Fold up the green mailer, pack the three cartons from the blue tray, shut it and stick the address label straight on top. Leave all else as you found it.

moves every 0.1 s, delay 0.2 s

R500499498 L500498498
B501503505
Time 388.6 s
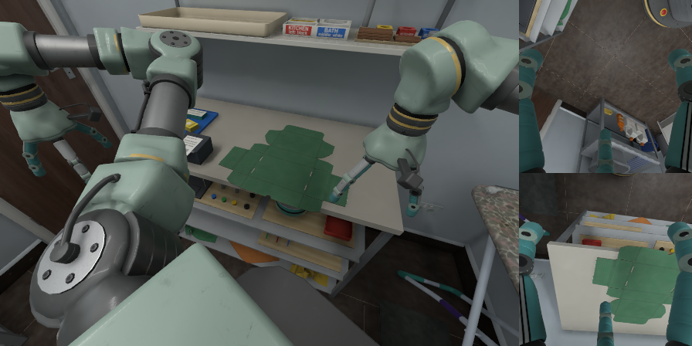C545 R559577323500600500427500568142t500418647i571541647m429541647e600523265 L395577340500600500573500432142t500582647i571459647m429459647e460528360 E543545

B504510517
L499500500 B507520533
B510529547
B512536558
B513540566
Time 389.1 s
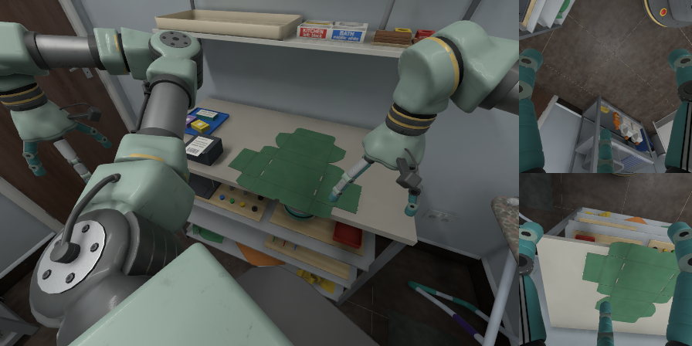C545 R558577323499600500427499568142t500418647i571541647m429541647e598523267 L395576341499600500573500432142t500582647i571459647m429459647e459528362 E543545

B514542570
B513541568
B512537561
B510531551
L502496495 B508523539
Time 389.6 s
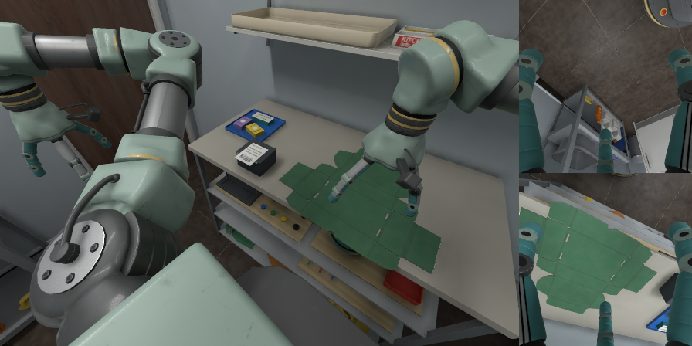C545 R559577322500600499427500568142t500418647i571541647m429541647e600522264 L395577339500600499573499432142t500582647i571459647m429459647e461527359 E543545

B505514523
hold
hold
hold
hold
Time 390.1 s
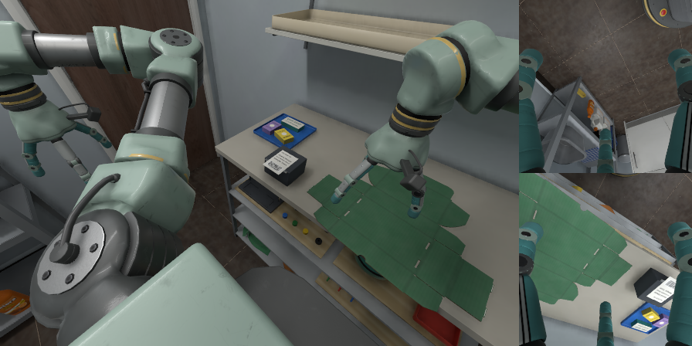C545 R560577322500600500427500568142t500418647i571541647m429541647e601522264 L396576339500600500573500432142t500582647i571459647m429459647e461527359 E543545

hold
hold
hold
hold
hold
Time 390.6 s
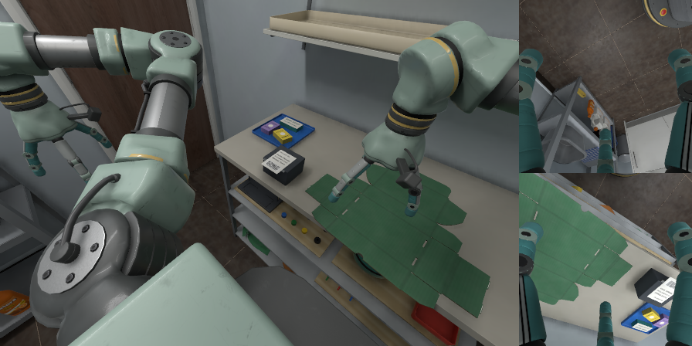C545 R559577323500600500427500568142t500418647i571541647m429541647e600523265 L395577340500600500573500432142t500582647i571459647m429459647e461528360 E543545

hold
hold
hold
E499500
E486502
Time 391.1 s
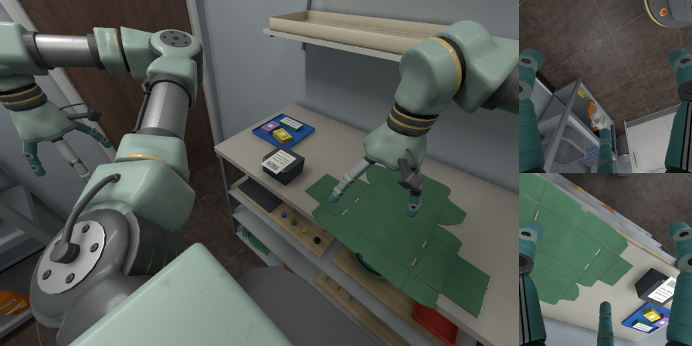C545 R559577323500600500427500568142t500418647i571541647m429541647e600523265 L395576340500600500573500432142t500582647i571459647m429459647e460528361 E543545

E459505
E425510
E395514
E379516
E381515
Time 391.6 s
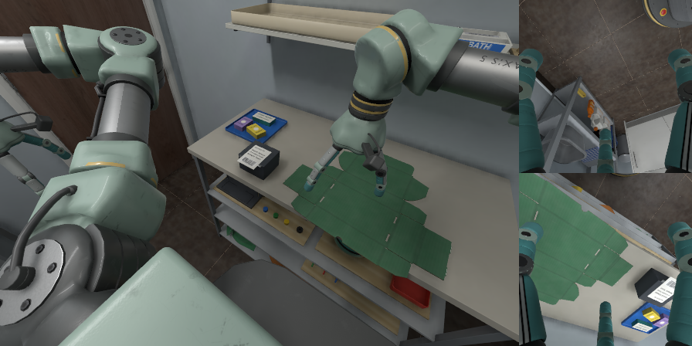C547 R527576337500600500409500541142t500418647i571541647m429541647e584522296 L366576301500600500591500459142t500582647i571459647m429459647e422527341 E525547

E401513
E435508
hold
hold
hold
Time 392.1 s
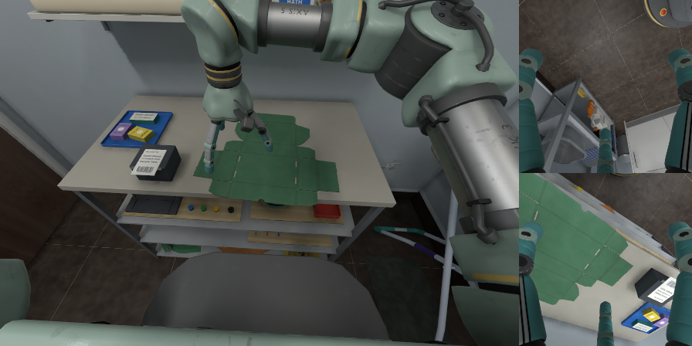C550 R482575339500600500400500501142t500418647i571541647m429541647e551521325 L350575241500600500600500500142t500582647i571459647m429459647e384526300 E500550

hold
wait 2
R511508507500497500500
R521519516500493500500
R532530526500489500500
R538536531500487500500
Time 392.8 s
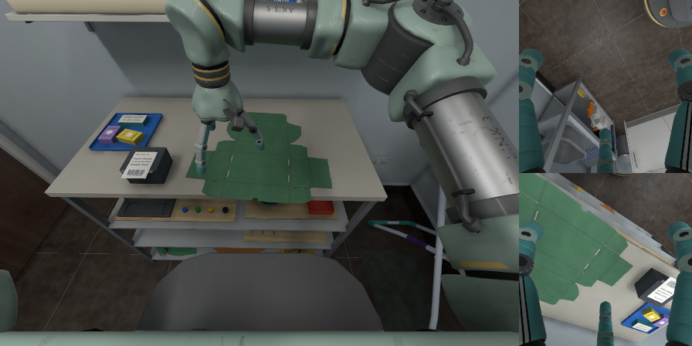C551 R484578341500600500400500497142t500418647i571541647m429541647e553522326 L350575239500600500600500500142t500582647i571459647m429459647e384526299 E500550

R541539534500485500500
R542540535500485500500
R542541535501485500500
R542541535501485500500
R542542535501485500500
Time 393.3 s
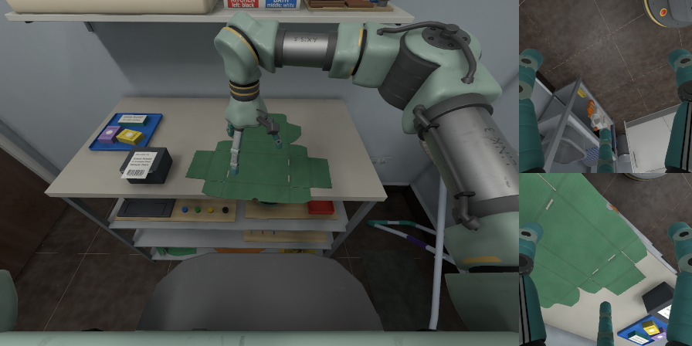C551 R499593355500600499403500478142t500418647i571541647m429541647e564531328 L350575239500600500600500500142t500582647i571459647m429459647e384526299 E500550

R541542534501485500500
R537548529500487500500
R529552523500490500500
R519552514500494500500
R510546507
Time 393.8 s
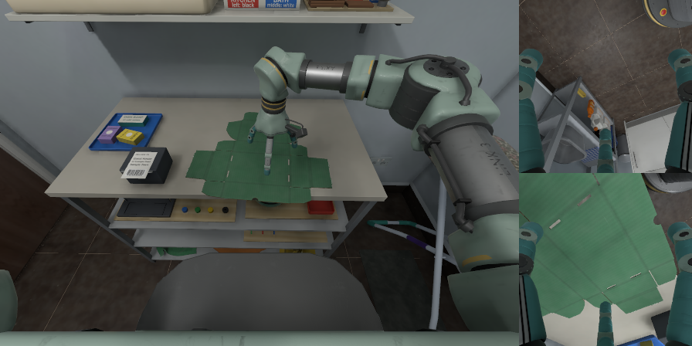C551 R512609367500600500408500461142t500418647i571541647m429541647e571543328 L350575239500600500600500500142t500582647i571459647m429459647e383526299 E500550

R504531501
R501516499
hold
hold
hold
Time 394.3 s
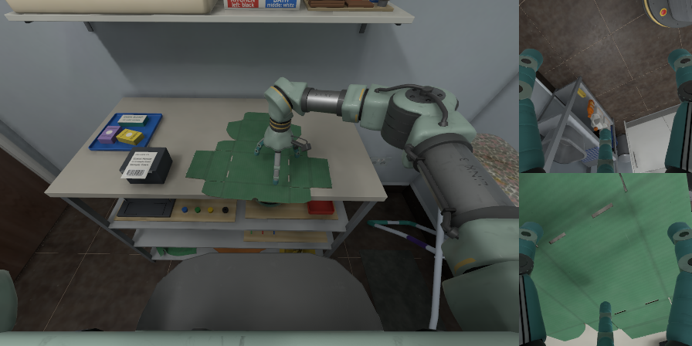C551 R516624370500600500410500457142t500418647i571541647m429541647e571550328 L350575239500600500600500500142t500582647i571459647m429459647e383526299 E500550

hold
R501499499
hold
L501497499
L501495498499501501500
L501492497498502501500
L501488497496504502500e504506506
L501484496494505502500e504509507
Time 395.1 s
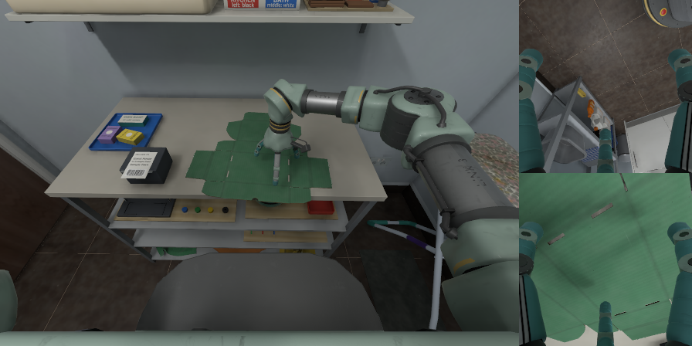C551 R516624370500600500410500457142t500418647i571541647m429541647e571551328 L350574239500600499600500500142t500582647i571459647m429459647e384526299 E500550

L501479496493506502500e504511508
L501475497491507503500e506510509
L501471497489509503500e507513511
L502467499488510504500e507515511
L504463501486512504500e509514512
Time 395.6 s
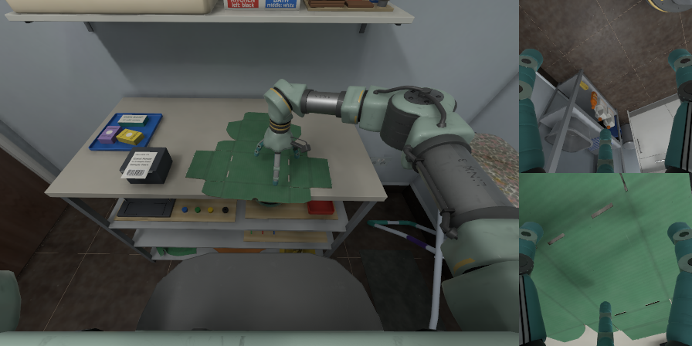C551 R516624370500600500410500457142t500418647i571541647m429541647e571551328 L350567238496599490600503492142t500582647i571459647m429459647e385529301 E500550

L505459504484513504500e509517512
L507456507482514504500e511519514
L508454511480514504500e511523514
L511452517479515503500e512523514
L513451522477516503500e513525514
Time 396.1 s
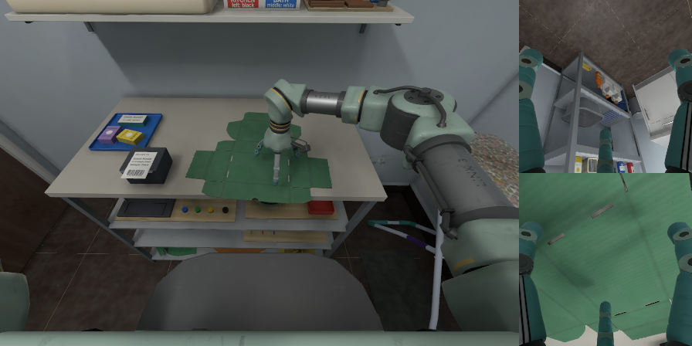C551 R516624370500600500410500457142t500418647i571541647m429541647e571551328 L351552239488595471597505474142t500582647i571459647m429459647e388535306 E500550

L516451528475516503500e514528514
L520453534473517503500e514532513
L524455541471517503500e517535514
L527459548470517503500e518537513
L531464554468517502500e518539511
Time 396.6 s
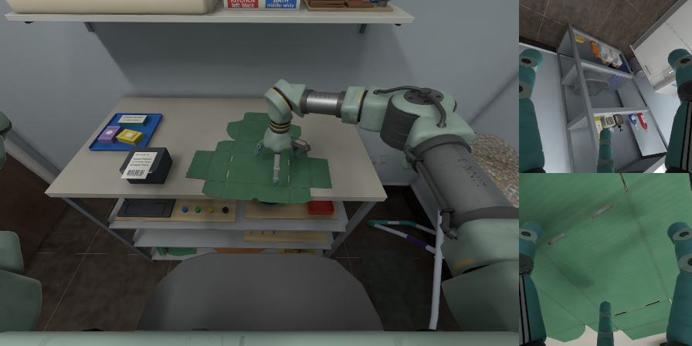C551 R516625370500600500410500457142t500418647i571541647m429541647e571551328 L356533249474580445588496453142t500582647i571459647m429459647e393546311 E500550

L535470559466517502500e520541510
L539476563461516500500e518546506
L540484564453512496500e512554498
L539491563444504490500e504560488
L537500563437496487500e496562478
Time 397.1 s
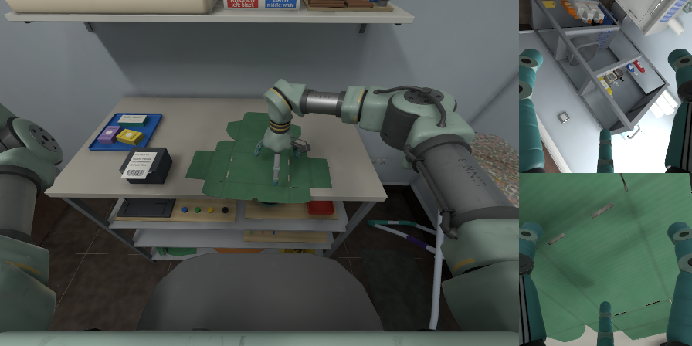C551 R515624370500600500410500457142t500418647i571541647m429541647e571551328 L368519271457546423576472441142t500582647i571459647m429459647e399563313 E500550

L541509564437488490500e493560472
L551510559450488505500e495545477
L563506548470495523500e501526488
L573499532488503538500e502507498
L576494512499504550500e494491500
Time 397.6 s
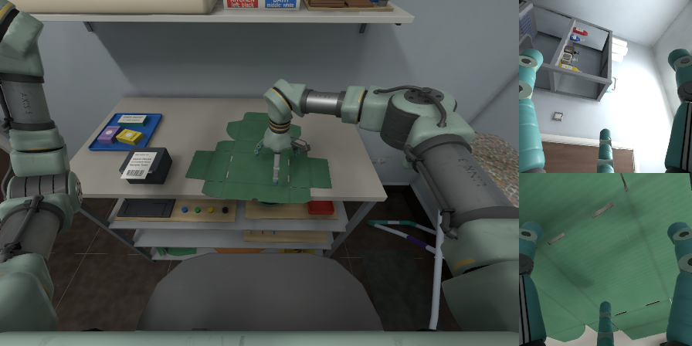C551 R515624369500600500410500457142t500418647i571541647m429541647e571551328 L385518296465480408574435486142t500582647i571459647m429459647e397583304 E500550

L575493493505499560500e477479492
L568499479508492566500e461468482
L560511473508488569500e453463473
L550526472507486569500e451462466
L542538474507485567500e454461463
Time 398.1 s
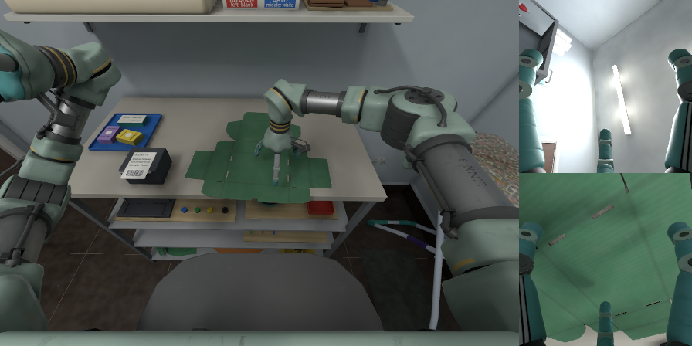C551 R515624369500600500410500457142t500418647i571541647m429541647e570550328 L414517299491460409599500490142t500582647i571459647m429459647e387576299 E500550

L539545479512483560500e464459470
L538545486520482549500e478457484
L536543495529483537500e489457495
L531541504534486529500e496458502
L523539511536488525500e499459504
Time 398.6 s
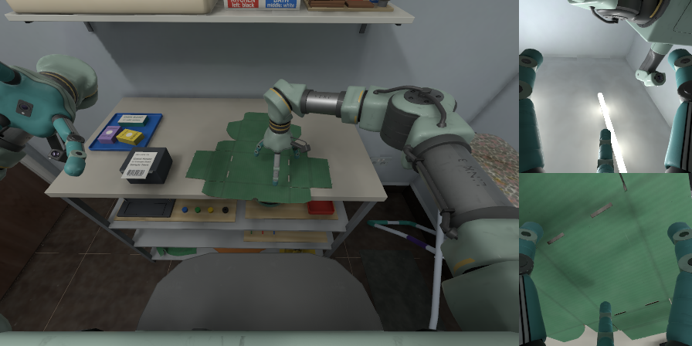C551 R516624370500600500410500457142t500418647i571541647m429541647e571551328 L433533291537487408567573516142t500582647i571459647m429459647e373559289 E500550

L514538517537490523500e500461502
L505535521537491522500e500463500
L498531525536492521500e500464498
L491527529534493521500e500465496
L486522532532494520500e500465494
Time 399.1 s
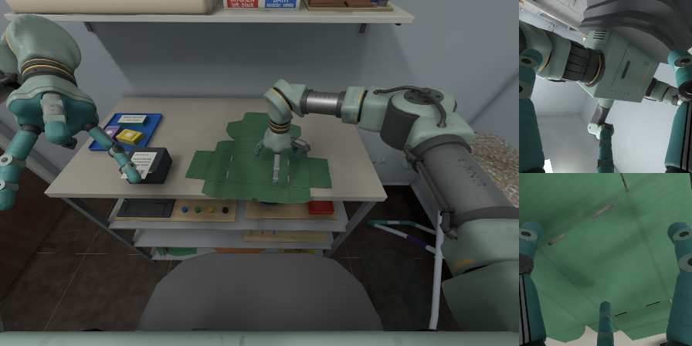C551 R515625370500600500410500457142t500418647i571541647m429541647e571551328 L440551297545544422535571561142t500582647i571459647m429459647e372544289 E500550

L481517533531495519500e500468493
L478512533529496518500e499471491
L475507532528496518500e499473490
L473503530526497517500
L472499529523497516500
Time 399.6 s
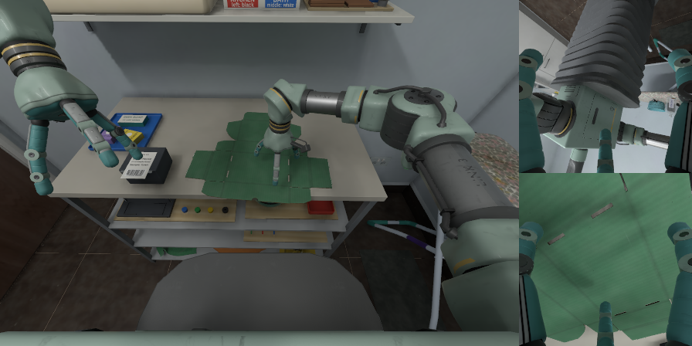C551 R515624370500600500410500457142t500418647i571541647m429541647e571551328 L431561313531584456512542590142t500582647i571459647m429459647e372531285 E500550

L473496527521498515500
L474494524519498514500e501481492
L476492521517499513500
L478491518515499512500
L480491515513499511500
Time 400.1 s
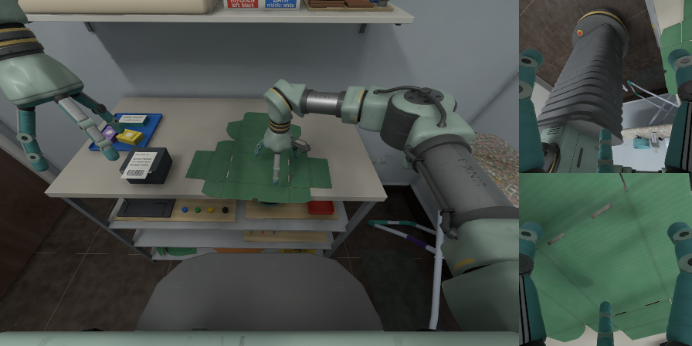C551 R515624370500600500410500457142t500418647i571541647m429541647e571551328 L420561325514598483503516599142t500582647i571459647m429459647e371524281 E500550

L483491512511499509500
L487492509508499507500
L490493507506499505500
L493495504504499504500
hold
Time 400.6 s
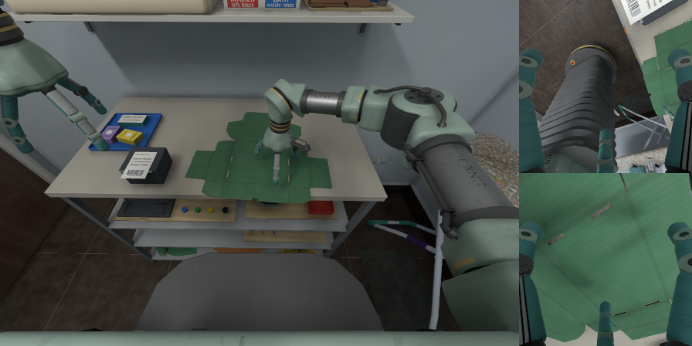C551 R515624370500600500410500457142t500418647i571541647m429541647e571551328 L413558330503600497500503600142t500582647i571459647m429459647e371520278 E500550

hold
L501498499
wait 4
L502498498
L503497498
hold
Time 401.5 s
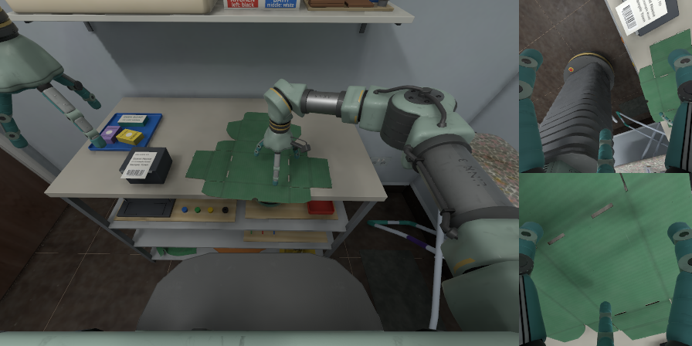C551 R515624370500600500410500457142t500418647i571541647m429541647e571551328 L411557331500600500500500600142t500582647i571459647m429459647e371520278 E500550

L502497498
hold
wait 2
R500509499 L511508509t500493500i494503500m506503500
R498519499501500500500 L520519520t500488500i489506500m511506500
R498525499 L531530531t500489500i490506500m510506500
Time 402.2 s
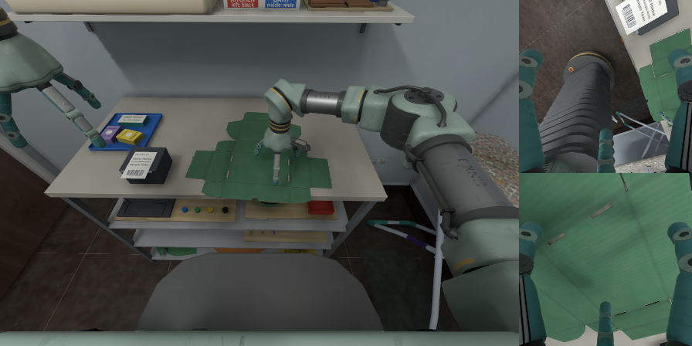C551 R515625370500600500410500457142t500418647i571541647m429541647e571551328 L412557332500600500500500600142t500581647i570460647m430460647e371520279 E500550

R499525500 L536536538501501500500t500491500i491506500m509506500
R501521500 L539539541t500494500i491506500m509506500
R501517499 L538538539t500495500i490506500m510506500
R501511498 L528528527t500495500i490505500m510505500
L517515514t500493500i490505500m510505500
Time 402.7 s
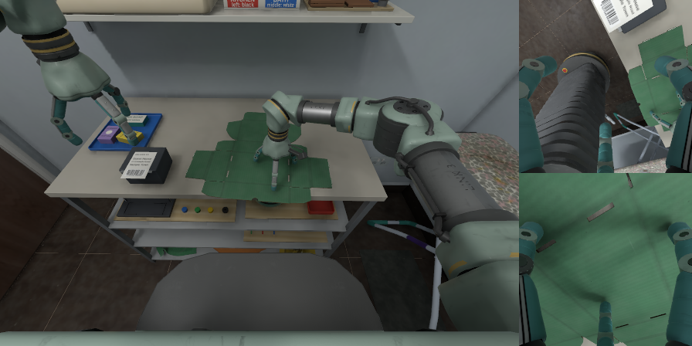C551 R515634370500600500410500457142t500418647i571541647m429541647e569557328 L423570345500600500500500600113t500566647i555468647m445468647e380525294 E500550

Lt500492500i490505500m510505500
Lt500492500i490506500m510506500
Lt500492500i490506500m510506500
L501499500t500492500i490506500m510506500
Ri499500501 Lt500491500i489506500m511506500
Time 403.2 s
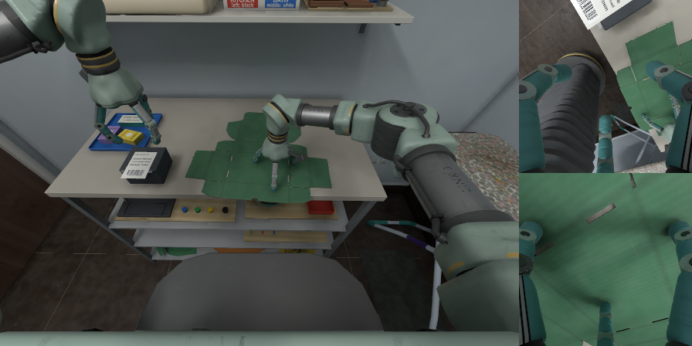C551 R515634370500600500410500457142t500418646i572541646m429541647e569557328 L429576351500600500501500600084t500556647i541476647m459476647e383527298 E500550

Ri498500501 Lt500491500i495503500m505503500
Lt500488500i495503500m505503500
L500499500t500488500i497502500m503502500
Rt500501501 Lt500498499i497502499m503502499
Lt500494498i489506497m511506497
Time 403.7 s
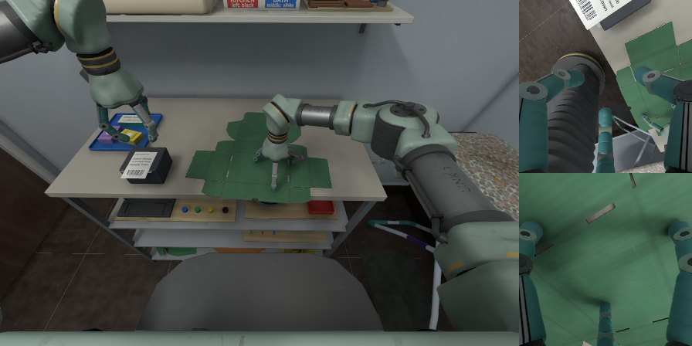C551 R515634370500600500410500457142t500418646i572541646m429541647e569557328 L429576351500600500501500600058t500541647i530482647m470482647e383527298 E500550

Lt500496500i499501500m501501500
Lt500493499i494504498m506504498
Rm499500500 Lt500487497i488507495m512507495
Rt500502500i497500501 Lt500499501i503498501m497498501
R502506492500499500500 L506504504t500502501i507496502m493496502
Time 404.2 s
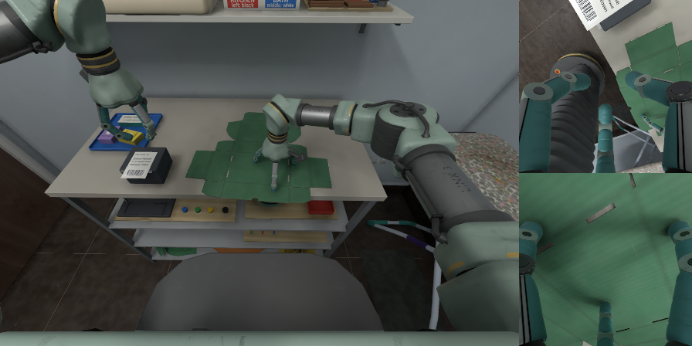C551 R515634371500600500410500457142t500418647i572541647m429541647e569557328 L428576351500600500501500600042t500532646i524487645m476487645e383527298 E500550

R503506482500498500500 L515513514
R504507471500497500500 L524523525
R506508462500495500500 L532531533
R507508458501495500500m502501500 L537536538
R508508455501494500500i500498500 L540539540
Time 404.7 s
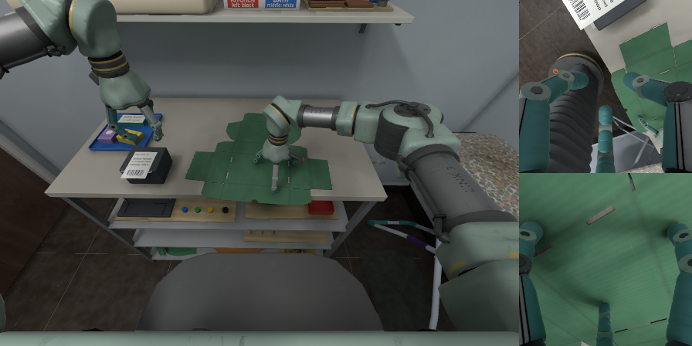C551 R515634366500600500410500455142t500418646i569542647m427540646e573557327 L433580356500600500501500600048t500532646i528484646m472484646e388530304 E500550

R507508456500495500500i501498500m503501501 L542539538
R507507460499495500500m504501501 L544537533
R506507468499496500500i502498500m505502502 L547534527
R505507477 L548532522
Rt500504502i503498500m506502502 L549530518
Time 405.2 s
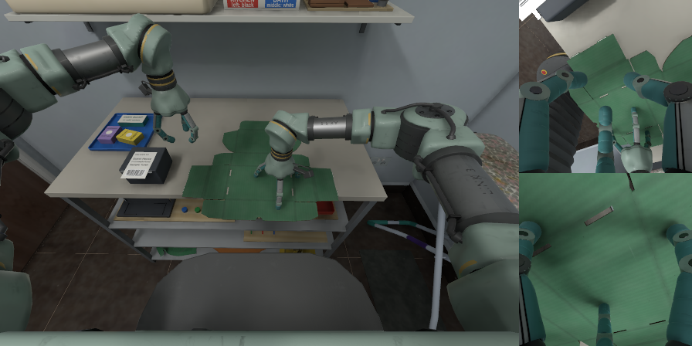C551 R517635351500600502414501449142t500417646i569541647m426540646e580556325 L448596371500600500501500600048t500532646i528484646m472484646e405539318 E500550

L549528516
Rm506502501 L549527515
Rt500504502 L548527515
Rt500505502i503499499m506501501 L548528514
Rm506501502 L548528514501501500500
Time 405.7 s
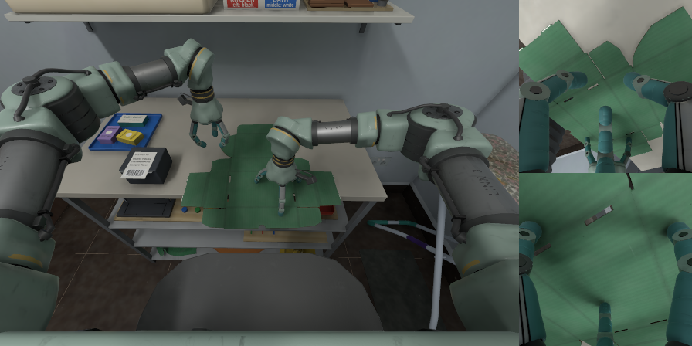C551 R517635348500600502415501448142t500417646i570540647m428541646e582556325 L467608379500600500501500600049t500532646i528484646m472484646e424546325 E500550

L547527514
Ri502500499 L543524513
Rt500505502 L534519510
Rm507500502 L521511505
Rt500505502
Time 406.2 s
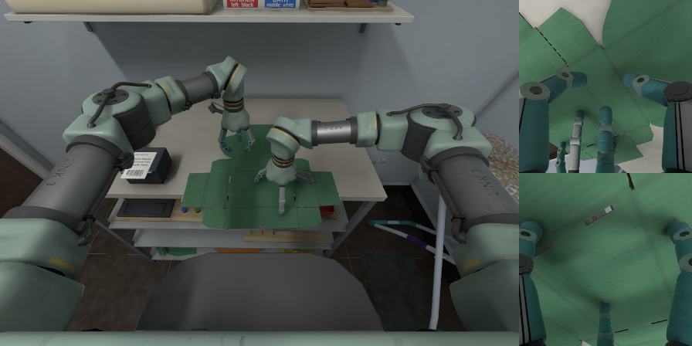C551 R517635348500600502415501448142t500417646i571541646m428542646e581556325 L486619385500600500501500600049t500532646i528484646m472484646e445553328 E500550

hold
Rt500505502
hold
Rm507499503
Rt500506502
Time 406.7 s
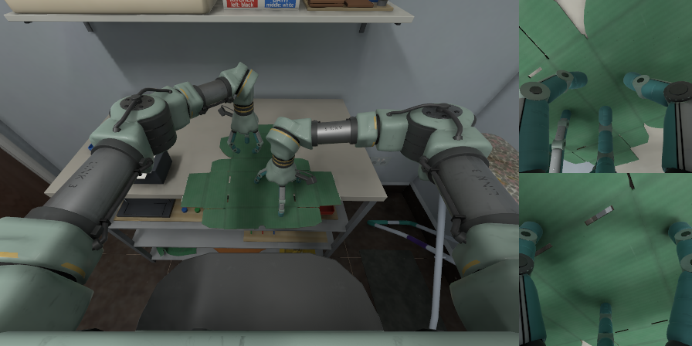C551 R517635348500600503415501448142t500417647i571541646m428542646e581556325 L489621386500600501502499600049t500532646i528484646m472484646e448554328 E500550

Ri502500501
L499498498
Rm508499503
Ri501499500
Rm508498503
Ri500499499
hold
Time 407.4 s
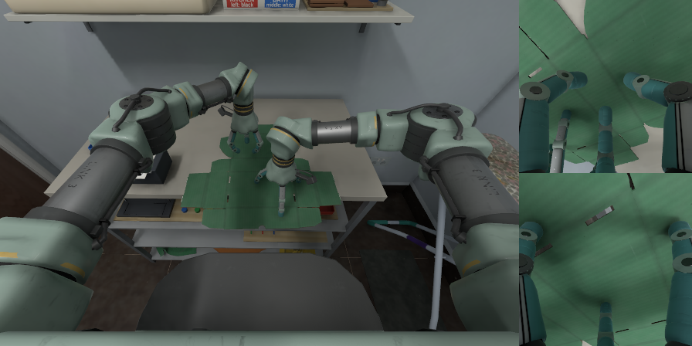C551 R517634348500600502415501448142t500418647i572541647m429542647e581556325 L489621386500600501501499600049t500532646i528484646m472484646e448554328 E500550

hold
Re501514498
R501507495e503522496
Rm508497503e504531494
Ri499499500e503536493
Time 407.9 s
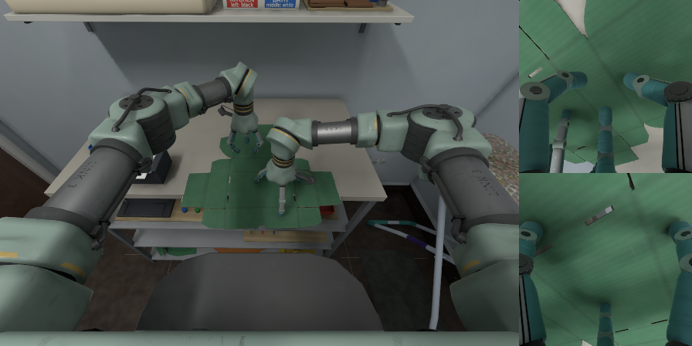C551 R517635348500600503415501448142t500418647i572541646m428542647e582558325 L489621386500600501501499600049t500532646i528484646m472484646e448554328 E500550

Re502538492
R502504494t500508501i494497501m509496501e503535491 L499502497
R502493493498501501500t500513500i488493501m512494500 L499511497500499500500
R504482489498501504500i488493501m511494500 L498523496500498500500
R505475482499503510500t500512500i488494500m510494500 L498530496500497500500
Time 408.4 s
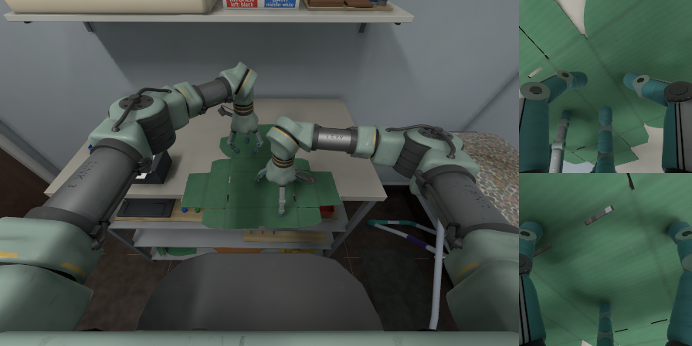C551 R517634347500600502415501448142t500421646i569539646m432539647e583569322 L489622386500600501501499600049t500532646i528484646m472484646e448555328 E500550

R507472474500504516500t500507500i490494500m509494500 L498532495500497500500
R509475467500505520500t500505500i490494500m510494500 L499527496
R511479464501506523500t500504500i489494500m510494500 L500522496
R511482463501506524500t500505500i489494500m510494500 L500513497
R510484464501507524500t500507500i489494500m510494500
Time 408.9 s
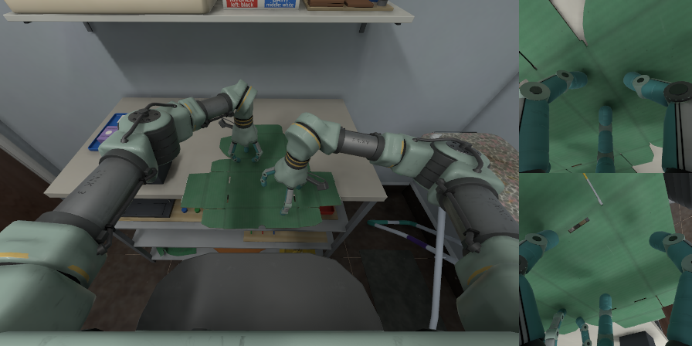C551 R520625336476597502414480453103t500436647i549528647m450529647e598573315 L489634385500600500498500600049t500532646i529484646m472484646e449562327 E500550

R508488466501506524500t500509500i490494500m510494500
R507492469501506524500t500509500i490494500m510494500 Lt500497500i497501500m502501500
R506496471502506524500t500509500i490494500m510494500 Lt500494499i493503499m507504499
R506499473503507523500t500509500i490494500m511494500 Lt500492497i490505497m510506497
R505502474503507523500t500510500i496498500m509495500 Lt500492498
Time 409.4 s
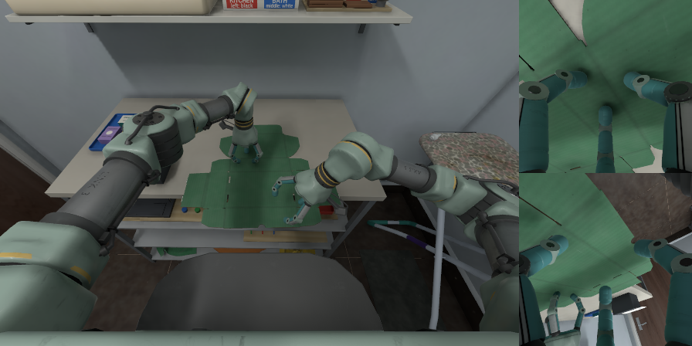C550 R522621324446584508421453460072t500449647i534520647m464520647e616585296 L488634386500600501498499600045t500531646i527485645m475485645e449562328 E500550

R504504476504507523500t500512500i495497500m505497500 Lt500495499i495503499m504502499
R502507477504507524500t500512500m503498500 Lt500499501i501500501m498499501
R502509479505507524500t500502500i498499500m502499500 Lt500506502i508495503m491495503
R501510479505507523500t500510497i485491495m515492495 Lt500507503i509495503m490495503
R501511480505507523500t500505500i499500500m501500500 Lt500507503i510494504m490494504
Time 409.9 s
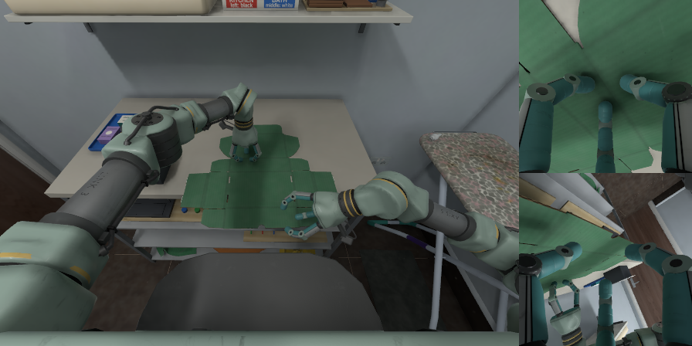C551 R523623316425564517435434463053t500463647i529517647m472516647e627593272 L488634387500600502498498600034t500528645i521488644m480488644e449563328 E500550

R501513481505507523500t500508499i493496498m507496498 Lt500507503i510494504m490494504
R501516483505507523500t500500501i507504502m493504502 Li510494503m490494503
R499524489504507519500e502508470 Lt500507502i510494503m490494503
R498531496503506513500e494516478 Li510493503m490494503
R497529506502504508500 Lt500507502m491494503
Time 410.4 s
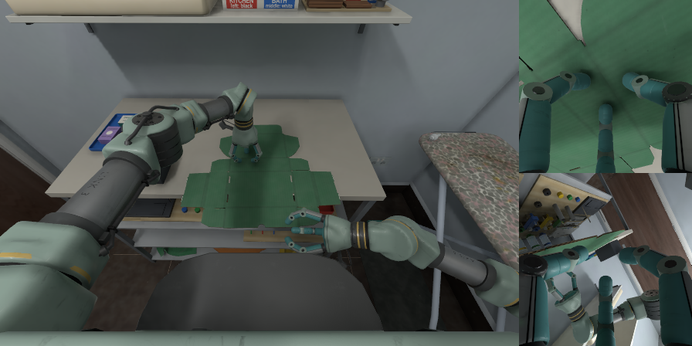C550 R523628309411537527455418463045t500468646i526515646m475515646e631597253 L488634387500600501498499600044t500531647i526485646m474485646e449563329 E500550

R496523514 Li509494503m491494503
R497512518
R497505519500500500500 Lt500505501i508494502m491494502
R498500518
R498497516
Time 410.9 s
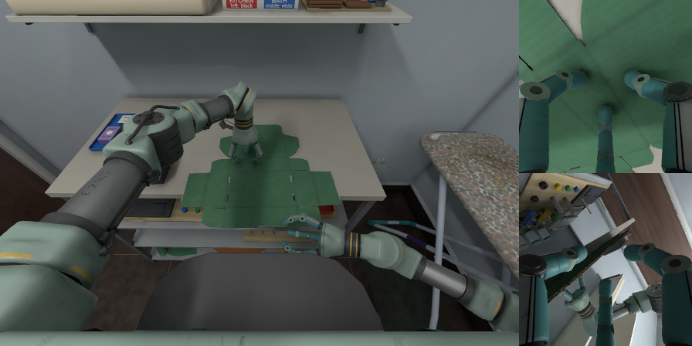C550 R522636314410530530460416464049t500468646i528516646m472516647e627603251 L488634387500600501498499600050t500534647i529484647m472484647e449562328 E500550

R499492511 Lt500503500i507495502
R499486506 Lt500502500i506496502m494496502
R500478502 Li505496502
R500470501501500501500 Lt500499500m495497502
R500462502501500502500 Li504497502m496497502
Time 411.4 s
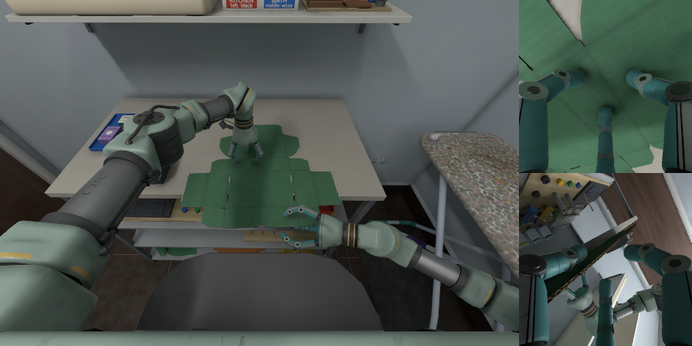C550 R522632318410531530459416464049t500467646i528516646m472516647e627602255 L488634387500600501498499600055t500536647i531482647m470483647e450562328 E500550

R499455504501500503500 Li503497502
R499452508501500503500 Lt500498499i503498502m497497502
R499451511501500504500 Lt500498499i502498502
R499452515501500504500t500502500 Lt500498499m498497502
R499453518502500503500 Li501498502m498497502
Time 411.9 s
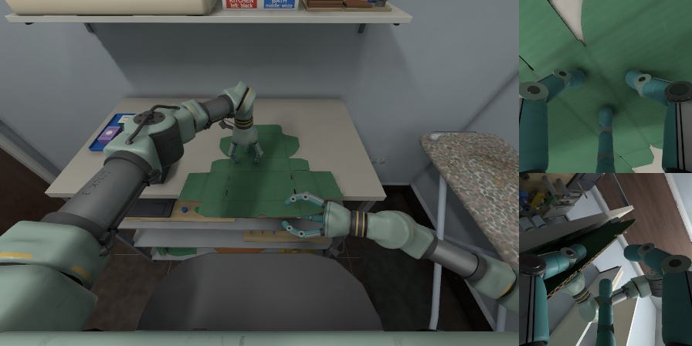C550 R522616320409527531463415463050t500466647i528516646m472516647e630596259 L488633386500600500498500600053t500534647i531483647m470483647e450562328 E500550

R499454522502500503500 Lt500499500m499497502
R499456525502500503500t500503500 Li500498502m499498502
R499458529501500504500 Li500499501
R499460532501500504500 Li499499501m500498501
R499463535501500504500t500503499
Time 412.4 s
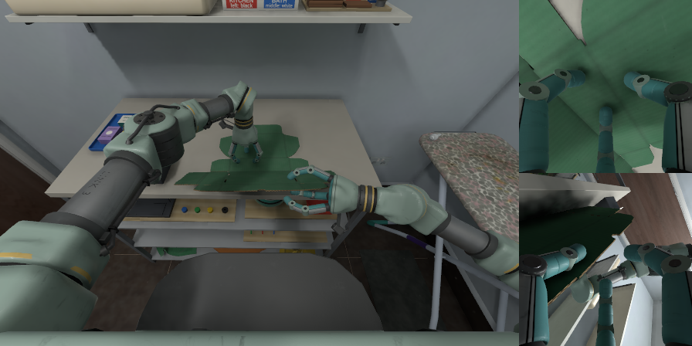C550 R522599329408522531466414461050t500466647i528516646m472516647e630592266 L488633386500600500498500600052t500533646i531483647m470483647e450562328 E500550

R498466537502500503500t500503499 Li498499501m501498501
R498470540502500503500t500503499
R498473542502500503500 Li497499500m501498500
R499477544501500503500 Lm502498500
R499480544501500503500 Li496500500
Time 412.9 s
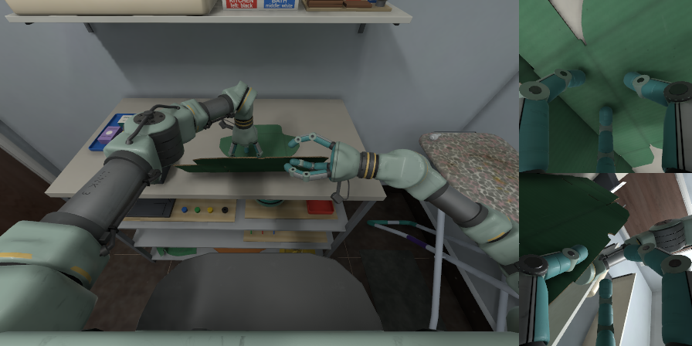C550 R522586344407517531471413460048t500468647i528516646m472516647e625592278 L488633386500600500498500600052t500533646i531483647m470483647e450562328 E500550

R499484541501500503500 Lm503498500
R498488535
R498492524t500500499 Li495500500m504498500
Rt500499500
Li494500500m504499500
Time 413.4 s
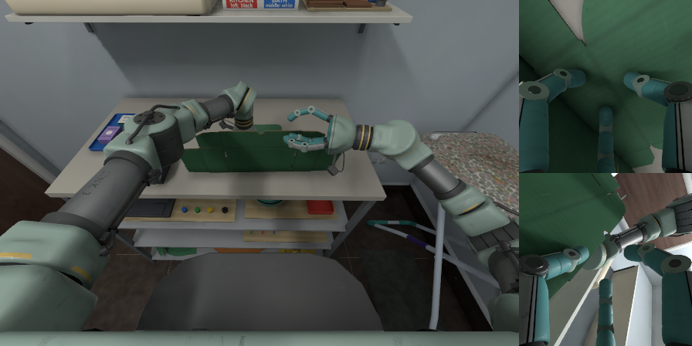C550 R522580360406514531474413459047t500470646i528516646m472516647e618592288 L488634386500600500498500600052t500533646i530483647m470483647e450562328 E500550

hold
Rt500499500 Li494501500m504500501
R499500500
R499501497t500498501 Li493501500m503501501
R500504484
R500507470500500499500 Lm501501501
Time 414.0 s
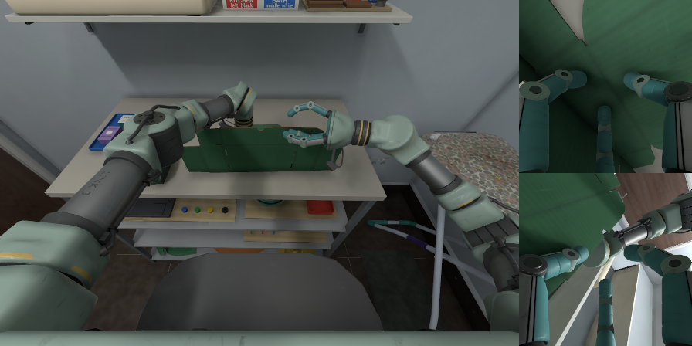C550 R522580361406514531474413459048t500469646i528516646m472516647e618592289 L489634386500600500498500600048t500533646i528484647m474483646e450562328 E500550

R499512458499500498500t500498500
R499516452499500497500t500498500 Li497500500m500501501
R499522451499500496500 Li498500501m499501501
R499526451499500496500 Li499499501
R498530454499500496500 Lm498501501
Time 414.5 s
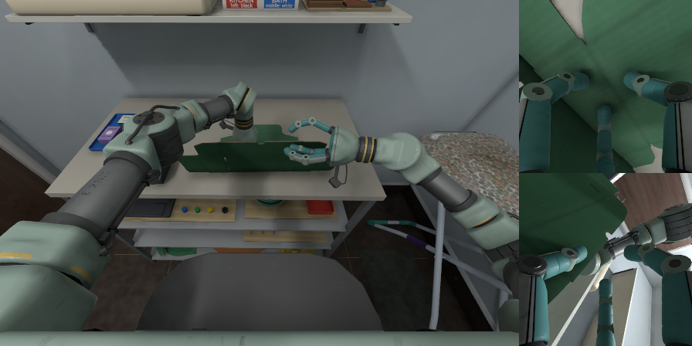C550 R522585346407516532471413460049t500467647i528516646m472516647e625592279 L489634386500600500498500600046t500533646i526484646m474483646e449562328 E500550

R498534456498499496500 Li500499501
R498538460498499496500 Li501499501
R498541464498500496500t500501500 L498505499m498502501
R498544468499500496500 L498493499i502499501m497502501
R498546471499500496500 L498480497
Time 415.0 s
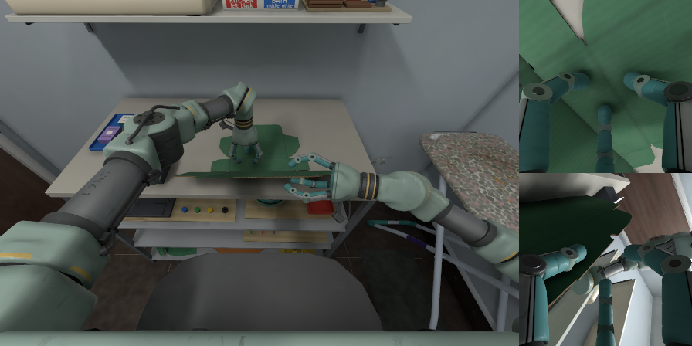C550 R522599329408522531466414462050t500466647i528516646m472516647e630592266 L488634386500600500498500600046t500533646i525484646m474483646e450562328 E500550

R498549475499500496500 L500469490i503498501
R498550478499500496500 L503465479i502500500m500499500
R498552483499500496500 L505472465
R498552488499500496500 L507483455
R498548493 L508494450
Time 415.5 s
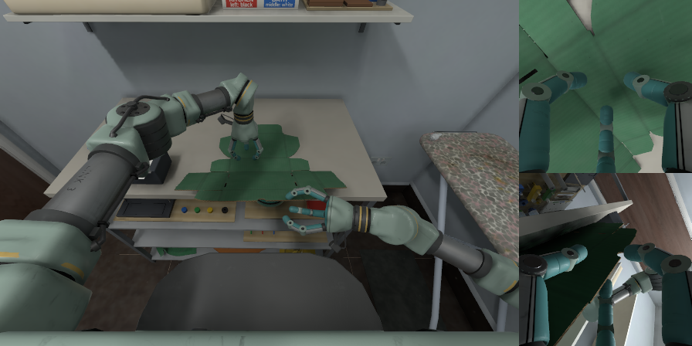C551 R522619319409527531462415463049t500467647i528516646m472516647e630597256 L489625381500600501498499600049t500533646i528484647m472484647e442556328 E500550

R498541497499500497500 L508503452
R499527498 L505513461
L502520472
L500525481
L500525488
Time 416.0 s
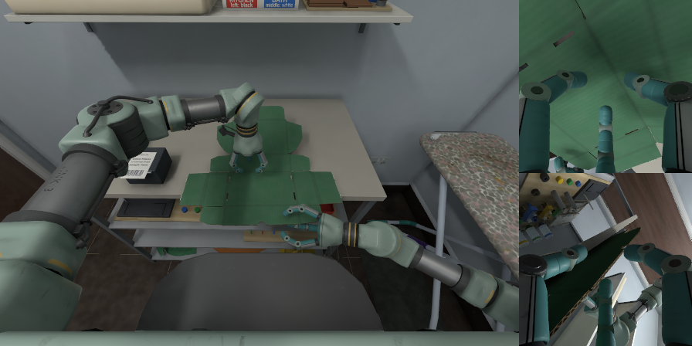C551 R522634318410530531459416464049t500467647i528516646m472516647e627603254 L492627364500600501498499600049t500533646i528484647m472484647e433558327 E500550

L499523492
L499518496
L499512497
hold
Lm500499500
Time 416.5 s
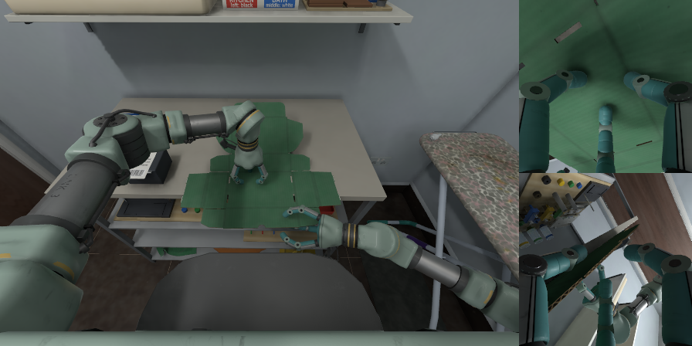C550 R522635318410531531459416464049t500467647i528516646m472516647e627603254 L493634362500600501498499600049t500533646i529484646m472484646e432563327 E500550

Li499499500
hold
Li498499501
Li498499501m500498501
hold
R498498500 Li498499502m499498502
hold
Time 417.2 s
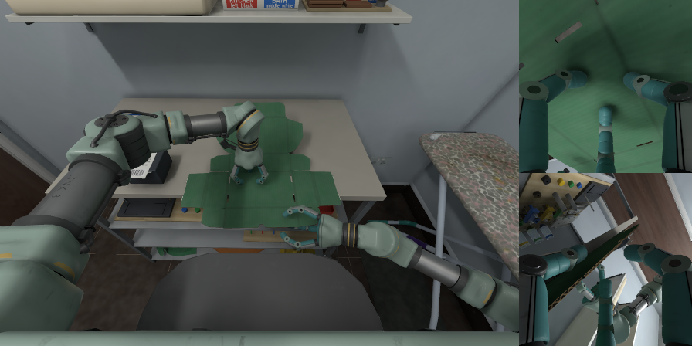C550 R522635318410531531459416464049t500467647i528516646m472516647e626603254 L493634362500600500498500600049t500532646i529484646m472484646e432563327 E500550

hold
Li497498502
hold
Lm500497502
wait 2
R499496499
R499491498
R499484498499500498500
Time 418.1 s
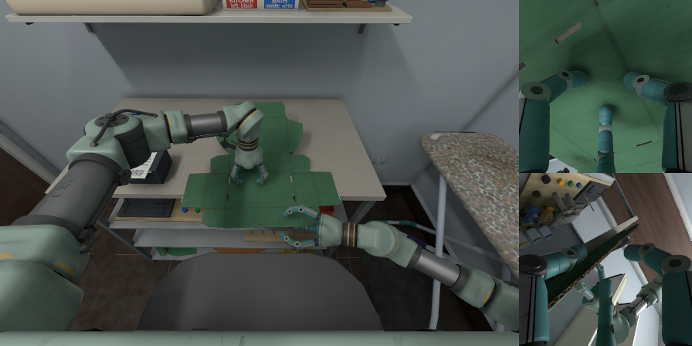C550 R522634318410531531459416464049t500467647i528516646m472516647e626603255 L493634362500600500498500600049t500532646i529484647m472484647e433563327 E500550

R498477500498500495500 Lm499497501
R497471503498500493500
R496469508498500492500
R496469513497500490500
R495471519496500487500t500504499e495490535 Li497498500
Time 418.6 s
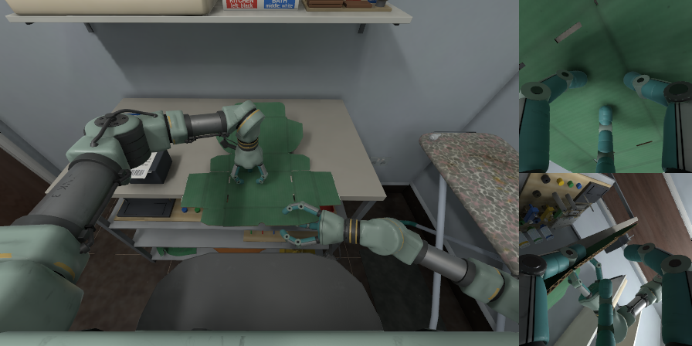C550 R521628318411536530455417466051t500465647i528516646m472516647e629599259 L493633362500600500498500600049t500532646i528484647m472484647e433563327 E500550

R494474524496500485500t500505499e490490544
R493479528495500483500t500506499
R493483530495500482500t500506499 Lm499496501
R492488531495500481500t500507499
R493493532495500481500 Li497498501
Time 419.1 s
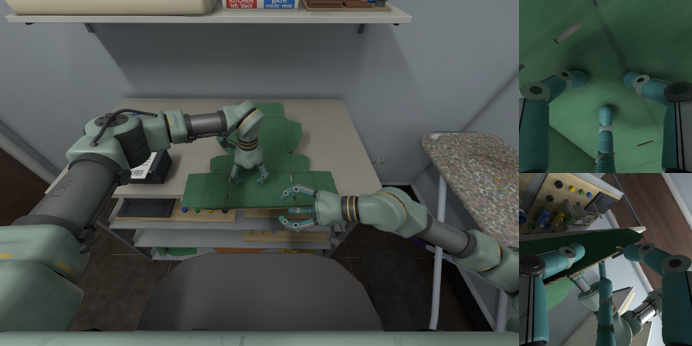C550 R520619326419553527441425471051t500465647i528516646m472516647e625595275 L493634362500600500498500600049t500532646i528484646m472485646e432563327 E500550

R493499532495500481500t500506499 Lm500494502
R494503530496500483500t500504499
R494506525496499486500t500501499
R495508520497499489500t500499500 Lm500494502
R496508515497499491500t500497501 Li499496501
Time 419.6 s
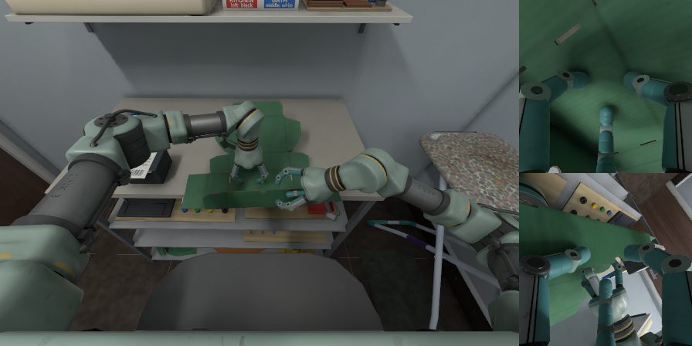C550 R518619338436574522423440477045t500473645i528516646m472516647e616590293 L493634362500600500498500600048t500533646i527485646m472484646e433563327 E500550

R497509513498500492500t500495501
R497510511498500492500t500494502 Li499496502
R498509509498500493500t500493502 Lm499497502
Rt500492502 Li500495502
Rt500490503
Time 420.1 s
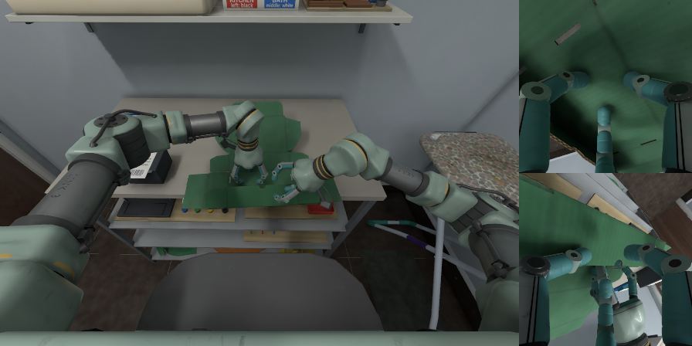C550 R517622343444581519417448479045t500473645i528516646m472516647e611587300 L493634362500600501498499600048t500533646i527485646m473482647e432563327 E500550

Rt500489503 Lm499497501
Rt500487504 Li501494501
Rt500486504 Lm499498501
Rt500484504
Rt500483504
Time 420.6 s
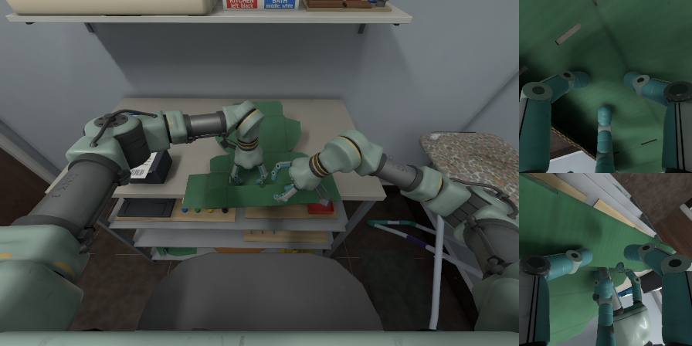C550 R517623344447583518416450479045t500474645i528516646m472516647e610587301 L493634363500600501498499600048t500533646i527485646m472483646e433563327 E500550

R500499498502499504500t500482504 Li502494502m498498502
R502493490503499509500t500481504
R505489481505499514500t500482504 Li503495502
R506487473505499517500t500485503
R506490467506499519500e530514454
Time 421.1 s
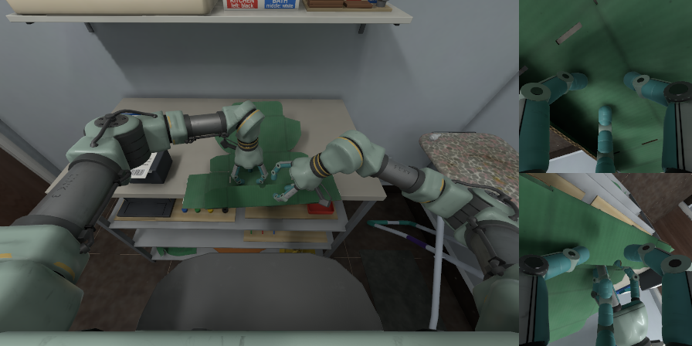C550 R517621342442579520419446478050t500466647i528516646m472516647e613588297 L493634362500600500498500600048t500533646i526483646m472483647e433563327 E500550

R506494463507499520500t500496500 Li504497502m497498502
R506500463507500520500t500501500
R505505466506500520500t500504499 Lm496498502
R503505474505500515500t500508499 Li504497502
R502504484t500509498
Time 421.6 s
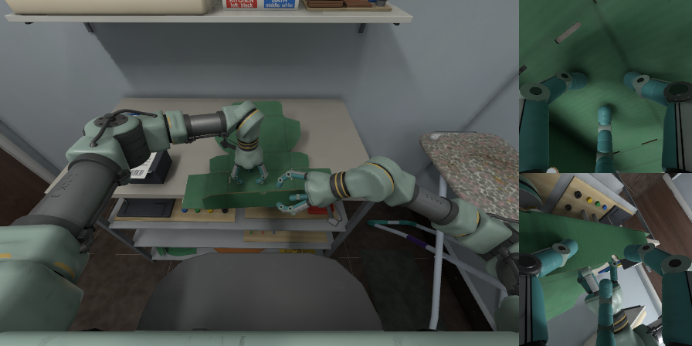C550 R519618330424560526435430472057t500456649i528516646m472516647e624594277 L493633362500600500498500600048t500533646i527483646m473484646e432563327 E500550

R500501492t500508498 Li504498502m495498502
Rt500505499
R499500499500500501500
Lm494498502
Li505498502
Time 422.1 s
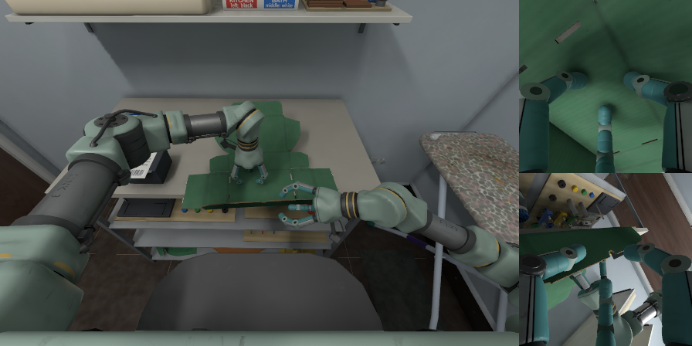C550 R520619325418551528442424469049t500467647i528516646m472516647e626596270 L493634362500600500498500600048t500533646i527483646m473484646e432563327 E500550

Lt500501500i506498502m493497502
R502489497 L498501499t500509500i515493502m485492501
R507475494 L497490498t500512500i520490501m479489500
R514462496499501501500 L490484498500503500500i522489501m478488500
R520456501498502504500 L478481497501506500500t500508500m488494499
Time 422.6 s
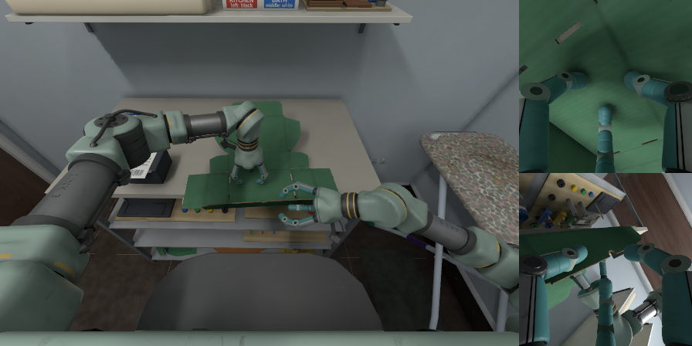C551 R521616324418550528443424470049t500468647i528516646m472516647e628594269 L493633362500600500498500600064t500538646i535480647m464479647e432562327 E500550

R525463515497504508500 L462484496500511501500t500503500i499501499m502501500
R528475533496507513500 L448490494500515502500t500501500i493504499m507504500
R531487549494509517500 L438495494500517502500m508504500
R533494559493511519500 L433497494499519502500i495503500
R534497563492512520500 L431498495499519502500
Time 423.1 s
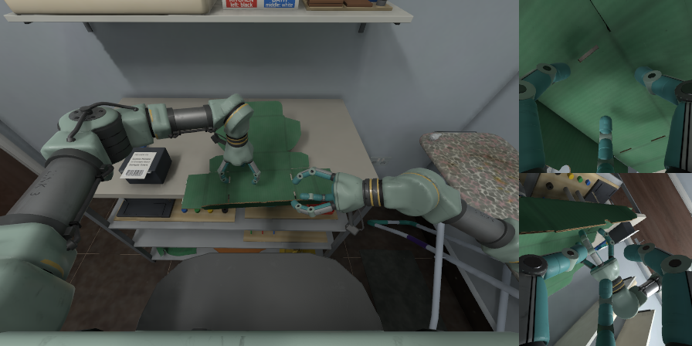C551 R530604330415544530449418475049t500468647i528516646m472516647e633587267 L481628360499600500510500599079t500545646i542476647m458476647e419557324 E500550

R535498563492512521500 L431498494499519502500
R535498562492512521500 L431498493499519502500
R534499562492512521500 L431498493499520502500
R531500563493512520500 L442505494500517502500
R528503565493512518500 L458514496500512501500
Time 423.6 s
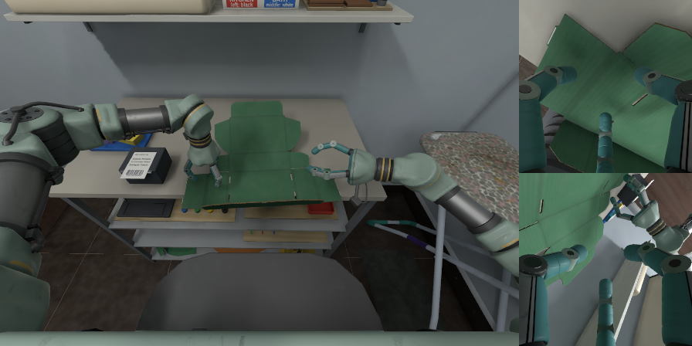C551 R545603357411522541473404494049t500468647i528516646m472516647e627596269 L451628358496600500538502592074t500545646i539478647m461477647e399553315 E500550

R519510566494510515500 L476521497500507501500
R509518566496507511500 L488523498
R498524562497504507500 L495518499
R489527556
R485527551499502501500 L497511499
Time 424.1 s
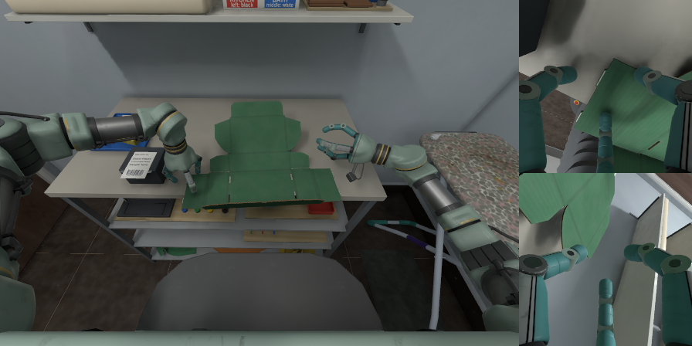C551 R552606382414508550492400503049t500468647i528516646m472516647e612603285 L440633357495600500548502588074t500545646i539478647m461477646e393555311 E500550

R484526546 Lm500500502
R487520535 Lm500500503
R492512520
hold
Lt500499501m501501504
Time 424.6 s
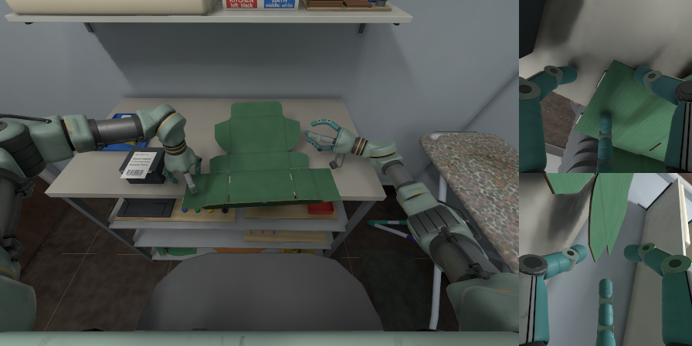C550 R547617401414507551494400503049t500468647i528516646m472516647e595600302 L440634358497600499549502587074t500545646i539478647m460477645e393555311 E500550

hold
R499499500
hold
hold
R493499503500498500500
R483499509500494500500 L498511498501500502500
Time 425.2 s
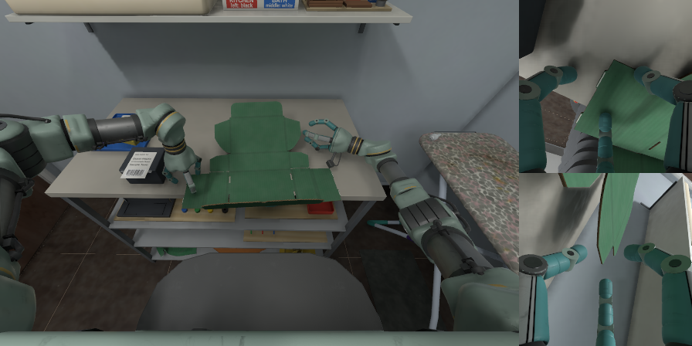C550 R547617402414507551494400504049t500468647i528516646m472516647e594600303 L440634358497600499549503587074t500545647i539478647m461477646e393555312 E500550

R472498510500491500500 L498511499500500502500t500499499m500501503
R463497507500491500500 L498512499499500502500
R459497501500492499500 Lm500501503
R458497497500492499500
R459497496500492499500 L498511497
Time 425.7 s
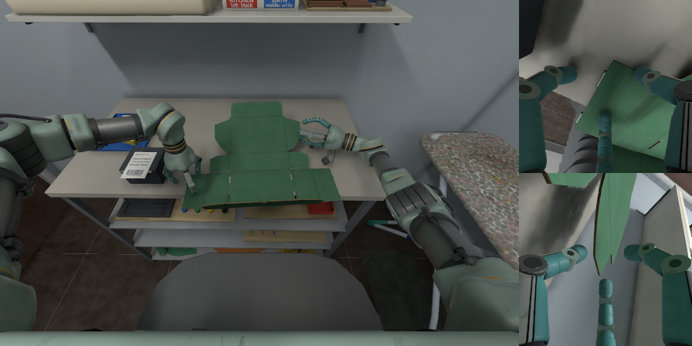C550 R539617405410507544494400503049t500468647i528516646m472516647e585594312 L440634358498600497549504587074t500545646i539478647m461477646e394555312 E500550

R459497496500493500500 Lm500502503
R466493494503493499500 Lt500500501
R478487491507492497500
R490482488512491495500
R497480486516490493500 Lm500502502
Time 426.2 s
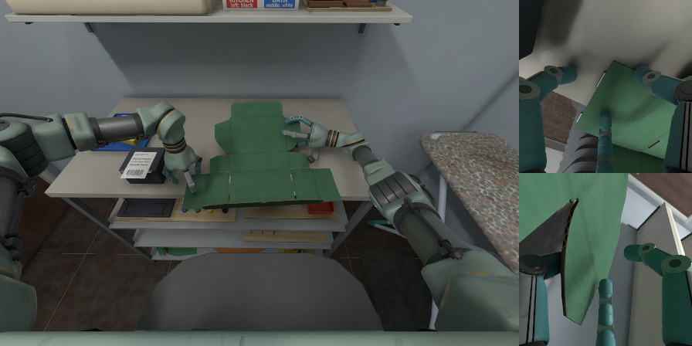C550 R523615403406507533493400500049t500468647i528516646m472516647e577592315 L440634358498600496549504587074t500545647i539478647m461477647e394555312 E500550

R499479484519489493500
R498479482521490493500
R499480480522490493500
R499482479523491494500
R500483478523491494500 Lt500500499m500502501
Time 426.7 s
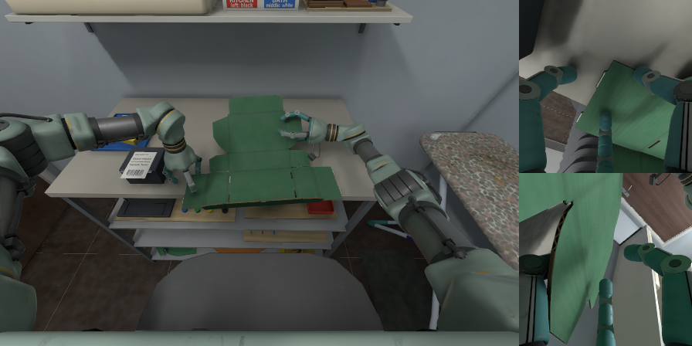C550 R522609398403509523486404476049t500467647i528516646m472516647e583591314 L440634358498600496549504587074t500545647i539478647m461477647e394555312 E500550

R500485477523491495500
R501486476523491495500
R501488475523491495500
R501490474523492496500
R501493473523491496500t500502499 Lt500500501
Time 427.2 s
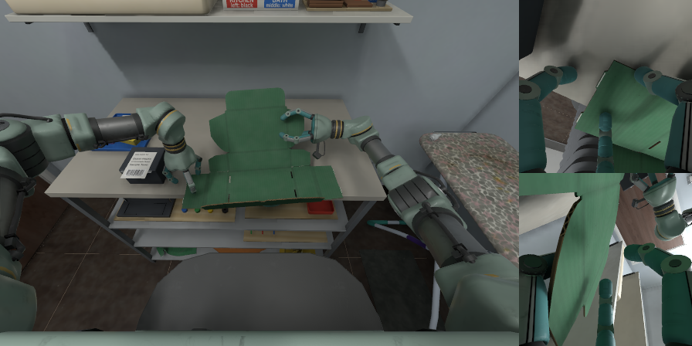C550 R522603389402510514484418445049t500467647i528516646m472516647e590592310 L440634358498600496549504587074t500545646i539478647m461477646e394555312 E500550

R502495473522491496500
R502496473523491497500e510506490
R502498473522491497500 L498511498501499503500
R502500473523491498500
R503501473523491498500t500502500 Lt500499501m499502502
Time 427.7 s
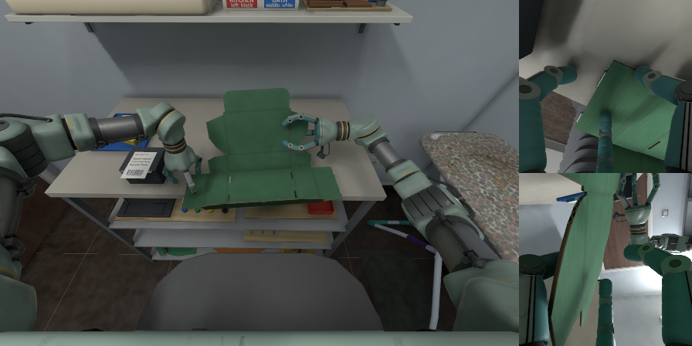C550 R523601378401512506488440421049t500467646i528516646m472516647e596595305 L440634358498600497549504587074t500545646i539478647m461477646e394555312 E500550

R502503473523491499500
R502504474523492499500t500503500
R502506474523492499500
R502507474524493499500
R502509475524493500500
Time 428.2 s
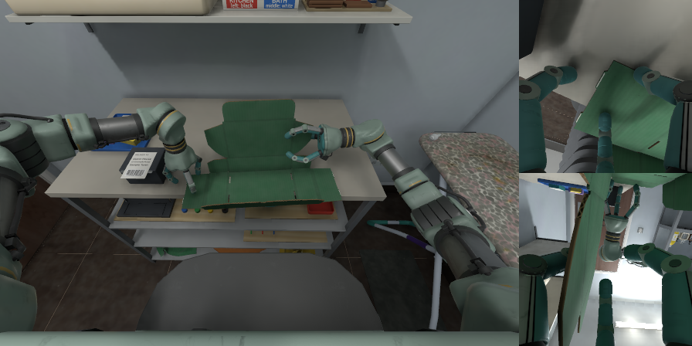C550 R524602368401514499497469405049t500467647i528516646m472516647e601598300 L440634358497600497549504587074t500545647i539478647m461477647e394555312 E500550

R502511476524493500500t500502499 Lm499503502
R501513477524493501500 Lt500501500
R502513478523493501500
R502515479523493501500 Lm499504502
R502515480523494501500
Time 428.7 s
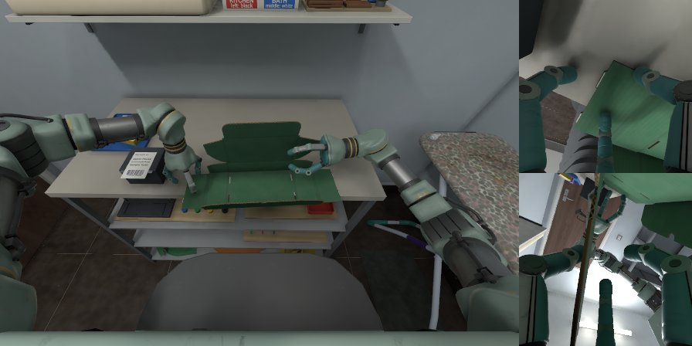C550 R526606358401515494506502400049t500468646i528516646m472516647e605601294 L440634358497600497549504587074t500545647i539478647m461477647e394555312 E500550

R501517482522494501500
R501517483522494501500t500501500
R502518485522494501500
R502519486521494501500
R501519486521493501500
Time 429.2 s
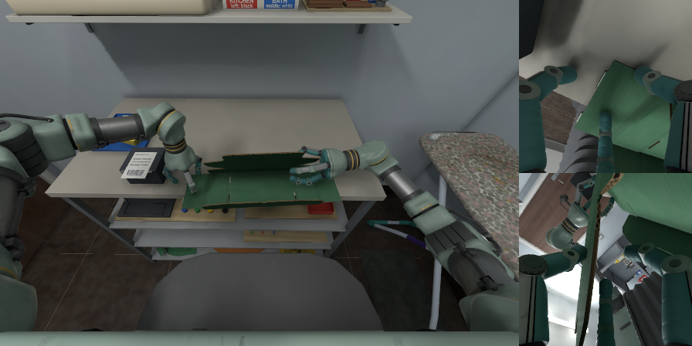C550 R527613351402515490514533407049t500468646i528516646m472516647e607604289 L440634358497600497549504587074t500545647i539478647m461477647e394555312 E500550

R501519486518494501500
R501519486513495501500
R501519486508496500500t500501500 Lt500499500
R501519486504496500500
R500516489
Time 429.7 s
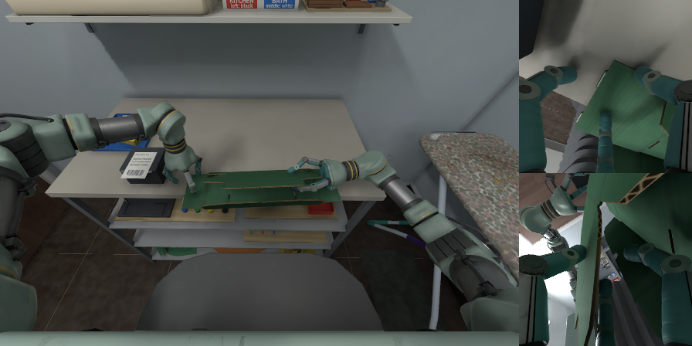C550 R528621345402516487520555419049t500467647i528516646m472516647e607606286 L440634358497600497549504587074t500545647i539478647m461477647e394555312 E500550

R499510492500498499500t500504499
R498509494
Rt500508498i503506501
Ri504508501
Rt500509498i505509501 Lm498503501
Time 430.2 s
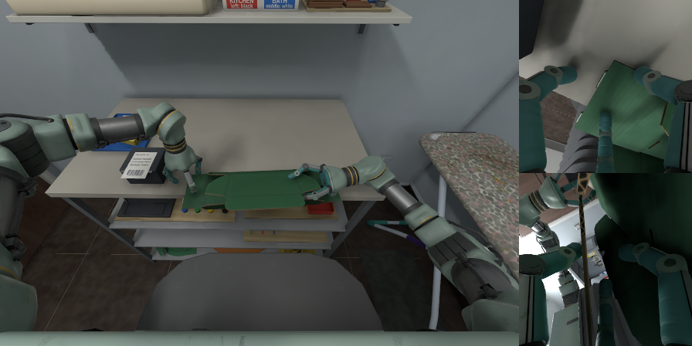C550 R529624343403518484523558422048t500463648i525511646m472516647e608606286 L440634358497600496549504587074t500545647i539478647m461477647e394555313 E500550

Rt500510498i506510501
R497500501497501501500
R497491507496503502500t500511497i507511500
R496482513492505502500i507510500
R496476516486506501500i507507500 Lm499504502
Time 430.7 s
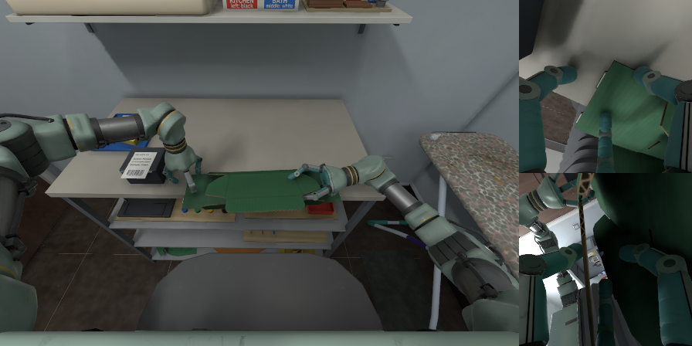C550 R528623343403519484524558422048t500466647i526515647m472516647e608606286 L440634358497600497549504587074t500545646i539478647m461477646e394555312 E500550

R496474517481507499500t500506498i501499500
R496475516478507499500t500503499i497495500e496495511
R496477516477507498500t500501500i496494500e495495511
R496479516476507499500t500499501
R496480517476507499500t500498501
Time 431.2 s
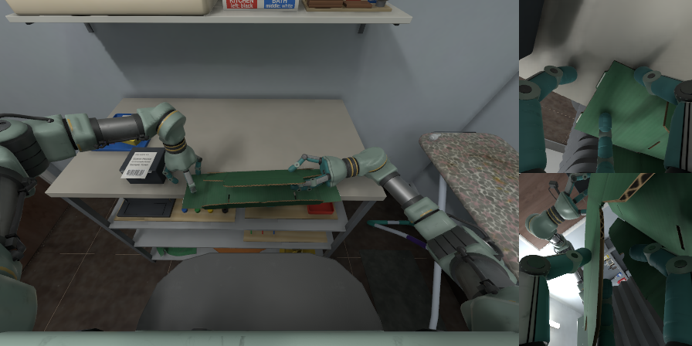C550 R527615349402516489517540410047t500474645i530519647m472516647e607604289 L440634358497600497549504587074t500545646i539478647m461477646e394555312 E500550

R496481518476507499500t500497501
R496482519476506499500t500497501 Lm499504503
R496483520476506499500t500497501
R496485521476506499500t500497500
R495486522476507499500t500498500
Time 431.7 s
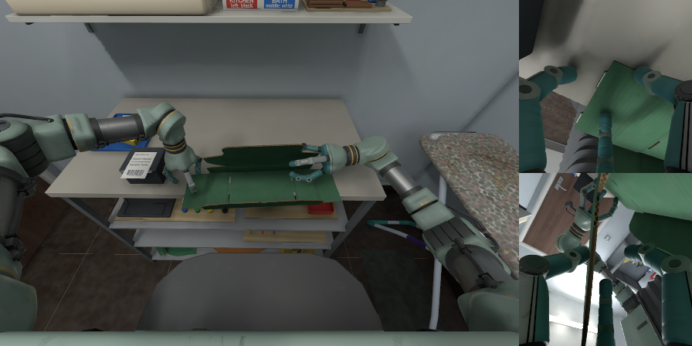C550 R526608356401515493508508401048t500470646i528517647m472516647e605601294 L440634358497600497549504587074t500545646i539478647m461477646e394555312 E500550

R495487524476507499500
R496489524476507500500 Lm498504502
R496490525476507500500
R495493525476507500500
R495494525477508501500
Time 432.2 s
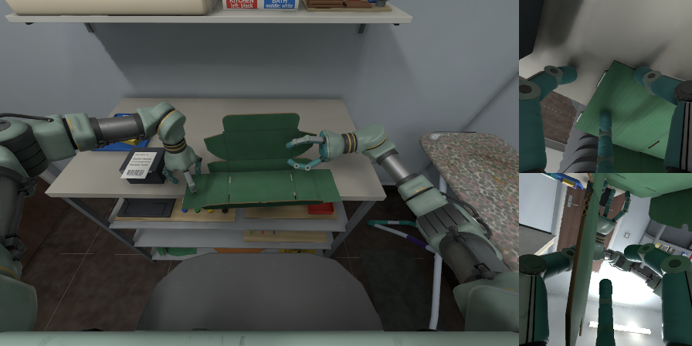C550 R525603366401514497499475403049t500467647i528517647m472516647e601598300 L440634358497600496549505587074t500545647i539478647m461477647e394555312 E500550

R495495525477509501500
R496497525477509502500
R496498526477509502500
R496500526477509503500
R496502525478509503500 Lm498504501
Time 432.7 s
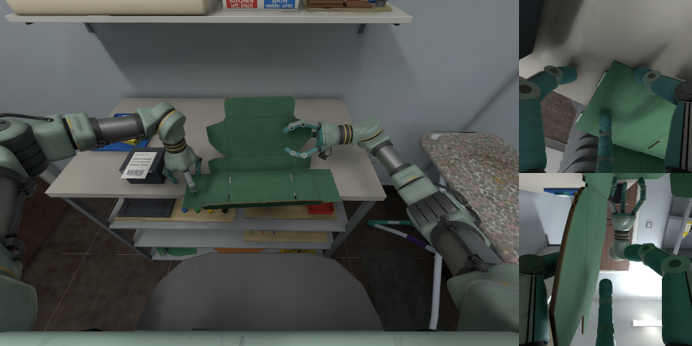C550 R523601376401512504490445417049t500467647i528517647m472516647e596595306 L440634358497600496549505587074t500545647i539478647m461477647e394555312 E500550

R497502520482507502500
R498501512489505501500
hold
hold
R499499500
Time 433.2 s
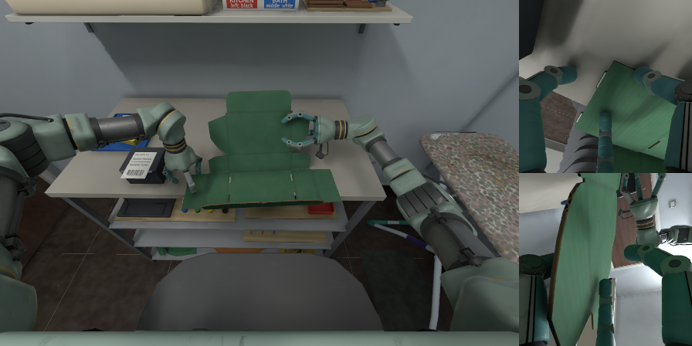C550 R522601384401511510485426434049t500467647i528517647m472516647e593593309 L440634358497600496549504587074t500545646i539478647m461477646e394555312 E500550

hold
Rt500499500i501500500m499500500
R508500500500502500500t500491500i508504500m492505500 Lt500499501
R522500501500504500500t500483500i515509500m484509500
R538500502500507500500t500477500i520512500m479512500 L498504498
R548500502500509500500m484509500 L498493497
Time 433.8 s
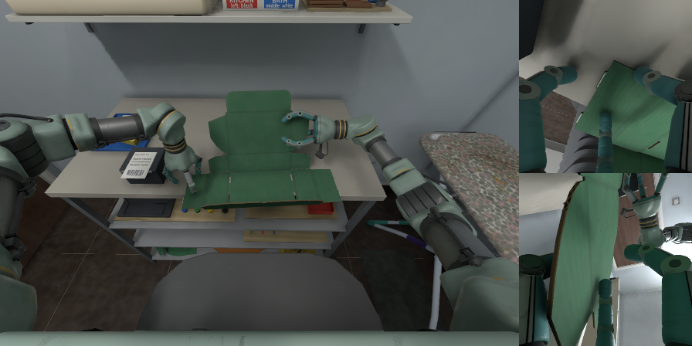C550 R525602385401511513483426435064t500459647i534520647m466520647e594593308 L440634358497600497549504587074t500545647i539478647m461477646e394555312 E500550

R552498501501509499500 L498482498m499505502
R552493500502508497500 L499472500t500499500
R544485496504503493500 L501461504501500501500m501498500
R532477493506497488500 L501455507m502496499
R520471491507491485500 L501448512501501500500t500501499
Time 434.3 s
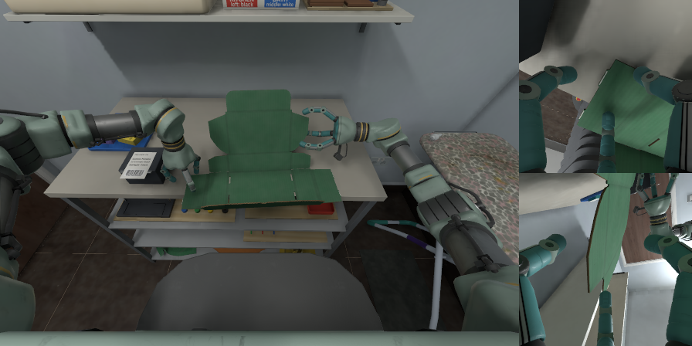C551 R543601385404513523475427437098t500443647i549529647m451529647e606591300 L440629357495600497548505587073t500544647i539478647m459482648e393550311 E500550

R513468491507488483500 L501443517502501500500
R509468491507487482500 L501438520m500499499
R507467491508487482500 L501436521502501500500
R505467489508487482500 L501439519
R503467488508487482500 L501445516501501501500
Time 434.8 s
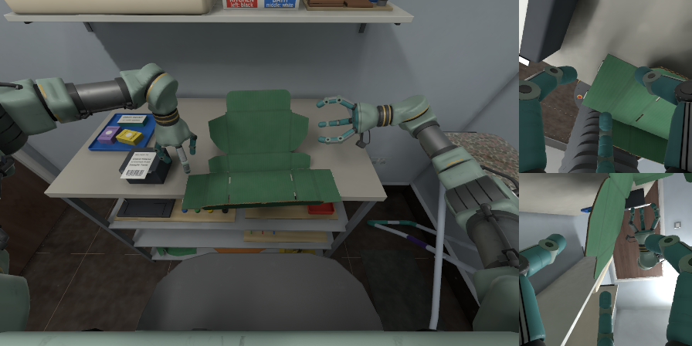C551 R551590382406533512470441425099t500442647i549529647m450529647e611577304 L440605364495600499549503587074t500545646i539478647m461478647e396537312 E500550

R500467487508487482500 L501459511
R498467488508487482500 L500475506
R497473490506490485500
R497483493504494490500
hold
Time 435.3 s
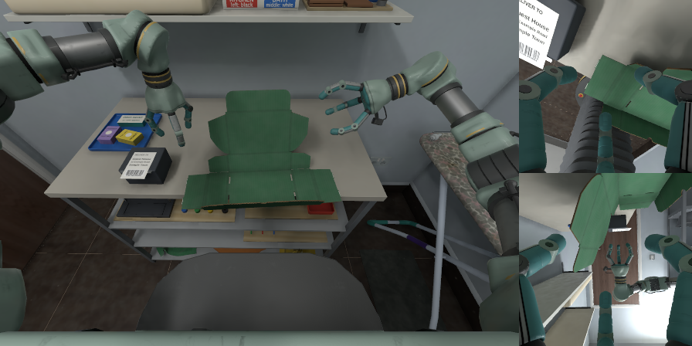C551 R552579378415552502471456415099t500442647i549529647m450529647e611561309 L441590369494600500550503586074t500545646i539478647m461478646e400528313 E500550

hold
hold
hold
hold
hold
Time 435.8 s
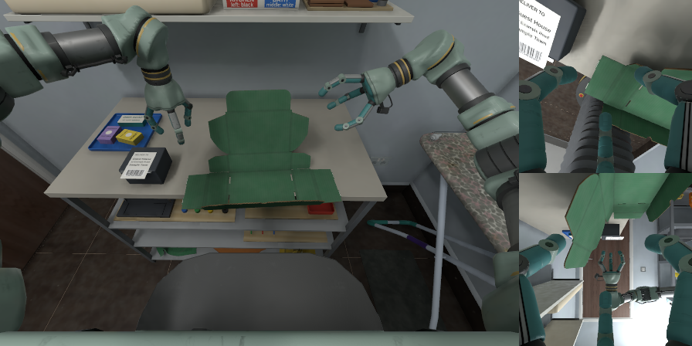C551 R551576377418558500471459413099t500442647i549529647m450529647e611559309 L441590369494600500550503586074t500545646i539478647m461478646e400528313 E500550

hold
R499499497
hold
hold
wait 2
B496497503
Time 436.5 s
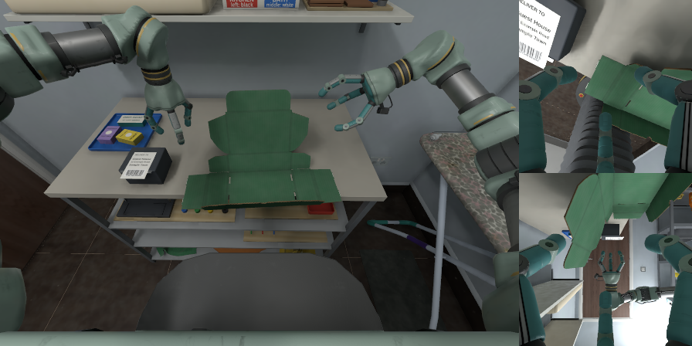C551 R551576377418558500471459413099t500442647i549529647m450529647e612559309 L440590369494600500550503586074t500545646i539478647m461478646e400528313 E500550

B486490511
B476482518
L503495493501500500500 B473479520
R504496493501500501500 B479484515
R501499499
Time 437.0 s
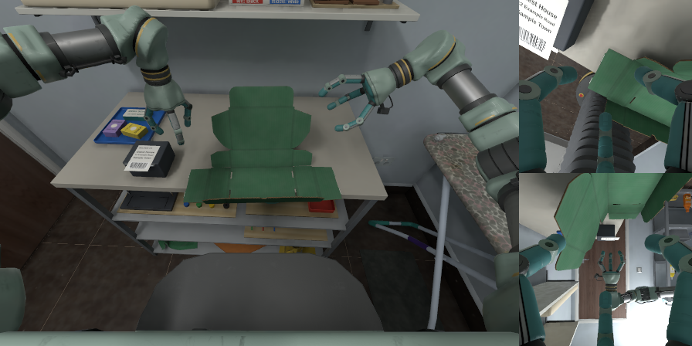C551 R552576376418558500471460413099t500442647i549529647m450529647e613559307 L441590368495600500550503587074t500545646i539478647m461478646e400528312 E500550

hold
L493507510499500499500
hold
L500496495
hold
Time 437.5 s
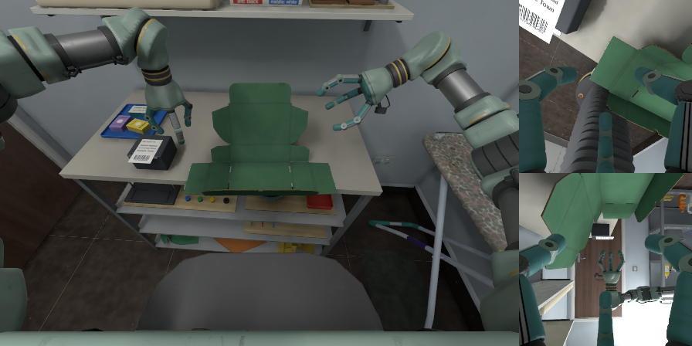C551 R551577377418557499472459413099t500442647i549529647m450529647e611559308 L440591370495600500550503586074t500545646i539478647m461478646e401529312 E500550

hold
hold
hold
hold
hold
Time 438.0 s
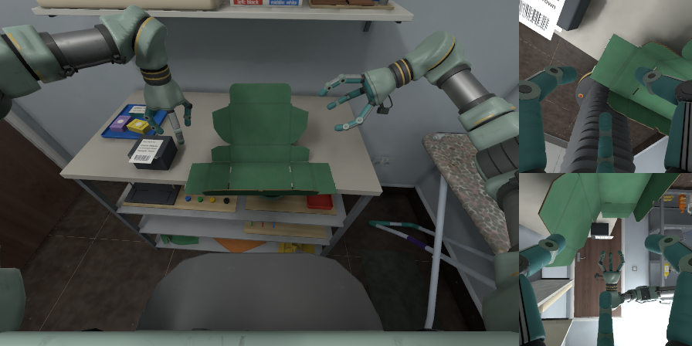C551 R551576377418557500472459413099t500442647i549529647m450529647e611559309 L440590370495600501550502586074t500545646i539478647m461478646e400528313 E500550

hold
hold
hold
R499501498 L500501499
R499507499e496507504 L500507500e504510503
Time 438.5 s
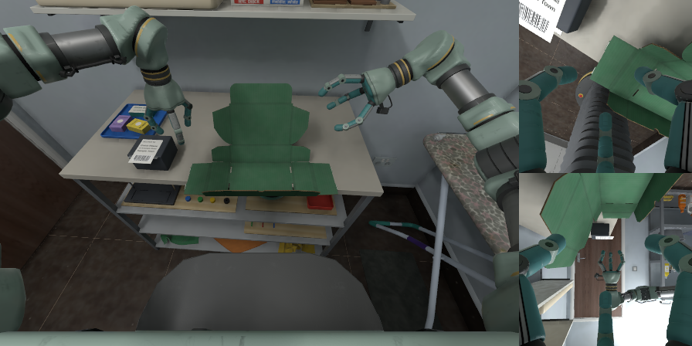C551 R551576377418557500472459413099t500442647i549529647m450529647e612559309 L440590369495600501550502586074t500545646i539478647m461478646e400528313 E500550

R499515499e496515504 L500516499e504518503
R499523499e496524503 L499524499e503526502
R499529498e496529503 L499530498e503531502
R499533498e496532503 L499533498e502534503
R499531498e496529502 L500531498e503532503
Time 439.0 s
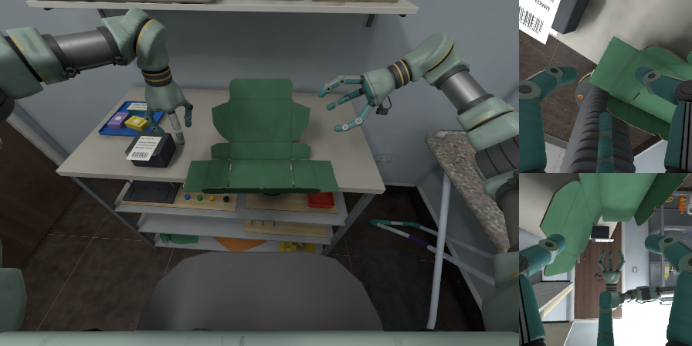C551 R551577377418557500472459413099t500442647i549529647m450529647e612560309 L441591369495600501550502586074t500545646i539478647m461478646e400529313 E500550

R500526498e496526503 L500526499e503528503
R499521498e496522503 L500521499e504524502
R499521498e496523503 L500522499e504525502
R499523498e496524503 L500523499e504526502
R500523499e496524503 L499523499e503526502
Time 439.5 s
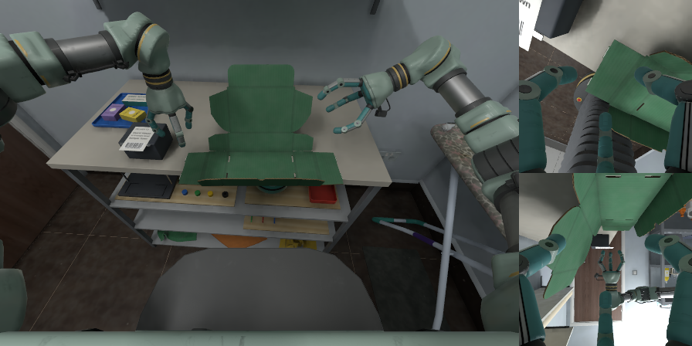C551 R551578377418557500472459413099t500442647i549529647m450529647e612560309 L441592369495600501550502586074t500545646i539478647m461478646e400529313 E500550

R500522499e496523503 L499523499e503526502
R500522499e496523503 L499522498e503525502
R499522498e497523503 L500523498e503526502
R499523498e497524503 L500523498e503526502
R499522498e497524503 L500522499e504526502
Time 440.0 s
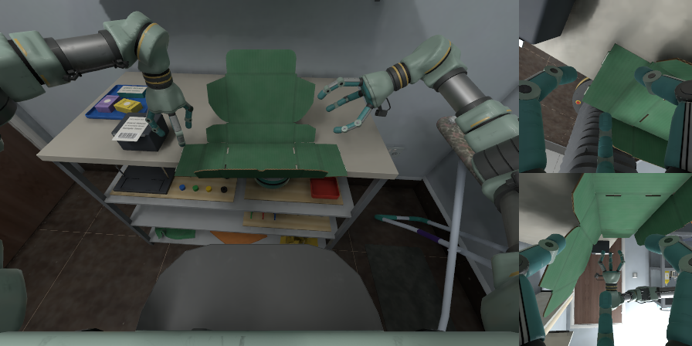C551 R551578377418557500472459413099t500442647i549529647m450529647e611559309 L440592369495600501550502586074t500545646i539478647m461478646e400529313 E500550

R500518498e496522504 L500518499e504523502
L500511499e504516502
hold
R499500499
hold
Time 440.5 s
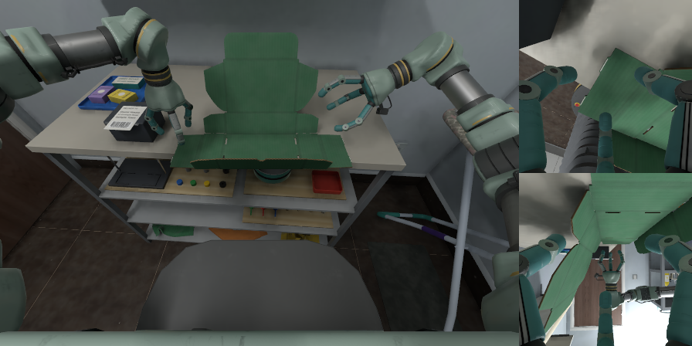C551 R551576377418557500472459413099t500442647i549529647m450529647e611559309 L441590370495600501550502586074t500545646i539478647m461478646e400528313 E500550

hold
hold
R499512499 L499509500499500500500
R499524499 L498518501
R499535500 L498525501498499500500
R497537500 L498526501
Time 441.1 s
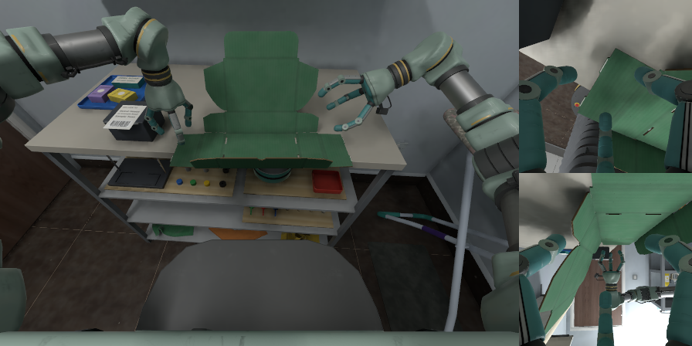C551 R551579377418557500472459413099t500442647i549529647m450529647e611561309 L440592370495600500550503586074t500545646i539478647m461478646e400530314 E500550

R489531499 L499523500
R479521497 L499520499
R473509492 L499513499
R472501487 Lt500501501
R478495479
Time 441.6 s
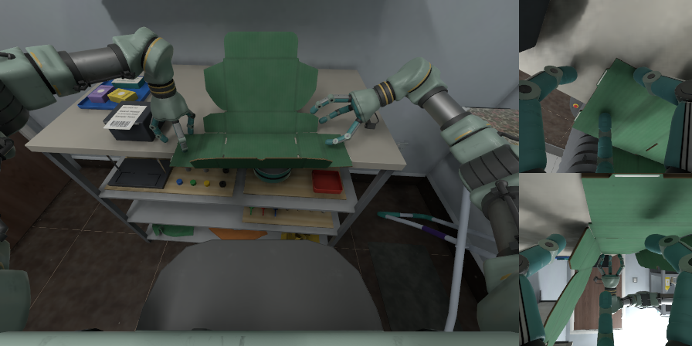C550 R545590377418557500472460413099t500442647i549529647m450529647e609568309 L440599371496600500549502587074t500544646i539478647m461477645e400534315 E500550

R484491471499500500500 Lm500501502
R485487467 L499512498m500502502
R481486466t500501500
R474487470 Lt500503501m499503502
R468489476t500502500
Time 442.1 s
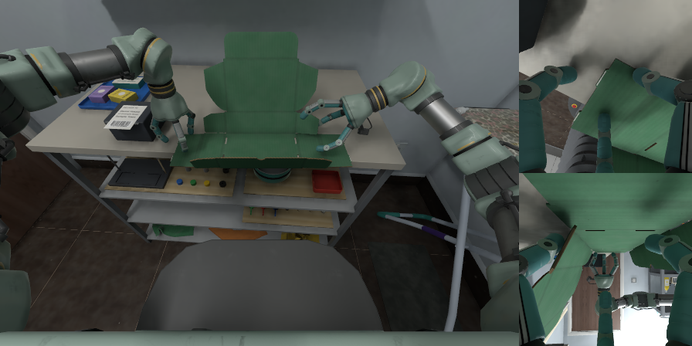C550 R539587367418557500471459413100t500441647i549529647m450529647e614571305 L440599372497600500549502587073t500544646i539478647m461476646e400535315 E500550

R462492485 Lt500503502m499504503
R459495493t500503500
R460498502
R467500507 Lt500503501m498504502
R488498502
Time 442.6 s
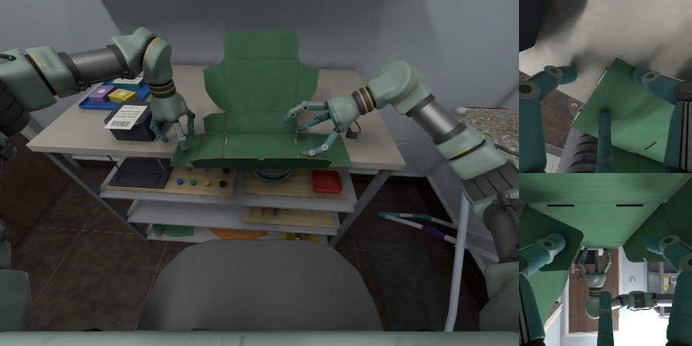C550 R525584361418557500472459413099t500443646i549529647m450529647e611573307 L440599372497600499549502587073t500544647i539478647m462477647e400535316 E500550

R511496493 Lt500504500m498504501
R532498490
R545503491 L499513498499500503500
R552510494 Lm498504501
R554513493t500499500
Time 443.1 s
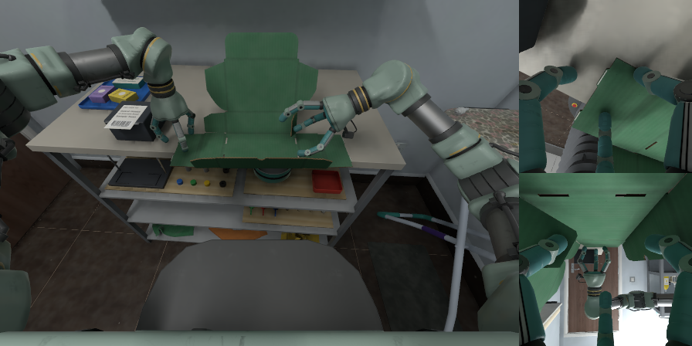C550 R531585360418557500472459413098t500444646i549529647m450529647e614572305 L440599372497600499550502587073t500545646i539478647m462477647e400535316 E500550

R554516488 Lm497504501
R548515482
R527511479t500499500
R503506479
R482502487 Lt500504501
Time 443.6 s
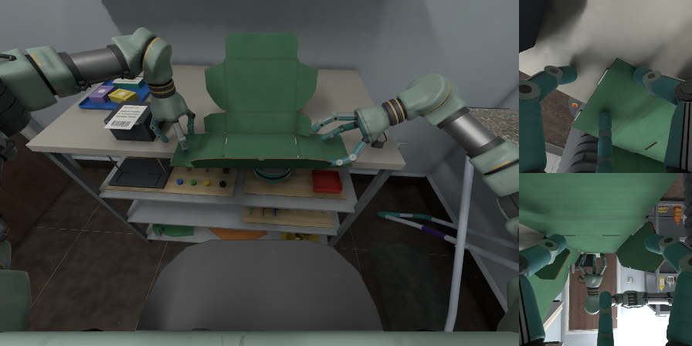C550 R548590355418557500472459413098t500443646i549529647m450529647e625572293 L440599372497600499550502587073t500545646i539478647m461477646e400535316 E500550

R472499499 Lm497505501
R476496512
R485494523
R491492528
R491491530 Lm497505502
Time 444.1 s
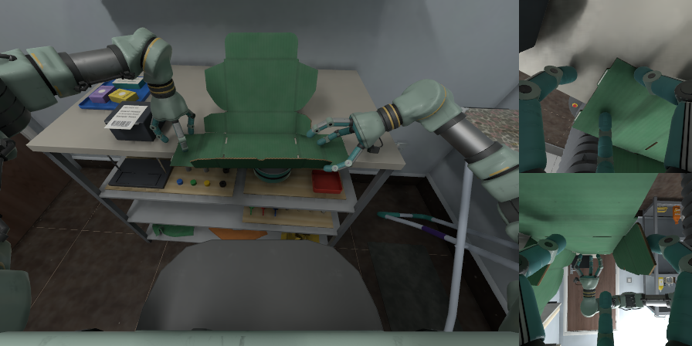C550 R542590355418557500472459413099t500443647i550529647m450529647e622574296 L440599372497600499550502587074t500545646i539478647m461477646e400535316 E500550

R486491526
R479492521i499498500 Lt500504502m497505502
R472495513
R466497507i498498500
R463501502 Lt500504501
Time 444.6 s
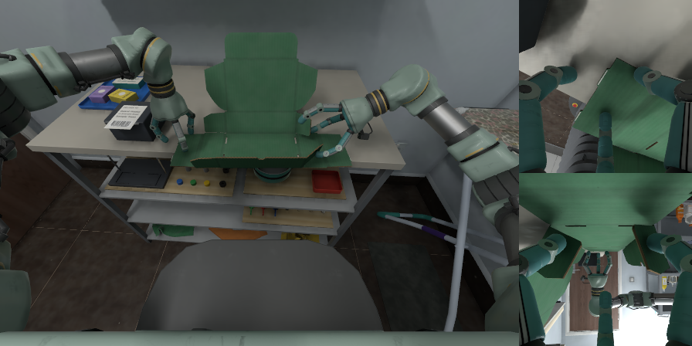C550 R536587365418557499472459413100t500443647i551529646m450529647e614571305 L440599372497600499550502587073t500545647i539478647m461477647e400534316 E500550

R462503500
R464506500i498500500 Lm496504501
R466508500
R468508500i498500500
R471508500
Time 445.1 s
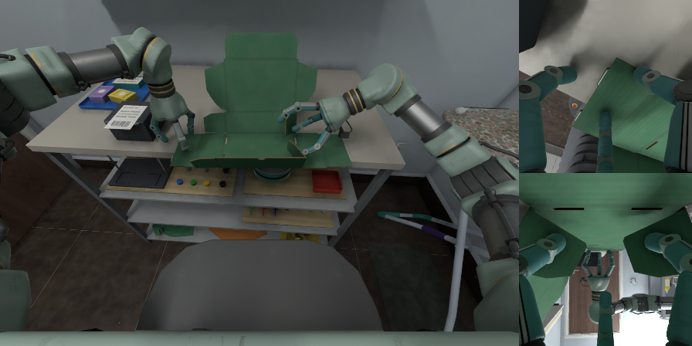C550 R522588365418557499472459413099t500442646i550528646m450529647e608574310 L440599372497600499550502587073t500545647i539478647m461477647e400534316 E500550

R479505500i499501501
Ri500502501 Lt500504500m496504500
hold
hold
hold
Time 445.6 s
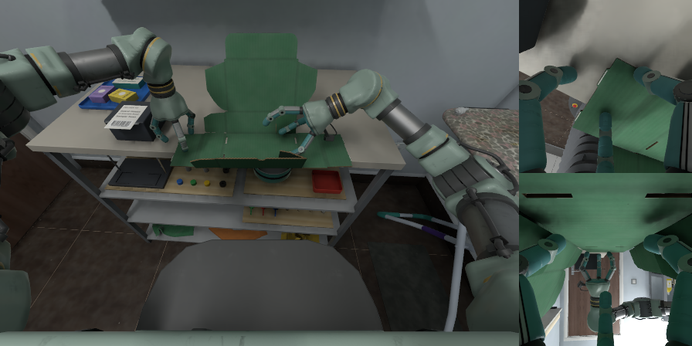C550 R515590365418557500472459413098t500443646i549528647m450529647e604576312 L440599372497600499550502587074t500545646i539478647m461477646e400535316 E500550

Ri501501500
Lm496505502
R500500501 Lt500504501
R500501502
Ri501501499
hold
Lm496504502
Lt500504502
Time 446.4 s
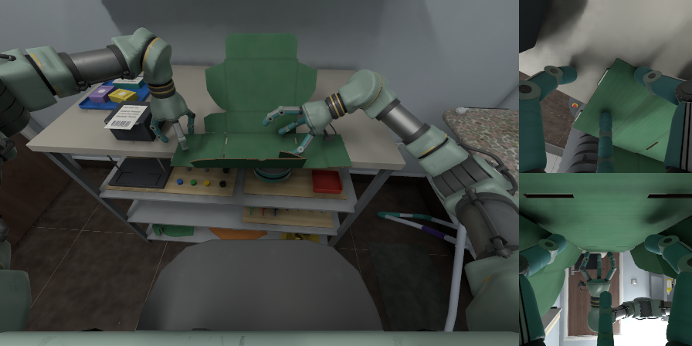C550 R515591366418557500472459413098t500443647i549529647m450529647e603576312 L440599371497600499550502587074t500545646i539478647m461478646e400535316 E500550

Ri502500500
Rt500499501
R506498500
R520496500 Lt500504501
R535493500t500499500
R546490500
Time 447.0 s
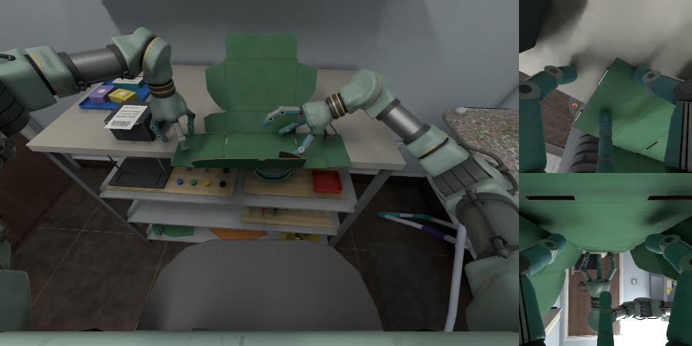C550 R518590366418557500472459413099t500443647i550528646m450529647e605575311 L440599372497600499550502587074t500545647i539478647m461478647e400534316 E500550

R550488500499501499500t500499499
R551488500498503498500
R546489500495506496500t500500499i499500500 Lt500504500
R536493501491510494500t500501500
R526497501488514492500
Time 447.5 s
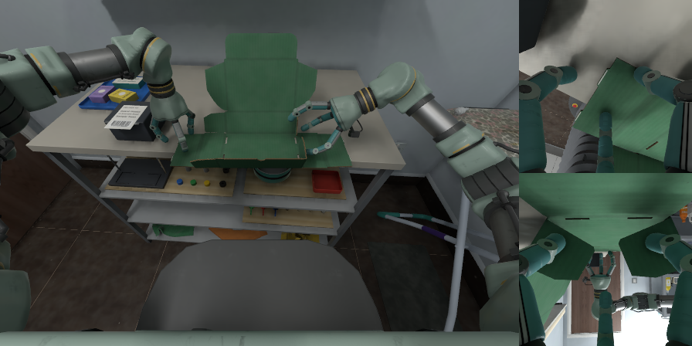C550 R537586366419559501467457416100t500442646i550529646m450529647e614570305 L440599372497600499550502587074t500545647i539478647m461478647e400534316 E500550

R517501501486516491500 Lm496503501
R513502501485517490500
R511502501485517490500
R511502501485517490500 Lt500504501
R511502501485517490500
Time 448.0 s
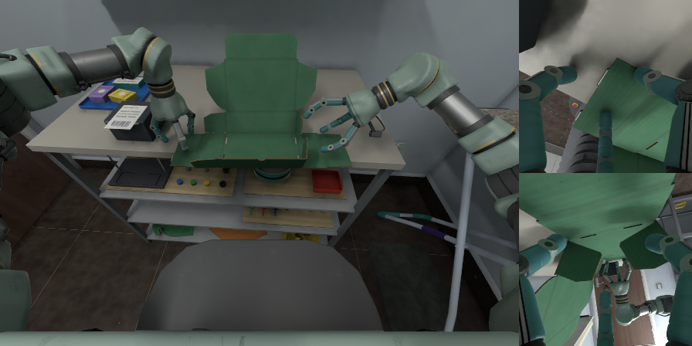C550 R544587366428569506445448435099t500443647i550529646m450529647e618565303 L440599372497600499550502587074t500545646i539478647m461478646e400534316 E500550

R511503501485517490500
R511503501485517490500
R511503501486517490500
R511502502486518490500
R511503502485518490500
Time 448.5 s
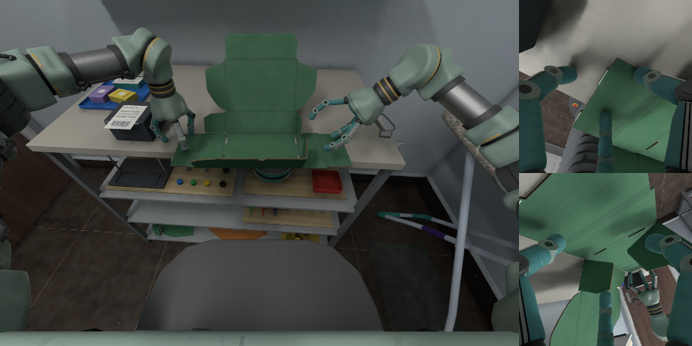C550 R549588367439579506427446459099t500443647i550529646m450529647e618560304 L440599372497600499550502587074t500545646i539478647m461478646e400534316 E500550

R511502502485517490500 Lt500504502
R511503501485517490500
R511503501485517490500
R509503501487515491500
hold
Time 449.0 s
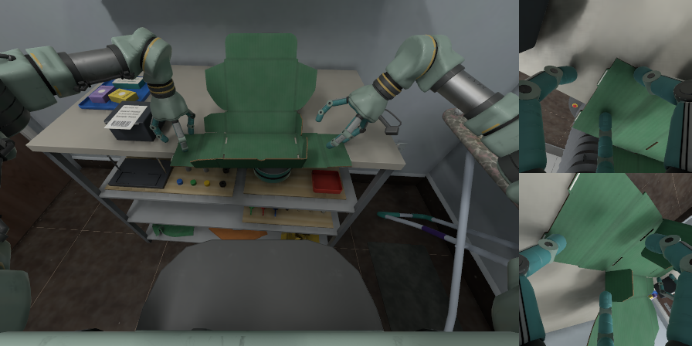C550 R554590367451587503413452489099t500443647i550529646m450529647e616555307 L440599372497600500550502587074t500545647i539478647m461477646e400534316 E500550

hold
hold
Lt500504501
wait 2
Rt500518500i506504500m493504500
Rt500516502i512507498m488507498
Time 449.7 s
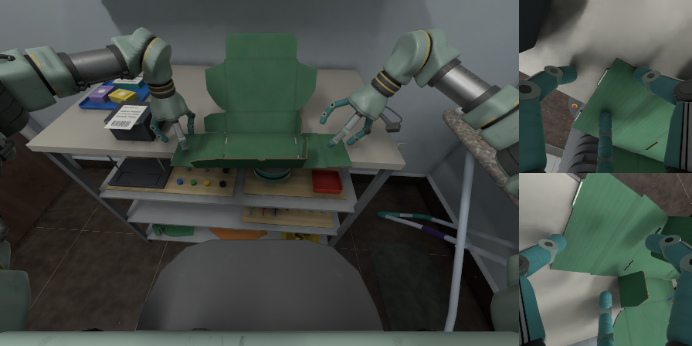C550 R556590367456590500410456500099t500443647i550529646m450529647e615554308 L440599372497600500550502587074t500545647i539478647m461477646e400535316 E500550

Rt500516502i515509497m485509497 Lt500504500
Rt500524495i515509496m485509496
Rt500527491i515508495m485509495
Rt500527490i515508494m485508494 Lm495503502
Rt500523487i514507494m486508493
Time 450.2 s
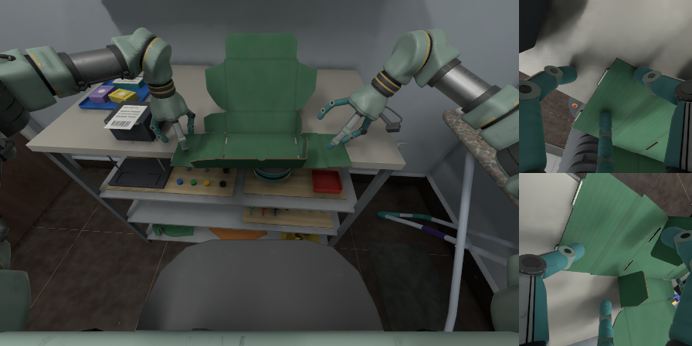C550 R556590367456590500410456499106t500480642i570541642m430541643e615554308 L440599371497600499550502587074t500545646i539478647m461477646e400535316 E500550

Rt500519488i511506495m488506494
Rt500517488i508505496m491505495
Rt500514490i507504497m493504497
Rt500513491i506504497m495503497
Rt500512491i506503497m495503497
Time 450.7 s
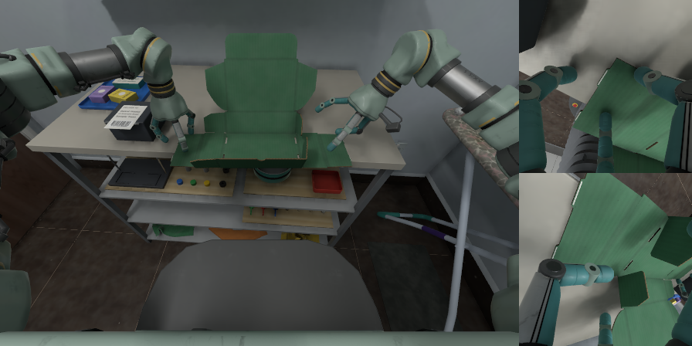C550 R556590367456590500410456499118t500506627i584549636m415549635e615554308 L440599371497600499550502587074t500545646i539478647m461478646e400534316 E500550

Rt500511490i506503496m495503496
Rt500511490i506503496
R499501501t500510490i505503496m496503497
R496513505500496500500t500509490i505503496m496503497
R492526509500491501500i504503496m496503497
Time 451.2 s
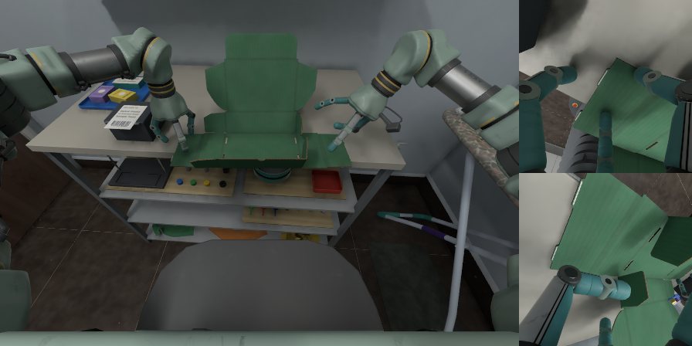C550 R556591367456590500410456499142t500525610i594554630m408553631e615554308 L440599371497600499550503587074t500545646i539478647m461478646e400534316 E500550

R486536509500490501500m496502497 Lt500503502
R480538507500492501500t500501499m496502496
R474531503m497501497e482523510
R471520501500498501500
R472510498m498501498
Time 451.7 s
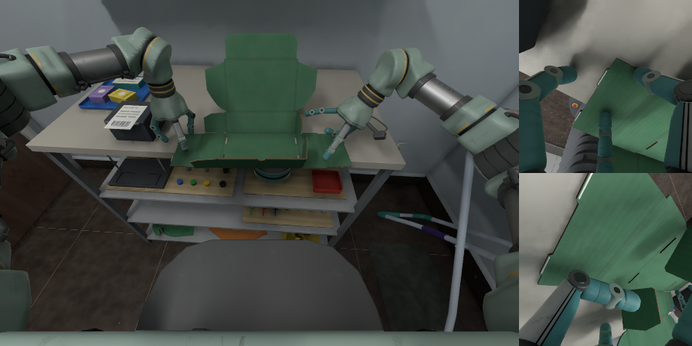C550 R550603370455589495411455490142t500529605i597556627m404555628e610560311 L440599372497600499550502587073t500544647i539478647m461477647e400534316 E500550

R476503496
R483499490500501501500 Lt500503500
R489498485500503501500
R491498485500507503500
R488498488500510505500m499504497
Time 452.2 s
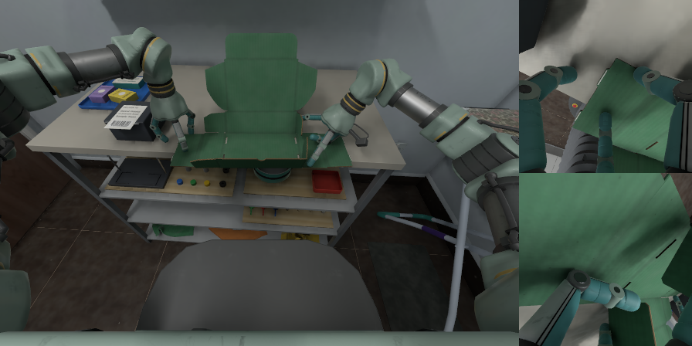C550 R542605367454589496412454491142t500529605i597556627m403555628e607564312 L440599371497600499550502587074t500545647i539478647m461477647e400534315 E500550

R487500494499509509500m499505497
R488501498499505513500m499506496 Lt500503501
R490506500499502511500i500503499m499506497
R492510501t500500501i499505498m499504497
Rt500499505i498507499m499502498
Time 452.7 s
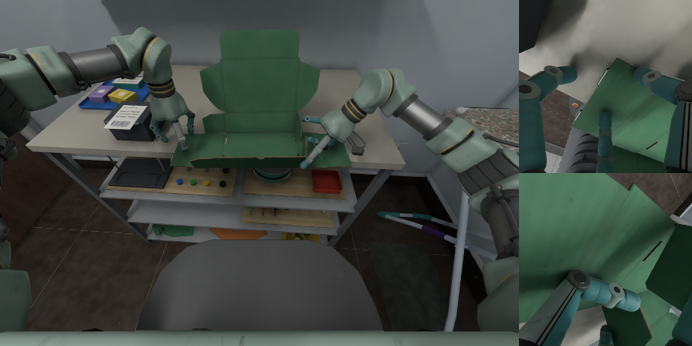C550 R538605365443582500418443500142t500529605i599555627m402558626e610570308 L440599372497600499550503587073t500545646i539478647m461477647e400534316 E500550

R494511500t500498507i497507499m500498501 Lt500503501m494504501
Rt500496508i497506499m500495502
Rt500495509i496502502m500493503 Lm494503501
Rt500499496i500495502m501499501
Rt500498494i502492502
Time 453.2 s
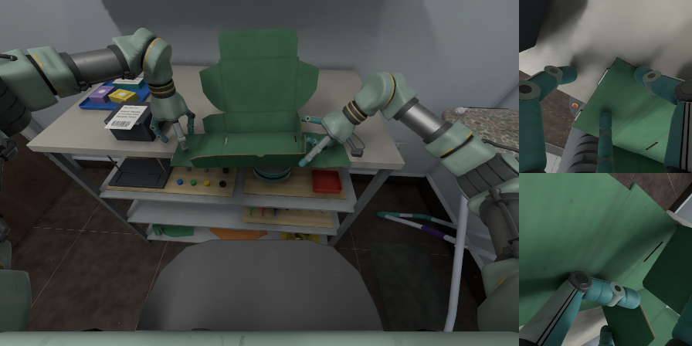C550 R538605366442582501418442499142t500529610i596560626m402555627e610571309 L440599372497600499550502587074t500545647i539478647m461478647e400535316 E500550

Rt500498491i503490502m501504499
Rt500496496i497493505m505500504
Rt500496504i486494512m513494511 Lm494503501
Rt500496511i484497512
Rt500496510i481501511 Lt500502501
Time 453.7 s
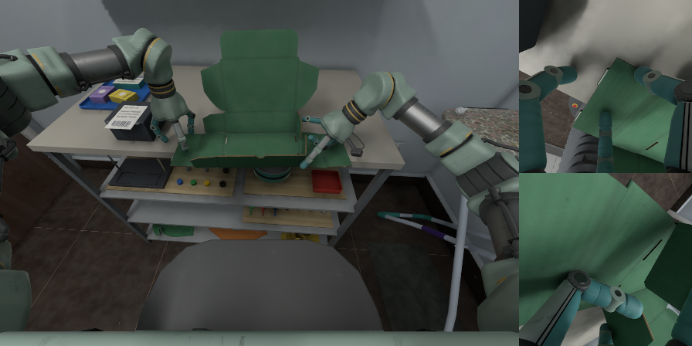C550 R538605366443582501418443501142t500529598i597549631m405554630e610570309 L440599372497600499550502587074t500545647i539478647m461478646e400535317 E500550

Rt500497509i480501510
Rt500497508i480502509
Rt500498507i479502508
Rt500499506m505500503
hold
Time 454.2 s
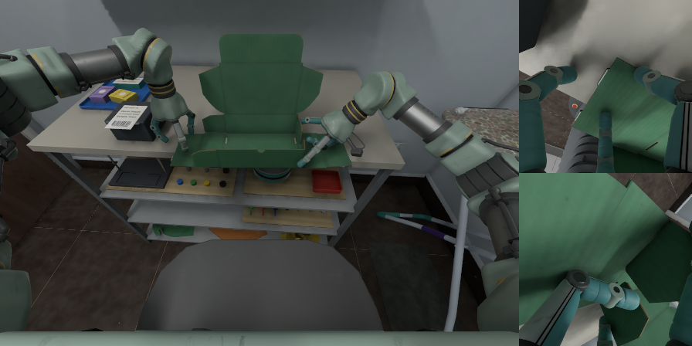C550 R538604366442582500418442499136t500528609i584549638m411550635e610571309 L440599372497600500550502587074t500545647i539478647m461478646e400535317 E500550

Lm493503502
hold
hold
L500502499t500498499i496502499m502503500
L500492499498499501500t500493499i491505498m508505499
L503485501498494498500t500488498i486508497m514508497
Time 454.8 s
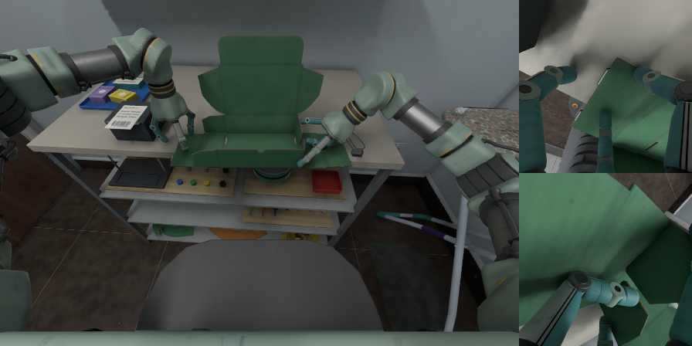C550 R538605365442581500419442498136t500529611i583551639m411550635e610571309 L440599372497600499550502587073t500545647i538478647m461478647e400535317 E500550

L506479503498489494500t500489498m513507497
L509480504498484490500t500504501i506496501m495497501
L510485504498482488500i510494502m490494502
L508491503498486490500
hold
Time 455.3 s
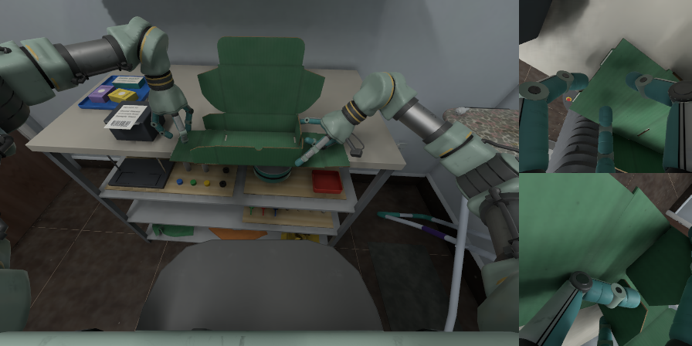C550 R538605365442582501418442499137t500530610i580554639m411550635e611571308 L442593372503600496539502592055t500538646i530483645m470483645e401533316 E500550

hold
hold
hold
R500499500500500500500
hold
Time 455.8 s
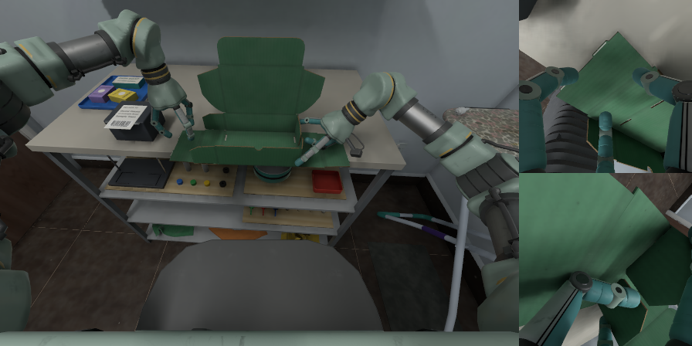C550 R538605365442582501418442499136t500530610i580554639m411550635e611571308 L444592373511599496530501595070t500543647i537479646m463479646e400534315 E500550

hold
Rt500498498i503489502
R500500499t500498499
R500502498i503488503 L501497499500498499500
R499507497499500502500t500498503i502490502 L505495500499493495500
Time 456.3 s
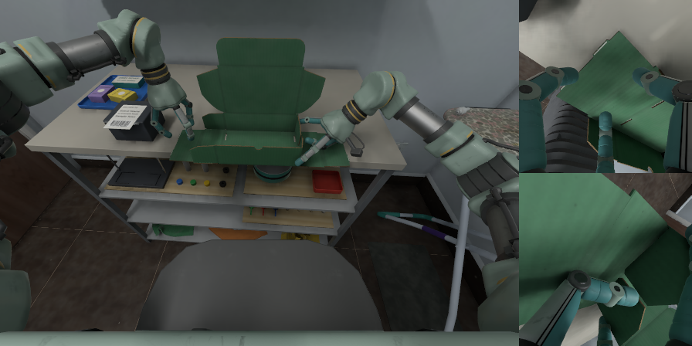C551 R538604365443582501418443499133t500529609i581546641m412550636e611570307 L444592372511599496530501595070t500543647i537479646m463479646e400534315 E500550

R499510497t500498506i499494502 L508493502499487492500
R499511497498500502500t500498507i496500501 L511492503498483489500
L511491504498481487500
L512491505498480486500
R498510497499500502500t500498497i499512497 L511492505498480486500
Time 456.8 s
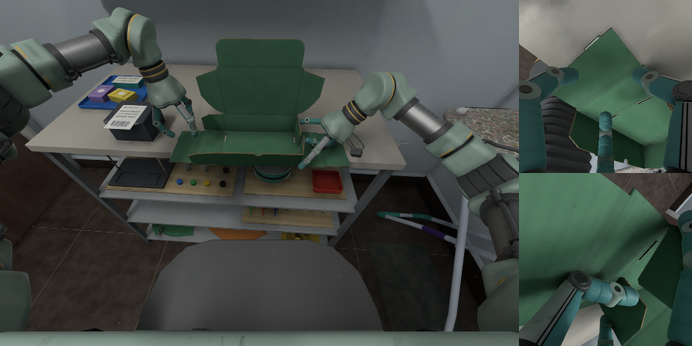C551 R538605365442582501418442500132t500529612i582539642m413551636e611571308 L447590374522598497514500599070t500543647i537479646m463479646e399536315 E500550

Rt500497496i501514496 L511492505497480486500
Rt500495497i502514495 L511492505497480486500
Rt500493504i501513496 L512492504497480486500
Rt500490513i497511498 L511493504497480486500
R498510497t500489516i492506502 L510495504497480486500
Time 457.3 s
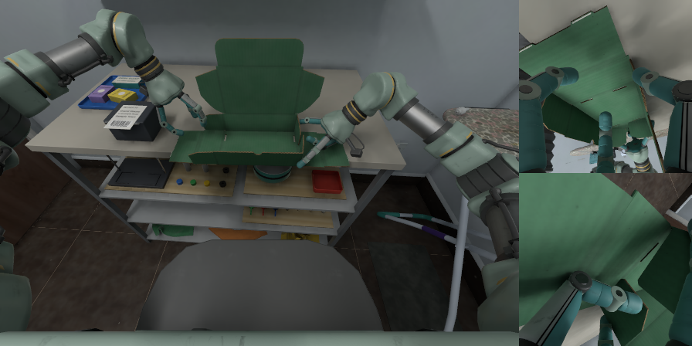C550 R538605365442582501418442499138t500530603i585550638m412551636e611571308 L453587376540591502487504599070t500543647i537479646m463479646e396541313 E500550

L509498504497479487500
L508501504496479487500
L506504503495479487500
L505507503494480487500
L505508503494480488500
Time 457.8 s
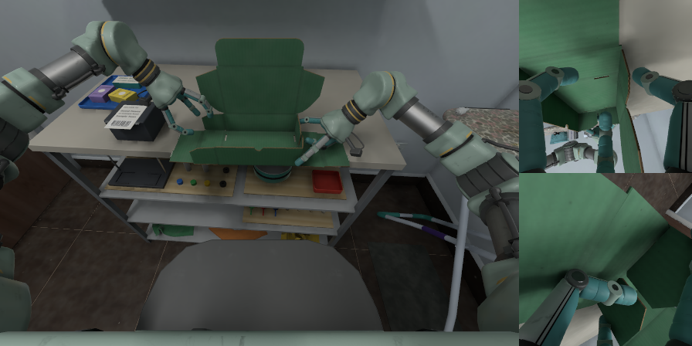C550 R537604365442582501418442499135t500527611i582554638m412549636e611570308 L456586378554583512461513591070t500543647i537479646m463479646e391548310 E500550

L504509503494480488500
L505509503494480488500
L504509503494480488500
L504508502495482489500
L503506501496487492500
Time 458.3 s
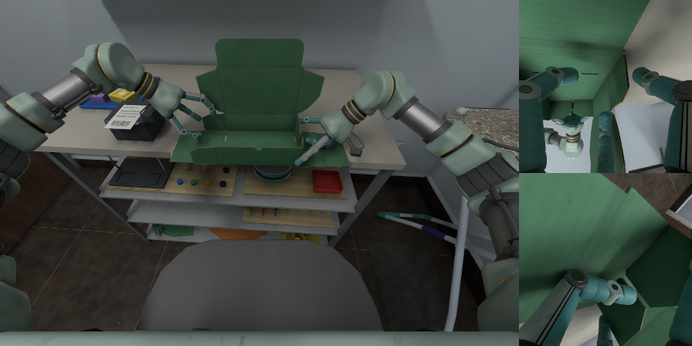C550 R537604365442582501418442499134t500526612i582554638m412549636e611570308 L458590380564574523439530574070t500543647i537479646m463479646e388557306 E500550

hold
hold
hold
hold
hold
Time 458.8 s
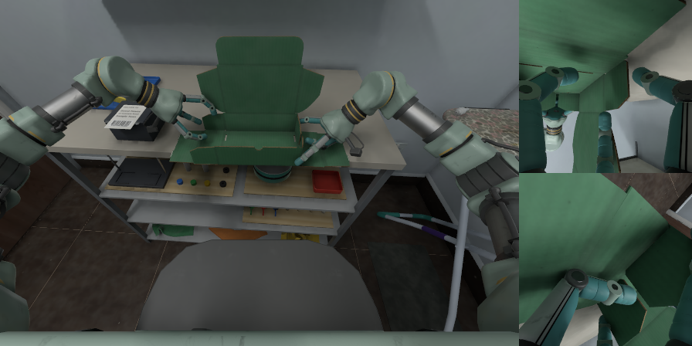C550 R537604365442582501418442499135t500526612i582554638m412549636e611570308 L459591380566571526435535567070t500543647i537479646m463478646e386560304 E500550

hold
Lm500501500
L502500501
hold
Lm499502501
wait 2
Rt500504496m496502497
Rt500506495m494504494
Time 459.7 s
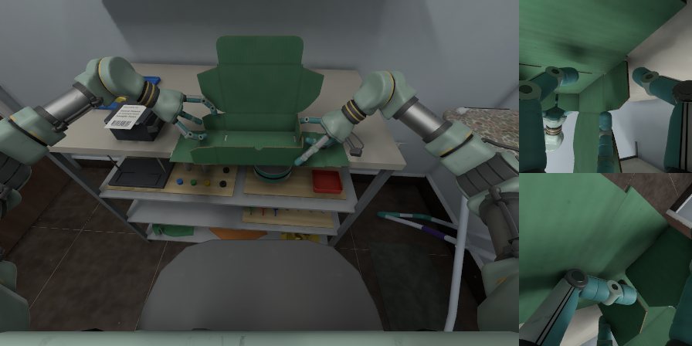C550 R537604365443582501418443499135t500526612i582554638m411549636e611570308 L459591381566571526435535567070t500543647i537479646m462479647e386560305 E500550

Rt500507496m493505493
Rt500503502i495501502 Lm501499499
Rt500496509i495502502m498502498
Rt500489514i494502502m503499503
hold
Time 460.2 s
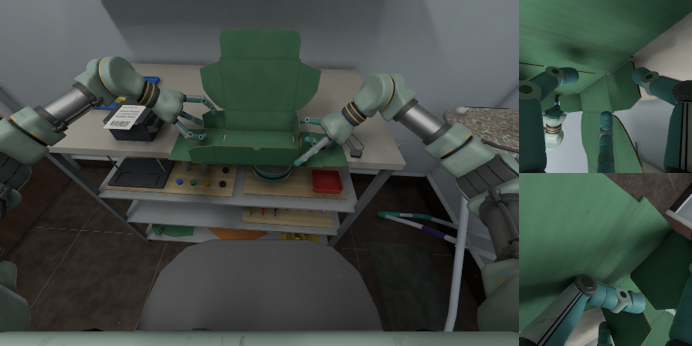C551 R537606365442581500419442500142t500535607i580557638m403554629e611571307 L459591381566571526435535567070t500543647i537479646m463479647e386560304 E500550

hold
L501499500
hold
hold
hold
Rm507501504
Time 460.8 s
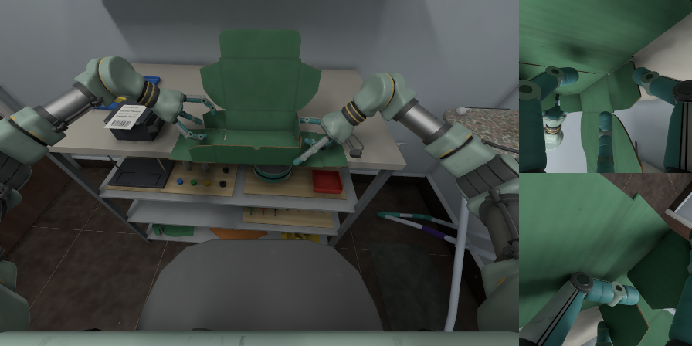C550 R537605365442581501419442500142t500530613i579557639m404551630e611571307 L459591381566571526435535567070t500543647i537479646m463479646e386560305 E500550

Rm512500507
hold
hold
hold
hold
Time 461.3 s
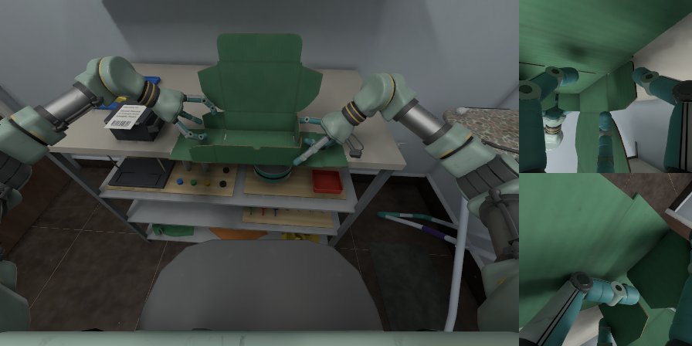C550 R537605365442581501419442500138t500530613i579557639m410551634e611571307 L459591381566571526435535567070t500543647i537479646m463479646e386560305 E500550

hold
hold
hold
Rm498501498
hold
Rm497502497
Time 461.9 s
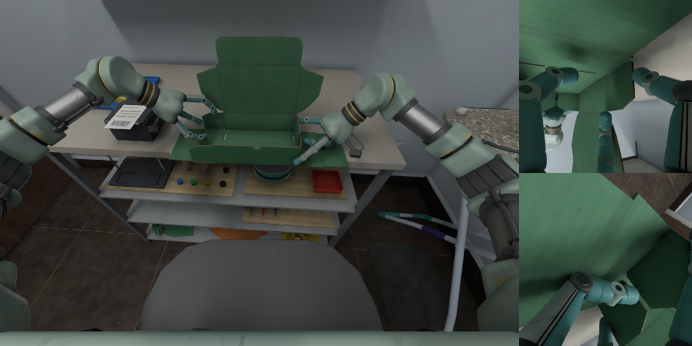C550 R537605365442581501419442499138t500530613i579557639m410551634e611571308 L459591381566571526435535567070t500543647i537479646m463479646e386560305 E500550

hold
Rm501503500
Rm503502502
hold
hold
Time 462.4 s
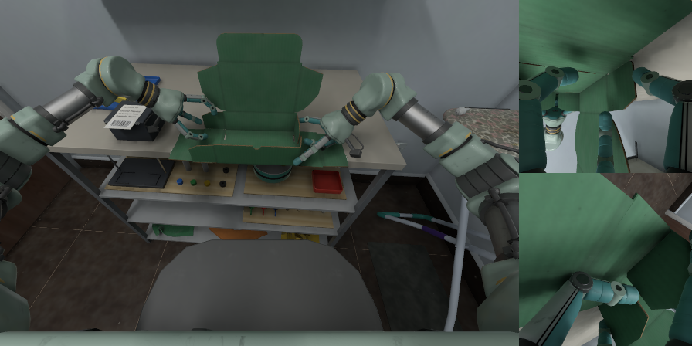C550 R537605365442581501419442499140t500530613i578557639m407552632e611571308 L459591381566571526435535567070t500543647i537479646m463479646e386560305 E500550

hold
Rm505498503 L502499508500502500500t500499500
L504499515500504500500
Rm506499503 L513499511500505500500
Rm507499504 L520499500501506499500
Rm508500505 L516498483501508497500m500501500
Rm509501506 L509498470501512495500
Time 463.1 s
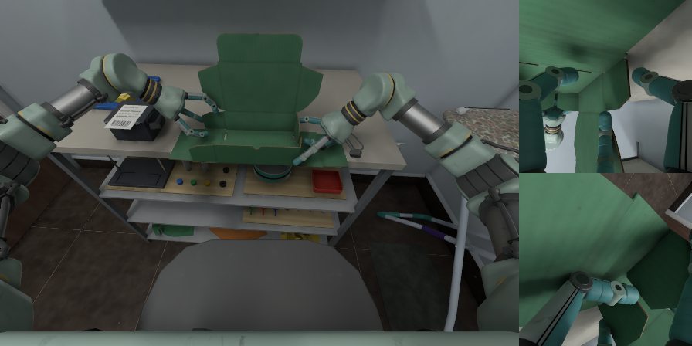C550 R537605365442581501419442500139t500530614i578557639m408551632e611571308 L461591384567570524438536570069t500542647i537479646m463478646e390560308 E500550

L505497463501516493500
L507497461502519492500
L515497465501521491500
L522497470501521490500
L531498479500517492500
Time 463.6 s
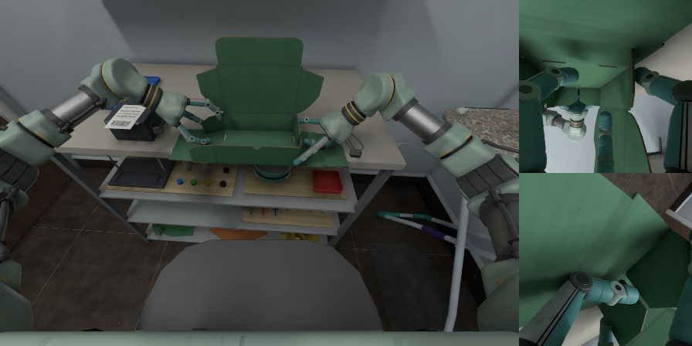C550 R537605365442581501419442499137t500530614i579557639m411552634e611571308 L465591372575565512455538581070t500544647i537479646m463479646e387563304 E500550

L536499487500512494500
L539499497500507497500t500497499i499500500
L534499502
L513499498
L489498491500499500500t500499500
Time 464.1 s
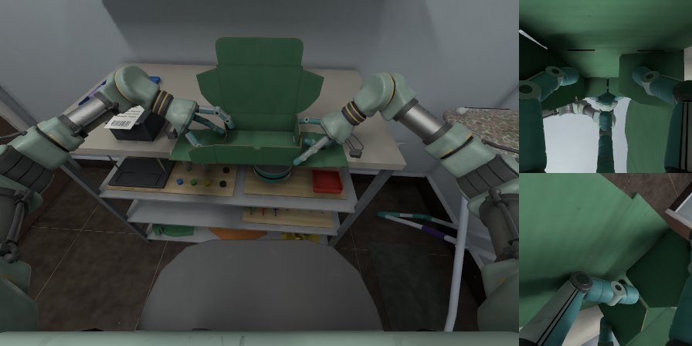C550 R537605365442581501419442499137t500530614i579557639m411552634e611571307 L478590365582558497475541588069t500542646i537479646m463479646e393566309 E500550

L466496489500497501500
L453495492500494502500
L446496495500491504500
L443498495500490505500t500501500i501500500
L443502490500489505500
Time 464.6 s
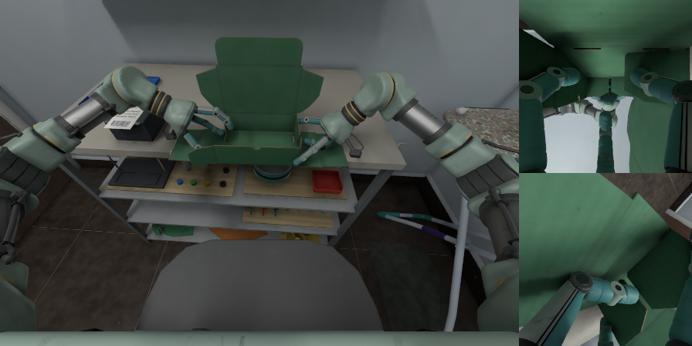C550 R537605365442581501419442499138t500530614i579557639m411552634e611571307 L470589363581558499472540587067t500541646i536479646m463479646e385565303 E500550

L449505484499490505500
L471505480499494503500
L497503481500499501500
L520501489500503499500
L529500499500505498500
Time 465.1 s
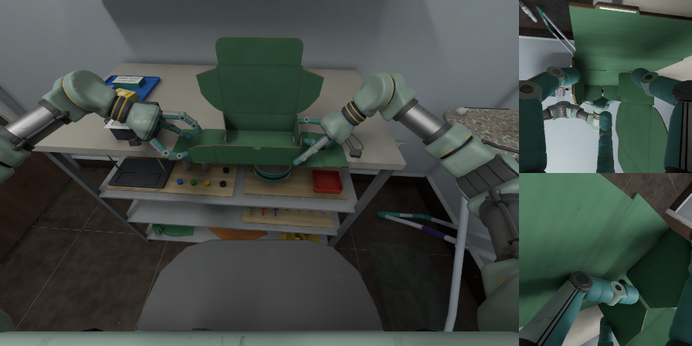C550 R537605365442581501419442500137t500530614i579557639m411552634e611571308 L451590359577563509459539582068t500542646i536479646m463479646e374563291 E500550

L526499512500507497500
L517499522500507497500
L512498528500506497500
L512497529500505498500
L516494525501506498500i499500500
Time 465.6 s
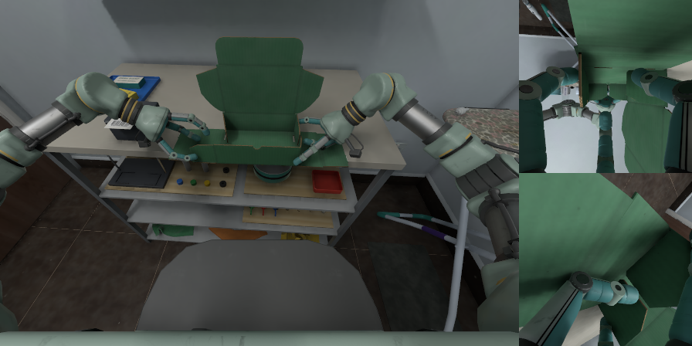C550 R537605365442581501419442500137t500530614i579557639m411552634e611571308 L459591362580560502467540585069t500542646i537479646m463479646e381565298 E500550

L521492519501507497500
L527493511
L533497505i497501500
L537502500
L539504498i496500500
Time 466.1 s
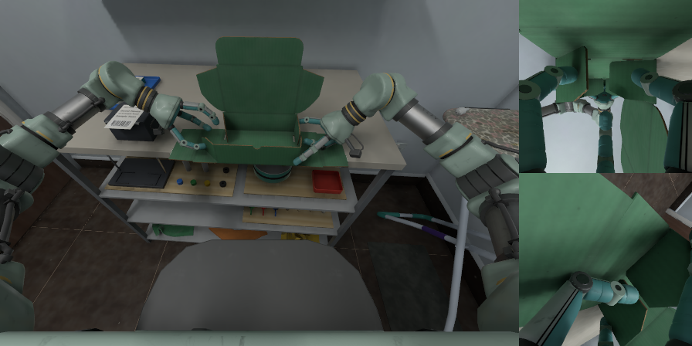C550 R537605365442581501419442500137t500530614i579557639m411552634e611571307 L466589369582558497475541588069t500542646i538479647m463479646e391564307 E500550

L538505497
L535505498
L533505498
L530504498
L521503498t500501501i500499500
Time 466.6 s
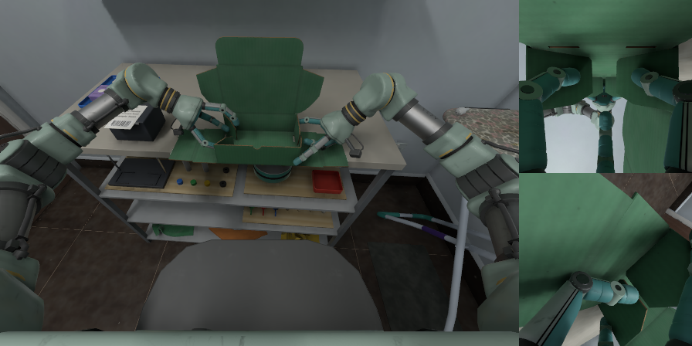C550 R537605365442581501419442500137t500530614i579557639m411552634e611571307 L482591369582558497475541588067t500542646i535480646m463479646e397567312 E500550

L512501499500500500500
Li501499500
hold
Li501498500
Li502498500
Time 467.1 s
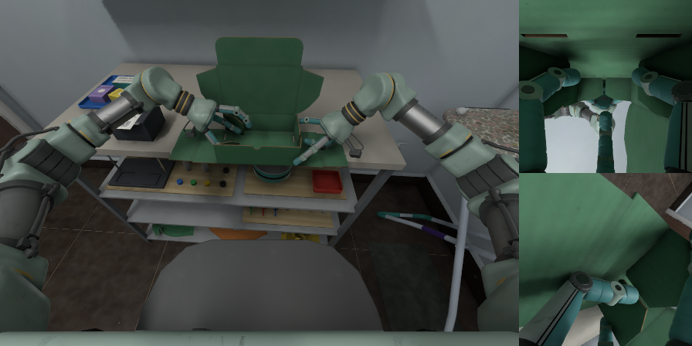C550 R537605365442581501419442500137t500530614i579557639m411552634e611571308 L487592368582558496475541588067t500542647i535480646m463479646e399568313 E500550

L499499500t500495500i497502500m503502500
L487497500m509505500
L472494500t500494499i496503500m504502500
L459491501t500494499i496502500m504502500
L453489501499499499500t500495500i496502500m503502500
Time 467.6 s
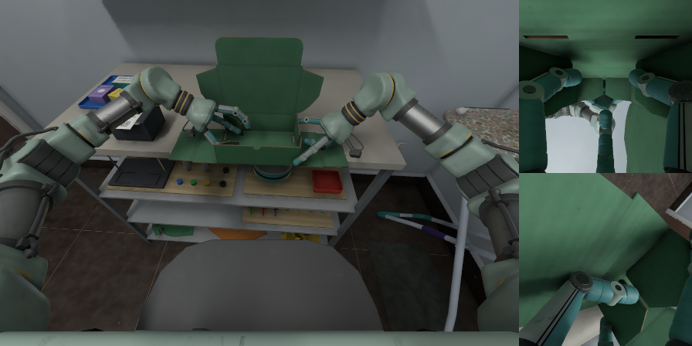C550 R537605365442581501419442500137t500530614i579557639m411552634e611571307 L483591368582558496475541588058t500537647i533482646m469482646e397567312 E500550

L454488498497497497500t500496500i494503499m506503499
L459489494494493494500t500487496i482510494m518511494
L467491490491489491500t500479491i473515487m527516487
L474493487488487489500t500502501i503498502m497498502
L481495487489488490500i512493505m488493505
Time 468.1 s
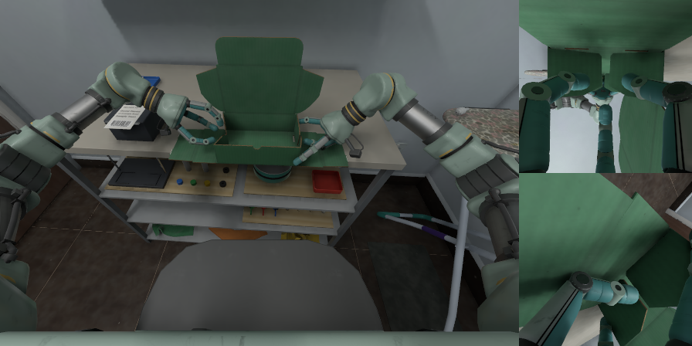C550 R537605365442581501419442500137t500530614i579557639m411552634e611571308 L465587367586552500471548583014t500518641i512493639m489494639e388566305 E500550

L489497491492492493500
Lm492495502
Lt500502500
hold
hold
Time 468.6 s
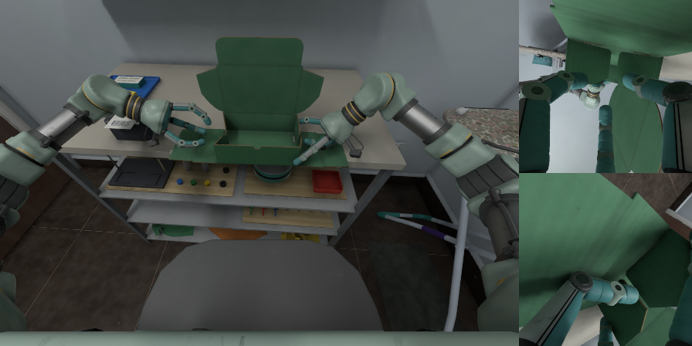C550 R537605365442581501419442500137t500530614i579557639m411552634e611571308 L462586365589545503468558575047t500532647i528484647m473484646e382569298 E500550

R501499500500500500500
hold
hold
Rt500496502i494502502m496500497
R500501499t500496501m495499496
Ri493501502m496498497
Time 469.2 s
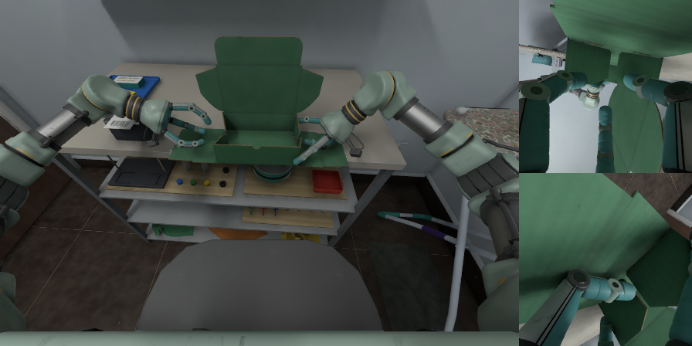C551 R537604365442582502418442499135t500526616i579557639m410551634e611570307 L461586364589545503468558575048t500532646i528484647m472484647e382569298 E500550

Rt500495502i494501502
Rt500495502i495502502m500502500
Rt500495502m500506498
R501507498499500502500 L497498496498497498500
R501512498498500503500 L492497493495494495500
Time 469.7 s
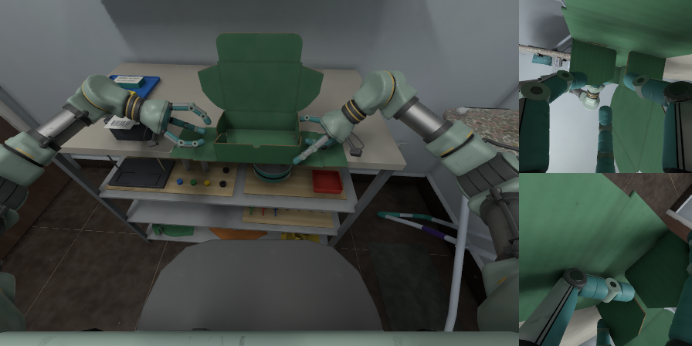C551 R537604365443582501418443499135t500524614i577558640m406550631e611570308 L461586364589545503468558575048t500532646i528484647m472484647e382569298 E500550

R501514497 L485497488492490492500
R500514497498500502500m506499504 L480499484489488489500
Rm508499507 L474501482487487488500
Rm509498507 L471503481485487487500
Rm509499507 L467505479485487487500
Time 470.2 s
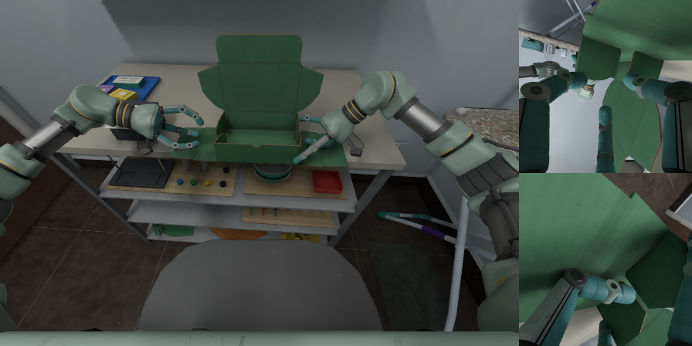C550 R537604365443582501418443499136t500526612i577558640m408552632e611570308 L454586360593534511466571562048t500532646i528484647m472484647e376572289 E500550

Rm511498507 L463507477485487487500
Rm511499506 L459509476484487486500
R500513497 L457511475484488486500
L457518476484489486500
L458526479484489487500
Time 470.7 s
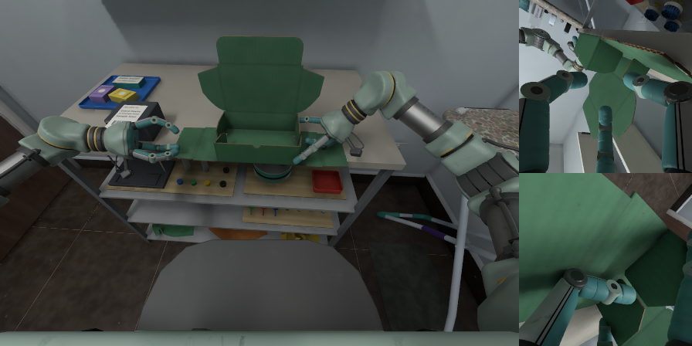C550 R538604365443582502418443499135t500526612i577558640m410551634e611570308 L440588352595521521471586542048t500532646i528484647m472484647e366574271 E500550

L467535486487491489500
L478542495490494492500
L491546502493497494500
L499547506495498496500
L509538506
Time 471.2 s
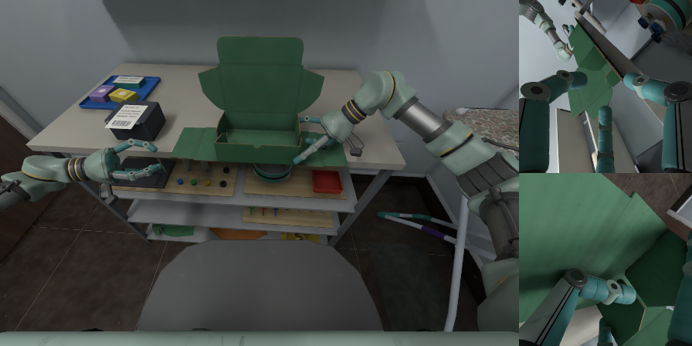C550 R538604365443582501418443500135t500526612i577557640m410551634e611570308 L428604348595511529482596523048t500532646i528484647m472484647e365577263 E500550

L519525505498499499500
L527512503
L530504502
L524500501
L515499501
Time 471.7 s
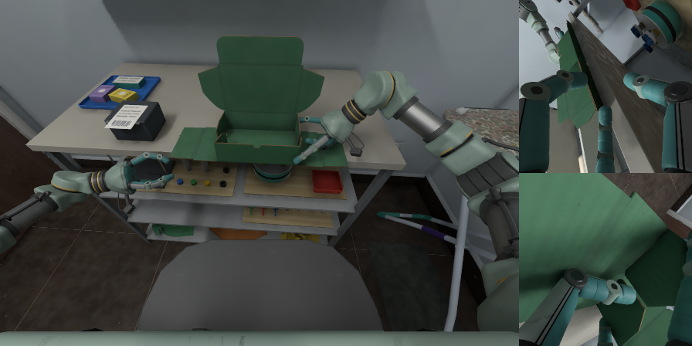C550 R538604365443582501418443500135t500526612i577557640m410551634e611570308 L435612349595510530483596520048t500532646i528484647m472484647e369585265 E500550

hold
hold
hold
hold
hold
Rm497502497
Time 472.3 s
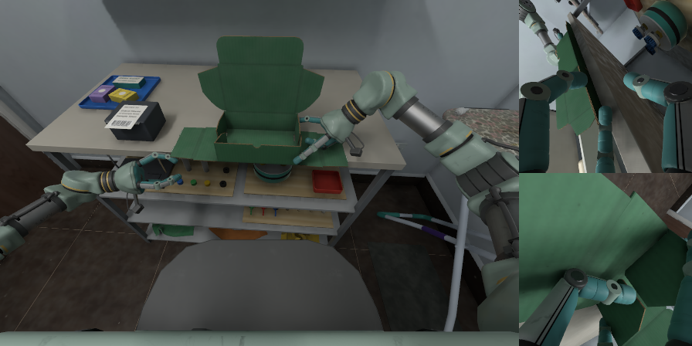C550 R538604365443582501418443500135t500526612i577557640m410551634e611570308 L438612350595510530483596520048t500532646i528484647m472484647e369585266 E500550

Rm496502496
Rm496502496
Rm498503497
Lm499500500
Ri494502501m500504499
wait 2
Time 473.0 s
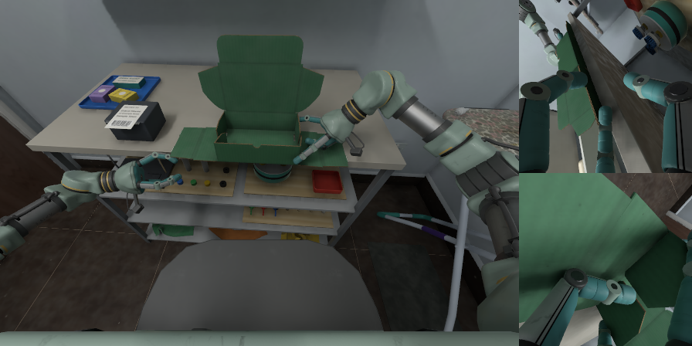C550 R538604365443582501418443499137t500526612i576558640m406552631e611570309 L438612350595510530483596520049t500532646i528484647m472484647e369585266 E500550

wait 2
Rm503499503
Rm504498505
Rm506498506
Rm508498507
Rm508499505 Lm501500500
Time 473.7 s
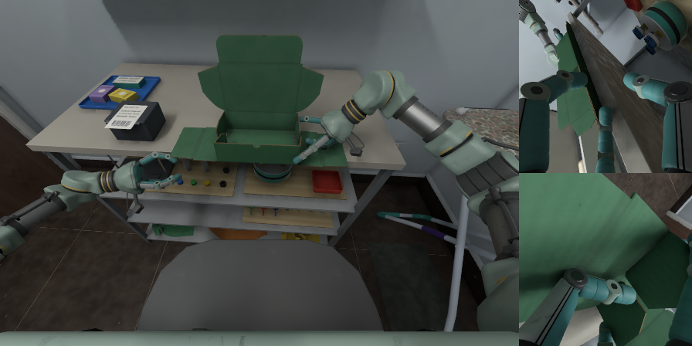C550 R538604365443582501418443499138t500526612i576559640m405554631e611570309 L438612350595510530483596520049t500532646i528484647m471484647e369585266 E500550

Rm503502501
hold
hold
hold
Rm497501497
Rm496502495
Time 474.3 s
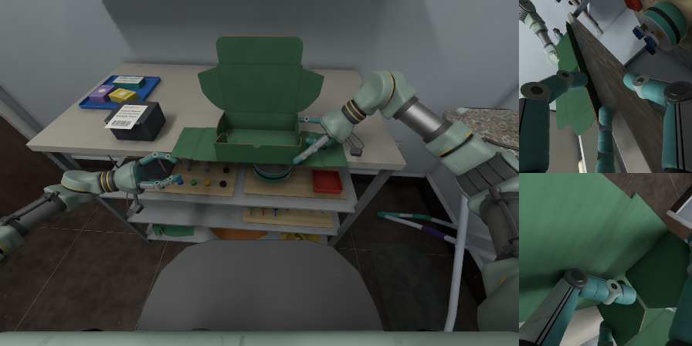C550 R538604365443582501418443499138t500526612i576559639m406554631e611570308 L438612350595510530483596520048t500532646i528484647m472484647e369585266 E500550

Rm495503495
hold
Rm499503499
Rm505501503
hold
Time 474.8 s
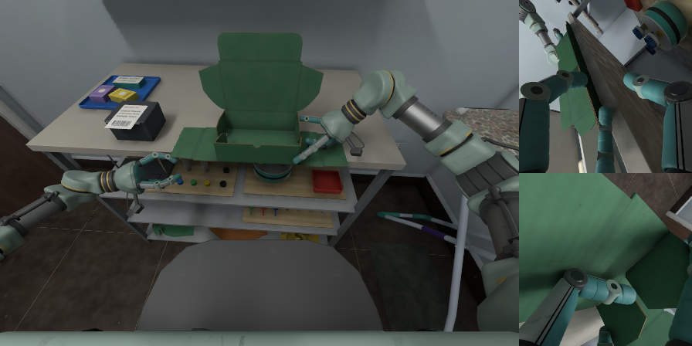C550 R538604365443582501418443499142t500526612i576559639m400557625e611570309 L438612350595510530483596520048t500532646i528484647m472484647e369585266 E500550

hold
hold
hold
hold
L500493503500501500500
L500485506
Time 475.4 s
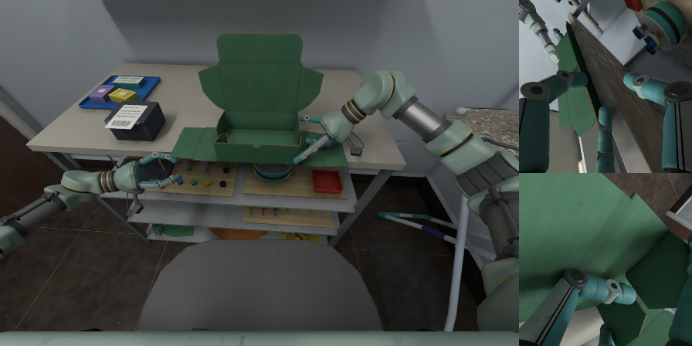C550 R538604365443582501418443499140t500526612i576559639m404556628e611570309 L438612350595510530483596520048t500532646i528484647m472484647e369585266 E500550

L501473506499500502500
L504463504499499503500
L509456501499498505500m499499500
L514453499498498507500
L520454499497500509500
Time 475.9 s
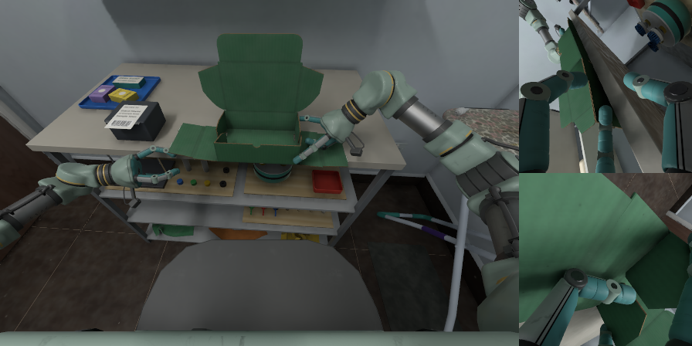C550 R538604365443582501418443499140t500526612i576559639m404556628e611570308 L438604351595512530481596519048t500532646i528484647m473484646e367580267 E500550

L523457499497503510500
L522464502498509511500
L520471505499514511500
L519477510500518510500m499498501
L518482515501521508500
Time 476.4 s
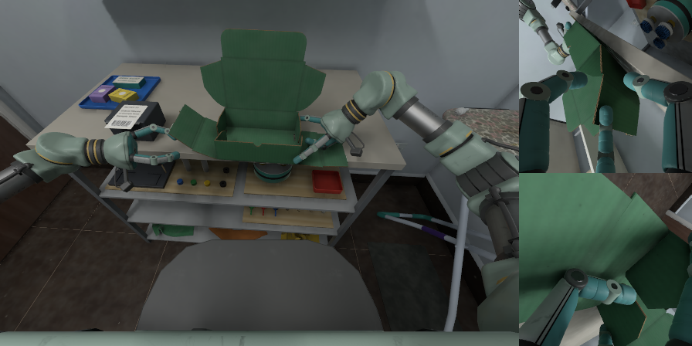C550 R538604365442582501418443499140t500526612i576559639m403556627e611570308 L446587352594526523469593518048t500532646i528484647m472485646e366570272 E500550

L518485521502522507500
L520487527503522505500m499497501
L523488531504519502500m498497501
L525491534504514500500
L526493535505509497500
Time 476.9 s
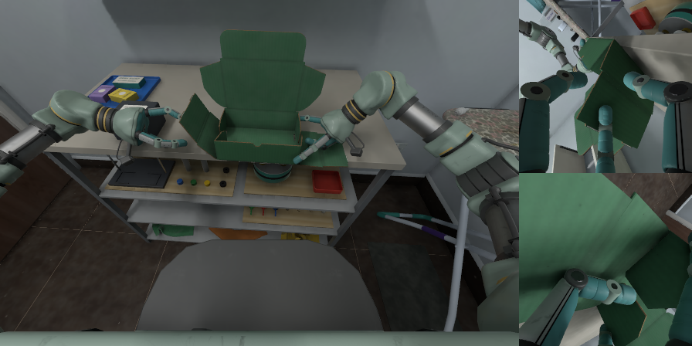C550 R538604365443582501418443499140t500526612i576559639m403556627e611570308 L453582359594534497468590530048t500532646i528484647m473484647e378568294 E500550

L527495533505504496500
L528496524505498496500
L528496514504493496500m497499500
L528495507504490496500
L527495504504489498500m497500500
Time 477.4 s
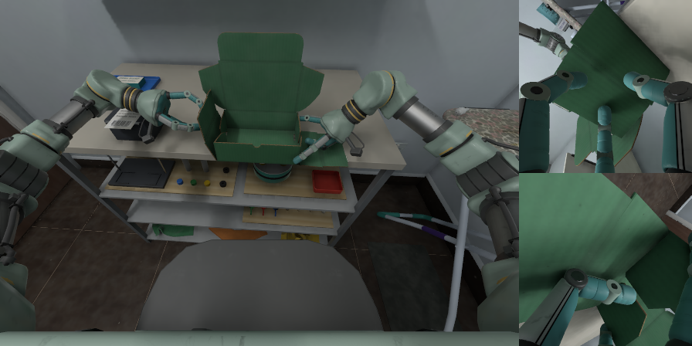C550 R537604365443582501418443499140t500526612i576559639m404556627e611570308 L463580371595530494474589537049t500532646i528484647m472483647e390568306 E500550

L522497502505489504500
L517499501506490511500m500501500
L513501500506490517500m502501500
L513502501505489521500
L513504501503489524500
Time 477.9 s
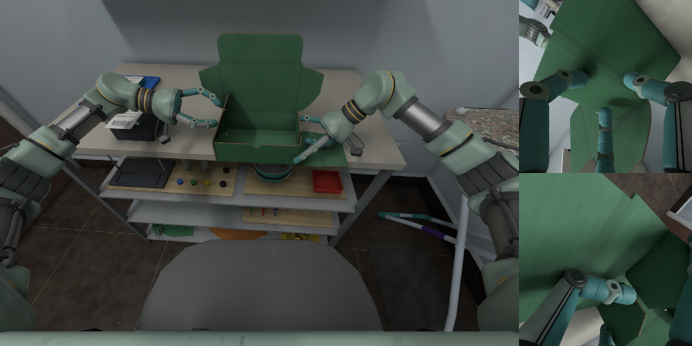C550 R538604365443582501418443499140t500526612i576559639m404556628e611570308 L470579372593535508465585539050t500532646i529484646m470483647e387568303 E500550

L512505502502488525500i500500501
L511506502502488525500
L510506503502488525500
L509507503502489525500
L509507503502489526500i503502501
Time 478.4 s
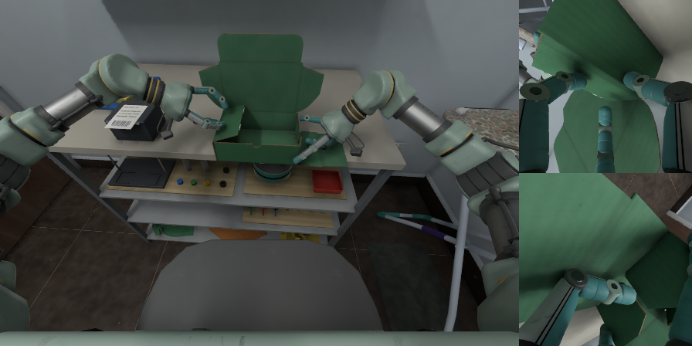C550 R538604365443582501418443499140t500526612i576559639m404556628e611570309 L474581373574563524433566534048t500532646i526482646m472484647e387556306 E500550

L509508503502488526500i504503501
L508508504502488526500i504504502
L507509504502488526500i505504502
L506509505502488526500i505505502
L505510504502488526500i505505501
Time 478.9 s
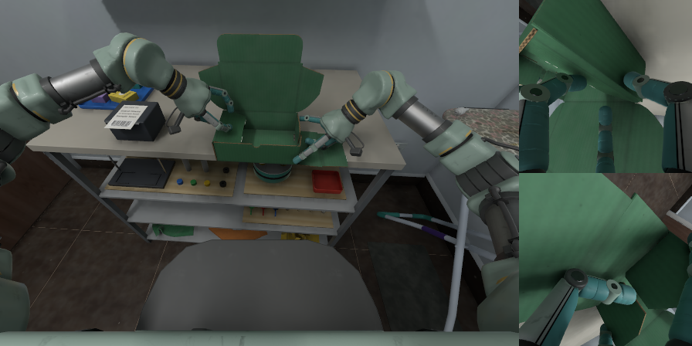C550 R537604365443582501418443499140t500526612i576559639m404556628e611570309 L476584374548581533412542524048t500532646i526482646m472484647e395543313 E500550

L505512504502488525500
L504515504502489524500
L503518503502491521500i503503500
L502522502501494515500
L501523501i502502499
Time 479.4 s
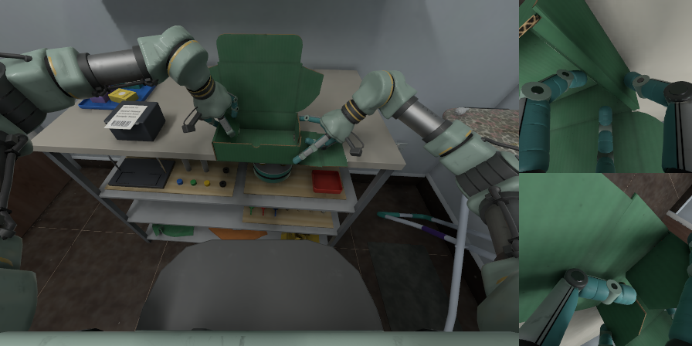C550 R537604365443582501418443499140t500526612i576559639m404556628e611570308 L477589376513591540401510510049t500533646i529484648m472484647e409533320 E500550

L500518500i501502499
Li500501499
L500504500
hold
Li500500501
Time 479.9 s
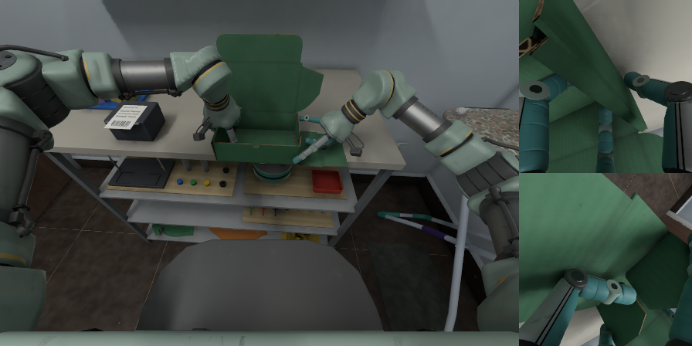C550 R537604365443582501418443499140t500526612i576559639m404556628e611570308 L477596376503591540400500506049t500533646i529486646m472484647e413534322 E500550

hold
Lt500496500i497501500m504502500
L501500501i495501500m504503500
L501500503t500496500i495501500m504503500
L501499503501501500500t500501500i495502500m504503500
L501499502i495503500m505502500
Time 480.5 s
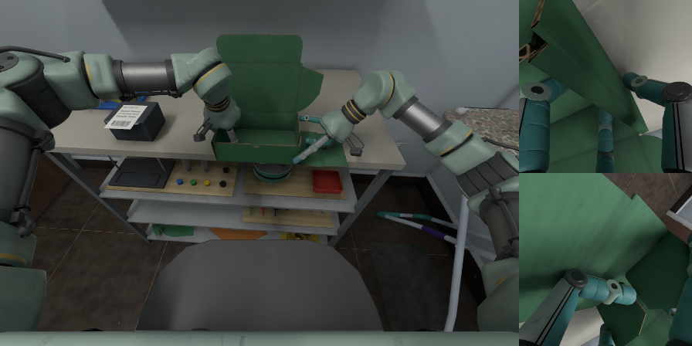C550 R537604365443582501418443499140t500526612i576559639m404556628e611570308 L477596376502591540400500506044t500530647i526484647m475486647e413535322 E500550

Li495504500m505502500
Li495504500m505502500
Li494504499m505503500
Li494505499m504503500
Li494505499m505503500
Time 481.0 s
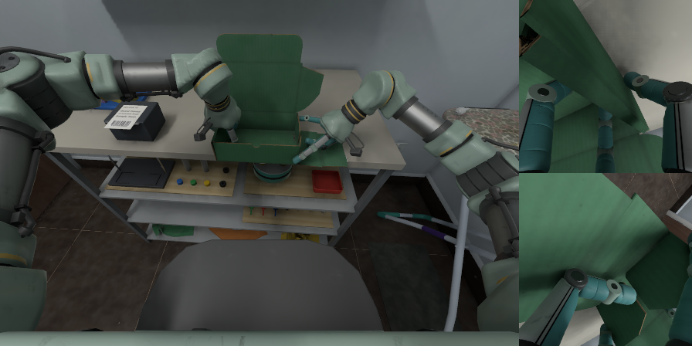C550 R537604365443582501418443499140t500526612i575559639m404556628e611570308 L478596377503591541400500507037t500532647i522486648m482489647e413535322 E500550

Li494505499m505503500
Li494505499m505503500
Li494505499m505503500
Li495505499m505503500
Li495505499m501501499
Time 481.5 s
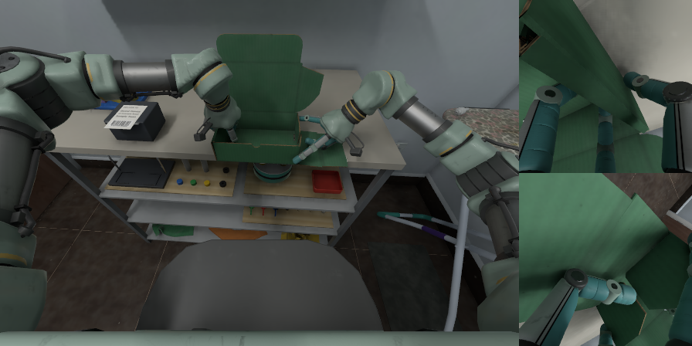C550 R537604365443582501418443499140t500526612i575559639m404556628e611570308 L478596377503591541400500507027t500532647i516489647m488493647e413535322 E500550

Li495505499
Li495504499
Li495504499
Li494505499
Lt500499500i497503498m501500500
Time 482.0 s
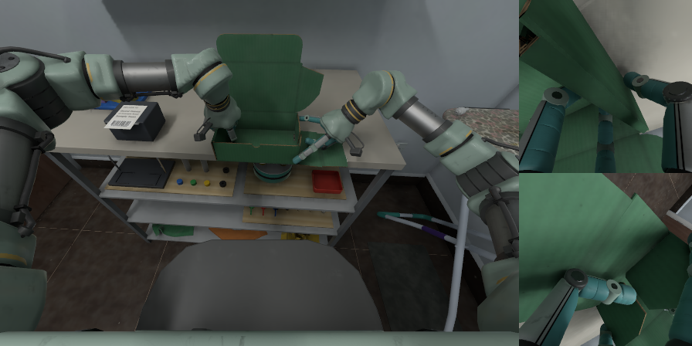C550 R537604365443582501418443499140t500526612i575559639m404556628e611570308 L478596377503591541400500507023t500532647i512492648m489494646e413535322 E500550

Lt500489496i487509491m512507493
Lt500485495i482512487m517509490
L499499501502500500500t500487496i488508491m509505493
L498499501504499501500t500492499i500499497m493497501
L498499500506499501500t500495502i510492502m485490505
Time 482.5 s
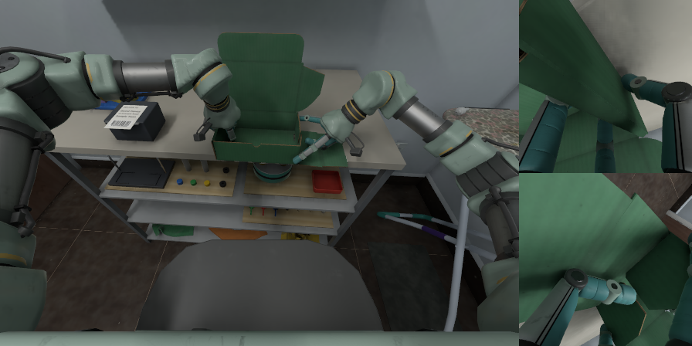C550 R538604365443582501418443499140t500526612i576559639m404556628e611570308 L477596377502591542400500507009t500526645i508498645m497499641e413535322 E500550

L498499501507499501500i511492502m485491505
L497499501507499501500t500496501i511494503m488493504
L496499501507499502500i509497501m495497501e496497498
L495500501507499502500t500496499i507498501
L495500501507499502500
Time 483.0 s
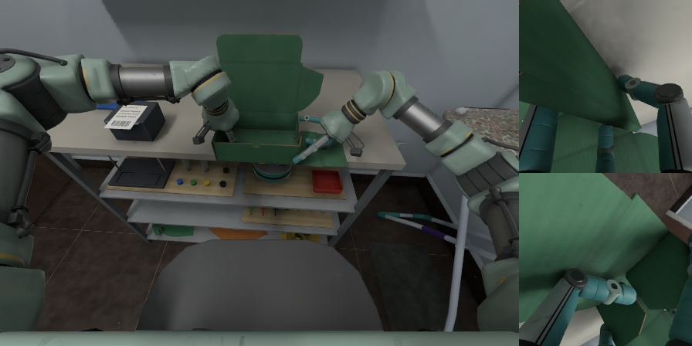C550 R537604365443582501418443499140t500526612i576559639m404556628e611570308 L476596378501587549400498505028t500523647i518488646m481489646e412535321 E500550

Lt500499499i504501501
Lt500501500
hold
L499500500501500500500i501503500
hold
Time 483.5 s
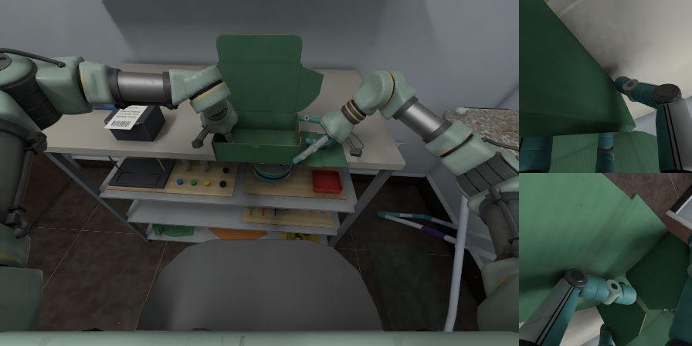C550 R537604365443582501418443499140t500526612i575560639m404556628e611570308 L474596378499584554400496504030t500521647i522487647m481489646e411534321 E500550

Li500504500
Li499504500
hold
Li499503500
Li499503500
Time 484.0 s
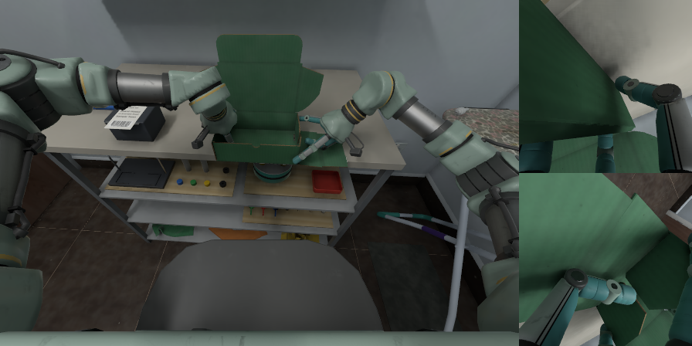C550 R537604365443582501418443499140t500526612i575560639m404556628e611570308 L474596378499584555400496504029t500521647i521489647m481489646e410534321 E500550

Lt500496500i495503499m503502500
Lt500495500i494503499
L500499501t500495500i494503499m503502500
Lt500495500i494503499m504502500
Lt500495500i495504499m504503500
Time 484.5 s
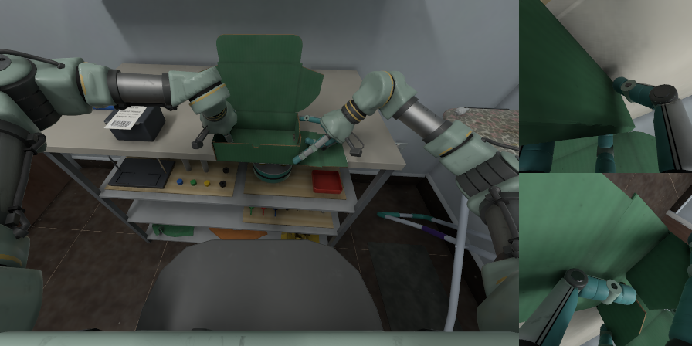C550 R537604365443582501418443499140t500526612i575559639m404556628e611570308 L474596378499584555400496504021t500517647i517490647m484490646e410534321 E500550

Lt500500499i495504499m499500500
L500500500t500500499i495504499m499500500
L500501500i495504499
L499502500i495504499
Li495504499
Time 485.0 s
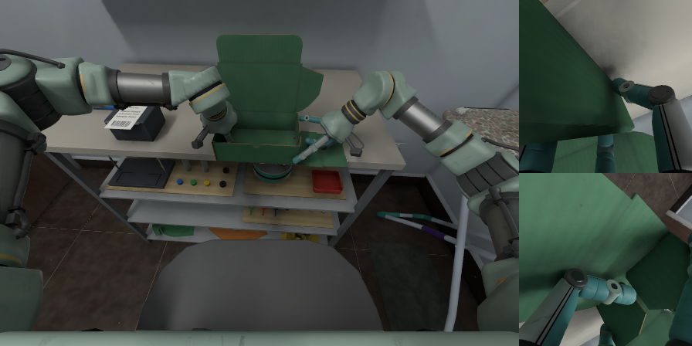C550 R537604365443582501418443499140t500526612i575559639m404556628e611570308 L474596378499584555400496504018t500517647i513491647m484491647e411535321 E500550

Li495504499
Li495504499
Li495504499
Li494505499
Li496504499
Lt500491496i487509491m512507494
Lt500482491i477515482m522513486
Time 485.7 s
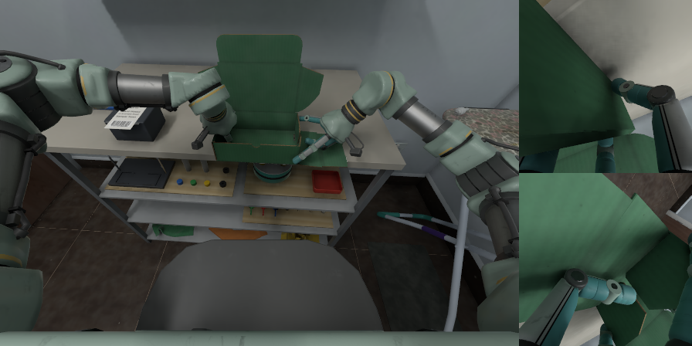C550 R537604365443582501418443499140t500526612i575560639m404556628e611570308 L474597378499584555400496504014t500516646i508493648m484491647e410535321 E500550

L499500501500500501500t500478487i473518475m526515481
L499500501503497505500t500482490i480516482m518512487
L499501501507494508500t500484492i482515485m515511490
L499503500511493508500t500486492i483514486m513510491
L498506500514494506500t500486493i484514487m512509492
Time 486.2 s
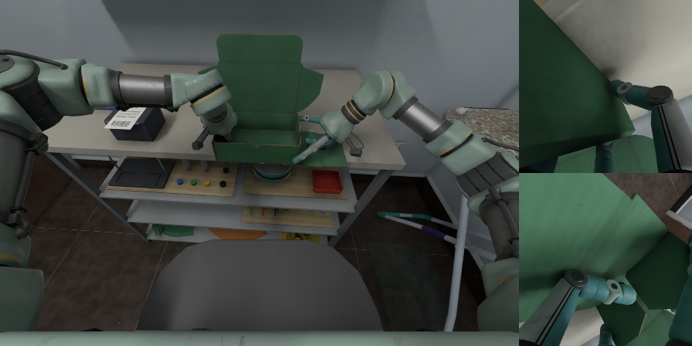C550 R537604365443582501418443499140t500526612i575560639m404556628e611570308 L474597378495582557400492502005t500513645i503493645m492493643e412534322 E500550

L498509500512496503500t500487493i485514488m511509492
L498512500i486513489m510509493
L497515500t500488494i486513489
L497518500m509508494
L497519501503499501500i487513490
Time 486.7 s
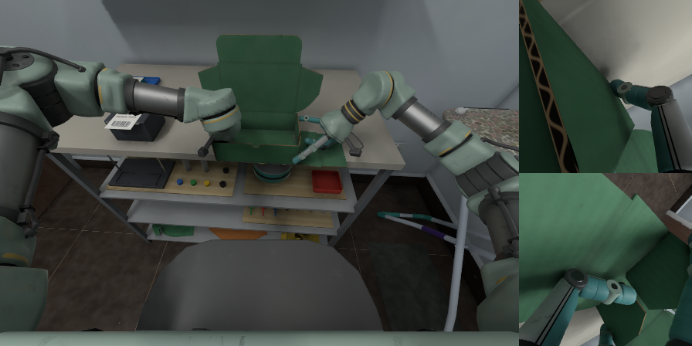C550 R537604365443582501418443499140t500526612i575560639m404556628e610570309 L474597379488575565401488497005t500514646i503493645m492493643e416534323 E500550

hold
hold
Lt500488494
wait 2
L497521502504498501500
L498524502505497502500
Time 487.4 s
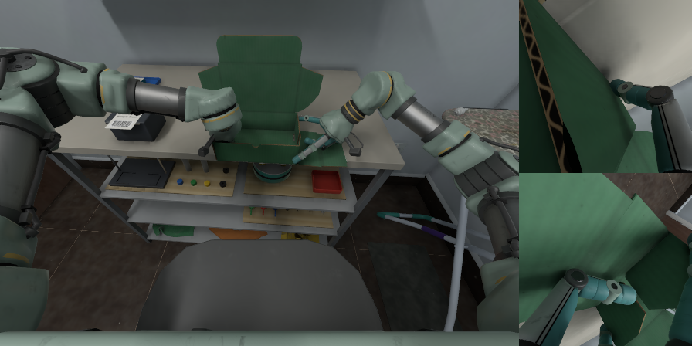C550 R537604366443582501418443499140t500526612i575560639m404556628e610570310 L474598379488575565401487497005t500514646i502494645m491493643e416534324 E500550

L498525502
Li489511491
hold
hold
hold
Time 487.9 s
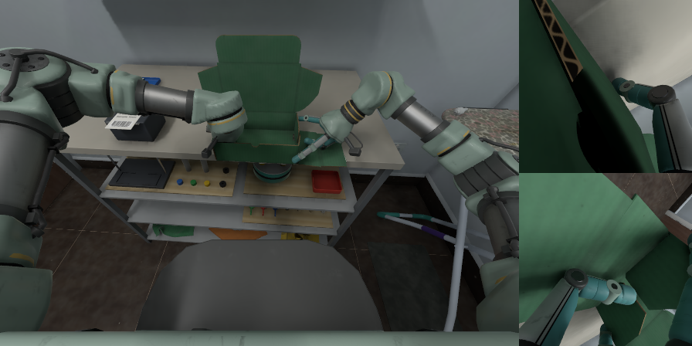C550 R537604366442582501418442499140t500526612i575560639m404556627e609570310 L474599380484574565401484494005t500517647i501496644m490496643e419535325 E500550

L494512502502501499500t500479488i483513485m518509488
L493506502502502498500t500474486i479515480m523511484
L492500502501502498500t500474485i479516479m523512483e489499496
L492494501500503497500i478516479
L492491501496505495500
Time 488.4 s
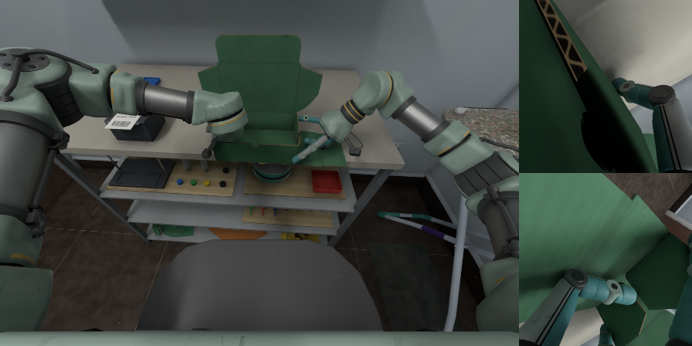C550 R537604366442582501418442499140t500526612i575560639m404556627e610570309 L474599379484575565401485494005t500516647i501496644m491495643e418534325 E500550

L492489501492507492500m523513483
L493489500493507493500
hold
hold
Li477519477
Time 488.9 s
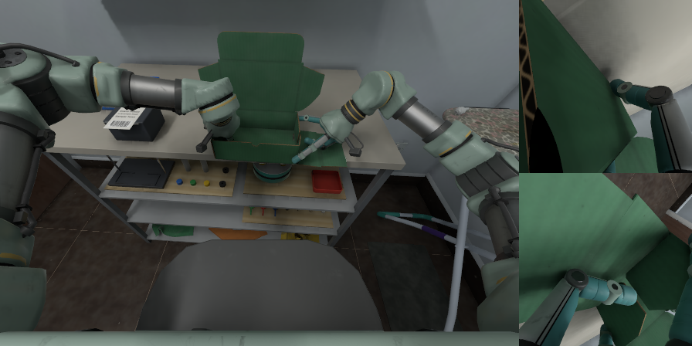C550 R537604365442582501418442499140t500527611i575560639m403556627e610570308 L474596379492580559400490500004t500513646i501494645m492493643e414533322 E500550

hold
hold
L497504501501499501500
L499507502
L499507502502499501500
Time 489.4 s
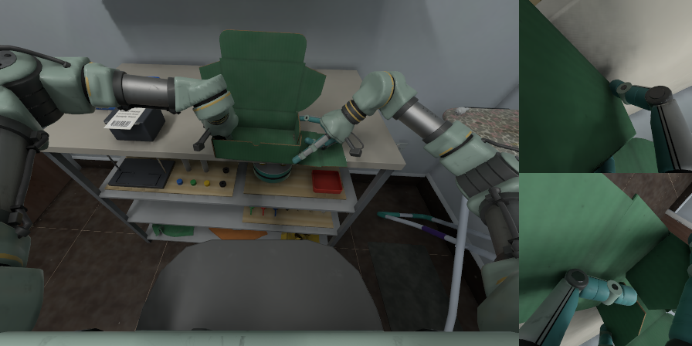C550 R537604365442582501418442499140t500527611i575560639m403556628e610570308 L474596379494580560400491502004t500513646i501494645m492493643e412533321 E500550

hold
L499502502501499501500
hold
hold
hold
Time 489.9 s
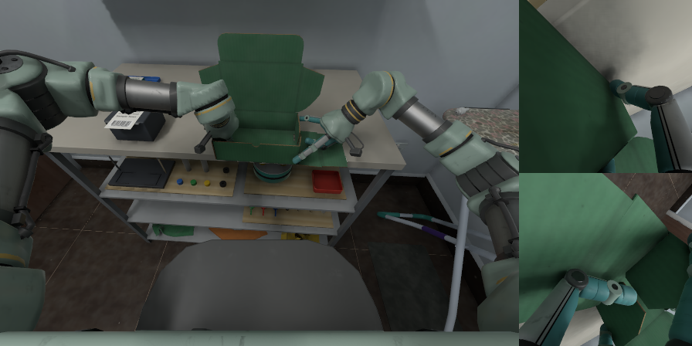C550 R537604365443582501418443499140t500527611i575560639m404556628e611570308 L474598379494580560400491502004t500513646i501494645m492493643e413535322 E500550

L500499500500500500500
hold
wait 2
L500499500500500500500
hold
Li478519478m522514483
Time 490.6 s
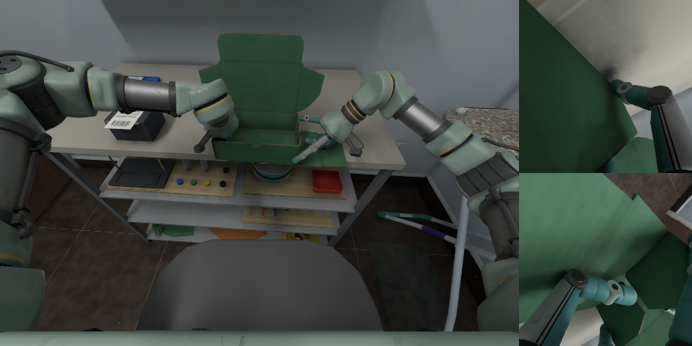C550 R537604365443582501418443499140t500527611i575560639m404556628e611570308 L474598379495580560400492503004t500513646i501494645m491494643e412535322 E500550

Lm521514483
Lt500484491i485514485m514510489
Lt500495498i497504497m503503498
Lt500501500i504500500m496500500
Lt500502500i505499500m495499500
Lt500503499i506499500m494498500
Lt500504500i507498501m494498501
Lt500514500i521492501m485493502
Lt500521501i532488501m479489503
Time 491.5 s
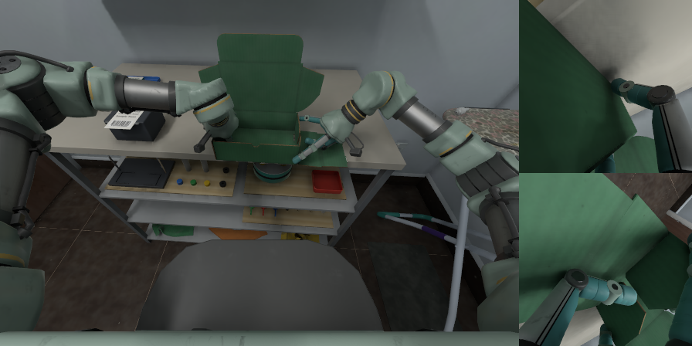C550 R537604365443582501418443499140t500527611i575560639m404556628e611570308 L474598379495580560400492503014t500517646i507491645m486491643e412535321 E500550

Lt500517500i534487499m481490502
Li533488500m490494501
Lt500503500i531489501m497499501
Li530490502
Li529491503m500500501
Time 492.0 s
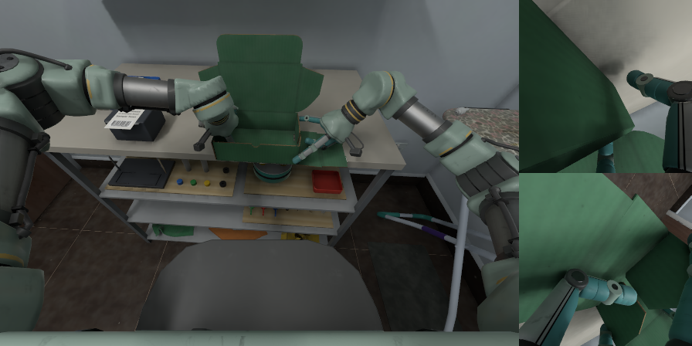C550 R537604365443582501418443499140t500527611i575560639m404556628e611570308 L474596380495579560400492503054t500537646i524483642m467481646e412534321 E500550

L499505499498500500500i529491503
L497503499495500499500i529492504
L497498498491501498500i529492504
L498493497486502497500i528492504m499500500
L500485492481503497500i526494503
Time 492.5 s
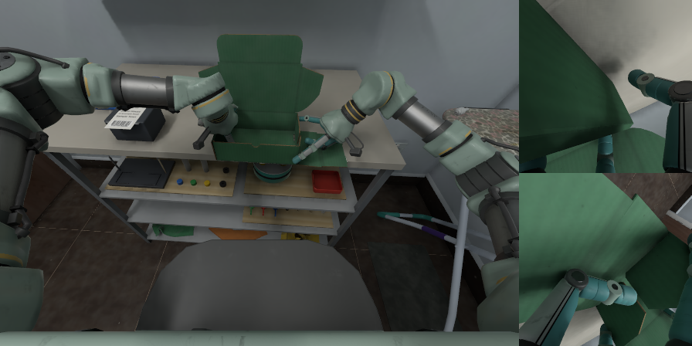C550 R537604365443582501418443499140t500527611i575560639m404556628e611570309 L474595380497581558400494503059t500538647i532480643m469481647e411534321 E500550

L502478489477503497500i522495502
L502471487476503497500i513498501
L501466488476502496500i501502501
L497466489475502496500i493506501
L493468490475502495500i488508501
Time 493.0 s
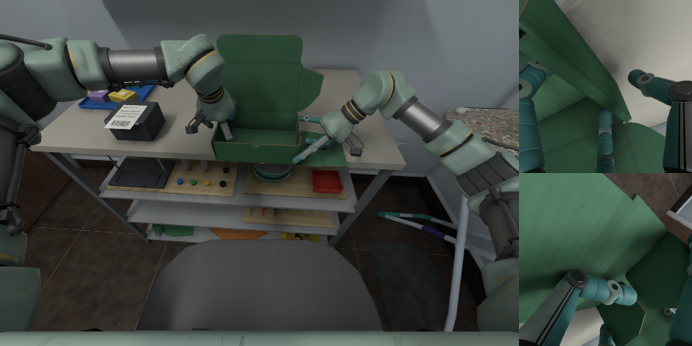C550 R537604365443582501418443499140t500527611i575560639m404556628e611570308 L474588376502594535400499507076t500538647i557473647m468481647e412528320 E500550

L485476491476502492500i486509500
L481485492479502491500i486508499
L484492495486501492500i487503499
Li490500499
Li494498499
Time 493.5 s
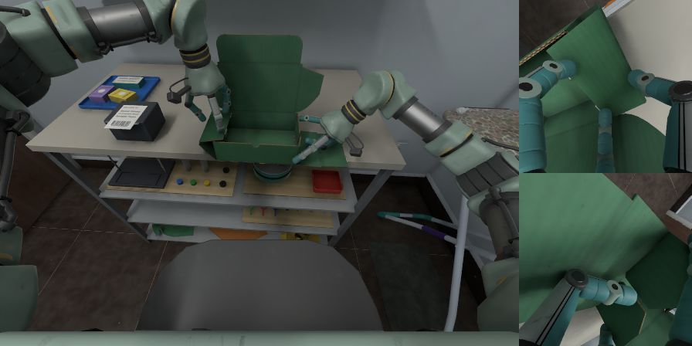C550 R537604365443582501418443499140t500527611i575560639m404556628e611570308 L469579371511599503401511508064t500538647i541483648m468481647e413524319 E500550

hold
hold
L499500500500500499500t500499500i499500500m501501500
L495500501500500493500t500495500i495503500m504503500
L490501503500501485500
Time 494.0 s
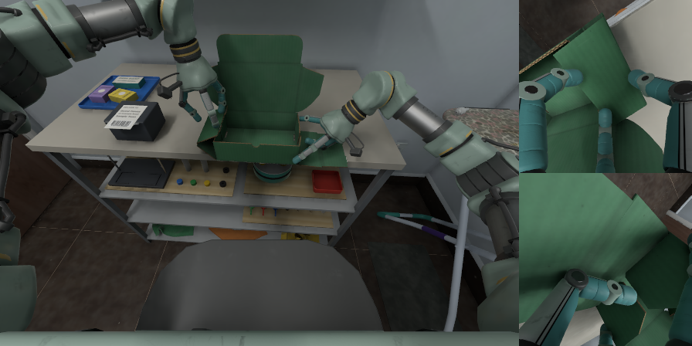C550 R537604365443582501418443499140t500526611i575560639m404556628e611570308 L468578371514599499401514508059t500538647i533481647m468481647e412524319 E500550

L486501504500501479500t500497500i496502499m504502499
L483501506501501476500t500491498i488507496m513507496
L483501506501500476500t500499500i499500500m501500500
L483502506501500475500i502499501
L486504505500500475500i505497502
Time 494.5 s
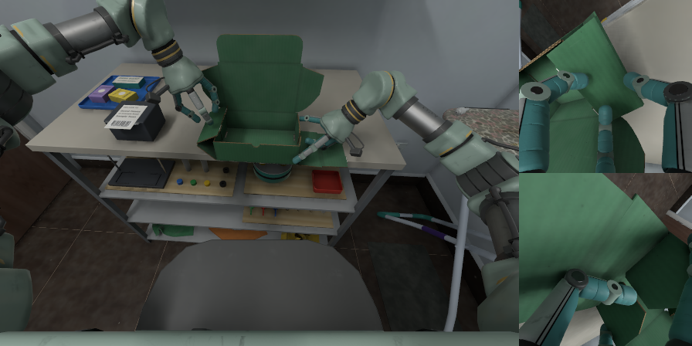C550 R537604365443582501418443499140t500526611i575560639m404556628e611570308 L464578372539592499408539509038t500529646i523487645m478487645e401533315 E500550

L488505505500501475500
L492508505500501475500
L495510505500501476500m499500500
L500512505500501476500
L505513504501501477500
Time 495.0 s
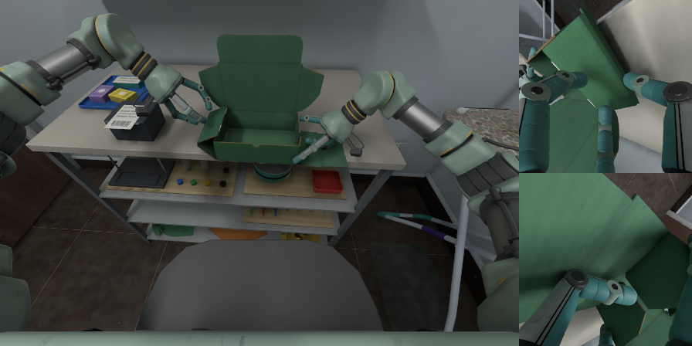C550 R537604365443582501418443499140t500526611i575560639m404556628e611570308 L460581375570571499429570510048t500532646i528484647m472484647e393546311 E500550

L513509501503501483500
L519504498507501490500
L523498496512500499500
L524494496517499505500
L524493496519497510500
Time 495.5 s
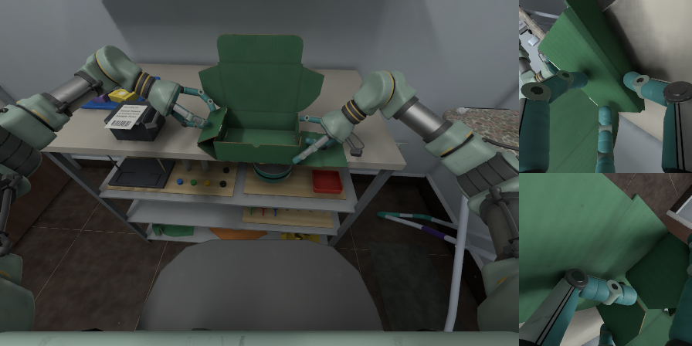C550 R537604365443582501418443499140t500526611i575560639m404556628e611570308 L465583375581558501443580516048t500532646i528484647m472484647e391556309 E500550

L523495497520496513500
L522498498518494516500
L519500499516493517500
L516502500511492519500
L513503502507491521500i501501500
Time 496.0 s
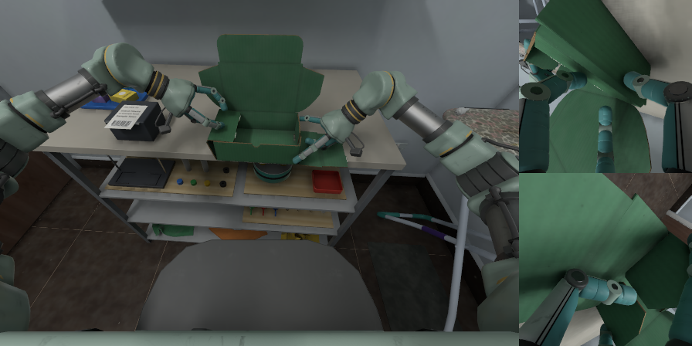C550 R537604365443582501418443499140t500526611i575560639m404556628e611570308 L473583375569569522428562530049t500533647i528483647m472484647e389552308 E500550

L511504503504491523500
L509505503503490523500
L508506503503490524500
L507506503503489524500e533468518
L507508503502489524500e537468518
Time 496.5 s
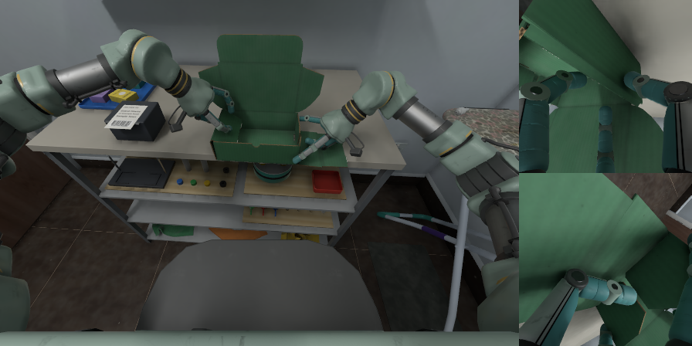C550 R537604365443582501418443499140t500526611i575560639m404556628e611570308 L476585376542584534410536524049t500533647i528483647m472484647e396541313 E500550

L506510504502489523500i501502500
L505513503502490521500
L505516503502492518500t500499500
L503521501501494513500
L502523500i500501500
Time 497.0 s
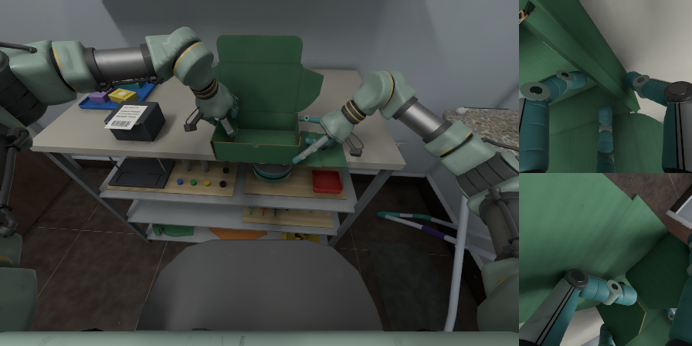C550 R537604365443582501418443499140t500526611i575560639m404556628e611570308 L477590377508591540401504510049t500532647i528484647m472484647e410531320 E500550

L501518500
hold
hold
Lt500501500
hold
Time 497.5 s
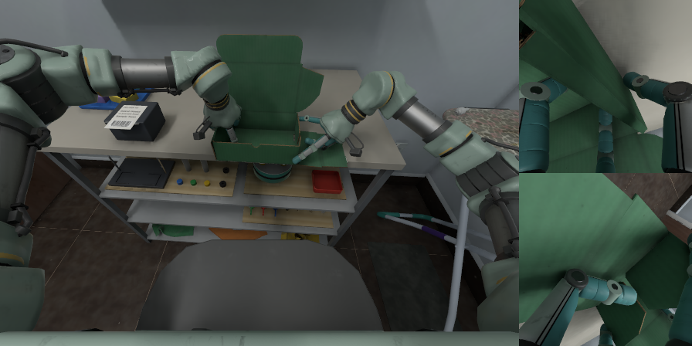C550 R537604365443582501418443499140t500526611i575560639m404556628e611570308 L477596377503591541400500508048t500532647i528484647m472484647e414532322 E500550

hold
hold
hold
L499500500
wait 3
L499500499502500501500t500496500m504502500
L499500499503499501500t500495500i500501500m505503500
L498500500504499502500t500495500i500501500
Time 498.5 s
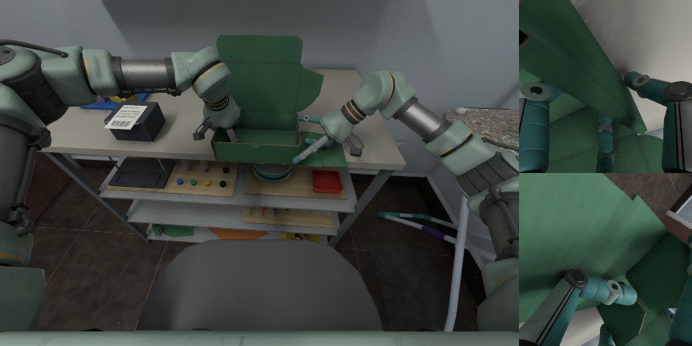C550 R537604365443582501418443499140t500526611i575560639m404556628e611570308 L477596377503591541400500508049t500533647i528484647m472484647e414532322 E500550

L497500500504499502500t500495500i500501500m505503500
L497500501504499502500t500501500m505503500
L496500501504499502500t500501500m505503500
L496501502504499502500m505503500
L495501502505499503500i501502500m505503500
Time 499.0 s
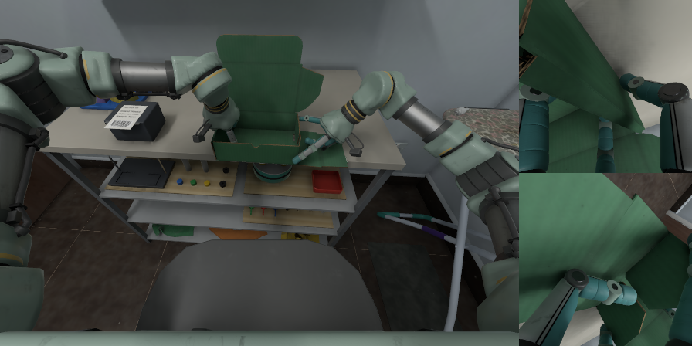C550 R537604365443582501418443499140t500526611i575560639m404556628e611570308 L476596378501589546400497506040t500529647i527482646m480488647e413532322 E500550

L495501502505498503500t500495498i496505498m506504497
L495501501505498503500t500485494i484512493m516510490
L496501501504498502500t500477490i474517487m525516482
L496499500504498502500t500480490i475515486m525516481
L496499500504499502500t500484493i483510491m518512488
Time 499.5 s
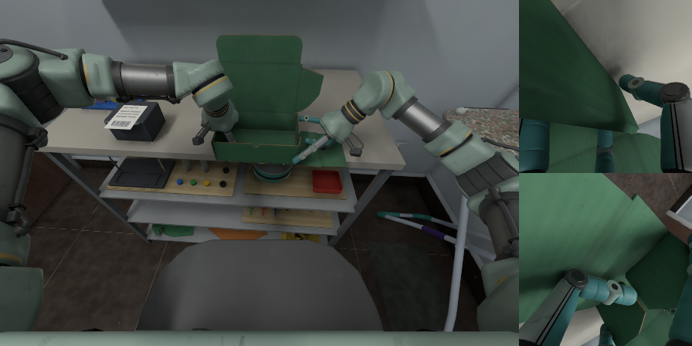C550 R537604365443582501418443499140t500526611i575560639m404556628e611570308 L474596378496586551400494504012t500517642i514492641m493494641e413532321 E500550

L496499500504499502500m515513489
L496499500503499502500t500485493i488508493m516513488
Lt500484492i487509492m517514487
Lt500484491i486510491m517515485
Lt500483491i485511491m517516486
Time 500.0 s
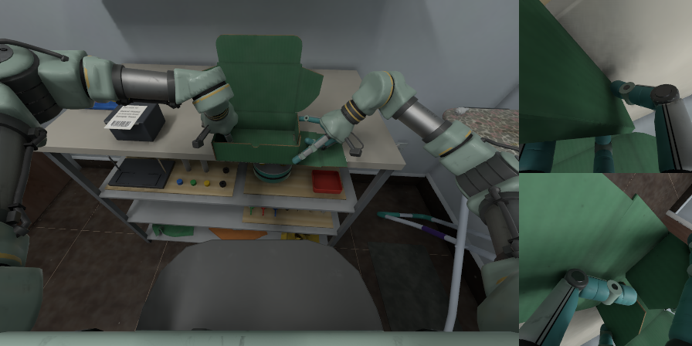C550 R537604365443582501418443499140t500526611i575560639m404556628e610570308 L474596378495584555400492503005t500514643i509493640m497493641e413531321 E500550

Li485511490m518516485
hold
Lt500482490i484512489
Lm519516484
hold
Lm519517483
L497501501501499501500t500483491i486511491m517516486
L498502501505498501500t500487493i489509493m513514489
L498503500510498502500t500489495i492507496m511512492
L498506500511498502500t500491495i494506496m509511493
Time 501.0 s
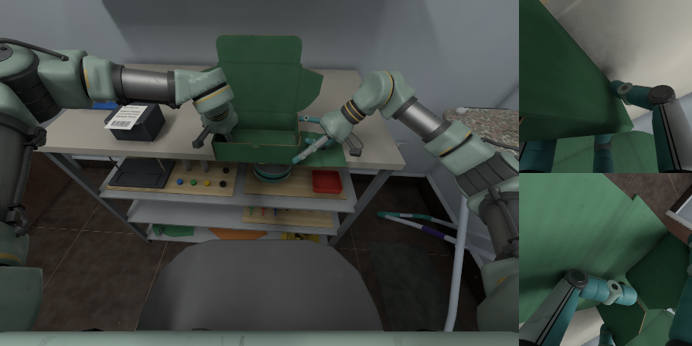C550 R537604365443582501418443499140t500526611i575560639m404556628e610570309 L473596378494582556400491502005t500513644i508493641m498493642e413531321 E500550

L498508500510498502500t500492496i495505497m507510494
L497511501t500493496i496505498m506510495e503505502
L496514502504499501500t500493497i497504499m506509496
L495516502502499500500t500494497m505509496
L494518502502499500500i497504499
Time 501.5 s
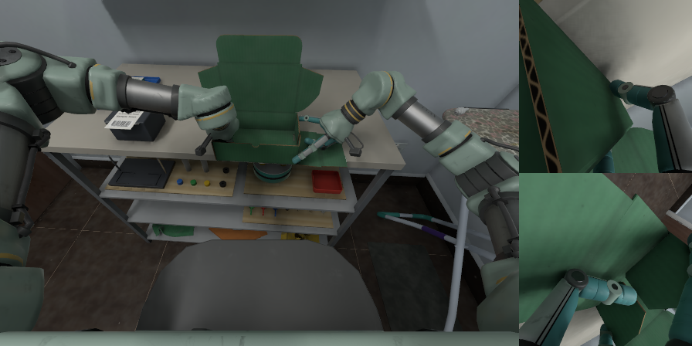C550 R537604365443582501418443499140t500526611i575560639m404556628e610570309 L473596379492575566401490499006t500514644i509492642m498493643e414532322 E500550

L494519503503499500500i497504498
L493521503504499500500t500495498i498504498m504509496
L493521504506499500500
L493521504508499500500
L493521505509499500500e499513502
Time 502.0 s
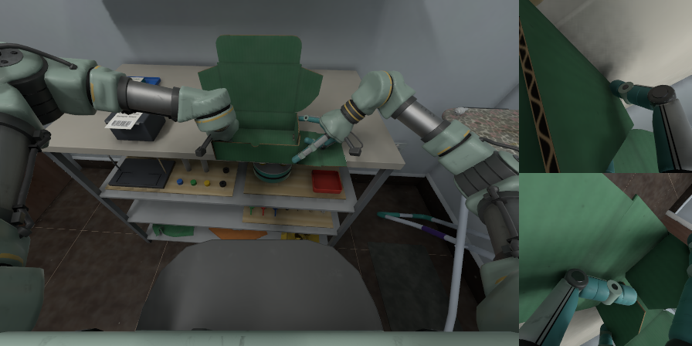C550 R537604366443582501418443499140t500526611i575560639m404556628e610570310 L473597380492574566400490499007t500514644i510492642m498493643e413532323 E500550

L493520505510499500500e500511502
Le500510502
L493521505
hold
Lt500494498m503508497
hold
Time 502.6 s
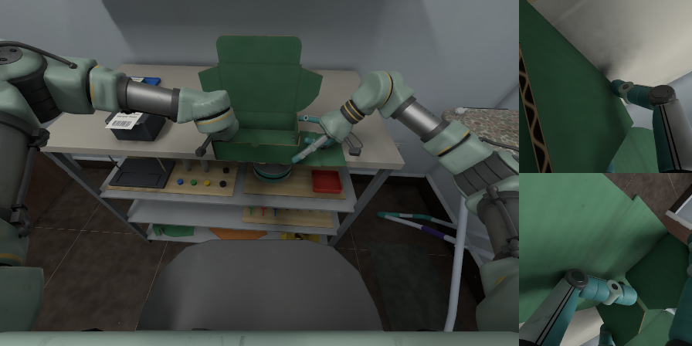C550 R537604366443582501418443499140t500526611i574560640m404556628e610570310 L473597380493573568401490500007t500514645i511492642m499493643e414531323 E500550

hold
L493519503504498500500t500488494i488508494m510512492
L494517501501499500500t500480488i480513486m518517482
L495513501500499500500i480513486m519517482
L496508501t500480488i480513486m520518481
L497505501502499501500i481513486
L498503500
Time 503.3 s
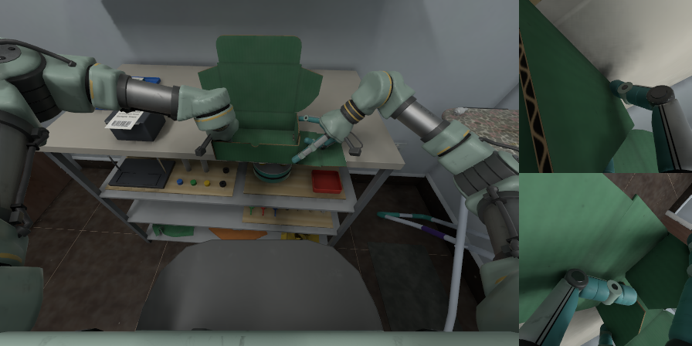C550 R537604366443582501418443499140t500526611i574560640m404556628e610570310 L473597379493575566400490500005t500513645i509492642m499493643e414531322 E500550

Lt500480488m520518481
hold
hold
hold
L497505501
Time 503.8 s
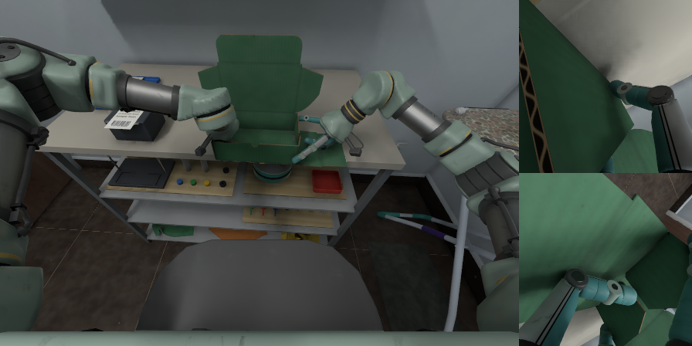C550 R537604365443582501418443499140t500526611i575560639m404556628e610570309 L473597379492575566401490500006t500513645i509492642m499493643e414530322 E500550

L497508501
L496510501503499500500
L495513502
L495516502503499500500
L494518502
hold
L494518502504499501500
hold
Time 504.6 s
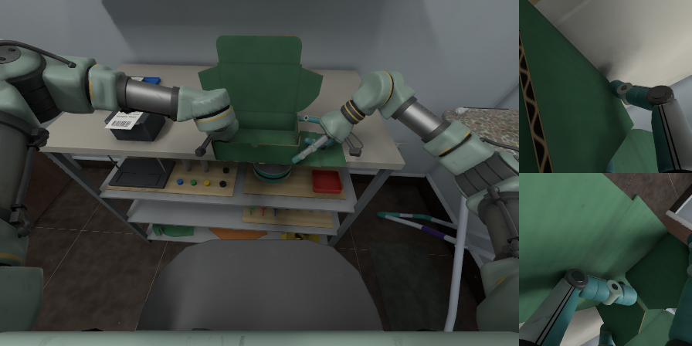C550 R537604366443582501418443499140t500526611i575560640m404556628e610570309 L473597379493575566400490500005t500513645i509492642m499493643e413531322 E500550

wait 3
L494519502
L493521503
L493523503
L492524503505499500500
L492525503
L492526503
hold
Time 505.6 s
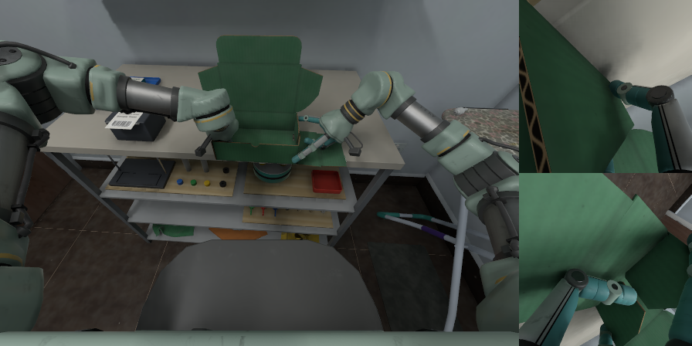C550 R537604366443582501418443499140t500526611i574560640m404556628e609570310 L473597380493574566400491501005t500513645i509492642m499493643e413532323 E500550

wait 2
Lt500484491i485511490m516516486
Lt500487493i489509493m513514489
Lt500489495i492507495m510512492
Lt500491495i493506496m508511493
Lt500492496i495505497m507510494
L492526504t500492497i496505498m506510495
Lt500493497
Li497504498m505509495
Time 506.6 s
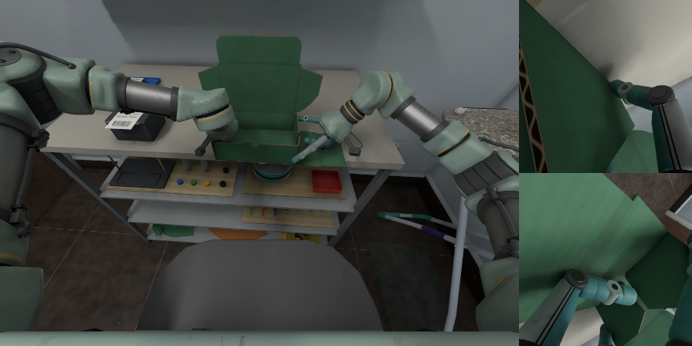C550 R537604366443582501418443499140t500526611i574560640m404556628e609570310 L473597380493575566400490501006t500513645i509492642m498493643e413532323 E500550

Li497504498m505509496
Lt500494497
Li498504499
hold
Lm504509497
hold
Lt500492497i495505497m507510495
L492523503t500485492i486510491m516515487
L493521503t500480488i480514485m521518480
L494516502505498501500t500480488e502507502
L496510501504498501500t500479488i480514485m522519480e501502501
L497505501504499501500
L498501501503499501500
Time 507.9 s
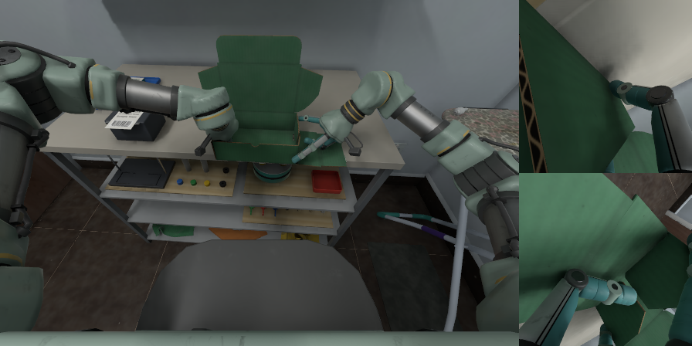C550 R537604366443582501418443499140t500526611i574560640m404556628e610570310 L473597379493576565400490501005t500513645i509492643m498492644e414531322 E500550

L499501500499500500500
L500501500495500500500
L500501500491500500500
L500501500490500501500
L500501500492500501500
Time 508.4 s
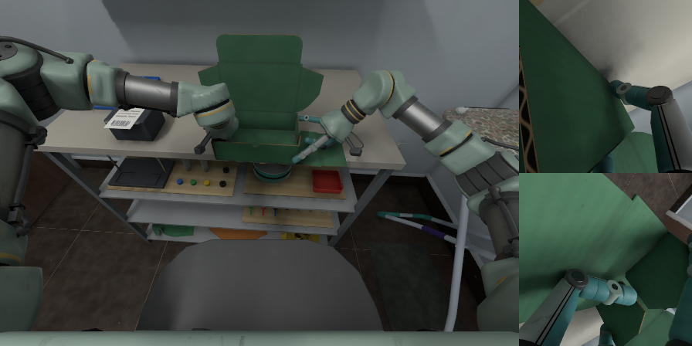C550 R537604365443582501418443499140t500526611i575560640m404556628e611570309 L474597379493580560400490501005t500512645i509492643m498492644e414530322 E500550

hold
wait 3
L498501499
L496501499
L495501499
L494501499m522519479
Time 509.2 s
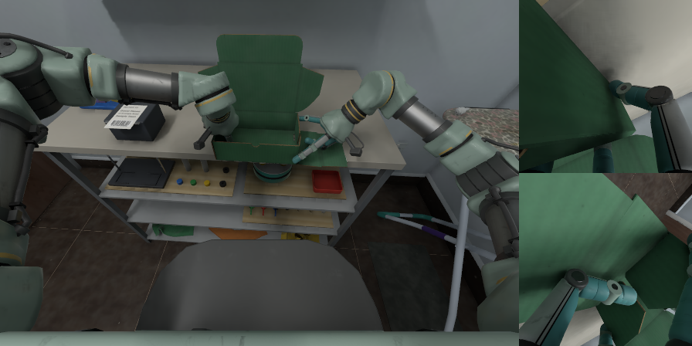C550 R537604365443582501418443499140t500526611i575560640m404556628e611570308 L474597379493583556401490502005t500512645i508492643m498492644e414529321 E500550

L493501500
L493501500
L493501500
hold
hold
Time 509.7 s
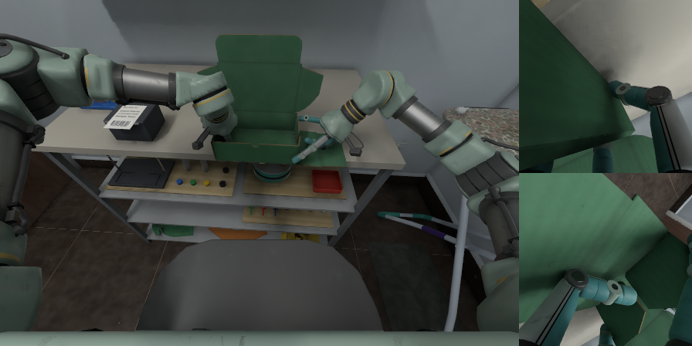C550 R537604365443582501418443499140t500527611i575560640m404556628e610570308 L473597378494583556400490503006t500511645i508491643m498491644e413530321 E500550

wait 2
L496501500502497503500t500484490i484514487m519519482
L498502500505496505500t500486492i486512489m516517485
L499502499508495506500t500488493i488511491m514516487
L500502500509495506500t500489493i489511492m513515488
L499503500509496504500t500489494i490510493m512515489
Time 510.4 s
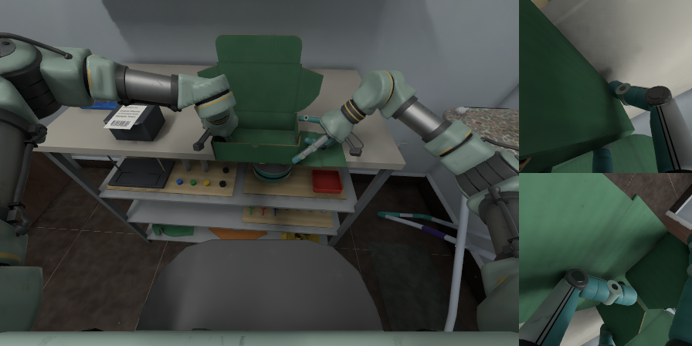C550 R537604365443582501418443499140t500526611i575560640m404556628e610570309 L473597378490580559401487500006t500512645i509491643m498491644e416529322 E500550

L498504500508497502500t500489494i491509494m511514490
L497507501507498501500m511513491e503503502
L495511502t500489494i491508494m510513491e502506502
L494516502504499501500i492508495e500508502
L493519503504500500500m510513492
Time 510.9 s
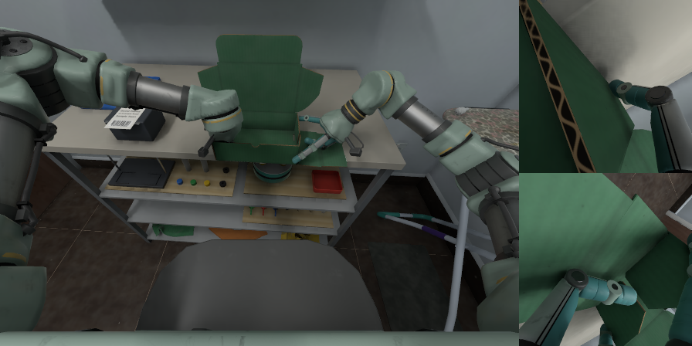C550 R537604365443582501418443499140t500526611i575560640m404556628e610570309 L473597379485574566401485495006t500513645i509492643m499492644e419528323 E500550

L493520503
L492520503504500500500t500489494m510512492
hold
Lm510511492
Li493506496
hold
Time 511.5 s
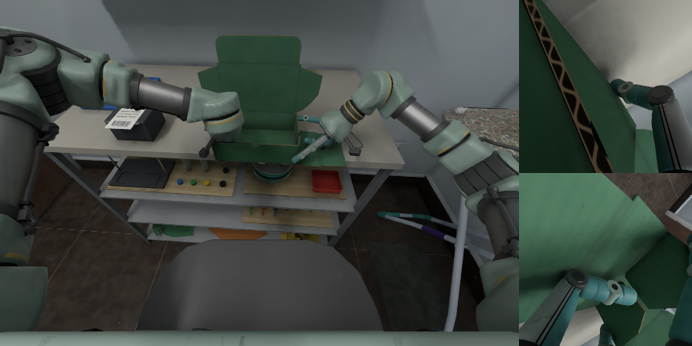C550 R536604366443582501418443499140t500526611i574560640m404556628e609570310 L473597379485573566401485495005t500515646i508493643m498494644e419529324 E500550

hold
L493513503503500500500t500489495i495505497m509510493
L495508502501500500500t500490495i496504497m507509494
L497503501498501499500t500491496i497504498m507509495
L498500500495502498500m506509495
L498499500494504495500i497504498
L498499500495506493500t500492496
L498500500499505494500i497503498m505508496
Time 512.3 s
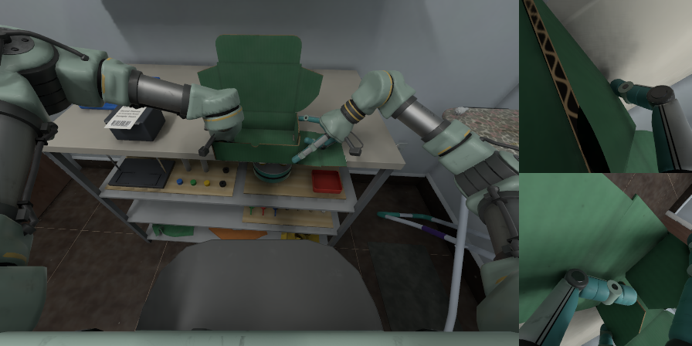C550 R537604365443582501418443499140t500526611i575560639m404556628e610570309 L474597379487577563401486497006t500515646i509493643m498493644e418528323 E500550

L498502500503503496500
L498506500505502498500t500493497
L498510500505500500500
L497514501505500501500
L497518501505499501500
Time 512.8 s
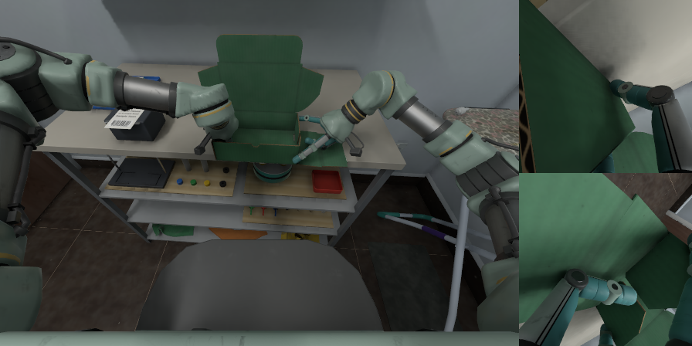C550 R537604365443582501418443499140t500526611i575560639m404556628e611570309 L474597379495576565400492502006t500514645i510493643m498493644e413531321 E500550

L496521501505499501500
L495524502506498500500
L495526502
L495527502507498501500
hold
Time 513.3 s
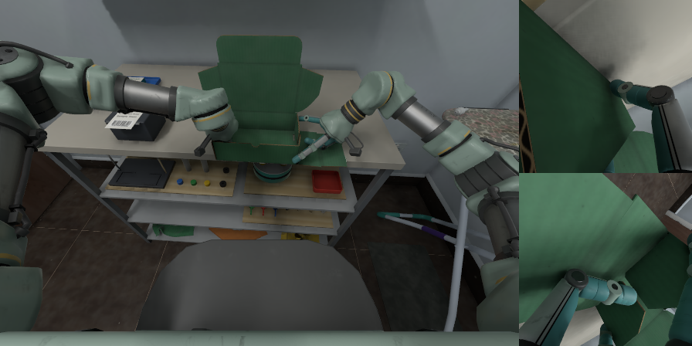C550 R537604366443582501418443499140t500526611i575560640m404556628e610570310 L474597379495575565400491502006t500514645i510492643m498493644e413532322 E500550

hold
hold
hold
L496520501504497500500t500497498i498502499m502504498e503509503
L497513500501497499500t500499500i499500500m500500501e503504502
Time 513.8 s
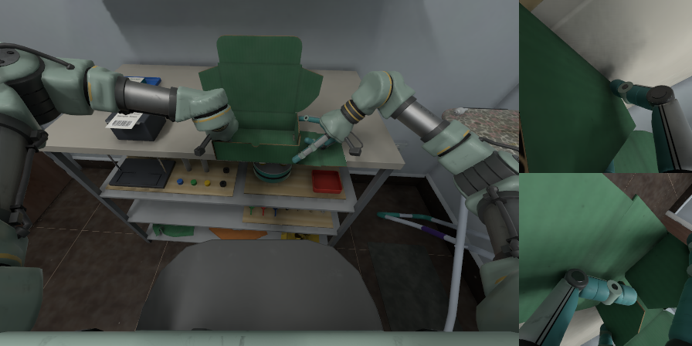C550 R537604366443582501418443499140t500526611i574560640m404556628e610570310 L474597380495575566401491503006t500514645i510493643m498493644e413532323 E500550

L498506500500498499500t500501500i501499500m499499500
L500498500500499500500t500503500i504498500m499499499
L501494501t500504500i506498501m499499499
L502492502502499501500t500503500
L502492504t500501500i505499501m499500500
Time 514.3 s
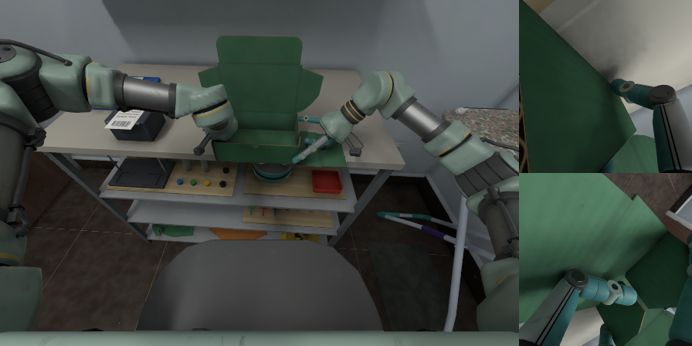C550 R537604365443582501418443499140t500526611i575560640m404556628e610570309 L473598379495578562400491502011t500517645i510491642m495491644e413530321 E500550

L502494505502499501500
L501496507t500499500
L501498507501499501500m499501499
L501499507i500501500
L501500506500499501500i499502500m498501500
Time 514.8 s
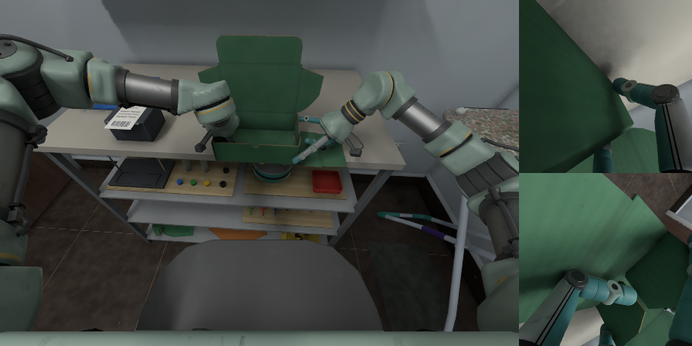C550 R537604365443582501418443499140t500526611i575560640m404556628e611570308 L474596380493577563400490501015t500518646i516489644m495490644e415529322 E500550

L501500504500499501500
Lm498501501
hold
Li499502500
Li498502499m499501500
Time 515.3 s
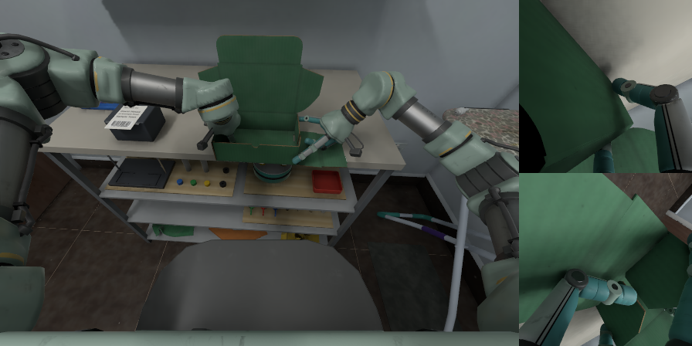C550 R537604365443582501418443499140t500526611i575560640m404556628e611570308 L474596382492577563401489500015t500517646i515490644m494491644e416529322 E500550

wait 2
L500500499t500497501i501501503m493502503
L500500499500499500500
L499500499500499501500t500497501
L500501499t500502500i498502501m497501501
Li496503500
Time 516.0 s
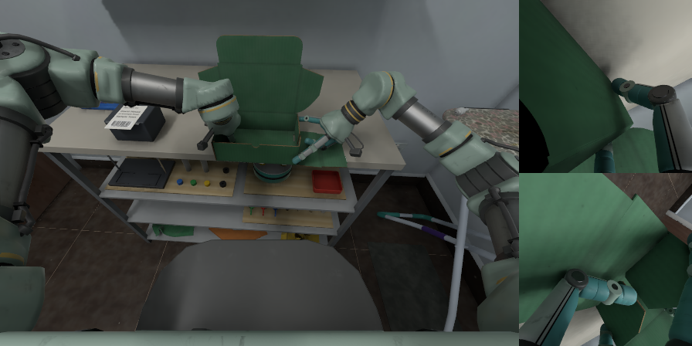C550 R537604365443582501418443499140t500526611i575560640m404556628e611570308 L474596382491577563401489499016t500516647i515490646m489492646e416529322 E500550

Li496503500
Li495503500
Li495503500
Li495504499
Li494504499
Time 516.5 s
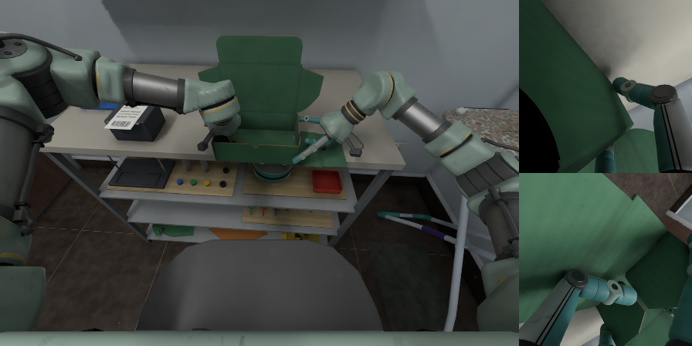C550 R537604365443582501418443499140t500526611i575560640m404556628e611570308 L474596381490577563401488499015t500518647i511492648m488492647e417529322 E500550

Li494505499
Li494505499
Lt500494498i492506495m507504497
Lt500485493i481513486m518511489
Lt500477487i472518475m527516479
Lm524515481
L499500500502499500500t500482490i478516481m519513485
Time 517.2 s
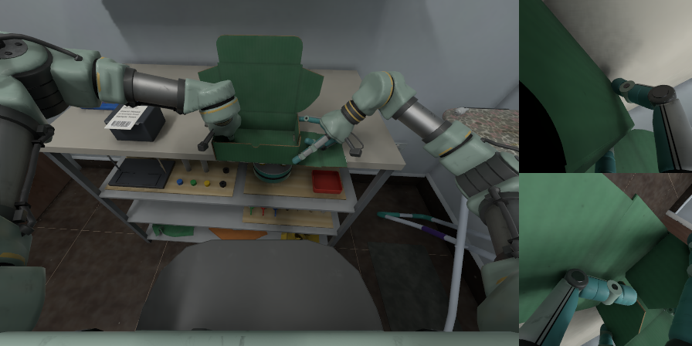C550 R537604365443582501418443499140t500526611i575560639m404556628e611570308 L474597381491577563401488499005t500515646i504494646m493494644e417529322 E500550

L499502500504499500500t500484492i481514484m516511488
L498506500505499500500t500486493i483513486m515510490
L498509500505499500500t500487494i484513488m513510491
L497512500505499500500i485512488m512509492
L496516500506499500500t500488494i486512489
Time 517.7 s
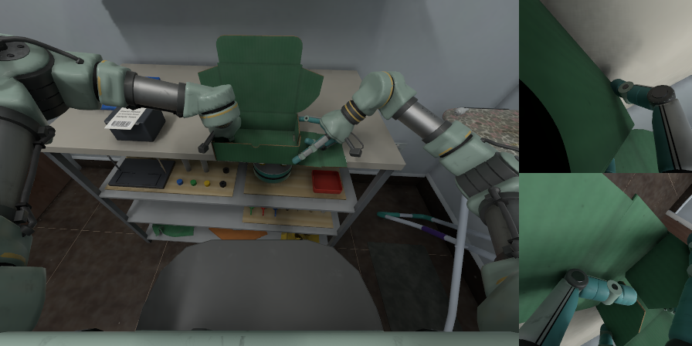C550 R537604365443582501418443499140t500526611i575560640m404556628e610570309 L474597382491574566401489498004t500515646i504494646m494494644e417530323 E500550

L495519501507500500500i486511489m511508492
L494522501507500500500t500488495i486511490m511508493e499514502
Lt500489495
L494522501i487511490
L494522501m511508493
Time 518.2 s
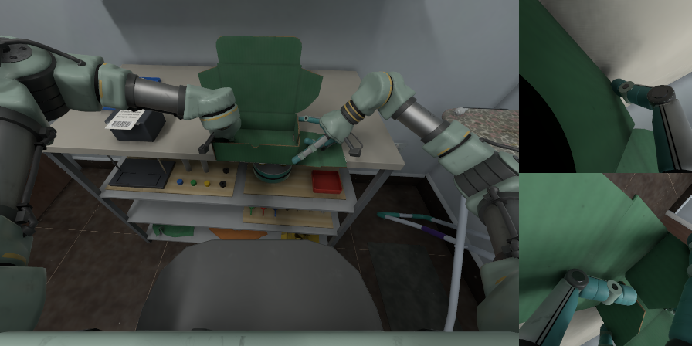C550 R537604366443582501418443499140t500526611i575560639m404556628e610571310 L474597382490574567401489498005t500515646i504495646m493495644e417530324 E500550

L494522501508499500500
hold
hold
hold
L493524501t500489495i488510491m509507494
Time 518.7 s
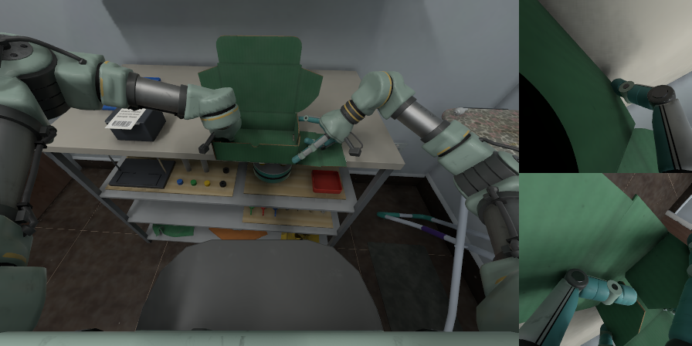C550 R537604366443582501418443499140t500526611i574560640m404556628e610570310 L474597383490573567401488499005t500516646i505495646m494495644e417530324 E500550

L493526501t500490496i489509492m508506495
L492528501t500491496i490509493m507505496
L492529501t500492496i490508493m506505496
L492530501i491508493
L492531501t500492497i491508494
Li491507494m505504497
L491531500
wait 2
L492524500505498498500t500490495i488509492m508505495
L494518499503498498500t500482490i480514484m516510488
L494511499501498498500t500476486i473518476m523514481
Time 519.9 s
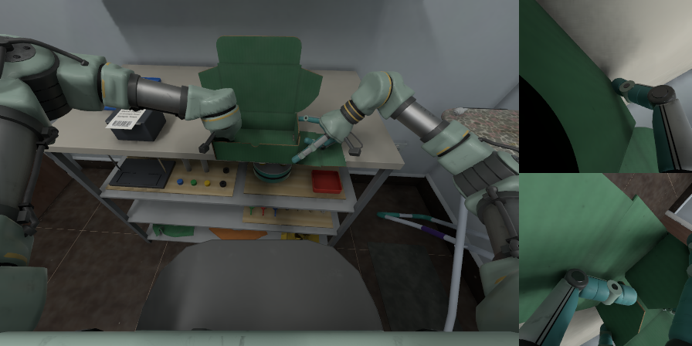C550 R537604366442582501418442499140t500526611i574560640m404556628e610571310 L474597384490573568401487500005t500516646i505495646m494495644e417531324 E500550

L495504499500498499500
L495500500501499500500
L495498500501499500500
L495498500m524516480
hold
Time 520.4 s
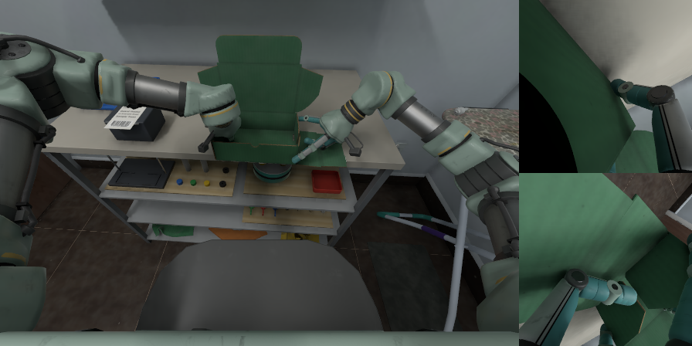C550 R537604365443582501418443499140t500527611i575560640m404556628e610570309 L474597382490576565401488499004t500515646i503494646m493494644e417530323 E500550

hold
hold
hold
L495503500502499500500
L495507501504499500500
L494511501506499500500
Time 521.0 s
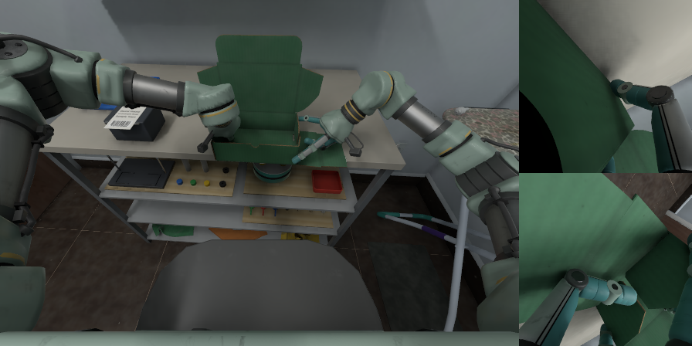C550 R537604365443582501418443499140t500526611i575560639m404556628e610570308 L474597381490575565401488499004t500514645i504494646m494494644e416530322 E500550

L494515501506499500500
L494519501507499500500e499512502
L493523501508499499500
L493525502
L493528502
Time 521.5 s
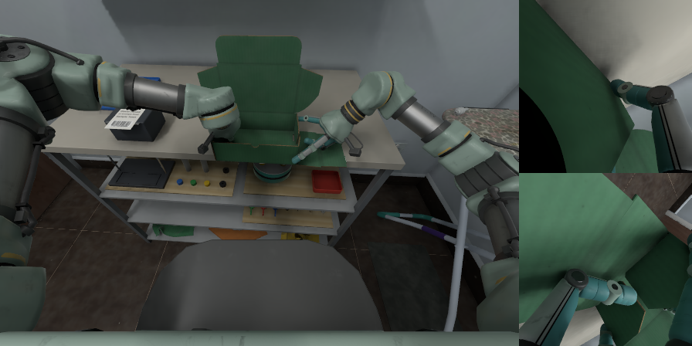C550 R537604365443582501418443499140t500526611i575560639m404556628e610570309 L474597382490574567401488498004t500514646i504494646m494494644e416530323 E500550

L492528502508499500500
hold
Lm522515481
hold
hold
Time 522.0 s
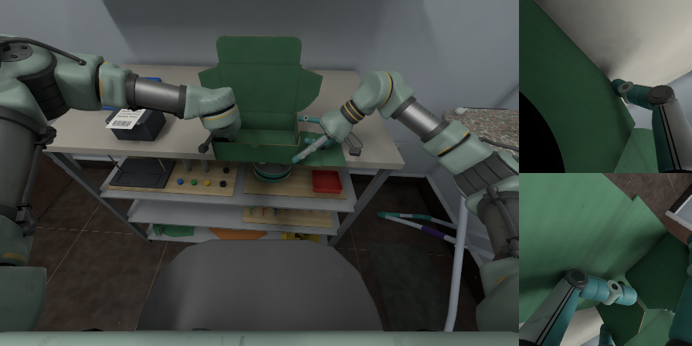C550 R537604366442582501418442499140t500526611i574560640m404556628e610570310 L474597383491573568401487500003t500515646i505495646m495495644e417530324 E500550

L492529501508497498500t500482490i478515482m517512487
L492530501t500485492i482513486m513510490
L492531501508497499500t500488494i485511489m510508493
Ri496501501 L492533499508497499500t500490495i487510490m508507494
Ri495502501 Lt500491496i488509492m506506496e502519504
Ri494503501 L491534498507496498500t500491496i489508492m505505496
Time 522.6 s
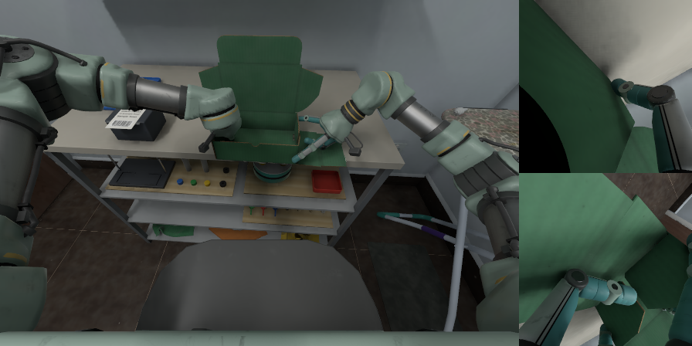C550 R537604366442582501418442499139t500526611i574560640m403556628e610571310 L475596384491572569401487500004t500516646i506495646m495495644e417531324 E500550

Ri493503501 L491535498t500492496i490508493m504504497
Ri493503501 Li490507494
Lt500492497i491507494m503503498
Lt500492497
Lt500493497
Li491506495m503503498
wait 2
Ri502501499
Ri503501498
Ri503502498 Li492506495
hold
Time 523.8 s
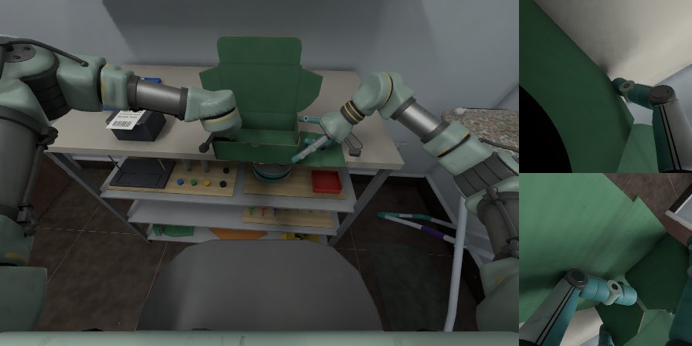C550 R537605366442582501418442499141t500526611i574562639m403556627e610571310 L475596385491570571401487501005t500517647i506495647m494495644e417531325 E500550

Ri500501500
Ri498499501
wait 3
L492528497503496498500e499513502
L494520497502496498500e499507501
L497511498501497498500m503503498e499502500
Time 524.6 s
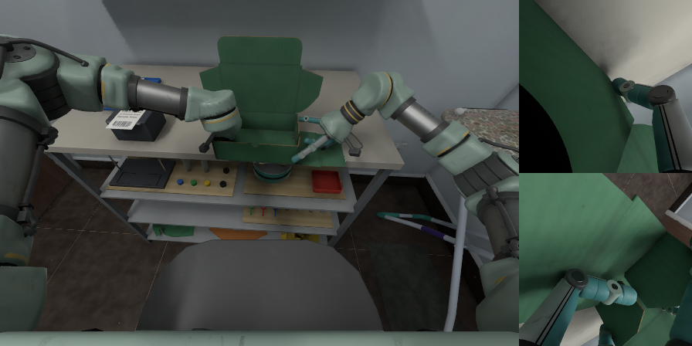C550 R537604366442582501418442500141t500526611i575562638m403556628e610571310 L475596385491571570401487501005t500517647i506495647m494495644e417530324 E500550

L499503499501498498500e500500500
L500498501500501497500e495499498
Ri498500501 L500495501497503496500e491501497
Ri496500502 L500496501493505495500
Ri494500503 L500496501489506494500
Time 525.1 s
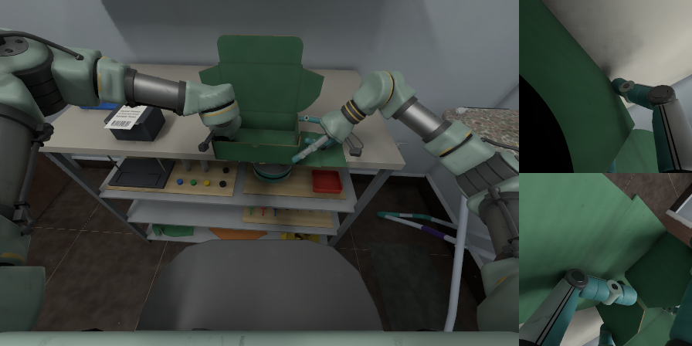C550 R537604365443582501418443500141t500526611i575562638m404556628e611570309 L475596383493576565401490501005t500516646i504495646m492495645e417528322 E500550

Ri493499503 L499498501488506492500
Ri492499504 L499498501487507490500
Ri491498504 L499499501487507489500
L499499501488507490500
L499499500491505493500
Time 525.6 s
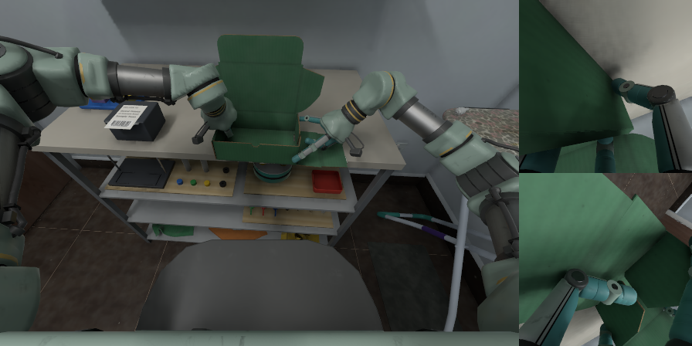C550 R537604365442582501418442500140t500526611i574562639m404556628e611570308 L475596383506585552400502510005t500516646i505495646m492495645e410531320 E500550

hold
hold
hold
hold
hold
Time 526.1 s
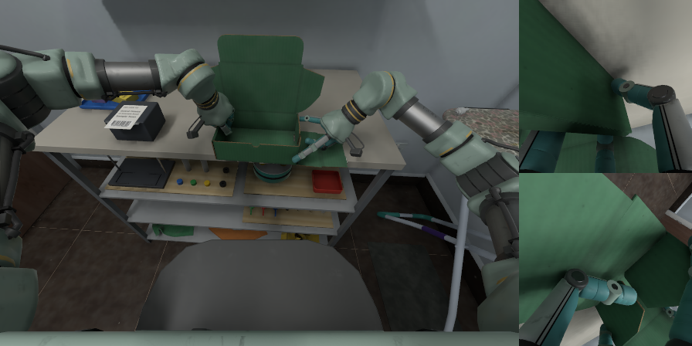C550 R537604365442582500418442500140t500526611i574562639m404556628e611570308 L475596382514588544401509514005t500516646i505495646m492495645e408533319 E500550

Rt500500499i512505491m499501499
Rt500500499i515506489
Rt500500501i514506488m498501498
Rt500498503i512504489m499500499
Ri506502494m500499500
Ri503501497
Ri501500499
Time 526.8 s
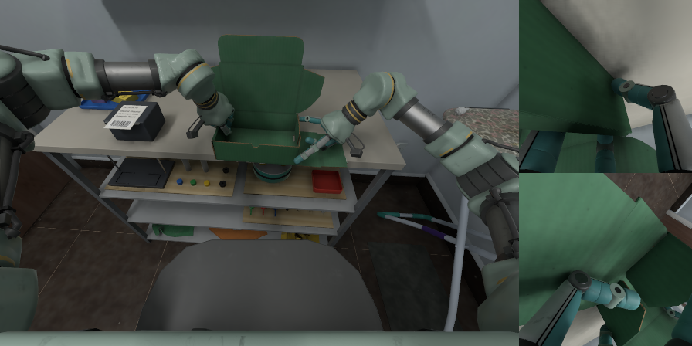C550 R538605365442582501418442500142t500530608i590568626m403555628e611571308 L475596382514589544401508514005t500516646i505495646m492495645e408533319 E500550

Rm499501499
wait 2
R500503500
R503496500
R511490500
R521485499
R525477497500501500500i502500499
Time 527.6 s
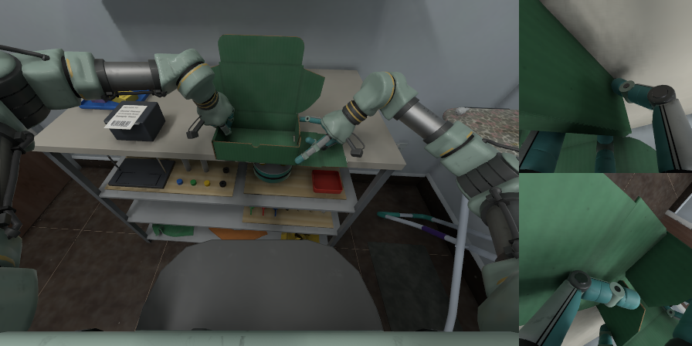C551 R538604364442582500418442500142t500528609i589568627m403556627e611570307 L475596382514589544401509514005t500516646i505495646m492495645e408532319 E500550

R526471495500503498500i505495500
R524463494500504495500i506492500 L500500499500500499500
R525457494500506494500i505492501
R523456494500506493500i504494500
R521461495499505494500i503496500
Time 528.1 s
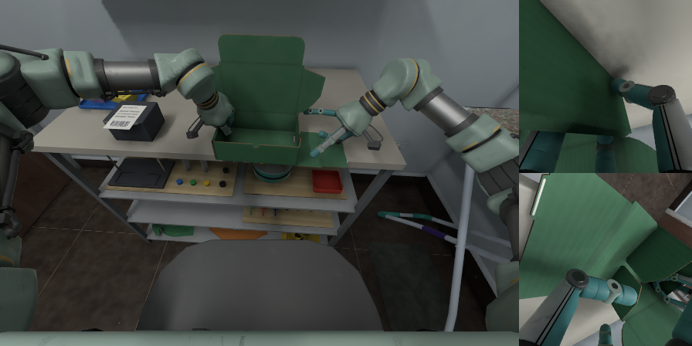C551 R548593363444583502417444503142t500527611i595561627m403556627e617562304 L475596382514588544401509514005t500516646i505495646m492495645e407532318 E500550

R514473496499503496500
hold
R502494498500501499500
hold
hold
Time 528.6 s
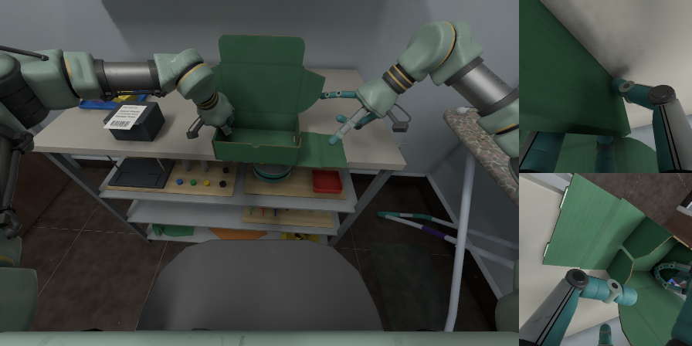C551 R554583362449586504414449508142t500527611i598557627m403556627e619555303 L475596382514588544401509514005t500516646i505495646m492495645e407533318 E500550

hold
hold
hold
hold
R499498498
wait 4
Rt500487518i494496506m510495509
Rt500483522i487492512m513493511
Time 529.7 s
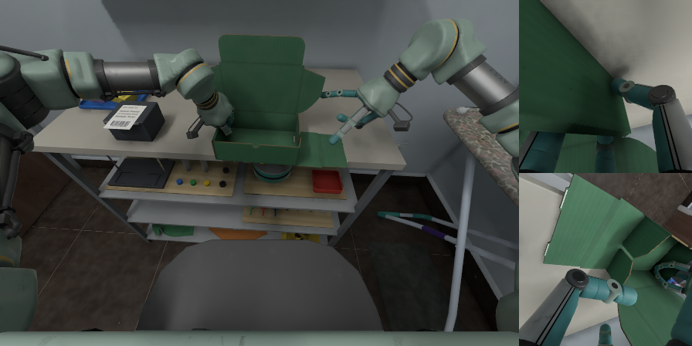C551 R554582362449586504414449508142t500527611i598557627m403556627e620555303 L475596382514588544401509514005t500516646i505495646m492495645e407533318 E500550

Rt500482522i487492512
Rt500481515i486492511
Rt500483511i486492510
Rt500484507i485491509
Rt500484506i485491508
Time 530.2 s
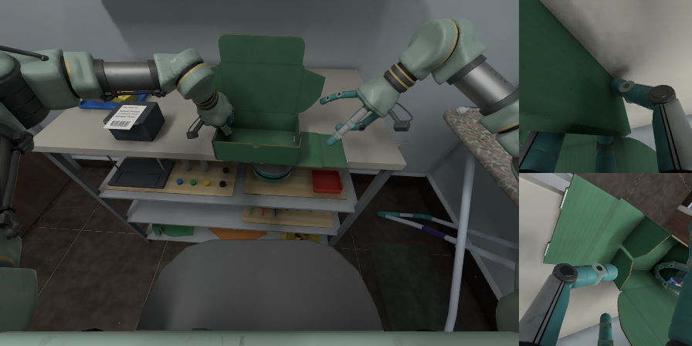C551 R554582362449586504414449508112t500501639i581547642m415549638e620555303 L475596382514588544401509514005t500516646i505495646m492495645e407533318 E500550

Rt500484505i484491507
Rt500486504i484491506
Ri484491505
Ri484491504
Ri484491502
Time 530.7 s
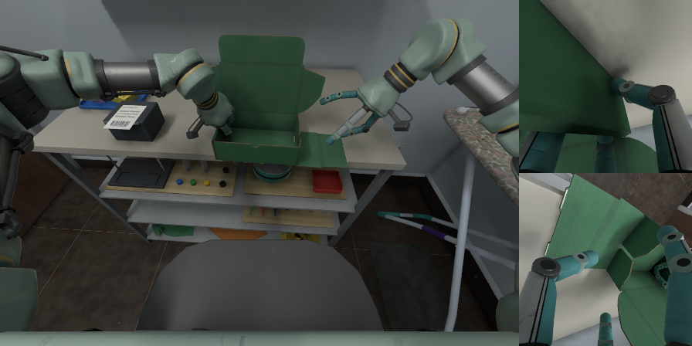C551 R554582362449586504414449508108t500479647i558533652m415549638e620555303 L475596382514588544401509514005t500516646i505495646m492495645e407533318 E500550

Rt500499500i484491502
Ri486492501
R498499497500499499500i489494500
R488498486502495497500i493496499
R476497473504490494500
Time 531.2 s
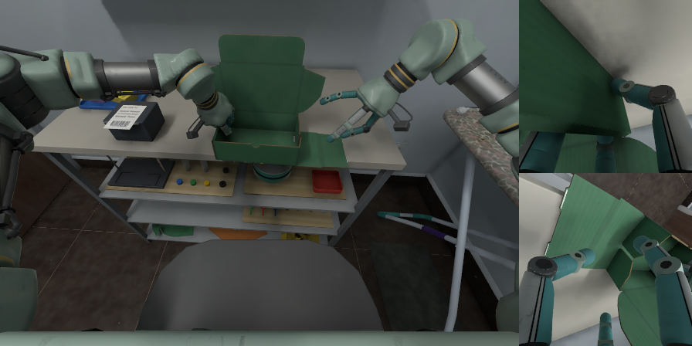C551 R554582362449586504414449508093t500477647i537521655m415549638e620555303 L475596382514588544401509514005t500516646i505495646m492495645e407533318 E500550

R464496460506485492500i496498499
R457496452507481490500i496498498
R453496448507479490500i496498498
R453496447507479489500i496498498
R455495452507479490500i496497498
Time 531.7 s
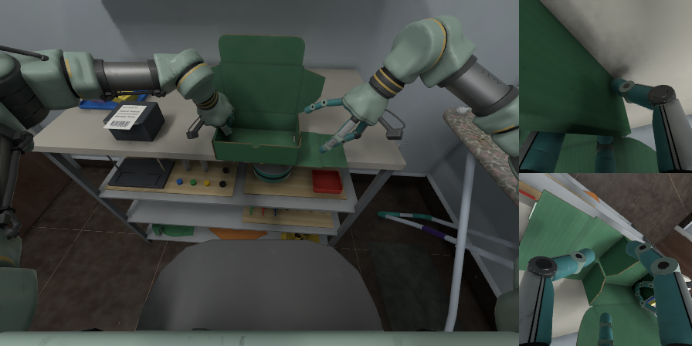C551 R541582347458591502410459487088t500477647i529517653m415549638e617553305 L475596382514588544401509514005t500516646i505495646m492495645e407533318 E500550

R458495460507479490500i496497498
R463495476506478491500i496497498
R469495491506477492500i496498497
R474495506505476492500i496498497
R478495516505476493500i496498497
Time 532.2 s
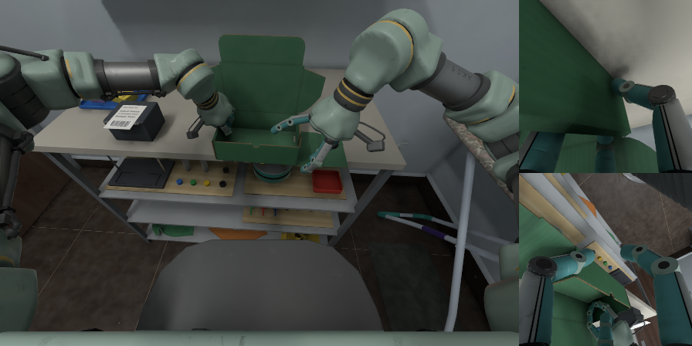C551 R526580334471596500414474457083t500477647i524514650m415549638e606547314 L475596382515588544401509514005t500516646i505495646m492495645e407533318 E500550

R481495524504476493500
R483495528504476494500
R484495530504477494500
R484495530505477494500
R484495531505476494500
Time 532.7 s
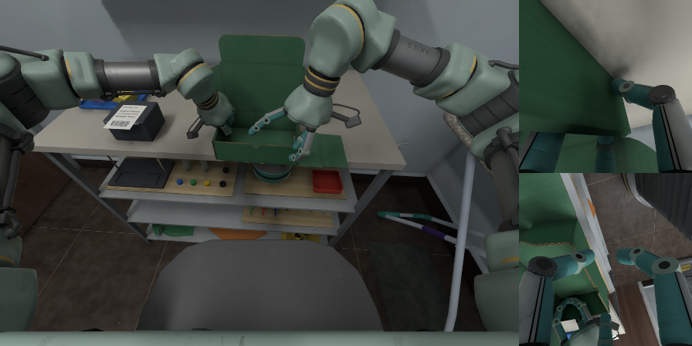C551 R518579344481598497433485427080t500477647i520512647m415549638e594538321 L475596382515588544401509514005t500516646i505495646m492495645e407533318 E500550

R484495531505476494500
R484495531505476494500
R484498530505477494500
R481508529504478495500
R479519526504481495500
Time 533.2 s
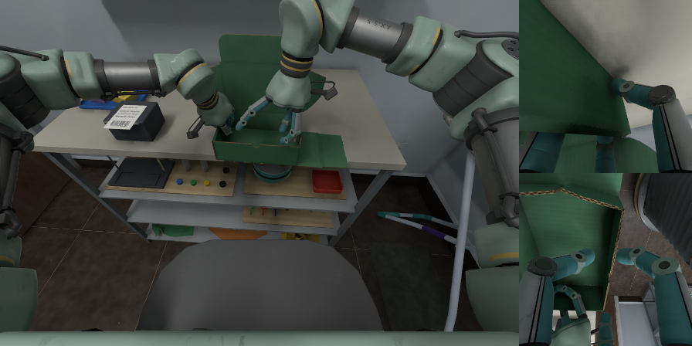C551 R512578355489599498457494410080t500477647i520512647m415549638e580530324 L475596382515588544401509514005t500516646i505495646m492495645e408533318 E500550

R480529519503486497500
R482534511
R485537506
R487534503
R491525501
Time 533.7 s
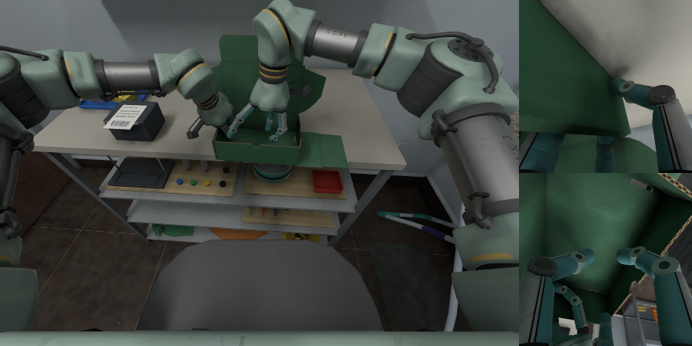C551 R504590363494600500474498404080t500477647i520512647m415549638e569534327 L475596382515588544401509514005t500516646i505495646m493494645e408533318 E500550

hold
hold
hold
hold
hold
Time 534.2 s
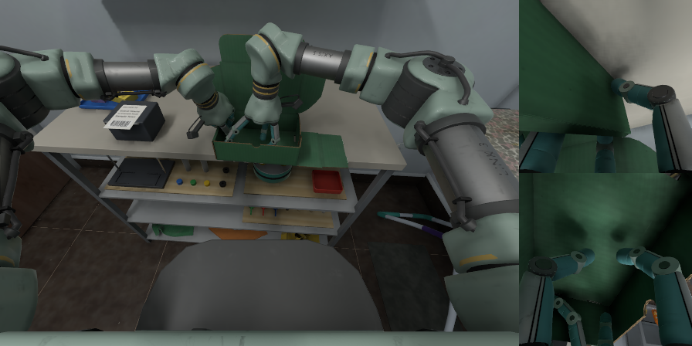C551 R502595363494600500473498404080t500477647i520512647m415549638e567538328 L475596382515588544401509514005t500516646i505495646m493494645e408533318 E500550

hold
hold
R502499499
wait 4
R496501500
R492505501
R489508501
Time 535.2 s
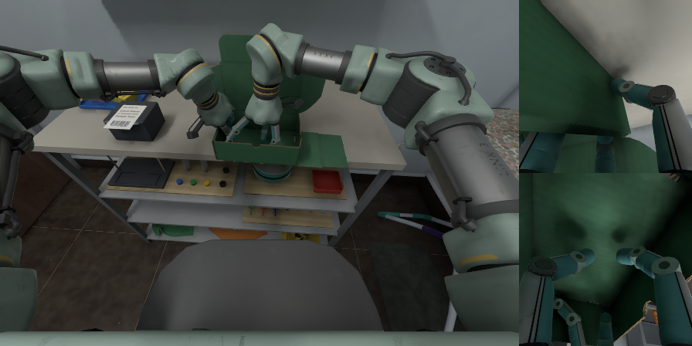C551 R502595364494600500473498404080t500477647i520512647m415549638e567539328 L475596382515588544401509514005t500516646i505495646m493495645e408533318 E500550

R489510501
R492510500
R496509500
R499506499
Ri499500500
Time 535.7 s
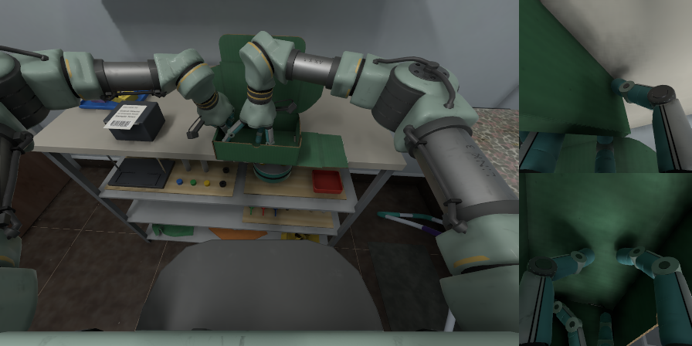C551 R498599364494600500473498404080t500477647i520511646m415549638e563541329 L475596382515588544401509514005t500516646i505495646m492494645e408533318 E500550

Ri498500501
hold
Ri497500502
Rt500501500i496500502
Ri496500502m494503496
Ri496501502m492505494
Ri497502501
Rt500499500i499502501m488506489
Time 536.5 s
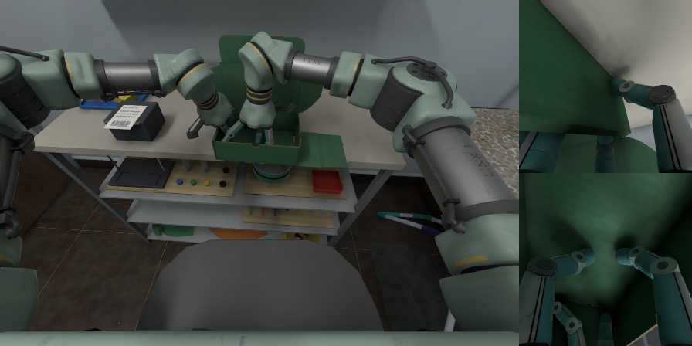C550 R499598364495600500473498404080t500478647i518511647m414550637e563541329 L475596382514588544401509514005t500516646i505495646m492495645e407533319 E500550

Ri501503501m488506489
Ri503502501m487505489
Ri506502501
Rt500498501i508501502m487504489
R497505499t500497501i511500502m488503489
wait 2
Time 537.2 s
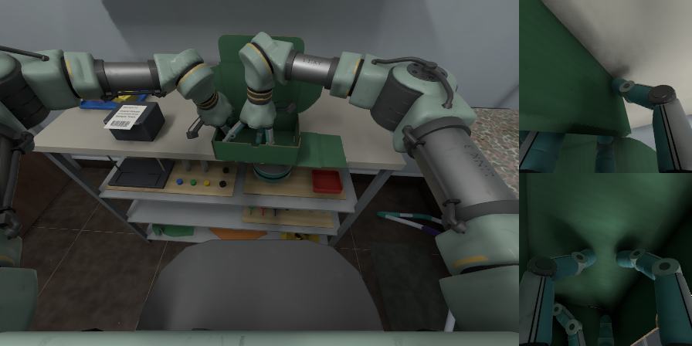C551 R499599365495600500473499404081t500479646i517513645m412552636e563541329 L475596382514588544401509514005t500516646i505495646m492495645e407533319 E500550

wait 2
L500499499t500495498i495504497m503503498
L500498499t500498499i498502499m501501499
Lt500501500i501500500m499500500
L500496498499500500500t500502500i502499500m498499500
L500484497496501500500t500503500i503498500m497498500
L499470495492502499500t500504500i504498500m496498500
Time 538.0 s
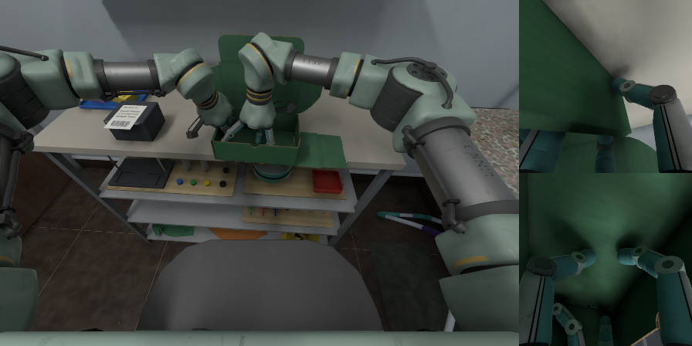C551 R499599365494600500474499403083t500478646i521512645m412551635e563541329 L475596382514589544401509514008t500518647i505495647m491494645e407533319 E500550

L499460492488503497500t500505500i510495500m494497501
L498458487485503495500t500502500i510496500m494497501
L497459483484503493500t500499500m495498501
L497465482485503493500
L498475486489502495500t500498500m498499501
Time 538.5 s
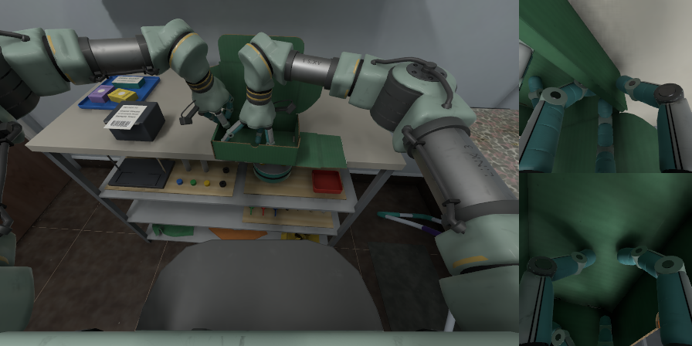C551 R498599365494600501474499403083t500478646i521512645m412551635e563541329 L474583378519594529402516515023t500522647i516490646m484491646e407526317 E500550

hold
L500494496
hold
hold
hold
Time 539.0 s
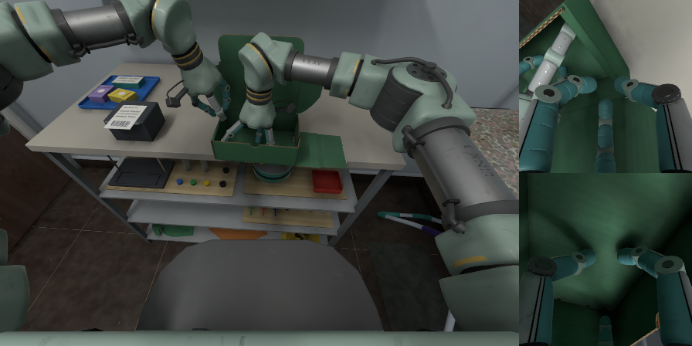C551 R498599365494600501474499403083t500478646i521512645m411551635e563541329 L474577374524595520403521515025t500520647i517489646m482490647e407523316 E500550

L500501499t500495500i496503500m504502500
L501502500
L501504500t500495500m504503500
L501504500t500495500i496503500m505503500
L501504500t500495500i496502500
L501503500t500495500i496502500m505502500
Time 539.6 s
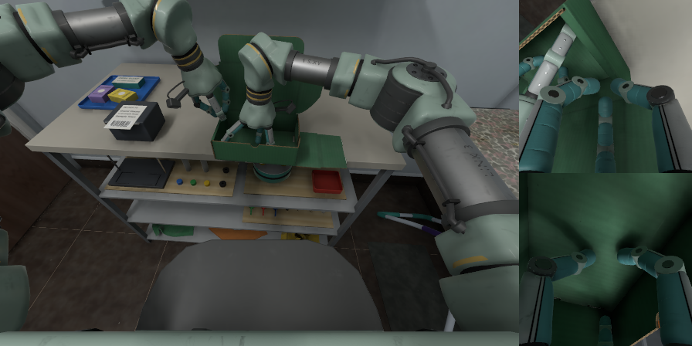C551 R498599365494600501474499403083t500478646i521512645m412551635e563541329 L474578374524595520403521515014t500515647i513492646m487492647e407524316 E500550

L501503500t500495500i496502500m505503500
L501504500t500495500i496503500m505503500
L501505501t500495500i496503500m505503500
L502505501t500496500i496503500m505503500
L502506501t500498499i498501499m503502498
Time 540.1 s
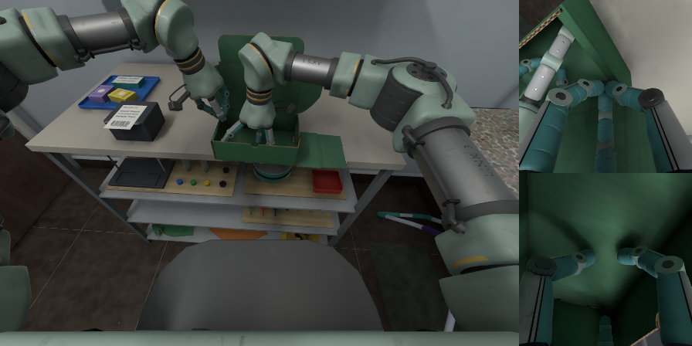C551 R498599365494600501474499403083t500478646i521512645m412551635e563541329 L474580375524595520403521515001t500507647i508496647m493496648e407525317 E500550

L502506501t500495498i494503497m507504496
L502507501t500495498i494504497
L501507501t500487493i484510490m517510489
L501507500t500480487i474516480m526517479
Lt500476483i470518473m531520472
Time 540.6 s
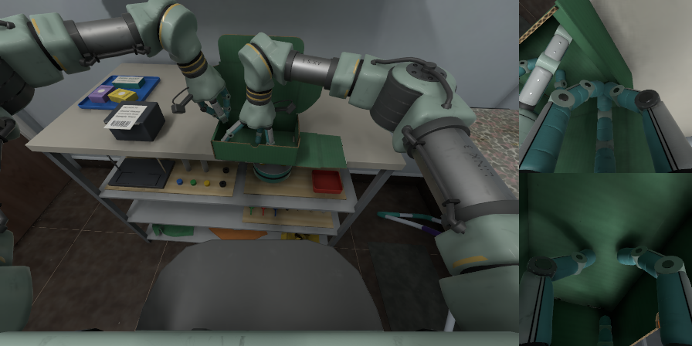C550 R498599365494600501474499403083t500478646i521512645m411551635e563541329 L475582376524595520403521515000t500505646i507495647m494495647e408526317 E500550

Lt500483488i477515481m524515480
Lt500490493i484510488m516511488
Lt500497498i493505496m508506495
Lt500500499i497502497m504503497
hold
Lt500492494i486509490m515509489
L498501499t500484489i476514481m525515480
L498496498t500481485i472517475m529517474
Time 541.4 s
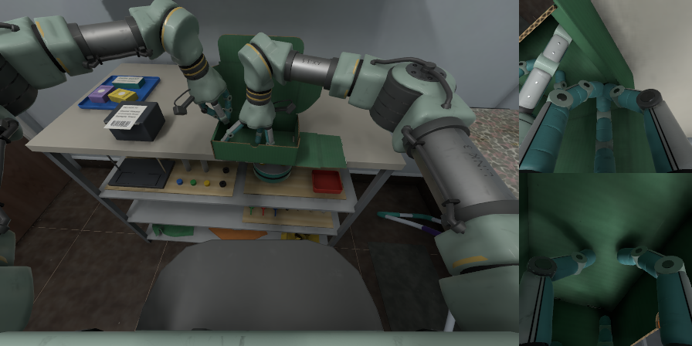C550 R498599365495600501474499403083t500478646i521512645m411551635e562541329 L475583376524595520403521515000t500504644i507495646m495494646e408527318 E500550

L498490498t500486490i478513483m522513482
L496487498t500493495i486508491m514509490
L495489499t500500499i494503497m506504497
L495495499t500507502i502498502m498499502
L497501499t500505502i501499502
L499505499t500504501i500499501
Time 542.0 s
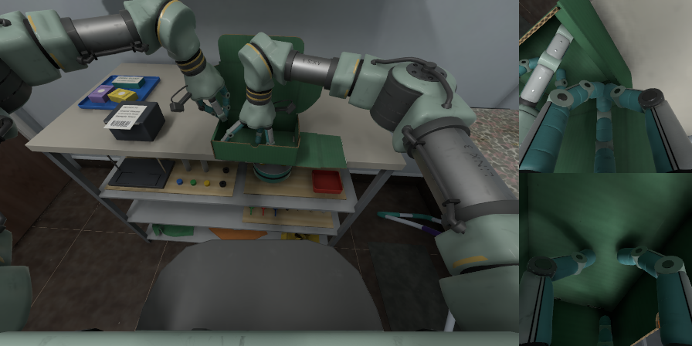C551 R498599365494600501474499403083t500478646i521512645m411551635e563541329 L474580375524595520403521515000t500506644i507495646m494495646e407525317 E500550

L500507500t500502501
L500507500t500500501i498501499m501500499
L500506500i497501499m502501499
L500504499t500500499i495503497m506504496
Lt500491494i484509488m517510488
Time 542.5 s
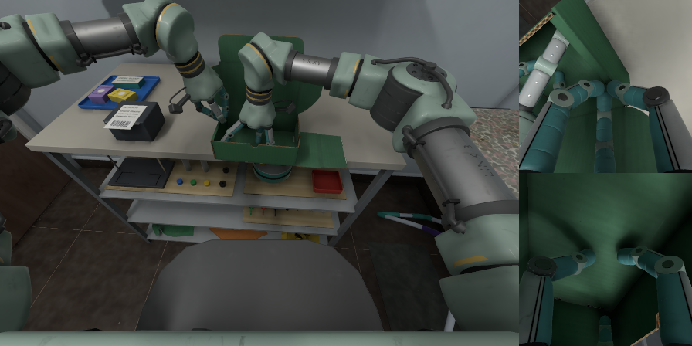C551 R499599365494600501474499403083t500478646i521512645m411551635e563541329 L473582375524595520403521515002t500510646i507495647m493494648e406526317 E500550

Lt500483488i475514478m526515477
Lt500481487i473514476m528514475
Lt500481488m527514476
Li473515477
Lm527514477
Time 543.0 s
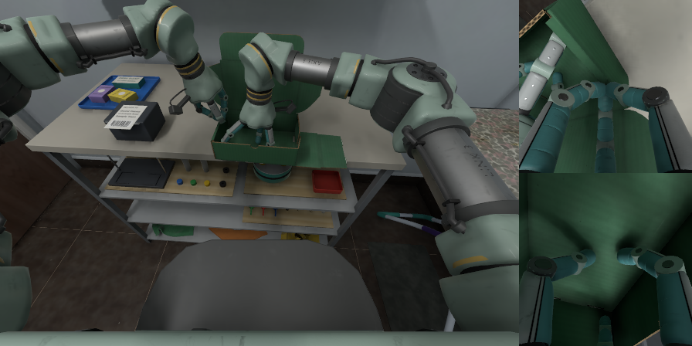C551 R499599365494600501474499403083t500478646i521512645m411551635e563541329 L473582375524595520403521515000t500508644i506496645m496497645e406526317 E500550

Lm527515477
hold
Li473516476
hold
Li472516476m527516477
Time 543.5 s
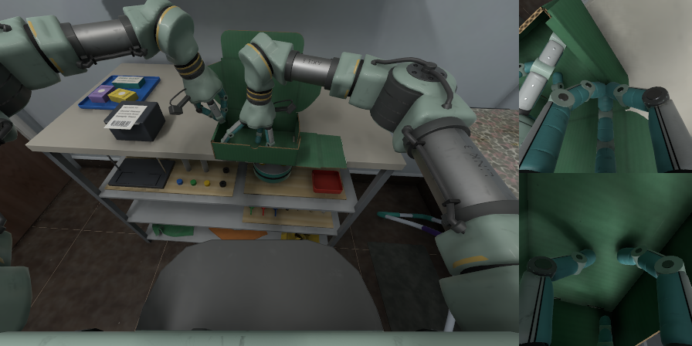C550 R499599365494600501474499403083t500478646i521512645m411551635e563541329 L473582375524595520403521515000t500508644i506497645m496498645e406526317 E500550

L501504499
L501507499
L501509499
L501511499
L500513499
L500514499
hold
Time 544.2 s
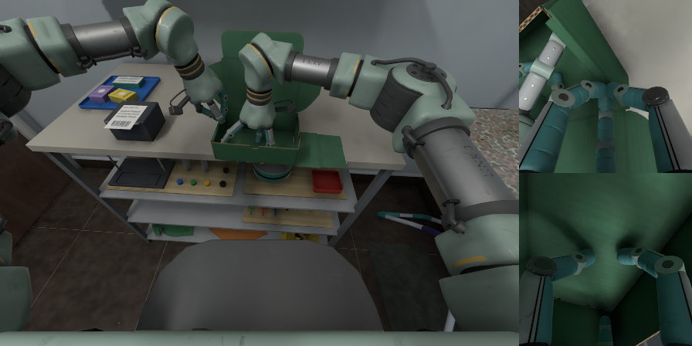C550 R499599365494600501474499403083t500478646i521511645m411550635e563541330 L473582376524595521403521515000t500508644i506497646m496498645e406527317 E500550

hold
L501514499498500500500
hold
hold
L501506499t500484491i475515480m524514480e502501501
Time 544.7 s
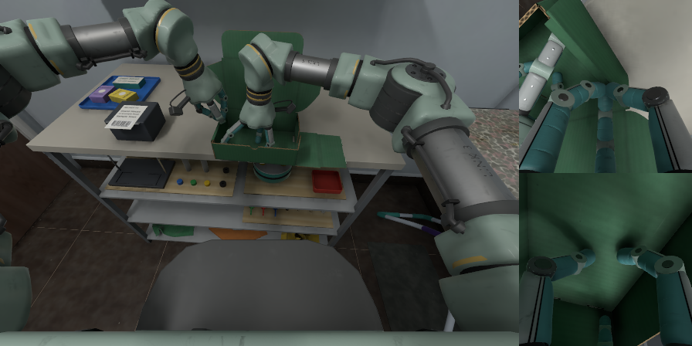C550 R499599365494600501474499403083t500478646i521511645m412550635e563541330 L473582376525594521404522515000t500508643i506496646m496497645e406527317 E500550

L500498499t500495497i489507491m510506492e505496502
L498494498495500503500t500508502i506497499m493496500e509490502
L495491497491500505500t500512503i512493501m487492502
L493489496488499507500
L492490495485499507500m491495502
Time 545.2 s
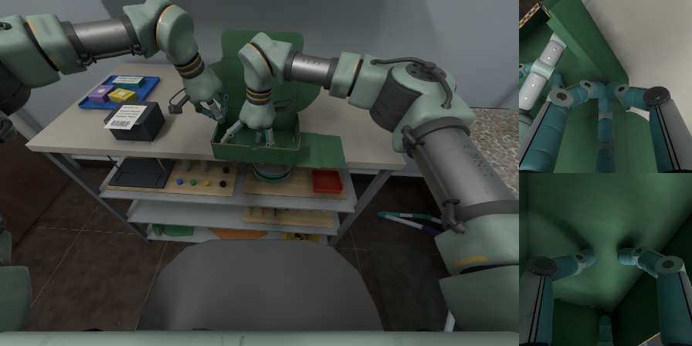C551 R498599365495600500474499403083t500478646i521512645m411551635e562541329 L472581375521596515403519514013t500516646i512493645m489493646e408525317 E500550

L494494495486499506500
L495498496488500505500t500501500
L497501497
L498504498496500502500
L500506498
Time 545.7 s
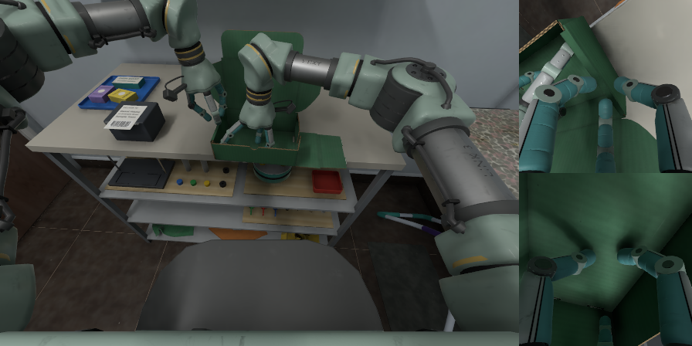C551 R498599365495600501474499403083t500478646i521512645m411551635e562541329 L469580373514599500402514510025t500520646i518489647m482490647e415521319 E500550

L500509499
L499510499
L499512499
L499514499
L498516500
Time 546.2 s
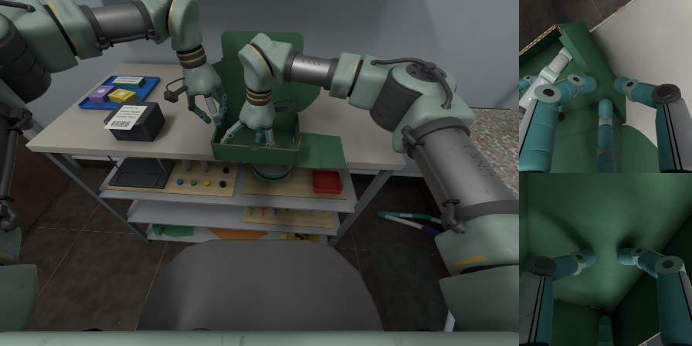C550 R498599365495600501474499403083t500478646i521512645m411550635e562541329 L469582373515599499402515510025t500520646i518489646m482490646e415522320 E500550

L498516500i500501501
Lm500500501
hold
L499515499i501500502
Li502500503
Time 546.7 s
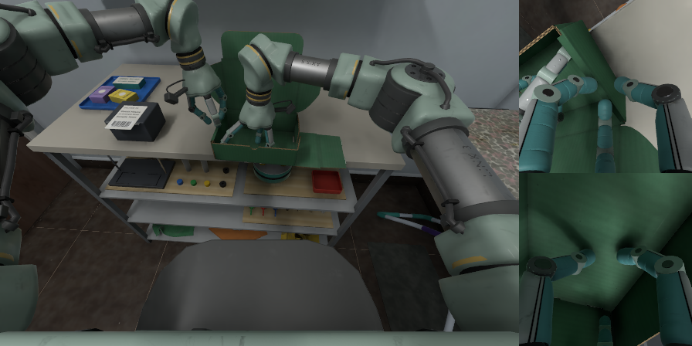C550 R498599365495600501474500403083t500478646i521511645m411550635e562541330 L469583374515599500402515510024t500520646i517490645m483489646e415523320 E500550

Li503499503m498501502
hold
hold
Li505497504m497501503
Li506496504
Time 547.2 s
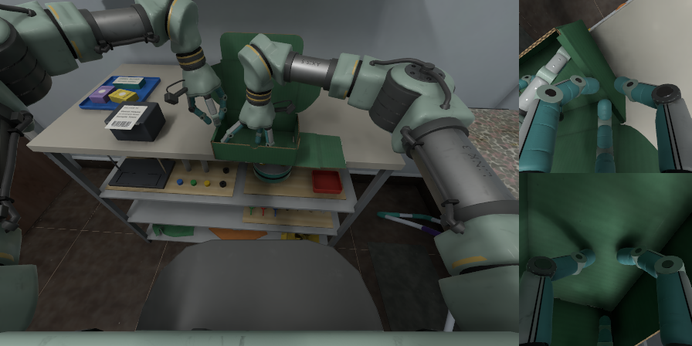C550 R498599365495600501474500403083t500478646i521511645m411550635e562541330 L469583374515599500402515510022t500520646i515492645m483489646e415523320 E500550

hold
Li507496504
Li508495504m496501503
Li508495505
Li509494505m495502503
hold
Li510493505
Rt500499501i498500502m504499503 Lm494502503
Rt500498502i496499502m510495508 Li511493505
Ri493498501m510495507 Li511492505
Rt500498502i492499501 Li512492505m493503503
Ri493500501 Li513492505
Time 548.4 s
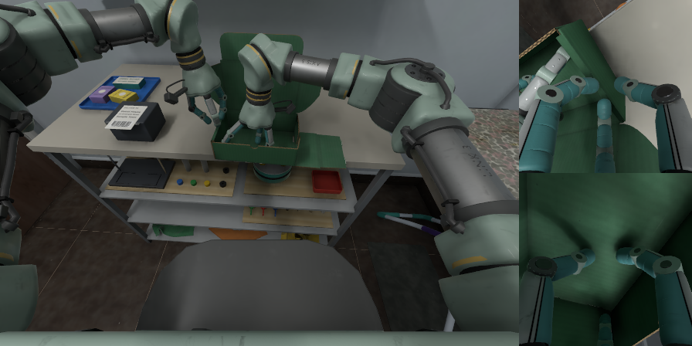C550 R498599365494600501474499404077t500477647i520510646m418547640e562541330 L469583374515599500402515511022t500520646i515491646m484489646e415523320 E500550

Rt500497502i497502502
Rt500496501i503504501 Li514491505m492503503
hold
Li515491506m491504504
Rt500499500i507502501
Rt500497500i511502501 Li515490506
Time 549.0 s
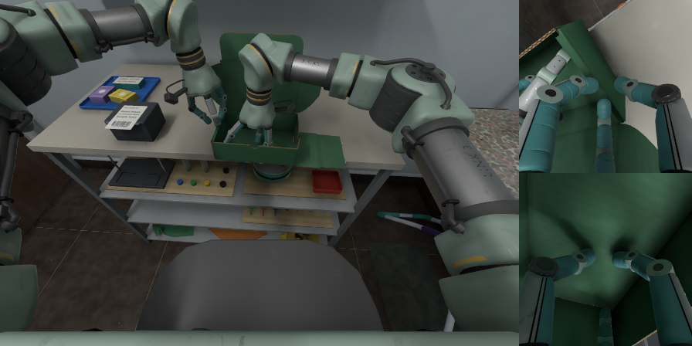C550 R498599365494600501473499404071t500478646i514510646m421545642e562541330 L469583374515599500402515511023t500520646i516491646m484489646e415523320 E500550

Rt500496501i512501501 Li516490506m490504503
Rt500495502i514501502 Lm489505503
Rt500495503i515503504
Rt500494503i511504504 Li517489506m488505503
R501504499t500491501i505507501m511494505
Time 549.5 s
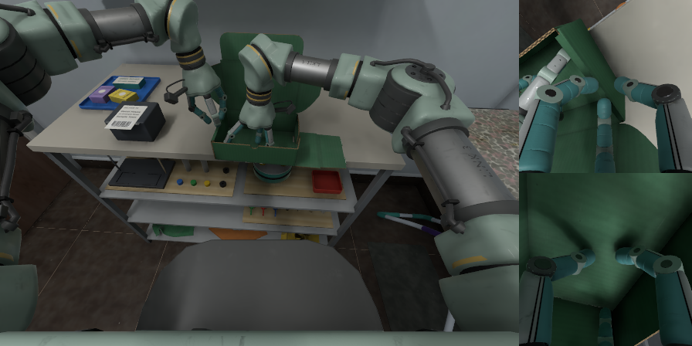C550 R498599365494600501473499404076t500477646i523510645m421545642e563541330 L469582374515599500402515511023t500520646i516490646m483490647e415523320 E500550

R503492499t500491500m518490505 Li518490506
R505476499m518490504 Lm491501503
R507457499m513493501 Li518491505
R509445499m511494500 Li518491505m492499503
R515448497498504504500m511494500 Li519491505
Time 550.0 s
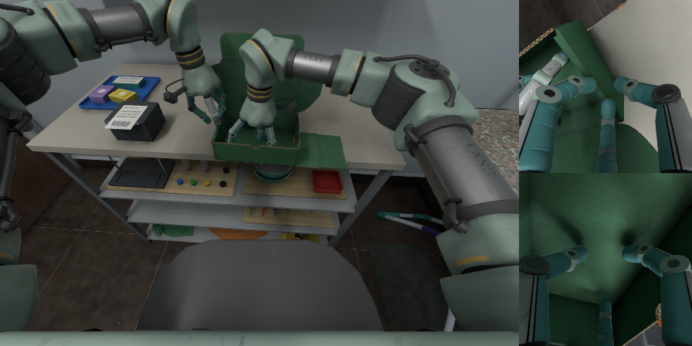C550 R499593365494600500473499404073t500468647i527516646m440535647e563537329 L469582374516599500402516510024t500520646i517489646m481493647e415523320 E500550

R523457496496508509500m511494500 Li519491506m492498503
R530472494495512514500m511494500e545506493 Lm493497503
R534484493494514518500m511494500 L501514497i519492506m493497503
R535494492493515519500m511494500 L502505497m493496503
R535498493493515519500m510494500 L503492497499501502500i520493506m494496503
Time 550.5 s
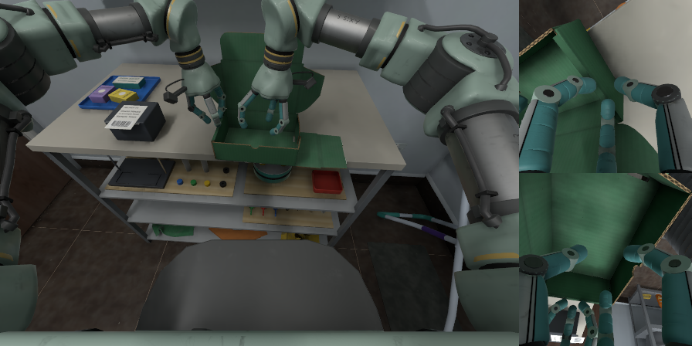C550 R507578363481598497464491407062t500468647i527516646m455526646e576532326 L469582374516599500402515510025t500520646i517488646m481492647e415523320 E500550

R534499492493515519500m510494500 L506487496499506502500m494495503
R534499491493515519500m510494500 L509485495501513502500i517494504
R534499490494515519500t500507498i493495498m507496499 L511487494502519502500i502500500m504500498
R534499490494516519500t500500499i501500500m501499500 L512491493503522501500i487506496m506501497
R533500490494516519500t500499500m503498500 L512496493503524501500i484507495m506502497
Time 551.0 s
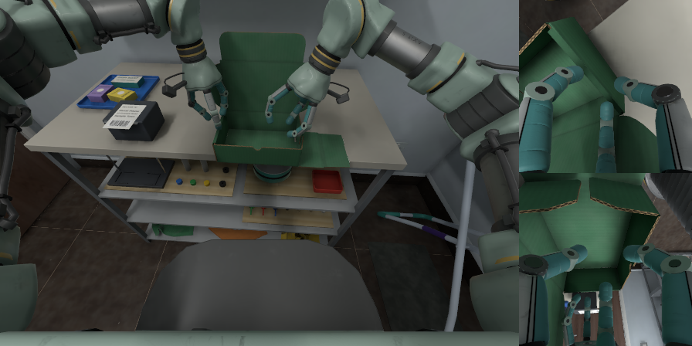C551 R520577359455589495451471418049t500469647i527516646m469518646e598545319 L471578372513599498403513521042t500520646i535482652m476488649e417519319 E500550

R533501491493516520500 L512498494503525501500i486506496
R532503490493515520500i502501501 L512499495503525501500
R532504490493515519500m501499500 L512499494502525501500
R532505490493515519500 L512499494502524501500
R531506489493515519500 L512498494502524501500
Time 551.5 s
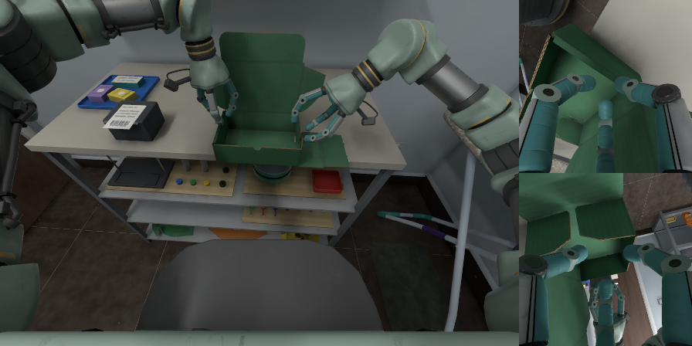C551 R534578356431572500445447435049t500468646i528516647m472516646e615559306 L476578370511599498417510555026t500520646i518490647m482490646e421518320 E500550

R531507489494516519500 L512499494503524501500
R530508489494516519500 L512499494503525501500
R530510489494516519500 L512499494503525501500
R529511489493515519500 L511499494503525501500
R529511488493515519500 L511499494502524501500
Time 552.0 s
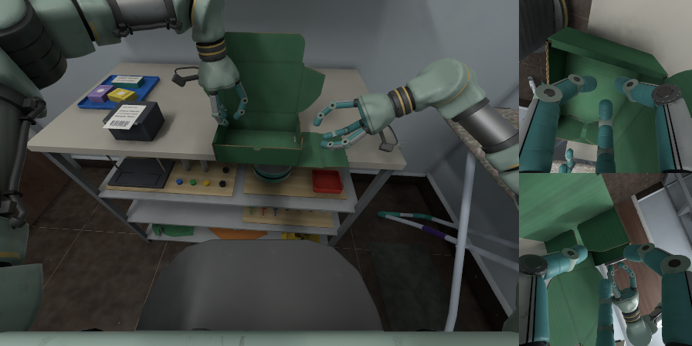C551 R545580353416554511449430451049t500468647i528516647m472516646e628570289 L481578369508600498438507578025t500520646i518490647m482490646e425517320 E500550

R528511488493515519500 L511499494502524501500
R528511488494516519500 L512501494502524501500
R528512488494516519500 L512503494503524501500
R529512488494516519500 L511513494503523501500
R529513487494515519500 L509525495502520500500
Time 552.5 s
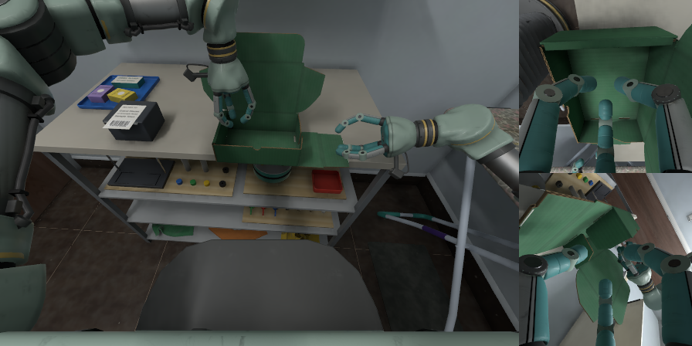C551 R556585349409532525461414468049t500468647i528516647m472516646e636577270 L486578367506600498467504594025t500520646i518490647m482490646e428516321 E500550

R529519484494515519500e506515454 L507536495501517500500
R529527479494514518500 L506542496501514500500
R524539473495511513500 L504541497501510500500
R518548471 L503536497501507500500
R507553478 L501528498
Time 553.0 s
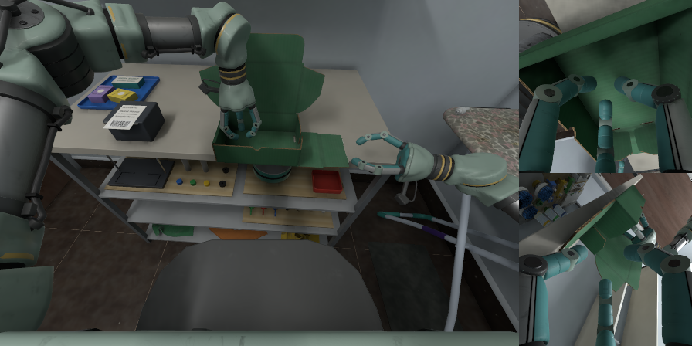C551 R568593343410512542479404481049t500468647i528516647m472516646e639582251 L489592366505600499490501599025t500520646i518490647m482490646e430523324 E500550

R498553489 L500523499
R486541499500500501500 L499515499
R476527505
R471513507
R470506508
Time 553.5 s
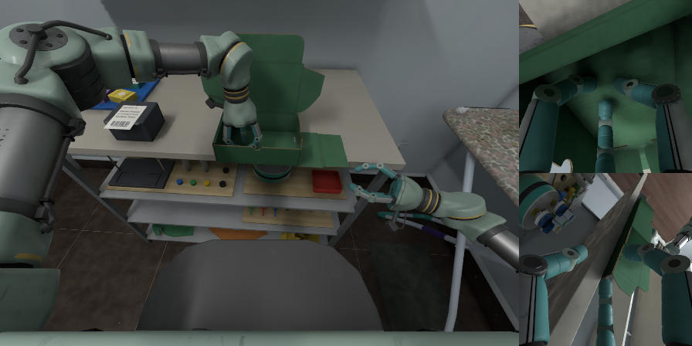C550 R567611340411509544481403483049t500468647i528516647m472516646e635593247 L489599366505600500493500600025t500520646i517490646m482490646e430528326 E500550

R477501505 Li501499501
R486499503
hold
R497499500 Lt500498499i497502499m504502498
Lt500494498i493504497m508505496
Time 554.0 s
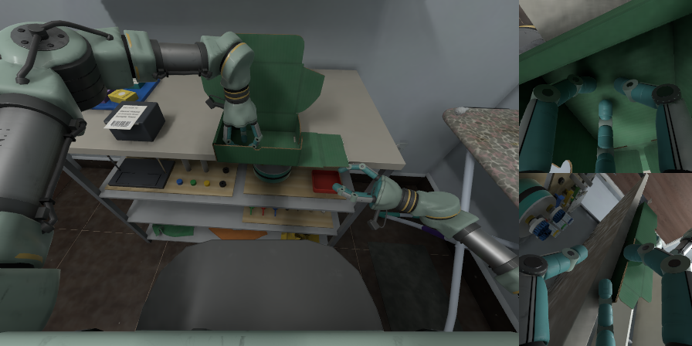C550 R559613342411509544481403483049t500468647i528516647m472516646e632596250 L489599366505600500493500600025t500520646i518490645m482490646e430528326 E500550

Lt500493497i491506496m510505495
Lt500493497i491505496m509505496
Lt500496499i495503498m504502498
R499498498 Lt500507504i508495505m492495505
R498498498 L499503496499500500500t500510505
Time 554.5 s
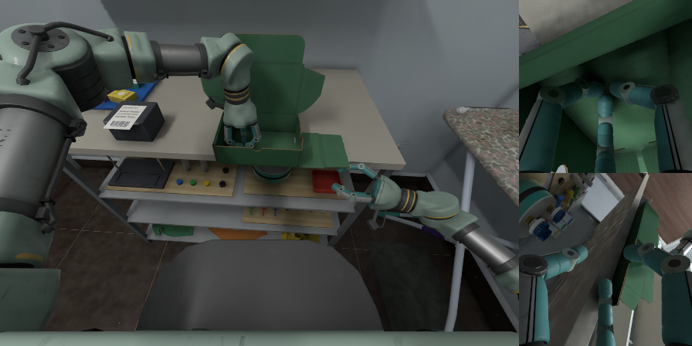C551 R559613341411510544481403483049t500468647i528516647m472516646e632596249 L490600366505600500493500600004t500512642i508495641m492495641e430528325 E500550

Lt500512506
Lt500512506i509495504m493496503
Lt500513506i509494504
Lt500513505i509494504m494496502
Lt500514505i509494504m494497502
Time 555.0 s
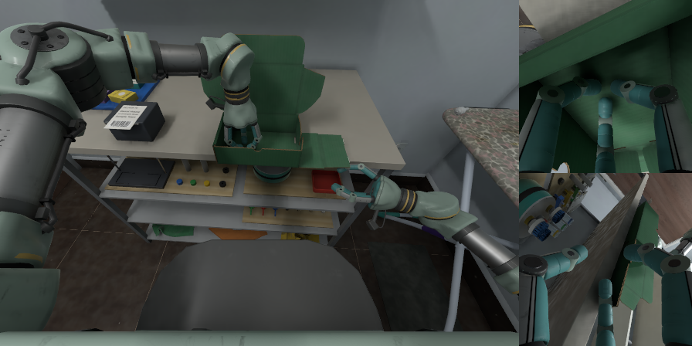C550 R558613342411510544481403483049t500468647i528516647m472516646e632596250 L490599366505600500493500600017t500516645i514492645m484491646e430528326 E500550

Lt500514505i509494504
R501497500500499500500 Lt500514505i509494504
R506493498500497500500 Li509494504
R510486498500496499500 Lt500514504m499499501
R507476498499498498500 Li508494504m500500501
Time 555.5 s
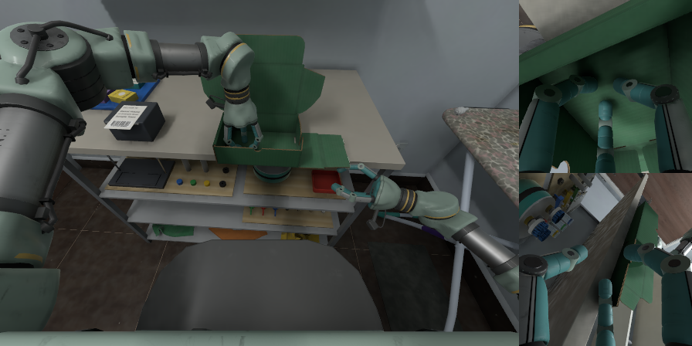C550 R559613342410509543482403483049t500468647i528516647m472516646e632596250 L490599366505600500493500600026t500520647i517491646m479488647e430528326 E500550

R501465500498500497500 Lm502501500
R493457500498502495500 Lm503502499
R487452501497502494500
R481452501496501492500e514461516 Lt500508503
R478455503496498491500m499501501
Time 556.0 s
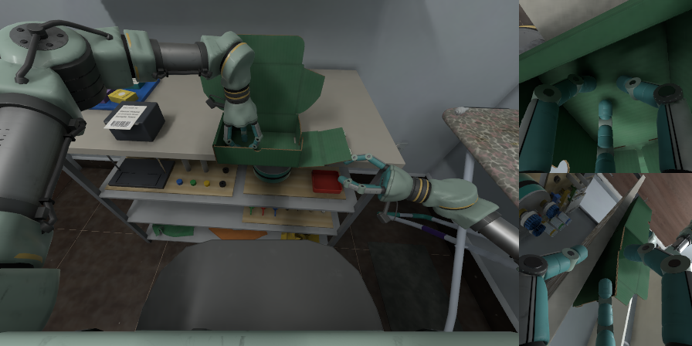C550 R559600342410515542477404485048t500468647i528516647m472515646e638585252 L490599366505600501493500600028t500524647i518490646m482489647e430528326 E500550

R479462505497491490500m499502501 Lt500507502
R481470508498485490500
R484477512499481490500 Lt500506502
R485481517500479491500
R485484524501478493500m499503501 Lt500505502
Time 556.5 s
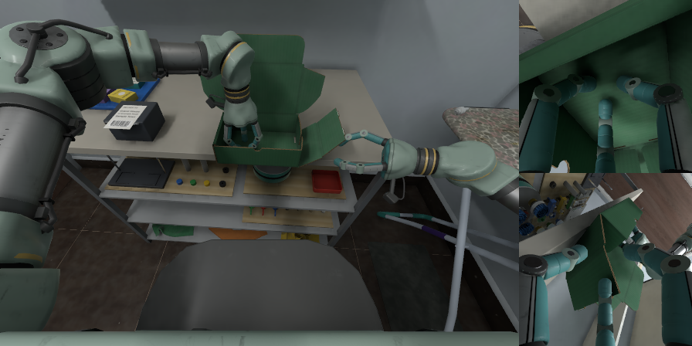C550 R552586343409528530467407485048t500468647i528516647m473515647e638576264 L490598366505600501493500600027t500523647i518490646m482490647e430528326 E500550

R483486530502478495500 Lt500504502
R481489535504481498500m498503500
R479491538505485500500 Lt500503502
R478494539505491502500 Lt500503501
R477495535505497503500m497501501 Lt500503501
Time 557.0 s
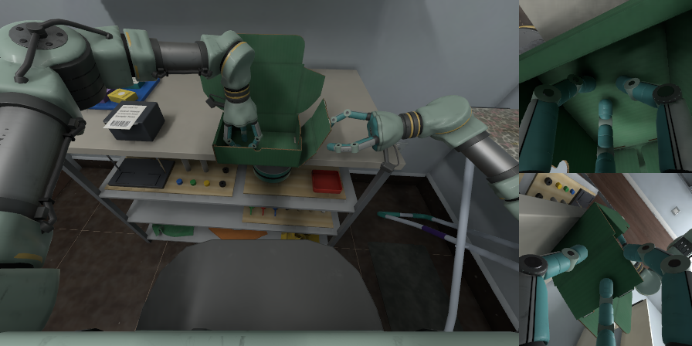C550 R545581354406533505467410472048t500468647i528516647m473517646e626577288 L490598366505600501493500600027t500522647i518489647m482490647e430528326 E500550

R475495525505503503500 Lt500502501
R473495516505508503500m497500501
R473494510505511503500
R475495506505512500500 Lt500501501
R480497504505511493500m498500500
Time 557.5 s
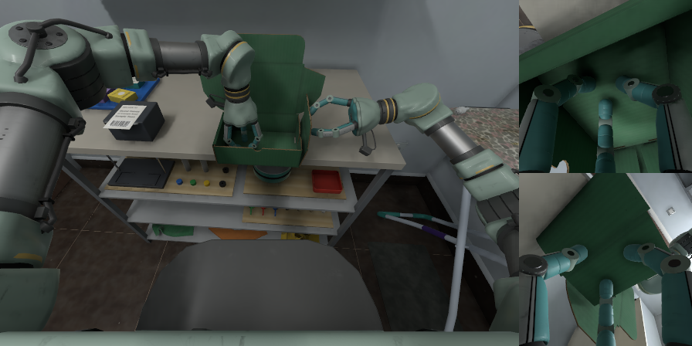C550 R536580365405528510470411467049t500468647i528516647m471517647e619580296 L490598366505600501494500600027t500522647i518489647m482490647e430527325 E500550

R485499502504510486500m500499500 Lt500501500i507496504
R487501502503510481500m502499500
R487504502501510478500 Lt500500499
R487505503499511476500
R489506504498511475500 Lt500498500
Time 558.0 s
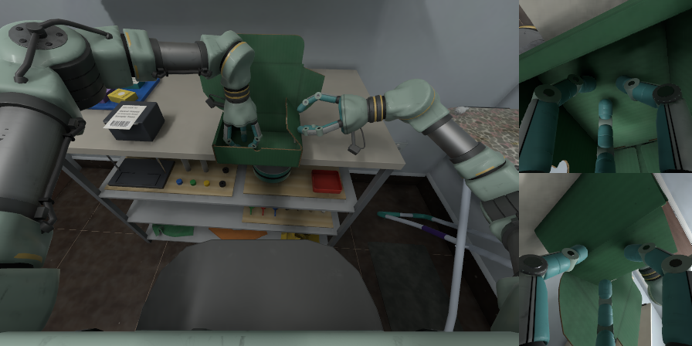C550 R530580366413543524451419468049t500468647i528517646m471516647e620575297 L489598366505600500493500600027t500523647i518490647m482490647e430528326 E500550

R490506504498512475500
R491506504499512474500
R492506504499512474500 Lt500499500
R492505504499512474500i502497501
R492505504499511475500
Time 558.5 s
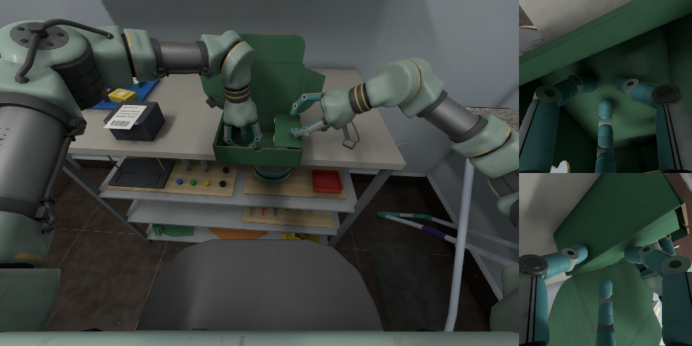C550 R527583368440572535420443480049t500468647i527518646m472516647e616562305 L490598366505600500493500600025t500521647i517489646m482490647e430528326 E500550

R493505504499511475500 Li509496504
R494506504499511475500i502496501 Lt500499499
R494507504498512475500
R494510505498512475500i503496501 Lt500499499
R495512504498511476500i503495500
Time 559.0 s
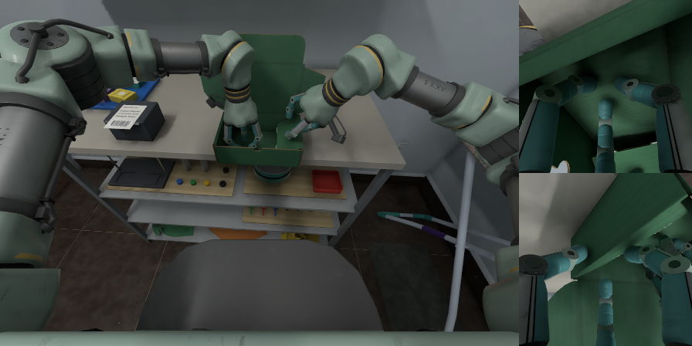C550 R526585370469586540405469493049t500468647i527518647m472516647e605549315 L490599366505600500493500600024t500520646i517490646m482490647e431528326 E500550

R495516504499510477500 Li510496504
R497519502499508481500 Lt500500501
R497523501
R499522500
R500516500500501497500i502498500 Li511496505
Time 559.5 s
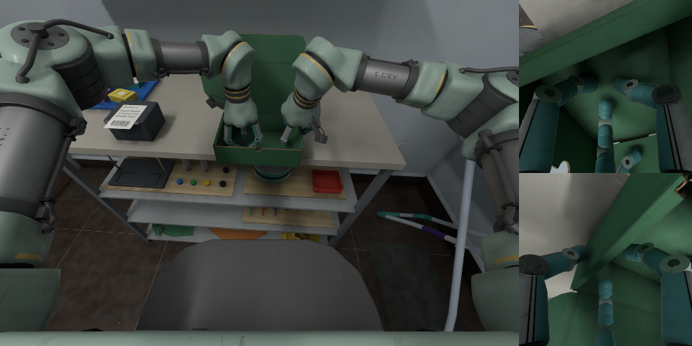C550 R525593371500592540400497506049t500468647i528515647m472516647e591540322 L490599366505600500493500600024t500520646i517490646m482490647e431528326 E500550

Lt500501501
Ri502499500 Li512496505
Lt500502500
Ri501500500
hold
Rt500505500i496499500m505497499
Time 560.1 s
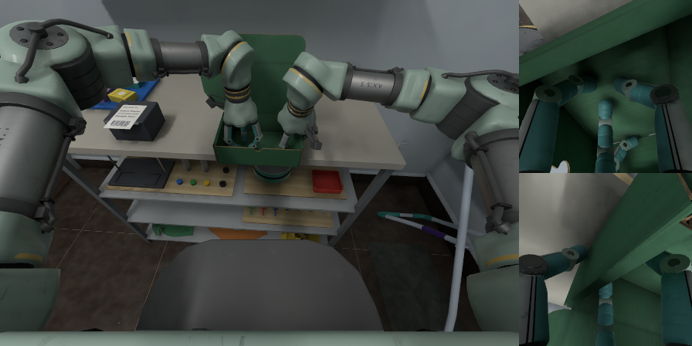C550 R525596371502592540400499507048t500468647i528515646m472516647e590542323 L490598366505600500493500600025t500521647i517490646m482490647e431527326 E500550

R501499499501499501500
R503499500501498502500t500505500i496499500m505497500 Li512495505
R504499501502498502500t500499500i496498500m504498500
R504499502502498502500i496497500m504498500 Li513495505
R504499503502499502500i496496500m504497500
R504499503502499502500i495495500m504497500
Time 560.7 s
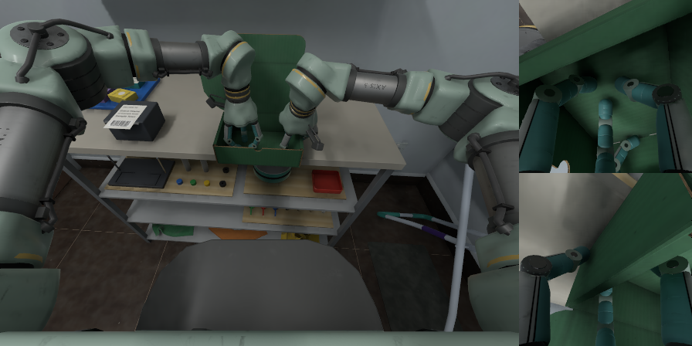C550 R526596371500591541400497505041t500471647i525516647m478513647e592543322 L490598366505600500493500600025t500521646i517490646m482490647e431528326 E500550

R504499504502499502500m504497500
R505499504502499502500i494494499m500499500 Lt500500501
R506500504502499502500i493493499m499500500
R506500504502499502500i493493498 Lt500499500i514495505
R506500505502499502500i493492498 Li514495505
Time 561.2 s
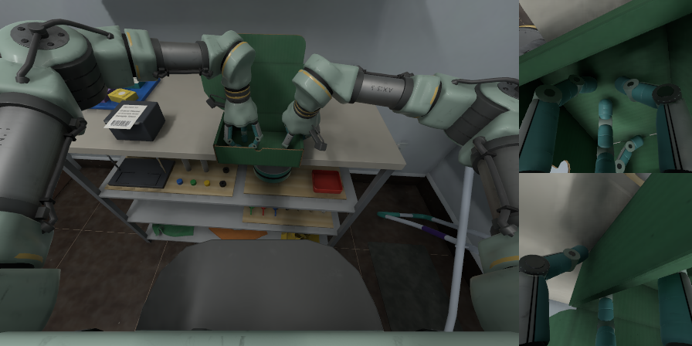C550 R527596372496590543400494503039t500469647i524517648m482511647e595545321 L490598366505600500493500600025t500521647i517490646m482490647e431528326 E500550

R506500505i493491498
R505499504501500501500i493491498
hold
Ri493490498 Li515494505
Ri492490498
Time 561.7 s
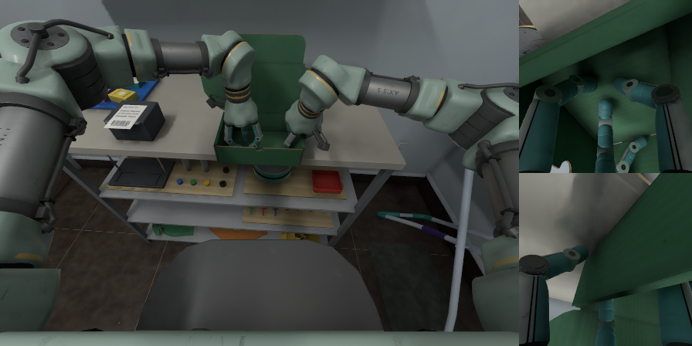C550 R528596373493589544400491501039t500469647i522518649m481513647e597546320 L490598366505600500493500600024t500520647i517490646m482490647e431528326 E500550

Li516494505
Ri491490498
Ri491489497
Ri491489497 Li517494505
Ri490488497
Li517493505
hold
Ri490487497 Li518493505
Ri490487497
Ri489487497
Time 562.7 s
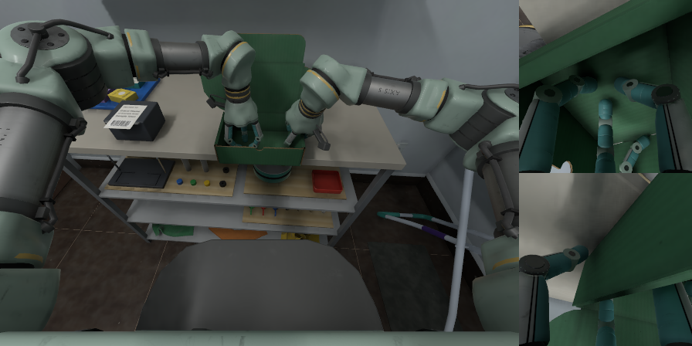C550 R528596373492589544400491501037t500469647i518517651m480513647e597546320 L490599366505600500493500600024t500520647i517490646m482490647e431528326 E500550

Ri488486496 Lt500501500i519493506
R504500502i488486496
Ri487485496
Rt500502500i490487495m502498499 Li520492506
Rt500511497i480480487m513491494
Rt500520492i471475477m524485486
Rt500524489i467473470m529483480 Lt500499500
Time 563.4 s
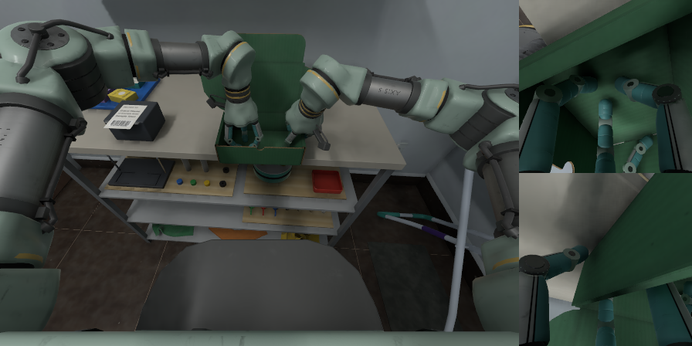C550 R528596373492589545400491501032t500470647i513515651m480512647e597546320 L490599366505600500494500600024t500521646i517491646m482490647e431528326 E500550

Rt500522489i477477477m521485484 Li519491506
Rt500523489i477478477m522485484 Li519490506
Rt500521490i478480479
hold
Li517490506
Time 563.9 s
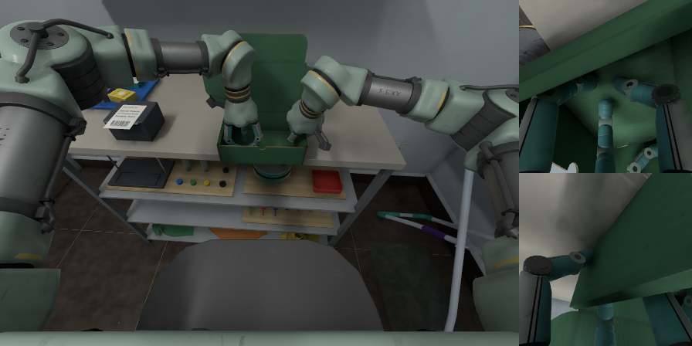C551 R529596373493589545400491502008t500478644i500503643m490503642e597546320 L490598366505600500493500600025t500520646i519491646m482490647e430527325 E500550

Rt500518491i477486480m522492486 Li516489506
Rt500518491 Lt500501500
Rt500515493i479488483m519494489
R499497499498499501500t500511495i483490487m515497492 Li515489505
R500497500495498502500t500509497i487492490m511498495
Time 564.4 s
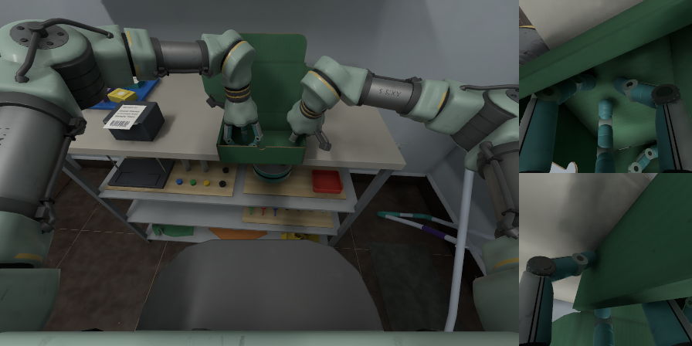C551 R529596373493589545400491502004t500480644i500500644m490501642e597546320 L490598366505600500494500600026t500520646i520490647m482490647e430527325 E500550

R501498500493498503500t500507497i489493492m509500496 Li514489505
R502498500492497503500t500506498i490494493m508500497
R502498500492497503500i490494494m508500498 Li513489505
R502498500492497503500t500505498i491494494m507500498 L499506497
Ri491494494 L504498496499499499500
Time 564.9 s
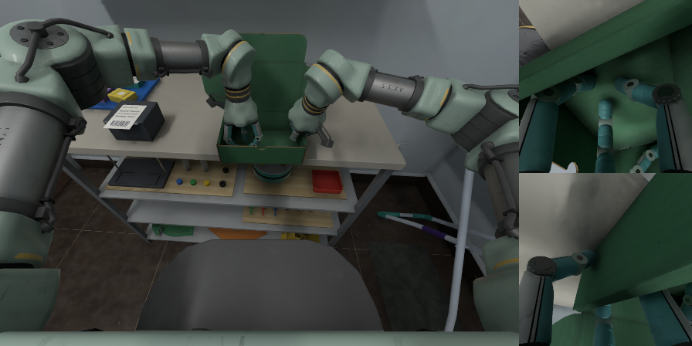C551 R529596373489592537401488499006t500480645i501501645m490502643e598547319 L490598366505600500494500600026t500521646i520489647m482490647e431527325 E500550

L512492495499498499500i513490505
Rt500504499i491493494m506500498 L525491492500496498500i511490505
L534494490500495498500i506493503
L537499490500494498500i499498500
Ri491494494 L532505491500495499500i491506497
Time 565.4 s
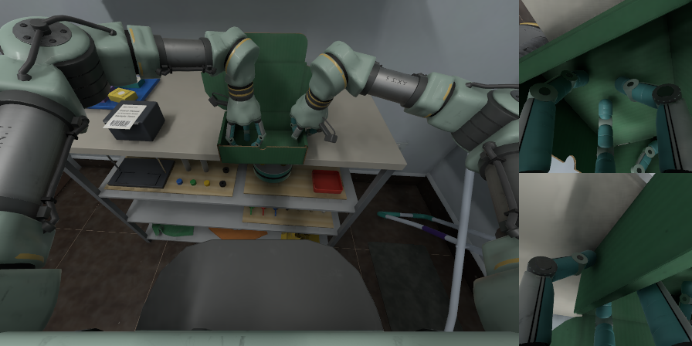C551 R530596373486594532401486498006t500480645i501502645m490503644e598546319 L495597364505600500491501600035t500521646i530481652m482490647e435526325 E500550

Rt500505498 L521511494500496499500i488509495
L510515496i488509495
Li488506495
L501511500i489504497
Li492502499
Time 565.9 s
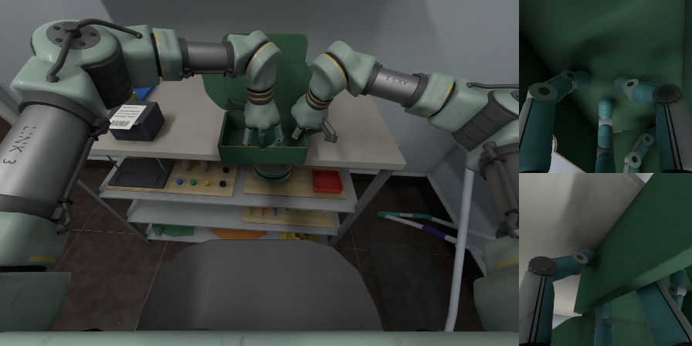C551 R530596373487594532401486498006t500480645i501502646m489503644e598547319 L504598362506600500485501599028t500521646i523489647m482490647e441528327 E500550

Li495501500
Lt500502502
Li499499501
Lt500503503i501499502m498501501
Lt500504503i502498502
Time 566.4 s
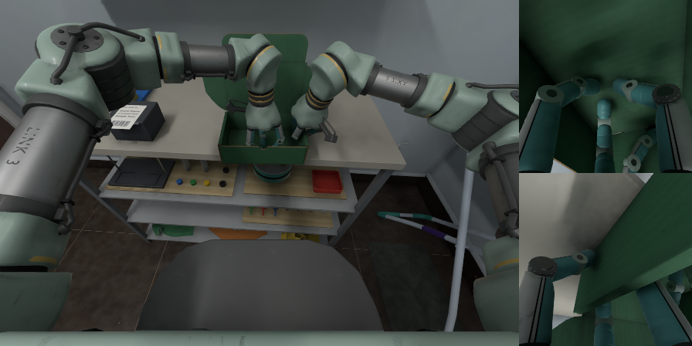C551 R530596374487594532401486498006t500480645i501501646m489503644e598547319 L505599363507600501485500599019t500518645i513492645m484489646e441529327 E500550

L500503498t500507503i505497502m496500500
L500488498t500508503i506497502m496500500
L499471498i507496502
L497455499500497499500t500507502m500499500
L493449500501493498500t500499499i502499500
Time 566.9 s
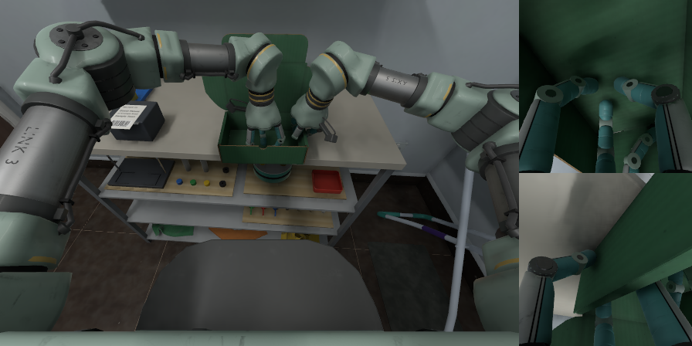C551 R529596373486594532401486498006t500480645i501502646m489503644e598546319 L505596362506600500485501599029t500524648i518489647m480490647e441527326 E500550

L489459501502486498500t500497498
L485473502503481497500i500501500
L483485503503477496500
L482491504504475496500t500499500
L482494504504475496500
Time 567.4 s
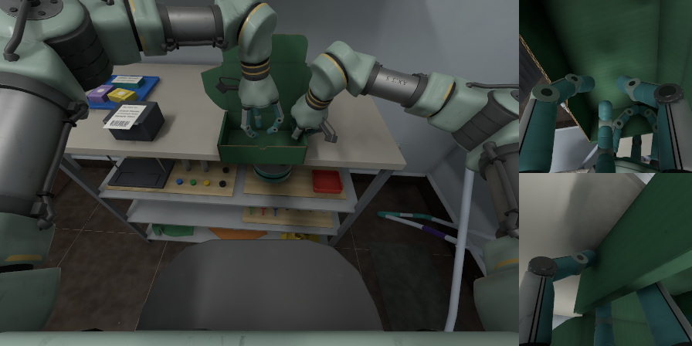C551 R529596373486594532401486498006t500480645i501502646m489503644e598547319 L501582363509599504467499594029t500523647i520489647m480489647e435519323 E500550

L482495504504475496500
L482496504503475496500
L482497504503475496500
L482497504503474496500
L482497504504474496500
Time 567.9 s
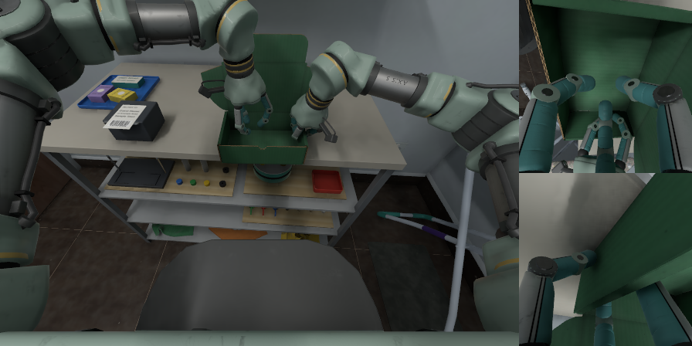C551 R530596373486594532401486498006t500480645i501502646m489503644e598547319 L494581366512598513437497577029t500522647i520489647m480489647e427519322 E500550

L482497503503475496500
L482497504503475497500
L483497504503475497500
L483497504503474497500
L483497504503474496500
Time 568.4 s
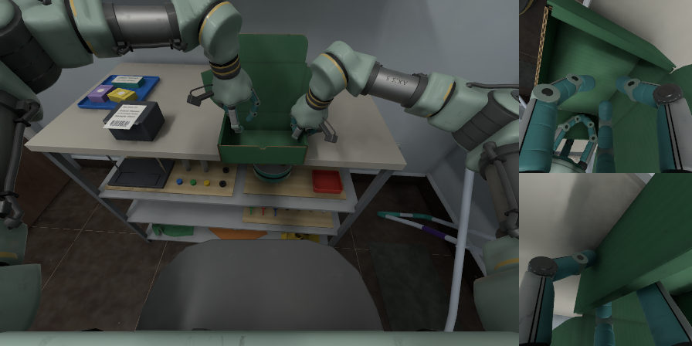C551 R530596373486594532401486498006t500480645i501502646m489503644e598547319 L486580368510597522412498548029t500522647i520489647m480489647e420519320 E500550

L483497504503475496500
L483497504503475496500
L483500504504476497500
L485507505504478497500
L488517506505483498500
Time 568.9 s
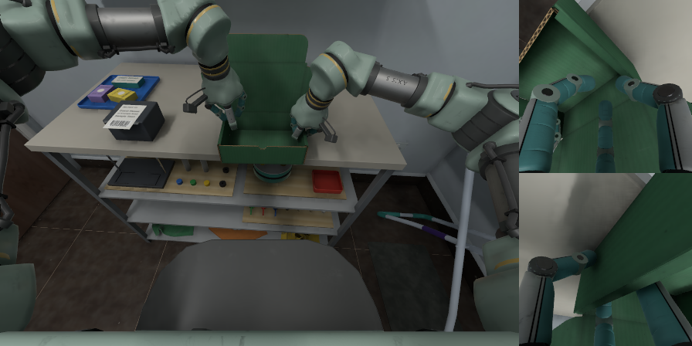C551 R530596373486594532401486498006t500480645i501502646m489503644e598547319 L480579370507596528402502518029t500522647i520489647m480489647e415519318 E500550

L492529507506489498500e495518504
L496537507506495499500
L498539506
L500535504503500500500
L500523502502500500500
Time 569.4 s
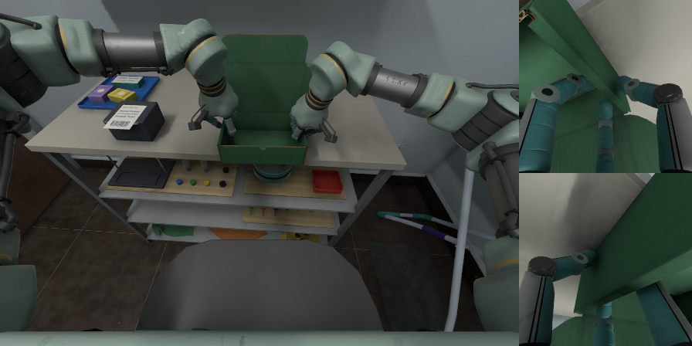C551 R530596373486594532401486498006t500480645i501502646m489503644e598547319 L477592374504593536400503503029t500522647i520489647m480489647e413526319 E500550

hold
hold
hold
hold
hold
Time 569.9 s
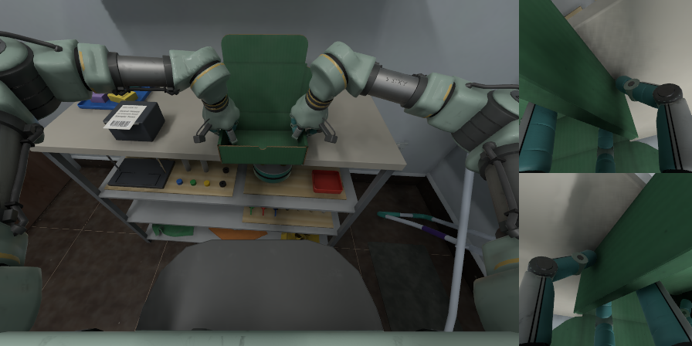C551 R530596373486594532401486498006t500480645i501502646m489503644e598547319 L477596374504593537400503503029t500522647i520489647m480489647e413529320 E500550

hold
L499498499
hold
hold
L500498498
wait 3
R501499499t500507497i489492492m510498495 L499498499t500495500i495503500m504502500
R502499499t500514493i480487484m518493489
Rt500521489i473483475m525489482 Lt500495500i495503500m504503500
Rm525489482 L499499499t500495500i495503500m504503500
Lt500495500i495503500m504503500
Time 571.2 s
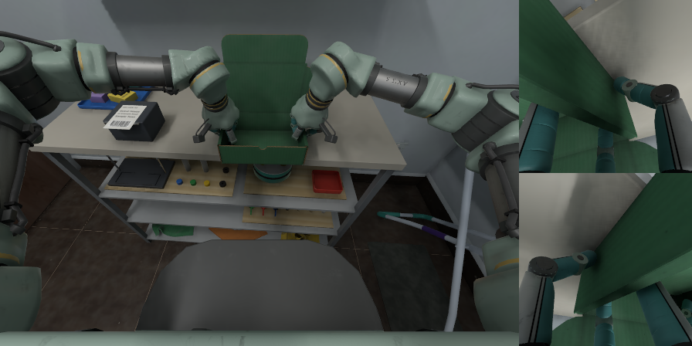C551 R530596373487594532401486498004t500481644i500501645m490502643e598547319 L477596374504593537400503503020t500517647i515491647m484490647e413529320 E500550

Lt500499500i499501500m505502500
Lm505503499
Li500500499m506503499
Lm505504499
Lm505504499
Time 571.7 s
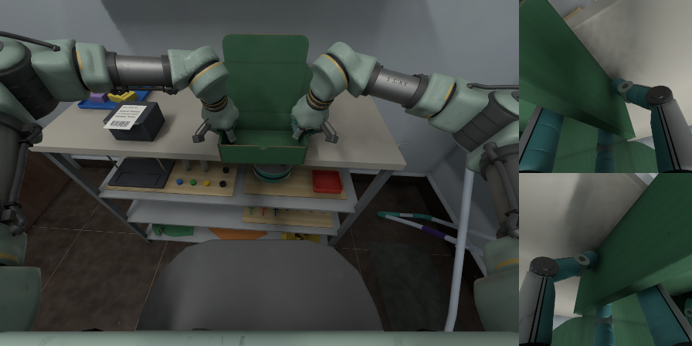C551 R530596373487594532401486498004t500482644i500501645m490502643e599547319 L477596374504593538400503503015t500516647i514492648m488492647e413529320 E500550

Lm505504499
Lm506505499
Lm506505499
Lt500494497i493504497m507506495
Lt500485492i482511489m518512486
R500495499 L500496499t500477487i473516480m527517476
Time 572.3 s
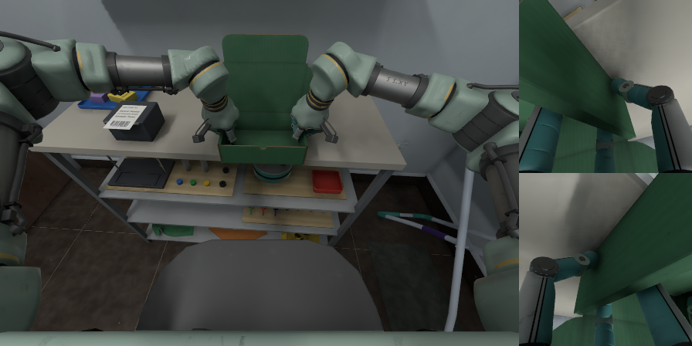C551 R530596373486594532401486498004t500482644i500502645m490502643e598547319 L477596374504593538400503503011t500516647i512493647m493494648e413529320 E500550

R500490498e499492501 L500490499t500476485i476516480m526518475e502492501
R500483499e499485501 L500482499i478515482m525518477e502484501
R500475499e499477501 L500475499t500477486m524518478e502477501
R500469499e499473501 L500469498e502474501
R500465498e498470501 L500465498i477515481m524518478e502471500
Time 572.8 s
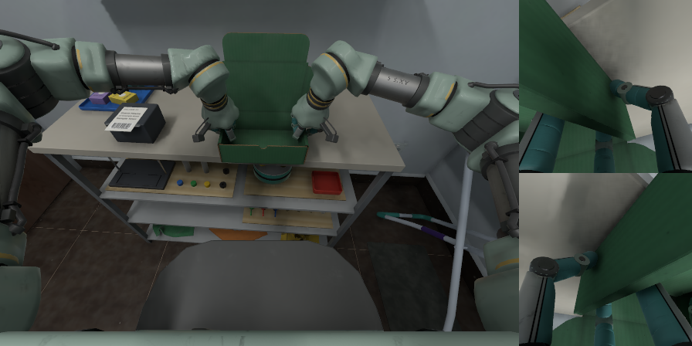C551 R530596373486594532401486498004t500482644i500502645m491502643e599546318 L477596374504593538400503502003t500514645i507494644m497494645e413529320 E500550

R499468499e498473501 L500468499e502473500
R499473499e498477501 L500473499e502478501
R499476499e498479501 L500476499e502480502
R500473499e499476501 L500473499e501477501
R500472498e499475501 L500472499e501476501
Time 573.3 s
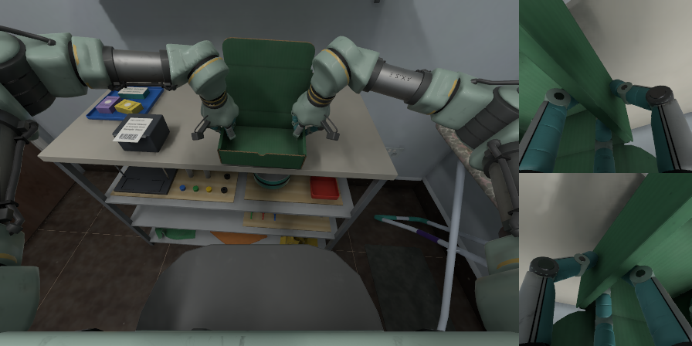C551 R530594373487594532401486498004t500482644i500502645m491502643e599546318 L477594374504593537400503502003t500514645i507494644m497494645e413529320 E500550

R500472498e499475501 L500473498e501476501
R499472498e498475501 L500472498e502476501
R499475499e498477501 L500475499e502478501
R499477499e498480501 L500477499e502480502
R500475499e498478501 L500475499e502478502
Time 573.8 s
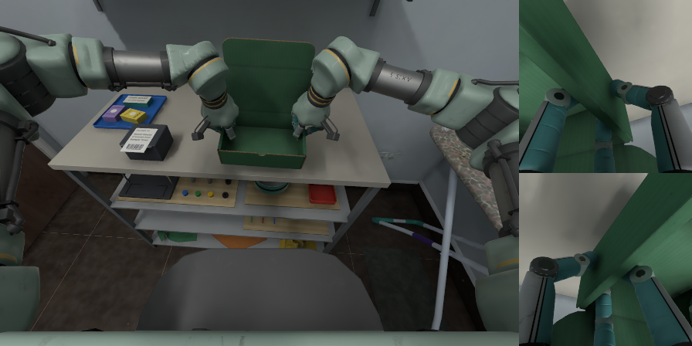C551 R530594373487594532401486498004t500482644i500502645m491502643e599545318 L477594374504593537400503502003t500514645i507494644m497494645e413527319 E500550

R500472499e498475501 L500472499e502475502
R500469499e498472501 L500469498e502473501
R499471498e498474501 L500471498e502475501
R499474498e498476501 L500474498e502477501
R499475499e498478501 L500475499e502479502
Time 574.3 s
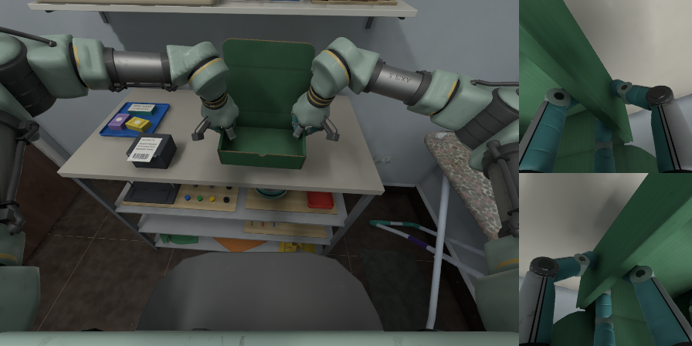C551 R530594373487594532401486498004t500482644i500502645m491502643e599545318 L477594374504593538400503503003t500514645i507494644m497494645e413528319 E500550

R500477499e498478501 L500477499e502479502
R500482499e499482501 L500482499e502483502
hold
L500495498
hold
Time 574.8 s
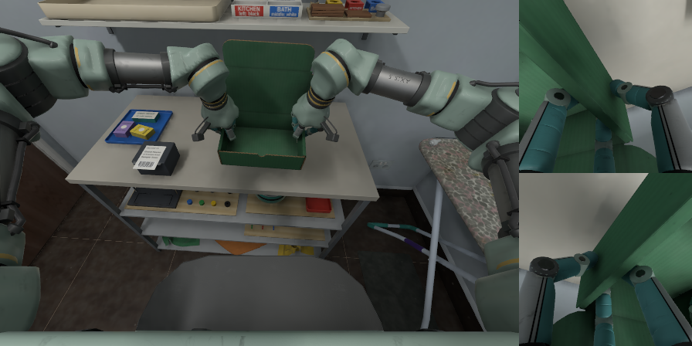C551 R530596373487594532401486498004t500482644i500502645m491502643e599546318 L477596374504593538400503503003t500514645i507494644m497494645e413529320 E500550

hold
hold
hold
B501505497
B504513491
B507522484
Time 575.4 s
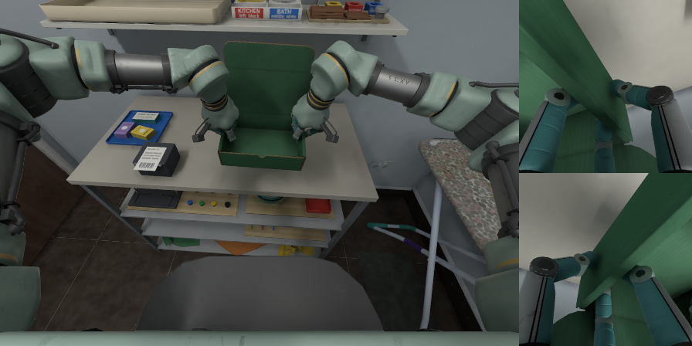C551 R530596373486594532401486498004t500482644i500502645m491502643e598546319 L476595374503593538400503503003t500514645i507494644m497494645e412528319 E500550

B510531479
R494498500500500500500 B512539473
B514546468
B517552464
B519557460
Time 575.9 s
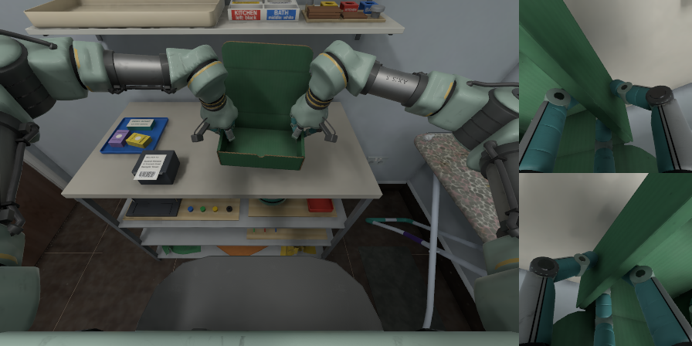C551 R530595373486594532401486498004t500482644i500502645m491502643e599546319 L476596374504593537400503502003t500514645i507494644m497494645e414529318 E500550

B520561457
Rt500517491i476485478m522491485 B521563455
Rt500516492i477485479m521491486 B521565455
B521565455
Rt500512494i481487484m517494490 B521563456
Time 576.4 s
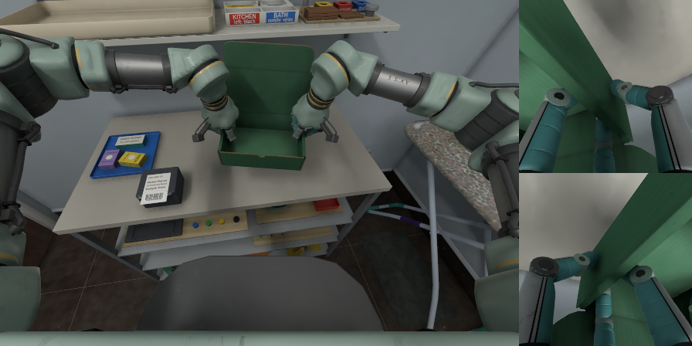C551 R530595373486594532401486498004t500482644i500502645m490502643e599546318 L477596374504593537400503503003t500514645i507494644m497494645e413528320 E500550

R500498499t500514494i479487483m518493489 B521560457
Rt500513494i481487484m517494490 B519557460
B517552464
B514546468
B512539473
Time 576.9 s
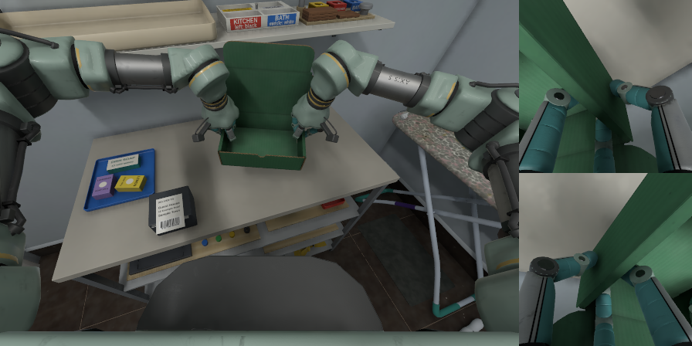C551 R530595373486594532401486498004t500482645i500502646m490502644e600546318 L477596374504593537400503503003t500514645i507494644m497494645e414528319 E500550

B509531478
B507522484
B504513491
hold
hold
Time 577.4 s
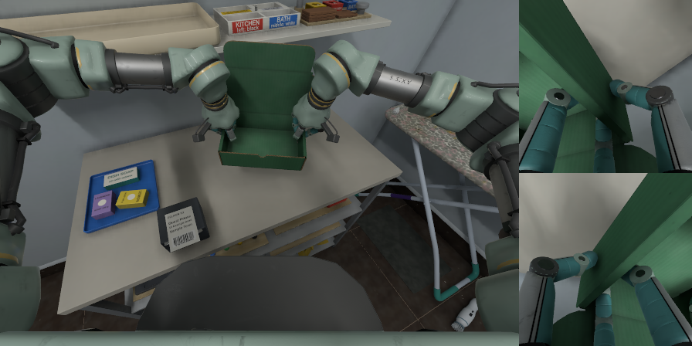C551 R531595373486594532401486498004t500482645i500502646m490502644e601546318 L478596374504593537400503503003t500514645i507494644m497494645e415528319 E500550

hold
hold
hold
hold
hold
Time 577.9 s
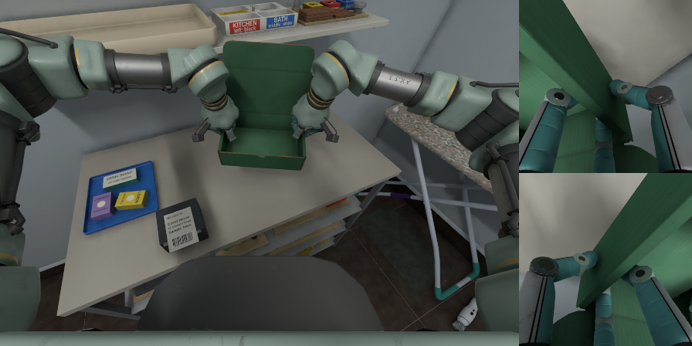C551 R530595373486594532401486498004t500482645i500502646m490502644e599546318 L477595374504593538400503503003t500514645i507494644m497494645e413528320 E500550

hold
hold
R500513492 L500513492
R499529487500499500500 L499529485
R497544481 L497544479500499500500
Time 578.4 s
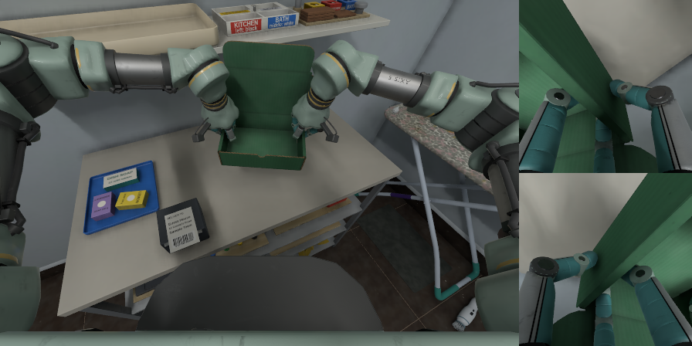C551 R530596373486594532401486498004t500482645i500502646m490502644e599546318 L477596374504593538400503502003t500514645i507494644m497494645e413529319 E500550

R497551479 L497550477
R497554477500499500500 L497553475
R497555477 L498554474500499500500
R497555476500499500500 L497554474e499536502
R497554477500499500500e500526495 L498554475500499499500e500535501
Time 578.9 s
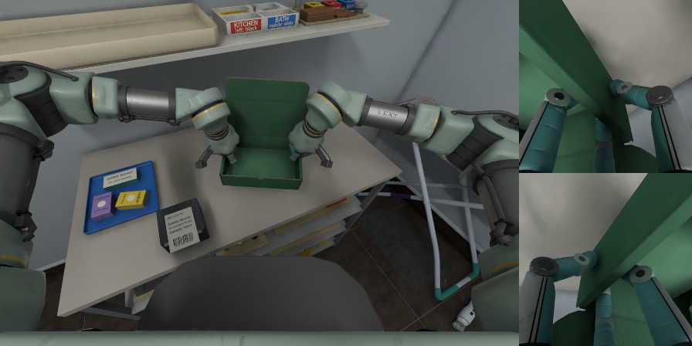C551 R529616365486594532401486497004t500482645i500502646m490502644e601559316 L476616365503593538400503501003t500514645i507494644m497494645e410541320 E500550

R498551482e499532493 L498551480500499499500
R498547487500499500500 L499548485
R499538492 L499538491
R499527496 L500527495
R500515497 L500515497
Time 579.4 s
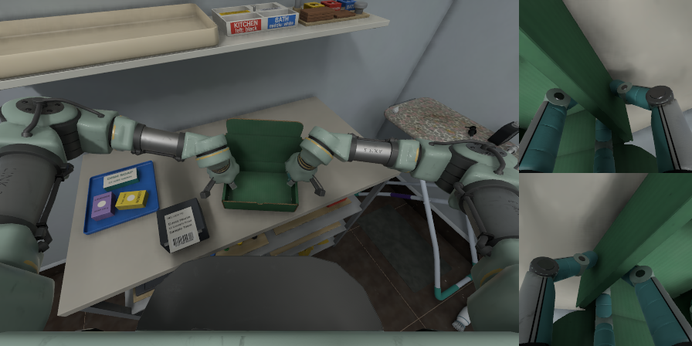C551 R528637359486594532401486496004t500482645i500502646m490502644e601571313 L475638358503593537400503500003t500514645i506494644m497494645e411554321 E500550

R500510497t500513494i479486482m519492488
Rt500515492i477485479m522491485 L500504498500500500500
Rt500517491i475483476m524489482
Rt500518490i474482474m525489481
Rt500518491i474483475
Rm525489482 E502500
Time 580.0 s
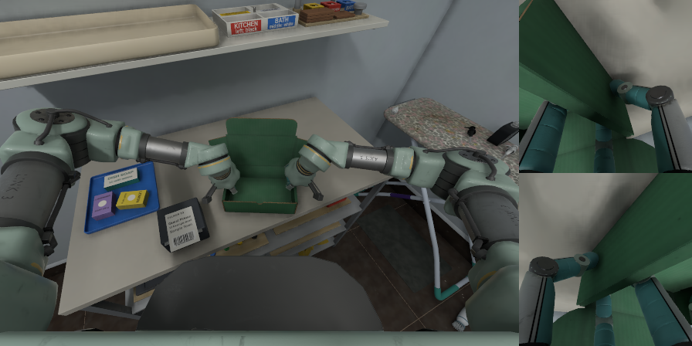C550 R528638360486593533401486495004t500483643i499502645m490503644e601573314 L475639359503592538400503500003t500514645i506495643m496494645e411556322 E500550

E519500
E547500
E574500
E586500
E575500
Ri475482475 Li479514482 E547500
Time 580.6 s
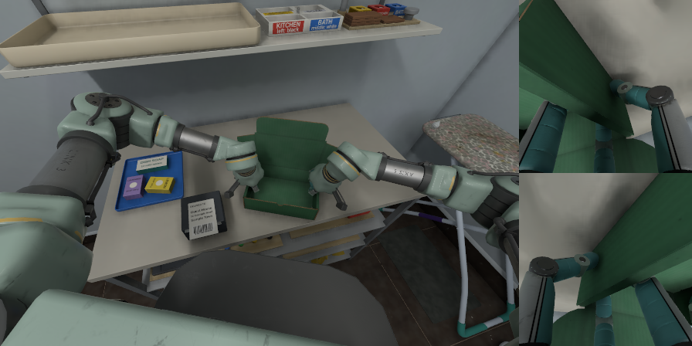C550 R559638349494593535403486520004t500483643i499502645m490503644e618573286 L507639362512592536403503525003t500514645i506495643m496494645e436556342 E515550

Rm524489482 Lm523518478
Ri476482475m523489482 Li480514482
Ri477482475 Li481514482m522518478
Rm522489482 Lm521518478
Ri478483475m521489482 Li482514483
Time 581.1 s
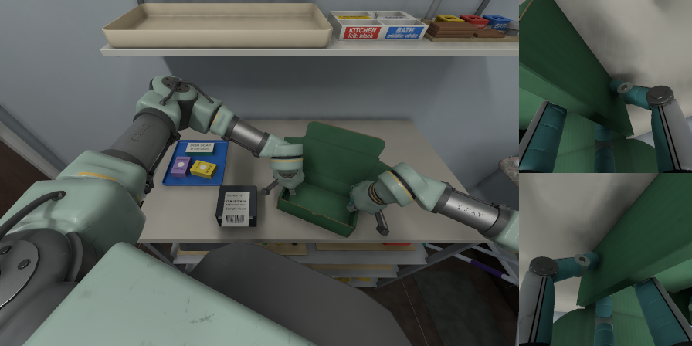C550 R577638338500593536408487536004t500483643i499502644m490503642e625573267 L528639359518592534409503540003t500514645i506495642m496494644e454556351 E524550

Ri479483476 Li483514483m520517479
R500499500500500500500i480482476m520489483 L500499500t500477487m519517479
Ri481482477 Li484514483
Rm518489484 Lm518518480
Ri481482477 Lt500478487i485515484m517518480
R499498499500500500500i482482478m517489484
Li486515484m516518481
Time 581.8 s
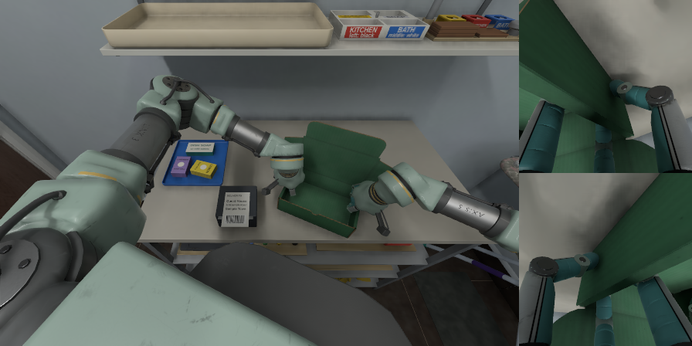C551 R577638338501594535408487536004t500483643i500503643m490503641e625573266 L528639359518593533409503540003t500513645i507494641m496494643e454556350 E524550

hold
R499498499m516489485
Rt500515493i486485483m513491488 Lt500481490i489513488m512516485
Rt500506497i498493494m501496495 Lt500492496i500505495m501507495
Rt500499500i508500500m492500500 Lt500501500i508500500m492500501
Rt500498500i509500501m491501501 Lt500502500i509499500m491499501
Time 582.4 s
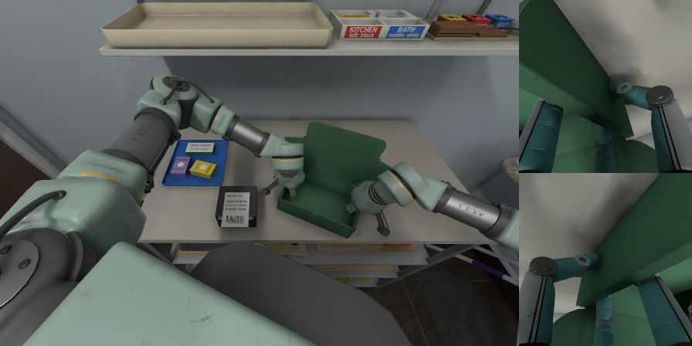C551 R577638337501594535408488536004t500483643i500503643m490503641e624573266 L528639359518593533409503540004t500513645i507494641m496494643e454556350 E524550

Rt500497500i510501501m491501501 L499499499500500500500t500503500i509499501m490499501
R500500499t500497500i507501501m494502501 Lt500503500i506498501m493499501
Rt500487502i517509502m490508503 Lt500511500i511494503m485493502
Rt500479503i529516503m486511505 L499499499t500520501i519489505m476488503
Rt500485502m488511504 Lt500525501i524486505m470485503
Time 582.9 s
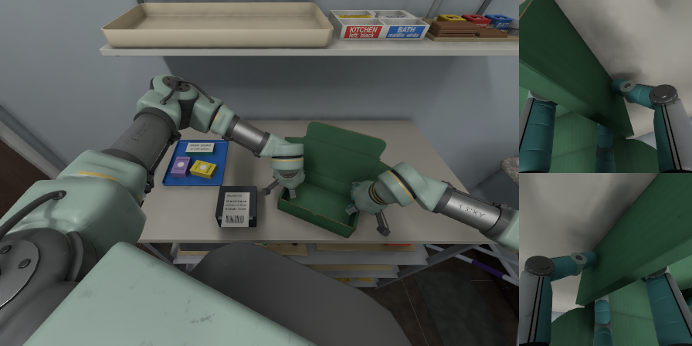C551 R577638337501594535408487536020t500479643i510505643m480505641e624573266 L528639359518593533409503541019t500518646i517492641m487491643e454556350 E524550

Rt500494501i514508501 Li517490503m481490501
Rt500501500i503502500m497504501 Lt500510500m491495500
Ri498499500 Lm499499500
Li501498501
hold
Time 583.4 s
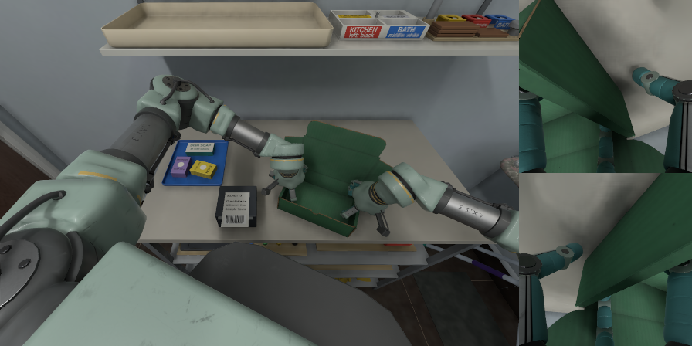C551 R577638337501594535408487536060t500463646i534519646m467517646e625573266 L528639359518593533409503540074t500544647i539479646m459477646e454556350 E524550

Ri499500500m500501500 Lm501500500
Ri499500500 Li500498501
R499498499m501500500 L499499499
R497493494500500501500i499500500 L497491495m501500500
R494485489i499500500 L495481489
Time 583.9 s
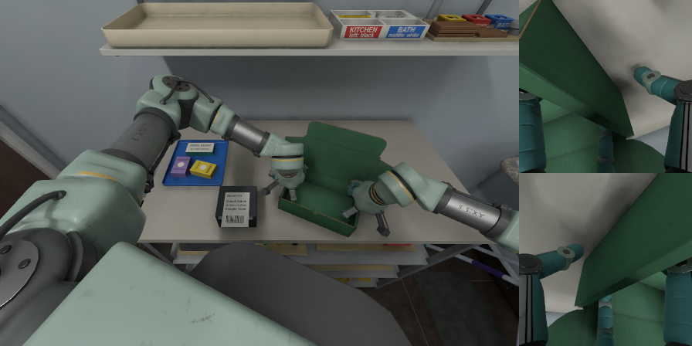C551 R577638337501594535408487536058t500463646i533518646m467518646e625573266 L528639358518593533409503540074t500545647i538477647m460477646e454556350 E524550

R493473486 L495467487
R493462486 L496456489i500501499
R495453487499501502500e503485501 L493449494500501500500e491465500
R499448487498502505500e510472495 L489446497500503501500
R505454487497504511500e514476486 L473456500498507503500
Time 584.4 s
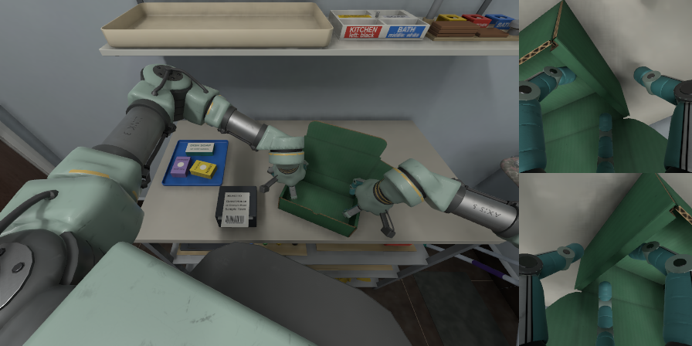C551 R575628333500594535408486536058t500463646i532519646m468518646e627568265 L526627355518593533409503541074t500545647i539477647m460477647e451548350 E524550

R511464487496505516500e518485475 L456469502497512505500
R514476487495506521500e518499468 L441484505495517506500
R516482488495507523500 L433492507495520507500
R517486488495507523500 L431497511494522508500
R517488488495508523500 L434500513494523508500
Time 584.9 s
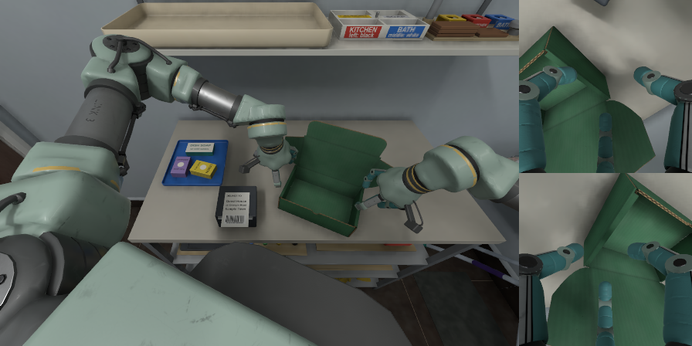C551 R578614328482593530415469544058t500463646i532518646m468518646e633563255 L509615356517595526417500555074t500545647i539477646m460477647e433537347 E524550

R518489488495508523500 L439503516494523508500
R518489489495508523500 L443504518494524508500
R518489492495507523500 L446505520494524509500e472495486
R518490494495507523500 L448506521494524509500
R517490497494508524500 L447507522494524509500
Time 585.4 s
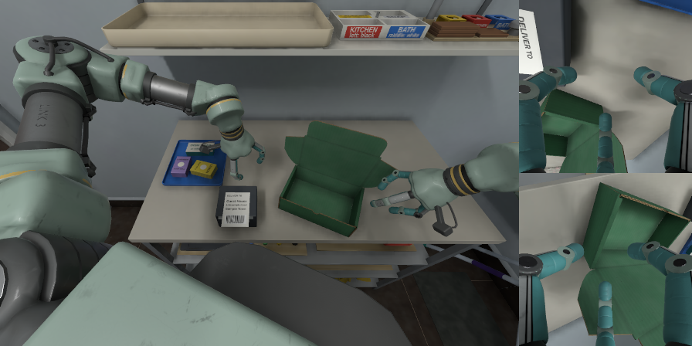C551 R585610324456586527434449555058t500463646i532518646m468518646e638566243 L485617363513598513438497579074t500545647i539477646m460477647e412536340 E524550

R517490499494508523500 L445509523494523509500
R516489502495508523500 L442513525495522508500e484510492
R516489505495508523500 L439517526496519507500e484513492
R515490508495508523500 L442520524496515506500
R514490511494508523500 L448520521497512504500
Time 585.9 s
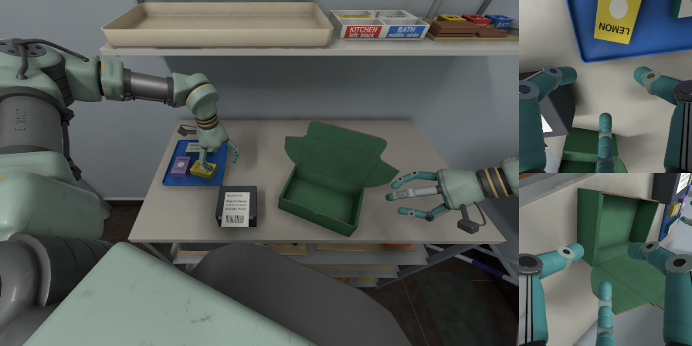C551 R592605325432568527462435566058t500463646i532518646m468518646e638570238 L460622373503600502467499595074t500545647i539477646m460477647e404537335 E524550

R514490513494508523500 L463515514
R514491514494508523500 L479508507e497509499
R514491515494509523500 Le499506500
R514491514494509523500
R513490514494509523500
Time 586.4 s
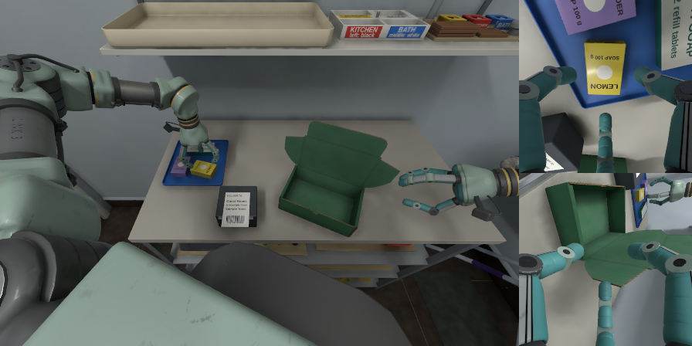C551 R597601330417546531491434575058t500463646i532518646m468518646e636575241 L448627378501600500475500597074t500545647i539477646m460477647e400541333 E524550

R513490514495508523500
R513491515495508522500 L500499499500500501500
R513491515494508522500
R512491515494509522500
R512491514494509522500
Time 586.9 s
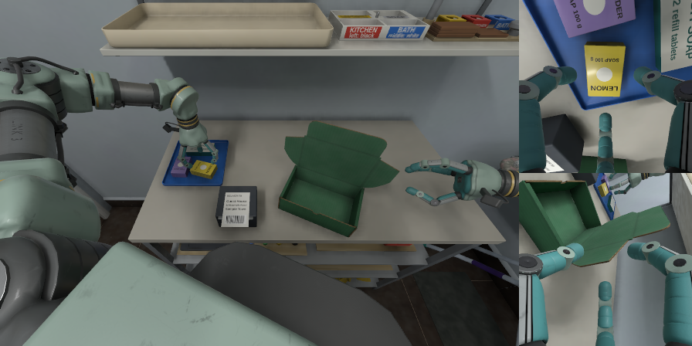C551 R602598336410524537517441579058t500463646i532518646m468518646e632579247 L448628378500600500475500597074t500545647i539477646m460477647e400541333 E524550

R509493510496507517500
hold
R502497501
R500498500500500502500
R500498499
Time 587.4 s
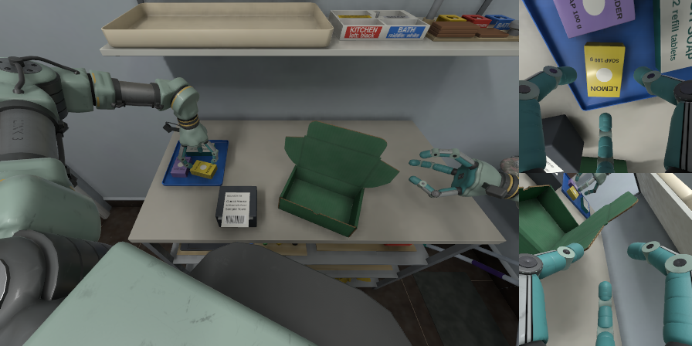C551 R605595341410507544535451580058t500463646i532518646m468518646e630583250 L448628378500600500475500597074t500545647i539477646m460477647e400541333 E524550

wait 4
L500498498
hold
hold
L503508497500501500500t500503500i502499500m498499500
L506516496500502500500t500506500i505497500m496497500
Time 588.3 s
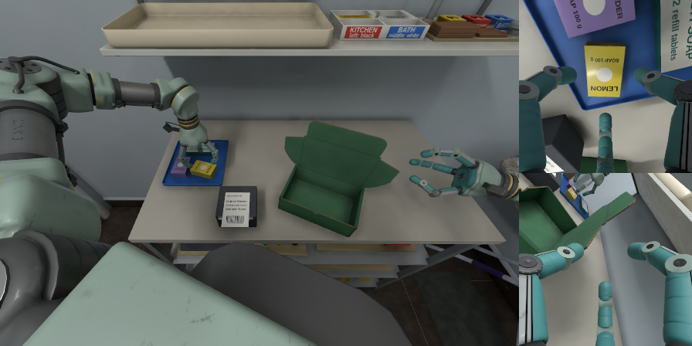C551 R605595341410507543535451580058t500463646i532518646m468518646e629583251 L448627378500600500475500597074t500545647i539477646m460477647e400541333 E524550

L507524496
L505525497501502500500m497498500
L502525497
L501522498
L500514498
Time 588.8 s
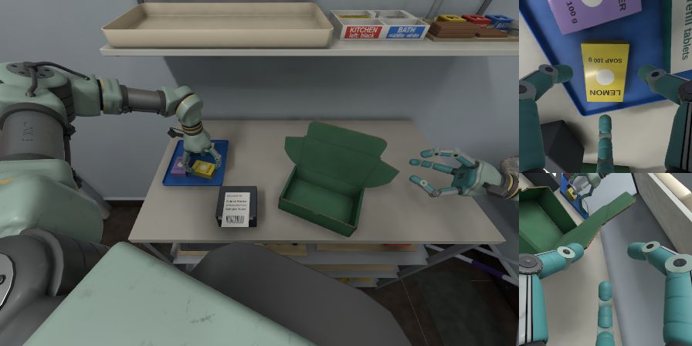C551 R605595341410507543535451580058t500463646i532518646m468518646e629583251 L450636377499600500478500597084t500550647i543475646m457475647e403545335 E524550

L500507499
hold
hold
hold
Lt500496500i496502500m504502500
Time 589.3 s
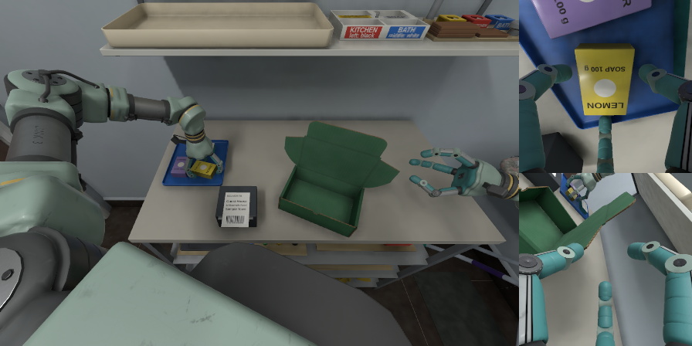C551 R605595341410507543535451580058t500463646i532518646m468518646e629583251 L450640377500600500478500598085t500550647i543475646m456474647e404547336 E524550

Lt500495500i496503500m504503500
Lt500495500i496503500m504503500
Lt500495500i496503500m504503500
Lt500495500i496502500m504503500
Lt500495500i496502500m504502500
Lt500495500i496502500m504502500
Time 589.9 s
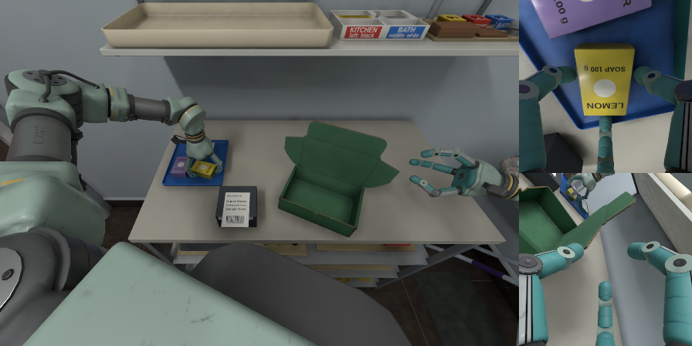C551 R605595341410507543535451580058t500463646i532518646m468518646e629583251 L450640377500600500478500598071t500543647i538478646m462478647e404547336 E524550

Lt500495500i496502500m504502500
Lt500495500i496502500m504502500
Lt500499500i500500501m504503500
Lt500497499i497502499m503502499
Lt500494498i492505498m508505498
Lt500489497i486509496m512507496
Lm512507497
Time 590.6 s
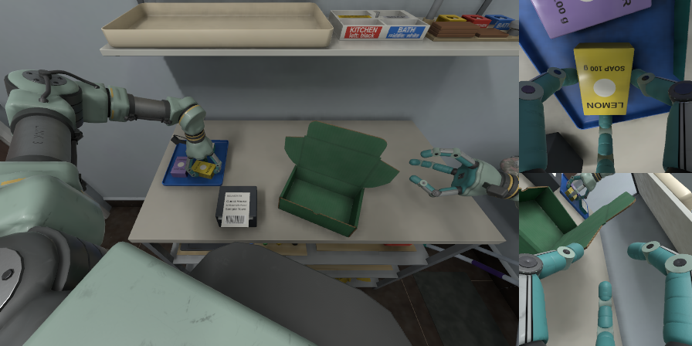C551 R605595341410507543535451580058t500463646i532518646m468518646e629583251 L450640377500600500478500598060t500537646i534480646m468481646e404547336 E524550

hold
Lm511506497
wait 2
L500485498
L502473498
L507463496
L515460492
L528461487500501500500
L540464483
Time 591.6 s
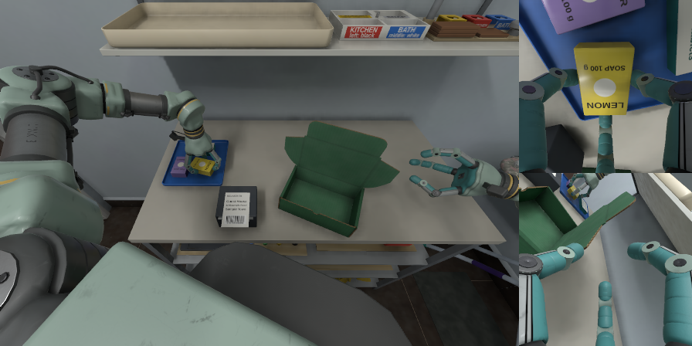C551 R605595341410507543535451580058t500463646i532518646m468518646e629583251 L452631376500600501478499598060t500537646i534480646m468481646e402543334 E524550

L551469478500502500500e528483515
L558474475500503500500e536482518
L562479473500504500500e542486520
R499498498 L564484472500505500500e545489520
L565488472500505500500
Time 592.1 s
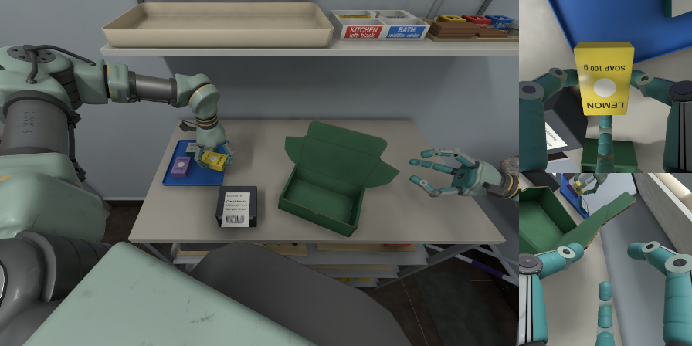C551 R605595341410507543535451580058t500463646i532518646m468518646e629583251 L469620370500600501480499598060t500537646i534480646m468481646e412536339 E524550

L566490472499505500500
L566492473499504499500
L567494473500504499500
L568497475500503499500i488509497
L568498476500503500500
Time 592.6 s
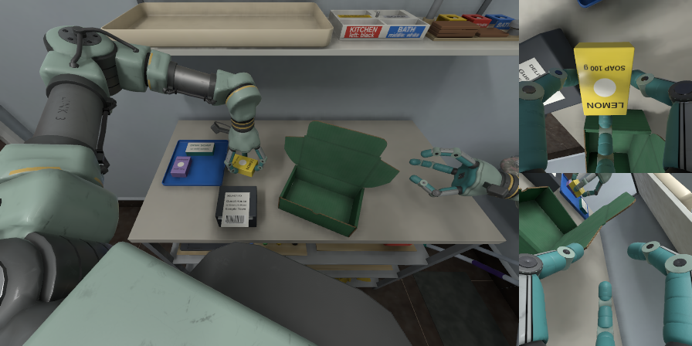C551 R605595341410507543535451580058t500463646i532518646m468518646e629582251 L495616359500600500487500599060t500537646i534480646m468481646e432534347 E524550

L568500478
L568501479500502500500e570504502
L568502479500502499500e570505498
L566503480500502499500
L555508485500502499500
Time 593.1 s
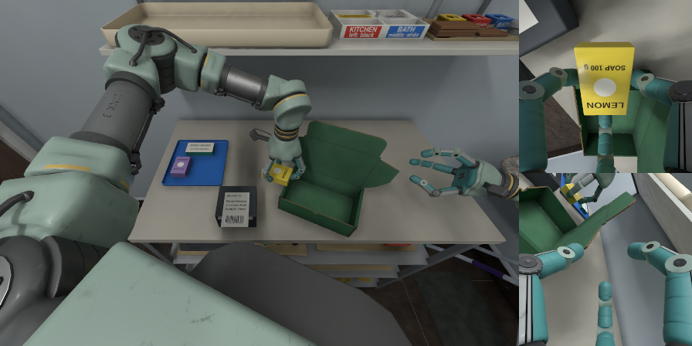C551 R605595341410507543535451580058t500463646i532518646m468518646e629582251 L523616351499600500490500599060t500537646i534481646m468481646e459535349 E524550

L540514490
L522513495
L510508498
hold
hold
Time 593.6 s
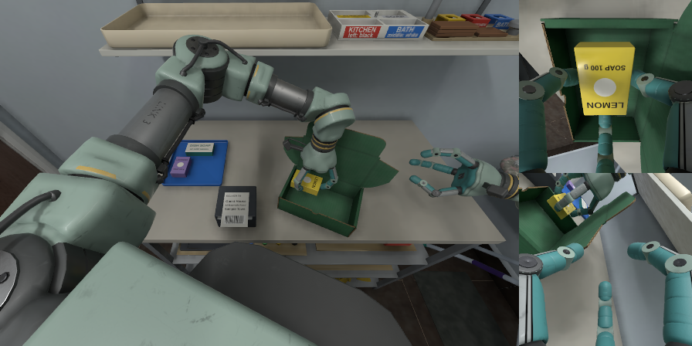C551 R605595341410507543535451580058t500463646i532518646m468518646e629583251 L541621346500600500492500600060t500537646i534481646m468481646e474539347 E524550

hold
hold
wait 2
L497498500
hold
L497498500
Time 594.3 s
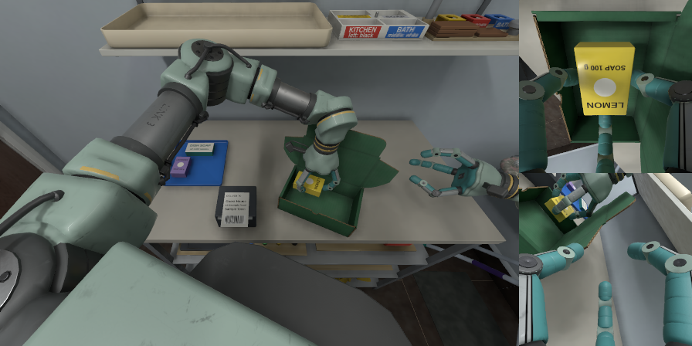C551 R605595341410507543535451580058t500463646i532518646m468518646e629583251 L542621346500600500492500600060t500537646i534481646m468481646e474539347 E524550

hold
hold
L498509500
L498519501
L497529501
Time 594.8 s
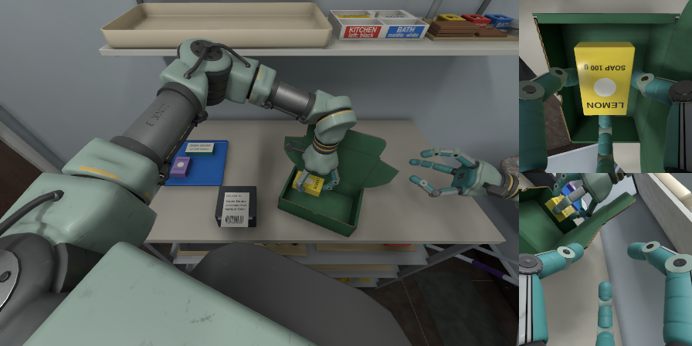C551 R605595341410507543535451580058t500463646i532518646m468518646e629583251 L541623347500600500492500600060t500537646i534481646m468481646e474540348 E524550

L498532500
L498533500
L498532499
L498527499i487509496m510505498
L498521499
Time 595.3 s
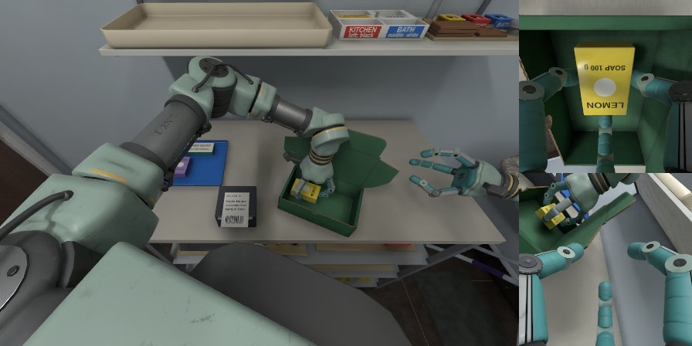C551 R605595341410507543535451580058t500463646i532518646m468518646e629583251 L541636347500600500492500600060t500537646i534481646m468481646e476548347 E524550

L498512499
hold
L499501500
hold
L499499499
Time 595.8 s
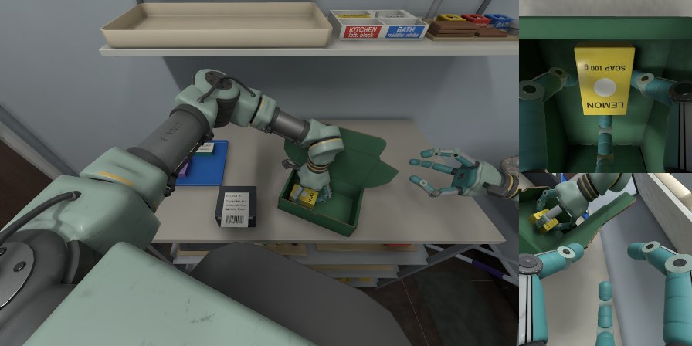C551 R605595341410507543535451580058t500463646i532518646m468518646e629583251 L541640347500600500492500600060t500537646i534481646m468481646e476552347 E524550

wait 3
Lt500495499i493505498m505503499
Lt500499500i500500501m501500500
Lt500502500i501499500m499499500
Lt500503500i502499500m498498500
Lt500504500i503498500m496498500
Lt500505500i504498500m495497500
Li503498500
hold
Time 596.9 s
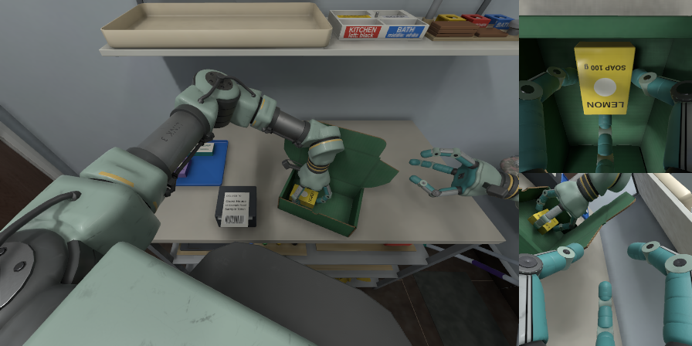C551 R605595341410507543535451580058t500463646i532518646m468518646e629583251 L541640347500600500492500600067t500541646i537479647m465479647e476552347 E524550

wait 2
Lm499500500
hold
L498490499
L498474499
L498457498
L498446498
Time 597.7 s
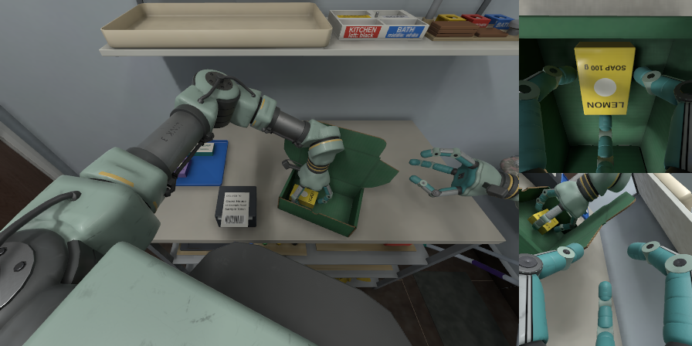C551 R605595341410507543535451580058t500463646i532518646m468518646e629583251 L541639347500600500492500600073t500545646i539477647m461478647e476551347 E524550

L492444499500502500500
L481449502500504500500
L464461507500508500500
L448475512500512500500
L435487515500514500500
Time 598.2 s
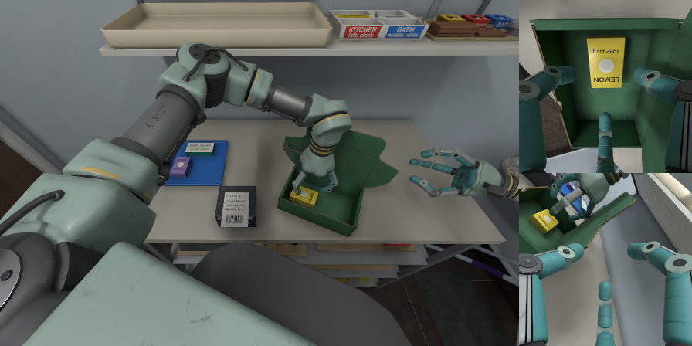C551 R605595341410507543535451580058t500463646i532518646m468518646e629583251 L536618348500600501496499600073t500545646i539477647m461478647e469537349 E524550

L429494517500516500500
L427496518500517501500
L427497518500518501500
L427499519500519501500
L426501519500520500500
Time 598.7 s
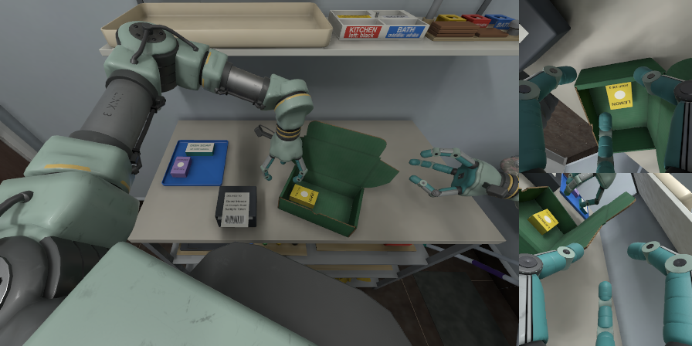C551 R605595341410507543535451580058t500463646i532518646m468518646e629583251 L513615354500600501515499599073t500545646i539477647m461478647e443533349 E524550

L427502520500521500500e440498484
L427504519500523500500e444500482
L427504520500524501500e448500480
L427505520500524501500
L428505520500524501500e451511477
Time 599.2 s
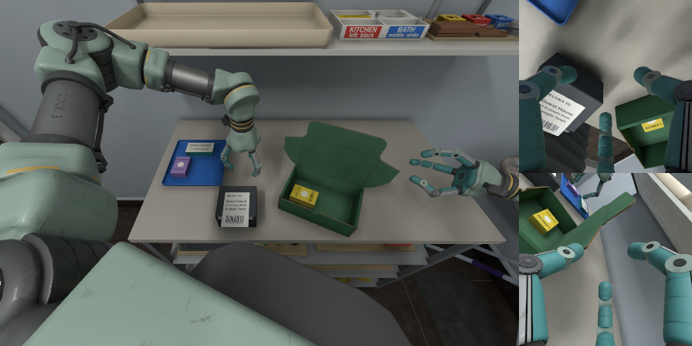C551 R605595341410507543535451580058t500463646i532518646m468518646e629582251 L484616362501600501542499591073t500545646i539477647m461478647e418532342 E524550

L428506520500524500500e452516475
L428506520500524500500e456520475
L427507520500524500500e461517475
L428510520500523501500e467517477
L430515520500521501500e473520480
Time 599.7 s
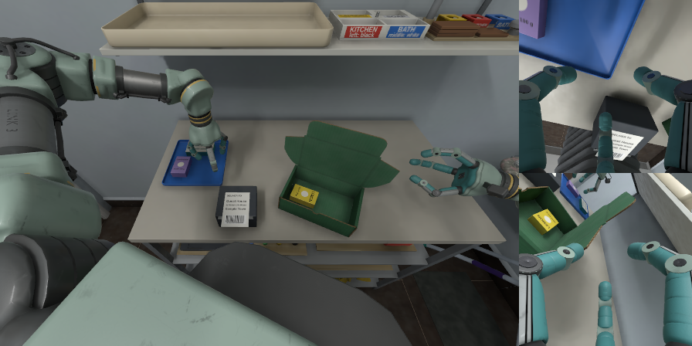C551 R605595341410507543535451580058t500463646i532518646m468518646e629582251 L456619370501600500569500572073t500545646i539477647m461478647e398537331 E524550

L434519518500517501500e479518483
L441520516500514501500
L456516511501510500500
L473509506
hold
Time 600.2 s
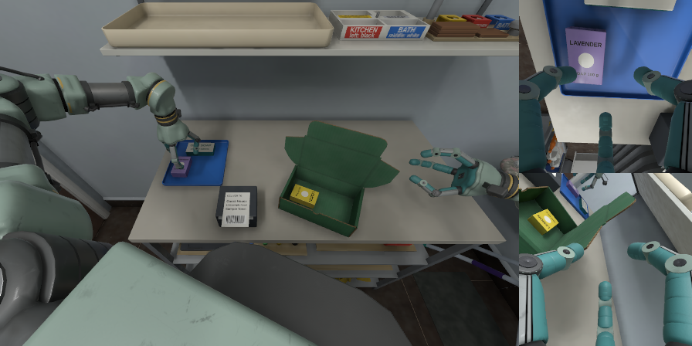C551 R605595341410507543535451580058t500463646i532518646m468518646e630582251 L428626379500600500586500551073t500545646i539477647m461478647e389543324 E524550

hold
hold
hold
hold
hold
L502498499
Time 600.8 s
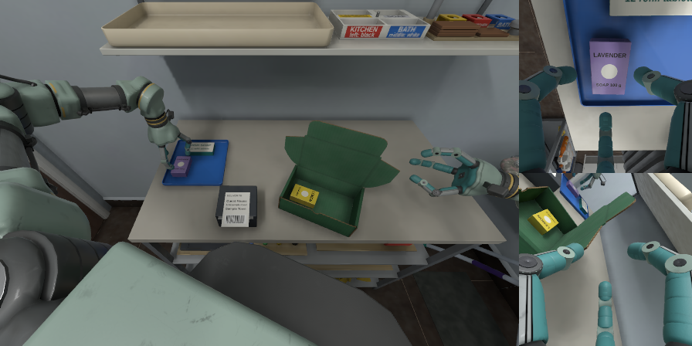C551 R605595341410507543535451580058t500463646i532518646m468518646e630582251 L425627379500600500587500549073t500545646i539477647m461478647e388544323 E524550

L502498498
hold
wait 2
L502508498500501500500t500504500i503498500m497498500
L504517497500502500500t500506500i505497500m495497500
L504523497m495497500
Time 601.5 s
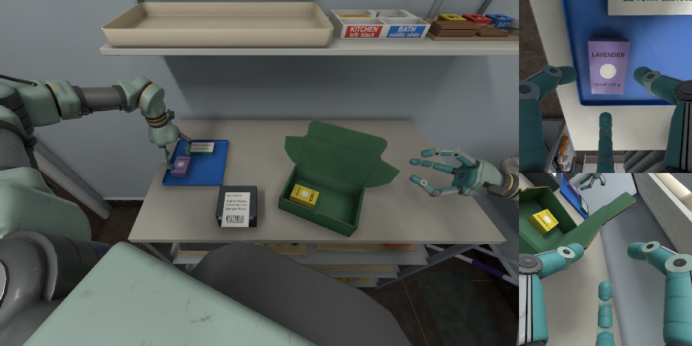C551 R605595341410507543535451580058t500463646i532518646m468518646e630582251 L425628379500600500587500549076t500546646i540477647m460477647e388544323 E524550

L503525497
L502524498500501500500
L501521498t500501500
L500514498
hold
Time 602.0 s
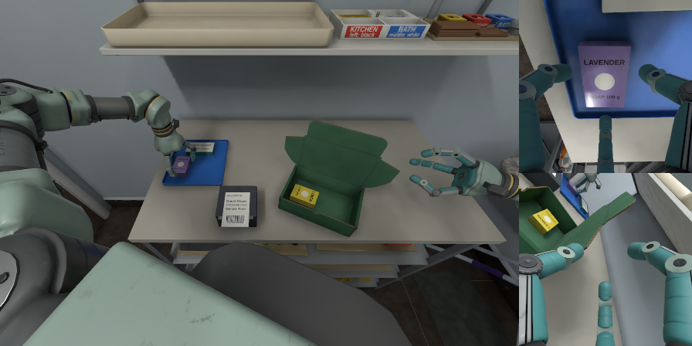C551 R605595341410507543535451580058t500463646i532518646m468518646e630582251 L426638379500600500588500547085t500550646i544475647m456475647e391548325 E524550

hold
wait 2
Lt500496500i496502500m504502500
Lt500495500
Lt500495500i496503500m504502500
Lt500495500i496503500m504503500
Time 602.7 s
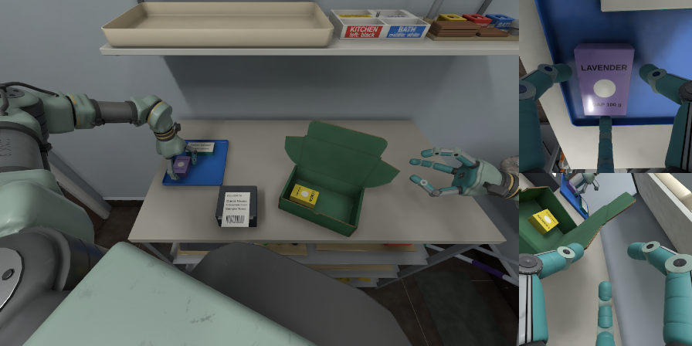C551 R605595341410507543535451580058t500463646i532518646m468518646e630582251 L426640379500600500588500547082t500549646i542475647m457475647e391548326 E524550

Lt500495500i496503500m504503500
Lt500495500i496502500m504503500
Lt500495500i495502500m504502500
Lt500495500i495502500m505502500
Lt500495500i496502500m505502500
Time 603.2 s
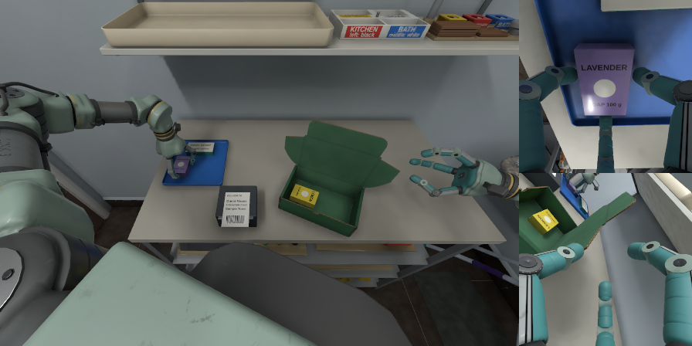C551 R605595341410507543535451580058t500463646i532518646m468518646e630582251 L426640379500600500588500547067t500541646i536479647m464479647e391548326 E524550

Lt500500501i500501500m504502500
Lt500498499i496503499m503502499
Lt500493498i491506498m508505498
Lt500489497i485508496m512507496
hold
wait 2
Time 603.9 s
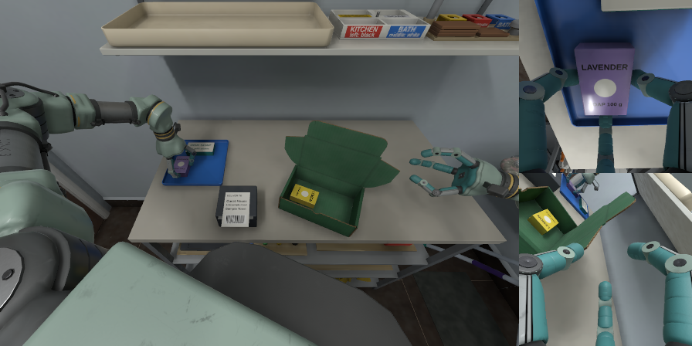C551 R605595341410507543535451580058t500463646i532518646m468518646e630582251 L426640379500600500588500547060t500538646i533480646m467481646e391548326 E524550

L501485499m511506497
L502471498500501500500i488508496
L509461496500503500500
L518459493500507501500
L532461489500513501500
L543464487500518500500t500490498i489509497m507504499e514483512
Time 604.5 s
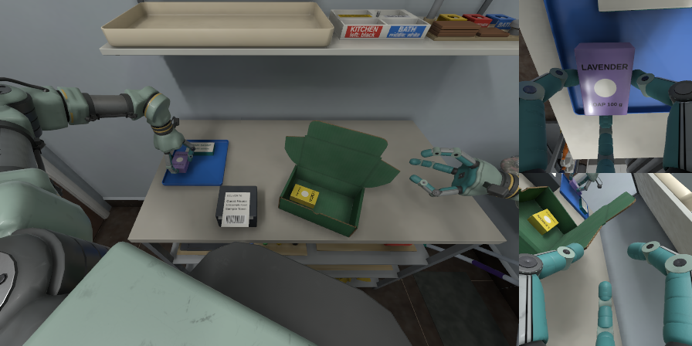C551 R605595341410507543535451580058t500463646i532518646m468518646e630582251 L428630378500600500589500545057t500538646i532480646m470483645e390545324 E524550

L549470485500522500500i490510497m504502499e518483515
L550477484500524500500e521485517
L548485484500525500500t500490497i491513497m501500500e523489518
L546490484500525500500e524491518
L545493485500526500500i492514496e528492520
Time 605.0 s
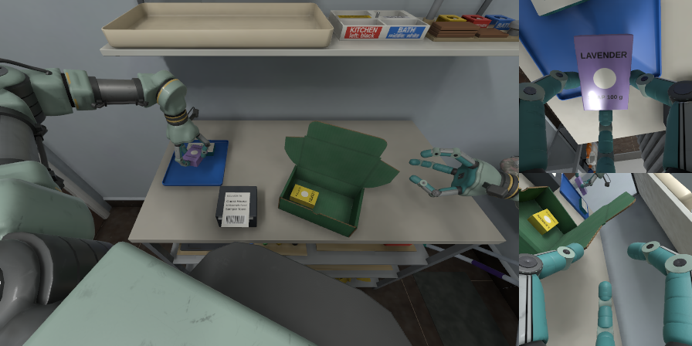C551 R605595341410507543535451580058t500463646i532518646m468518646e629583251 L448620372500600500599500514054t500537646i531479646m474485645e395540329 E524550

L545494485500526500500
L545494485500526500500t500491498i493514497
L544495485500526499500i492512497m504503499
L544495485500526499500
L544495486500525499500i491513496m502501499
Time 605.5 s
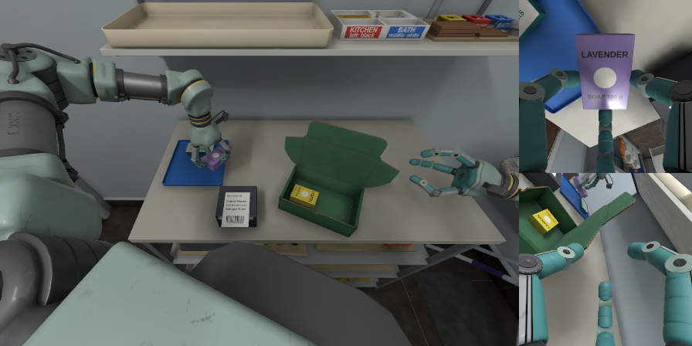C551 R605595341410507543535451580058t500463646i532518646m468518646e629583251 L464618368499600500598501482054t500538646i532480646m475485645e405536336 E524550

L544495485500525500500
L544495485500525500500
L544495485500526500500
L545495485500526499500
L547495485500526499500
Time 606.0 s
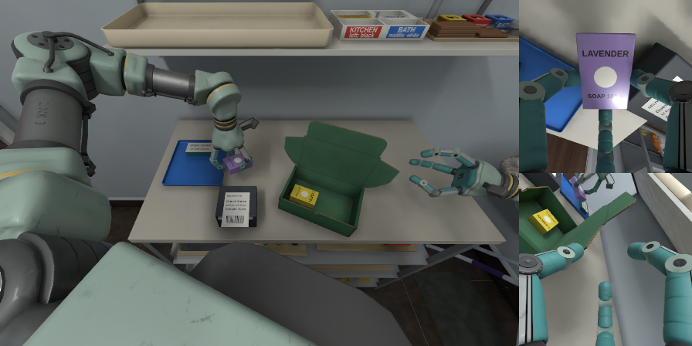C551 R605595341410507543535451580058t500463646i532518646m468518646e629583251 L482617362500600500586500449053t500538646i533481646m475486644e418534342 E524550

L550495484500526500500
L555496482500525500500
L560497479500525500500
L565499477500524500500
L568500476500523499500
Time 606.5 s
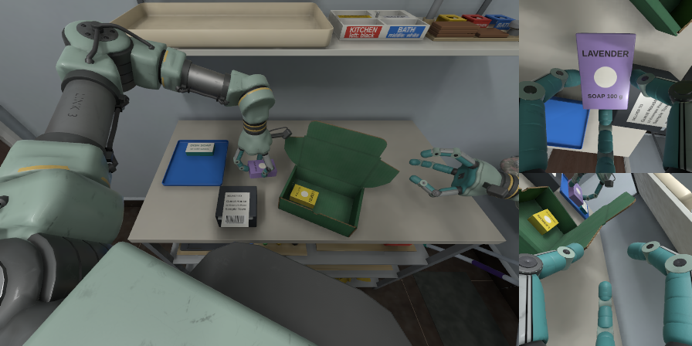C551 R605595341410507543535451580058t500463646i532518646m468518646e629583251 L503616356500600500562500422053t500538646i533481646m475486644e437532348 E524550

L570500475500522499500
L570501475500521499500
L570501474500521499500i491512497m500501500
L570501474500521499500
L570501474500521499500
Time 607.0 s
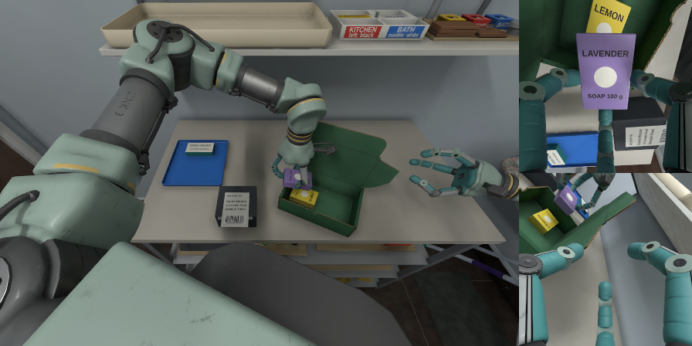C551 R605595341410507543535451580058t500463646i532518646m468518646e629583251 L531616347500600500536500407053t500538646i533481646m475486644e464533348 E524550

L568502476500520500500
L557508481500516500500
L542513488500512499500
L524513493500507499500
hold
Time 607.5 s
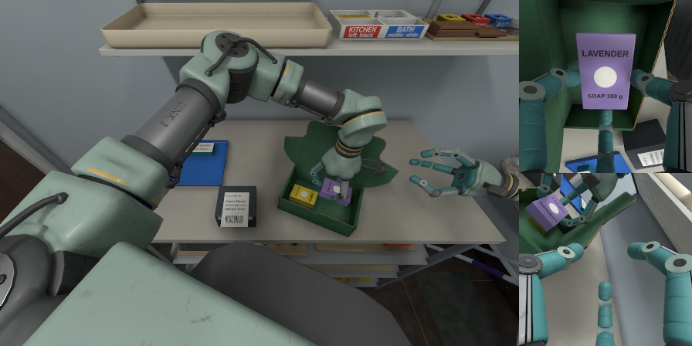C551 R605595341410507543535451580058t500463646i532518646m468518646e628583251 L556619339499600500511500401054t500538646i533481646m475486644e489537342 E524550

hold
hold
hold
hold
hold
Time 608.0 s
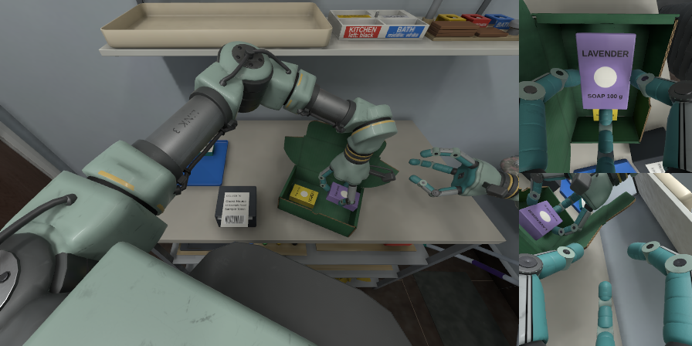C551 R605595341410507543535451580058t500463646i532518646m468518646e629583251 L559621338500600500508500400054t500538646i533481646m475486644e492539341 E524550

hold
L497498500
L496499501
hold
hold
hold
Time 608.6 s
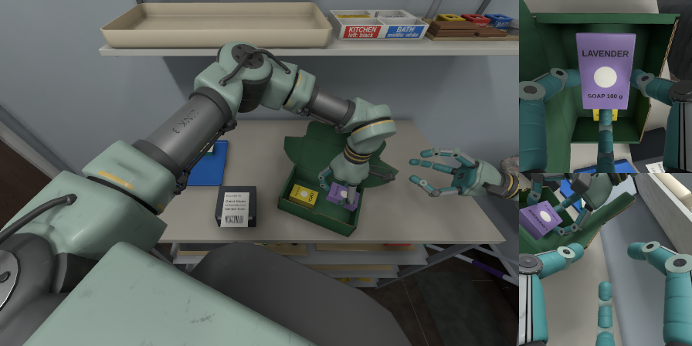C551 R605595341410507543535451580058t500463646i532518646m468518646e629583251 L558621339500600500508500400054t500538646i533481646m475486644e492539341 E524550

hold
L495507501
L492516502500499500500
L492526502
L494531501
L497534500
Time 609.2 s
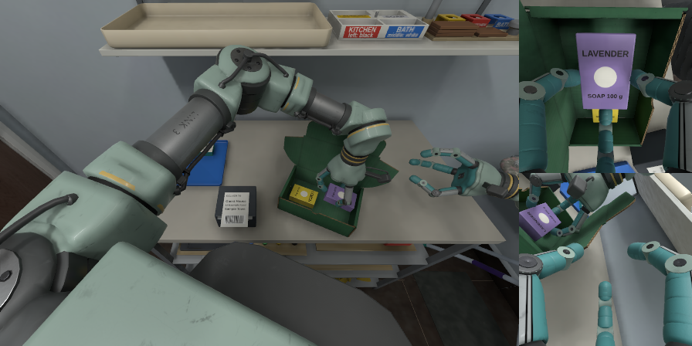C551 R605595341410507543535451580058t500463646i532518646m468518646e629583251 L557626339500600500509500400054t500538646i533481646m475486644e491541342 E524550

L498534499
L499529499
L499522500
L498513499
hold
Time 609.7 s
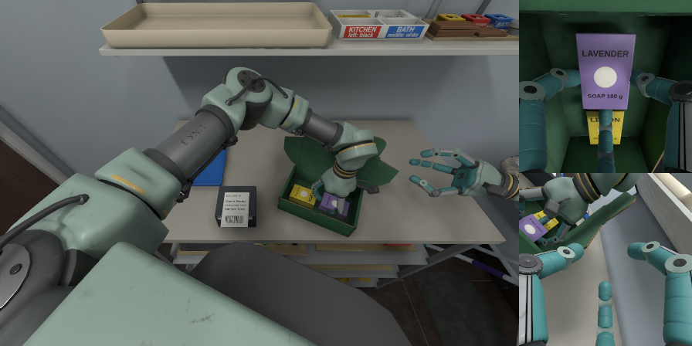C551 R605595341410507543535451580058t500463646i532518646m468518646e629583251 L557639340500600500509500400053t500538646i533481646m475486644e492550341 E524550

hold
L497504500500500500500
hold
hold
L497502499
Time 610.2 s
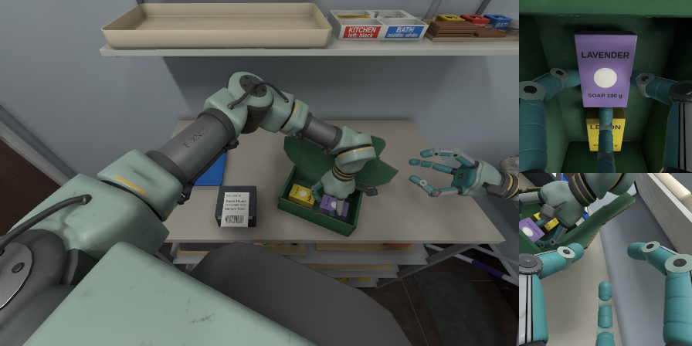C550 R605595341410507543535451580058t500463646i532518646m468518646e629583251 L557640340500600500509500400053t500538646i533481646m476487644e493551342 E524550

L499498499
hold
hold
hold
hold
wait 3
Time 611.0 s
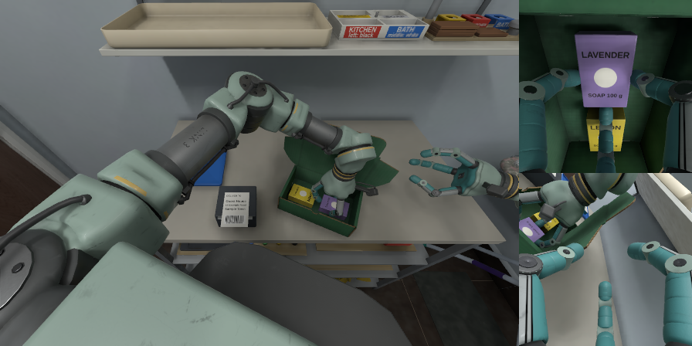C551 R605595341410507543535451580058t500463646i532518646m468518646e629583251 L557639340500600500509500400056t500540647i534480646m475486644e493551341 E524550

Li491510497
Lt500495499i496506499
Lt500501500i501500500
Lt500502500i502499500m498499500
Lt500503500i502499500m497498500
Lt500504500i503499500m496498500
Lt500507500i506497500m488493501
Lt500504500i505498500m485491502
Li502499500m485490502
Lm488492501
Lm491494501
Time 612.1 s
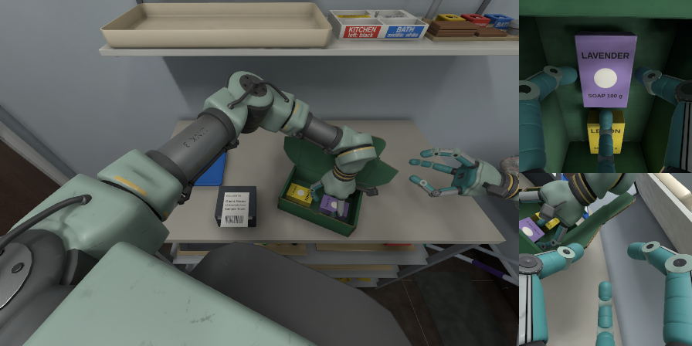C551 R605595341410507543535451580058t500463646i532518646m468518646e629583251 L557639340500600500509500400073t500545647i539477646m463479646e493551341 E524550

hold
hold
L497490499m498499500
L496477499m500499500
L496462499m501500500
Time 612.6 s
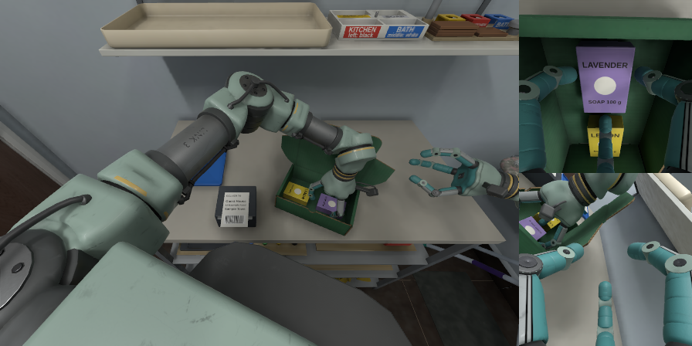C551 R605595341410507543535451580058t500463646i532518646m468518646e629583251 L557639340500600500509500400078t500545646i539478646m456474647e492551341 E524550

L497451498m505503500
L492447499
L484449502500499500500m504503500
L470460507500498500500
L454475513500497500500
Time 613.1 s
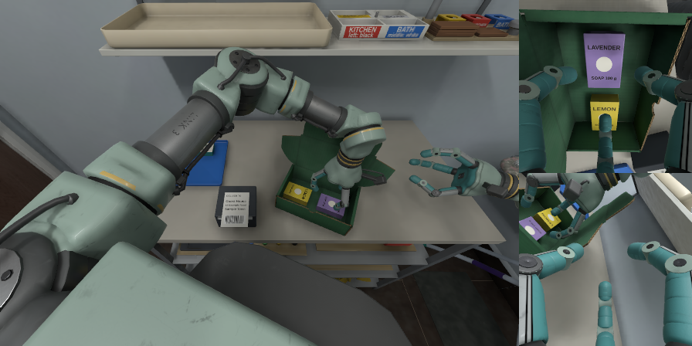C551 R605595341410507543535451580058t500463646i532518646m468518646e629583251 L555622340500600500509500400075t500545646i539478646m459476647e488538343 E524550

L442487517500496500500
L434494520500496500500
L432496521500496500500
L431497521500496500500
L431497520499496500500
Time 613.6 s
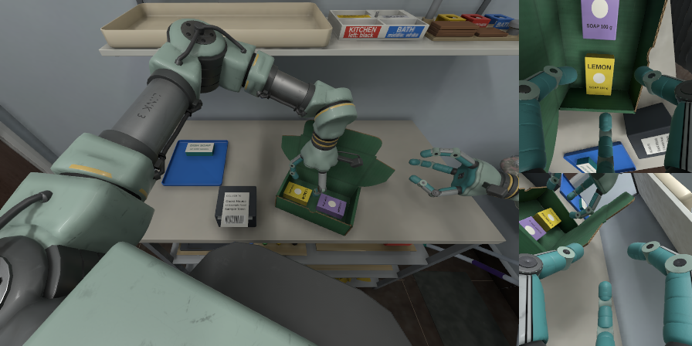C551 R605595341410507543535451580058t500463646i532518646m468518646e629583251 L534616346500600501514501401075t500545646i539478646m460477647e467532348 E524550

L431497520499496501500
L431498520500495501500
L431499520500495501500
L430501520500494500500
L430502520500494500500
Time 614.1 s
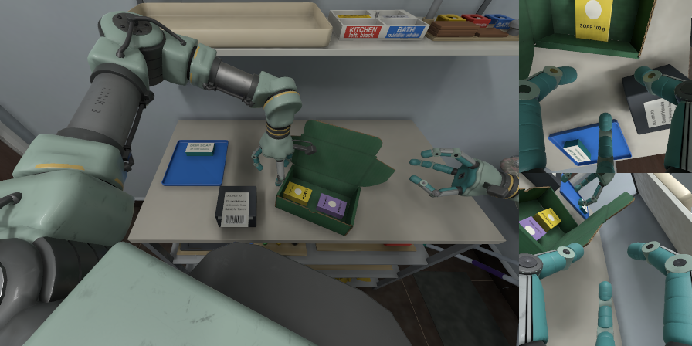C551 R605595341410507543535451580058t500463646i532518646m468518646e629583251 L504615356500600500521500402075t500545646i539478646m460477647e441530348 E524550

L431503519500493500500
L431505519500493500500
L431505518500493500500
L431506518500492501500
L434507522500492501500
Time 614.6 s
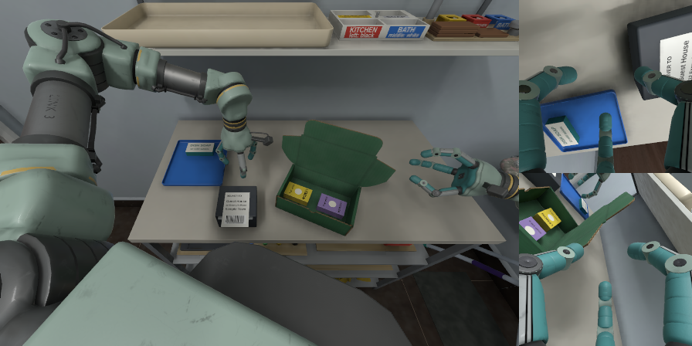C551 R605595341410507543535451580058t500463646i532518646m468518646e629583251 L480617363501600500529500404075t500545646i539478646m460477647e417532341 E524550

L437509528500492501500e465517483
L446512538500492500500
L455515548500493500500
L464516556501493500500
L469517560501493501500
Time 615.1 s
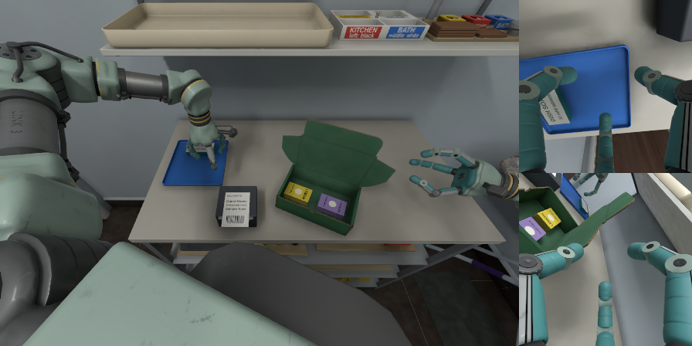C551 R605595341410507543535451580058t500463646i532518646m468518646e630583251 L456621376500600499539499408075t500545646i539478646m460477647e404538335 E524550

L467514558501494501500
L462511555501495501500
L457507547501495500500
L457504539501496500500
L466501526
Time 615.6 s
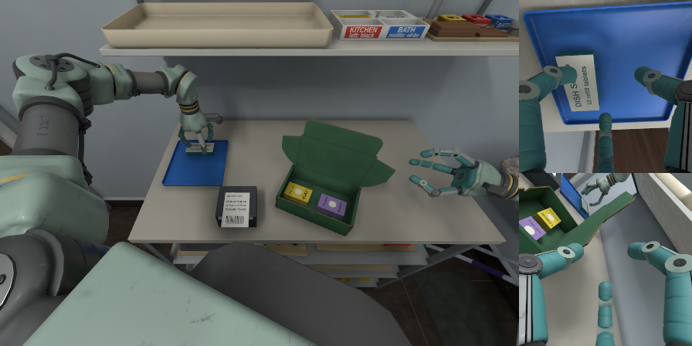C551 R605595341410507543535451580058t500463646i532518646m468518646e629583251 L442627398500600499547499412075t500545646i539478646m460477647e411543340 E524550

L479500514
hold
hold
L500498499
hold
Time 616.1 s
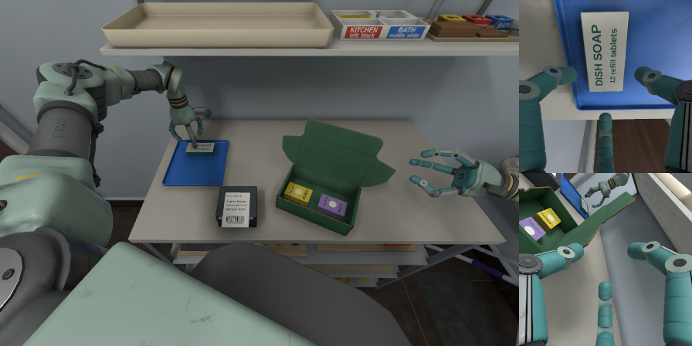C551 R605595341410507543535451580058t500463646i532518646m468518646e629583251 L433628406500600500548500412075t500545646i539478646m460477647e413546341 E524550

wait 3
L501498498
hold
hold
L501498498
hold
hold
L500500498t500501500i501499500
L501512497500499500500t500506500i505497500m496497500
L502525496500498500500
L502533496t500504500
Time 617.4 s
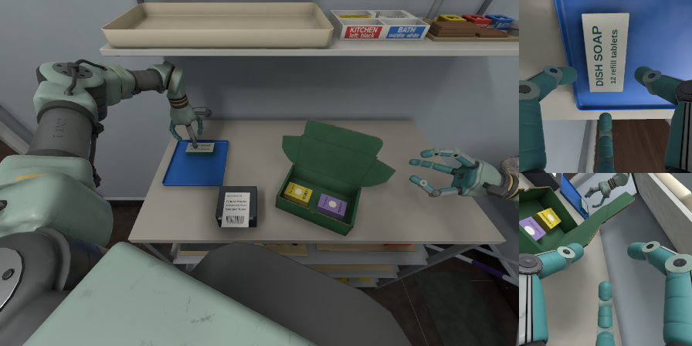C551 R605595341410507543535451580058t500463646i532518646m468518646e629583251 L434628406500600500549500413075t500546646i539477646m460477647e414547341 E524550

L501533497
L501523497
hold
Lm499500500
hold
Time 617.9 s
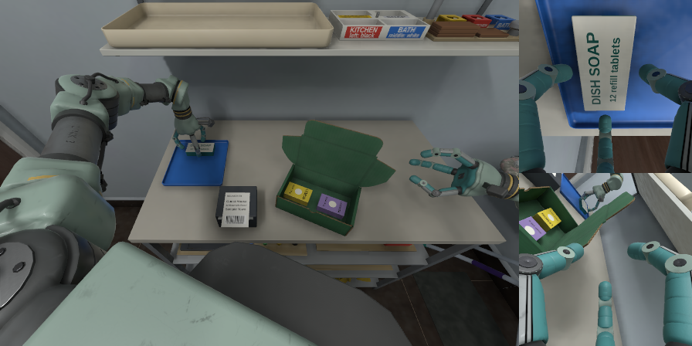C551 R605595341410507543535451580058t500463646i532518646m468518646e629583251 L434640405500600500550500413085t500551646i543475646m457474647e416553342 E524550

hold
hold
Lt500496500i496502500m503502500
Lt500495500i496503500m504502500
Lt500495500i496503500
Lt500495500i496503500m504503500
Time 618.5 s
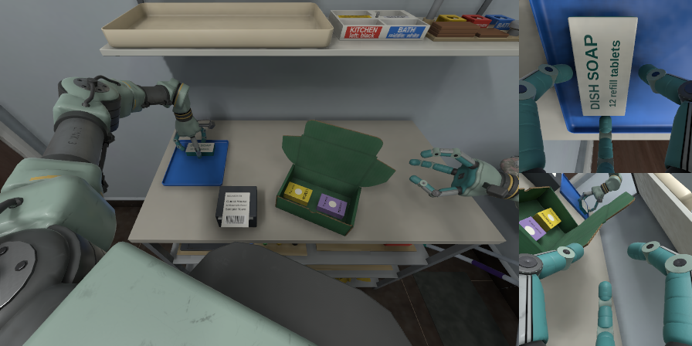C551 R605595341410507543535451580058t500463646i532518646m468518646e629583251 L434641405500600500550500413080t500548647i541476646m458476647e416553342 E524550

Lt500495500i496502500m504503500
Lt500495500i496502500m504503500
L500498499t500495500i496502500m505502500
Lt500495500i496502500m505502500
Lt500495500i496502500m505503500
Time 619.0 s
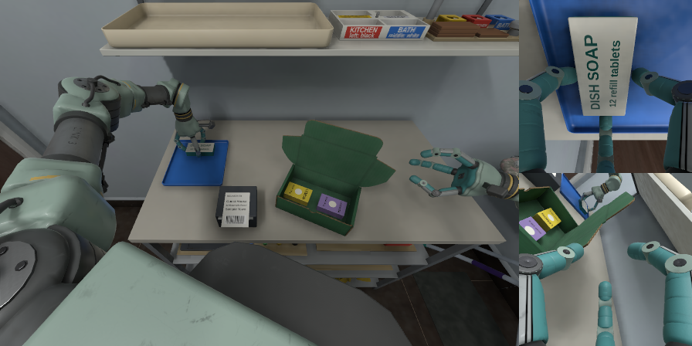C551 R605595341410507543535451580058t500463646i532518646m468518646e629583251 L434641405500600500550500413067t500541647i536479647m463479647e416553342 E524550

Lt500499500i499500500m501501500
Lt500496499i495503499m505503498
Lt500493498i489506497m510506497
Lt500490497i486508496m514508496
hold
L500498498i488508497
Lt500491498m511506497
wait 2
R489501490500497493500t500490500i508505500m492505500
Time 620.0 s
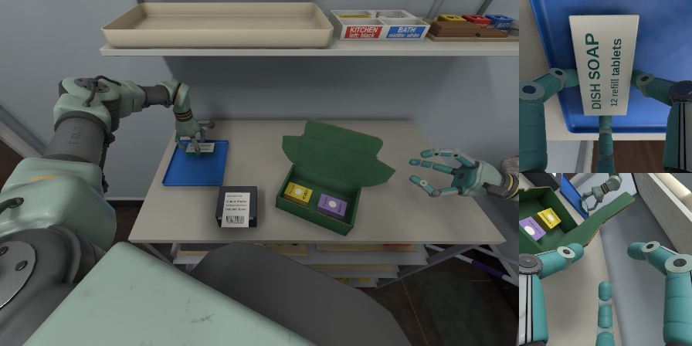C551 R605595341410507543535451580058t500463646i532518646m468518646e629583251 L434641405500600500550500413060t500537646i533480646m467481646e416553342 E524550

R479504481501494486500
R471506473501491481500
R468508470501489479500
R466508469501489478500
R466508469501488477500
R466508469501488477500
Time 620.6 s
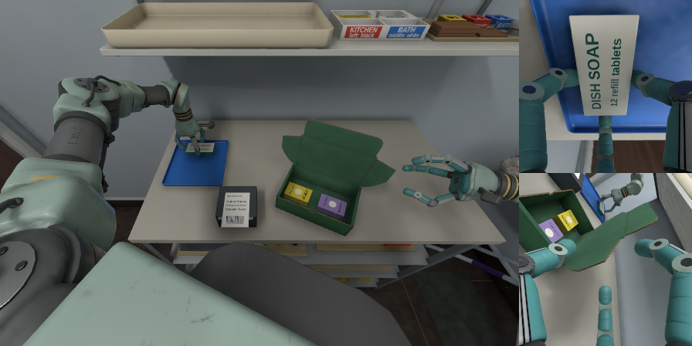C551 R596598333409525535516445582076t500454646i540523646m460522646e634580243 L434641405500600500550500413060t500537646i533480646m467481646e416553342 E524550

R466508469501488477500 Li489509497
R465508468501489477500
R465508468501489477500
R465508468501489478500
R466509469501488478500
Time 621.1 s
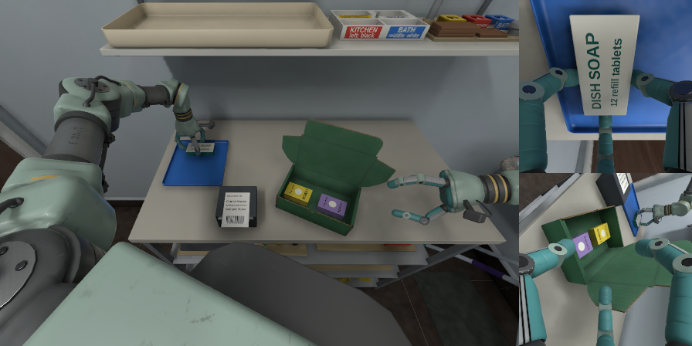C551 R583603321418553521485444582076t500454646i540523646m460523646e638574237 L434641405500600500550500413060t500537646i534481646m467481646e416553342 E524550

R466509470501488477500
R465508472501488477500
R464508478501489477500
R464508488501489478500
R465508504502489478500
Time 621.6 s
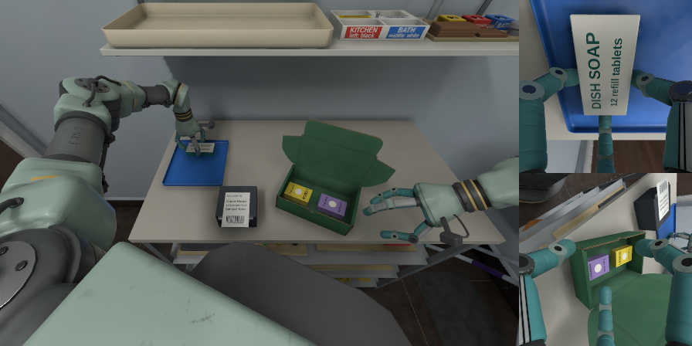C551 R570608309436576510456452576076t500454646i540523646m460523646e638569241 L434641405500600500550500413060t500537646i534481646m468481646e416553342 E524550

R465508520503488478500
R465507536504488477500
R464507546505488477500
R464507552505489477500
R464507553505489478500
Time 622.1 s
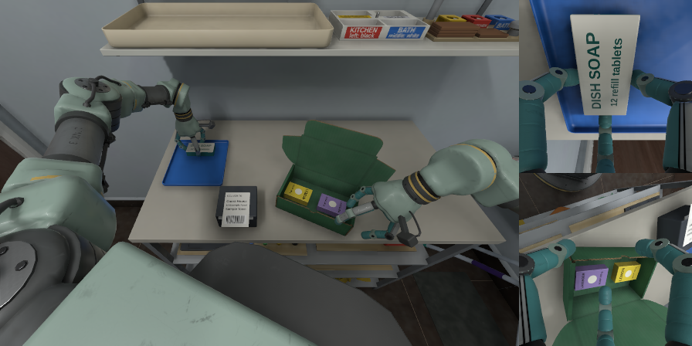C551 R556612314460592505432467566076t500454646i540523646m460523646e628563265 L434641405500600500550500413060t500537646i534481646m468481646e416553342 E524550

R464507554505489478500
R465507554505488478500
R465510554505488478500
R468514551505489480500
R477523540503492486500
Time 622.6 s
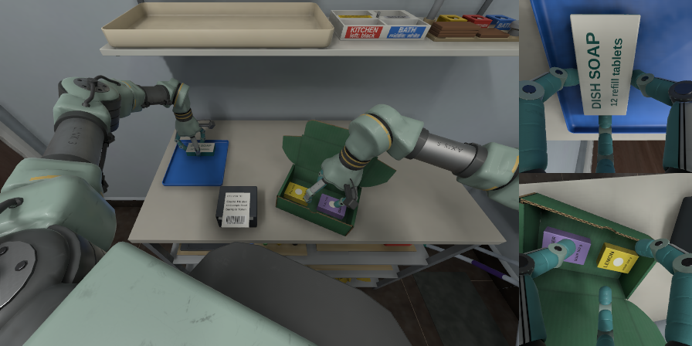C551 R543616336489599507415487552076t500454646i540523646m460523646e602554292 L434641405500600500550500413060t500537646i534481646m468481646e416553342 E524550

R488529526500495492500
R497524513 Lm510507498
hold
R501505500
hold
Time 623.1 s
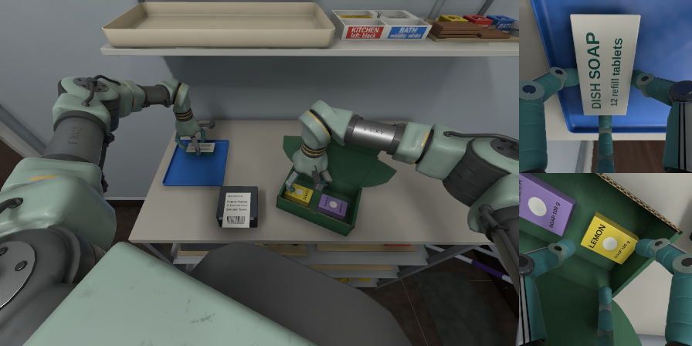C551 R536625350504600508410500543076t500454646i540523646m460523646e587555299 L435641405500600500550500413060t500538646i534481646m468481646e416553342 E524550

hold
hold
hold
hold
R502499498
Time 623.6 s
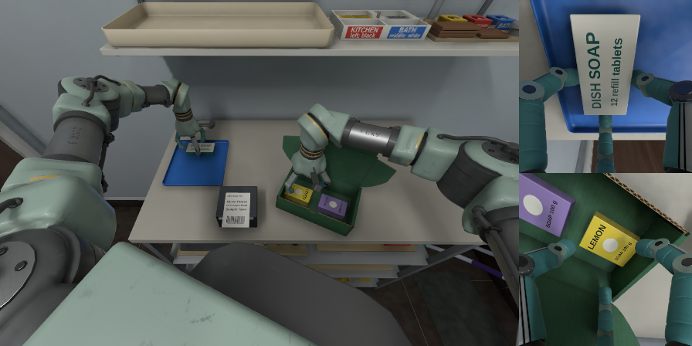C551 R536626350504600508410500543076t500454646i540523646m460523646e587556300 L435641405500600500550500413060t500538646i534481646m468481647e416553342 E524550

hold
R502499498
hold
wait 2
R503508498498500501500
R505519498497500502500
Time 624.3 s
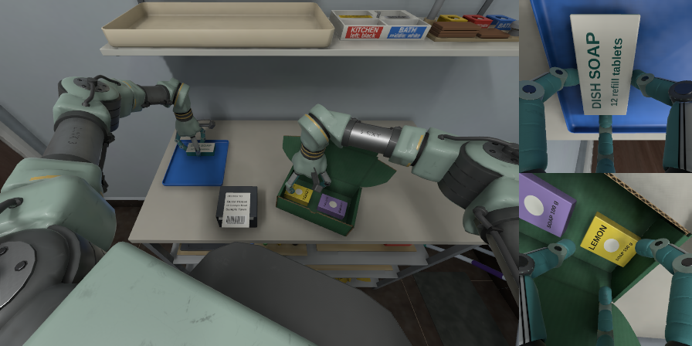C551 R536626350504600508410500543076t500454646i540523646m460523646e587556299 L435641405500600500550500413060t500538646i534481646m468481647e416553342 E524550

R505528498496501502500
R505531498497500502500
R503528498498500501500
R502525498 Lt500490497m509507497
R501516498
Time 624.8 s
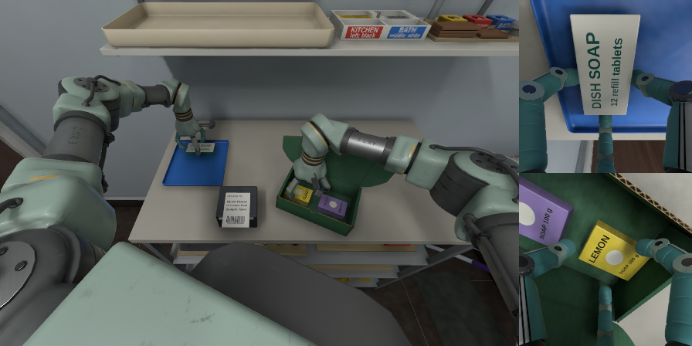C551 R538637349502600503410500544076t500454646i540523646m460523646e587563299 L435641405500600500550500413060t500538646i534481646m468481647e416553342 E524550

hold
hold
hold
hold
Rt500504500i497498500m504498500
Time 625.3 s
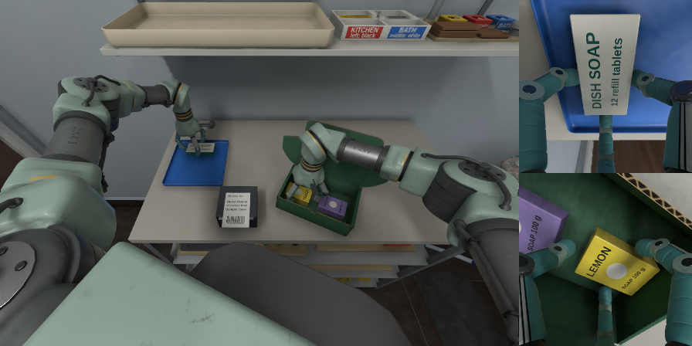C551 R538640349502600503410500544076t500454646i540523646m460523646e586565298 L435641405500600500550500413060t500538646i534481646m467482646e416553342 E524550

Rt500505500i496497500
hold
Rt500504500i496497500m504498500
Rt500504500i500501500m504498500
Rt500504500i501501500
Rt500504500m504498500
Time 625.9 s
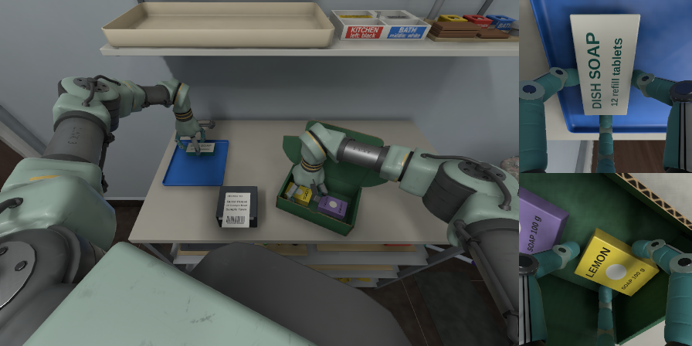C551 R538640349502600503410500544065t500460646i536521647m465520646e586565298 L435641405500600500550500413060t500538646i534481646m467482646e416553342 E524550

Rt500504500m504498500
Rt500504500
Rt500501500m499500500 Li489509497m508506498
R500499498t500502499i495497499m504497499
Rt500506498i490494498m509494497
Rt500509498i486492497m514492496
hold
Ri488494498m512494497
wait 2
R501497498
R502496498
R504496497
R506497496
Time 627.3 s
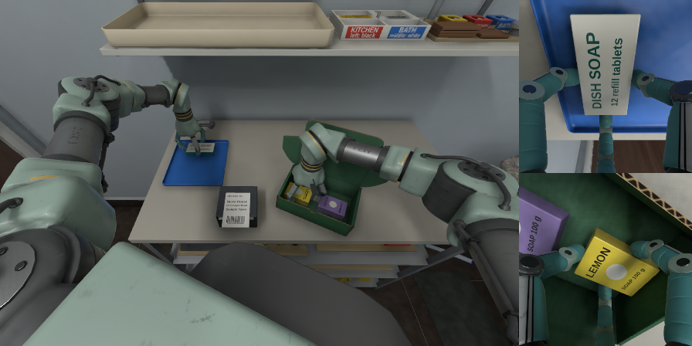C551 R538640349502600503410500544058t500465646i535520646m469517646e586565298 L435641405500600500550500413060t500538646i534481646m467482646e416553342 E524550

R506499496
R504500497
hold
R501500498
hold
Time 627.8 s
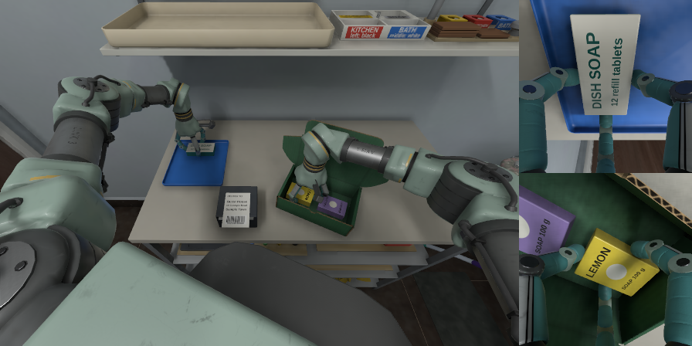C551 R540640349502600503410500544058t500465646i535520646m469517646e588565298 L435641405500600500550500413060t500538646i534481646m467482646e416553342 E524550

hold
R499499499t500504499i494497499m506497499 L501484498
R498499499t500499500i500499500m501500500 L503471496500499500500t501489498i488510497m508505498
R497499499t500498500i501501500m499501500 L510464491500495500500
R497496499t500498500i502502500m498502500 L519466484500490500500
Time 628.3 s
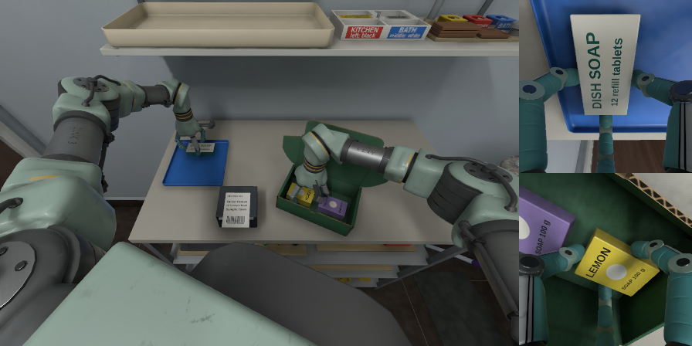C551 R540640349502600503410500544058t500465646i536520646m469517646e588565298 L435639405500600500550500413060t500538646i534481646m467482646e415551341 E524550

R498485499t500497500i503503500m497502500 L528473475500485500500
R499471499501500500500t500497500i503502500m497502500 L534478468500480500500
R499457497503500499500i502501500 L532482463500477500500
R500449494506500498500t500497500i499499500m498502500 L528484460500475500500
R502446486508501498500i498499500 L523485458500474500500
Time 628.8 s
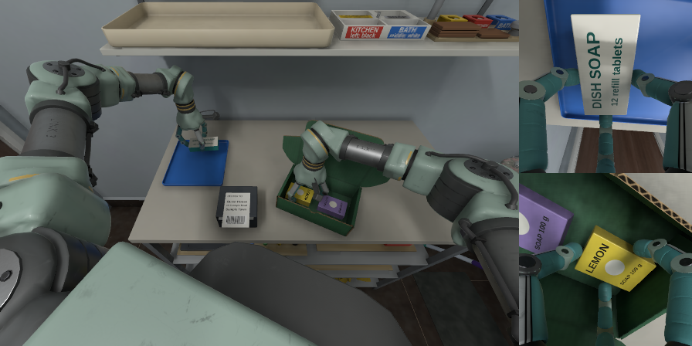C551 R539635349502600504410500544067t500461646i539522646m465519646e588561298 L443628397500600500564500423060t500538646i534482647m467482646e410543339 E524550

R508449479508503501500t500498500 L519486458500474500500e488490492
R520460466506505507500m499501500 L517486458500474500500
R531472456502508514500t500499500 L516486458500474500500
R540481447500509519500 L518487461500474500500
R544485442498510521500 L520488464500474500500
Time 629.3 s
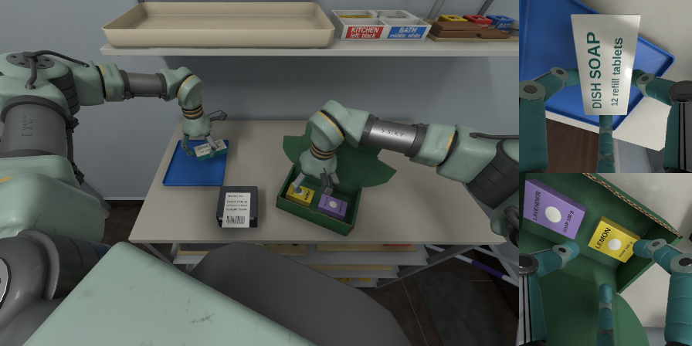C551 R542617342500599513412494546069t500458646i538521646m464521646e603552292 L452623382500600500587500450060t500538646i534482647m467482646e404539335 E524550

R545487440498510522500 L523489469500475499500
R545487439498510523500 L525490475500475499500
R545488440498510523500e557519412 L527492480500475499500
R544488442498510523500 L530494484500474500500
R542488454497510523500 L533494487500474500500
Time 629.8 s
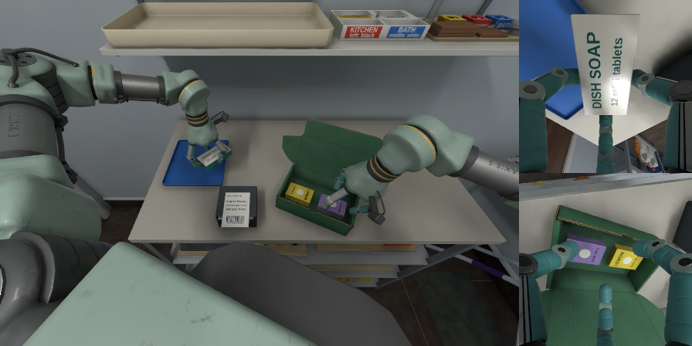C551 R560611318470594513426468559069t500458646i538521646m463521646e630560263 L461619369500600500599500487060t500538646i534482647m467482646e403538334 E524550

R540489468497510523500 L534495489499474500500
R536490487497510523500 L535495491500475500500
R533490502498510523500 L534495492500475500500
R529491515498510523500 L534495492500475500500
R527491523498510523500 L534495491500474499500
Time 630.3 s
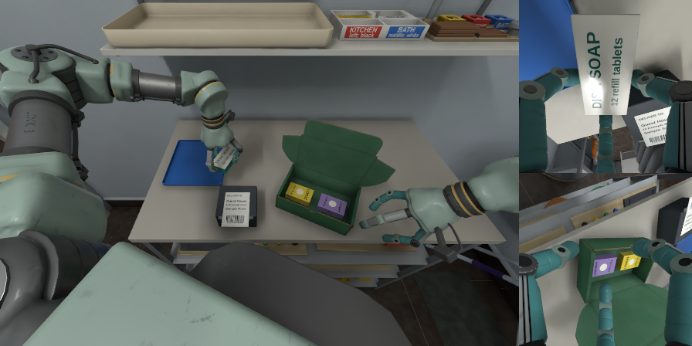C550 R573607307446583515446452569069t500458646i538521646m463521646e640565236 L473617366500600500598500518060t500538646i534482647m467482646e412539340 E524550

R526491527498510523500 L534495491500474499500
R526491529498510523500 L535496490500474500500
R525491529497510523500 L536496490500475500500
R525491529497510523500 L538496489500475500500
R525491529497510523500 L540496488500475500500e536500511
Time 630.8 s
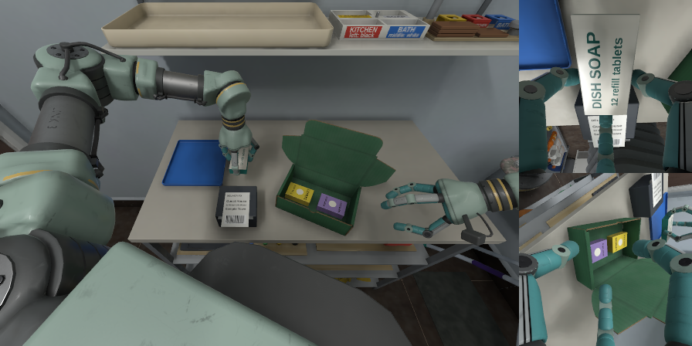C551 R583603316425562521473441576069t500458646i538521646m463521646e639570234 L487616362500600500586500551060t500538646i534482647m467482646e422539345 E524550

R525491529498510523500 L542497487501474500500
R524492529498511523500 L545497486501474500500
R524492529498511523500 L549499484500474500500
R523492529498511523500 L553499481500475499500
R524491529498510523500 L556500480500475499500i488510496m507505498
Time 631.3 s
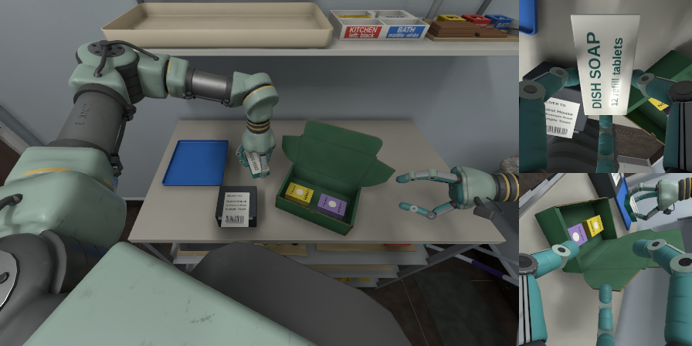C551 R594599330412534532506441581069t500458646i538521646m463521646e635576241 L506616357500600500560500580060t500538646i534482647m467482646e438540349 E524550

R523492528497510522500 L559500479500475499500
R521492526498510521500 L560501478500474500500
R514494519498507515500 L560500478500474500500
R507496510 L560501477500474500500
R502496503500502503500 L559500477501474499500
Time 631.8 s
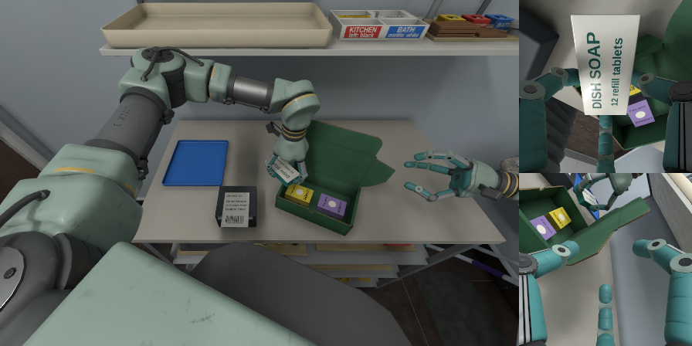C551 R603596340410511542531449580069t500458646i538521646m463521646e630581250 L527616350500600500532500595060t500538646i534482646m467482646e460544350 E524550

L558502478501475499500
L549508483501479499500
R497498499 L537514489500485500500
L522513495500491500500
hold
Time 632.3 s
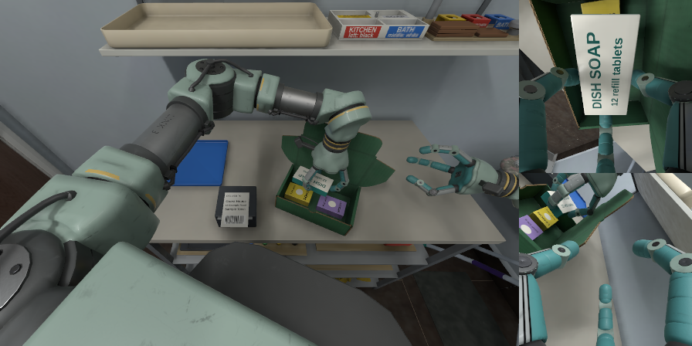C551 R604595342411507544536451580069t500458646i538521646m463521646e629582251 L550618343500600500499500600060t500538646i534482646m467482646e481549346 E524550

hold
hold
hold
hold
hold
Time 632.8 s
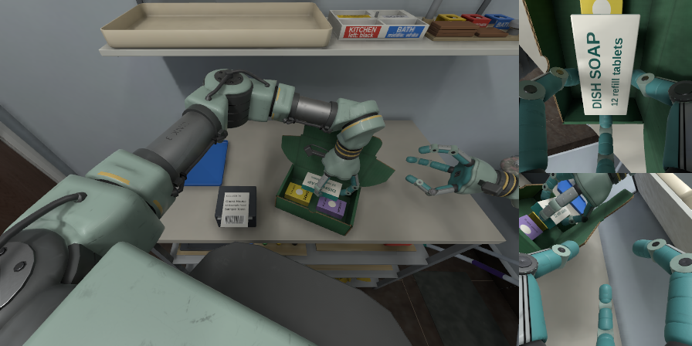C551 R604595343411507544536451580069t500458646i538521646m463521646e629582251 L554621342500600500494500600060t500538646i534482646m467482646e484551345 E524550

hold
R497498499
R496498500 L497499500
hold
R496498499
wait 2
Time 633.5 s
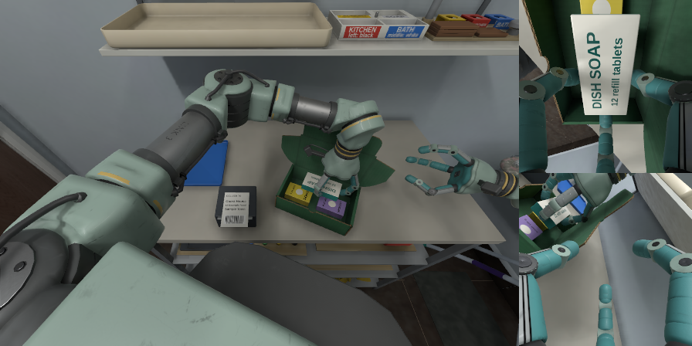C551 R603595343411507544536451580069t500458646i538521646m463521646e629582251 L554621342500600500494500600060t500538646i534482646m467482646e484551345 E524550

R498498499
hold
L498501499500499500500
L497510497
L496519496
L497527496500499500500
L498529498
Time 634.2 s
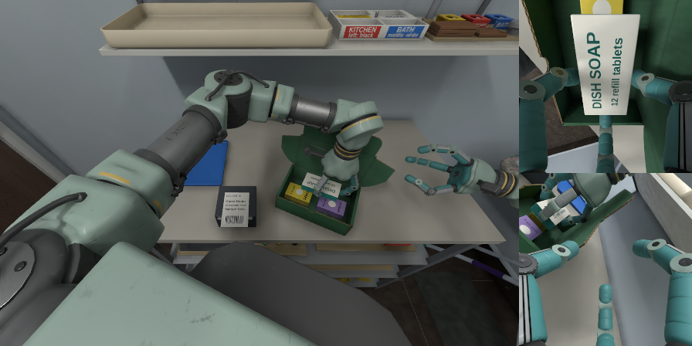C551 R603595343411507544536451580069t500458646i538521646m463521646e629582251 L553623342500600500493500600060t500538646i534482646m467482646e484553345 E524550

L498526499
L498519499
hold
L499504499
hold
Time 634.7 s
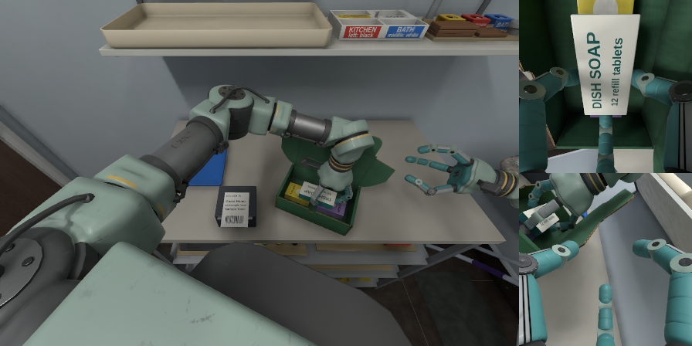C551 R603595343411507544536451580069t500458646i538521646m463521646e629582251 L553634341500600500492500600060t500538646i534482646m467482646e484559344 E524550

hold
Lt500490497i490510496m506504498
Lt500496499i495504499m503502500
Lt500501500i501500500m499500500
Lt500502500i502499500m498499500
Lt500503500i503499500m497499500
Lt500503500i503498500m497498500
Lt500509500i508495500m492495500
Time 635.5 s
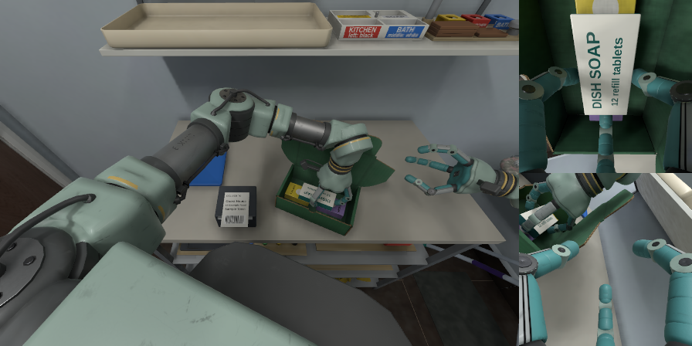C551 R603595343411507544536451580069t500458646i538521646m463521646e629582251 L553634341500600500492500600065t500541646i536480647m465481647e484559344 E524550

Lt500509500i508495500m491494500
Lm493495500
hold
Li501499500
Lt500501500i500499500
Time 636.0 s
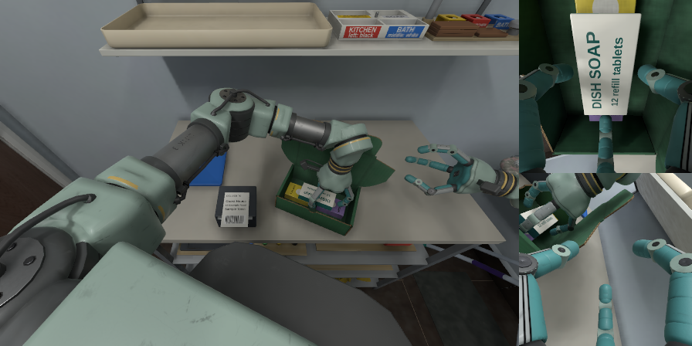C551 R603595343411507544536451580069t500458646i538521646m463521646e629582251 L553635341500600500492500600085t500550646i544475647m456475647e484560344 E524550

hold
L498487500
L498471500
L495458500499498499500
L490454501497494497500
L483463503494489496500
L477476506491484494500
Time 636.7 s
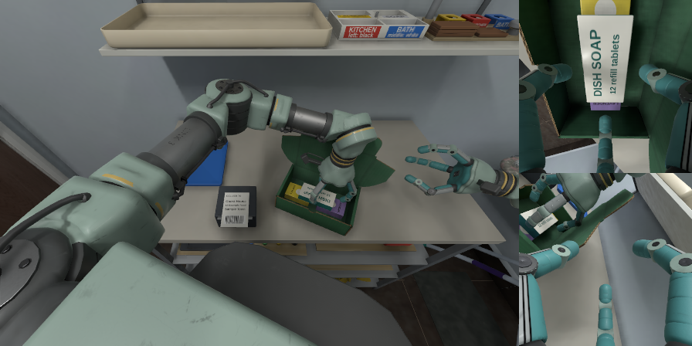C551 R603595343411507544536451580069t500458646i538521646m463521646e629582251 L552624342501600499490501599085t500551646i544475647m456475647e482553346 E524550

L472487507490481493500
L470494508489479493500
L469497507489479492500
L469499507488479492500
L469500508488479492500
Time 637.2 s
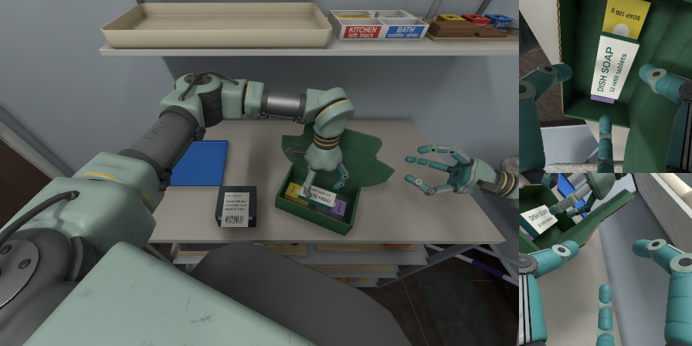C551 R603595343411507544536451580069t500458646i538521646m463521646e629582251 L543618344512599488467516593085t500551646i544475647m456475647e465555349 E524550

L469500508488479493500
L469501509489479493500
L470502510489479493500
L470504511489479492500
L470505511489478492500
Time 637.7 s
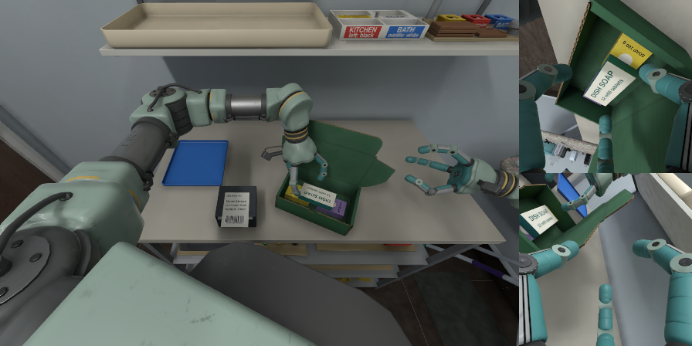C551 R603595343411507544536451580069t500458646i538521646m463521646e629582251 L532619347527594478444534576085t500551646i544475647m456475647e446563349 E524550

L470507512489478492500
L470508512489478493500
L470509513489479493500
L471509513489479493500
L477506510492484494500
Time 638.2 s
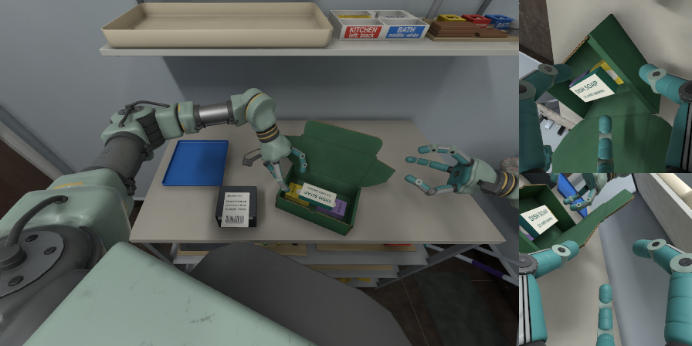C551 R603595343411507544536451580069t500458646i538521646m463521646e629582251 L521622352544586475429550550085t500551646i544475647m456475647e428571344 E524550

L486503506495490496500
hold
hold
hold
hold
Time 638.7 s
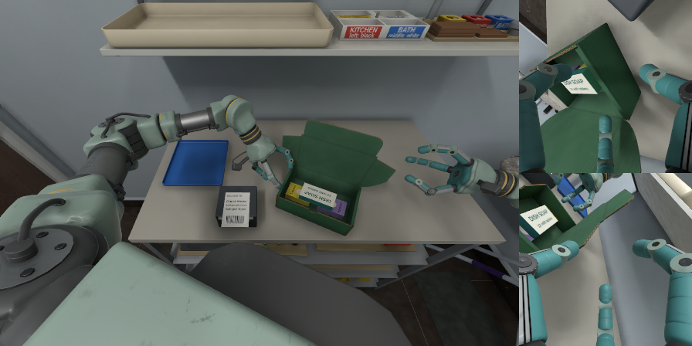C551 R604595343411507544536451580069t500458646i538521646m463521646e630582251 L516623355552582475426557535085t500551646i544475647m456475647e421575340 E524550

hold
hold
hold
L500499498
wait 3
R486498504t500501500i499499500m501499500 L499507499
R472498511t500504500i496498500m504498500 L499516499
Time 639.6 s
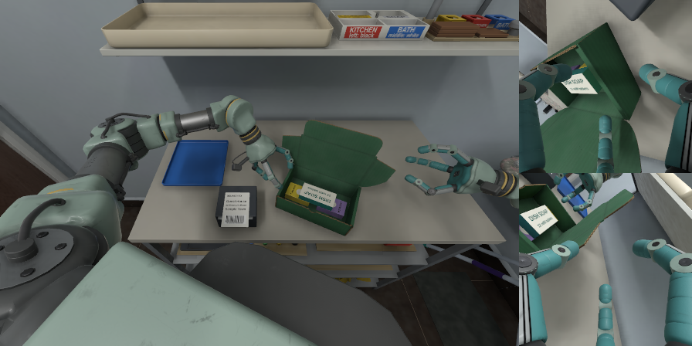C551 R603595343411507544536451580069t500458646i538521646m463521646e629582251 L516624355552582475426557535085t500551646i544475647m456475647e421575340 E524550

R460498516 L499521499
R455498519500499500500t500504500i496498500m504498500 L499521500
R454499519t500502500i497498500m503498500 L499519500
R454498519t500509498i488493497m512493497 L500517499
R460498517503500499500t500502500i496498499m503498499 L500516498
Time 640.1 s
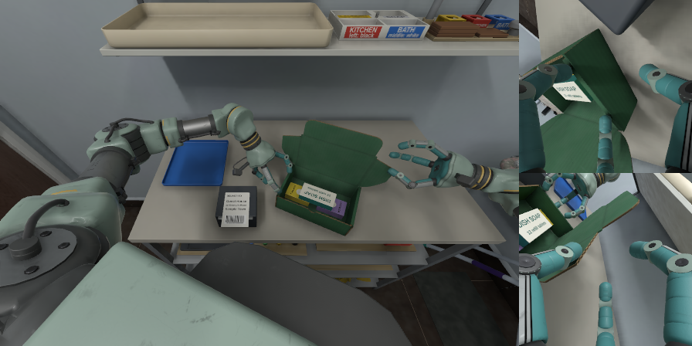C551 R590595349410507544535451580060t500462646i533519647m468519646e627585254 L516630355552582475427558535087t500551646i545473646m457473646e421578339 E524550

R469498514507500497500t500509498i489494497m511494497 Li499505501
R482498510513500494500t500497502i505503502m495503502 L502513497
R491497505517499491500t500497501 Li498507502m500506501
R497495501520500490500t500494502 Li497508502m500507501
R499494497521501489500 Li497509502
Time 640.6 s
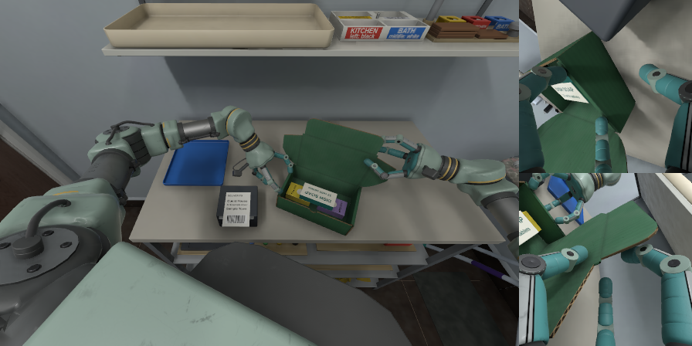C550 R579594355410507544532441574051t500466646i529516646m472516646e624587259 L516631356554580474428560535090t500551646i545468645m457468646e422579339 E524550

R499493495522502489500t500499500 Li496510502m500508502
R499493493522502489500 Li496511502m500509502
R499493493522502488500 Li496512502m500510502
R499494493522502488500t500503499i502499500 Li496513501m499510501
R499495493522503488500t500505499i504499500 Li496514501m499511501
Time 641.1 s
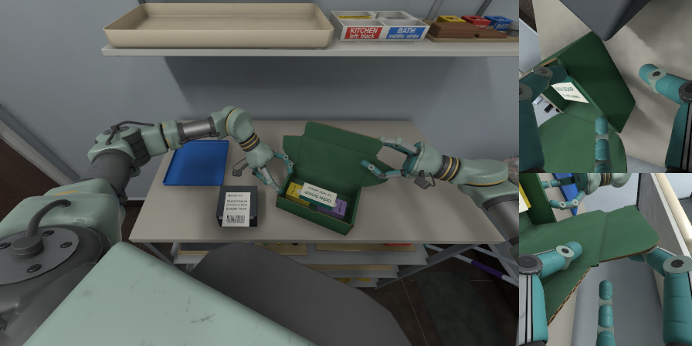C550 R578592354412507547522418553058t500460647i529519647m469518647e625589255 L516631357554580474428560535089t500551646i545469646m457469646e422579339 E524550

R499496493522503487500t500506499 Li496515501m499512501
R499498493522503487500t500508499i507498500 Li496515501m498512501
R500498493522503486500t500509498i509498500 Li496516501m498513501
R500500493522503486500i510498500 Li496516501m498513500
R500501493522503485500t500509498i511498501 Li496516500m498514500
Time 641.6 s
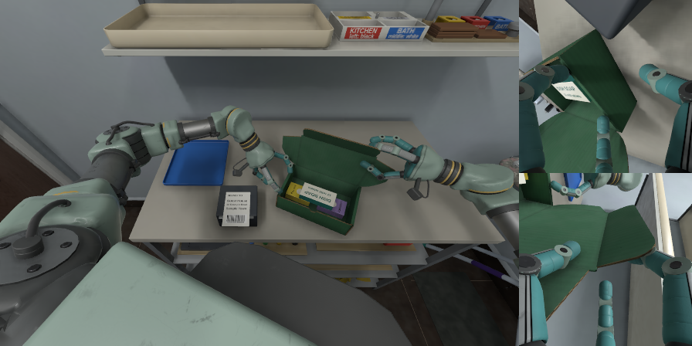C550 R576591351415507552509404527057t500460647i526520646m469518647e626592250 L516630357555580474428560535087t500551646i545472647m457472647e422579340 E524550

R501503493522503485500t500510498i511497501 Li496517500
R501505492522503485500 Lm497514500
R501509493520503486500t500508498i509496501 Li496517500
R501514494517502488500i508495500
R502521497509502492500 Li496517500
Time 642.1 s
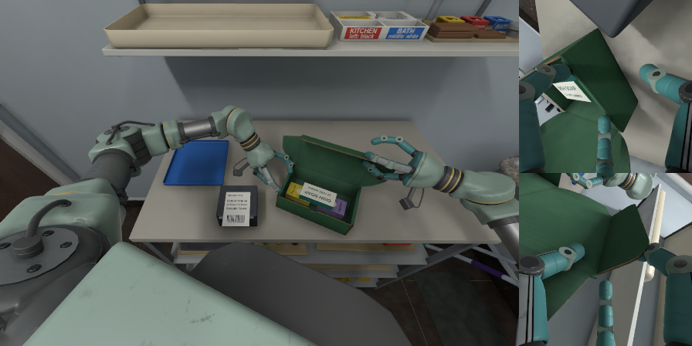C550 R575593348418506557492400499056t500466646i531521646m469518647e626596245 L516630356555580474428561535086t500551646i544473647m456474647e422579340 E524550

R503527501501501498500t500501500i508494501 Lm497513500
R504531504493500504500t500497501
R504529506489499507500t500493502i506492500 Lm497513500
R502514504495499502500t500491502i503490499 Li496517500
R502496499504501496500t500490502
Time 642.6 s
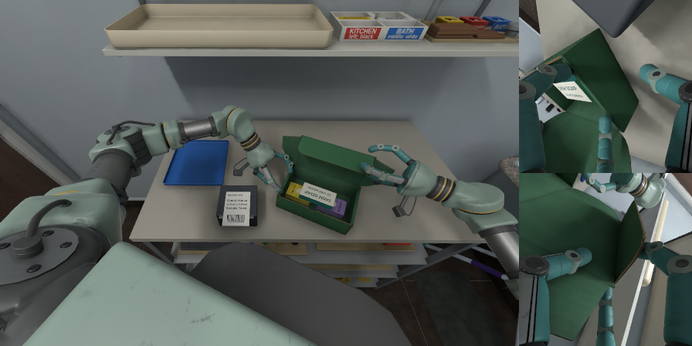C550 R576602348418506557492400498056t500471645i537523648m469518647e623599245 L517630357555580474428560535086t500551646i544474647m456475647e422579341 E524550

R508482494508501494500t500491502i499489499 Li496517500
R516476491505501496500t500492502i497490499e510491490
R524476491496500502500i495492499
R526481492487500507500t500503499i494500498m504498499
R523491492481501508500t500509498i490501498m508495498
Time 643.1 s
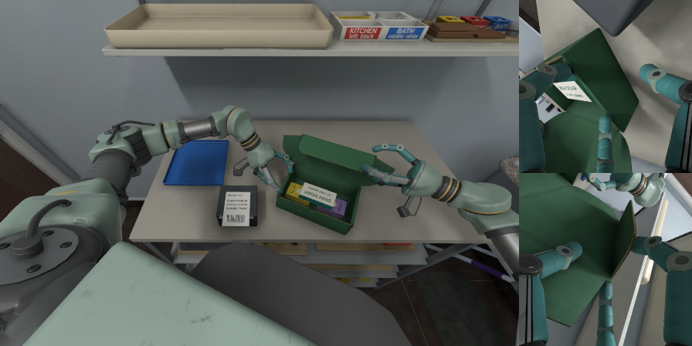C550 R581595346419507558489401496061t500460647i537514647m469518647e626597242 L517630356555580474429561535086t500551646i544474647m456475647e422579340 E524550

R517501492478504506500t500511497i489500497m509495497 Li496517499
R511508492477506504500t500500501i499503501m497502501
R507513492476507502500t500496501 Lm496512500
R505514494479507501500
R503509496486505501500
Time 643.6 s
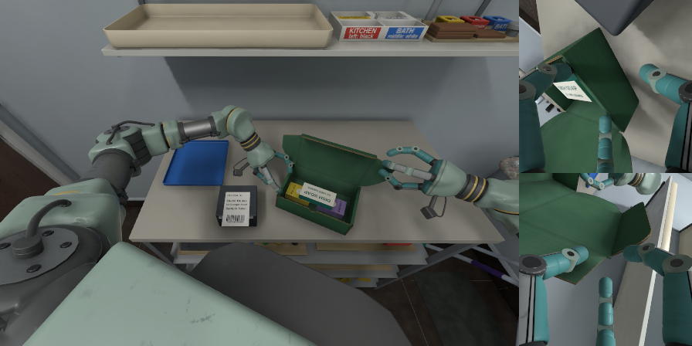C550 R587596343421517559496403523052t500466647i530517646m472516646e631590238 L516630356555580474428561535085t500551646i544475646m456475646e422579340 E524550

Rm498501500 Lm496512500
hold
hold
Lm495512500
L500500500500500500500
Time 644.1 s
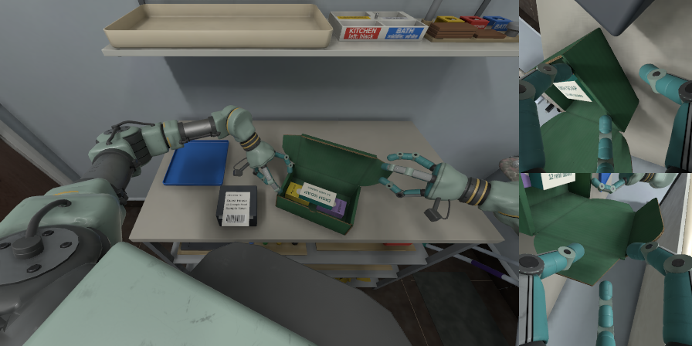C550 R588599342424524560498406535057t500464647i531518647m468519647e633588237 L516630356555580474428560535085t500551646i544475646m456475646e422579340 E524550

hold
L499500501m495510500
L498502501
Li497511499
Lm496506499
R499502498496501500500 L495510501502500503500i497509499m496505499
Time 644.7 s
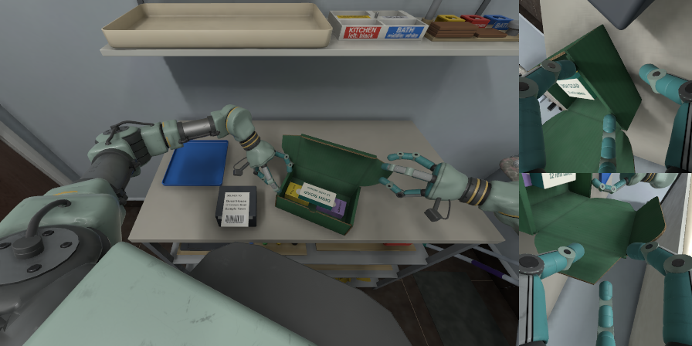C550 R587599341423524560498406535057t500464647i531518647m468519647e632587236 L517629356555579473429562534083t500551646i545481647m454481647e421579339 E524550

R500507497491503500500 L493520501503500506500m497503499
R502513496485505500500 L492523501503500507500i497508499m498502500
R502518494481506500500 L494522501503499506500i496507500m499503500
R501525495482505501500 L496520500m501504501
R498531496488504500500 Lm503506501
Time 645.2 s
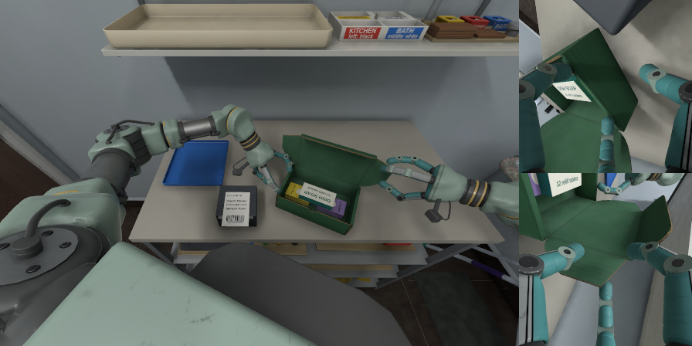C550 R588602341426531559500412547057t500464647i531518647m468519647e634585236 L516630357553581474428559536089t500551646i544472646m452473646e422579340 E524550

R497526497494502500500 Lm503508501
R497517498 Li496516501m503510501
Li495518501m503512501
Li494519501m504513501
Li494520501m504514501
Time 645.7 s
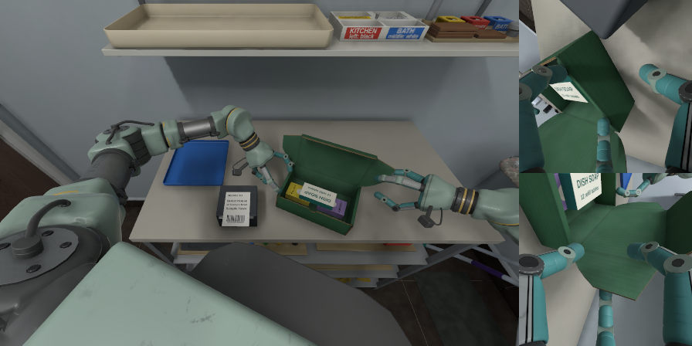C550 R588611339428537558502417556057t500464647i531518647m468519647e634586235 L515631357554580475428559535091t500551646i546470646m453470646e422579340 E524550

Li494521501
Li494522500m505515501
Li493522500m505516501
Li493523500
R501500501 Li492523500m506516500
L498518497i492523499
R501500502 Li492523499m506516499
Li491524499m507517499
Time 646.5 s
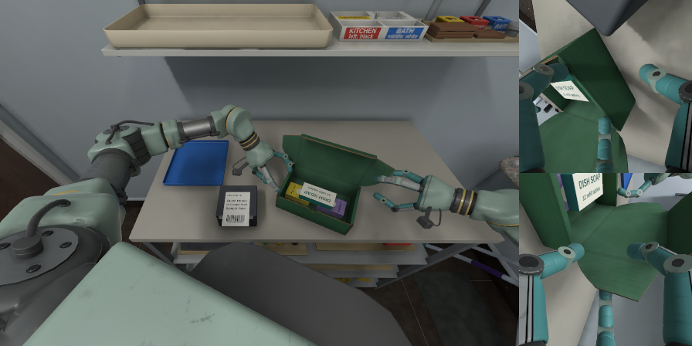C550 R588612339428537558502417556057t500464647i531518647m468519647e634586235 L516630357554580475428560535089t500551646i546472647m454472647e422579340 E524550

hold
Lm507517499
Li490524498
R498500499 Li490525498m508517499
R496502491505497496500 Li489525498
R493505483510495492500
R490508477513494490500 Lm509517499
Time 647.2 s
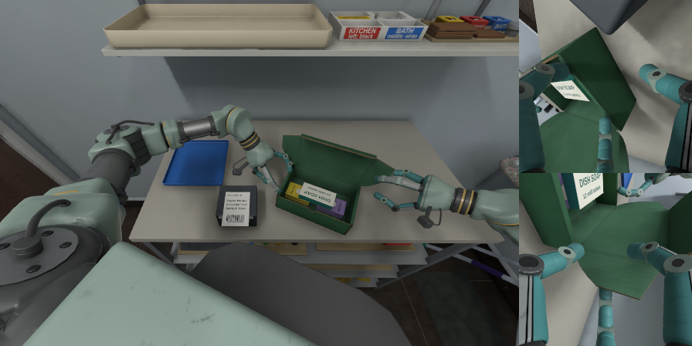C550 R588612339428537558502417556057t500464647i531518647m468519647e634586235 L516630357554580475428560535089t500551646i546473647m454474647e421579340 E524550

R486509474512494491500 Li488525498
R482509476509496494500
R477508479505498498500m502498499 Li487526497m510518498
R472506485501500501500m504497499
R468504492498503503500m506497499
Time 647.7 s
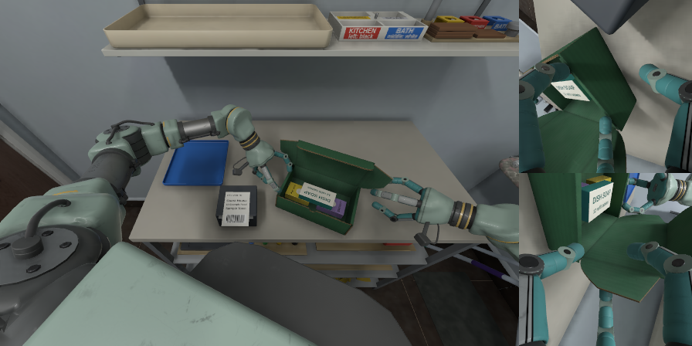C550 R583615330428536559489410542060t500464647i531518647m464520647e634588226 L516630357554580475428560535088t500551646i546474647m454474647e421579340 E524550

R466501500497507505500m506497499 Li486525497m511517498
R466499506496512505500m507497499
R469497510496514506500m507497499 Lm512516498
R471494511496514506500m507497499e496506509 Li485525497
R473492513497513506500e485526507
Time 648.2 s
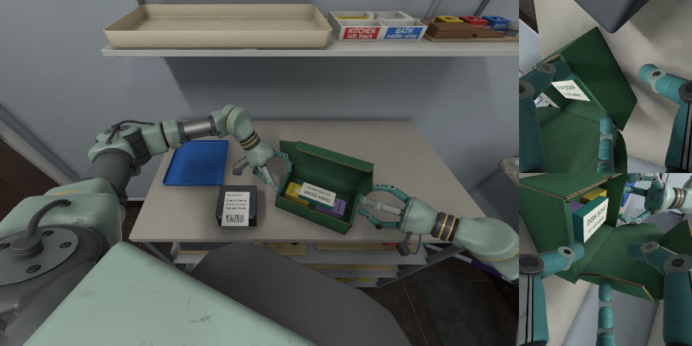C550 R571616329433535566498411546058t500464647i531518647m467518646e634589225 L516630357554580475428560535088t500551646i546474646m454475646e421579341 E524550

R473490515499510505500e467553505 Lm513516498
R483493514499510504500e448573499 Li484525497
R492496512498511503500m501500501e442572498
R498499511498512503500m499501501e447558499 Lm514516498
R497499512498512503500m497502502e452545504 Li483525497
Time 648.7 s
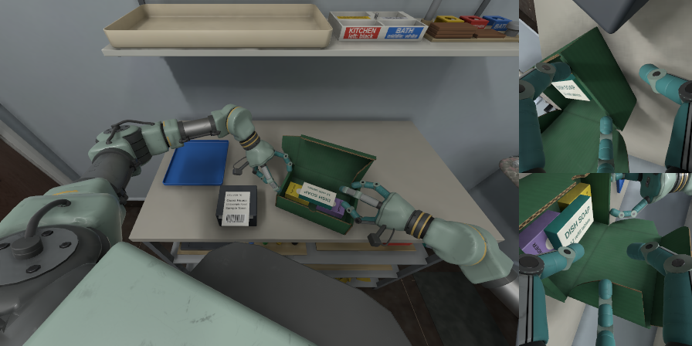C550 R563614334440532573510412547053t500464647i531518647m473515645e621608226 L516630357554580474428560535088t500551646i546474646m454475646e422579341 E524550

R495498515498512504500m496503501e450541510 Lm515516498
R493497517498512504500m495503501e444539515
R492497519498513504500m494503501e441536518 Li482525497
R493497520498513504500m494503501e442531520 Lm516516498
R494498521499513504500m493503501e445525521
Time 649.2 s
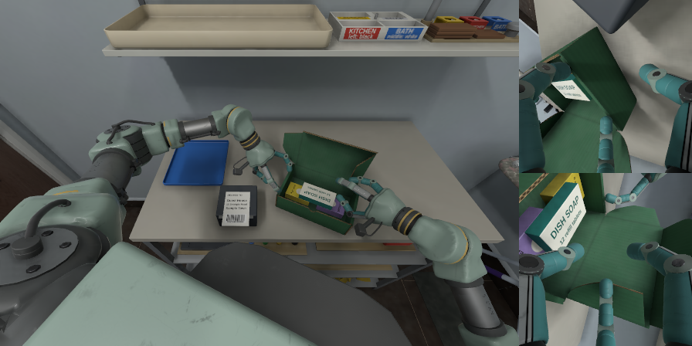C550 R562613339451532581522414546054t500464647i531518647m473517646e601625230 L516630358554580474428560535088t500551646i546474646m454475646e422579341 E524550

Re456518516 Li481525496
R501500500500500499500m494503501e479509504 Lm517516498
R506502484500490496500m494503501e501501493
R511504474501483495500m495502501e519494485 Li480525496m517516498
R514505471502480494500
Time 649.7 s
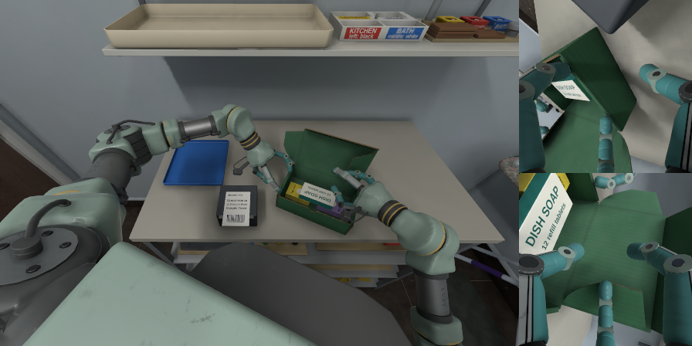C550 R561612343459531586529415545057t500464647i532518647m468518647e587631233 L516630357554580474428560535088t500551646i546474647m454474646e422579340 E524550

R517506473503478493500 Li479525496m518516498
R520506476503478493500m499500500
R523505479504478493500m501500500
R525505483504480494500m501499500e541474492 Li478525496m519516498
R528504487504482494500m502499500
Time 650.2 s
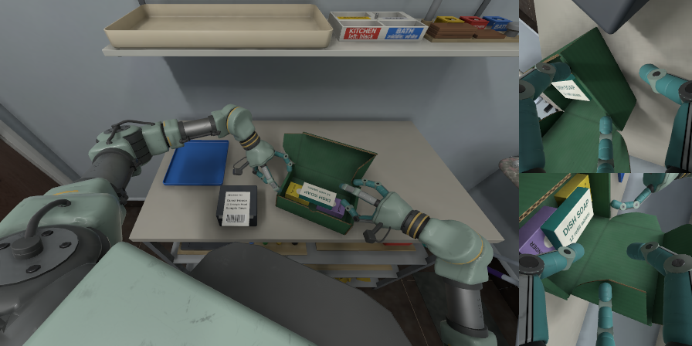C550 R566615332440534572508412547059t500464647i532518647m465520647e601625227 L516630358554580474428560535088t500551646i546474647m454474647e422579341 E524550

R526502491503486495500m502499500 Li478525495
R518501495502491497500m503499500
Li477525495
hold
Li477525495
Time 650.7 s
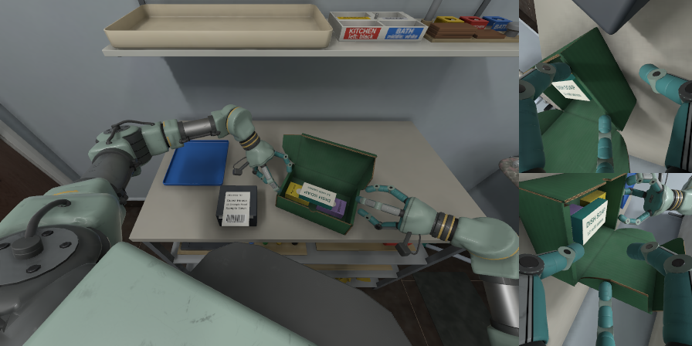C550 R576617327428535560493410543057t500464647i532518647m468519647e611618226 L516630357554580475428560535085t500551646i545474646m459474647e422579341 E524550

Lm513516497
hold
Lm512516498
Li477525495
Li476525495m511516498
hold
Lm510516498
Lm510516498
Lm509516498
hold
Rm500500499
Rt500498500i502501500m498501499 L497519499t500497500i482519497m509513499
R507499497t500495500i504503500m496503500 L495509499t500489500i486510499m511509500
R518499492500499499500m496502500 L493496498t500488500i488508500m511508500
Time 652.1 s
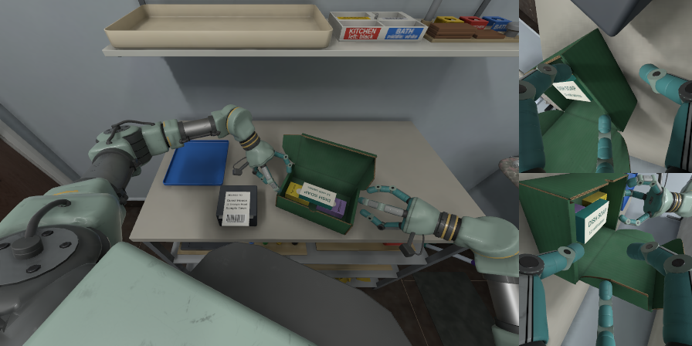C550 R576617327428535560492410543057t500464647i532518647m468518647e612618226 L516630357554580474428560535085t500551646i544474647m458474646e422579341 E524550

R520499490499496494500i503502500 L491483498501498503500t500489500i490507500m510508500
R516498491498492489500 L489470498498496500500t500495500i491508500
R506497494497490484500 L489466500494493496500t500496499i498502499m501502499
R501498496497489482500 L489472504490490492500t500489497i490506497m509505497
R497499497497488481500 L490482507487487490500t500499500i498501500m501501500
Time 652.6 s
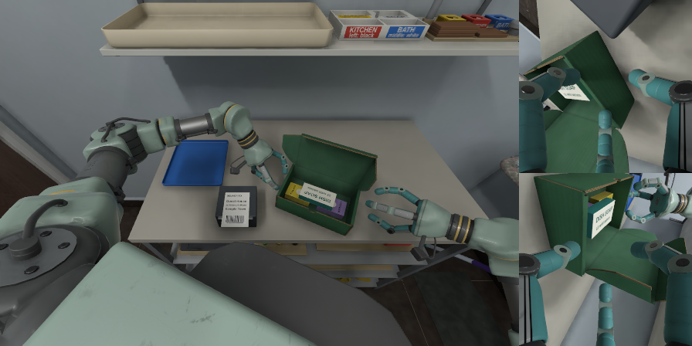C551 R581617324428541556484412544066t500459647i535521647m465520647e617612224 L513625356553581475426559532061t500538647i534480647m467481647e417575338 E524550

R496501499496488481500 L491488509485486488500t500495500i492505499m508505499
R495504500496488481500 L491491510485485488500t500505502i503499502m498499502
R495506500496488481500 L492492510484485488500i502499501
R494509498496488482500 L492493510484485488500
R493510498496488482500 L492493509484484487500
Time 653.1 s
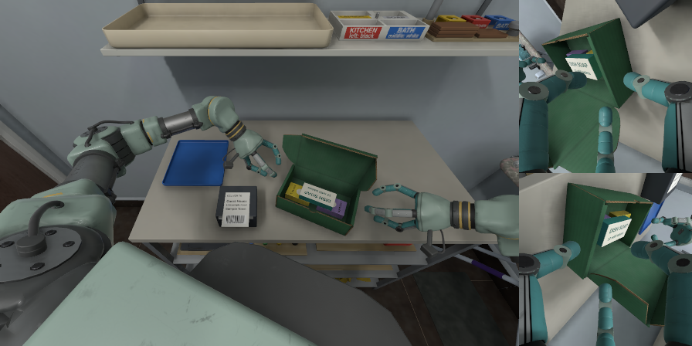C551 R580618323433561542455422543066t500459647i536521647m464520647e624602232 L510618359568568472432572508050t500533646i529483646m471484646e411578334 E524550

R491512498496488481500 L492492509485484487500m499499500
R491512498496488481500 L492492510485484487500
R493509498497490486500 L495492516486486488500
L499492523487487490500
L507492530490491492500
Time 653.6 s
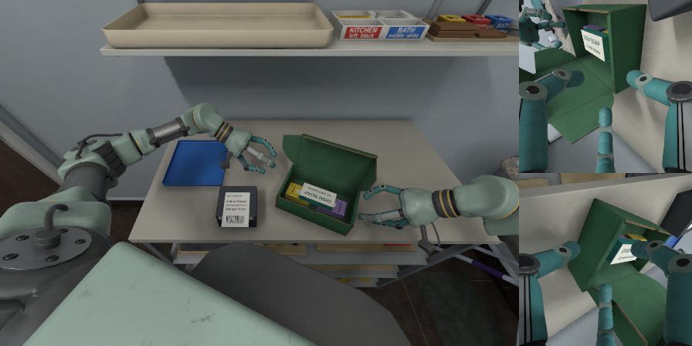C551 R577624322446580527429440536066t500459647i536521647m464520647e627595241 L507615364585547477448582475056t500536647i531482647m469482647e406584329 E524550

R500500499m500501500 L513493534
R500500499500500499500 L513494527
L508496516
L503497506500499500500
L500498500
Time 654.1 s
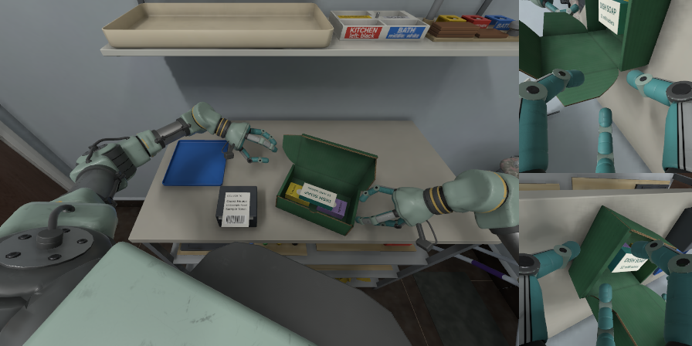C551 R577625322448582525426443535066t500459647i536521647m465521647e627595242 L510613375590538480457582464056t500536647i531482647m469482647e413586332 E524550

hold
hold
Rm499500500
hold
R500498498 L501499499
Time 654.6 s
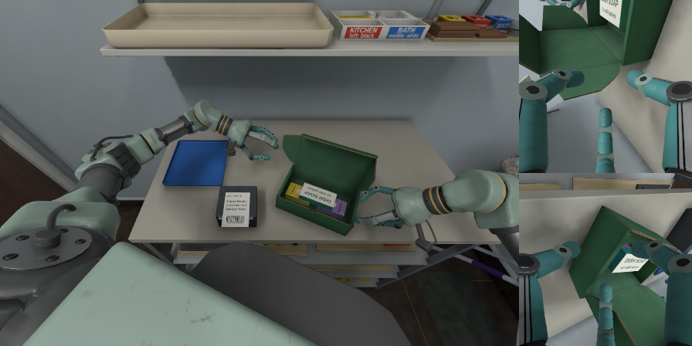C551 R577625322449582525426443535066t500459647i536521647m464521647e627595242 L511612376590538480457582463056t500536647i531482647m469482647e413586332 E524550

R501498497 L501499499
hold
hold
hold
L500499499
hold
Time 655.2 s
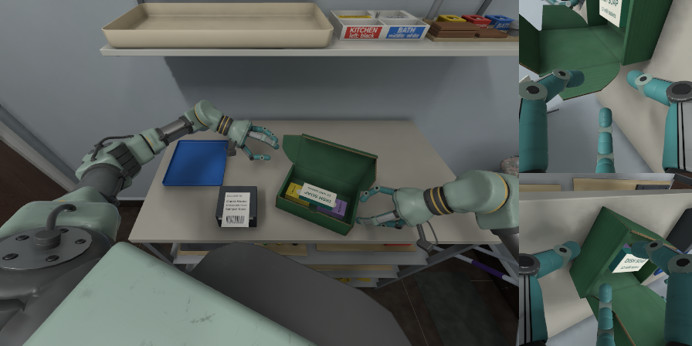C551 R577624322448582525426443535067t500459647i536521647m464521646e627594242 L511613376590538480457582463056t500536647i531482647m469482647e414586332 E524550

hold
R496506501 L508499495
R493513504 L516499491
R493517504 L523499487
R495517503 L522499484501500500500
R498516500 L512502481507503499500
R499516499i500499500 L500505477513505497500
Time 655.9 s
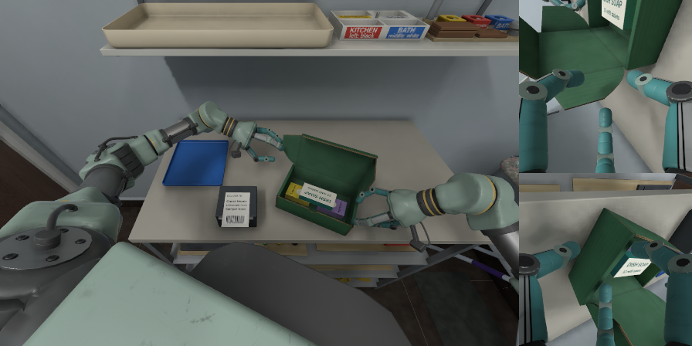C551 R576629323448582525426443535067t500459647i536522647m464521646e625597242 L517613373590539480457582464056t500536647i531482647m469482647e416587332 E524550

R498516499 L491508474516506496500
Ri500495501m500496501 L488509473515506496500
Ri499494501 L492509472510504496500
Ri498493501m500494502 L497509470m503502499
Ri499492501m501493501 L505506469499500498500
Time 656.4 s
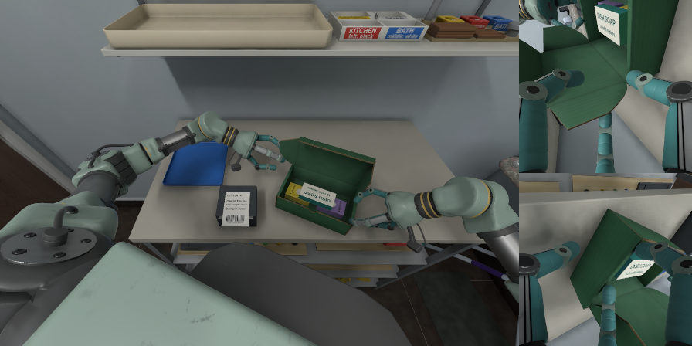C550 R576631324447581526427441534070t500459647i536526646m465526646e625598242 L515616363591538481459590483058t500536647i531482647m466480647e410590328 E524550

Ri498491501m500492501 L512503469496497499500m504503499
R499509498i498490501 L520501473494493500500m504503500
Ri498490501m500491500 L525499477494488500500m504503500
Ri498489501m500490500 L529497482493484500500m505503500
Ri498489501m500490500 L530495486492482499500
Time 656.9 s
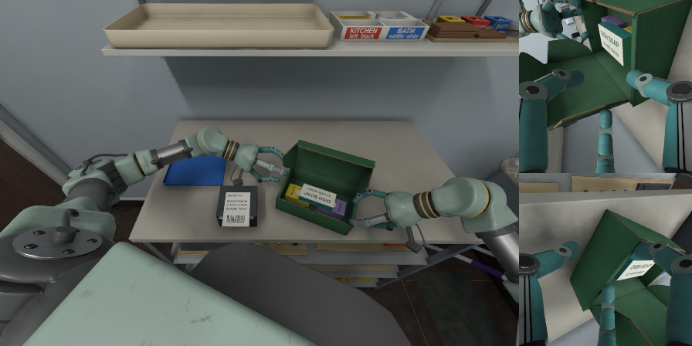C550 R576631324447581526427441534069t500459647i536524646m464524647e625598242 L521618353592536488462589475057t500536647i531482647m468482646e407592324 E524550

Ri498488500m500489500 L527493491493483498500
Rm500489500 L524492493494487498500m503501500
Ri499488500m500488500 L524491492496491497500m502500500e517525494
Ri499488500 L521492495497492498500m502499500e526552476
Ri499488500m500488500 L518495500496489499500m501498500e532563466
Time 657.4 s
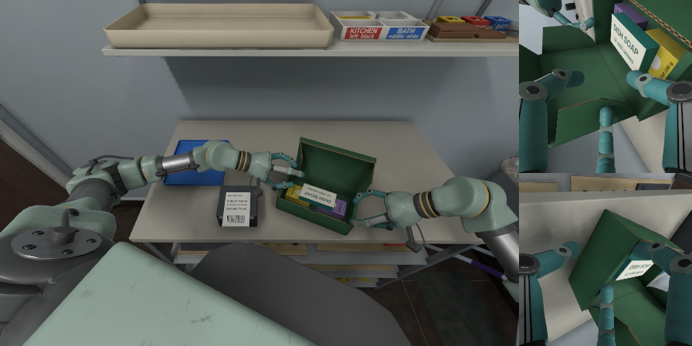C550 R576630324447581526427441534068t500459647i536523646m464523647e625598243 L530616351594534502469587462054t500536647i531482647m470484646e409594325 E524550

Ri499487500 L516497505496487499500e539564461
L516498508496486499500m500497500e546559461
Rm500488499 L518498508496486499500m499497500e552554462
L518498509496486499500m498497501e554546465
L518498509497486499500m497497501e553537468
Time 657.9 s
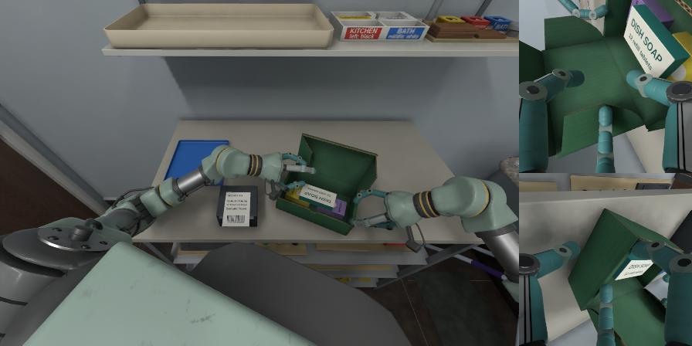C550 R576630324447581526427441534068t500459647i536522646m464522647e625598243 L537614352593533515478586454054t500536647i531482647m471483646e424618311 E524550

Ri499487500 L507499505498494499500m497497501e535524477
Rm500488500 L492501498501504501500m496497501e510509488
L479503493504513502500m496496501e485496500
L471504492505519503500e470486509
Rm500487499 L468505494506521502500e465480515
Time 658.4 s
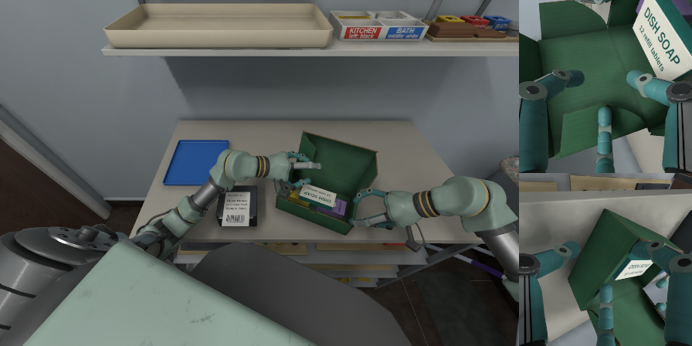C550 R575630324446580526427441534067t500459647i536521646m464521647e625598243 L538614353593533519480585452056t500536647i531482647m470481647e434626303 E524550

L467505498507522502500m497499500
Ri499487501 L468505502508522501500m498500500
L470504507508521501500
L472504511507519501500m500501500
Rm501488499 L474502514506517501500m501502500
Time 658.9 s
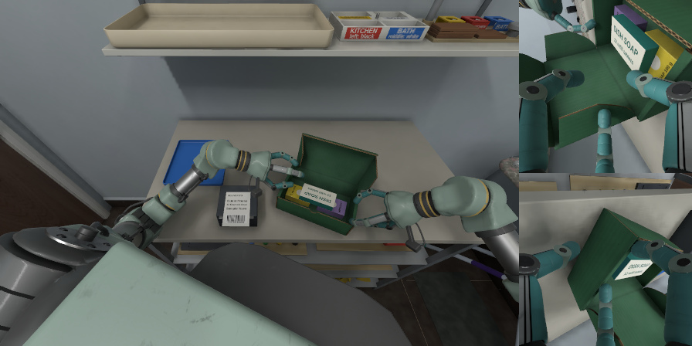C550 R576630324446580526427441534067t500459647i536521647m464521647e625598243 L524617352593535492464588470058t500536647i531482647m467480647e422618309 E524550

L480500512505513501500m502502500
Ri499487500 L488499508
hold
hold
L500499500500500500500
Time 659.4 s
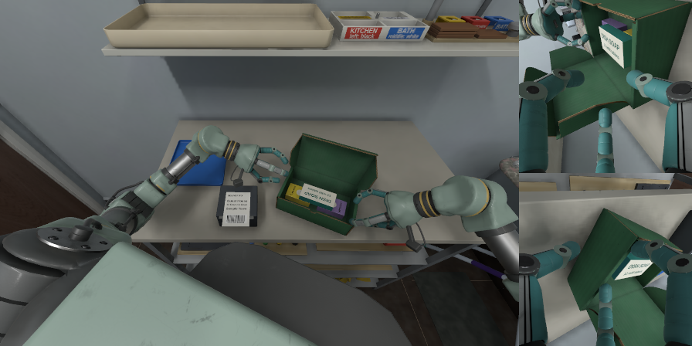C550 R576630324446580525427441534067t500459647i536521647m464521647e625598243 L518618355591537482460589480056t500536647i531482647m468482647e418611315 E524550

hold
Rt500498500i500488499m500489499 Lt500501500i501499500m499500500
R501505498t500490500i508493500m492493500 L493499504t500510500i509495500m492495500
R501496498i510494500m490494500 L482498510t500518500i516491500m485491500
R505487495i512495500m489495500 L480490520497501500500t500525500i521488500m479488500
R511480491500500498500i512496500m488496499 L486480529493503499500t500523500i520488500m479488500
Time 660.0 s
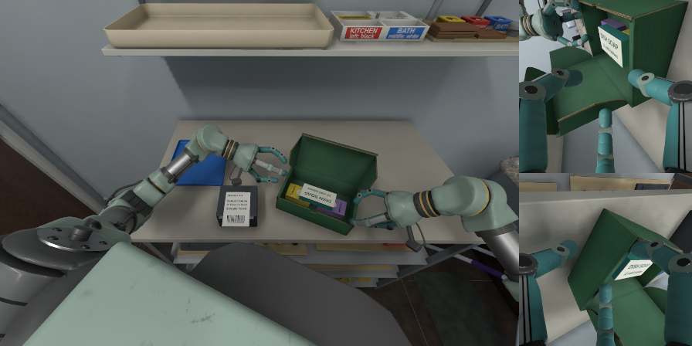C550 R575630324447581525427441534073t500452647i537520647m463521647e625598243 L515617356591536481460589480072t500545647i538478647m462478647e417610315 E524550

R521477495505496498500i511499500m490499499 L496468538489505498500
R530478503510490497500i503506500m497504500 L503461543486507498500m493496499
R536482513514486497500i498508500m502508500 L513458541485506501500
R538485520516484496500i496508500m504507500 L523458535486505505500
R532485524516483496500i497505500m503505500 L532465522489503510500
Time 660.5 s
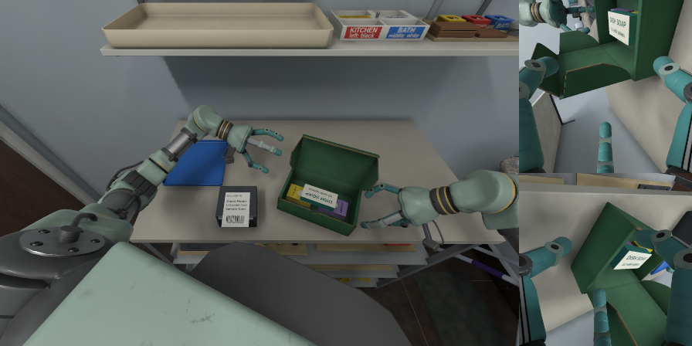C551 R585622325447580528422441521087t500449647i547522647m453522647e629592241 L514605372590531469459585468117t500567647i557466647m442467647e423600328 E524550

R524483526516482496500i498502500 L537474508493502514500
R512479529515480495500 L538482498496500516500
R502476531514480495500 L537486493498500515500
R494474533513479495500 L528490494499499512500
R490474534513479495500
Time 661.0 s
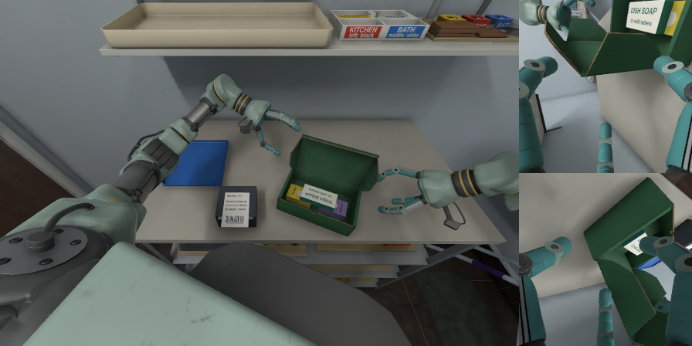C551 R592616335444578530418444491086t500449647i544525647m455525646e629585248 L526597375583543464445574462118t500567647i558466647m442467646e437587340 E524550

R489474534512479495500 L506497498
R489475533512480495500
R491480524509485496500
R494488514506491497500
hold
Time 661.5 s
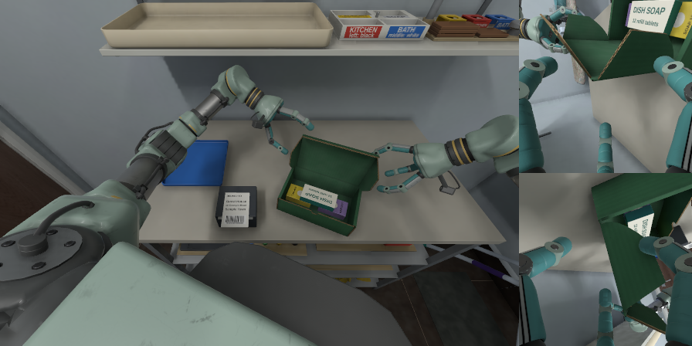C551 R588607348441577526421453460086t500449647i544525647m455525646e625577263 L530596374580548464441571461118t500567647i558466647m442467646e440585341 E524550

R499497500
hold
hold
R494499502 L507501494501500500500
R488499505 L514503489502500499500e513508499
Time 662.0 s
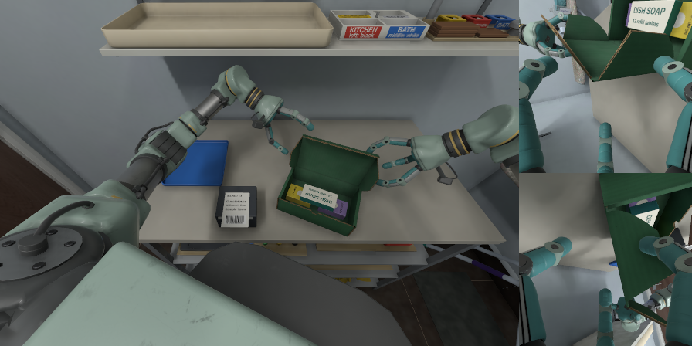C551 R588605349441577526422455456086t500449647i544525647m455525646e624576265 L530596374580548464441571461118t500567647i558466647m442467646e440585341 E524550

R483499507 L519505486504502499500e515510497
R482499507500499500500 L518506485506503498500
R484501501 L512505482511506499500
R487504494 L505504477516508499500
R491507488 L500503474519510500500
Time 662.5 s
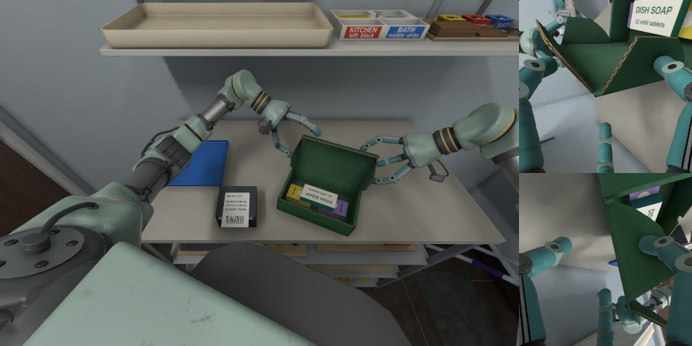C551 R582606352441577526422455456086t500449647i545525647m455525646e622576268 L536598369580549465441574467118t500567647i558466647m442467646e443589340 E524550

R492508485i499501500 L497504472520511501500
R493510484 L497506472519511502500t500499499
R493511485 L497508473518512503500
R494512487e499515491 L497510475518512503500i501501499
R495512487 L497511475517512503500
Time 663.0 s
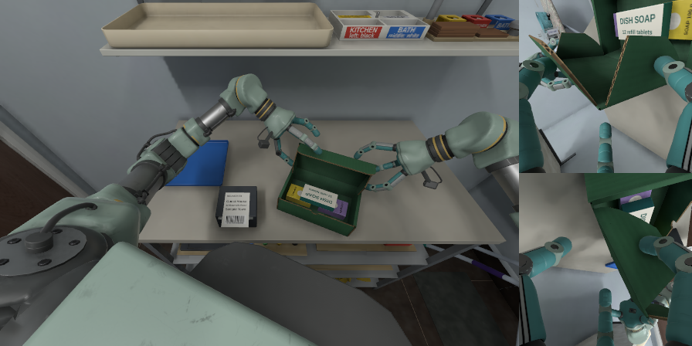C551 R579609347441577526422455455086t500449647i544525647m455525646e623580264 L536601360574559468437577496118t500567646i558465647m442467646e439590339 E524550

R495513488 L497513477517512503500i501502499
R497513489i499501500 L497513479517512503500i501502500
R509511494500500499500 L498507486517513505500t500500501i501503501
R521509499500499497500 L499499494517514508500
R524513507499496492500 L500492500518514510500i501503501
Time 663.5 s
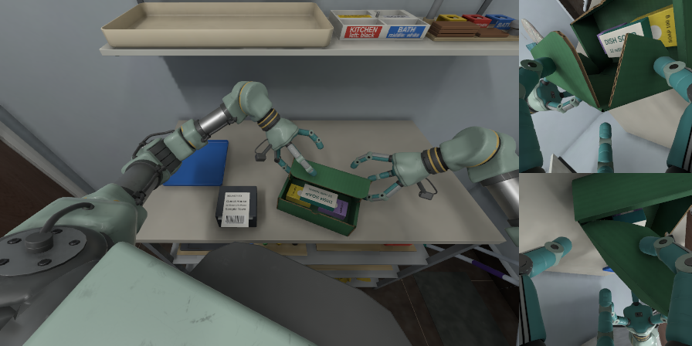C551 R578615343441577526422455455086t500449647i544526647m455525646e623585260 L535606352566570471435572525118t500567646i558465646m442467646e436588339 E524550

R520519514498493486500i500499500 L501490503518514512500
R513523518498492482500 L503490502517514513500
R508526519498491480500 L504490500516515513500i499504501
R503530517498492481500 L506490499516515514500
R499534513498493484500 L508490497516515514500i498505501
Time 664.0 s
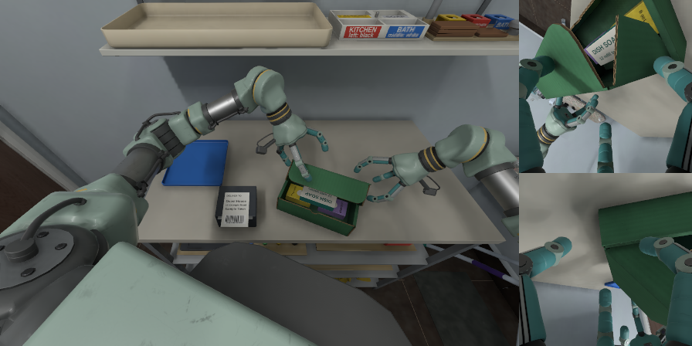C551 R586623348453586520420468450086t500449647i544526647m455525646e621580267 L535603352548585478433552553119t500567647i560465646m442467646e442576345 E524550

R494534507499495489500 L514491495515516514500
R491531502 L520492492513515513500
R492521499 L529495488510514511500i498504500
R495511498500500499500 L534498484505512509500
L532505484496508508500i497500500
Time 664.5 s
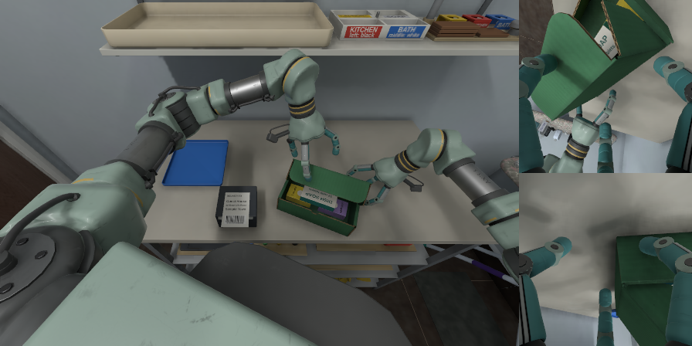C551 R585636351465593515419479445086t500449647i544526647m455525646e616581272 L541601350528595486439529574118t500567647i560469647m442467646e457562349 E524550

R499500499 L526510486488504509500
L521515488482502510500i497499501
L517516490480501510500i497498501
L511512493485500507500i496498501
hold
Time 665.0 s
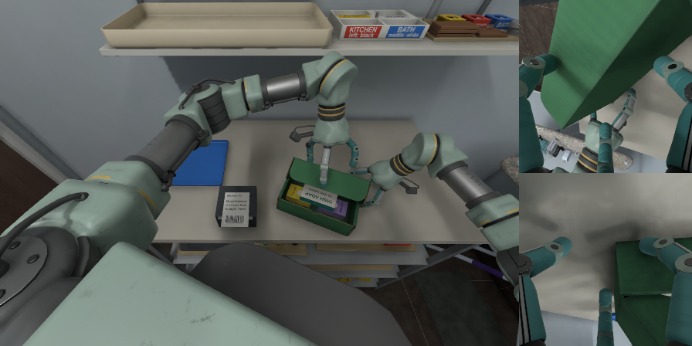C551 R584637352466593515419479445086t500449647i544526647m455525646e615582272 L551605345514594470441532574118t500567647i559468647m442467646e475559347 E524550

Lt500499500i496499500
Lt500498500
Lt500497500
hold
Lt500496501i497501501
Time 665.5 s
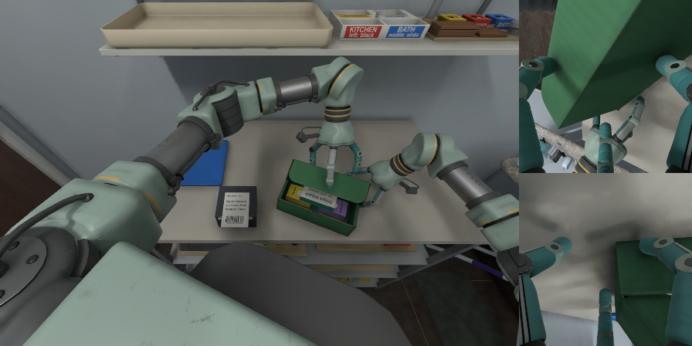C551 R584637351466593515419479445086t500449647i544526647m455525646e615582272 L552606344510593464440535572120t500569646i558465647m442467646e479559346 E524550

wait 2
Lt500495501i497502501
L499500497
Lt500495501
R499498498 Lt500495501
Lt500495501
Lt500495501i496503501
hold
Lt500495500
R498499497 L498502496502500500500t500490500i500501500m508504500
R495498492 L497506491508501502500t500487500m511506500
R494498490 L496510488513502503500m511506500
R495498491 L495511487516502505500t500491500i499501500m504503500
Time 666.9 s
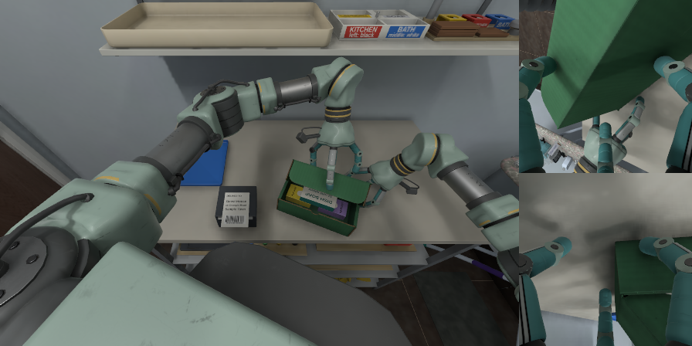C551 R584637351466593515419479445086t500449647i544526647m455525646e616582271 L552607344510593465440534573115t500565646i559465647m445468646e479559346 E524550

L496511488516501505500t500493500i499501500m504503500
L497511491516501504500t500494500m503502500
L498512494515501504500t500494500
L499513496515501503500t500501501i490507502m507504500
Rm501500500 L499512498514500502500
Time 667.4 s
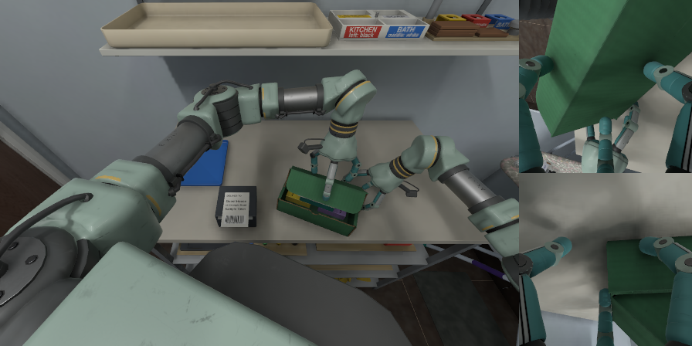C551 R583637349466593515419479445086t500449647i544526647m455525646e616583270 L551611341503599485440514579102t500554646i561464646m455474646e479558346 E524550

L500512499513500500500t500501500i488508502m508504500
L499511500512500497500t500498499i489507501m506503499
L499511500511500496500t500497500
L498511500510500496500t500498500
Rm502501500 L498511500510500497500m504502500
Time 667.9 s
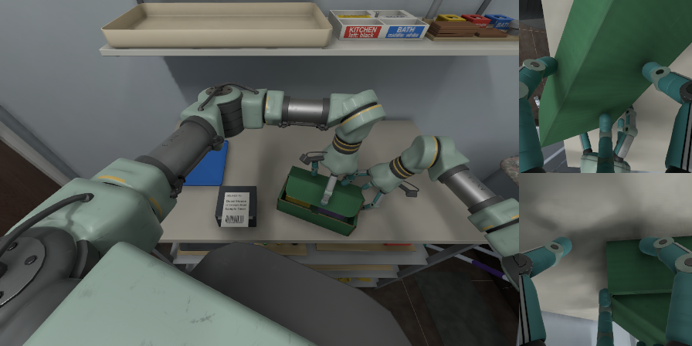C551 R583637349466593515419479445086t500449647i544526647m455525646e616583271 L551616341502600503440499580093t500553647i556468647m461478646e480559346 E524550

L498511499510500497500t500499500i491505501m504502500
L497510498511500496500t500494499i486508500m509504499
L497510496511500496500t500492499i484509500m510505499
L496510496510500496500t500492499i483510500m511506499e498503500
L496509496507500497500t500504501i490505500m491494502e499501500
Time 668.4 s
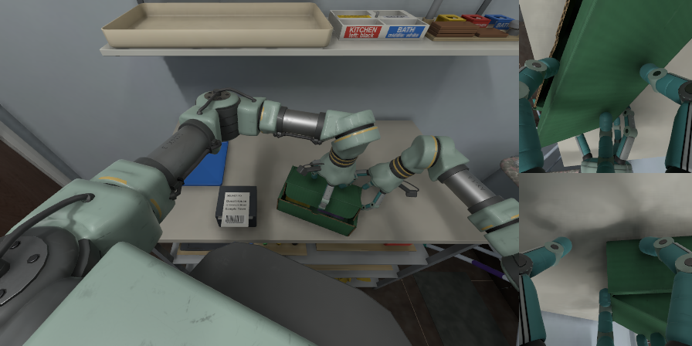C551 R583637349466593515419479445086t500449647i544526647m456525646e616583271 L551620340508598517440491580086t500549646i553470646m463480645e478562346 E524550

Lt500506501i491503500m489491502
Li491503500m488489502
Lm492490501
Lt500502500i491505500
hold
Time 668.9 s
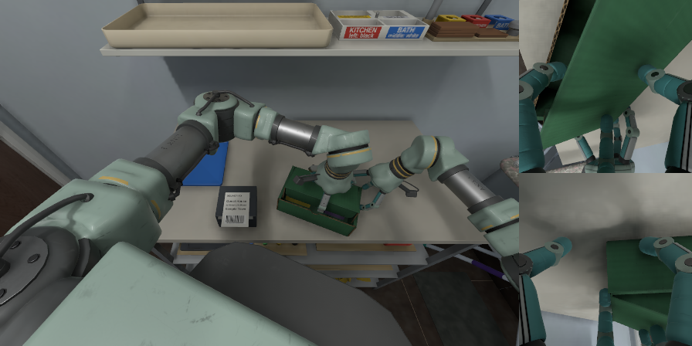C551 R583637349466593515419479445086t500449647i544526647m456525646e616583271 L551622339512596525440487579090t500550647i547472647m453474647e478562346 E524550

Li490505499m500499499
Rt500508500i493496500m508496500 L497501500499499500500i490505499m502500499
Rt500512500i490494500m511494500 L494501499498499501500i490505499m503501499
Rt500512500i490494500 L492501495497498501500i490505499m504502500
Rt500512500i490494500m511494500 L489501490m505502500
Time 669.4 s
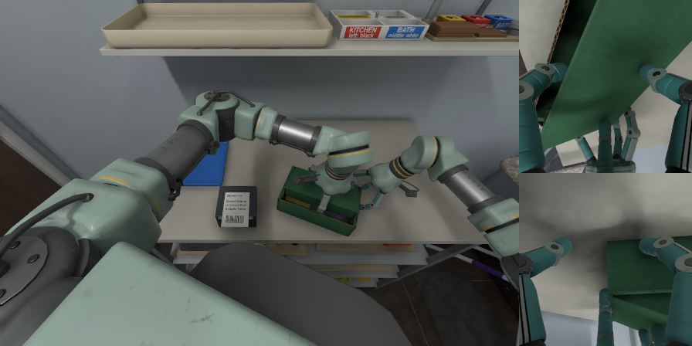C551 R583637349466593515419479445075t500455647i539523647m460523647e616583271 L551622339511596525440487579091t500551646i545474646m451471646e477562346 E524550

Rt500512500i489494500m511494500 L488501484497499501500i491506499m506503500
Rt500512500i489494500m511494500 L488502480496499501500m507502500
R503495501i490494500m510494500 L489503479494499502500t500497500m508502500
R510490504t500507498i492495497m508495497 L490504481490499504500m510501500
R517482503t500503500i497498500m502499500 L491506484488500505500t500495500
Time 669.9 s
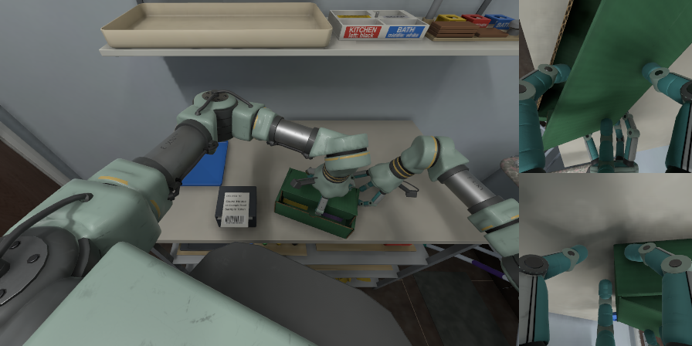C551 R583637349466593515419479445043t500472647i526515647m474515647e616583270 L548622335510597523439488579091t500555647i543476646m450474646e476562346 E524550

R522473499t500505499i494496498m506497498 L493508488486500506500t500494500i493503500m512501501
R526466493t500512496i485491494m515492494 L494510491486500506500t500493500m513501501
R527462489t500502499i498499499m502499499 L495511492487500506500t500492500m514500500
R522467490t500497501i504502502m497502502 L495512492488500505500t500491500i490505499m515500500
R514478493t500493503 L495513492490500505500t500490500m517500500
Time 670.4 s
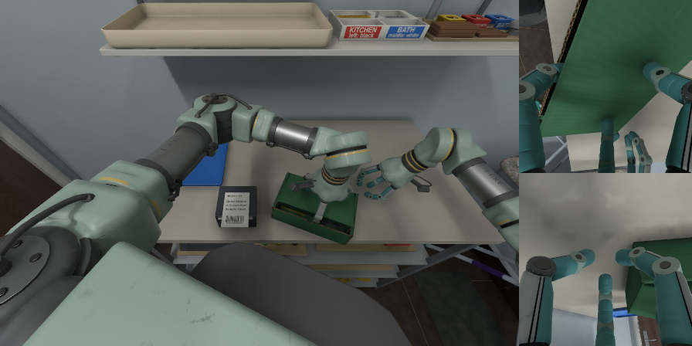C551 R592627348466593515419479445014t500483644i512507643m488507642e621576269 L546624330505599510440495580094t500555646i547473647m450475646e476564346 E524550

L495513493t500489500i486508498
Rm498501501 L495511495t500488500i484509498m518499501
L497506498t500497500i486508498m514499500
Lm509500500
Lt500503501m506499501
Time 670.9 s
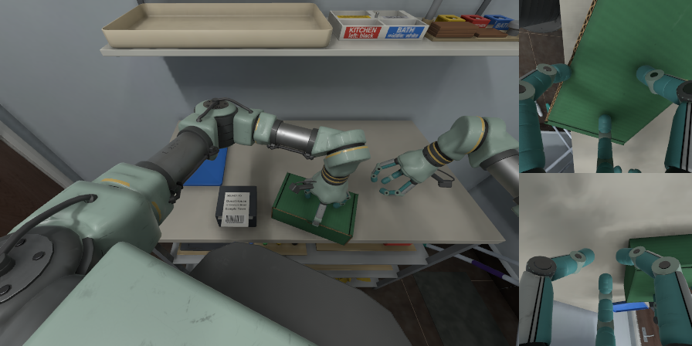C550 R596622347466593515419479445030t500477647i520511646m480512646e623573268 L545626328502600503440499580078t500546646i543475646m461475646e476567346 E524550

Lt500504501i490505499m503499501
Lt500505500i491505499m501499501
Lt500505500m499498501
Lt500505500i492504500m497498501
Lt500502500m496498501
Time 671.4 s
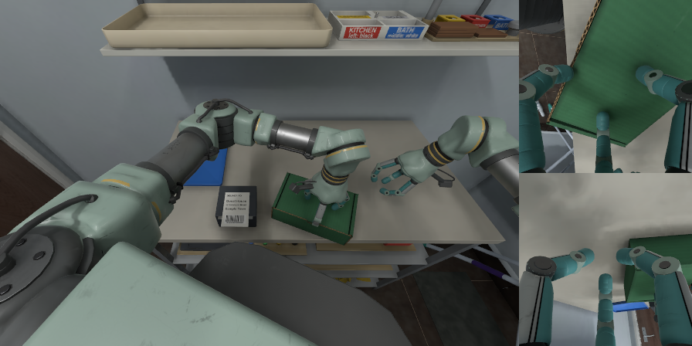C550 R596622347466593515419479445031t500476647i520511646m480512646e623573268 L545627328501600502440500580079t500550647i542476646m464475646e476567346 E524550

Lm494498501
R498499500 Li493504500m493498501
Li494504500m492498501
Li495503500m491498501
Li496503500m490498501
Li497503500m489497500
Li498503500m488497500
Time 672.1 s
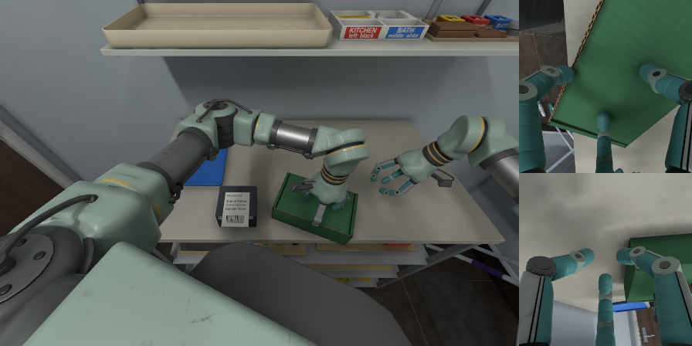C550 R596622347466593515419479445031t500476647i520511646m480512646e623573268 L545627328501600501440500580080t500551647i540476646m462475646e476567346 E524550

Li499502500m488497500
L499503502i500502501
L501503506m492498501
L504503511i501502501
L507504516m496500501
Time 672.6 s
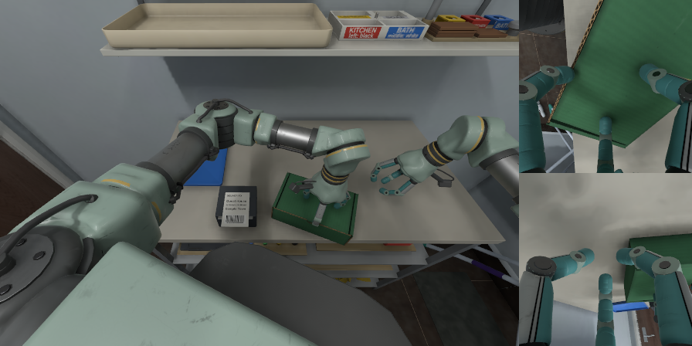C550 R596622347466593515419479445031t500476647i520511646m480512646e623573268 L545627328501600501440500580087t500551647i542475647m453473646e477567346 E524550

L508504519i498503500
L509504519m498501501
L508504519t500499500m498501501
L506504514i495504500m499502501
L502504509500499501500i494504500
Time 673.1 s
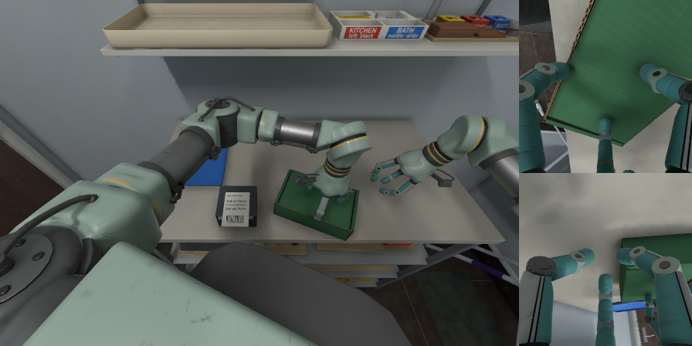C550 R596622347466593515419479445031t500476647i520511646m480512646e623573269 L548626334501600501440500580090t500551647i547474647m453473647e478566346 E524550

Lm499502500
L499504503i493504500m499502500
Lm500503500
Li491504499
hold
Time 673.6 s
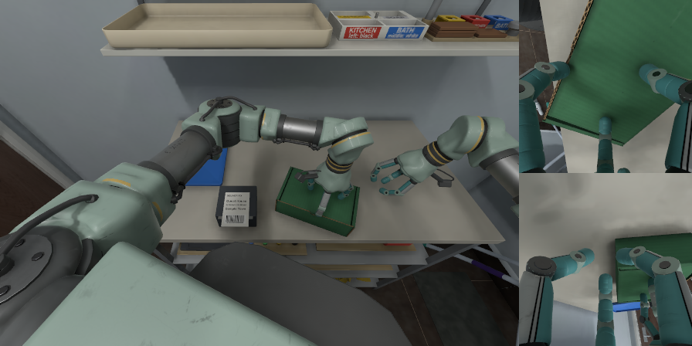C550 R596622347466593515419479445031t500476647i520511646m480512646e623573269 L549626336501600500440500580089t500551647i547474647m454473646e479565346 E524550

R499494500e497497503 L498499502i490504499m501504501e501497499
R499485500e497489503 L498490502e501489499
R499476500e497479503 L498480501i490504500m503504501e501480499
R498470499e498472503 L498471500i493503500m503501500e502472499
R498470498e497471503 L498470498i503498500m502499499e501472499
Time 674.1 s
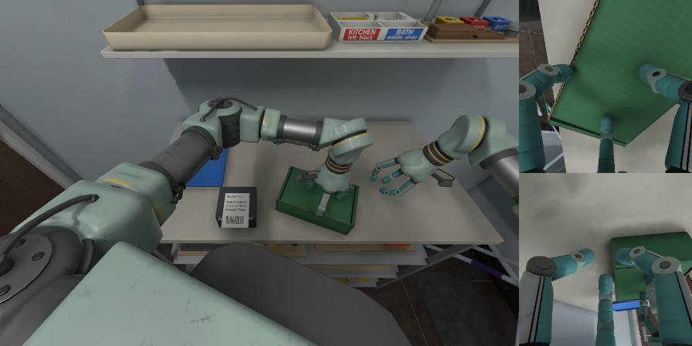C551 R596622347466593515419479445031t500476647i520511646m480512646e622573268 L549628336500600501440500580082t500551647i539477646m454476647e479566345 E524550

R498476498e497477503 L498476498i506497500m501498499e501478499
hold
hold
Li502499500
hold
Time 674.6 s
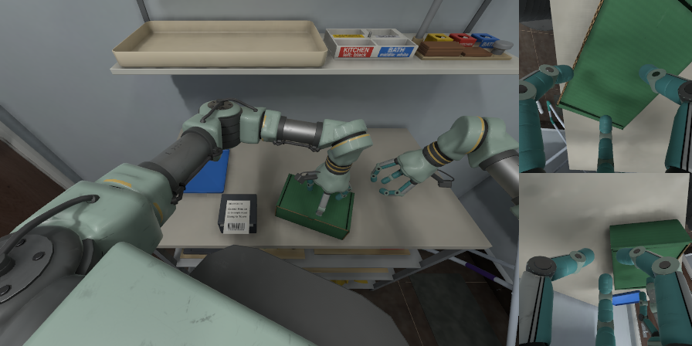C551 R596623347466593515419479445031t500476647i520511646m480512646e623574268 L549628336500600501440500580084t500551647i543475646m456475646e479566345 E524550

hold
hold
hold
hold
hold
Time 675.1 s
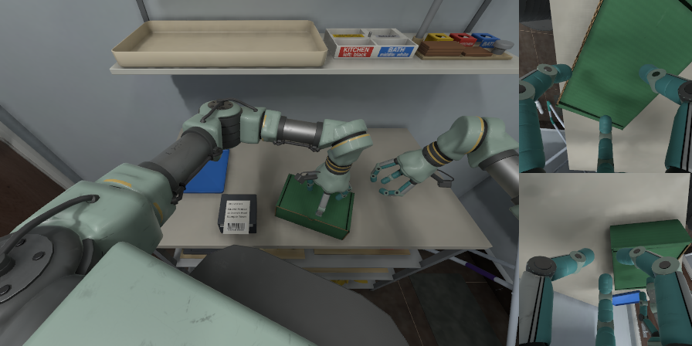C551 R596623347466593515419479445031t500476647i520511646m480512646e623574268 L549628336500600500440500580085t500551647i544475646m456475646e479566345 E524550

hold
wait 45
R495499498498507499500 L485497498498501493500t500493500i494504500m506503500
R492499497496515498500 L471495497496501486500t500488500i489506500m511506500
R489500497494521497500 L459494496494501480500t500488500
R487499497493524496500 L454493495493500478500t500488500i490506500m510506500
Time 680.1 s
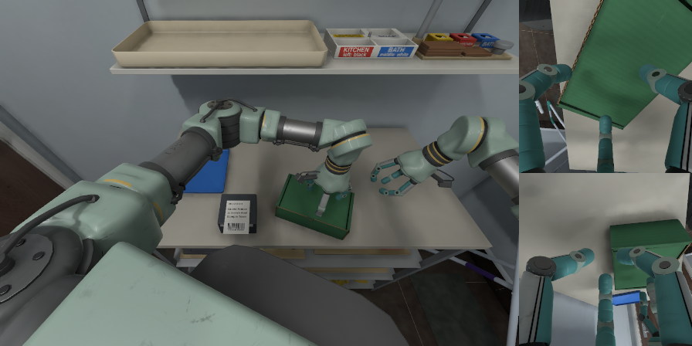C551 R595623347467593515417479448031t500476647i520511646m480512646e622574268 L547628336503600500440502580079t500547647i541476646m458476646e472568346 E524550

R487499497493524496500 L452494495492501477500t500488500i490506500m510506500
R488500497493525497500 L452494495492501477500t500488500i490506500m510506500
R489500497494525497500 L453494495492501477500t500488500i490506500m510506500
R489501496494525497500 L454494495492501477500t500495500i490506500m510506500
R489500496494524496500 L454494495492501477500t500495500i496502500m504502500
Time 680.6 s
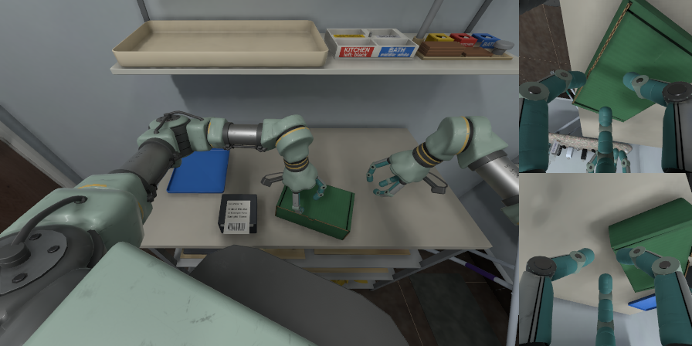C551 R592623346476596516404480479031t500476647i520511646m480512646e622575268 L531626334533594489446528579043t500528647i526485646m474485646e438579343 E524550

R489500497493524496500 L454495495492501477500t500497500i496502500m504502500
R489500497493524497500 L455495493492499477500t500494498i495503498m506503498
R489500497493524497500 L456496491492498477500t500498500i498501500m502501500
R489500497494525497500e491496513 L459497489492495477500t500495499i494503498m506503498
R489500497494525496500e491493514 L463498485492492478500t500502501i501499501m499499501
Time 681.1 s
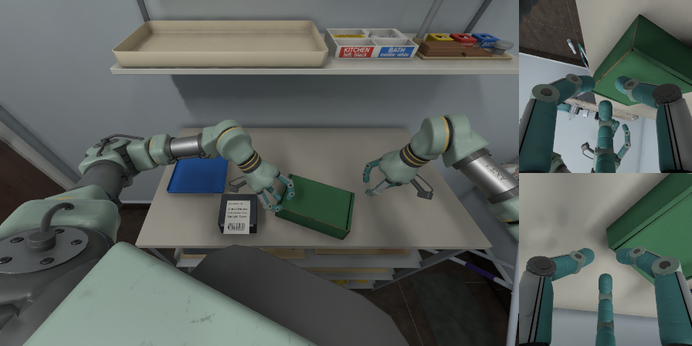C551 R588624345486598514402484514031t500476647i520511646m480512646e619576271 L514624332561577480459552575024t500520646i517490646m483490646e406585328 E524550

R490500497494525496500e491492514 L467499482492489480500t500501501
R490500497493524497500e490490515 L470500480491486482500
R491500497493524497500e489491515 L474501478491485483500t500501500
R490500497493524497500e489490515 L477502477491483484500m499500500
R491501497494525496500e489489515 L478502475491483485500
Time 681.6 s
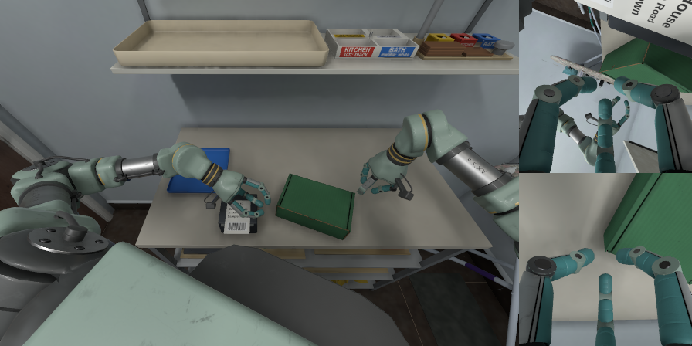C551 R584624344494600508412491547031t500476647i520511646m480512646e616573277 L500623326582554481468571563024t500520647i517490646m483490647e385581309 E524550

R491501497494523497500 L479503475490483486500e475490465
R494500497496517498500 L480503477491483487500e479496463
L481504478491484487500e482506457
R499499498499504499500 L481504478491484487500e484516446
L480504476491484487500
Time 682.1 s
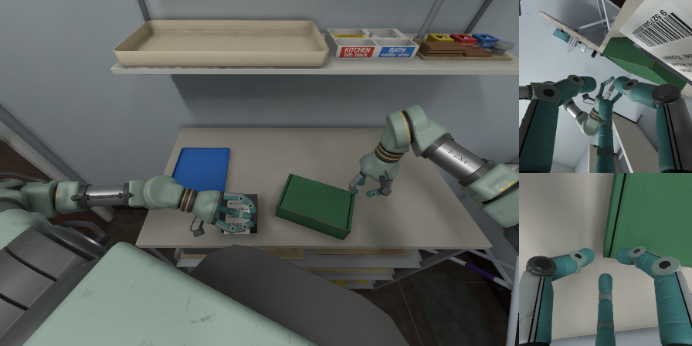C551 R581625344500600501430499571031t500476647i520511646m480512646e613570281 L492623317594534496472584546025t500521647i518489646m482490646e375578294 E524550

L479503475491483486500
L478503474491482486500
L478505476490482487500
L480507479490481488500
L485511485489481490500
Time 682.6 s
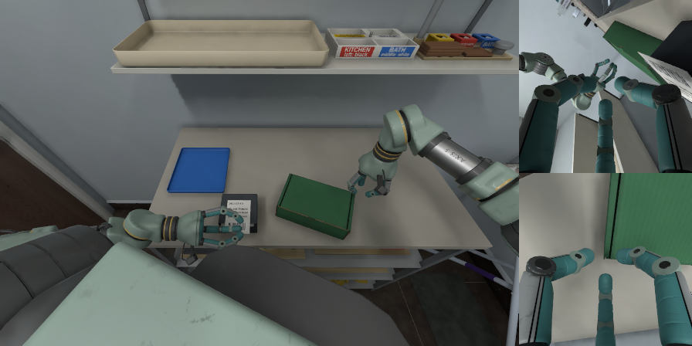C551 R580625344501600500432500573031t500476647i520511646m480512646e613570281 L484625308597515517481594528025t500521647i518489646m482490646e372588264 E524550

L490516491489480493500
L494519496488480495500
L496522499487479496500
L497523499487479497500
L498523500487479498500
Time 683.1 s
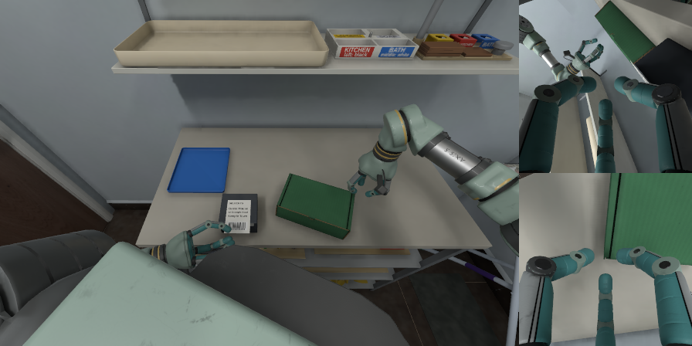C550 R580625344501600500432500573031t500476647i520511646m480512646e613570282 L479630305592509538486599510025t500521647i518489646m482490646e379596238 E524550

L498518500489484498500
L499511499493490499500
hold
L500501499
hold
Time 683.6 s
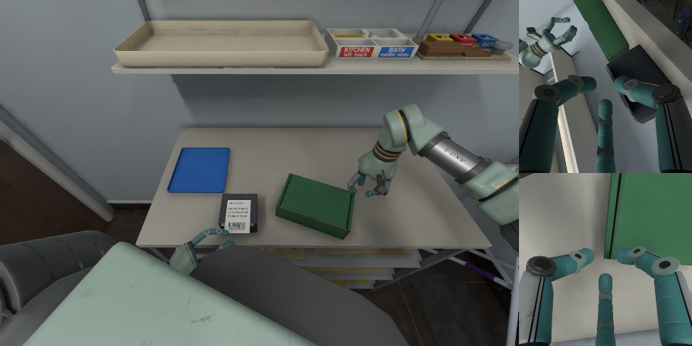C550 R580625344501600500432500573031t500476647i520511646m480512646e613570282 L478638307581513557489599493025t500521647i518489646m482490646e386600227 E524550

hold
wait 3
R501499497
hold
hold
R501498498
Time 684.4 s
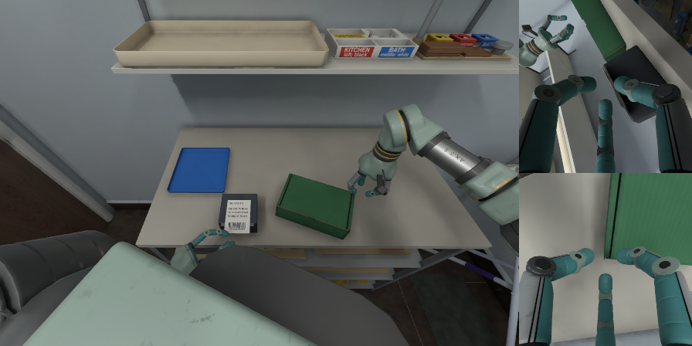C550 R581625344501600500432500573031t500476647i520511646m480512646e613570281 L478638306581514557489599492025t500521647i518489646m482490646e386600226 E524550

hold
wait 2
L503499506
R500499499 L505500512500499500500
L507500517
L506500518
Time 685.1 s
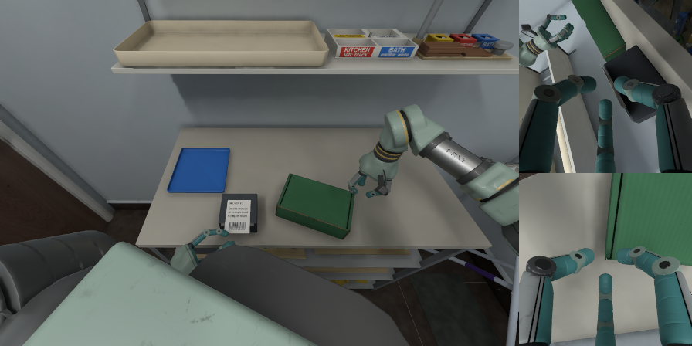C550 R581625344501600500432500573031t500476647i520511646m480512646e613570281 L478638307581514557489599492025t500521647i518489646m482490646e386601228 E524550

L506500518
L505500516
L503499512
hold
hold
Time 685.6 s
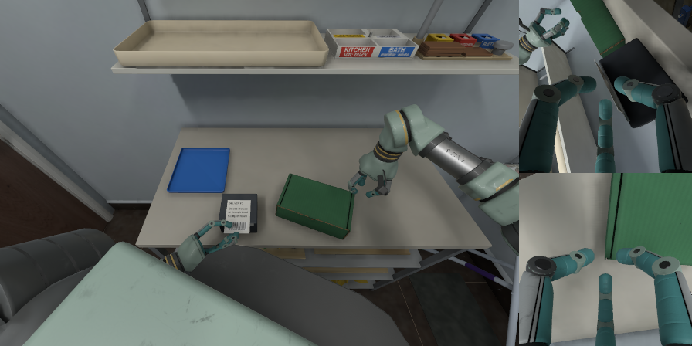C550 R581625344501600500432500573031t500476647i520511646m480512646e613570281 L481639315580514558489599492025t500521647i518489646m482490646e387605235 E524550

hold
hold
Lt500495500i496503500m504502500
hold
Lt500495500m504502500
Lt500495500i496503500m504503500
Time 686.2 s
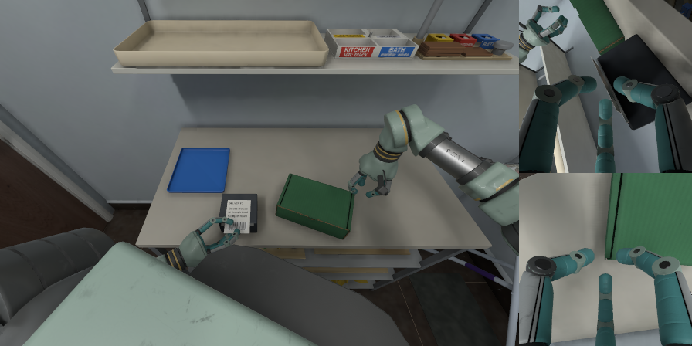C550 R581625344501600500432500573031t500476647i520511646m480512646e613570281 L481638316580514558489599492018t500517647i515491647m485491647e386605236 E524550

Lt500495500i496502500m504503500
Lt500495500i496502500m504503500
Lt500495500i495502500m505502500
Lt500495500i496503500m505502500
Lt500495500i495503500m505502500
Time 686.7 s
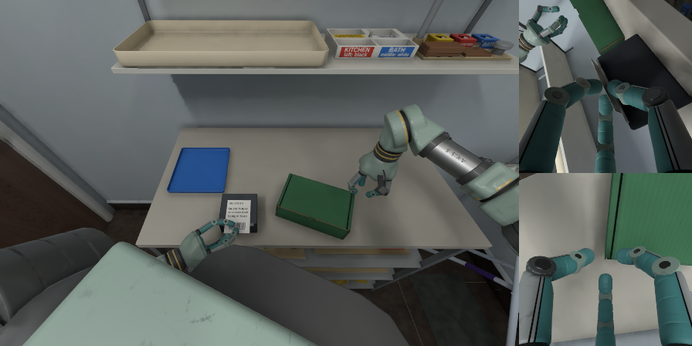C550 R581625344501600500432500573031t500476647i520511646m480512646e613570281 L481638316580514558489599492007t500510647i510494647m490494647e386605236 E524550

L501499499t500495500i495504500m505503500
L501499499t500497498i496503498m503502498
Lt500493496i492506494m507505495
Lt500489493i488509490m512508491
Lt500487493i487510491m513509491
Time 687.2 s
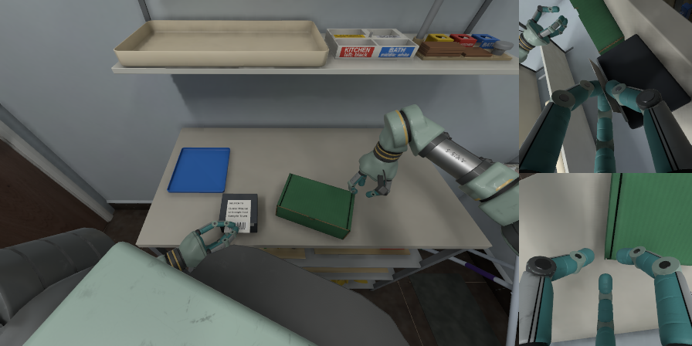C550 R581625344501600500432500573031t500476647i520511646m480512646e613570281 L481639316580514558489599492001t500509647i507494647m493495647e387605236 E524550

Lm513509491
Li489509492
Li489509492
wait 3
R491501501 L500494498
R481504504 L500490498
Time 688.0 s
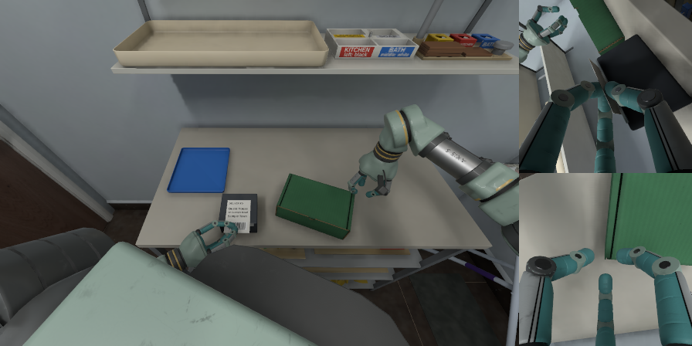C550 R581625344501600500432500573031t500476647i520511646m480512646e613570281 L481639316580514558489599492000t500507647i506495646m494496646e387605235 E524550

R473507507500500501500 L500485498
R472507507 L500481498
R480505505 L501475499
Re492498507 L505470501500501500500
L514472504500503500500
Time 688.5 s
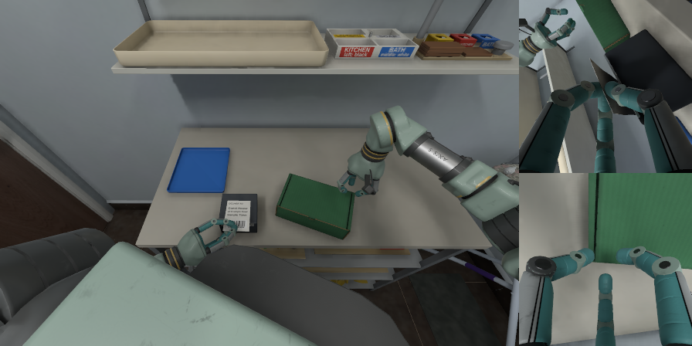C550 R572628346500600500432500573031t500476647i520511646m480512646e608572285 L481632316580514558489599492000t500507647i506495646m494496646e384603236 E524550

L524477507499504500500i490510493
R500499499 L535485512498506500500
L543490515497508501500
L549493518496509501500
L551494518496510502500
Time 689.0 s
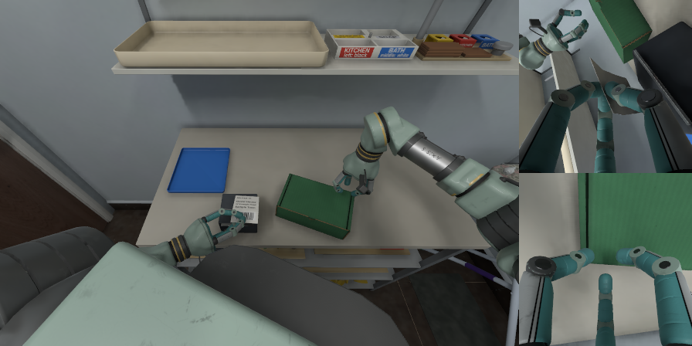C550 R571628347500600500432500573031t500476647i520511646m480512646e607571286 L491625320584515553488599490000t500507647i506496646m494496646e382605253 E524550

L552495518496510502500
L552496518496510502500
L552497518496510501500
L552497519496510501500
L552498518496510501500
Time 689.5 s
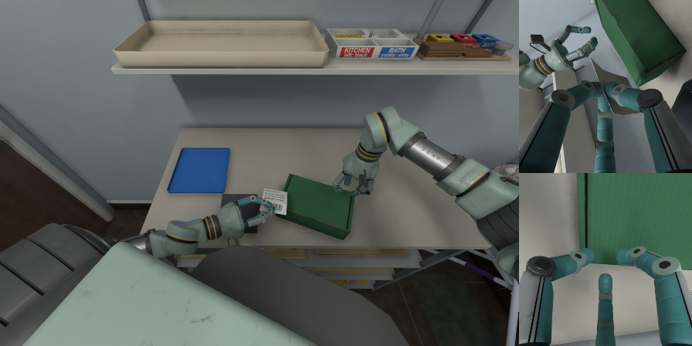C551 R571628346500600500432500573031t500476647i520511646m480512646e607571285 L514624327590519539485598486000t500507647i506496646m494496646e392611283 E524550

L550498518496510501500
L549499517496510502500
L548499517496509502500
L546499516496509501500
L541499514497508501500
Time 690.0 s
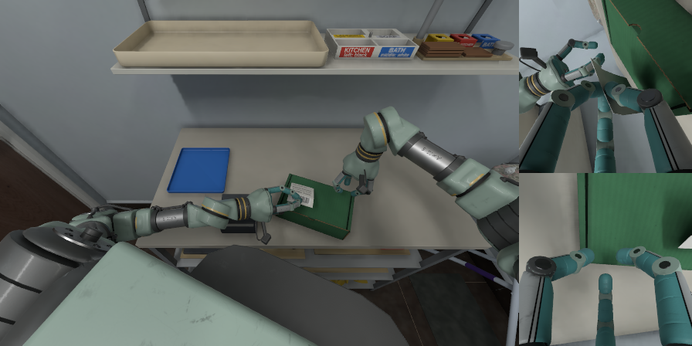C551 R571628346500600500432500573031t500476647i520511646m480512646e607571285 L532624334594522527482597483000t500507647i506496646m494496646e407611306 E524550

L529499510
hold
hold
hold
Li491511493
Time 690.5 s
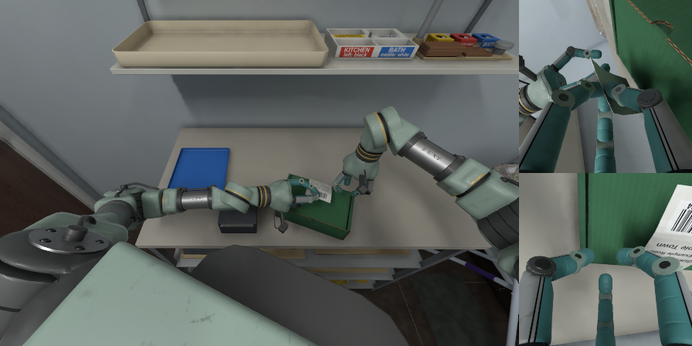C551 R571628346500600500432500573031t500476647i520511646m480512646e607571285 L542625338595523520480596481000t500507647i506496646m494496646e417608317 E524550

hold
R499499499
R490501502 L501505498499500500500
R479503505 L501512497497499501500
R469506507 L500515496493499503500
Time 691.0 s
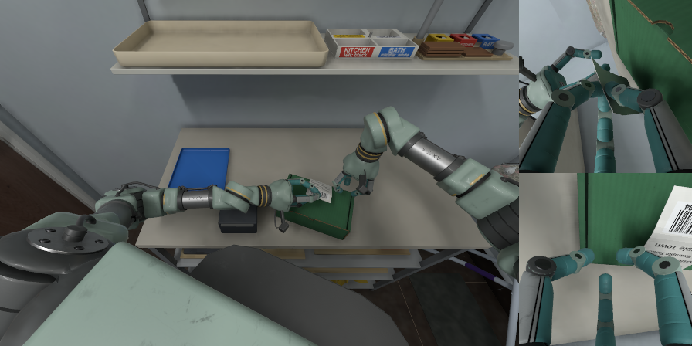C551 R569628347500600500432500573031t500476647i520511646m480512646e606571286 L543625338595523520480596481000t500507647i506496646m494496646e417608317 E524550

R465507508 L499514496489499504500
R466508507 L499512496486499505500
R469509506 L499510497486500506500
R475513504 L500507498490500505500
R481516502 L500503498494500503500
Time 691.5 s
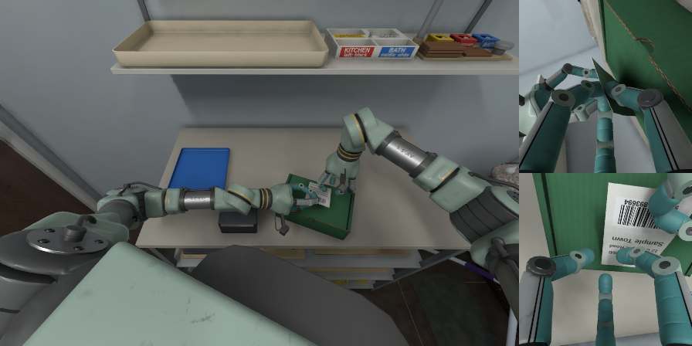C551 R558631350500600500432500573031t500476647i520511646m480512646e597573291 L543631337594531517476592468000t500507647i506496646m494496646e418608318 E524550

R488517500 Lt499488493
R494515499
R498514498e495505501
R500513498e497503501
R500511497i502501501
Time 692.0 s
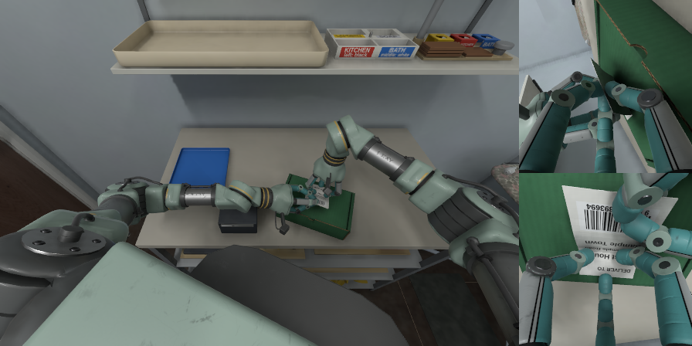C551 R552637351500600500432500573029t500477646i519511646m480512646e593577292 L542632337593534515474589463000t500508647i506496646m494497646e418606320 E524550

hold
Ri504502502
Rt500497502m498502502
Rt500496502i505502502m497502502 Lt499487493i492511493
hold
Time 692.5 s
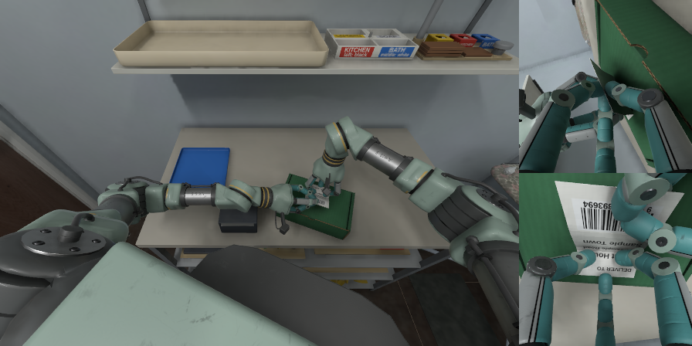C550 R553638352500600501432499573027t500479646i518511645m481511645e593576293 L543632337593534515474589463000t500508647i506496646m494497646e418606320 E524550

Ri506502502m496502502 Lt499490495i493508495m509506494
Rt500495503i506502503m496503503 Lt500497498i498503498m503502498
Ri507502503 L501498499t500501500i501500500m499500500
Rt500494503m495503504 Lt500502500i502499500m498499500
Ri508503503 Lt500503500i503498500m497498500
Rt500493502m494504503 Lt500504500i504498500m496498500
Rt500493502i509503503 Lt500509499i507496500m493496500
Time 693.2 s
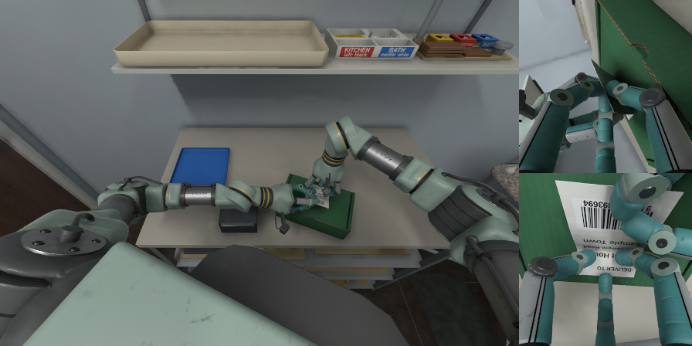C550 R553637352500600501432499573027t500478646i518511646m482510646e593576293 L543632337593534515474589463003t500510647i508495646m492496646e418606321 E524550

Rt500493502m493505503 Lt500509499
Rt500493502 Lt500507499
Ri509503503m493506504 Lt500505500m496497501
Rt500492503i510503503m492506504 Lm495495502
L499500499
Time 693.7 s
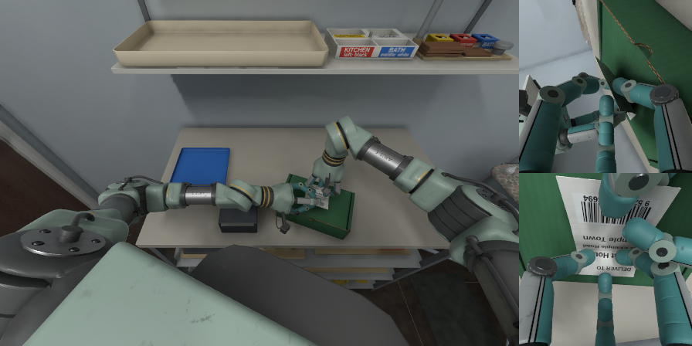C550 R552637352500600501432499573027t500478646i519511646m482510646e593576293 L543631337593534515474589463016t500518646i515491646m488495645e419606321 E524550

Ri510503503m491507504 Lm495494503
Rt500492502i510503502 L500499499t500503501m494494503
Ri510503502m490508504 Lt500502501m494493503
Ri511503502m489508504 L500498500
Lt500501501m495493502
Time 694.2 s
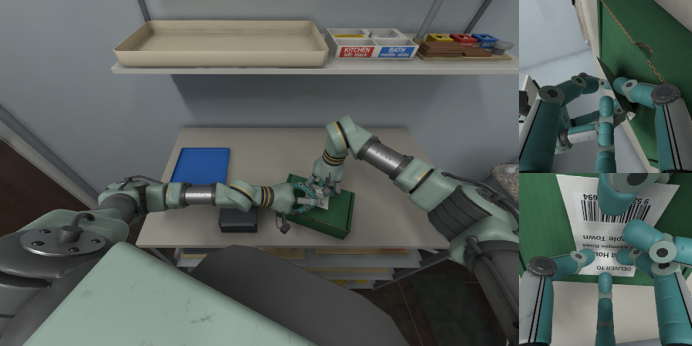C550 R553637352500600501432499573029t500477646i520512646m482510646e593576293 L543631337593534515473589462019t500520646i515491647m486493646e419606321 E524550

Rm488509504 Lm495493502
Lt500499500m494493502
L501497500m494493502
Ri509501502m489509504 Lt500498499
Rt500495502i508500502 Lt500497499
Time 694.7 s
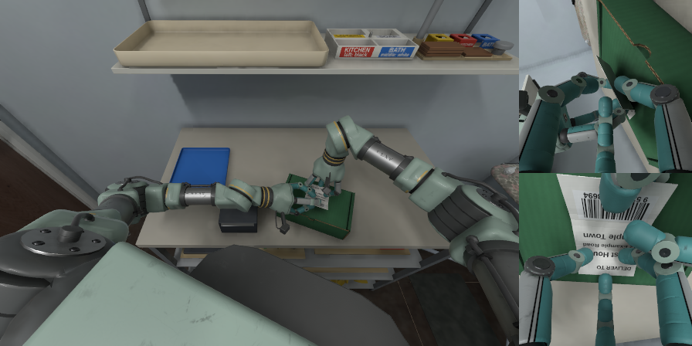C550 R553637352499600501432499574034t500475647i522514647m480512646e593576293 L543631337593534515474589462020t500520647i515491647m485492647e418606320 E524550

Rt500501500i499498500m500501501
Rt500506498i493495497m506496498 Lt500497499
Rt500508497i491493496m509495496
Ri493494497m508495497 L500498499t500498499
Rt500504499i498496499 L499498497t500499500
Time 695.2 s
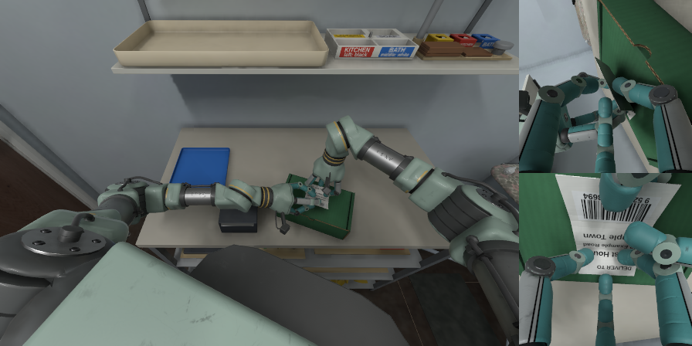C550 R553638352500600501432499574024t500478645i515511645m484510644e593576293 L543631337593534515474589462019t500517646i515491647m485491647e418606320 E524550

Ri501498500m500500501 L499498495
Rt500500501i503500501m498501501 L498498494
Rt500499502i505500502m496502502 L497498493m495497501e499497502
Rt500498502i505501502m495503502 L497498492m496498501e498497501
Rt500497502i505501502m494503502 L497498492e498498501
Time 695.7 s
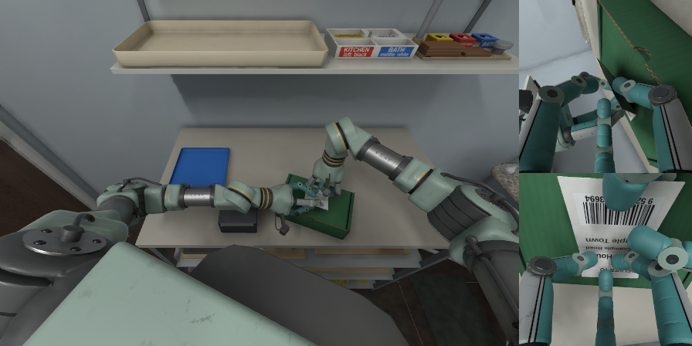C551 R553638351500600500432500573017t500481644i513509644m488507643e592576293 L542631336593534516474589463022t500518647i515491647m483488647e417606320 E524550

Rt500497502i505502502m495503502 L497499493m501502500e498500499
Lt500501500m504504499e500501499
Rt500497502i505502502m495503502
Rm495503503
hold
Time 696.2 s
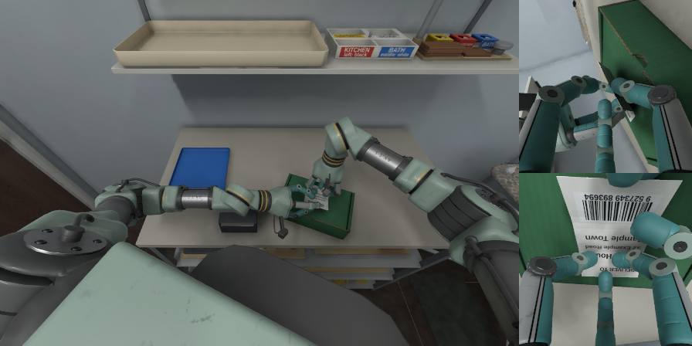C550 R553638351500600500432500573020t500481644i515509644m485509644e593576293 L541631334593534515474589463020t500518647i515491647m483490647e417606319 E524550

Rm496502502 L500499499
Ri503502502
hold
R499507498500502501500 L499499500
R499507498500504501500 L498499500
R499507498499506500500 L496499501
R499507497499507500500 L496499501
hold
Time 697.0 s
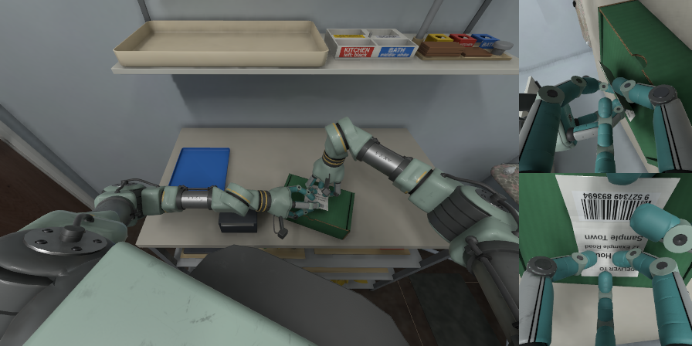C550 R553638352500600501433500575021t500480644i516508644m485509644e592576293 L541631334593534515474589463020t500518647i515491647m484490647e416606319 E524550

hold
Ri503503502
R500507497500501501500m496502502
Rt500497502
Ri504504502
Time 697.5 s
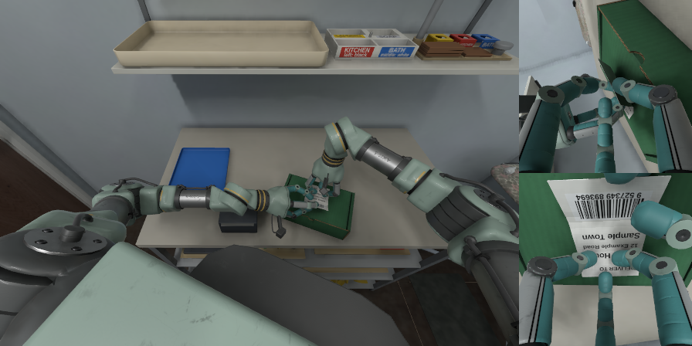C550 R553638351501600500437500578021t500480644i516508644m485509644e592577293 L540631334593534515474589463020t500518647i515491647m484490647e416606319 E524550

L499499499
L493498494
L486496489
L476491490
L467486494
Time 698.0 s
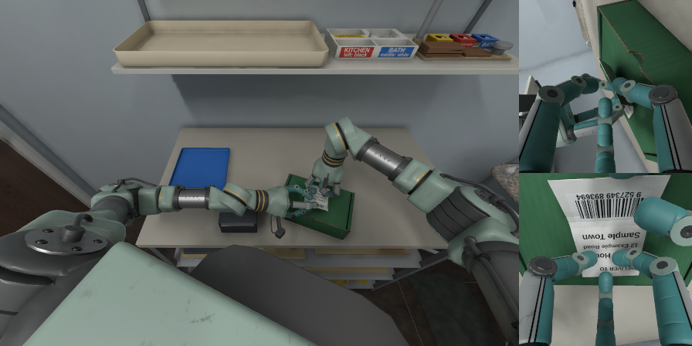C550 R553638351500600500438500578021t500481644i516508644m485509644e592577293 L537630332593534515474589463020t500518647i515491647m484490647e414605318 E524550

R498507493 L458482501
R495507488 L452480504
R493507483 L449477507
R491507478 L448476509
R491507476i502500501m500501501 L451477510
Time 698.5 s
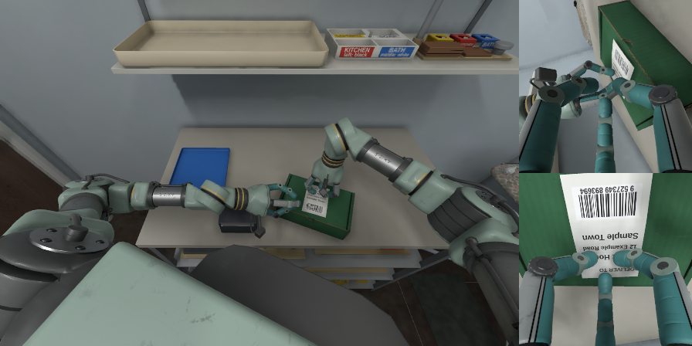C551 R552638350500600501438499578024t500481645i517510645m481510645e593577292 L522624332593534515474589463020t500518647i515491647m484491647e398594315 E524550

R491507474t500497502m501500501 L457480510
R492507475t500496502 L471485507
R492507475i503500501
R492507476i502501501m500500501 L495496501
R493507477t500497501i502501501
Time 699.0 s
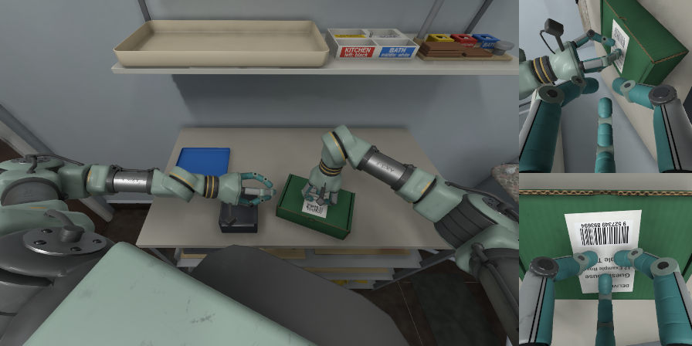C551 R549638342500600502438499578025t500481645i517510645m481511645e597579290 L507617336593534515474589463020t500518647i515491647m484491647e386577313 E524550

R495506482
R497506487
Rm500500501
hold
Rm501500501
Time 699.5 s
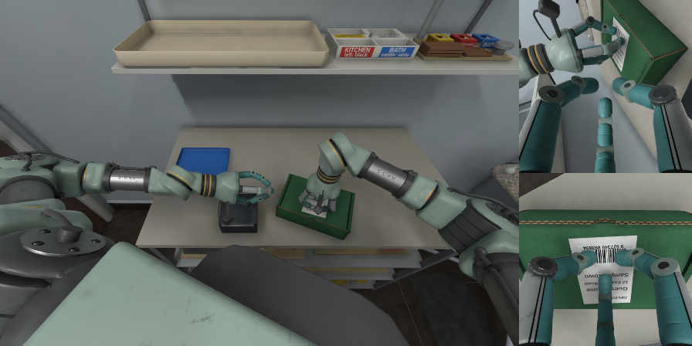C551 R546638337500600502438499578026t500480645i517511645m480511645e598580288 L506617337593534515474589463020t500518647i515491647m484491647e386576313 E524550

Ri501500501
Rt500499501
Rm502499501
hold
Rt500498501m501500501 L501499497
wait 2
Ri502500501
hold
Rt500497501
hold
R500507494499500500500
R500507493501500499500
R499508492502500499500
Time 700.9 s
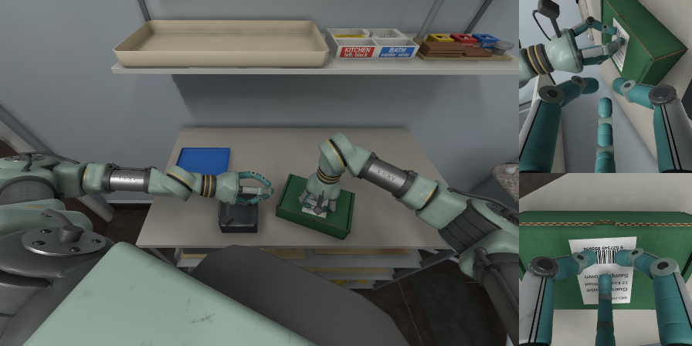C551 R546638337500600502438499578027t500479646i517511646m480511645e598580288 L506617336593534515474589463020t500518647i515491647m484491647e386576313 E524550

R499509492503500499500
R499509492503500499500i503500501
hold
L501499499
hold
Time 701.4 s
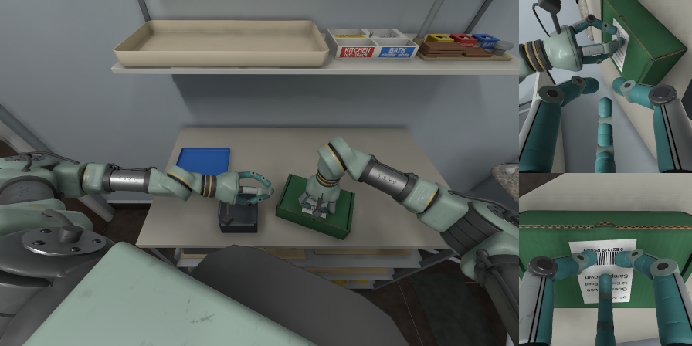C550 R546638337502600507438496578025t500481645i515512645m480511646e599581288 L506617336593534515474589463020t500518647i515491647m484491647e386576313 E524550

hold
R500498495 Lt500504500i504498500m497499499
R501487495t500493502i507502502m497502501 Lt500513500i511494500m490494499
R504477494t500486502i513505502m492505501 Lt500519500i517490500m484491500
R510469494t500485501i514507501m488507500 Lm486492500
R523469487t500488500i511506500m490506500 Li509495500
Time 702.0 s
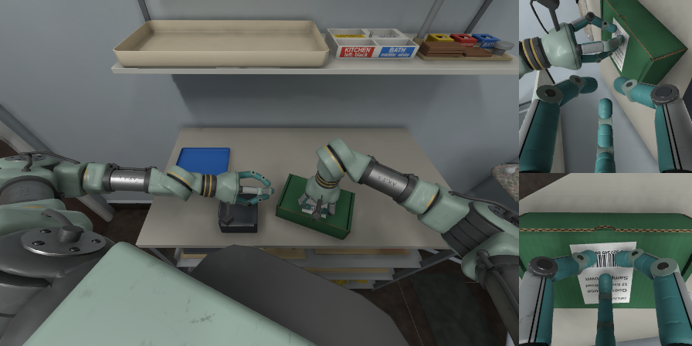C551 R546637335502600506438497578031t500476646i519512646m479512647e600579287 L506617336593534515474589463032t500525647i521488646m479488646e386576313 E524550

R536472481t500494500
R548474476
R556475473
R560474471
R560474470
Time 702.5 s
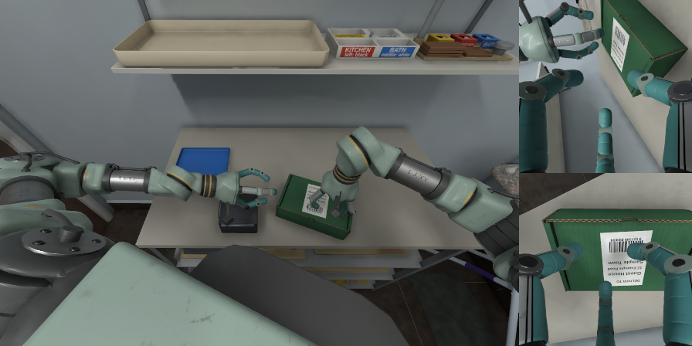C551 R560625329502600507438496578059t500463647i532519647m468519647e613572280 L506617336593534515474589463058t500537647i532481647m468481646e386576313 E524550

R555476472
R547480475
R532485483
hold
hold
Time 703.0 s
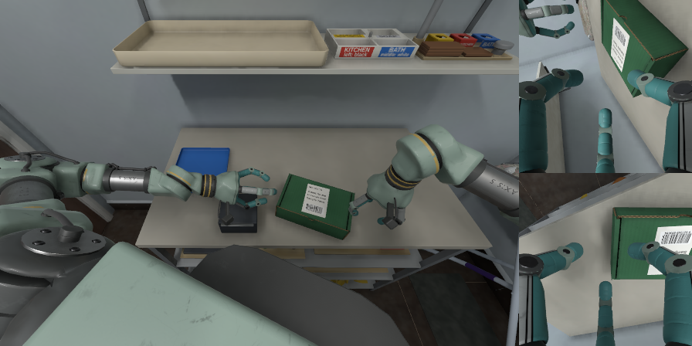C551 R579617320502600507438496578059t500463647i532519647m468519647e628565265 L506617336593534515474589463058t500537647i532481647m468481646e385576313 E524550

hold
hold
hold
hold
hold
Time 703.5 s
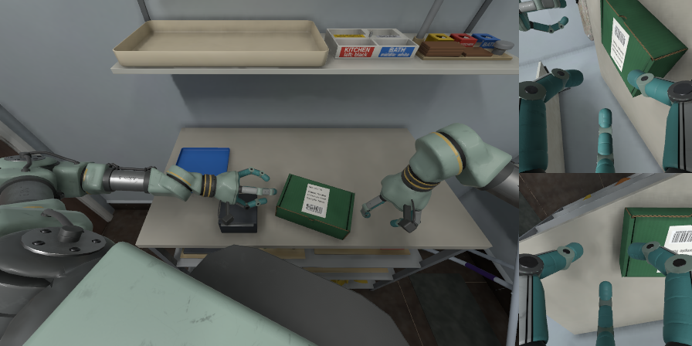C551 R582616318502600506438496578059t500463647i532519647m468519647e629565264 L506617336593534515474589463058t500537647i532481647m468481646e386576313 E524550

hold
hold
hold
hold
hold
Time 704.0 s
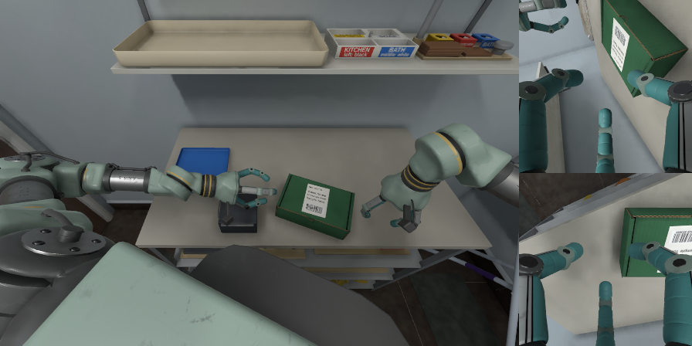C551 R582616318502600506438496578059t500463647i532519647m468519647e629565264 L506617336593534515474589463058t500537647i532481647m468481646e385576313 E524550

hold
hold
hold
hold
hold
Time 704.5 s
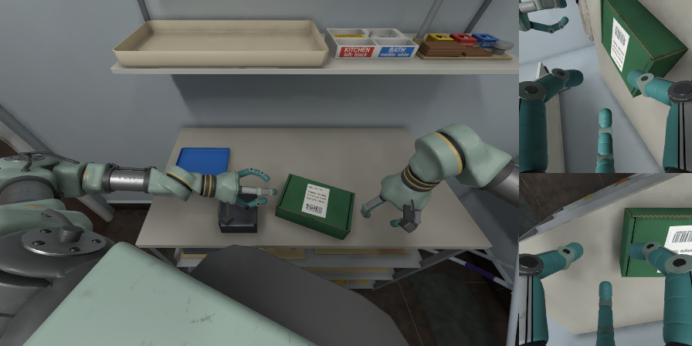C551 R582616318502600506438496578059t500463647i532519647m468519647e629565264 L506617336593534515474589463058t500537647i532481647m468481646e385576313 E524550

done
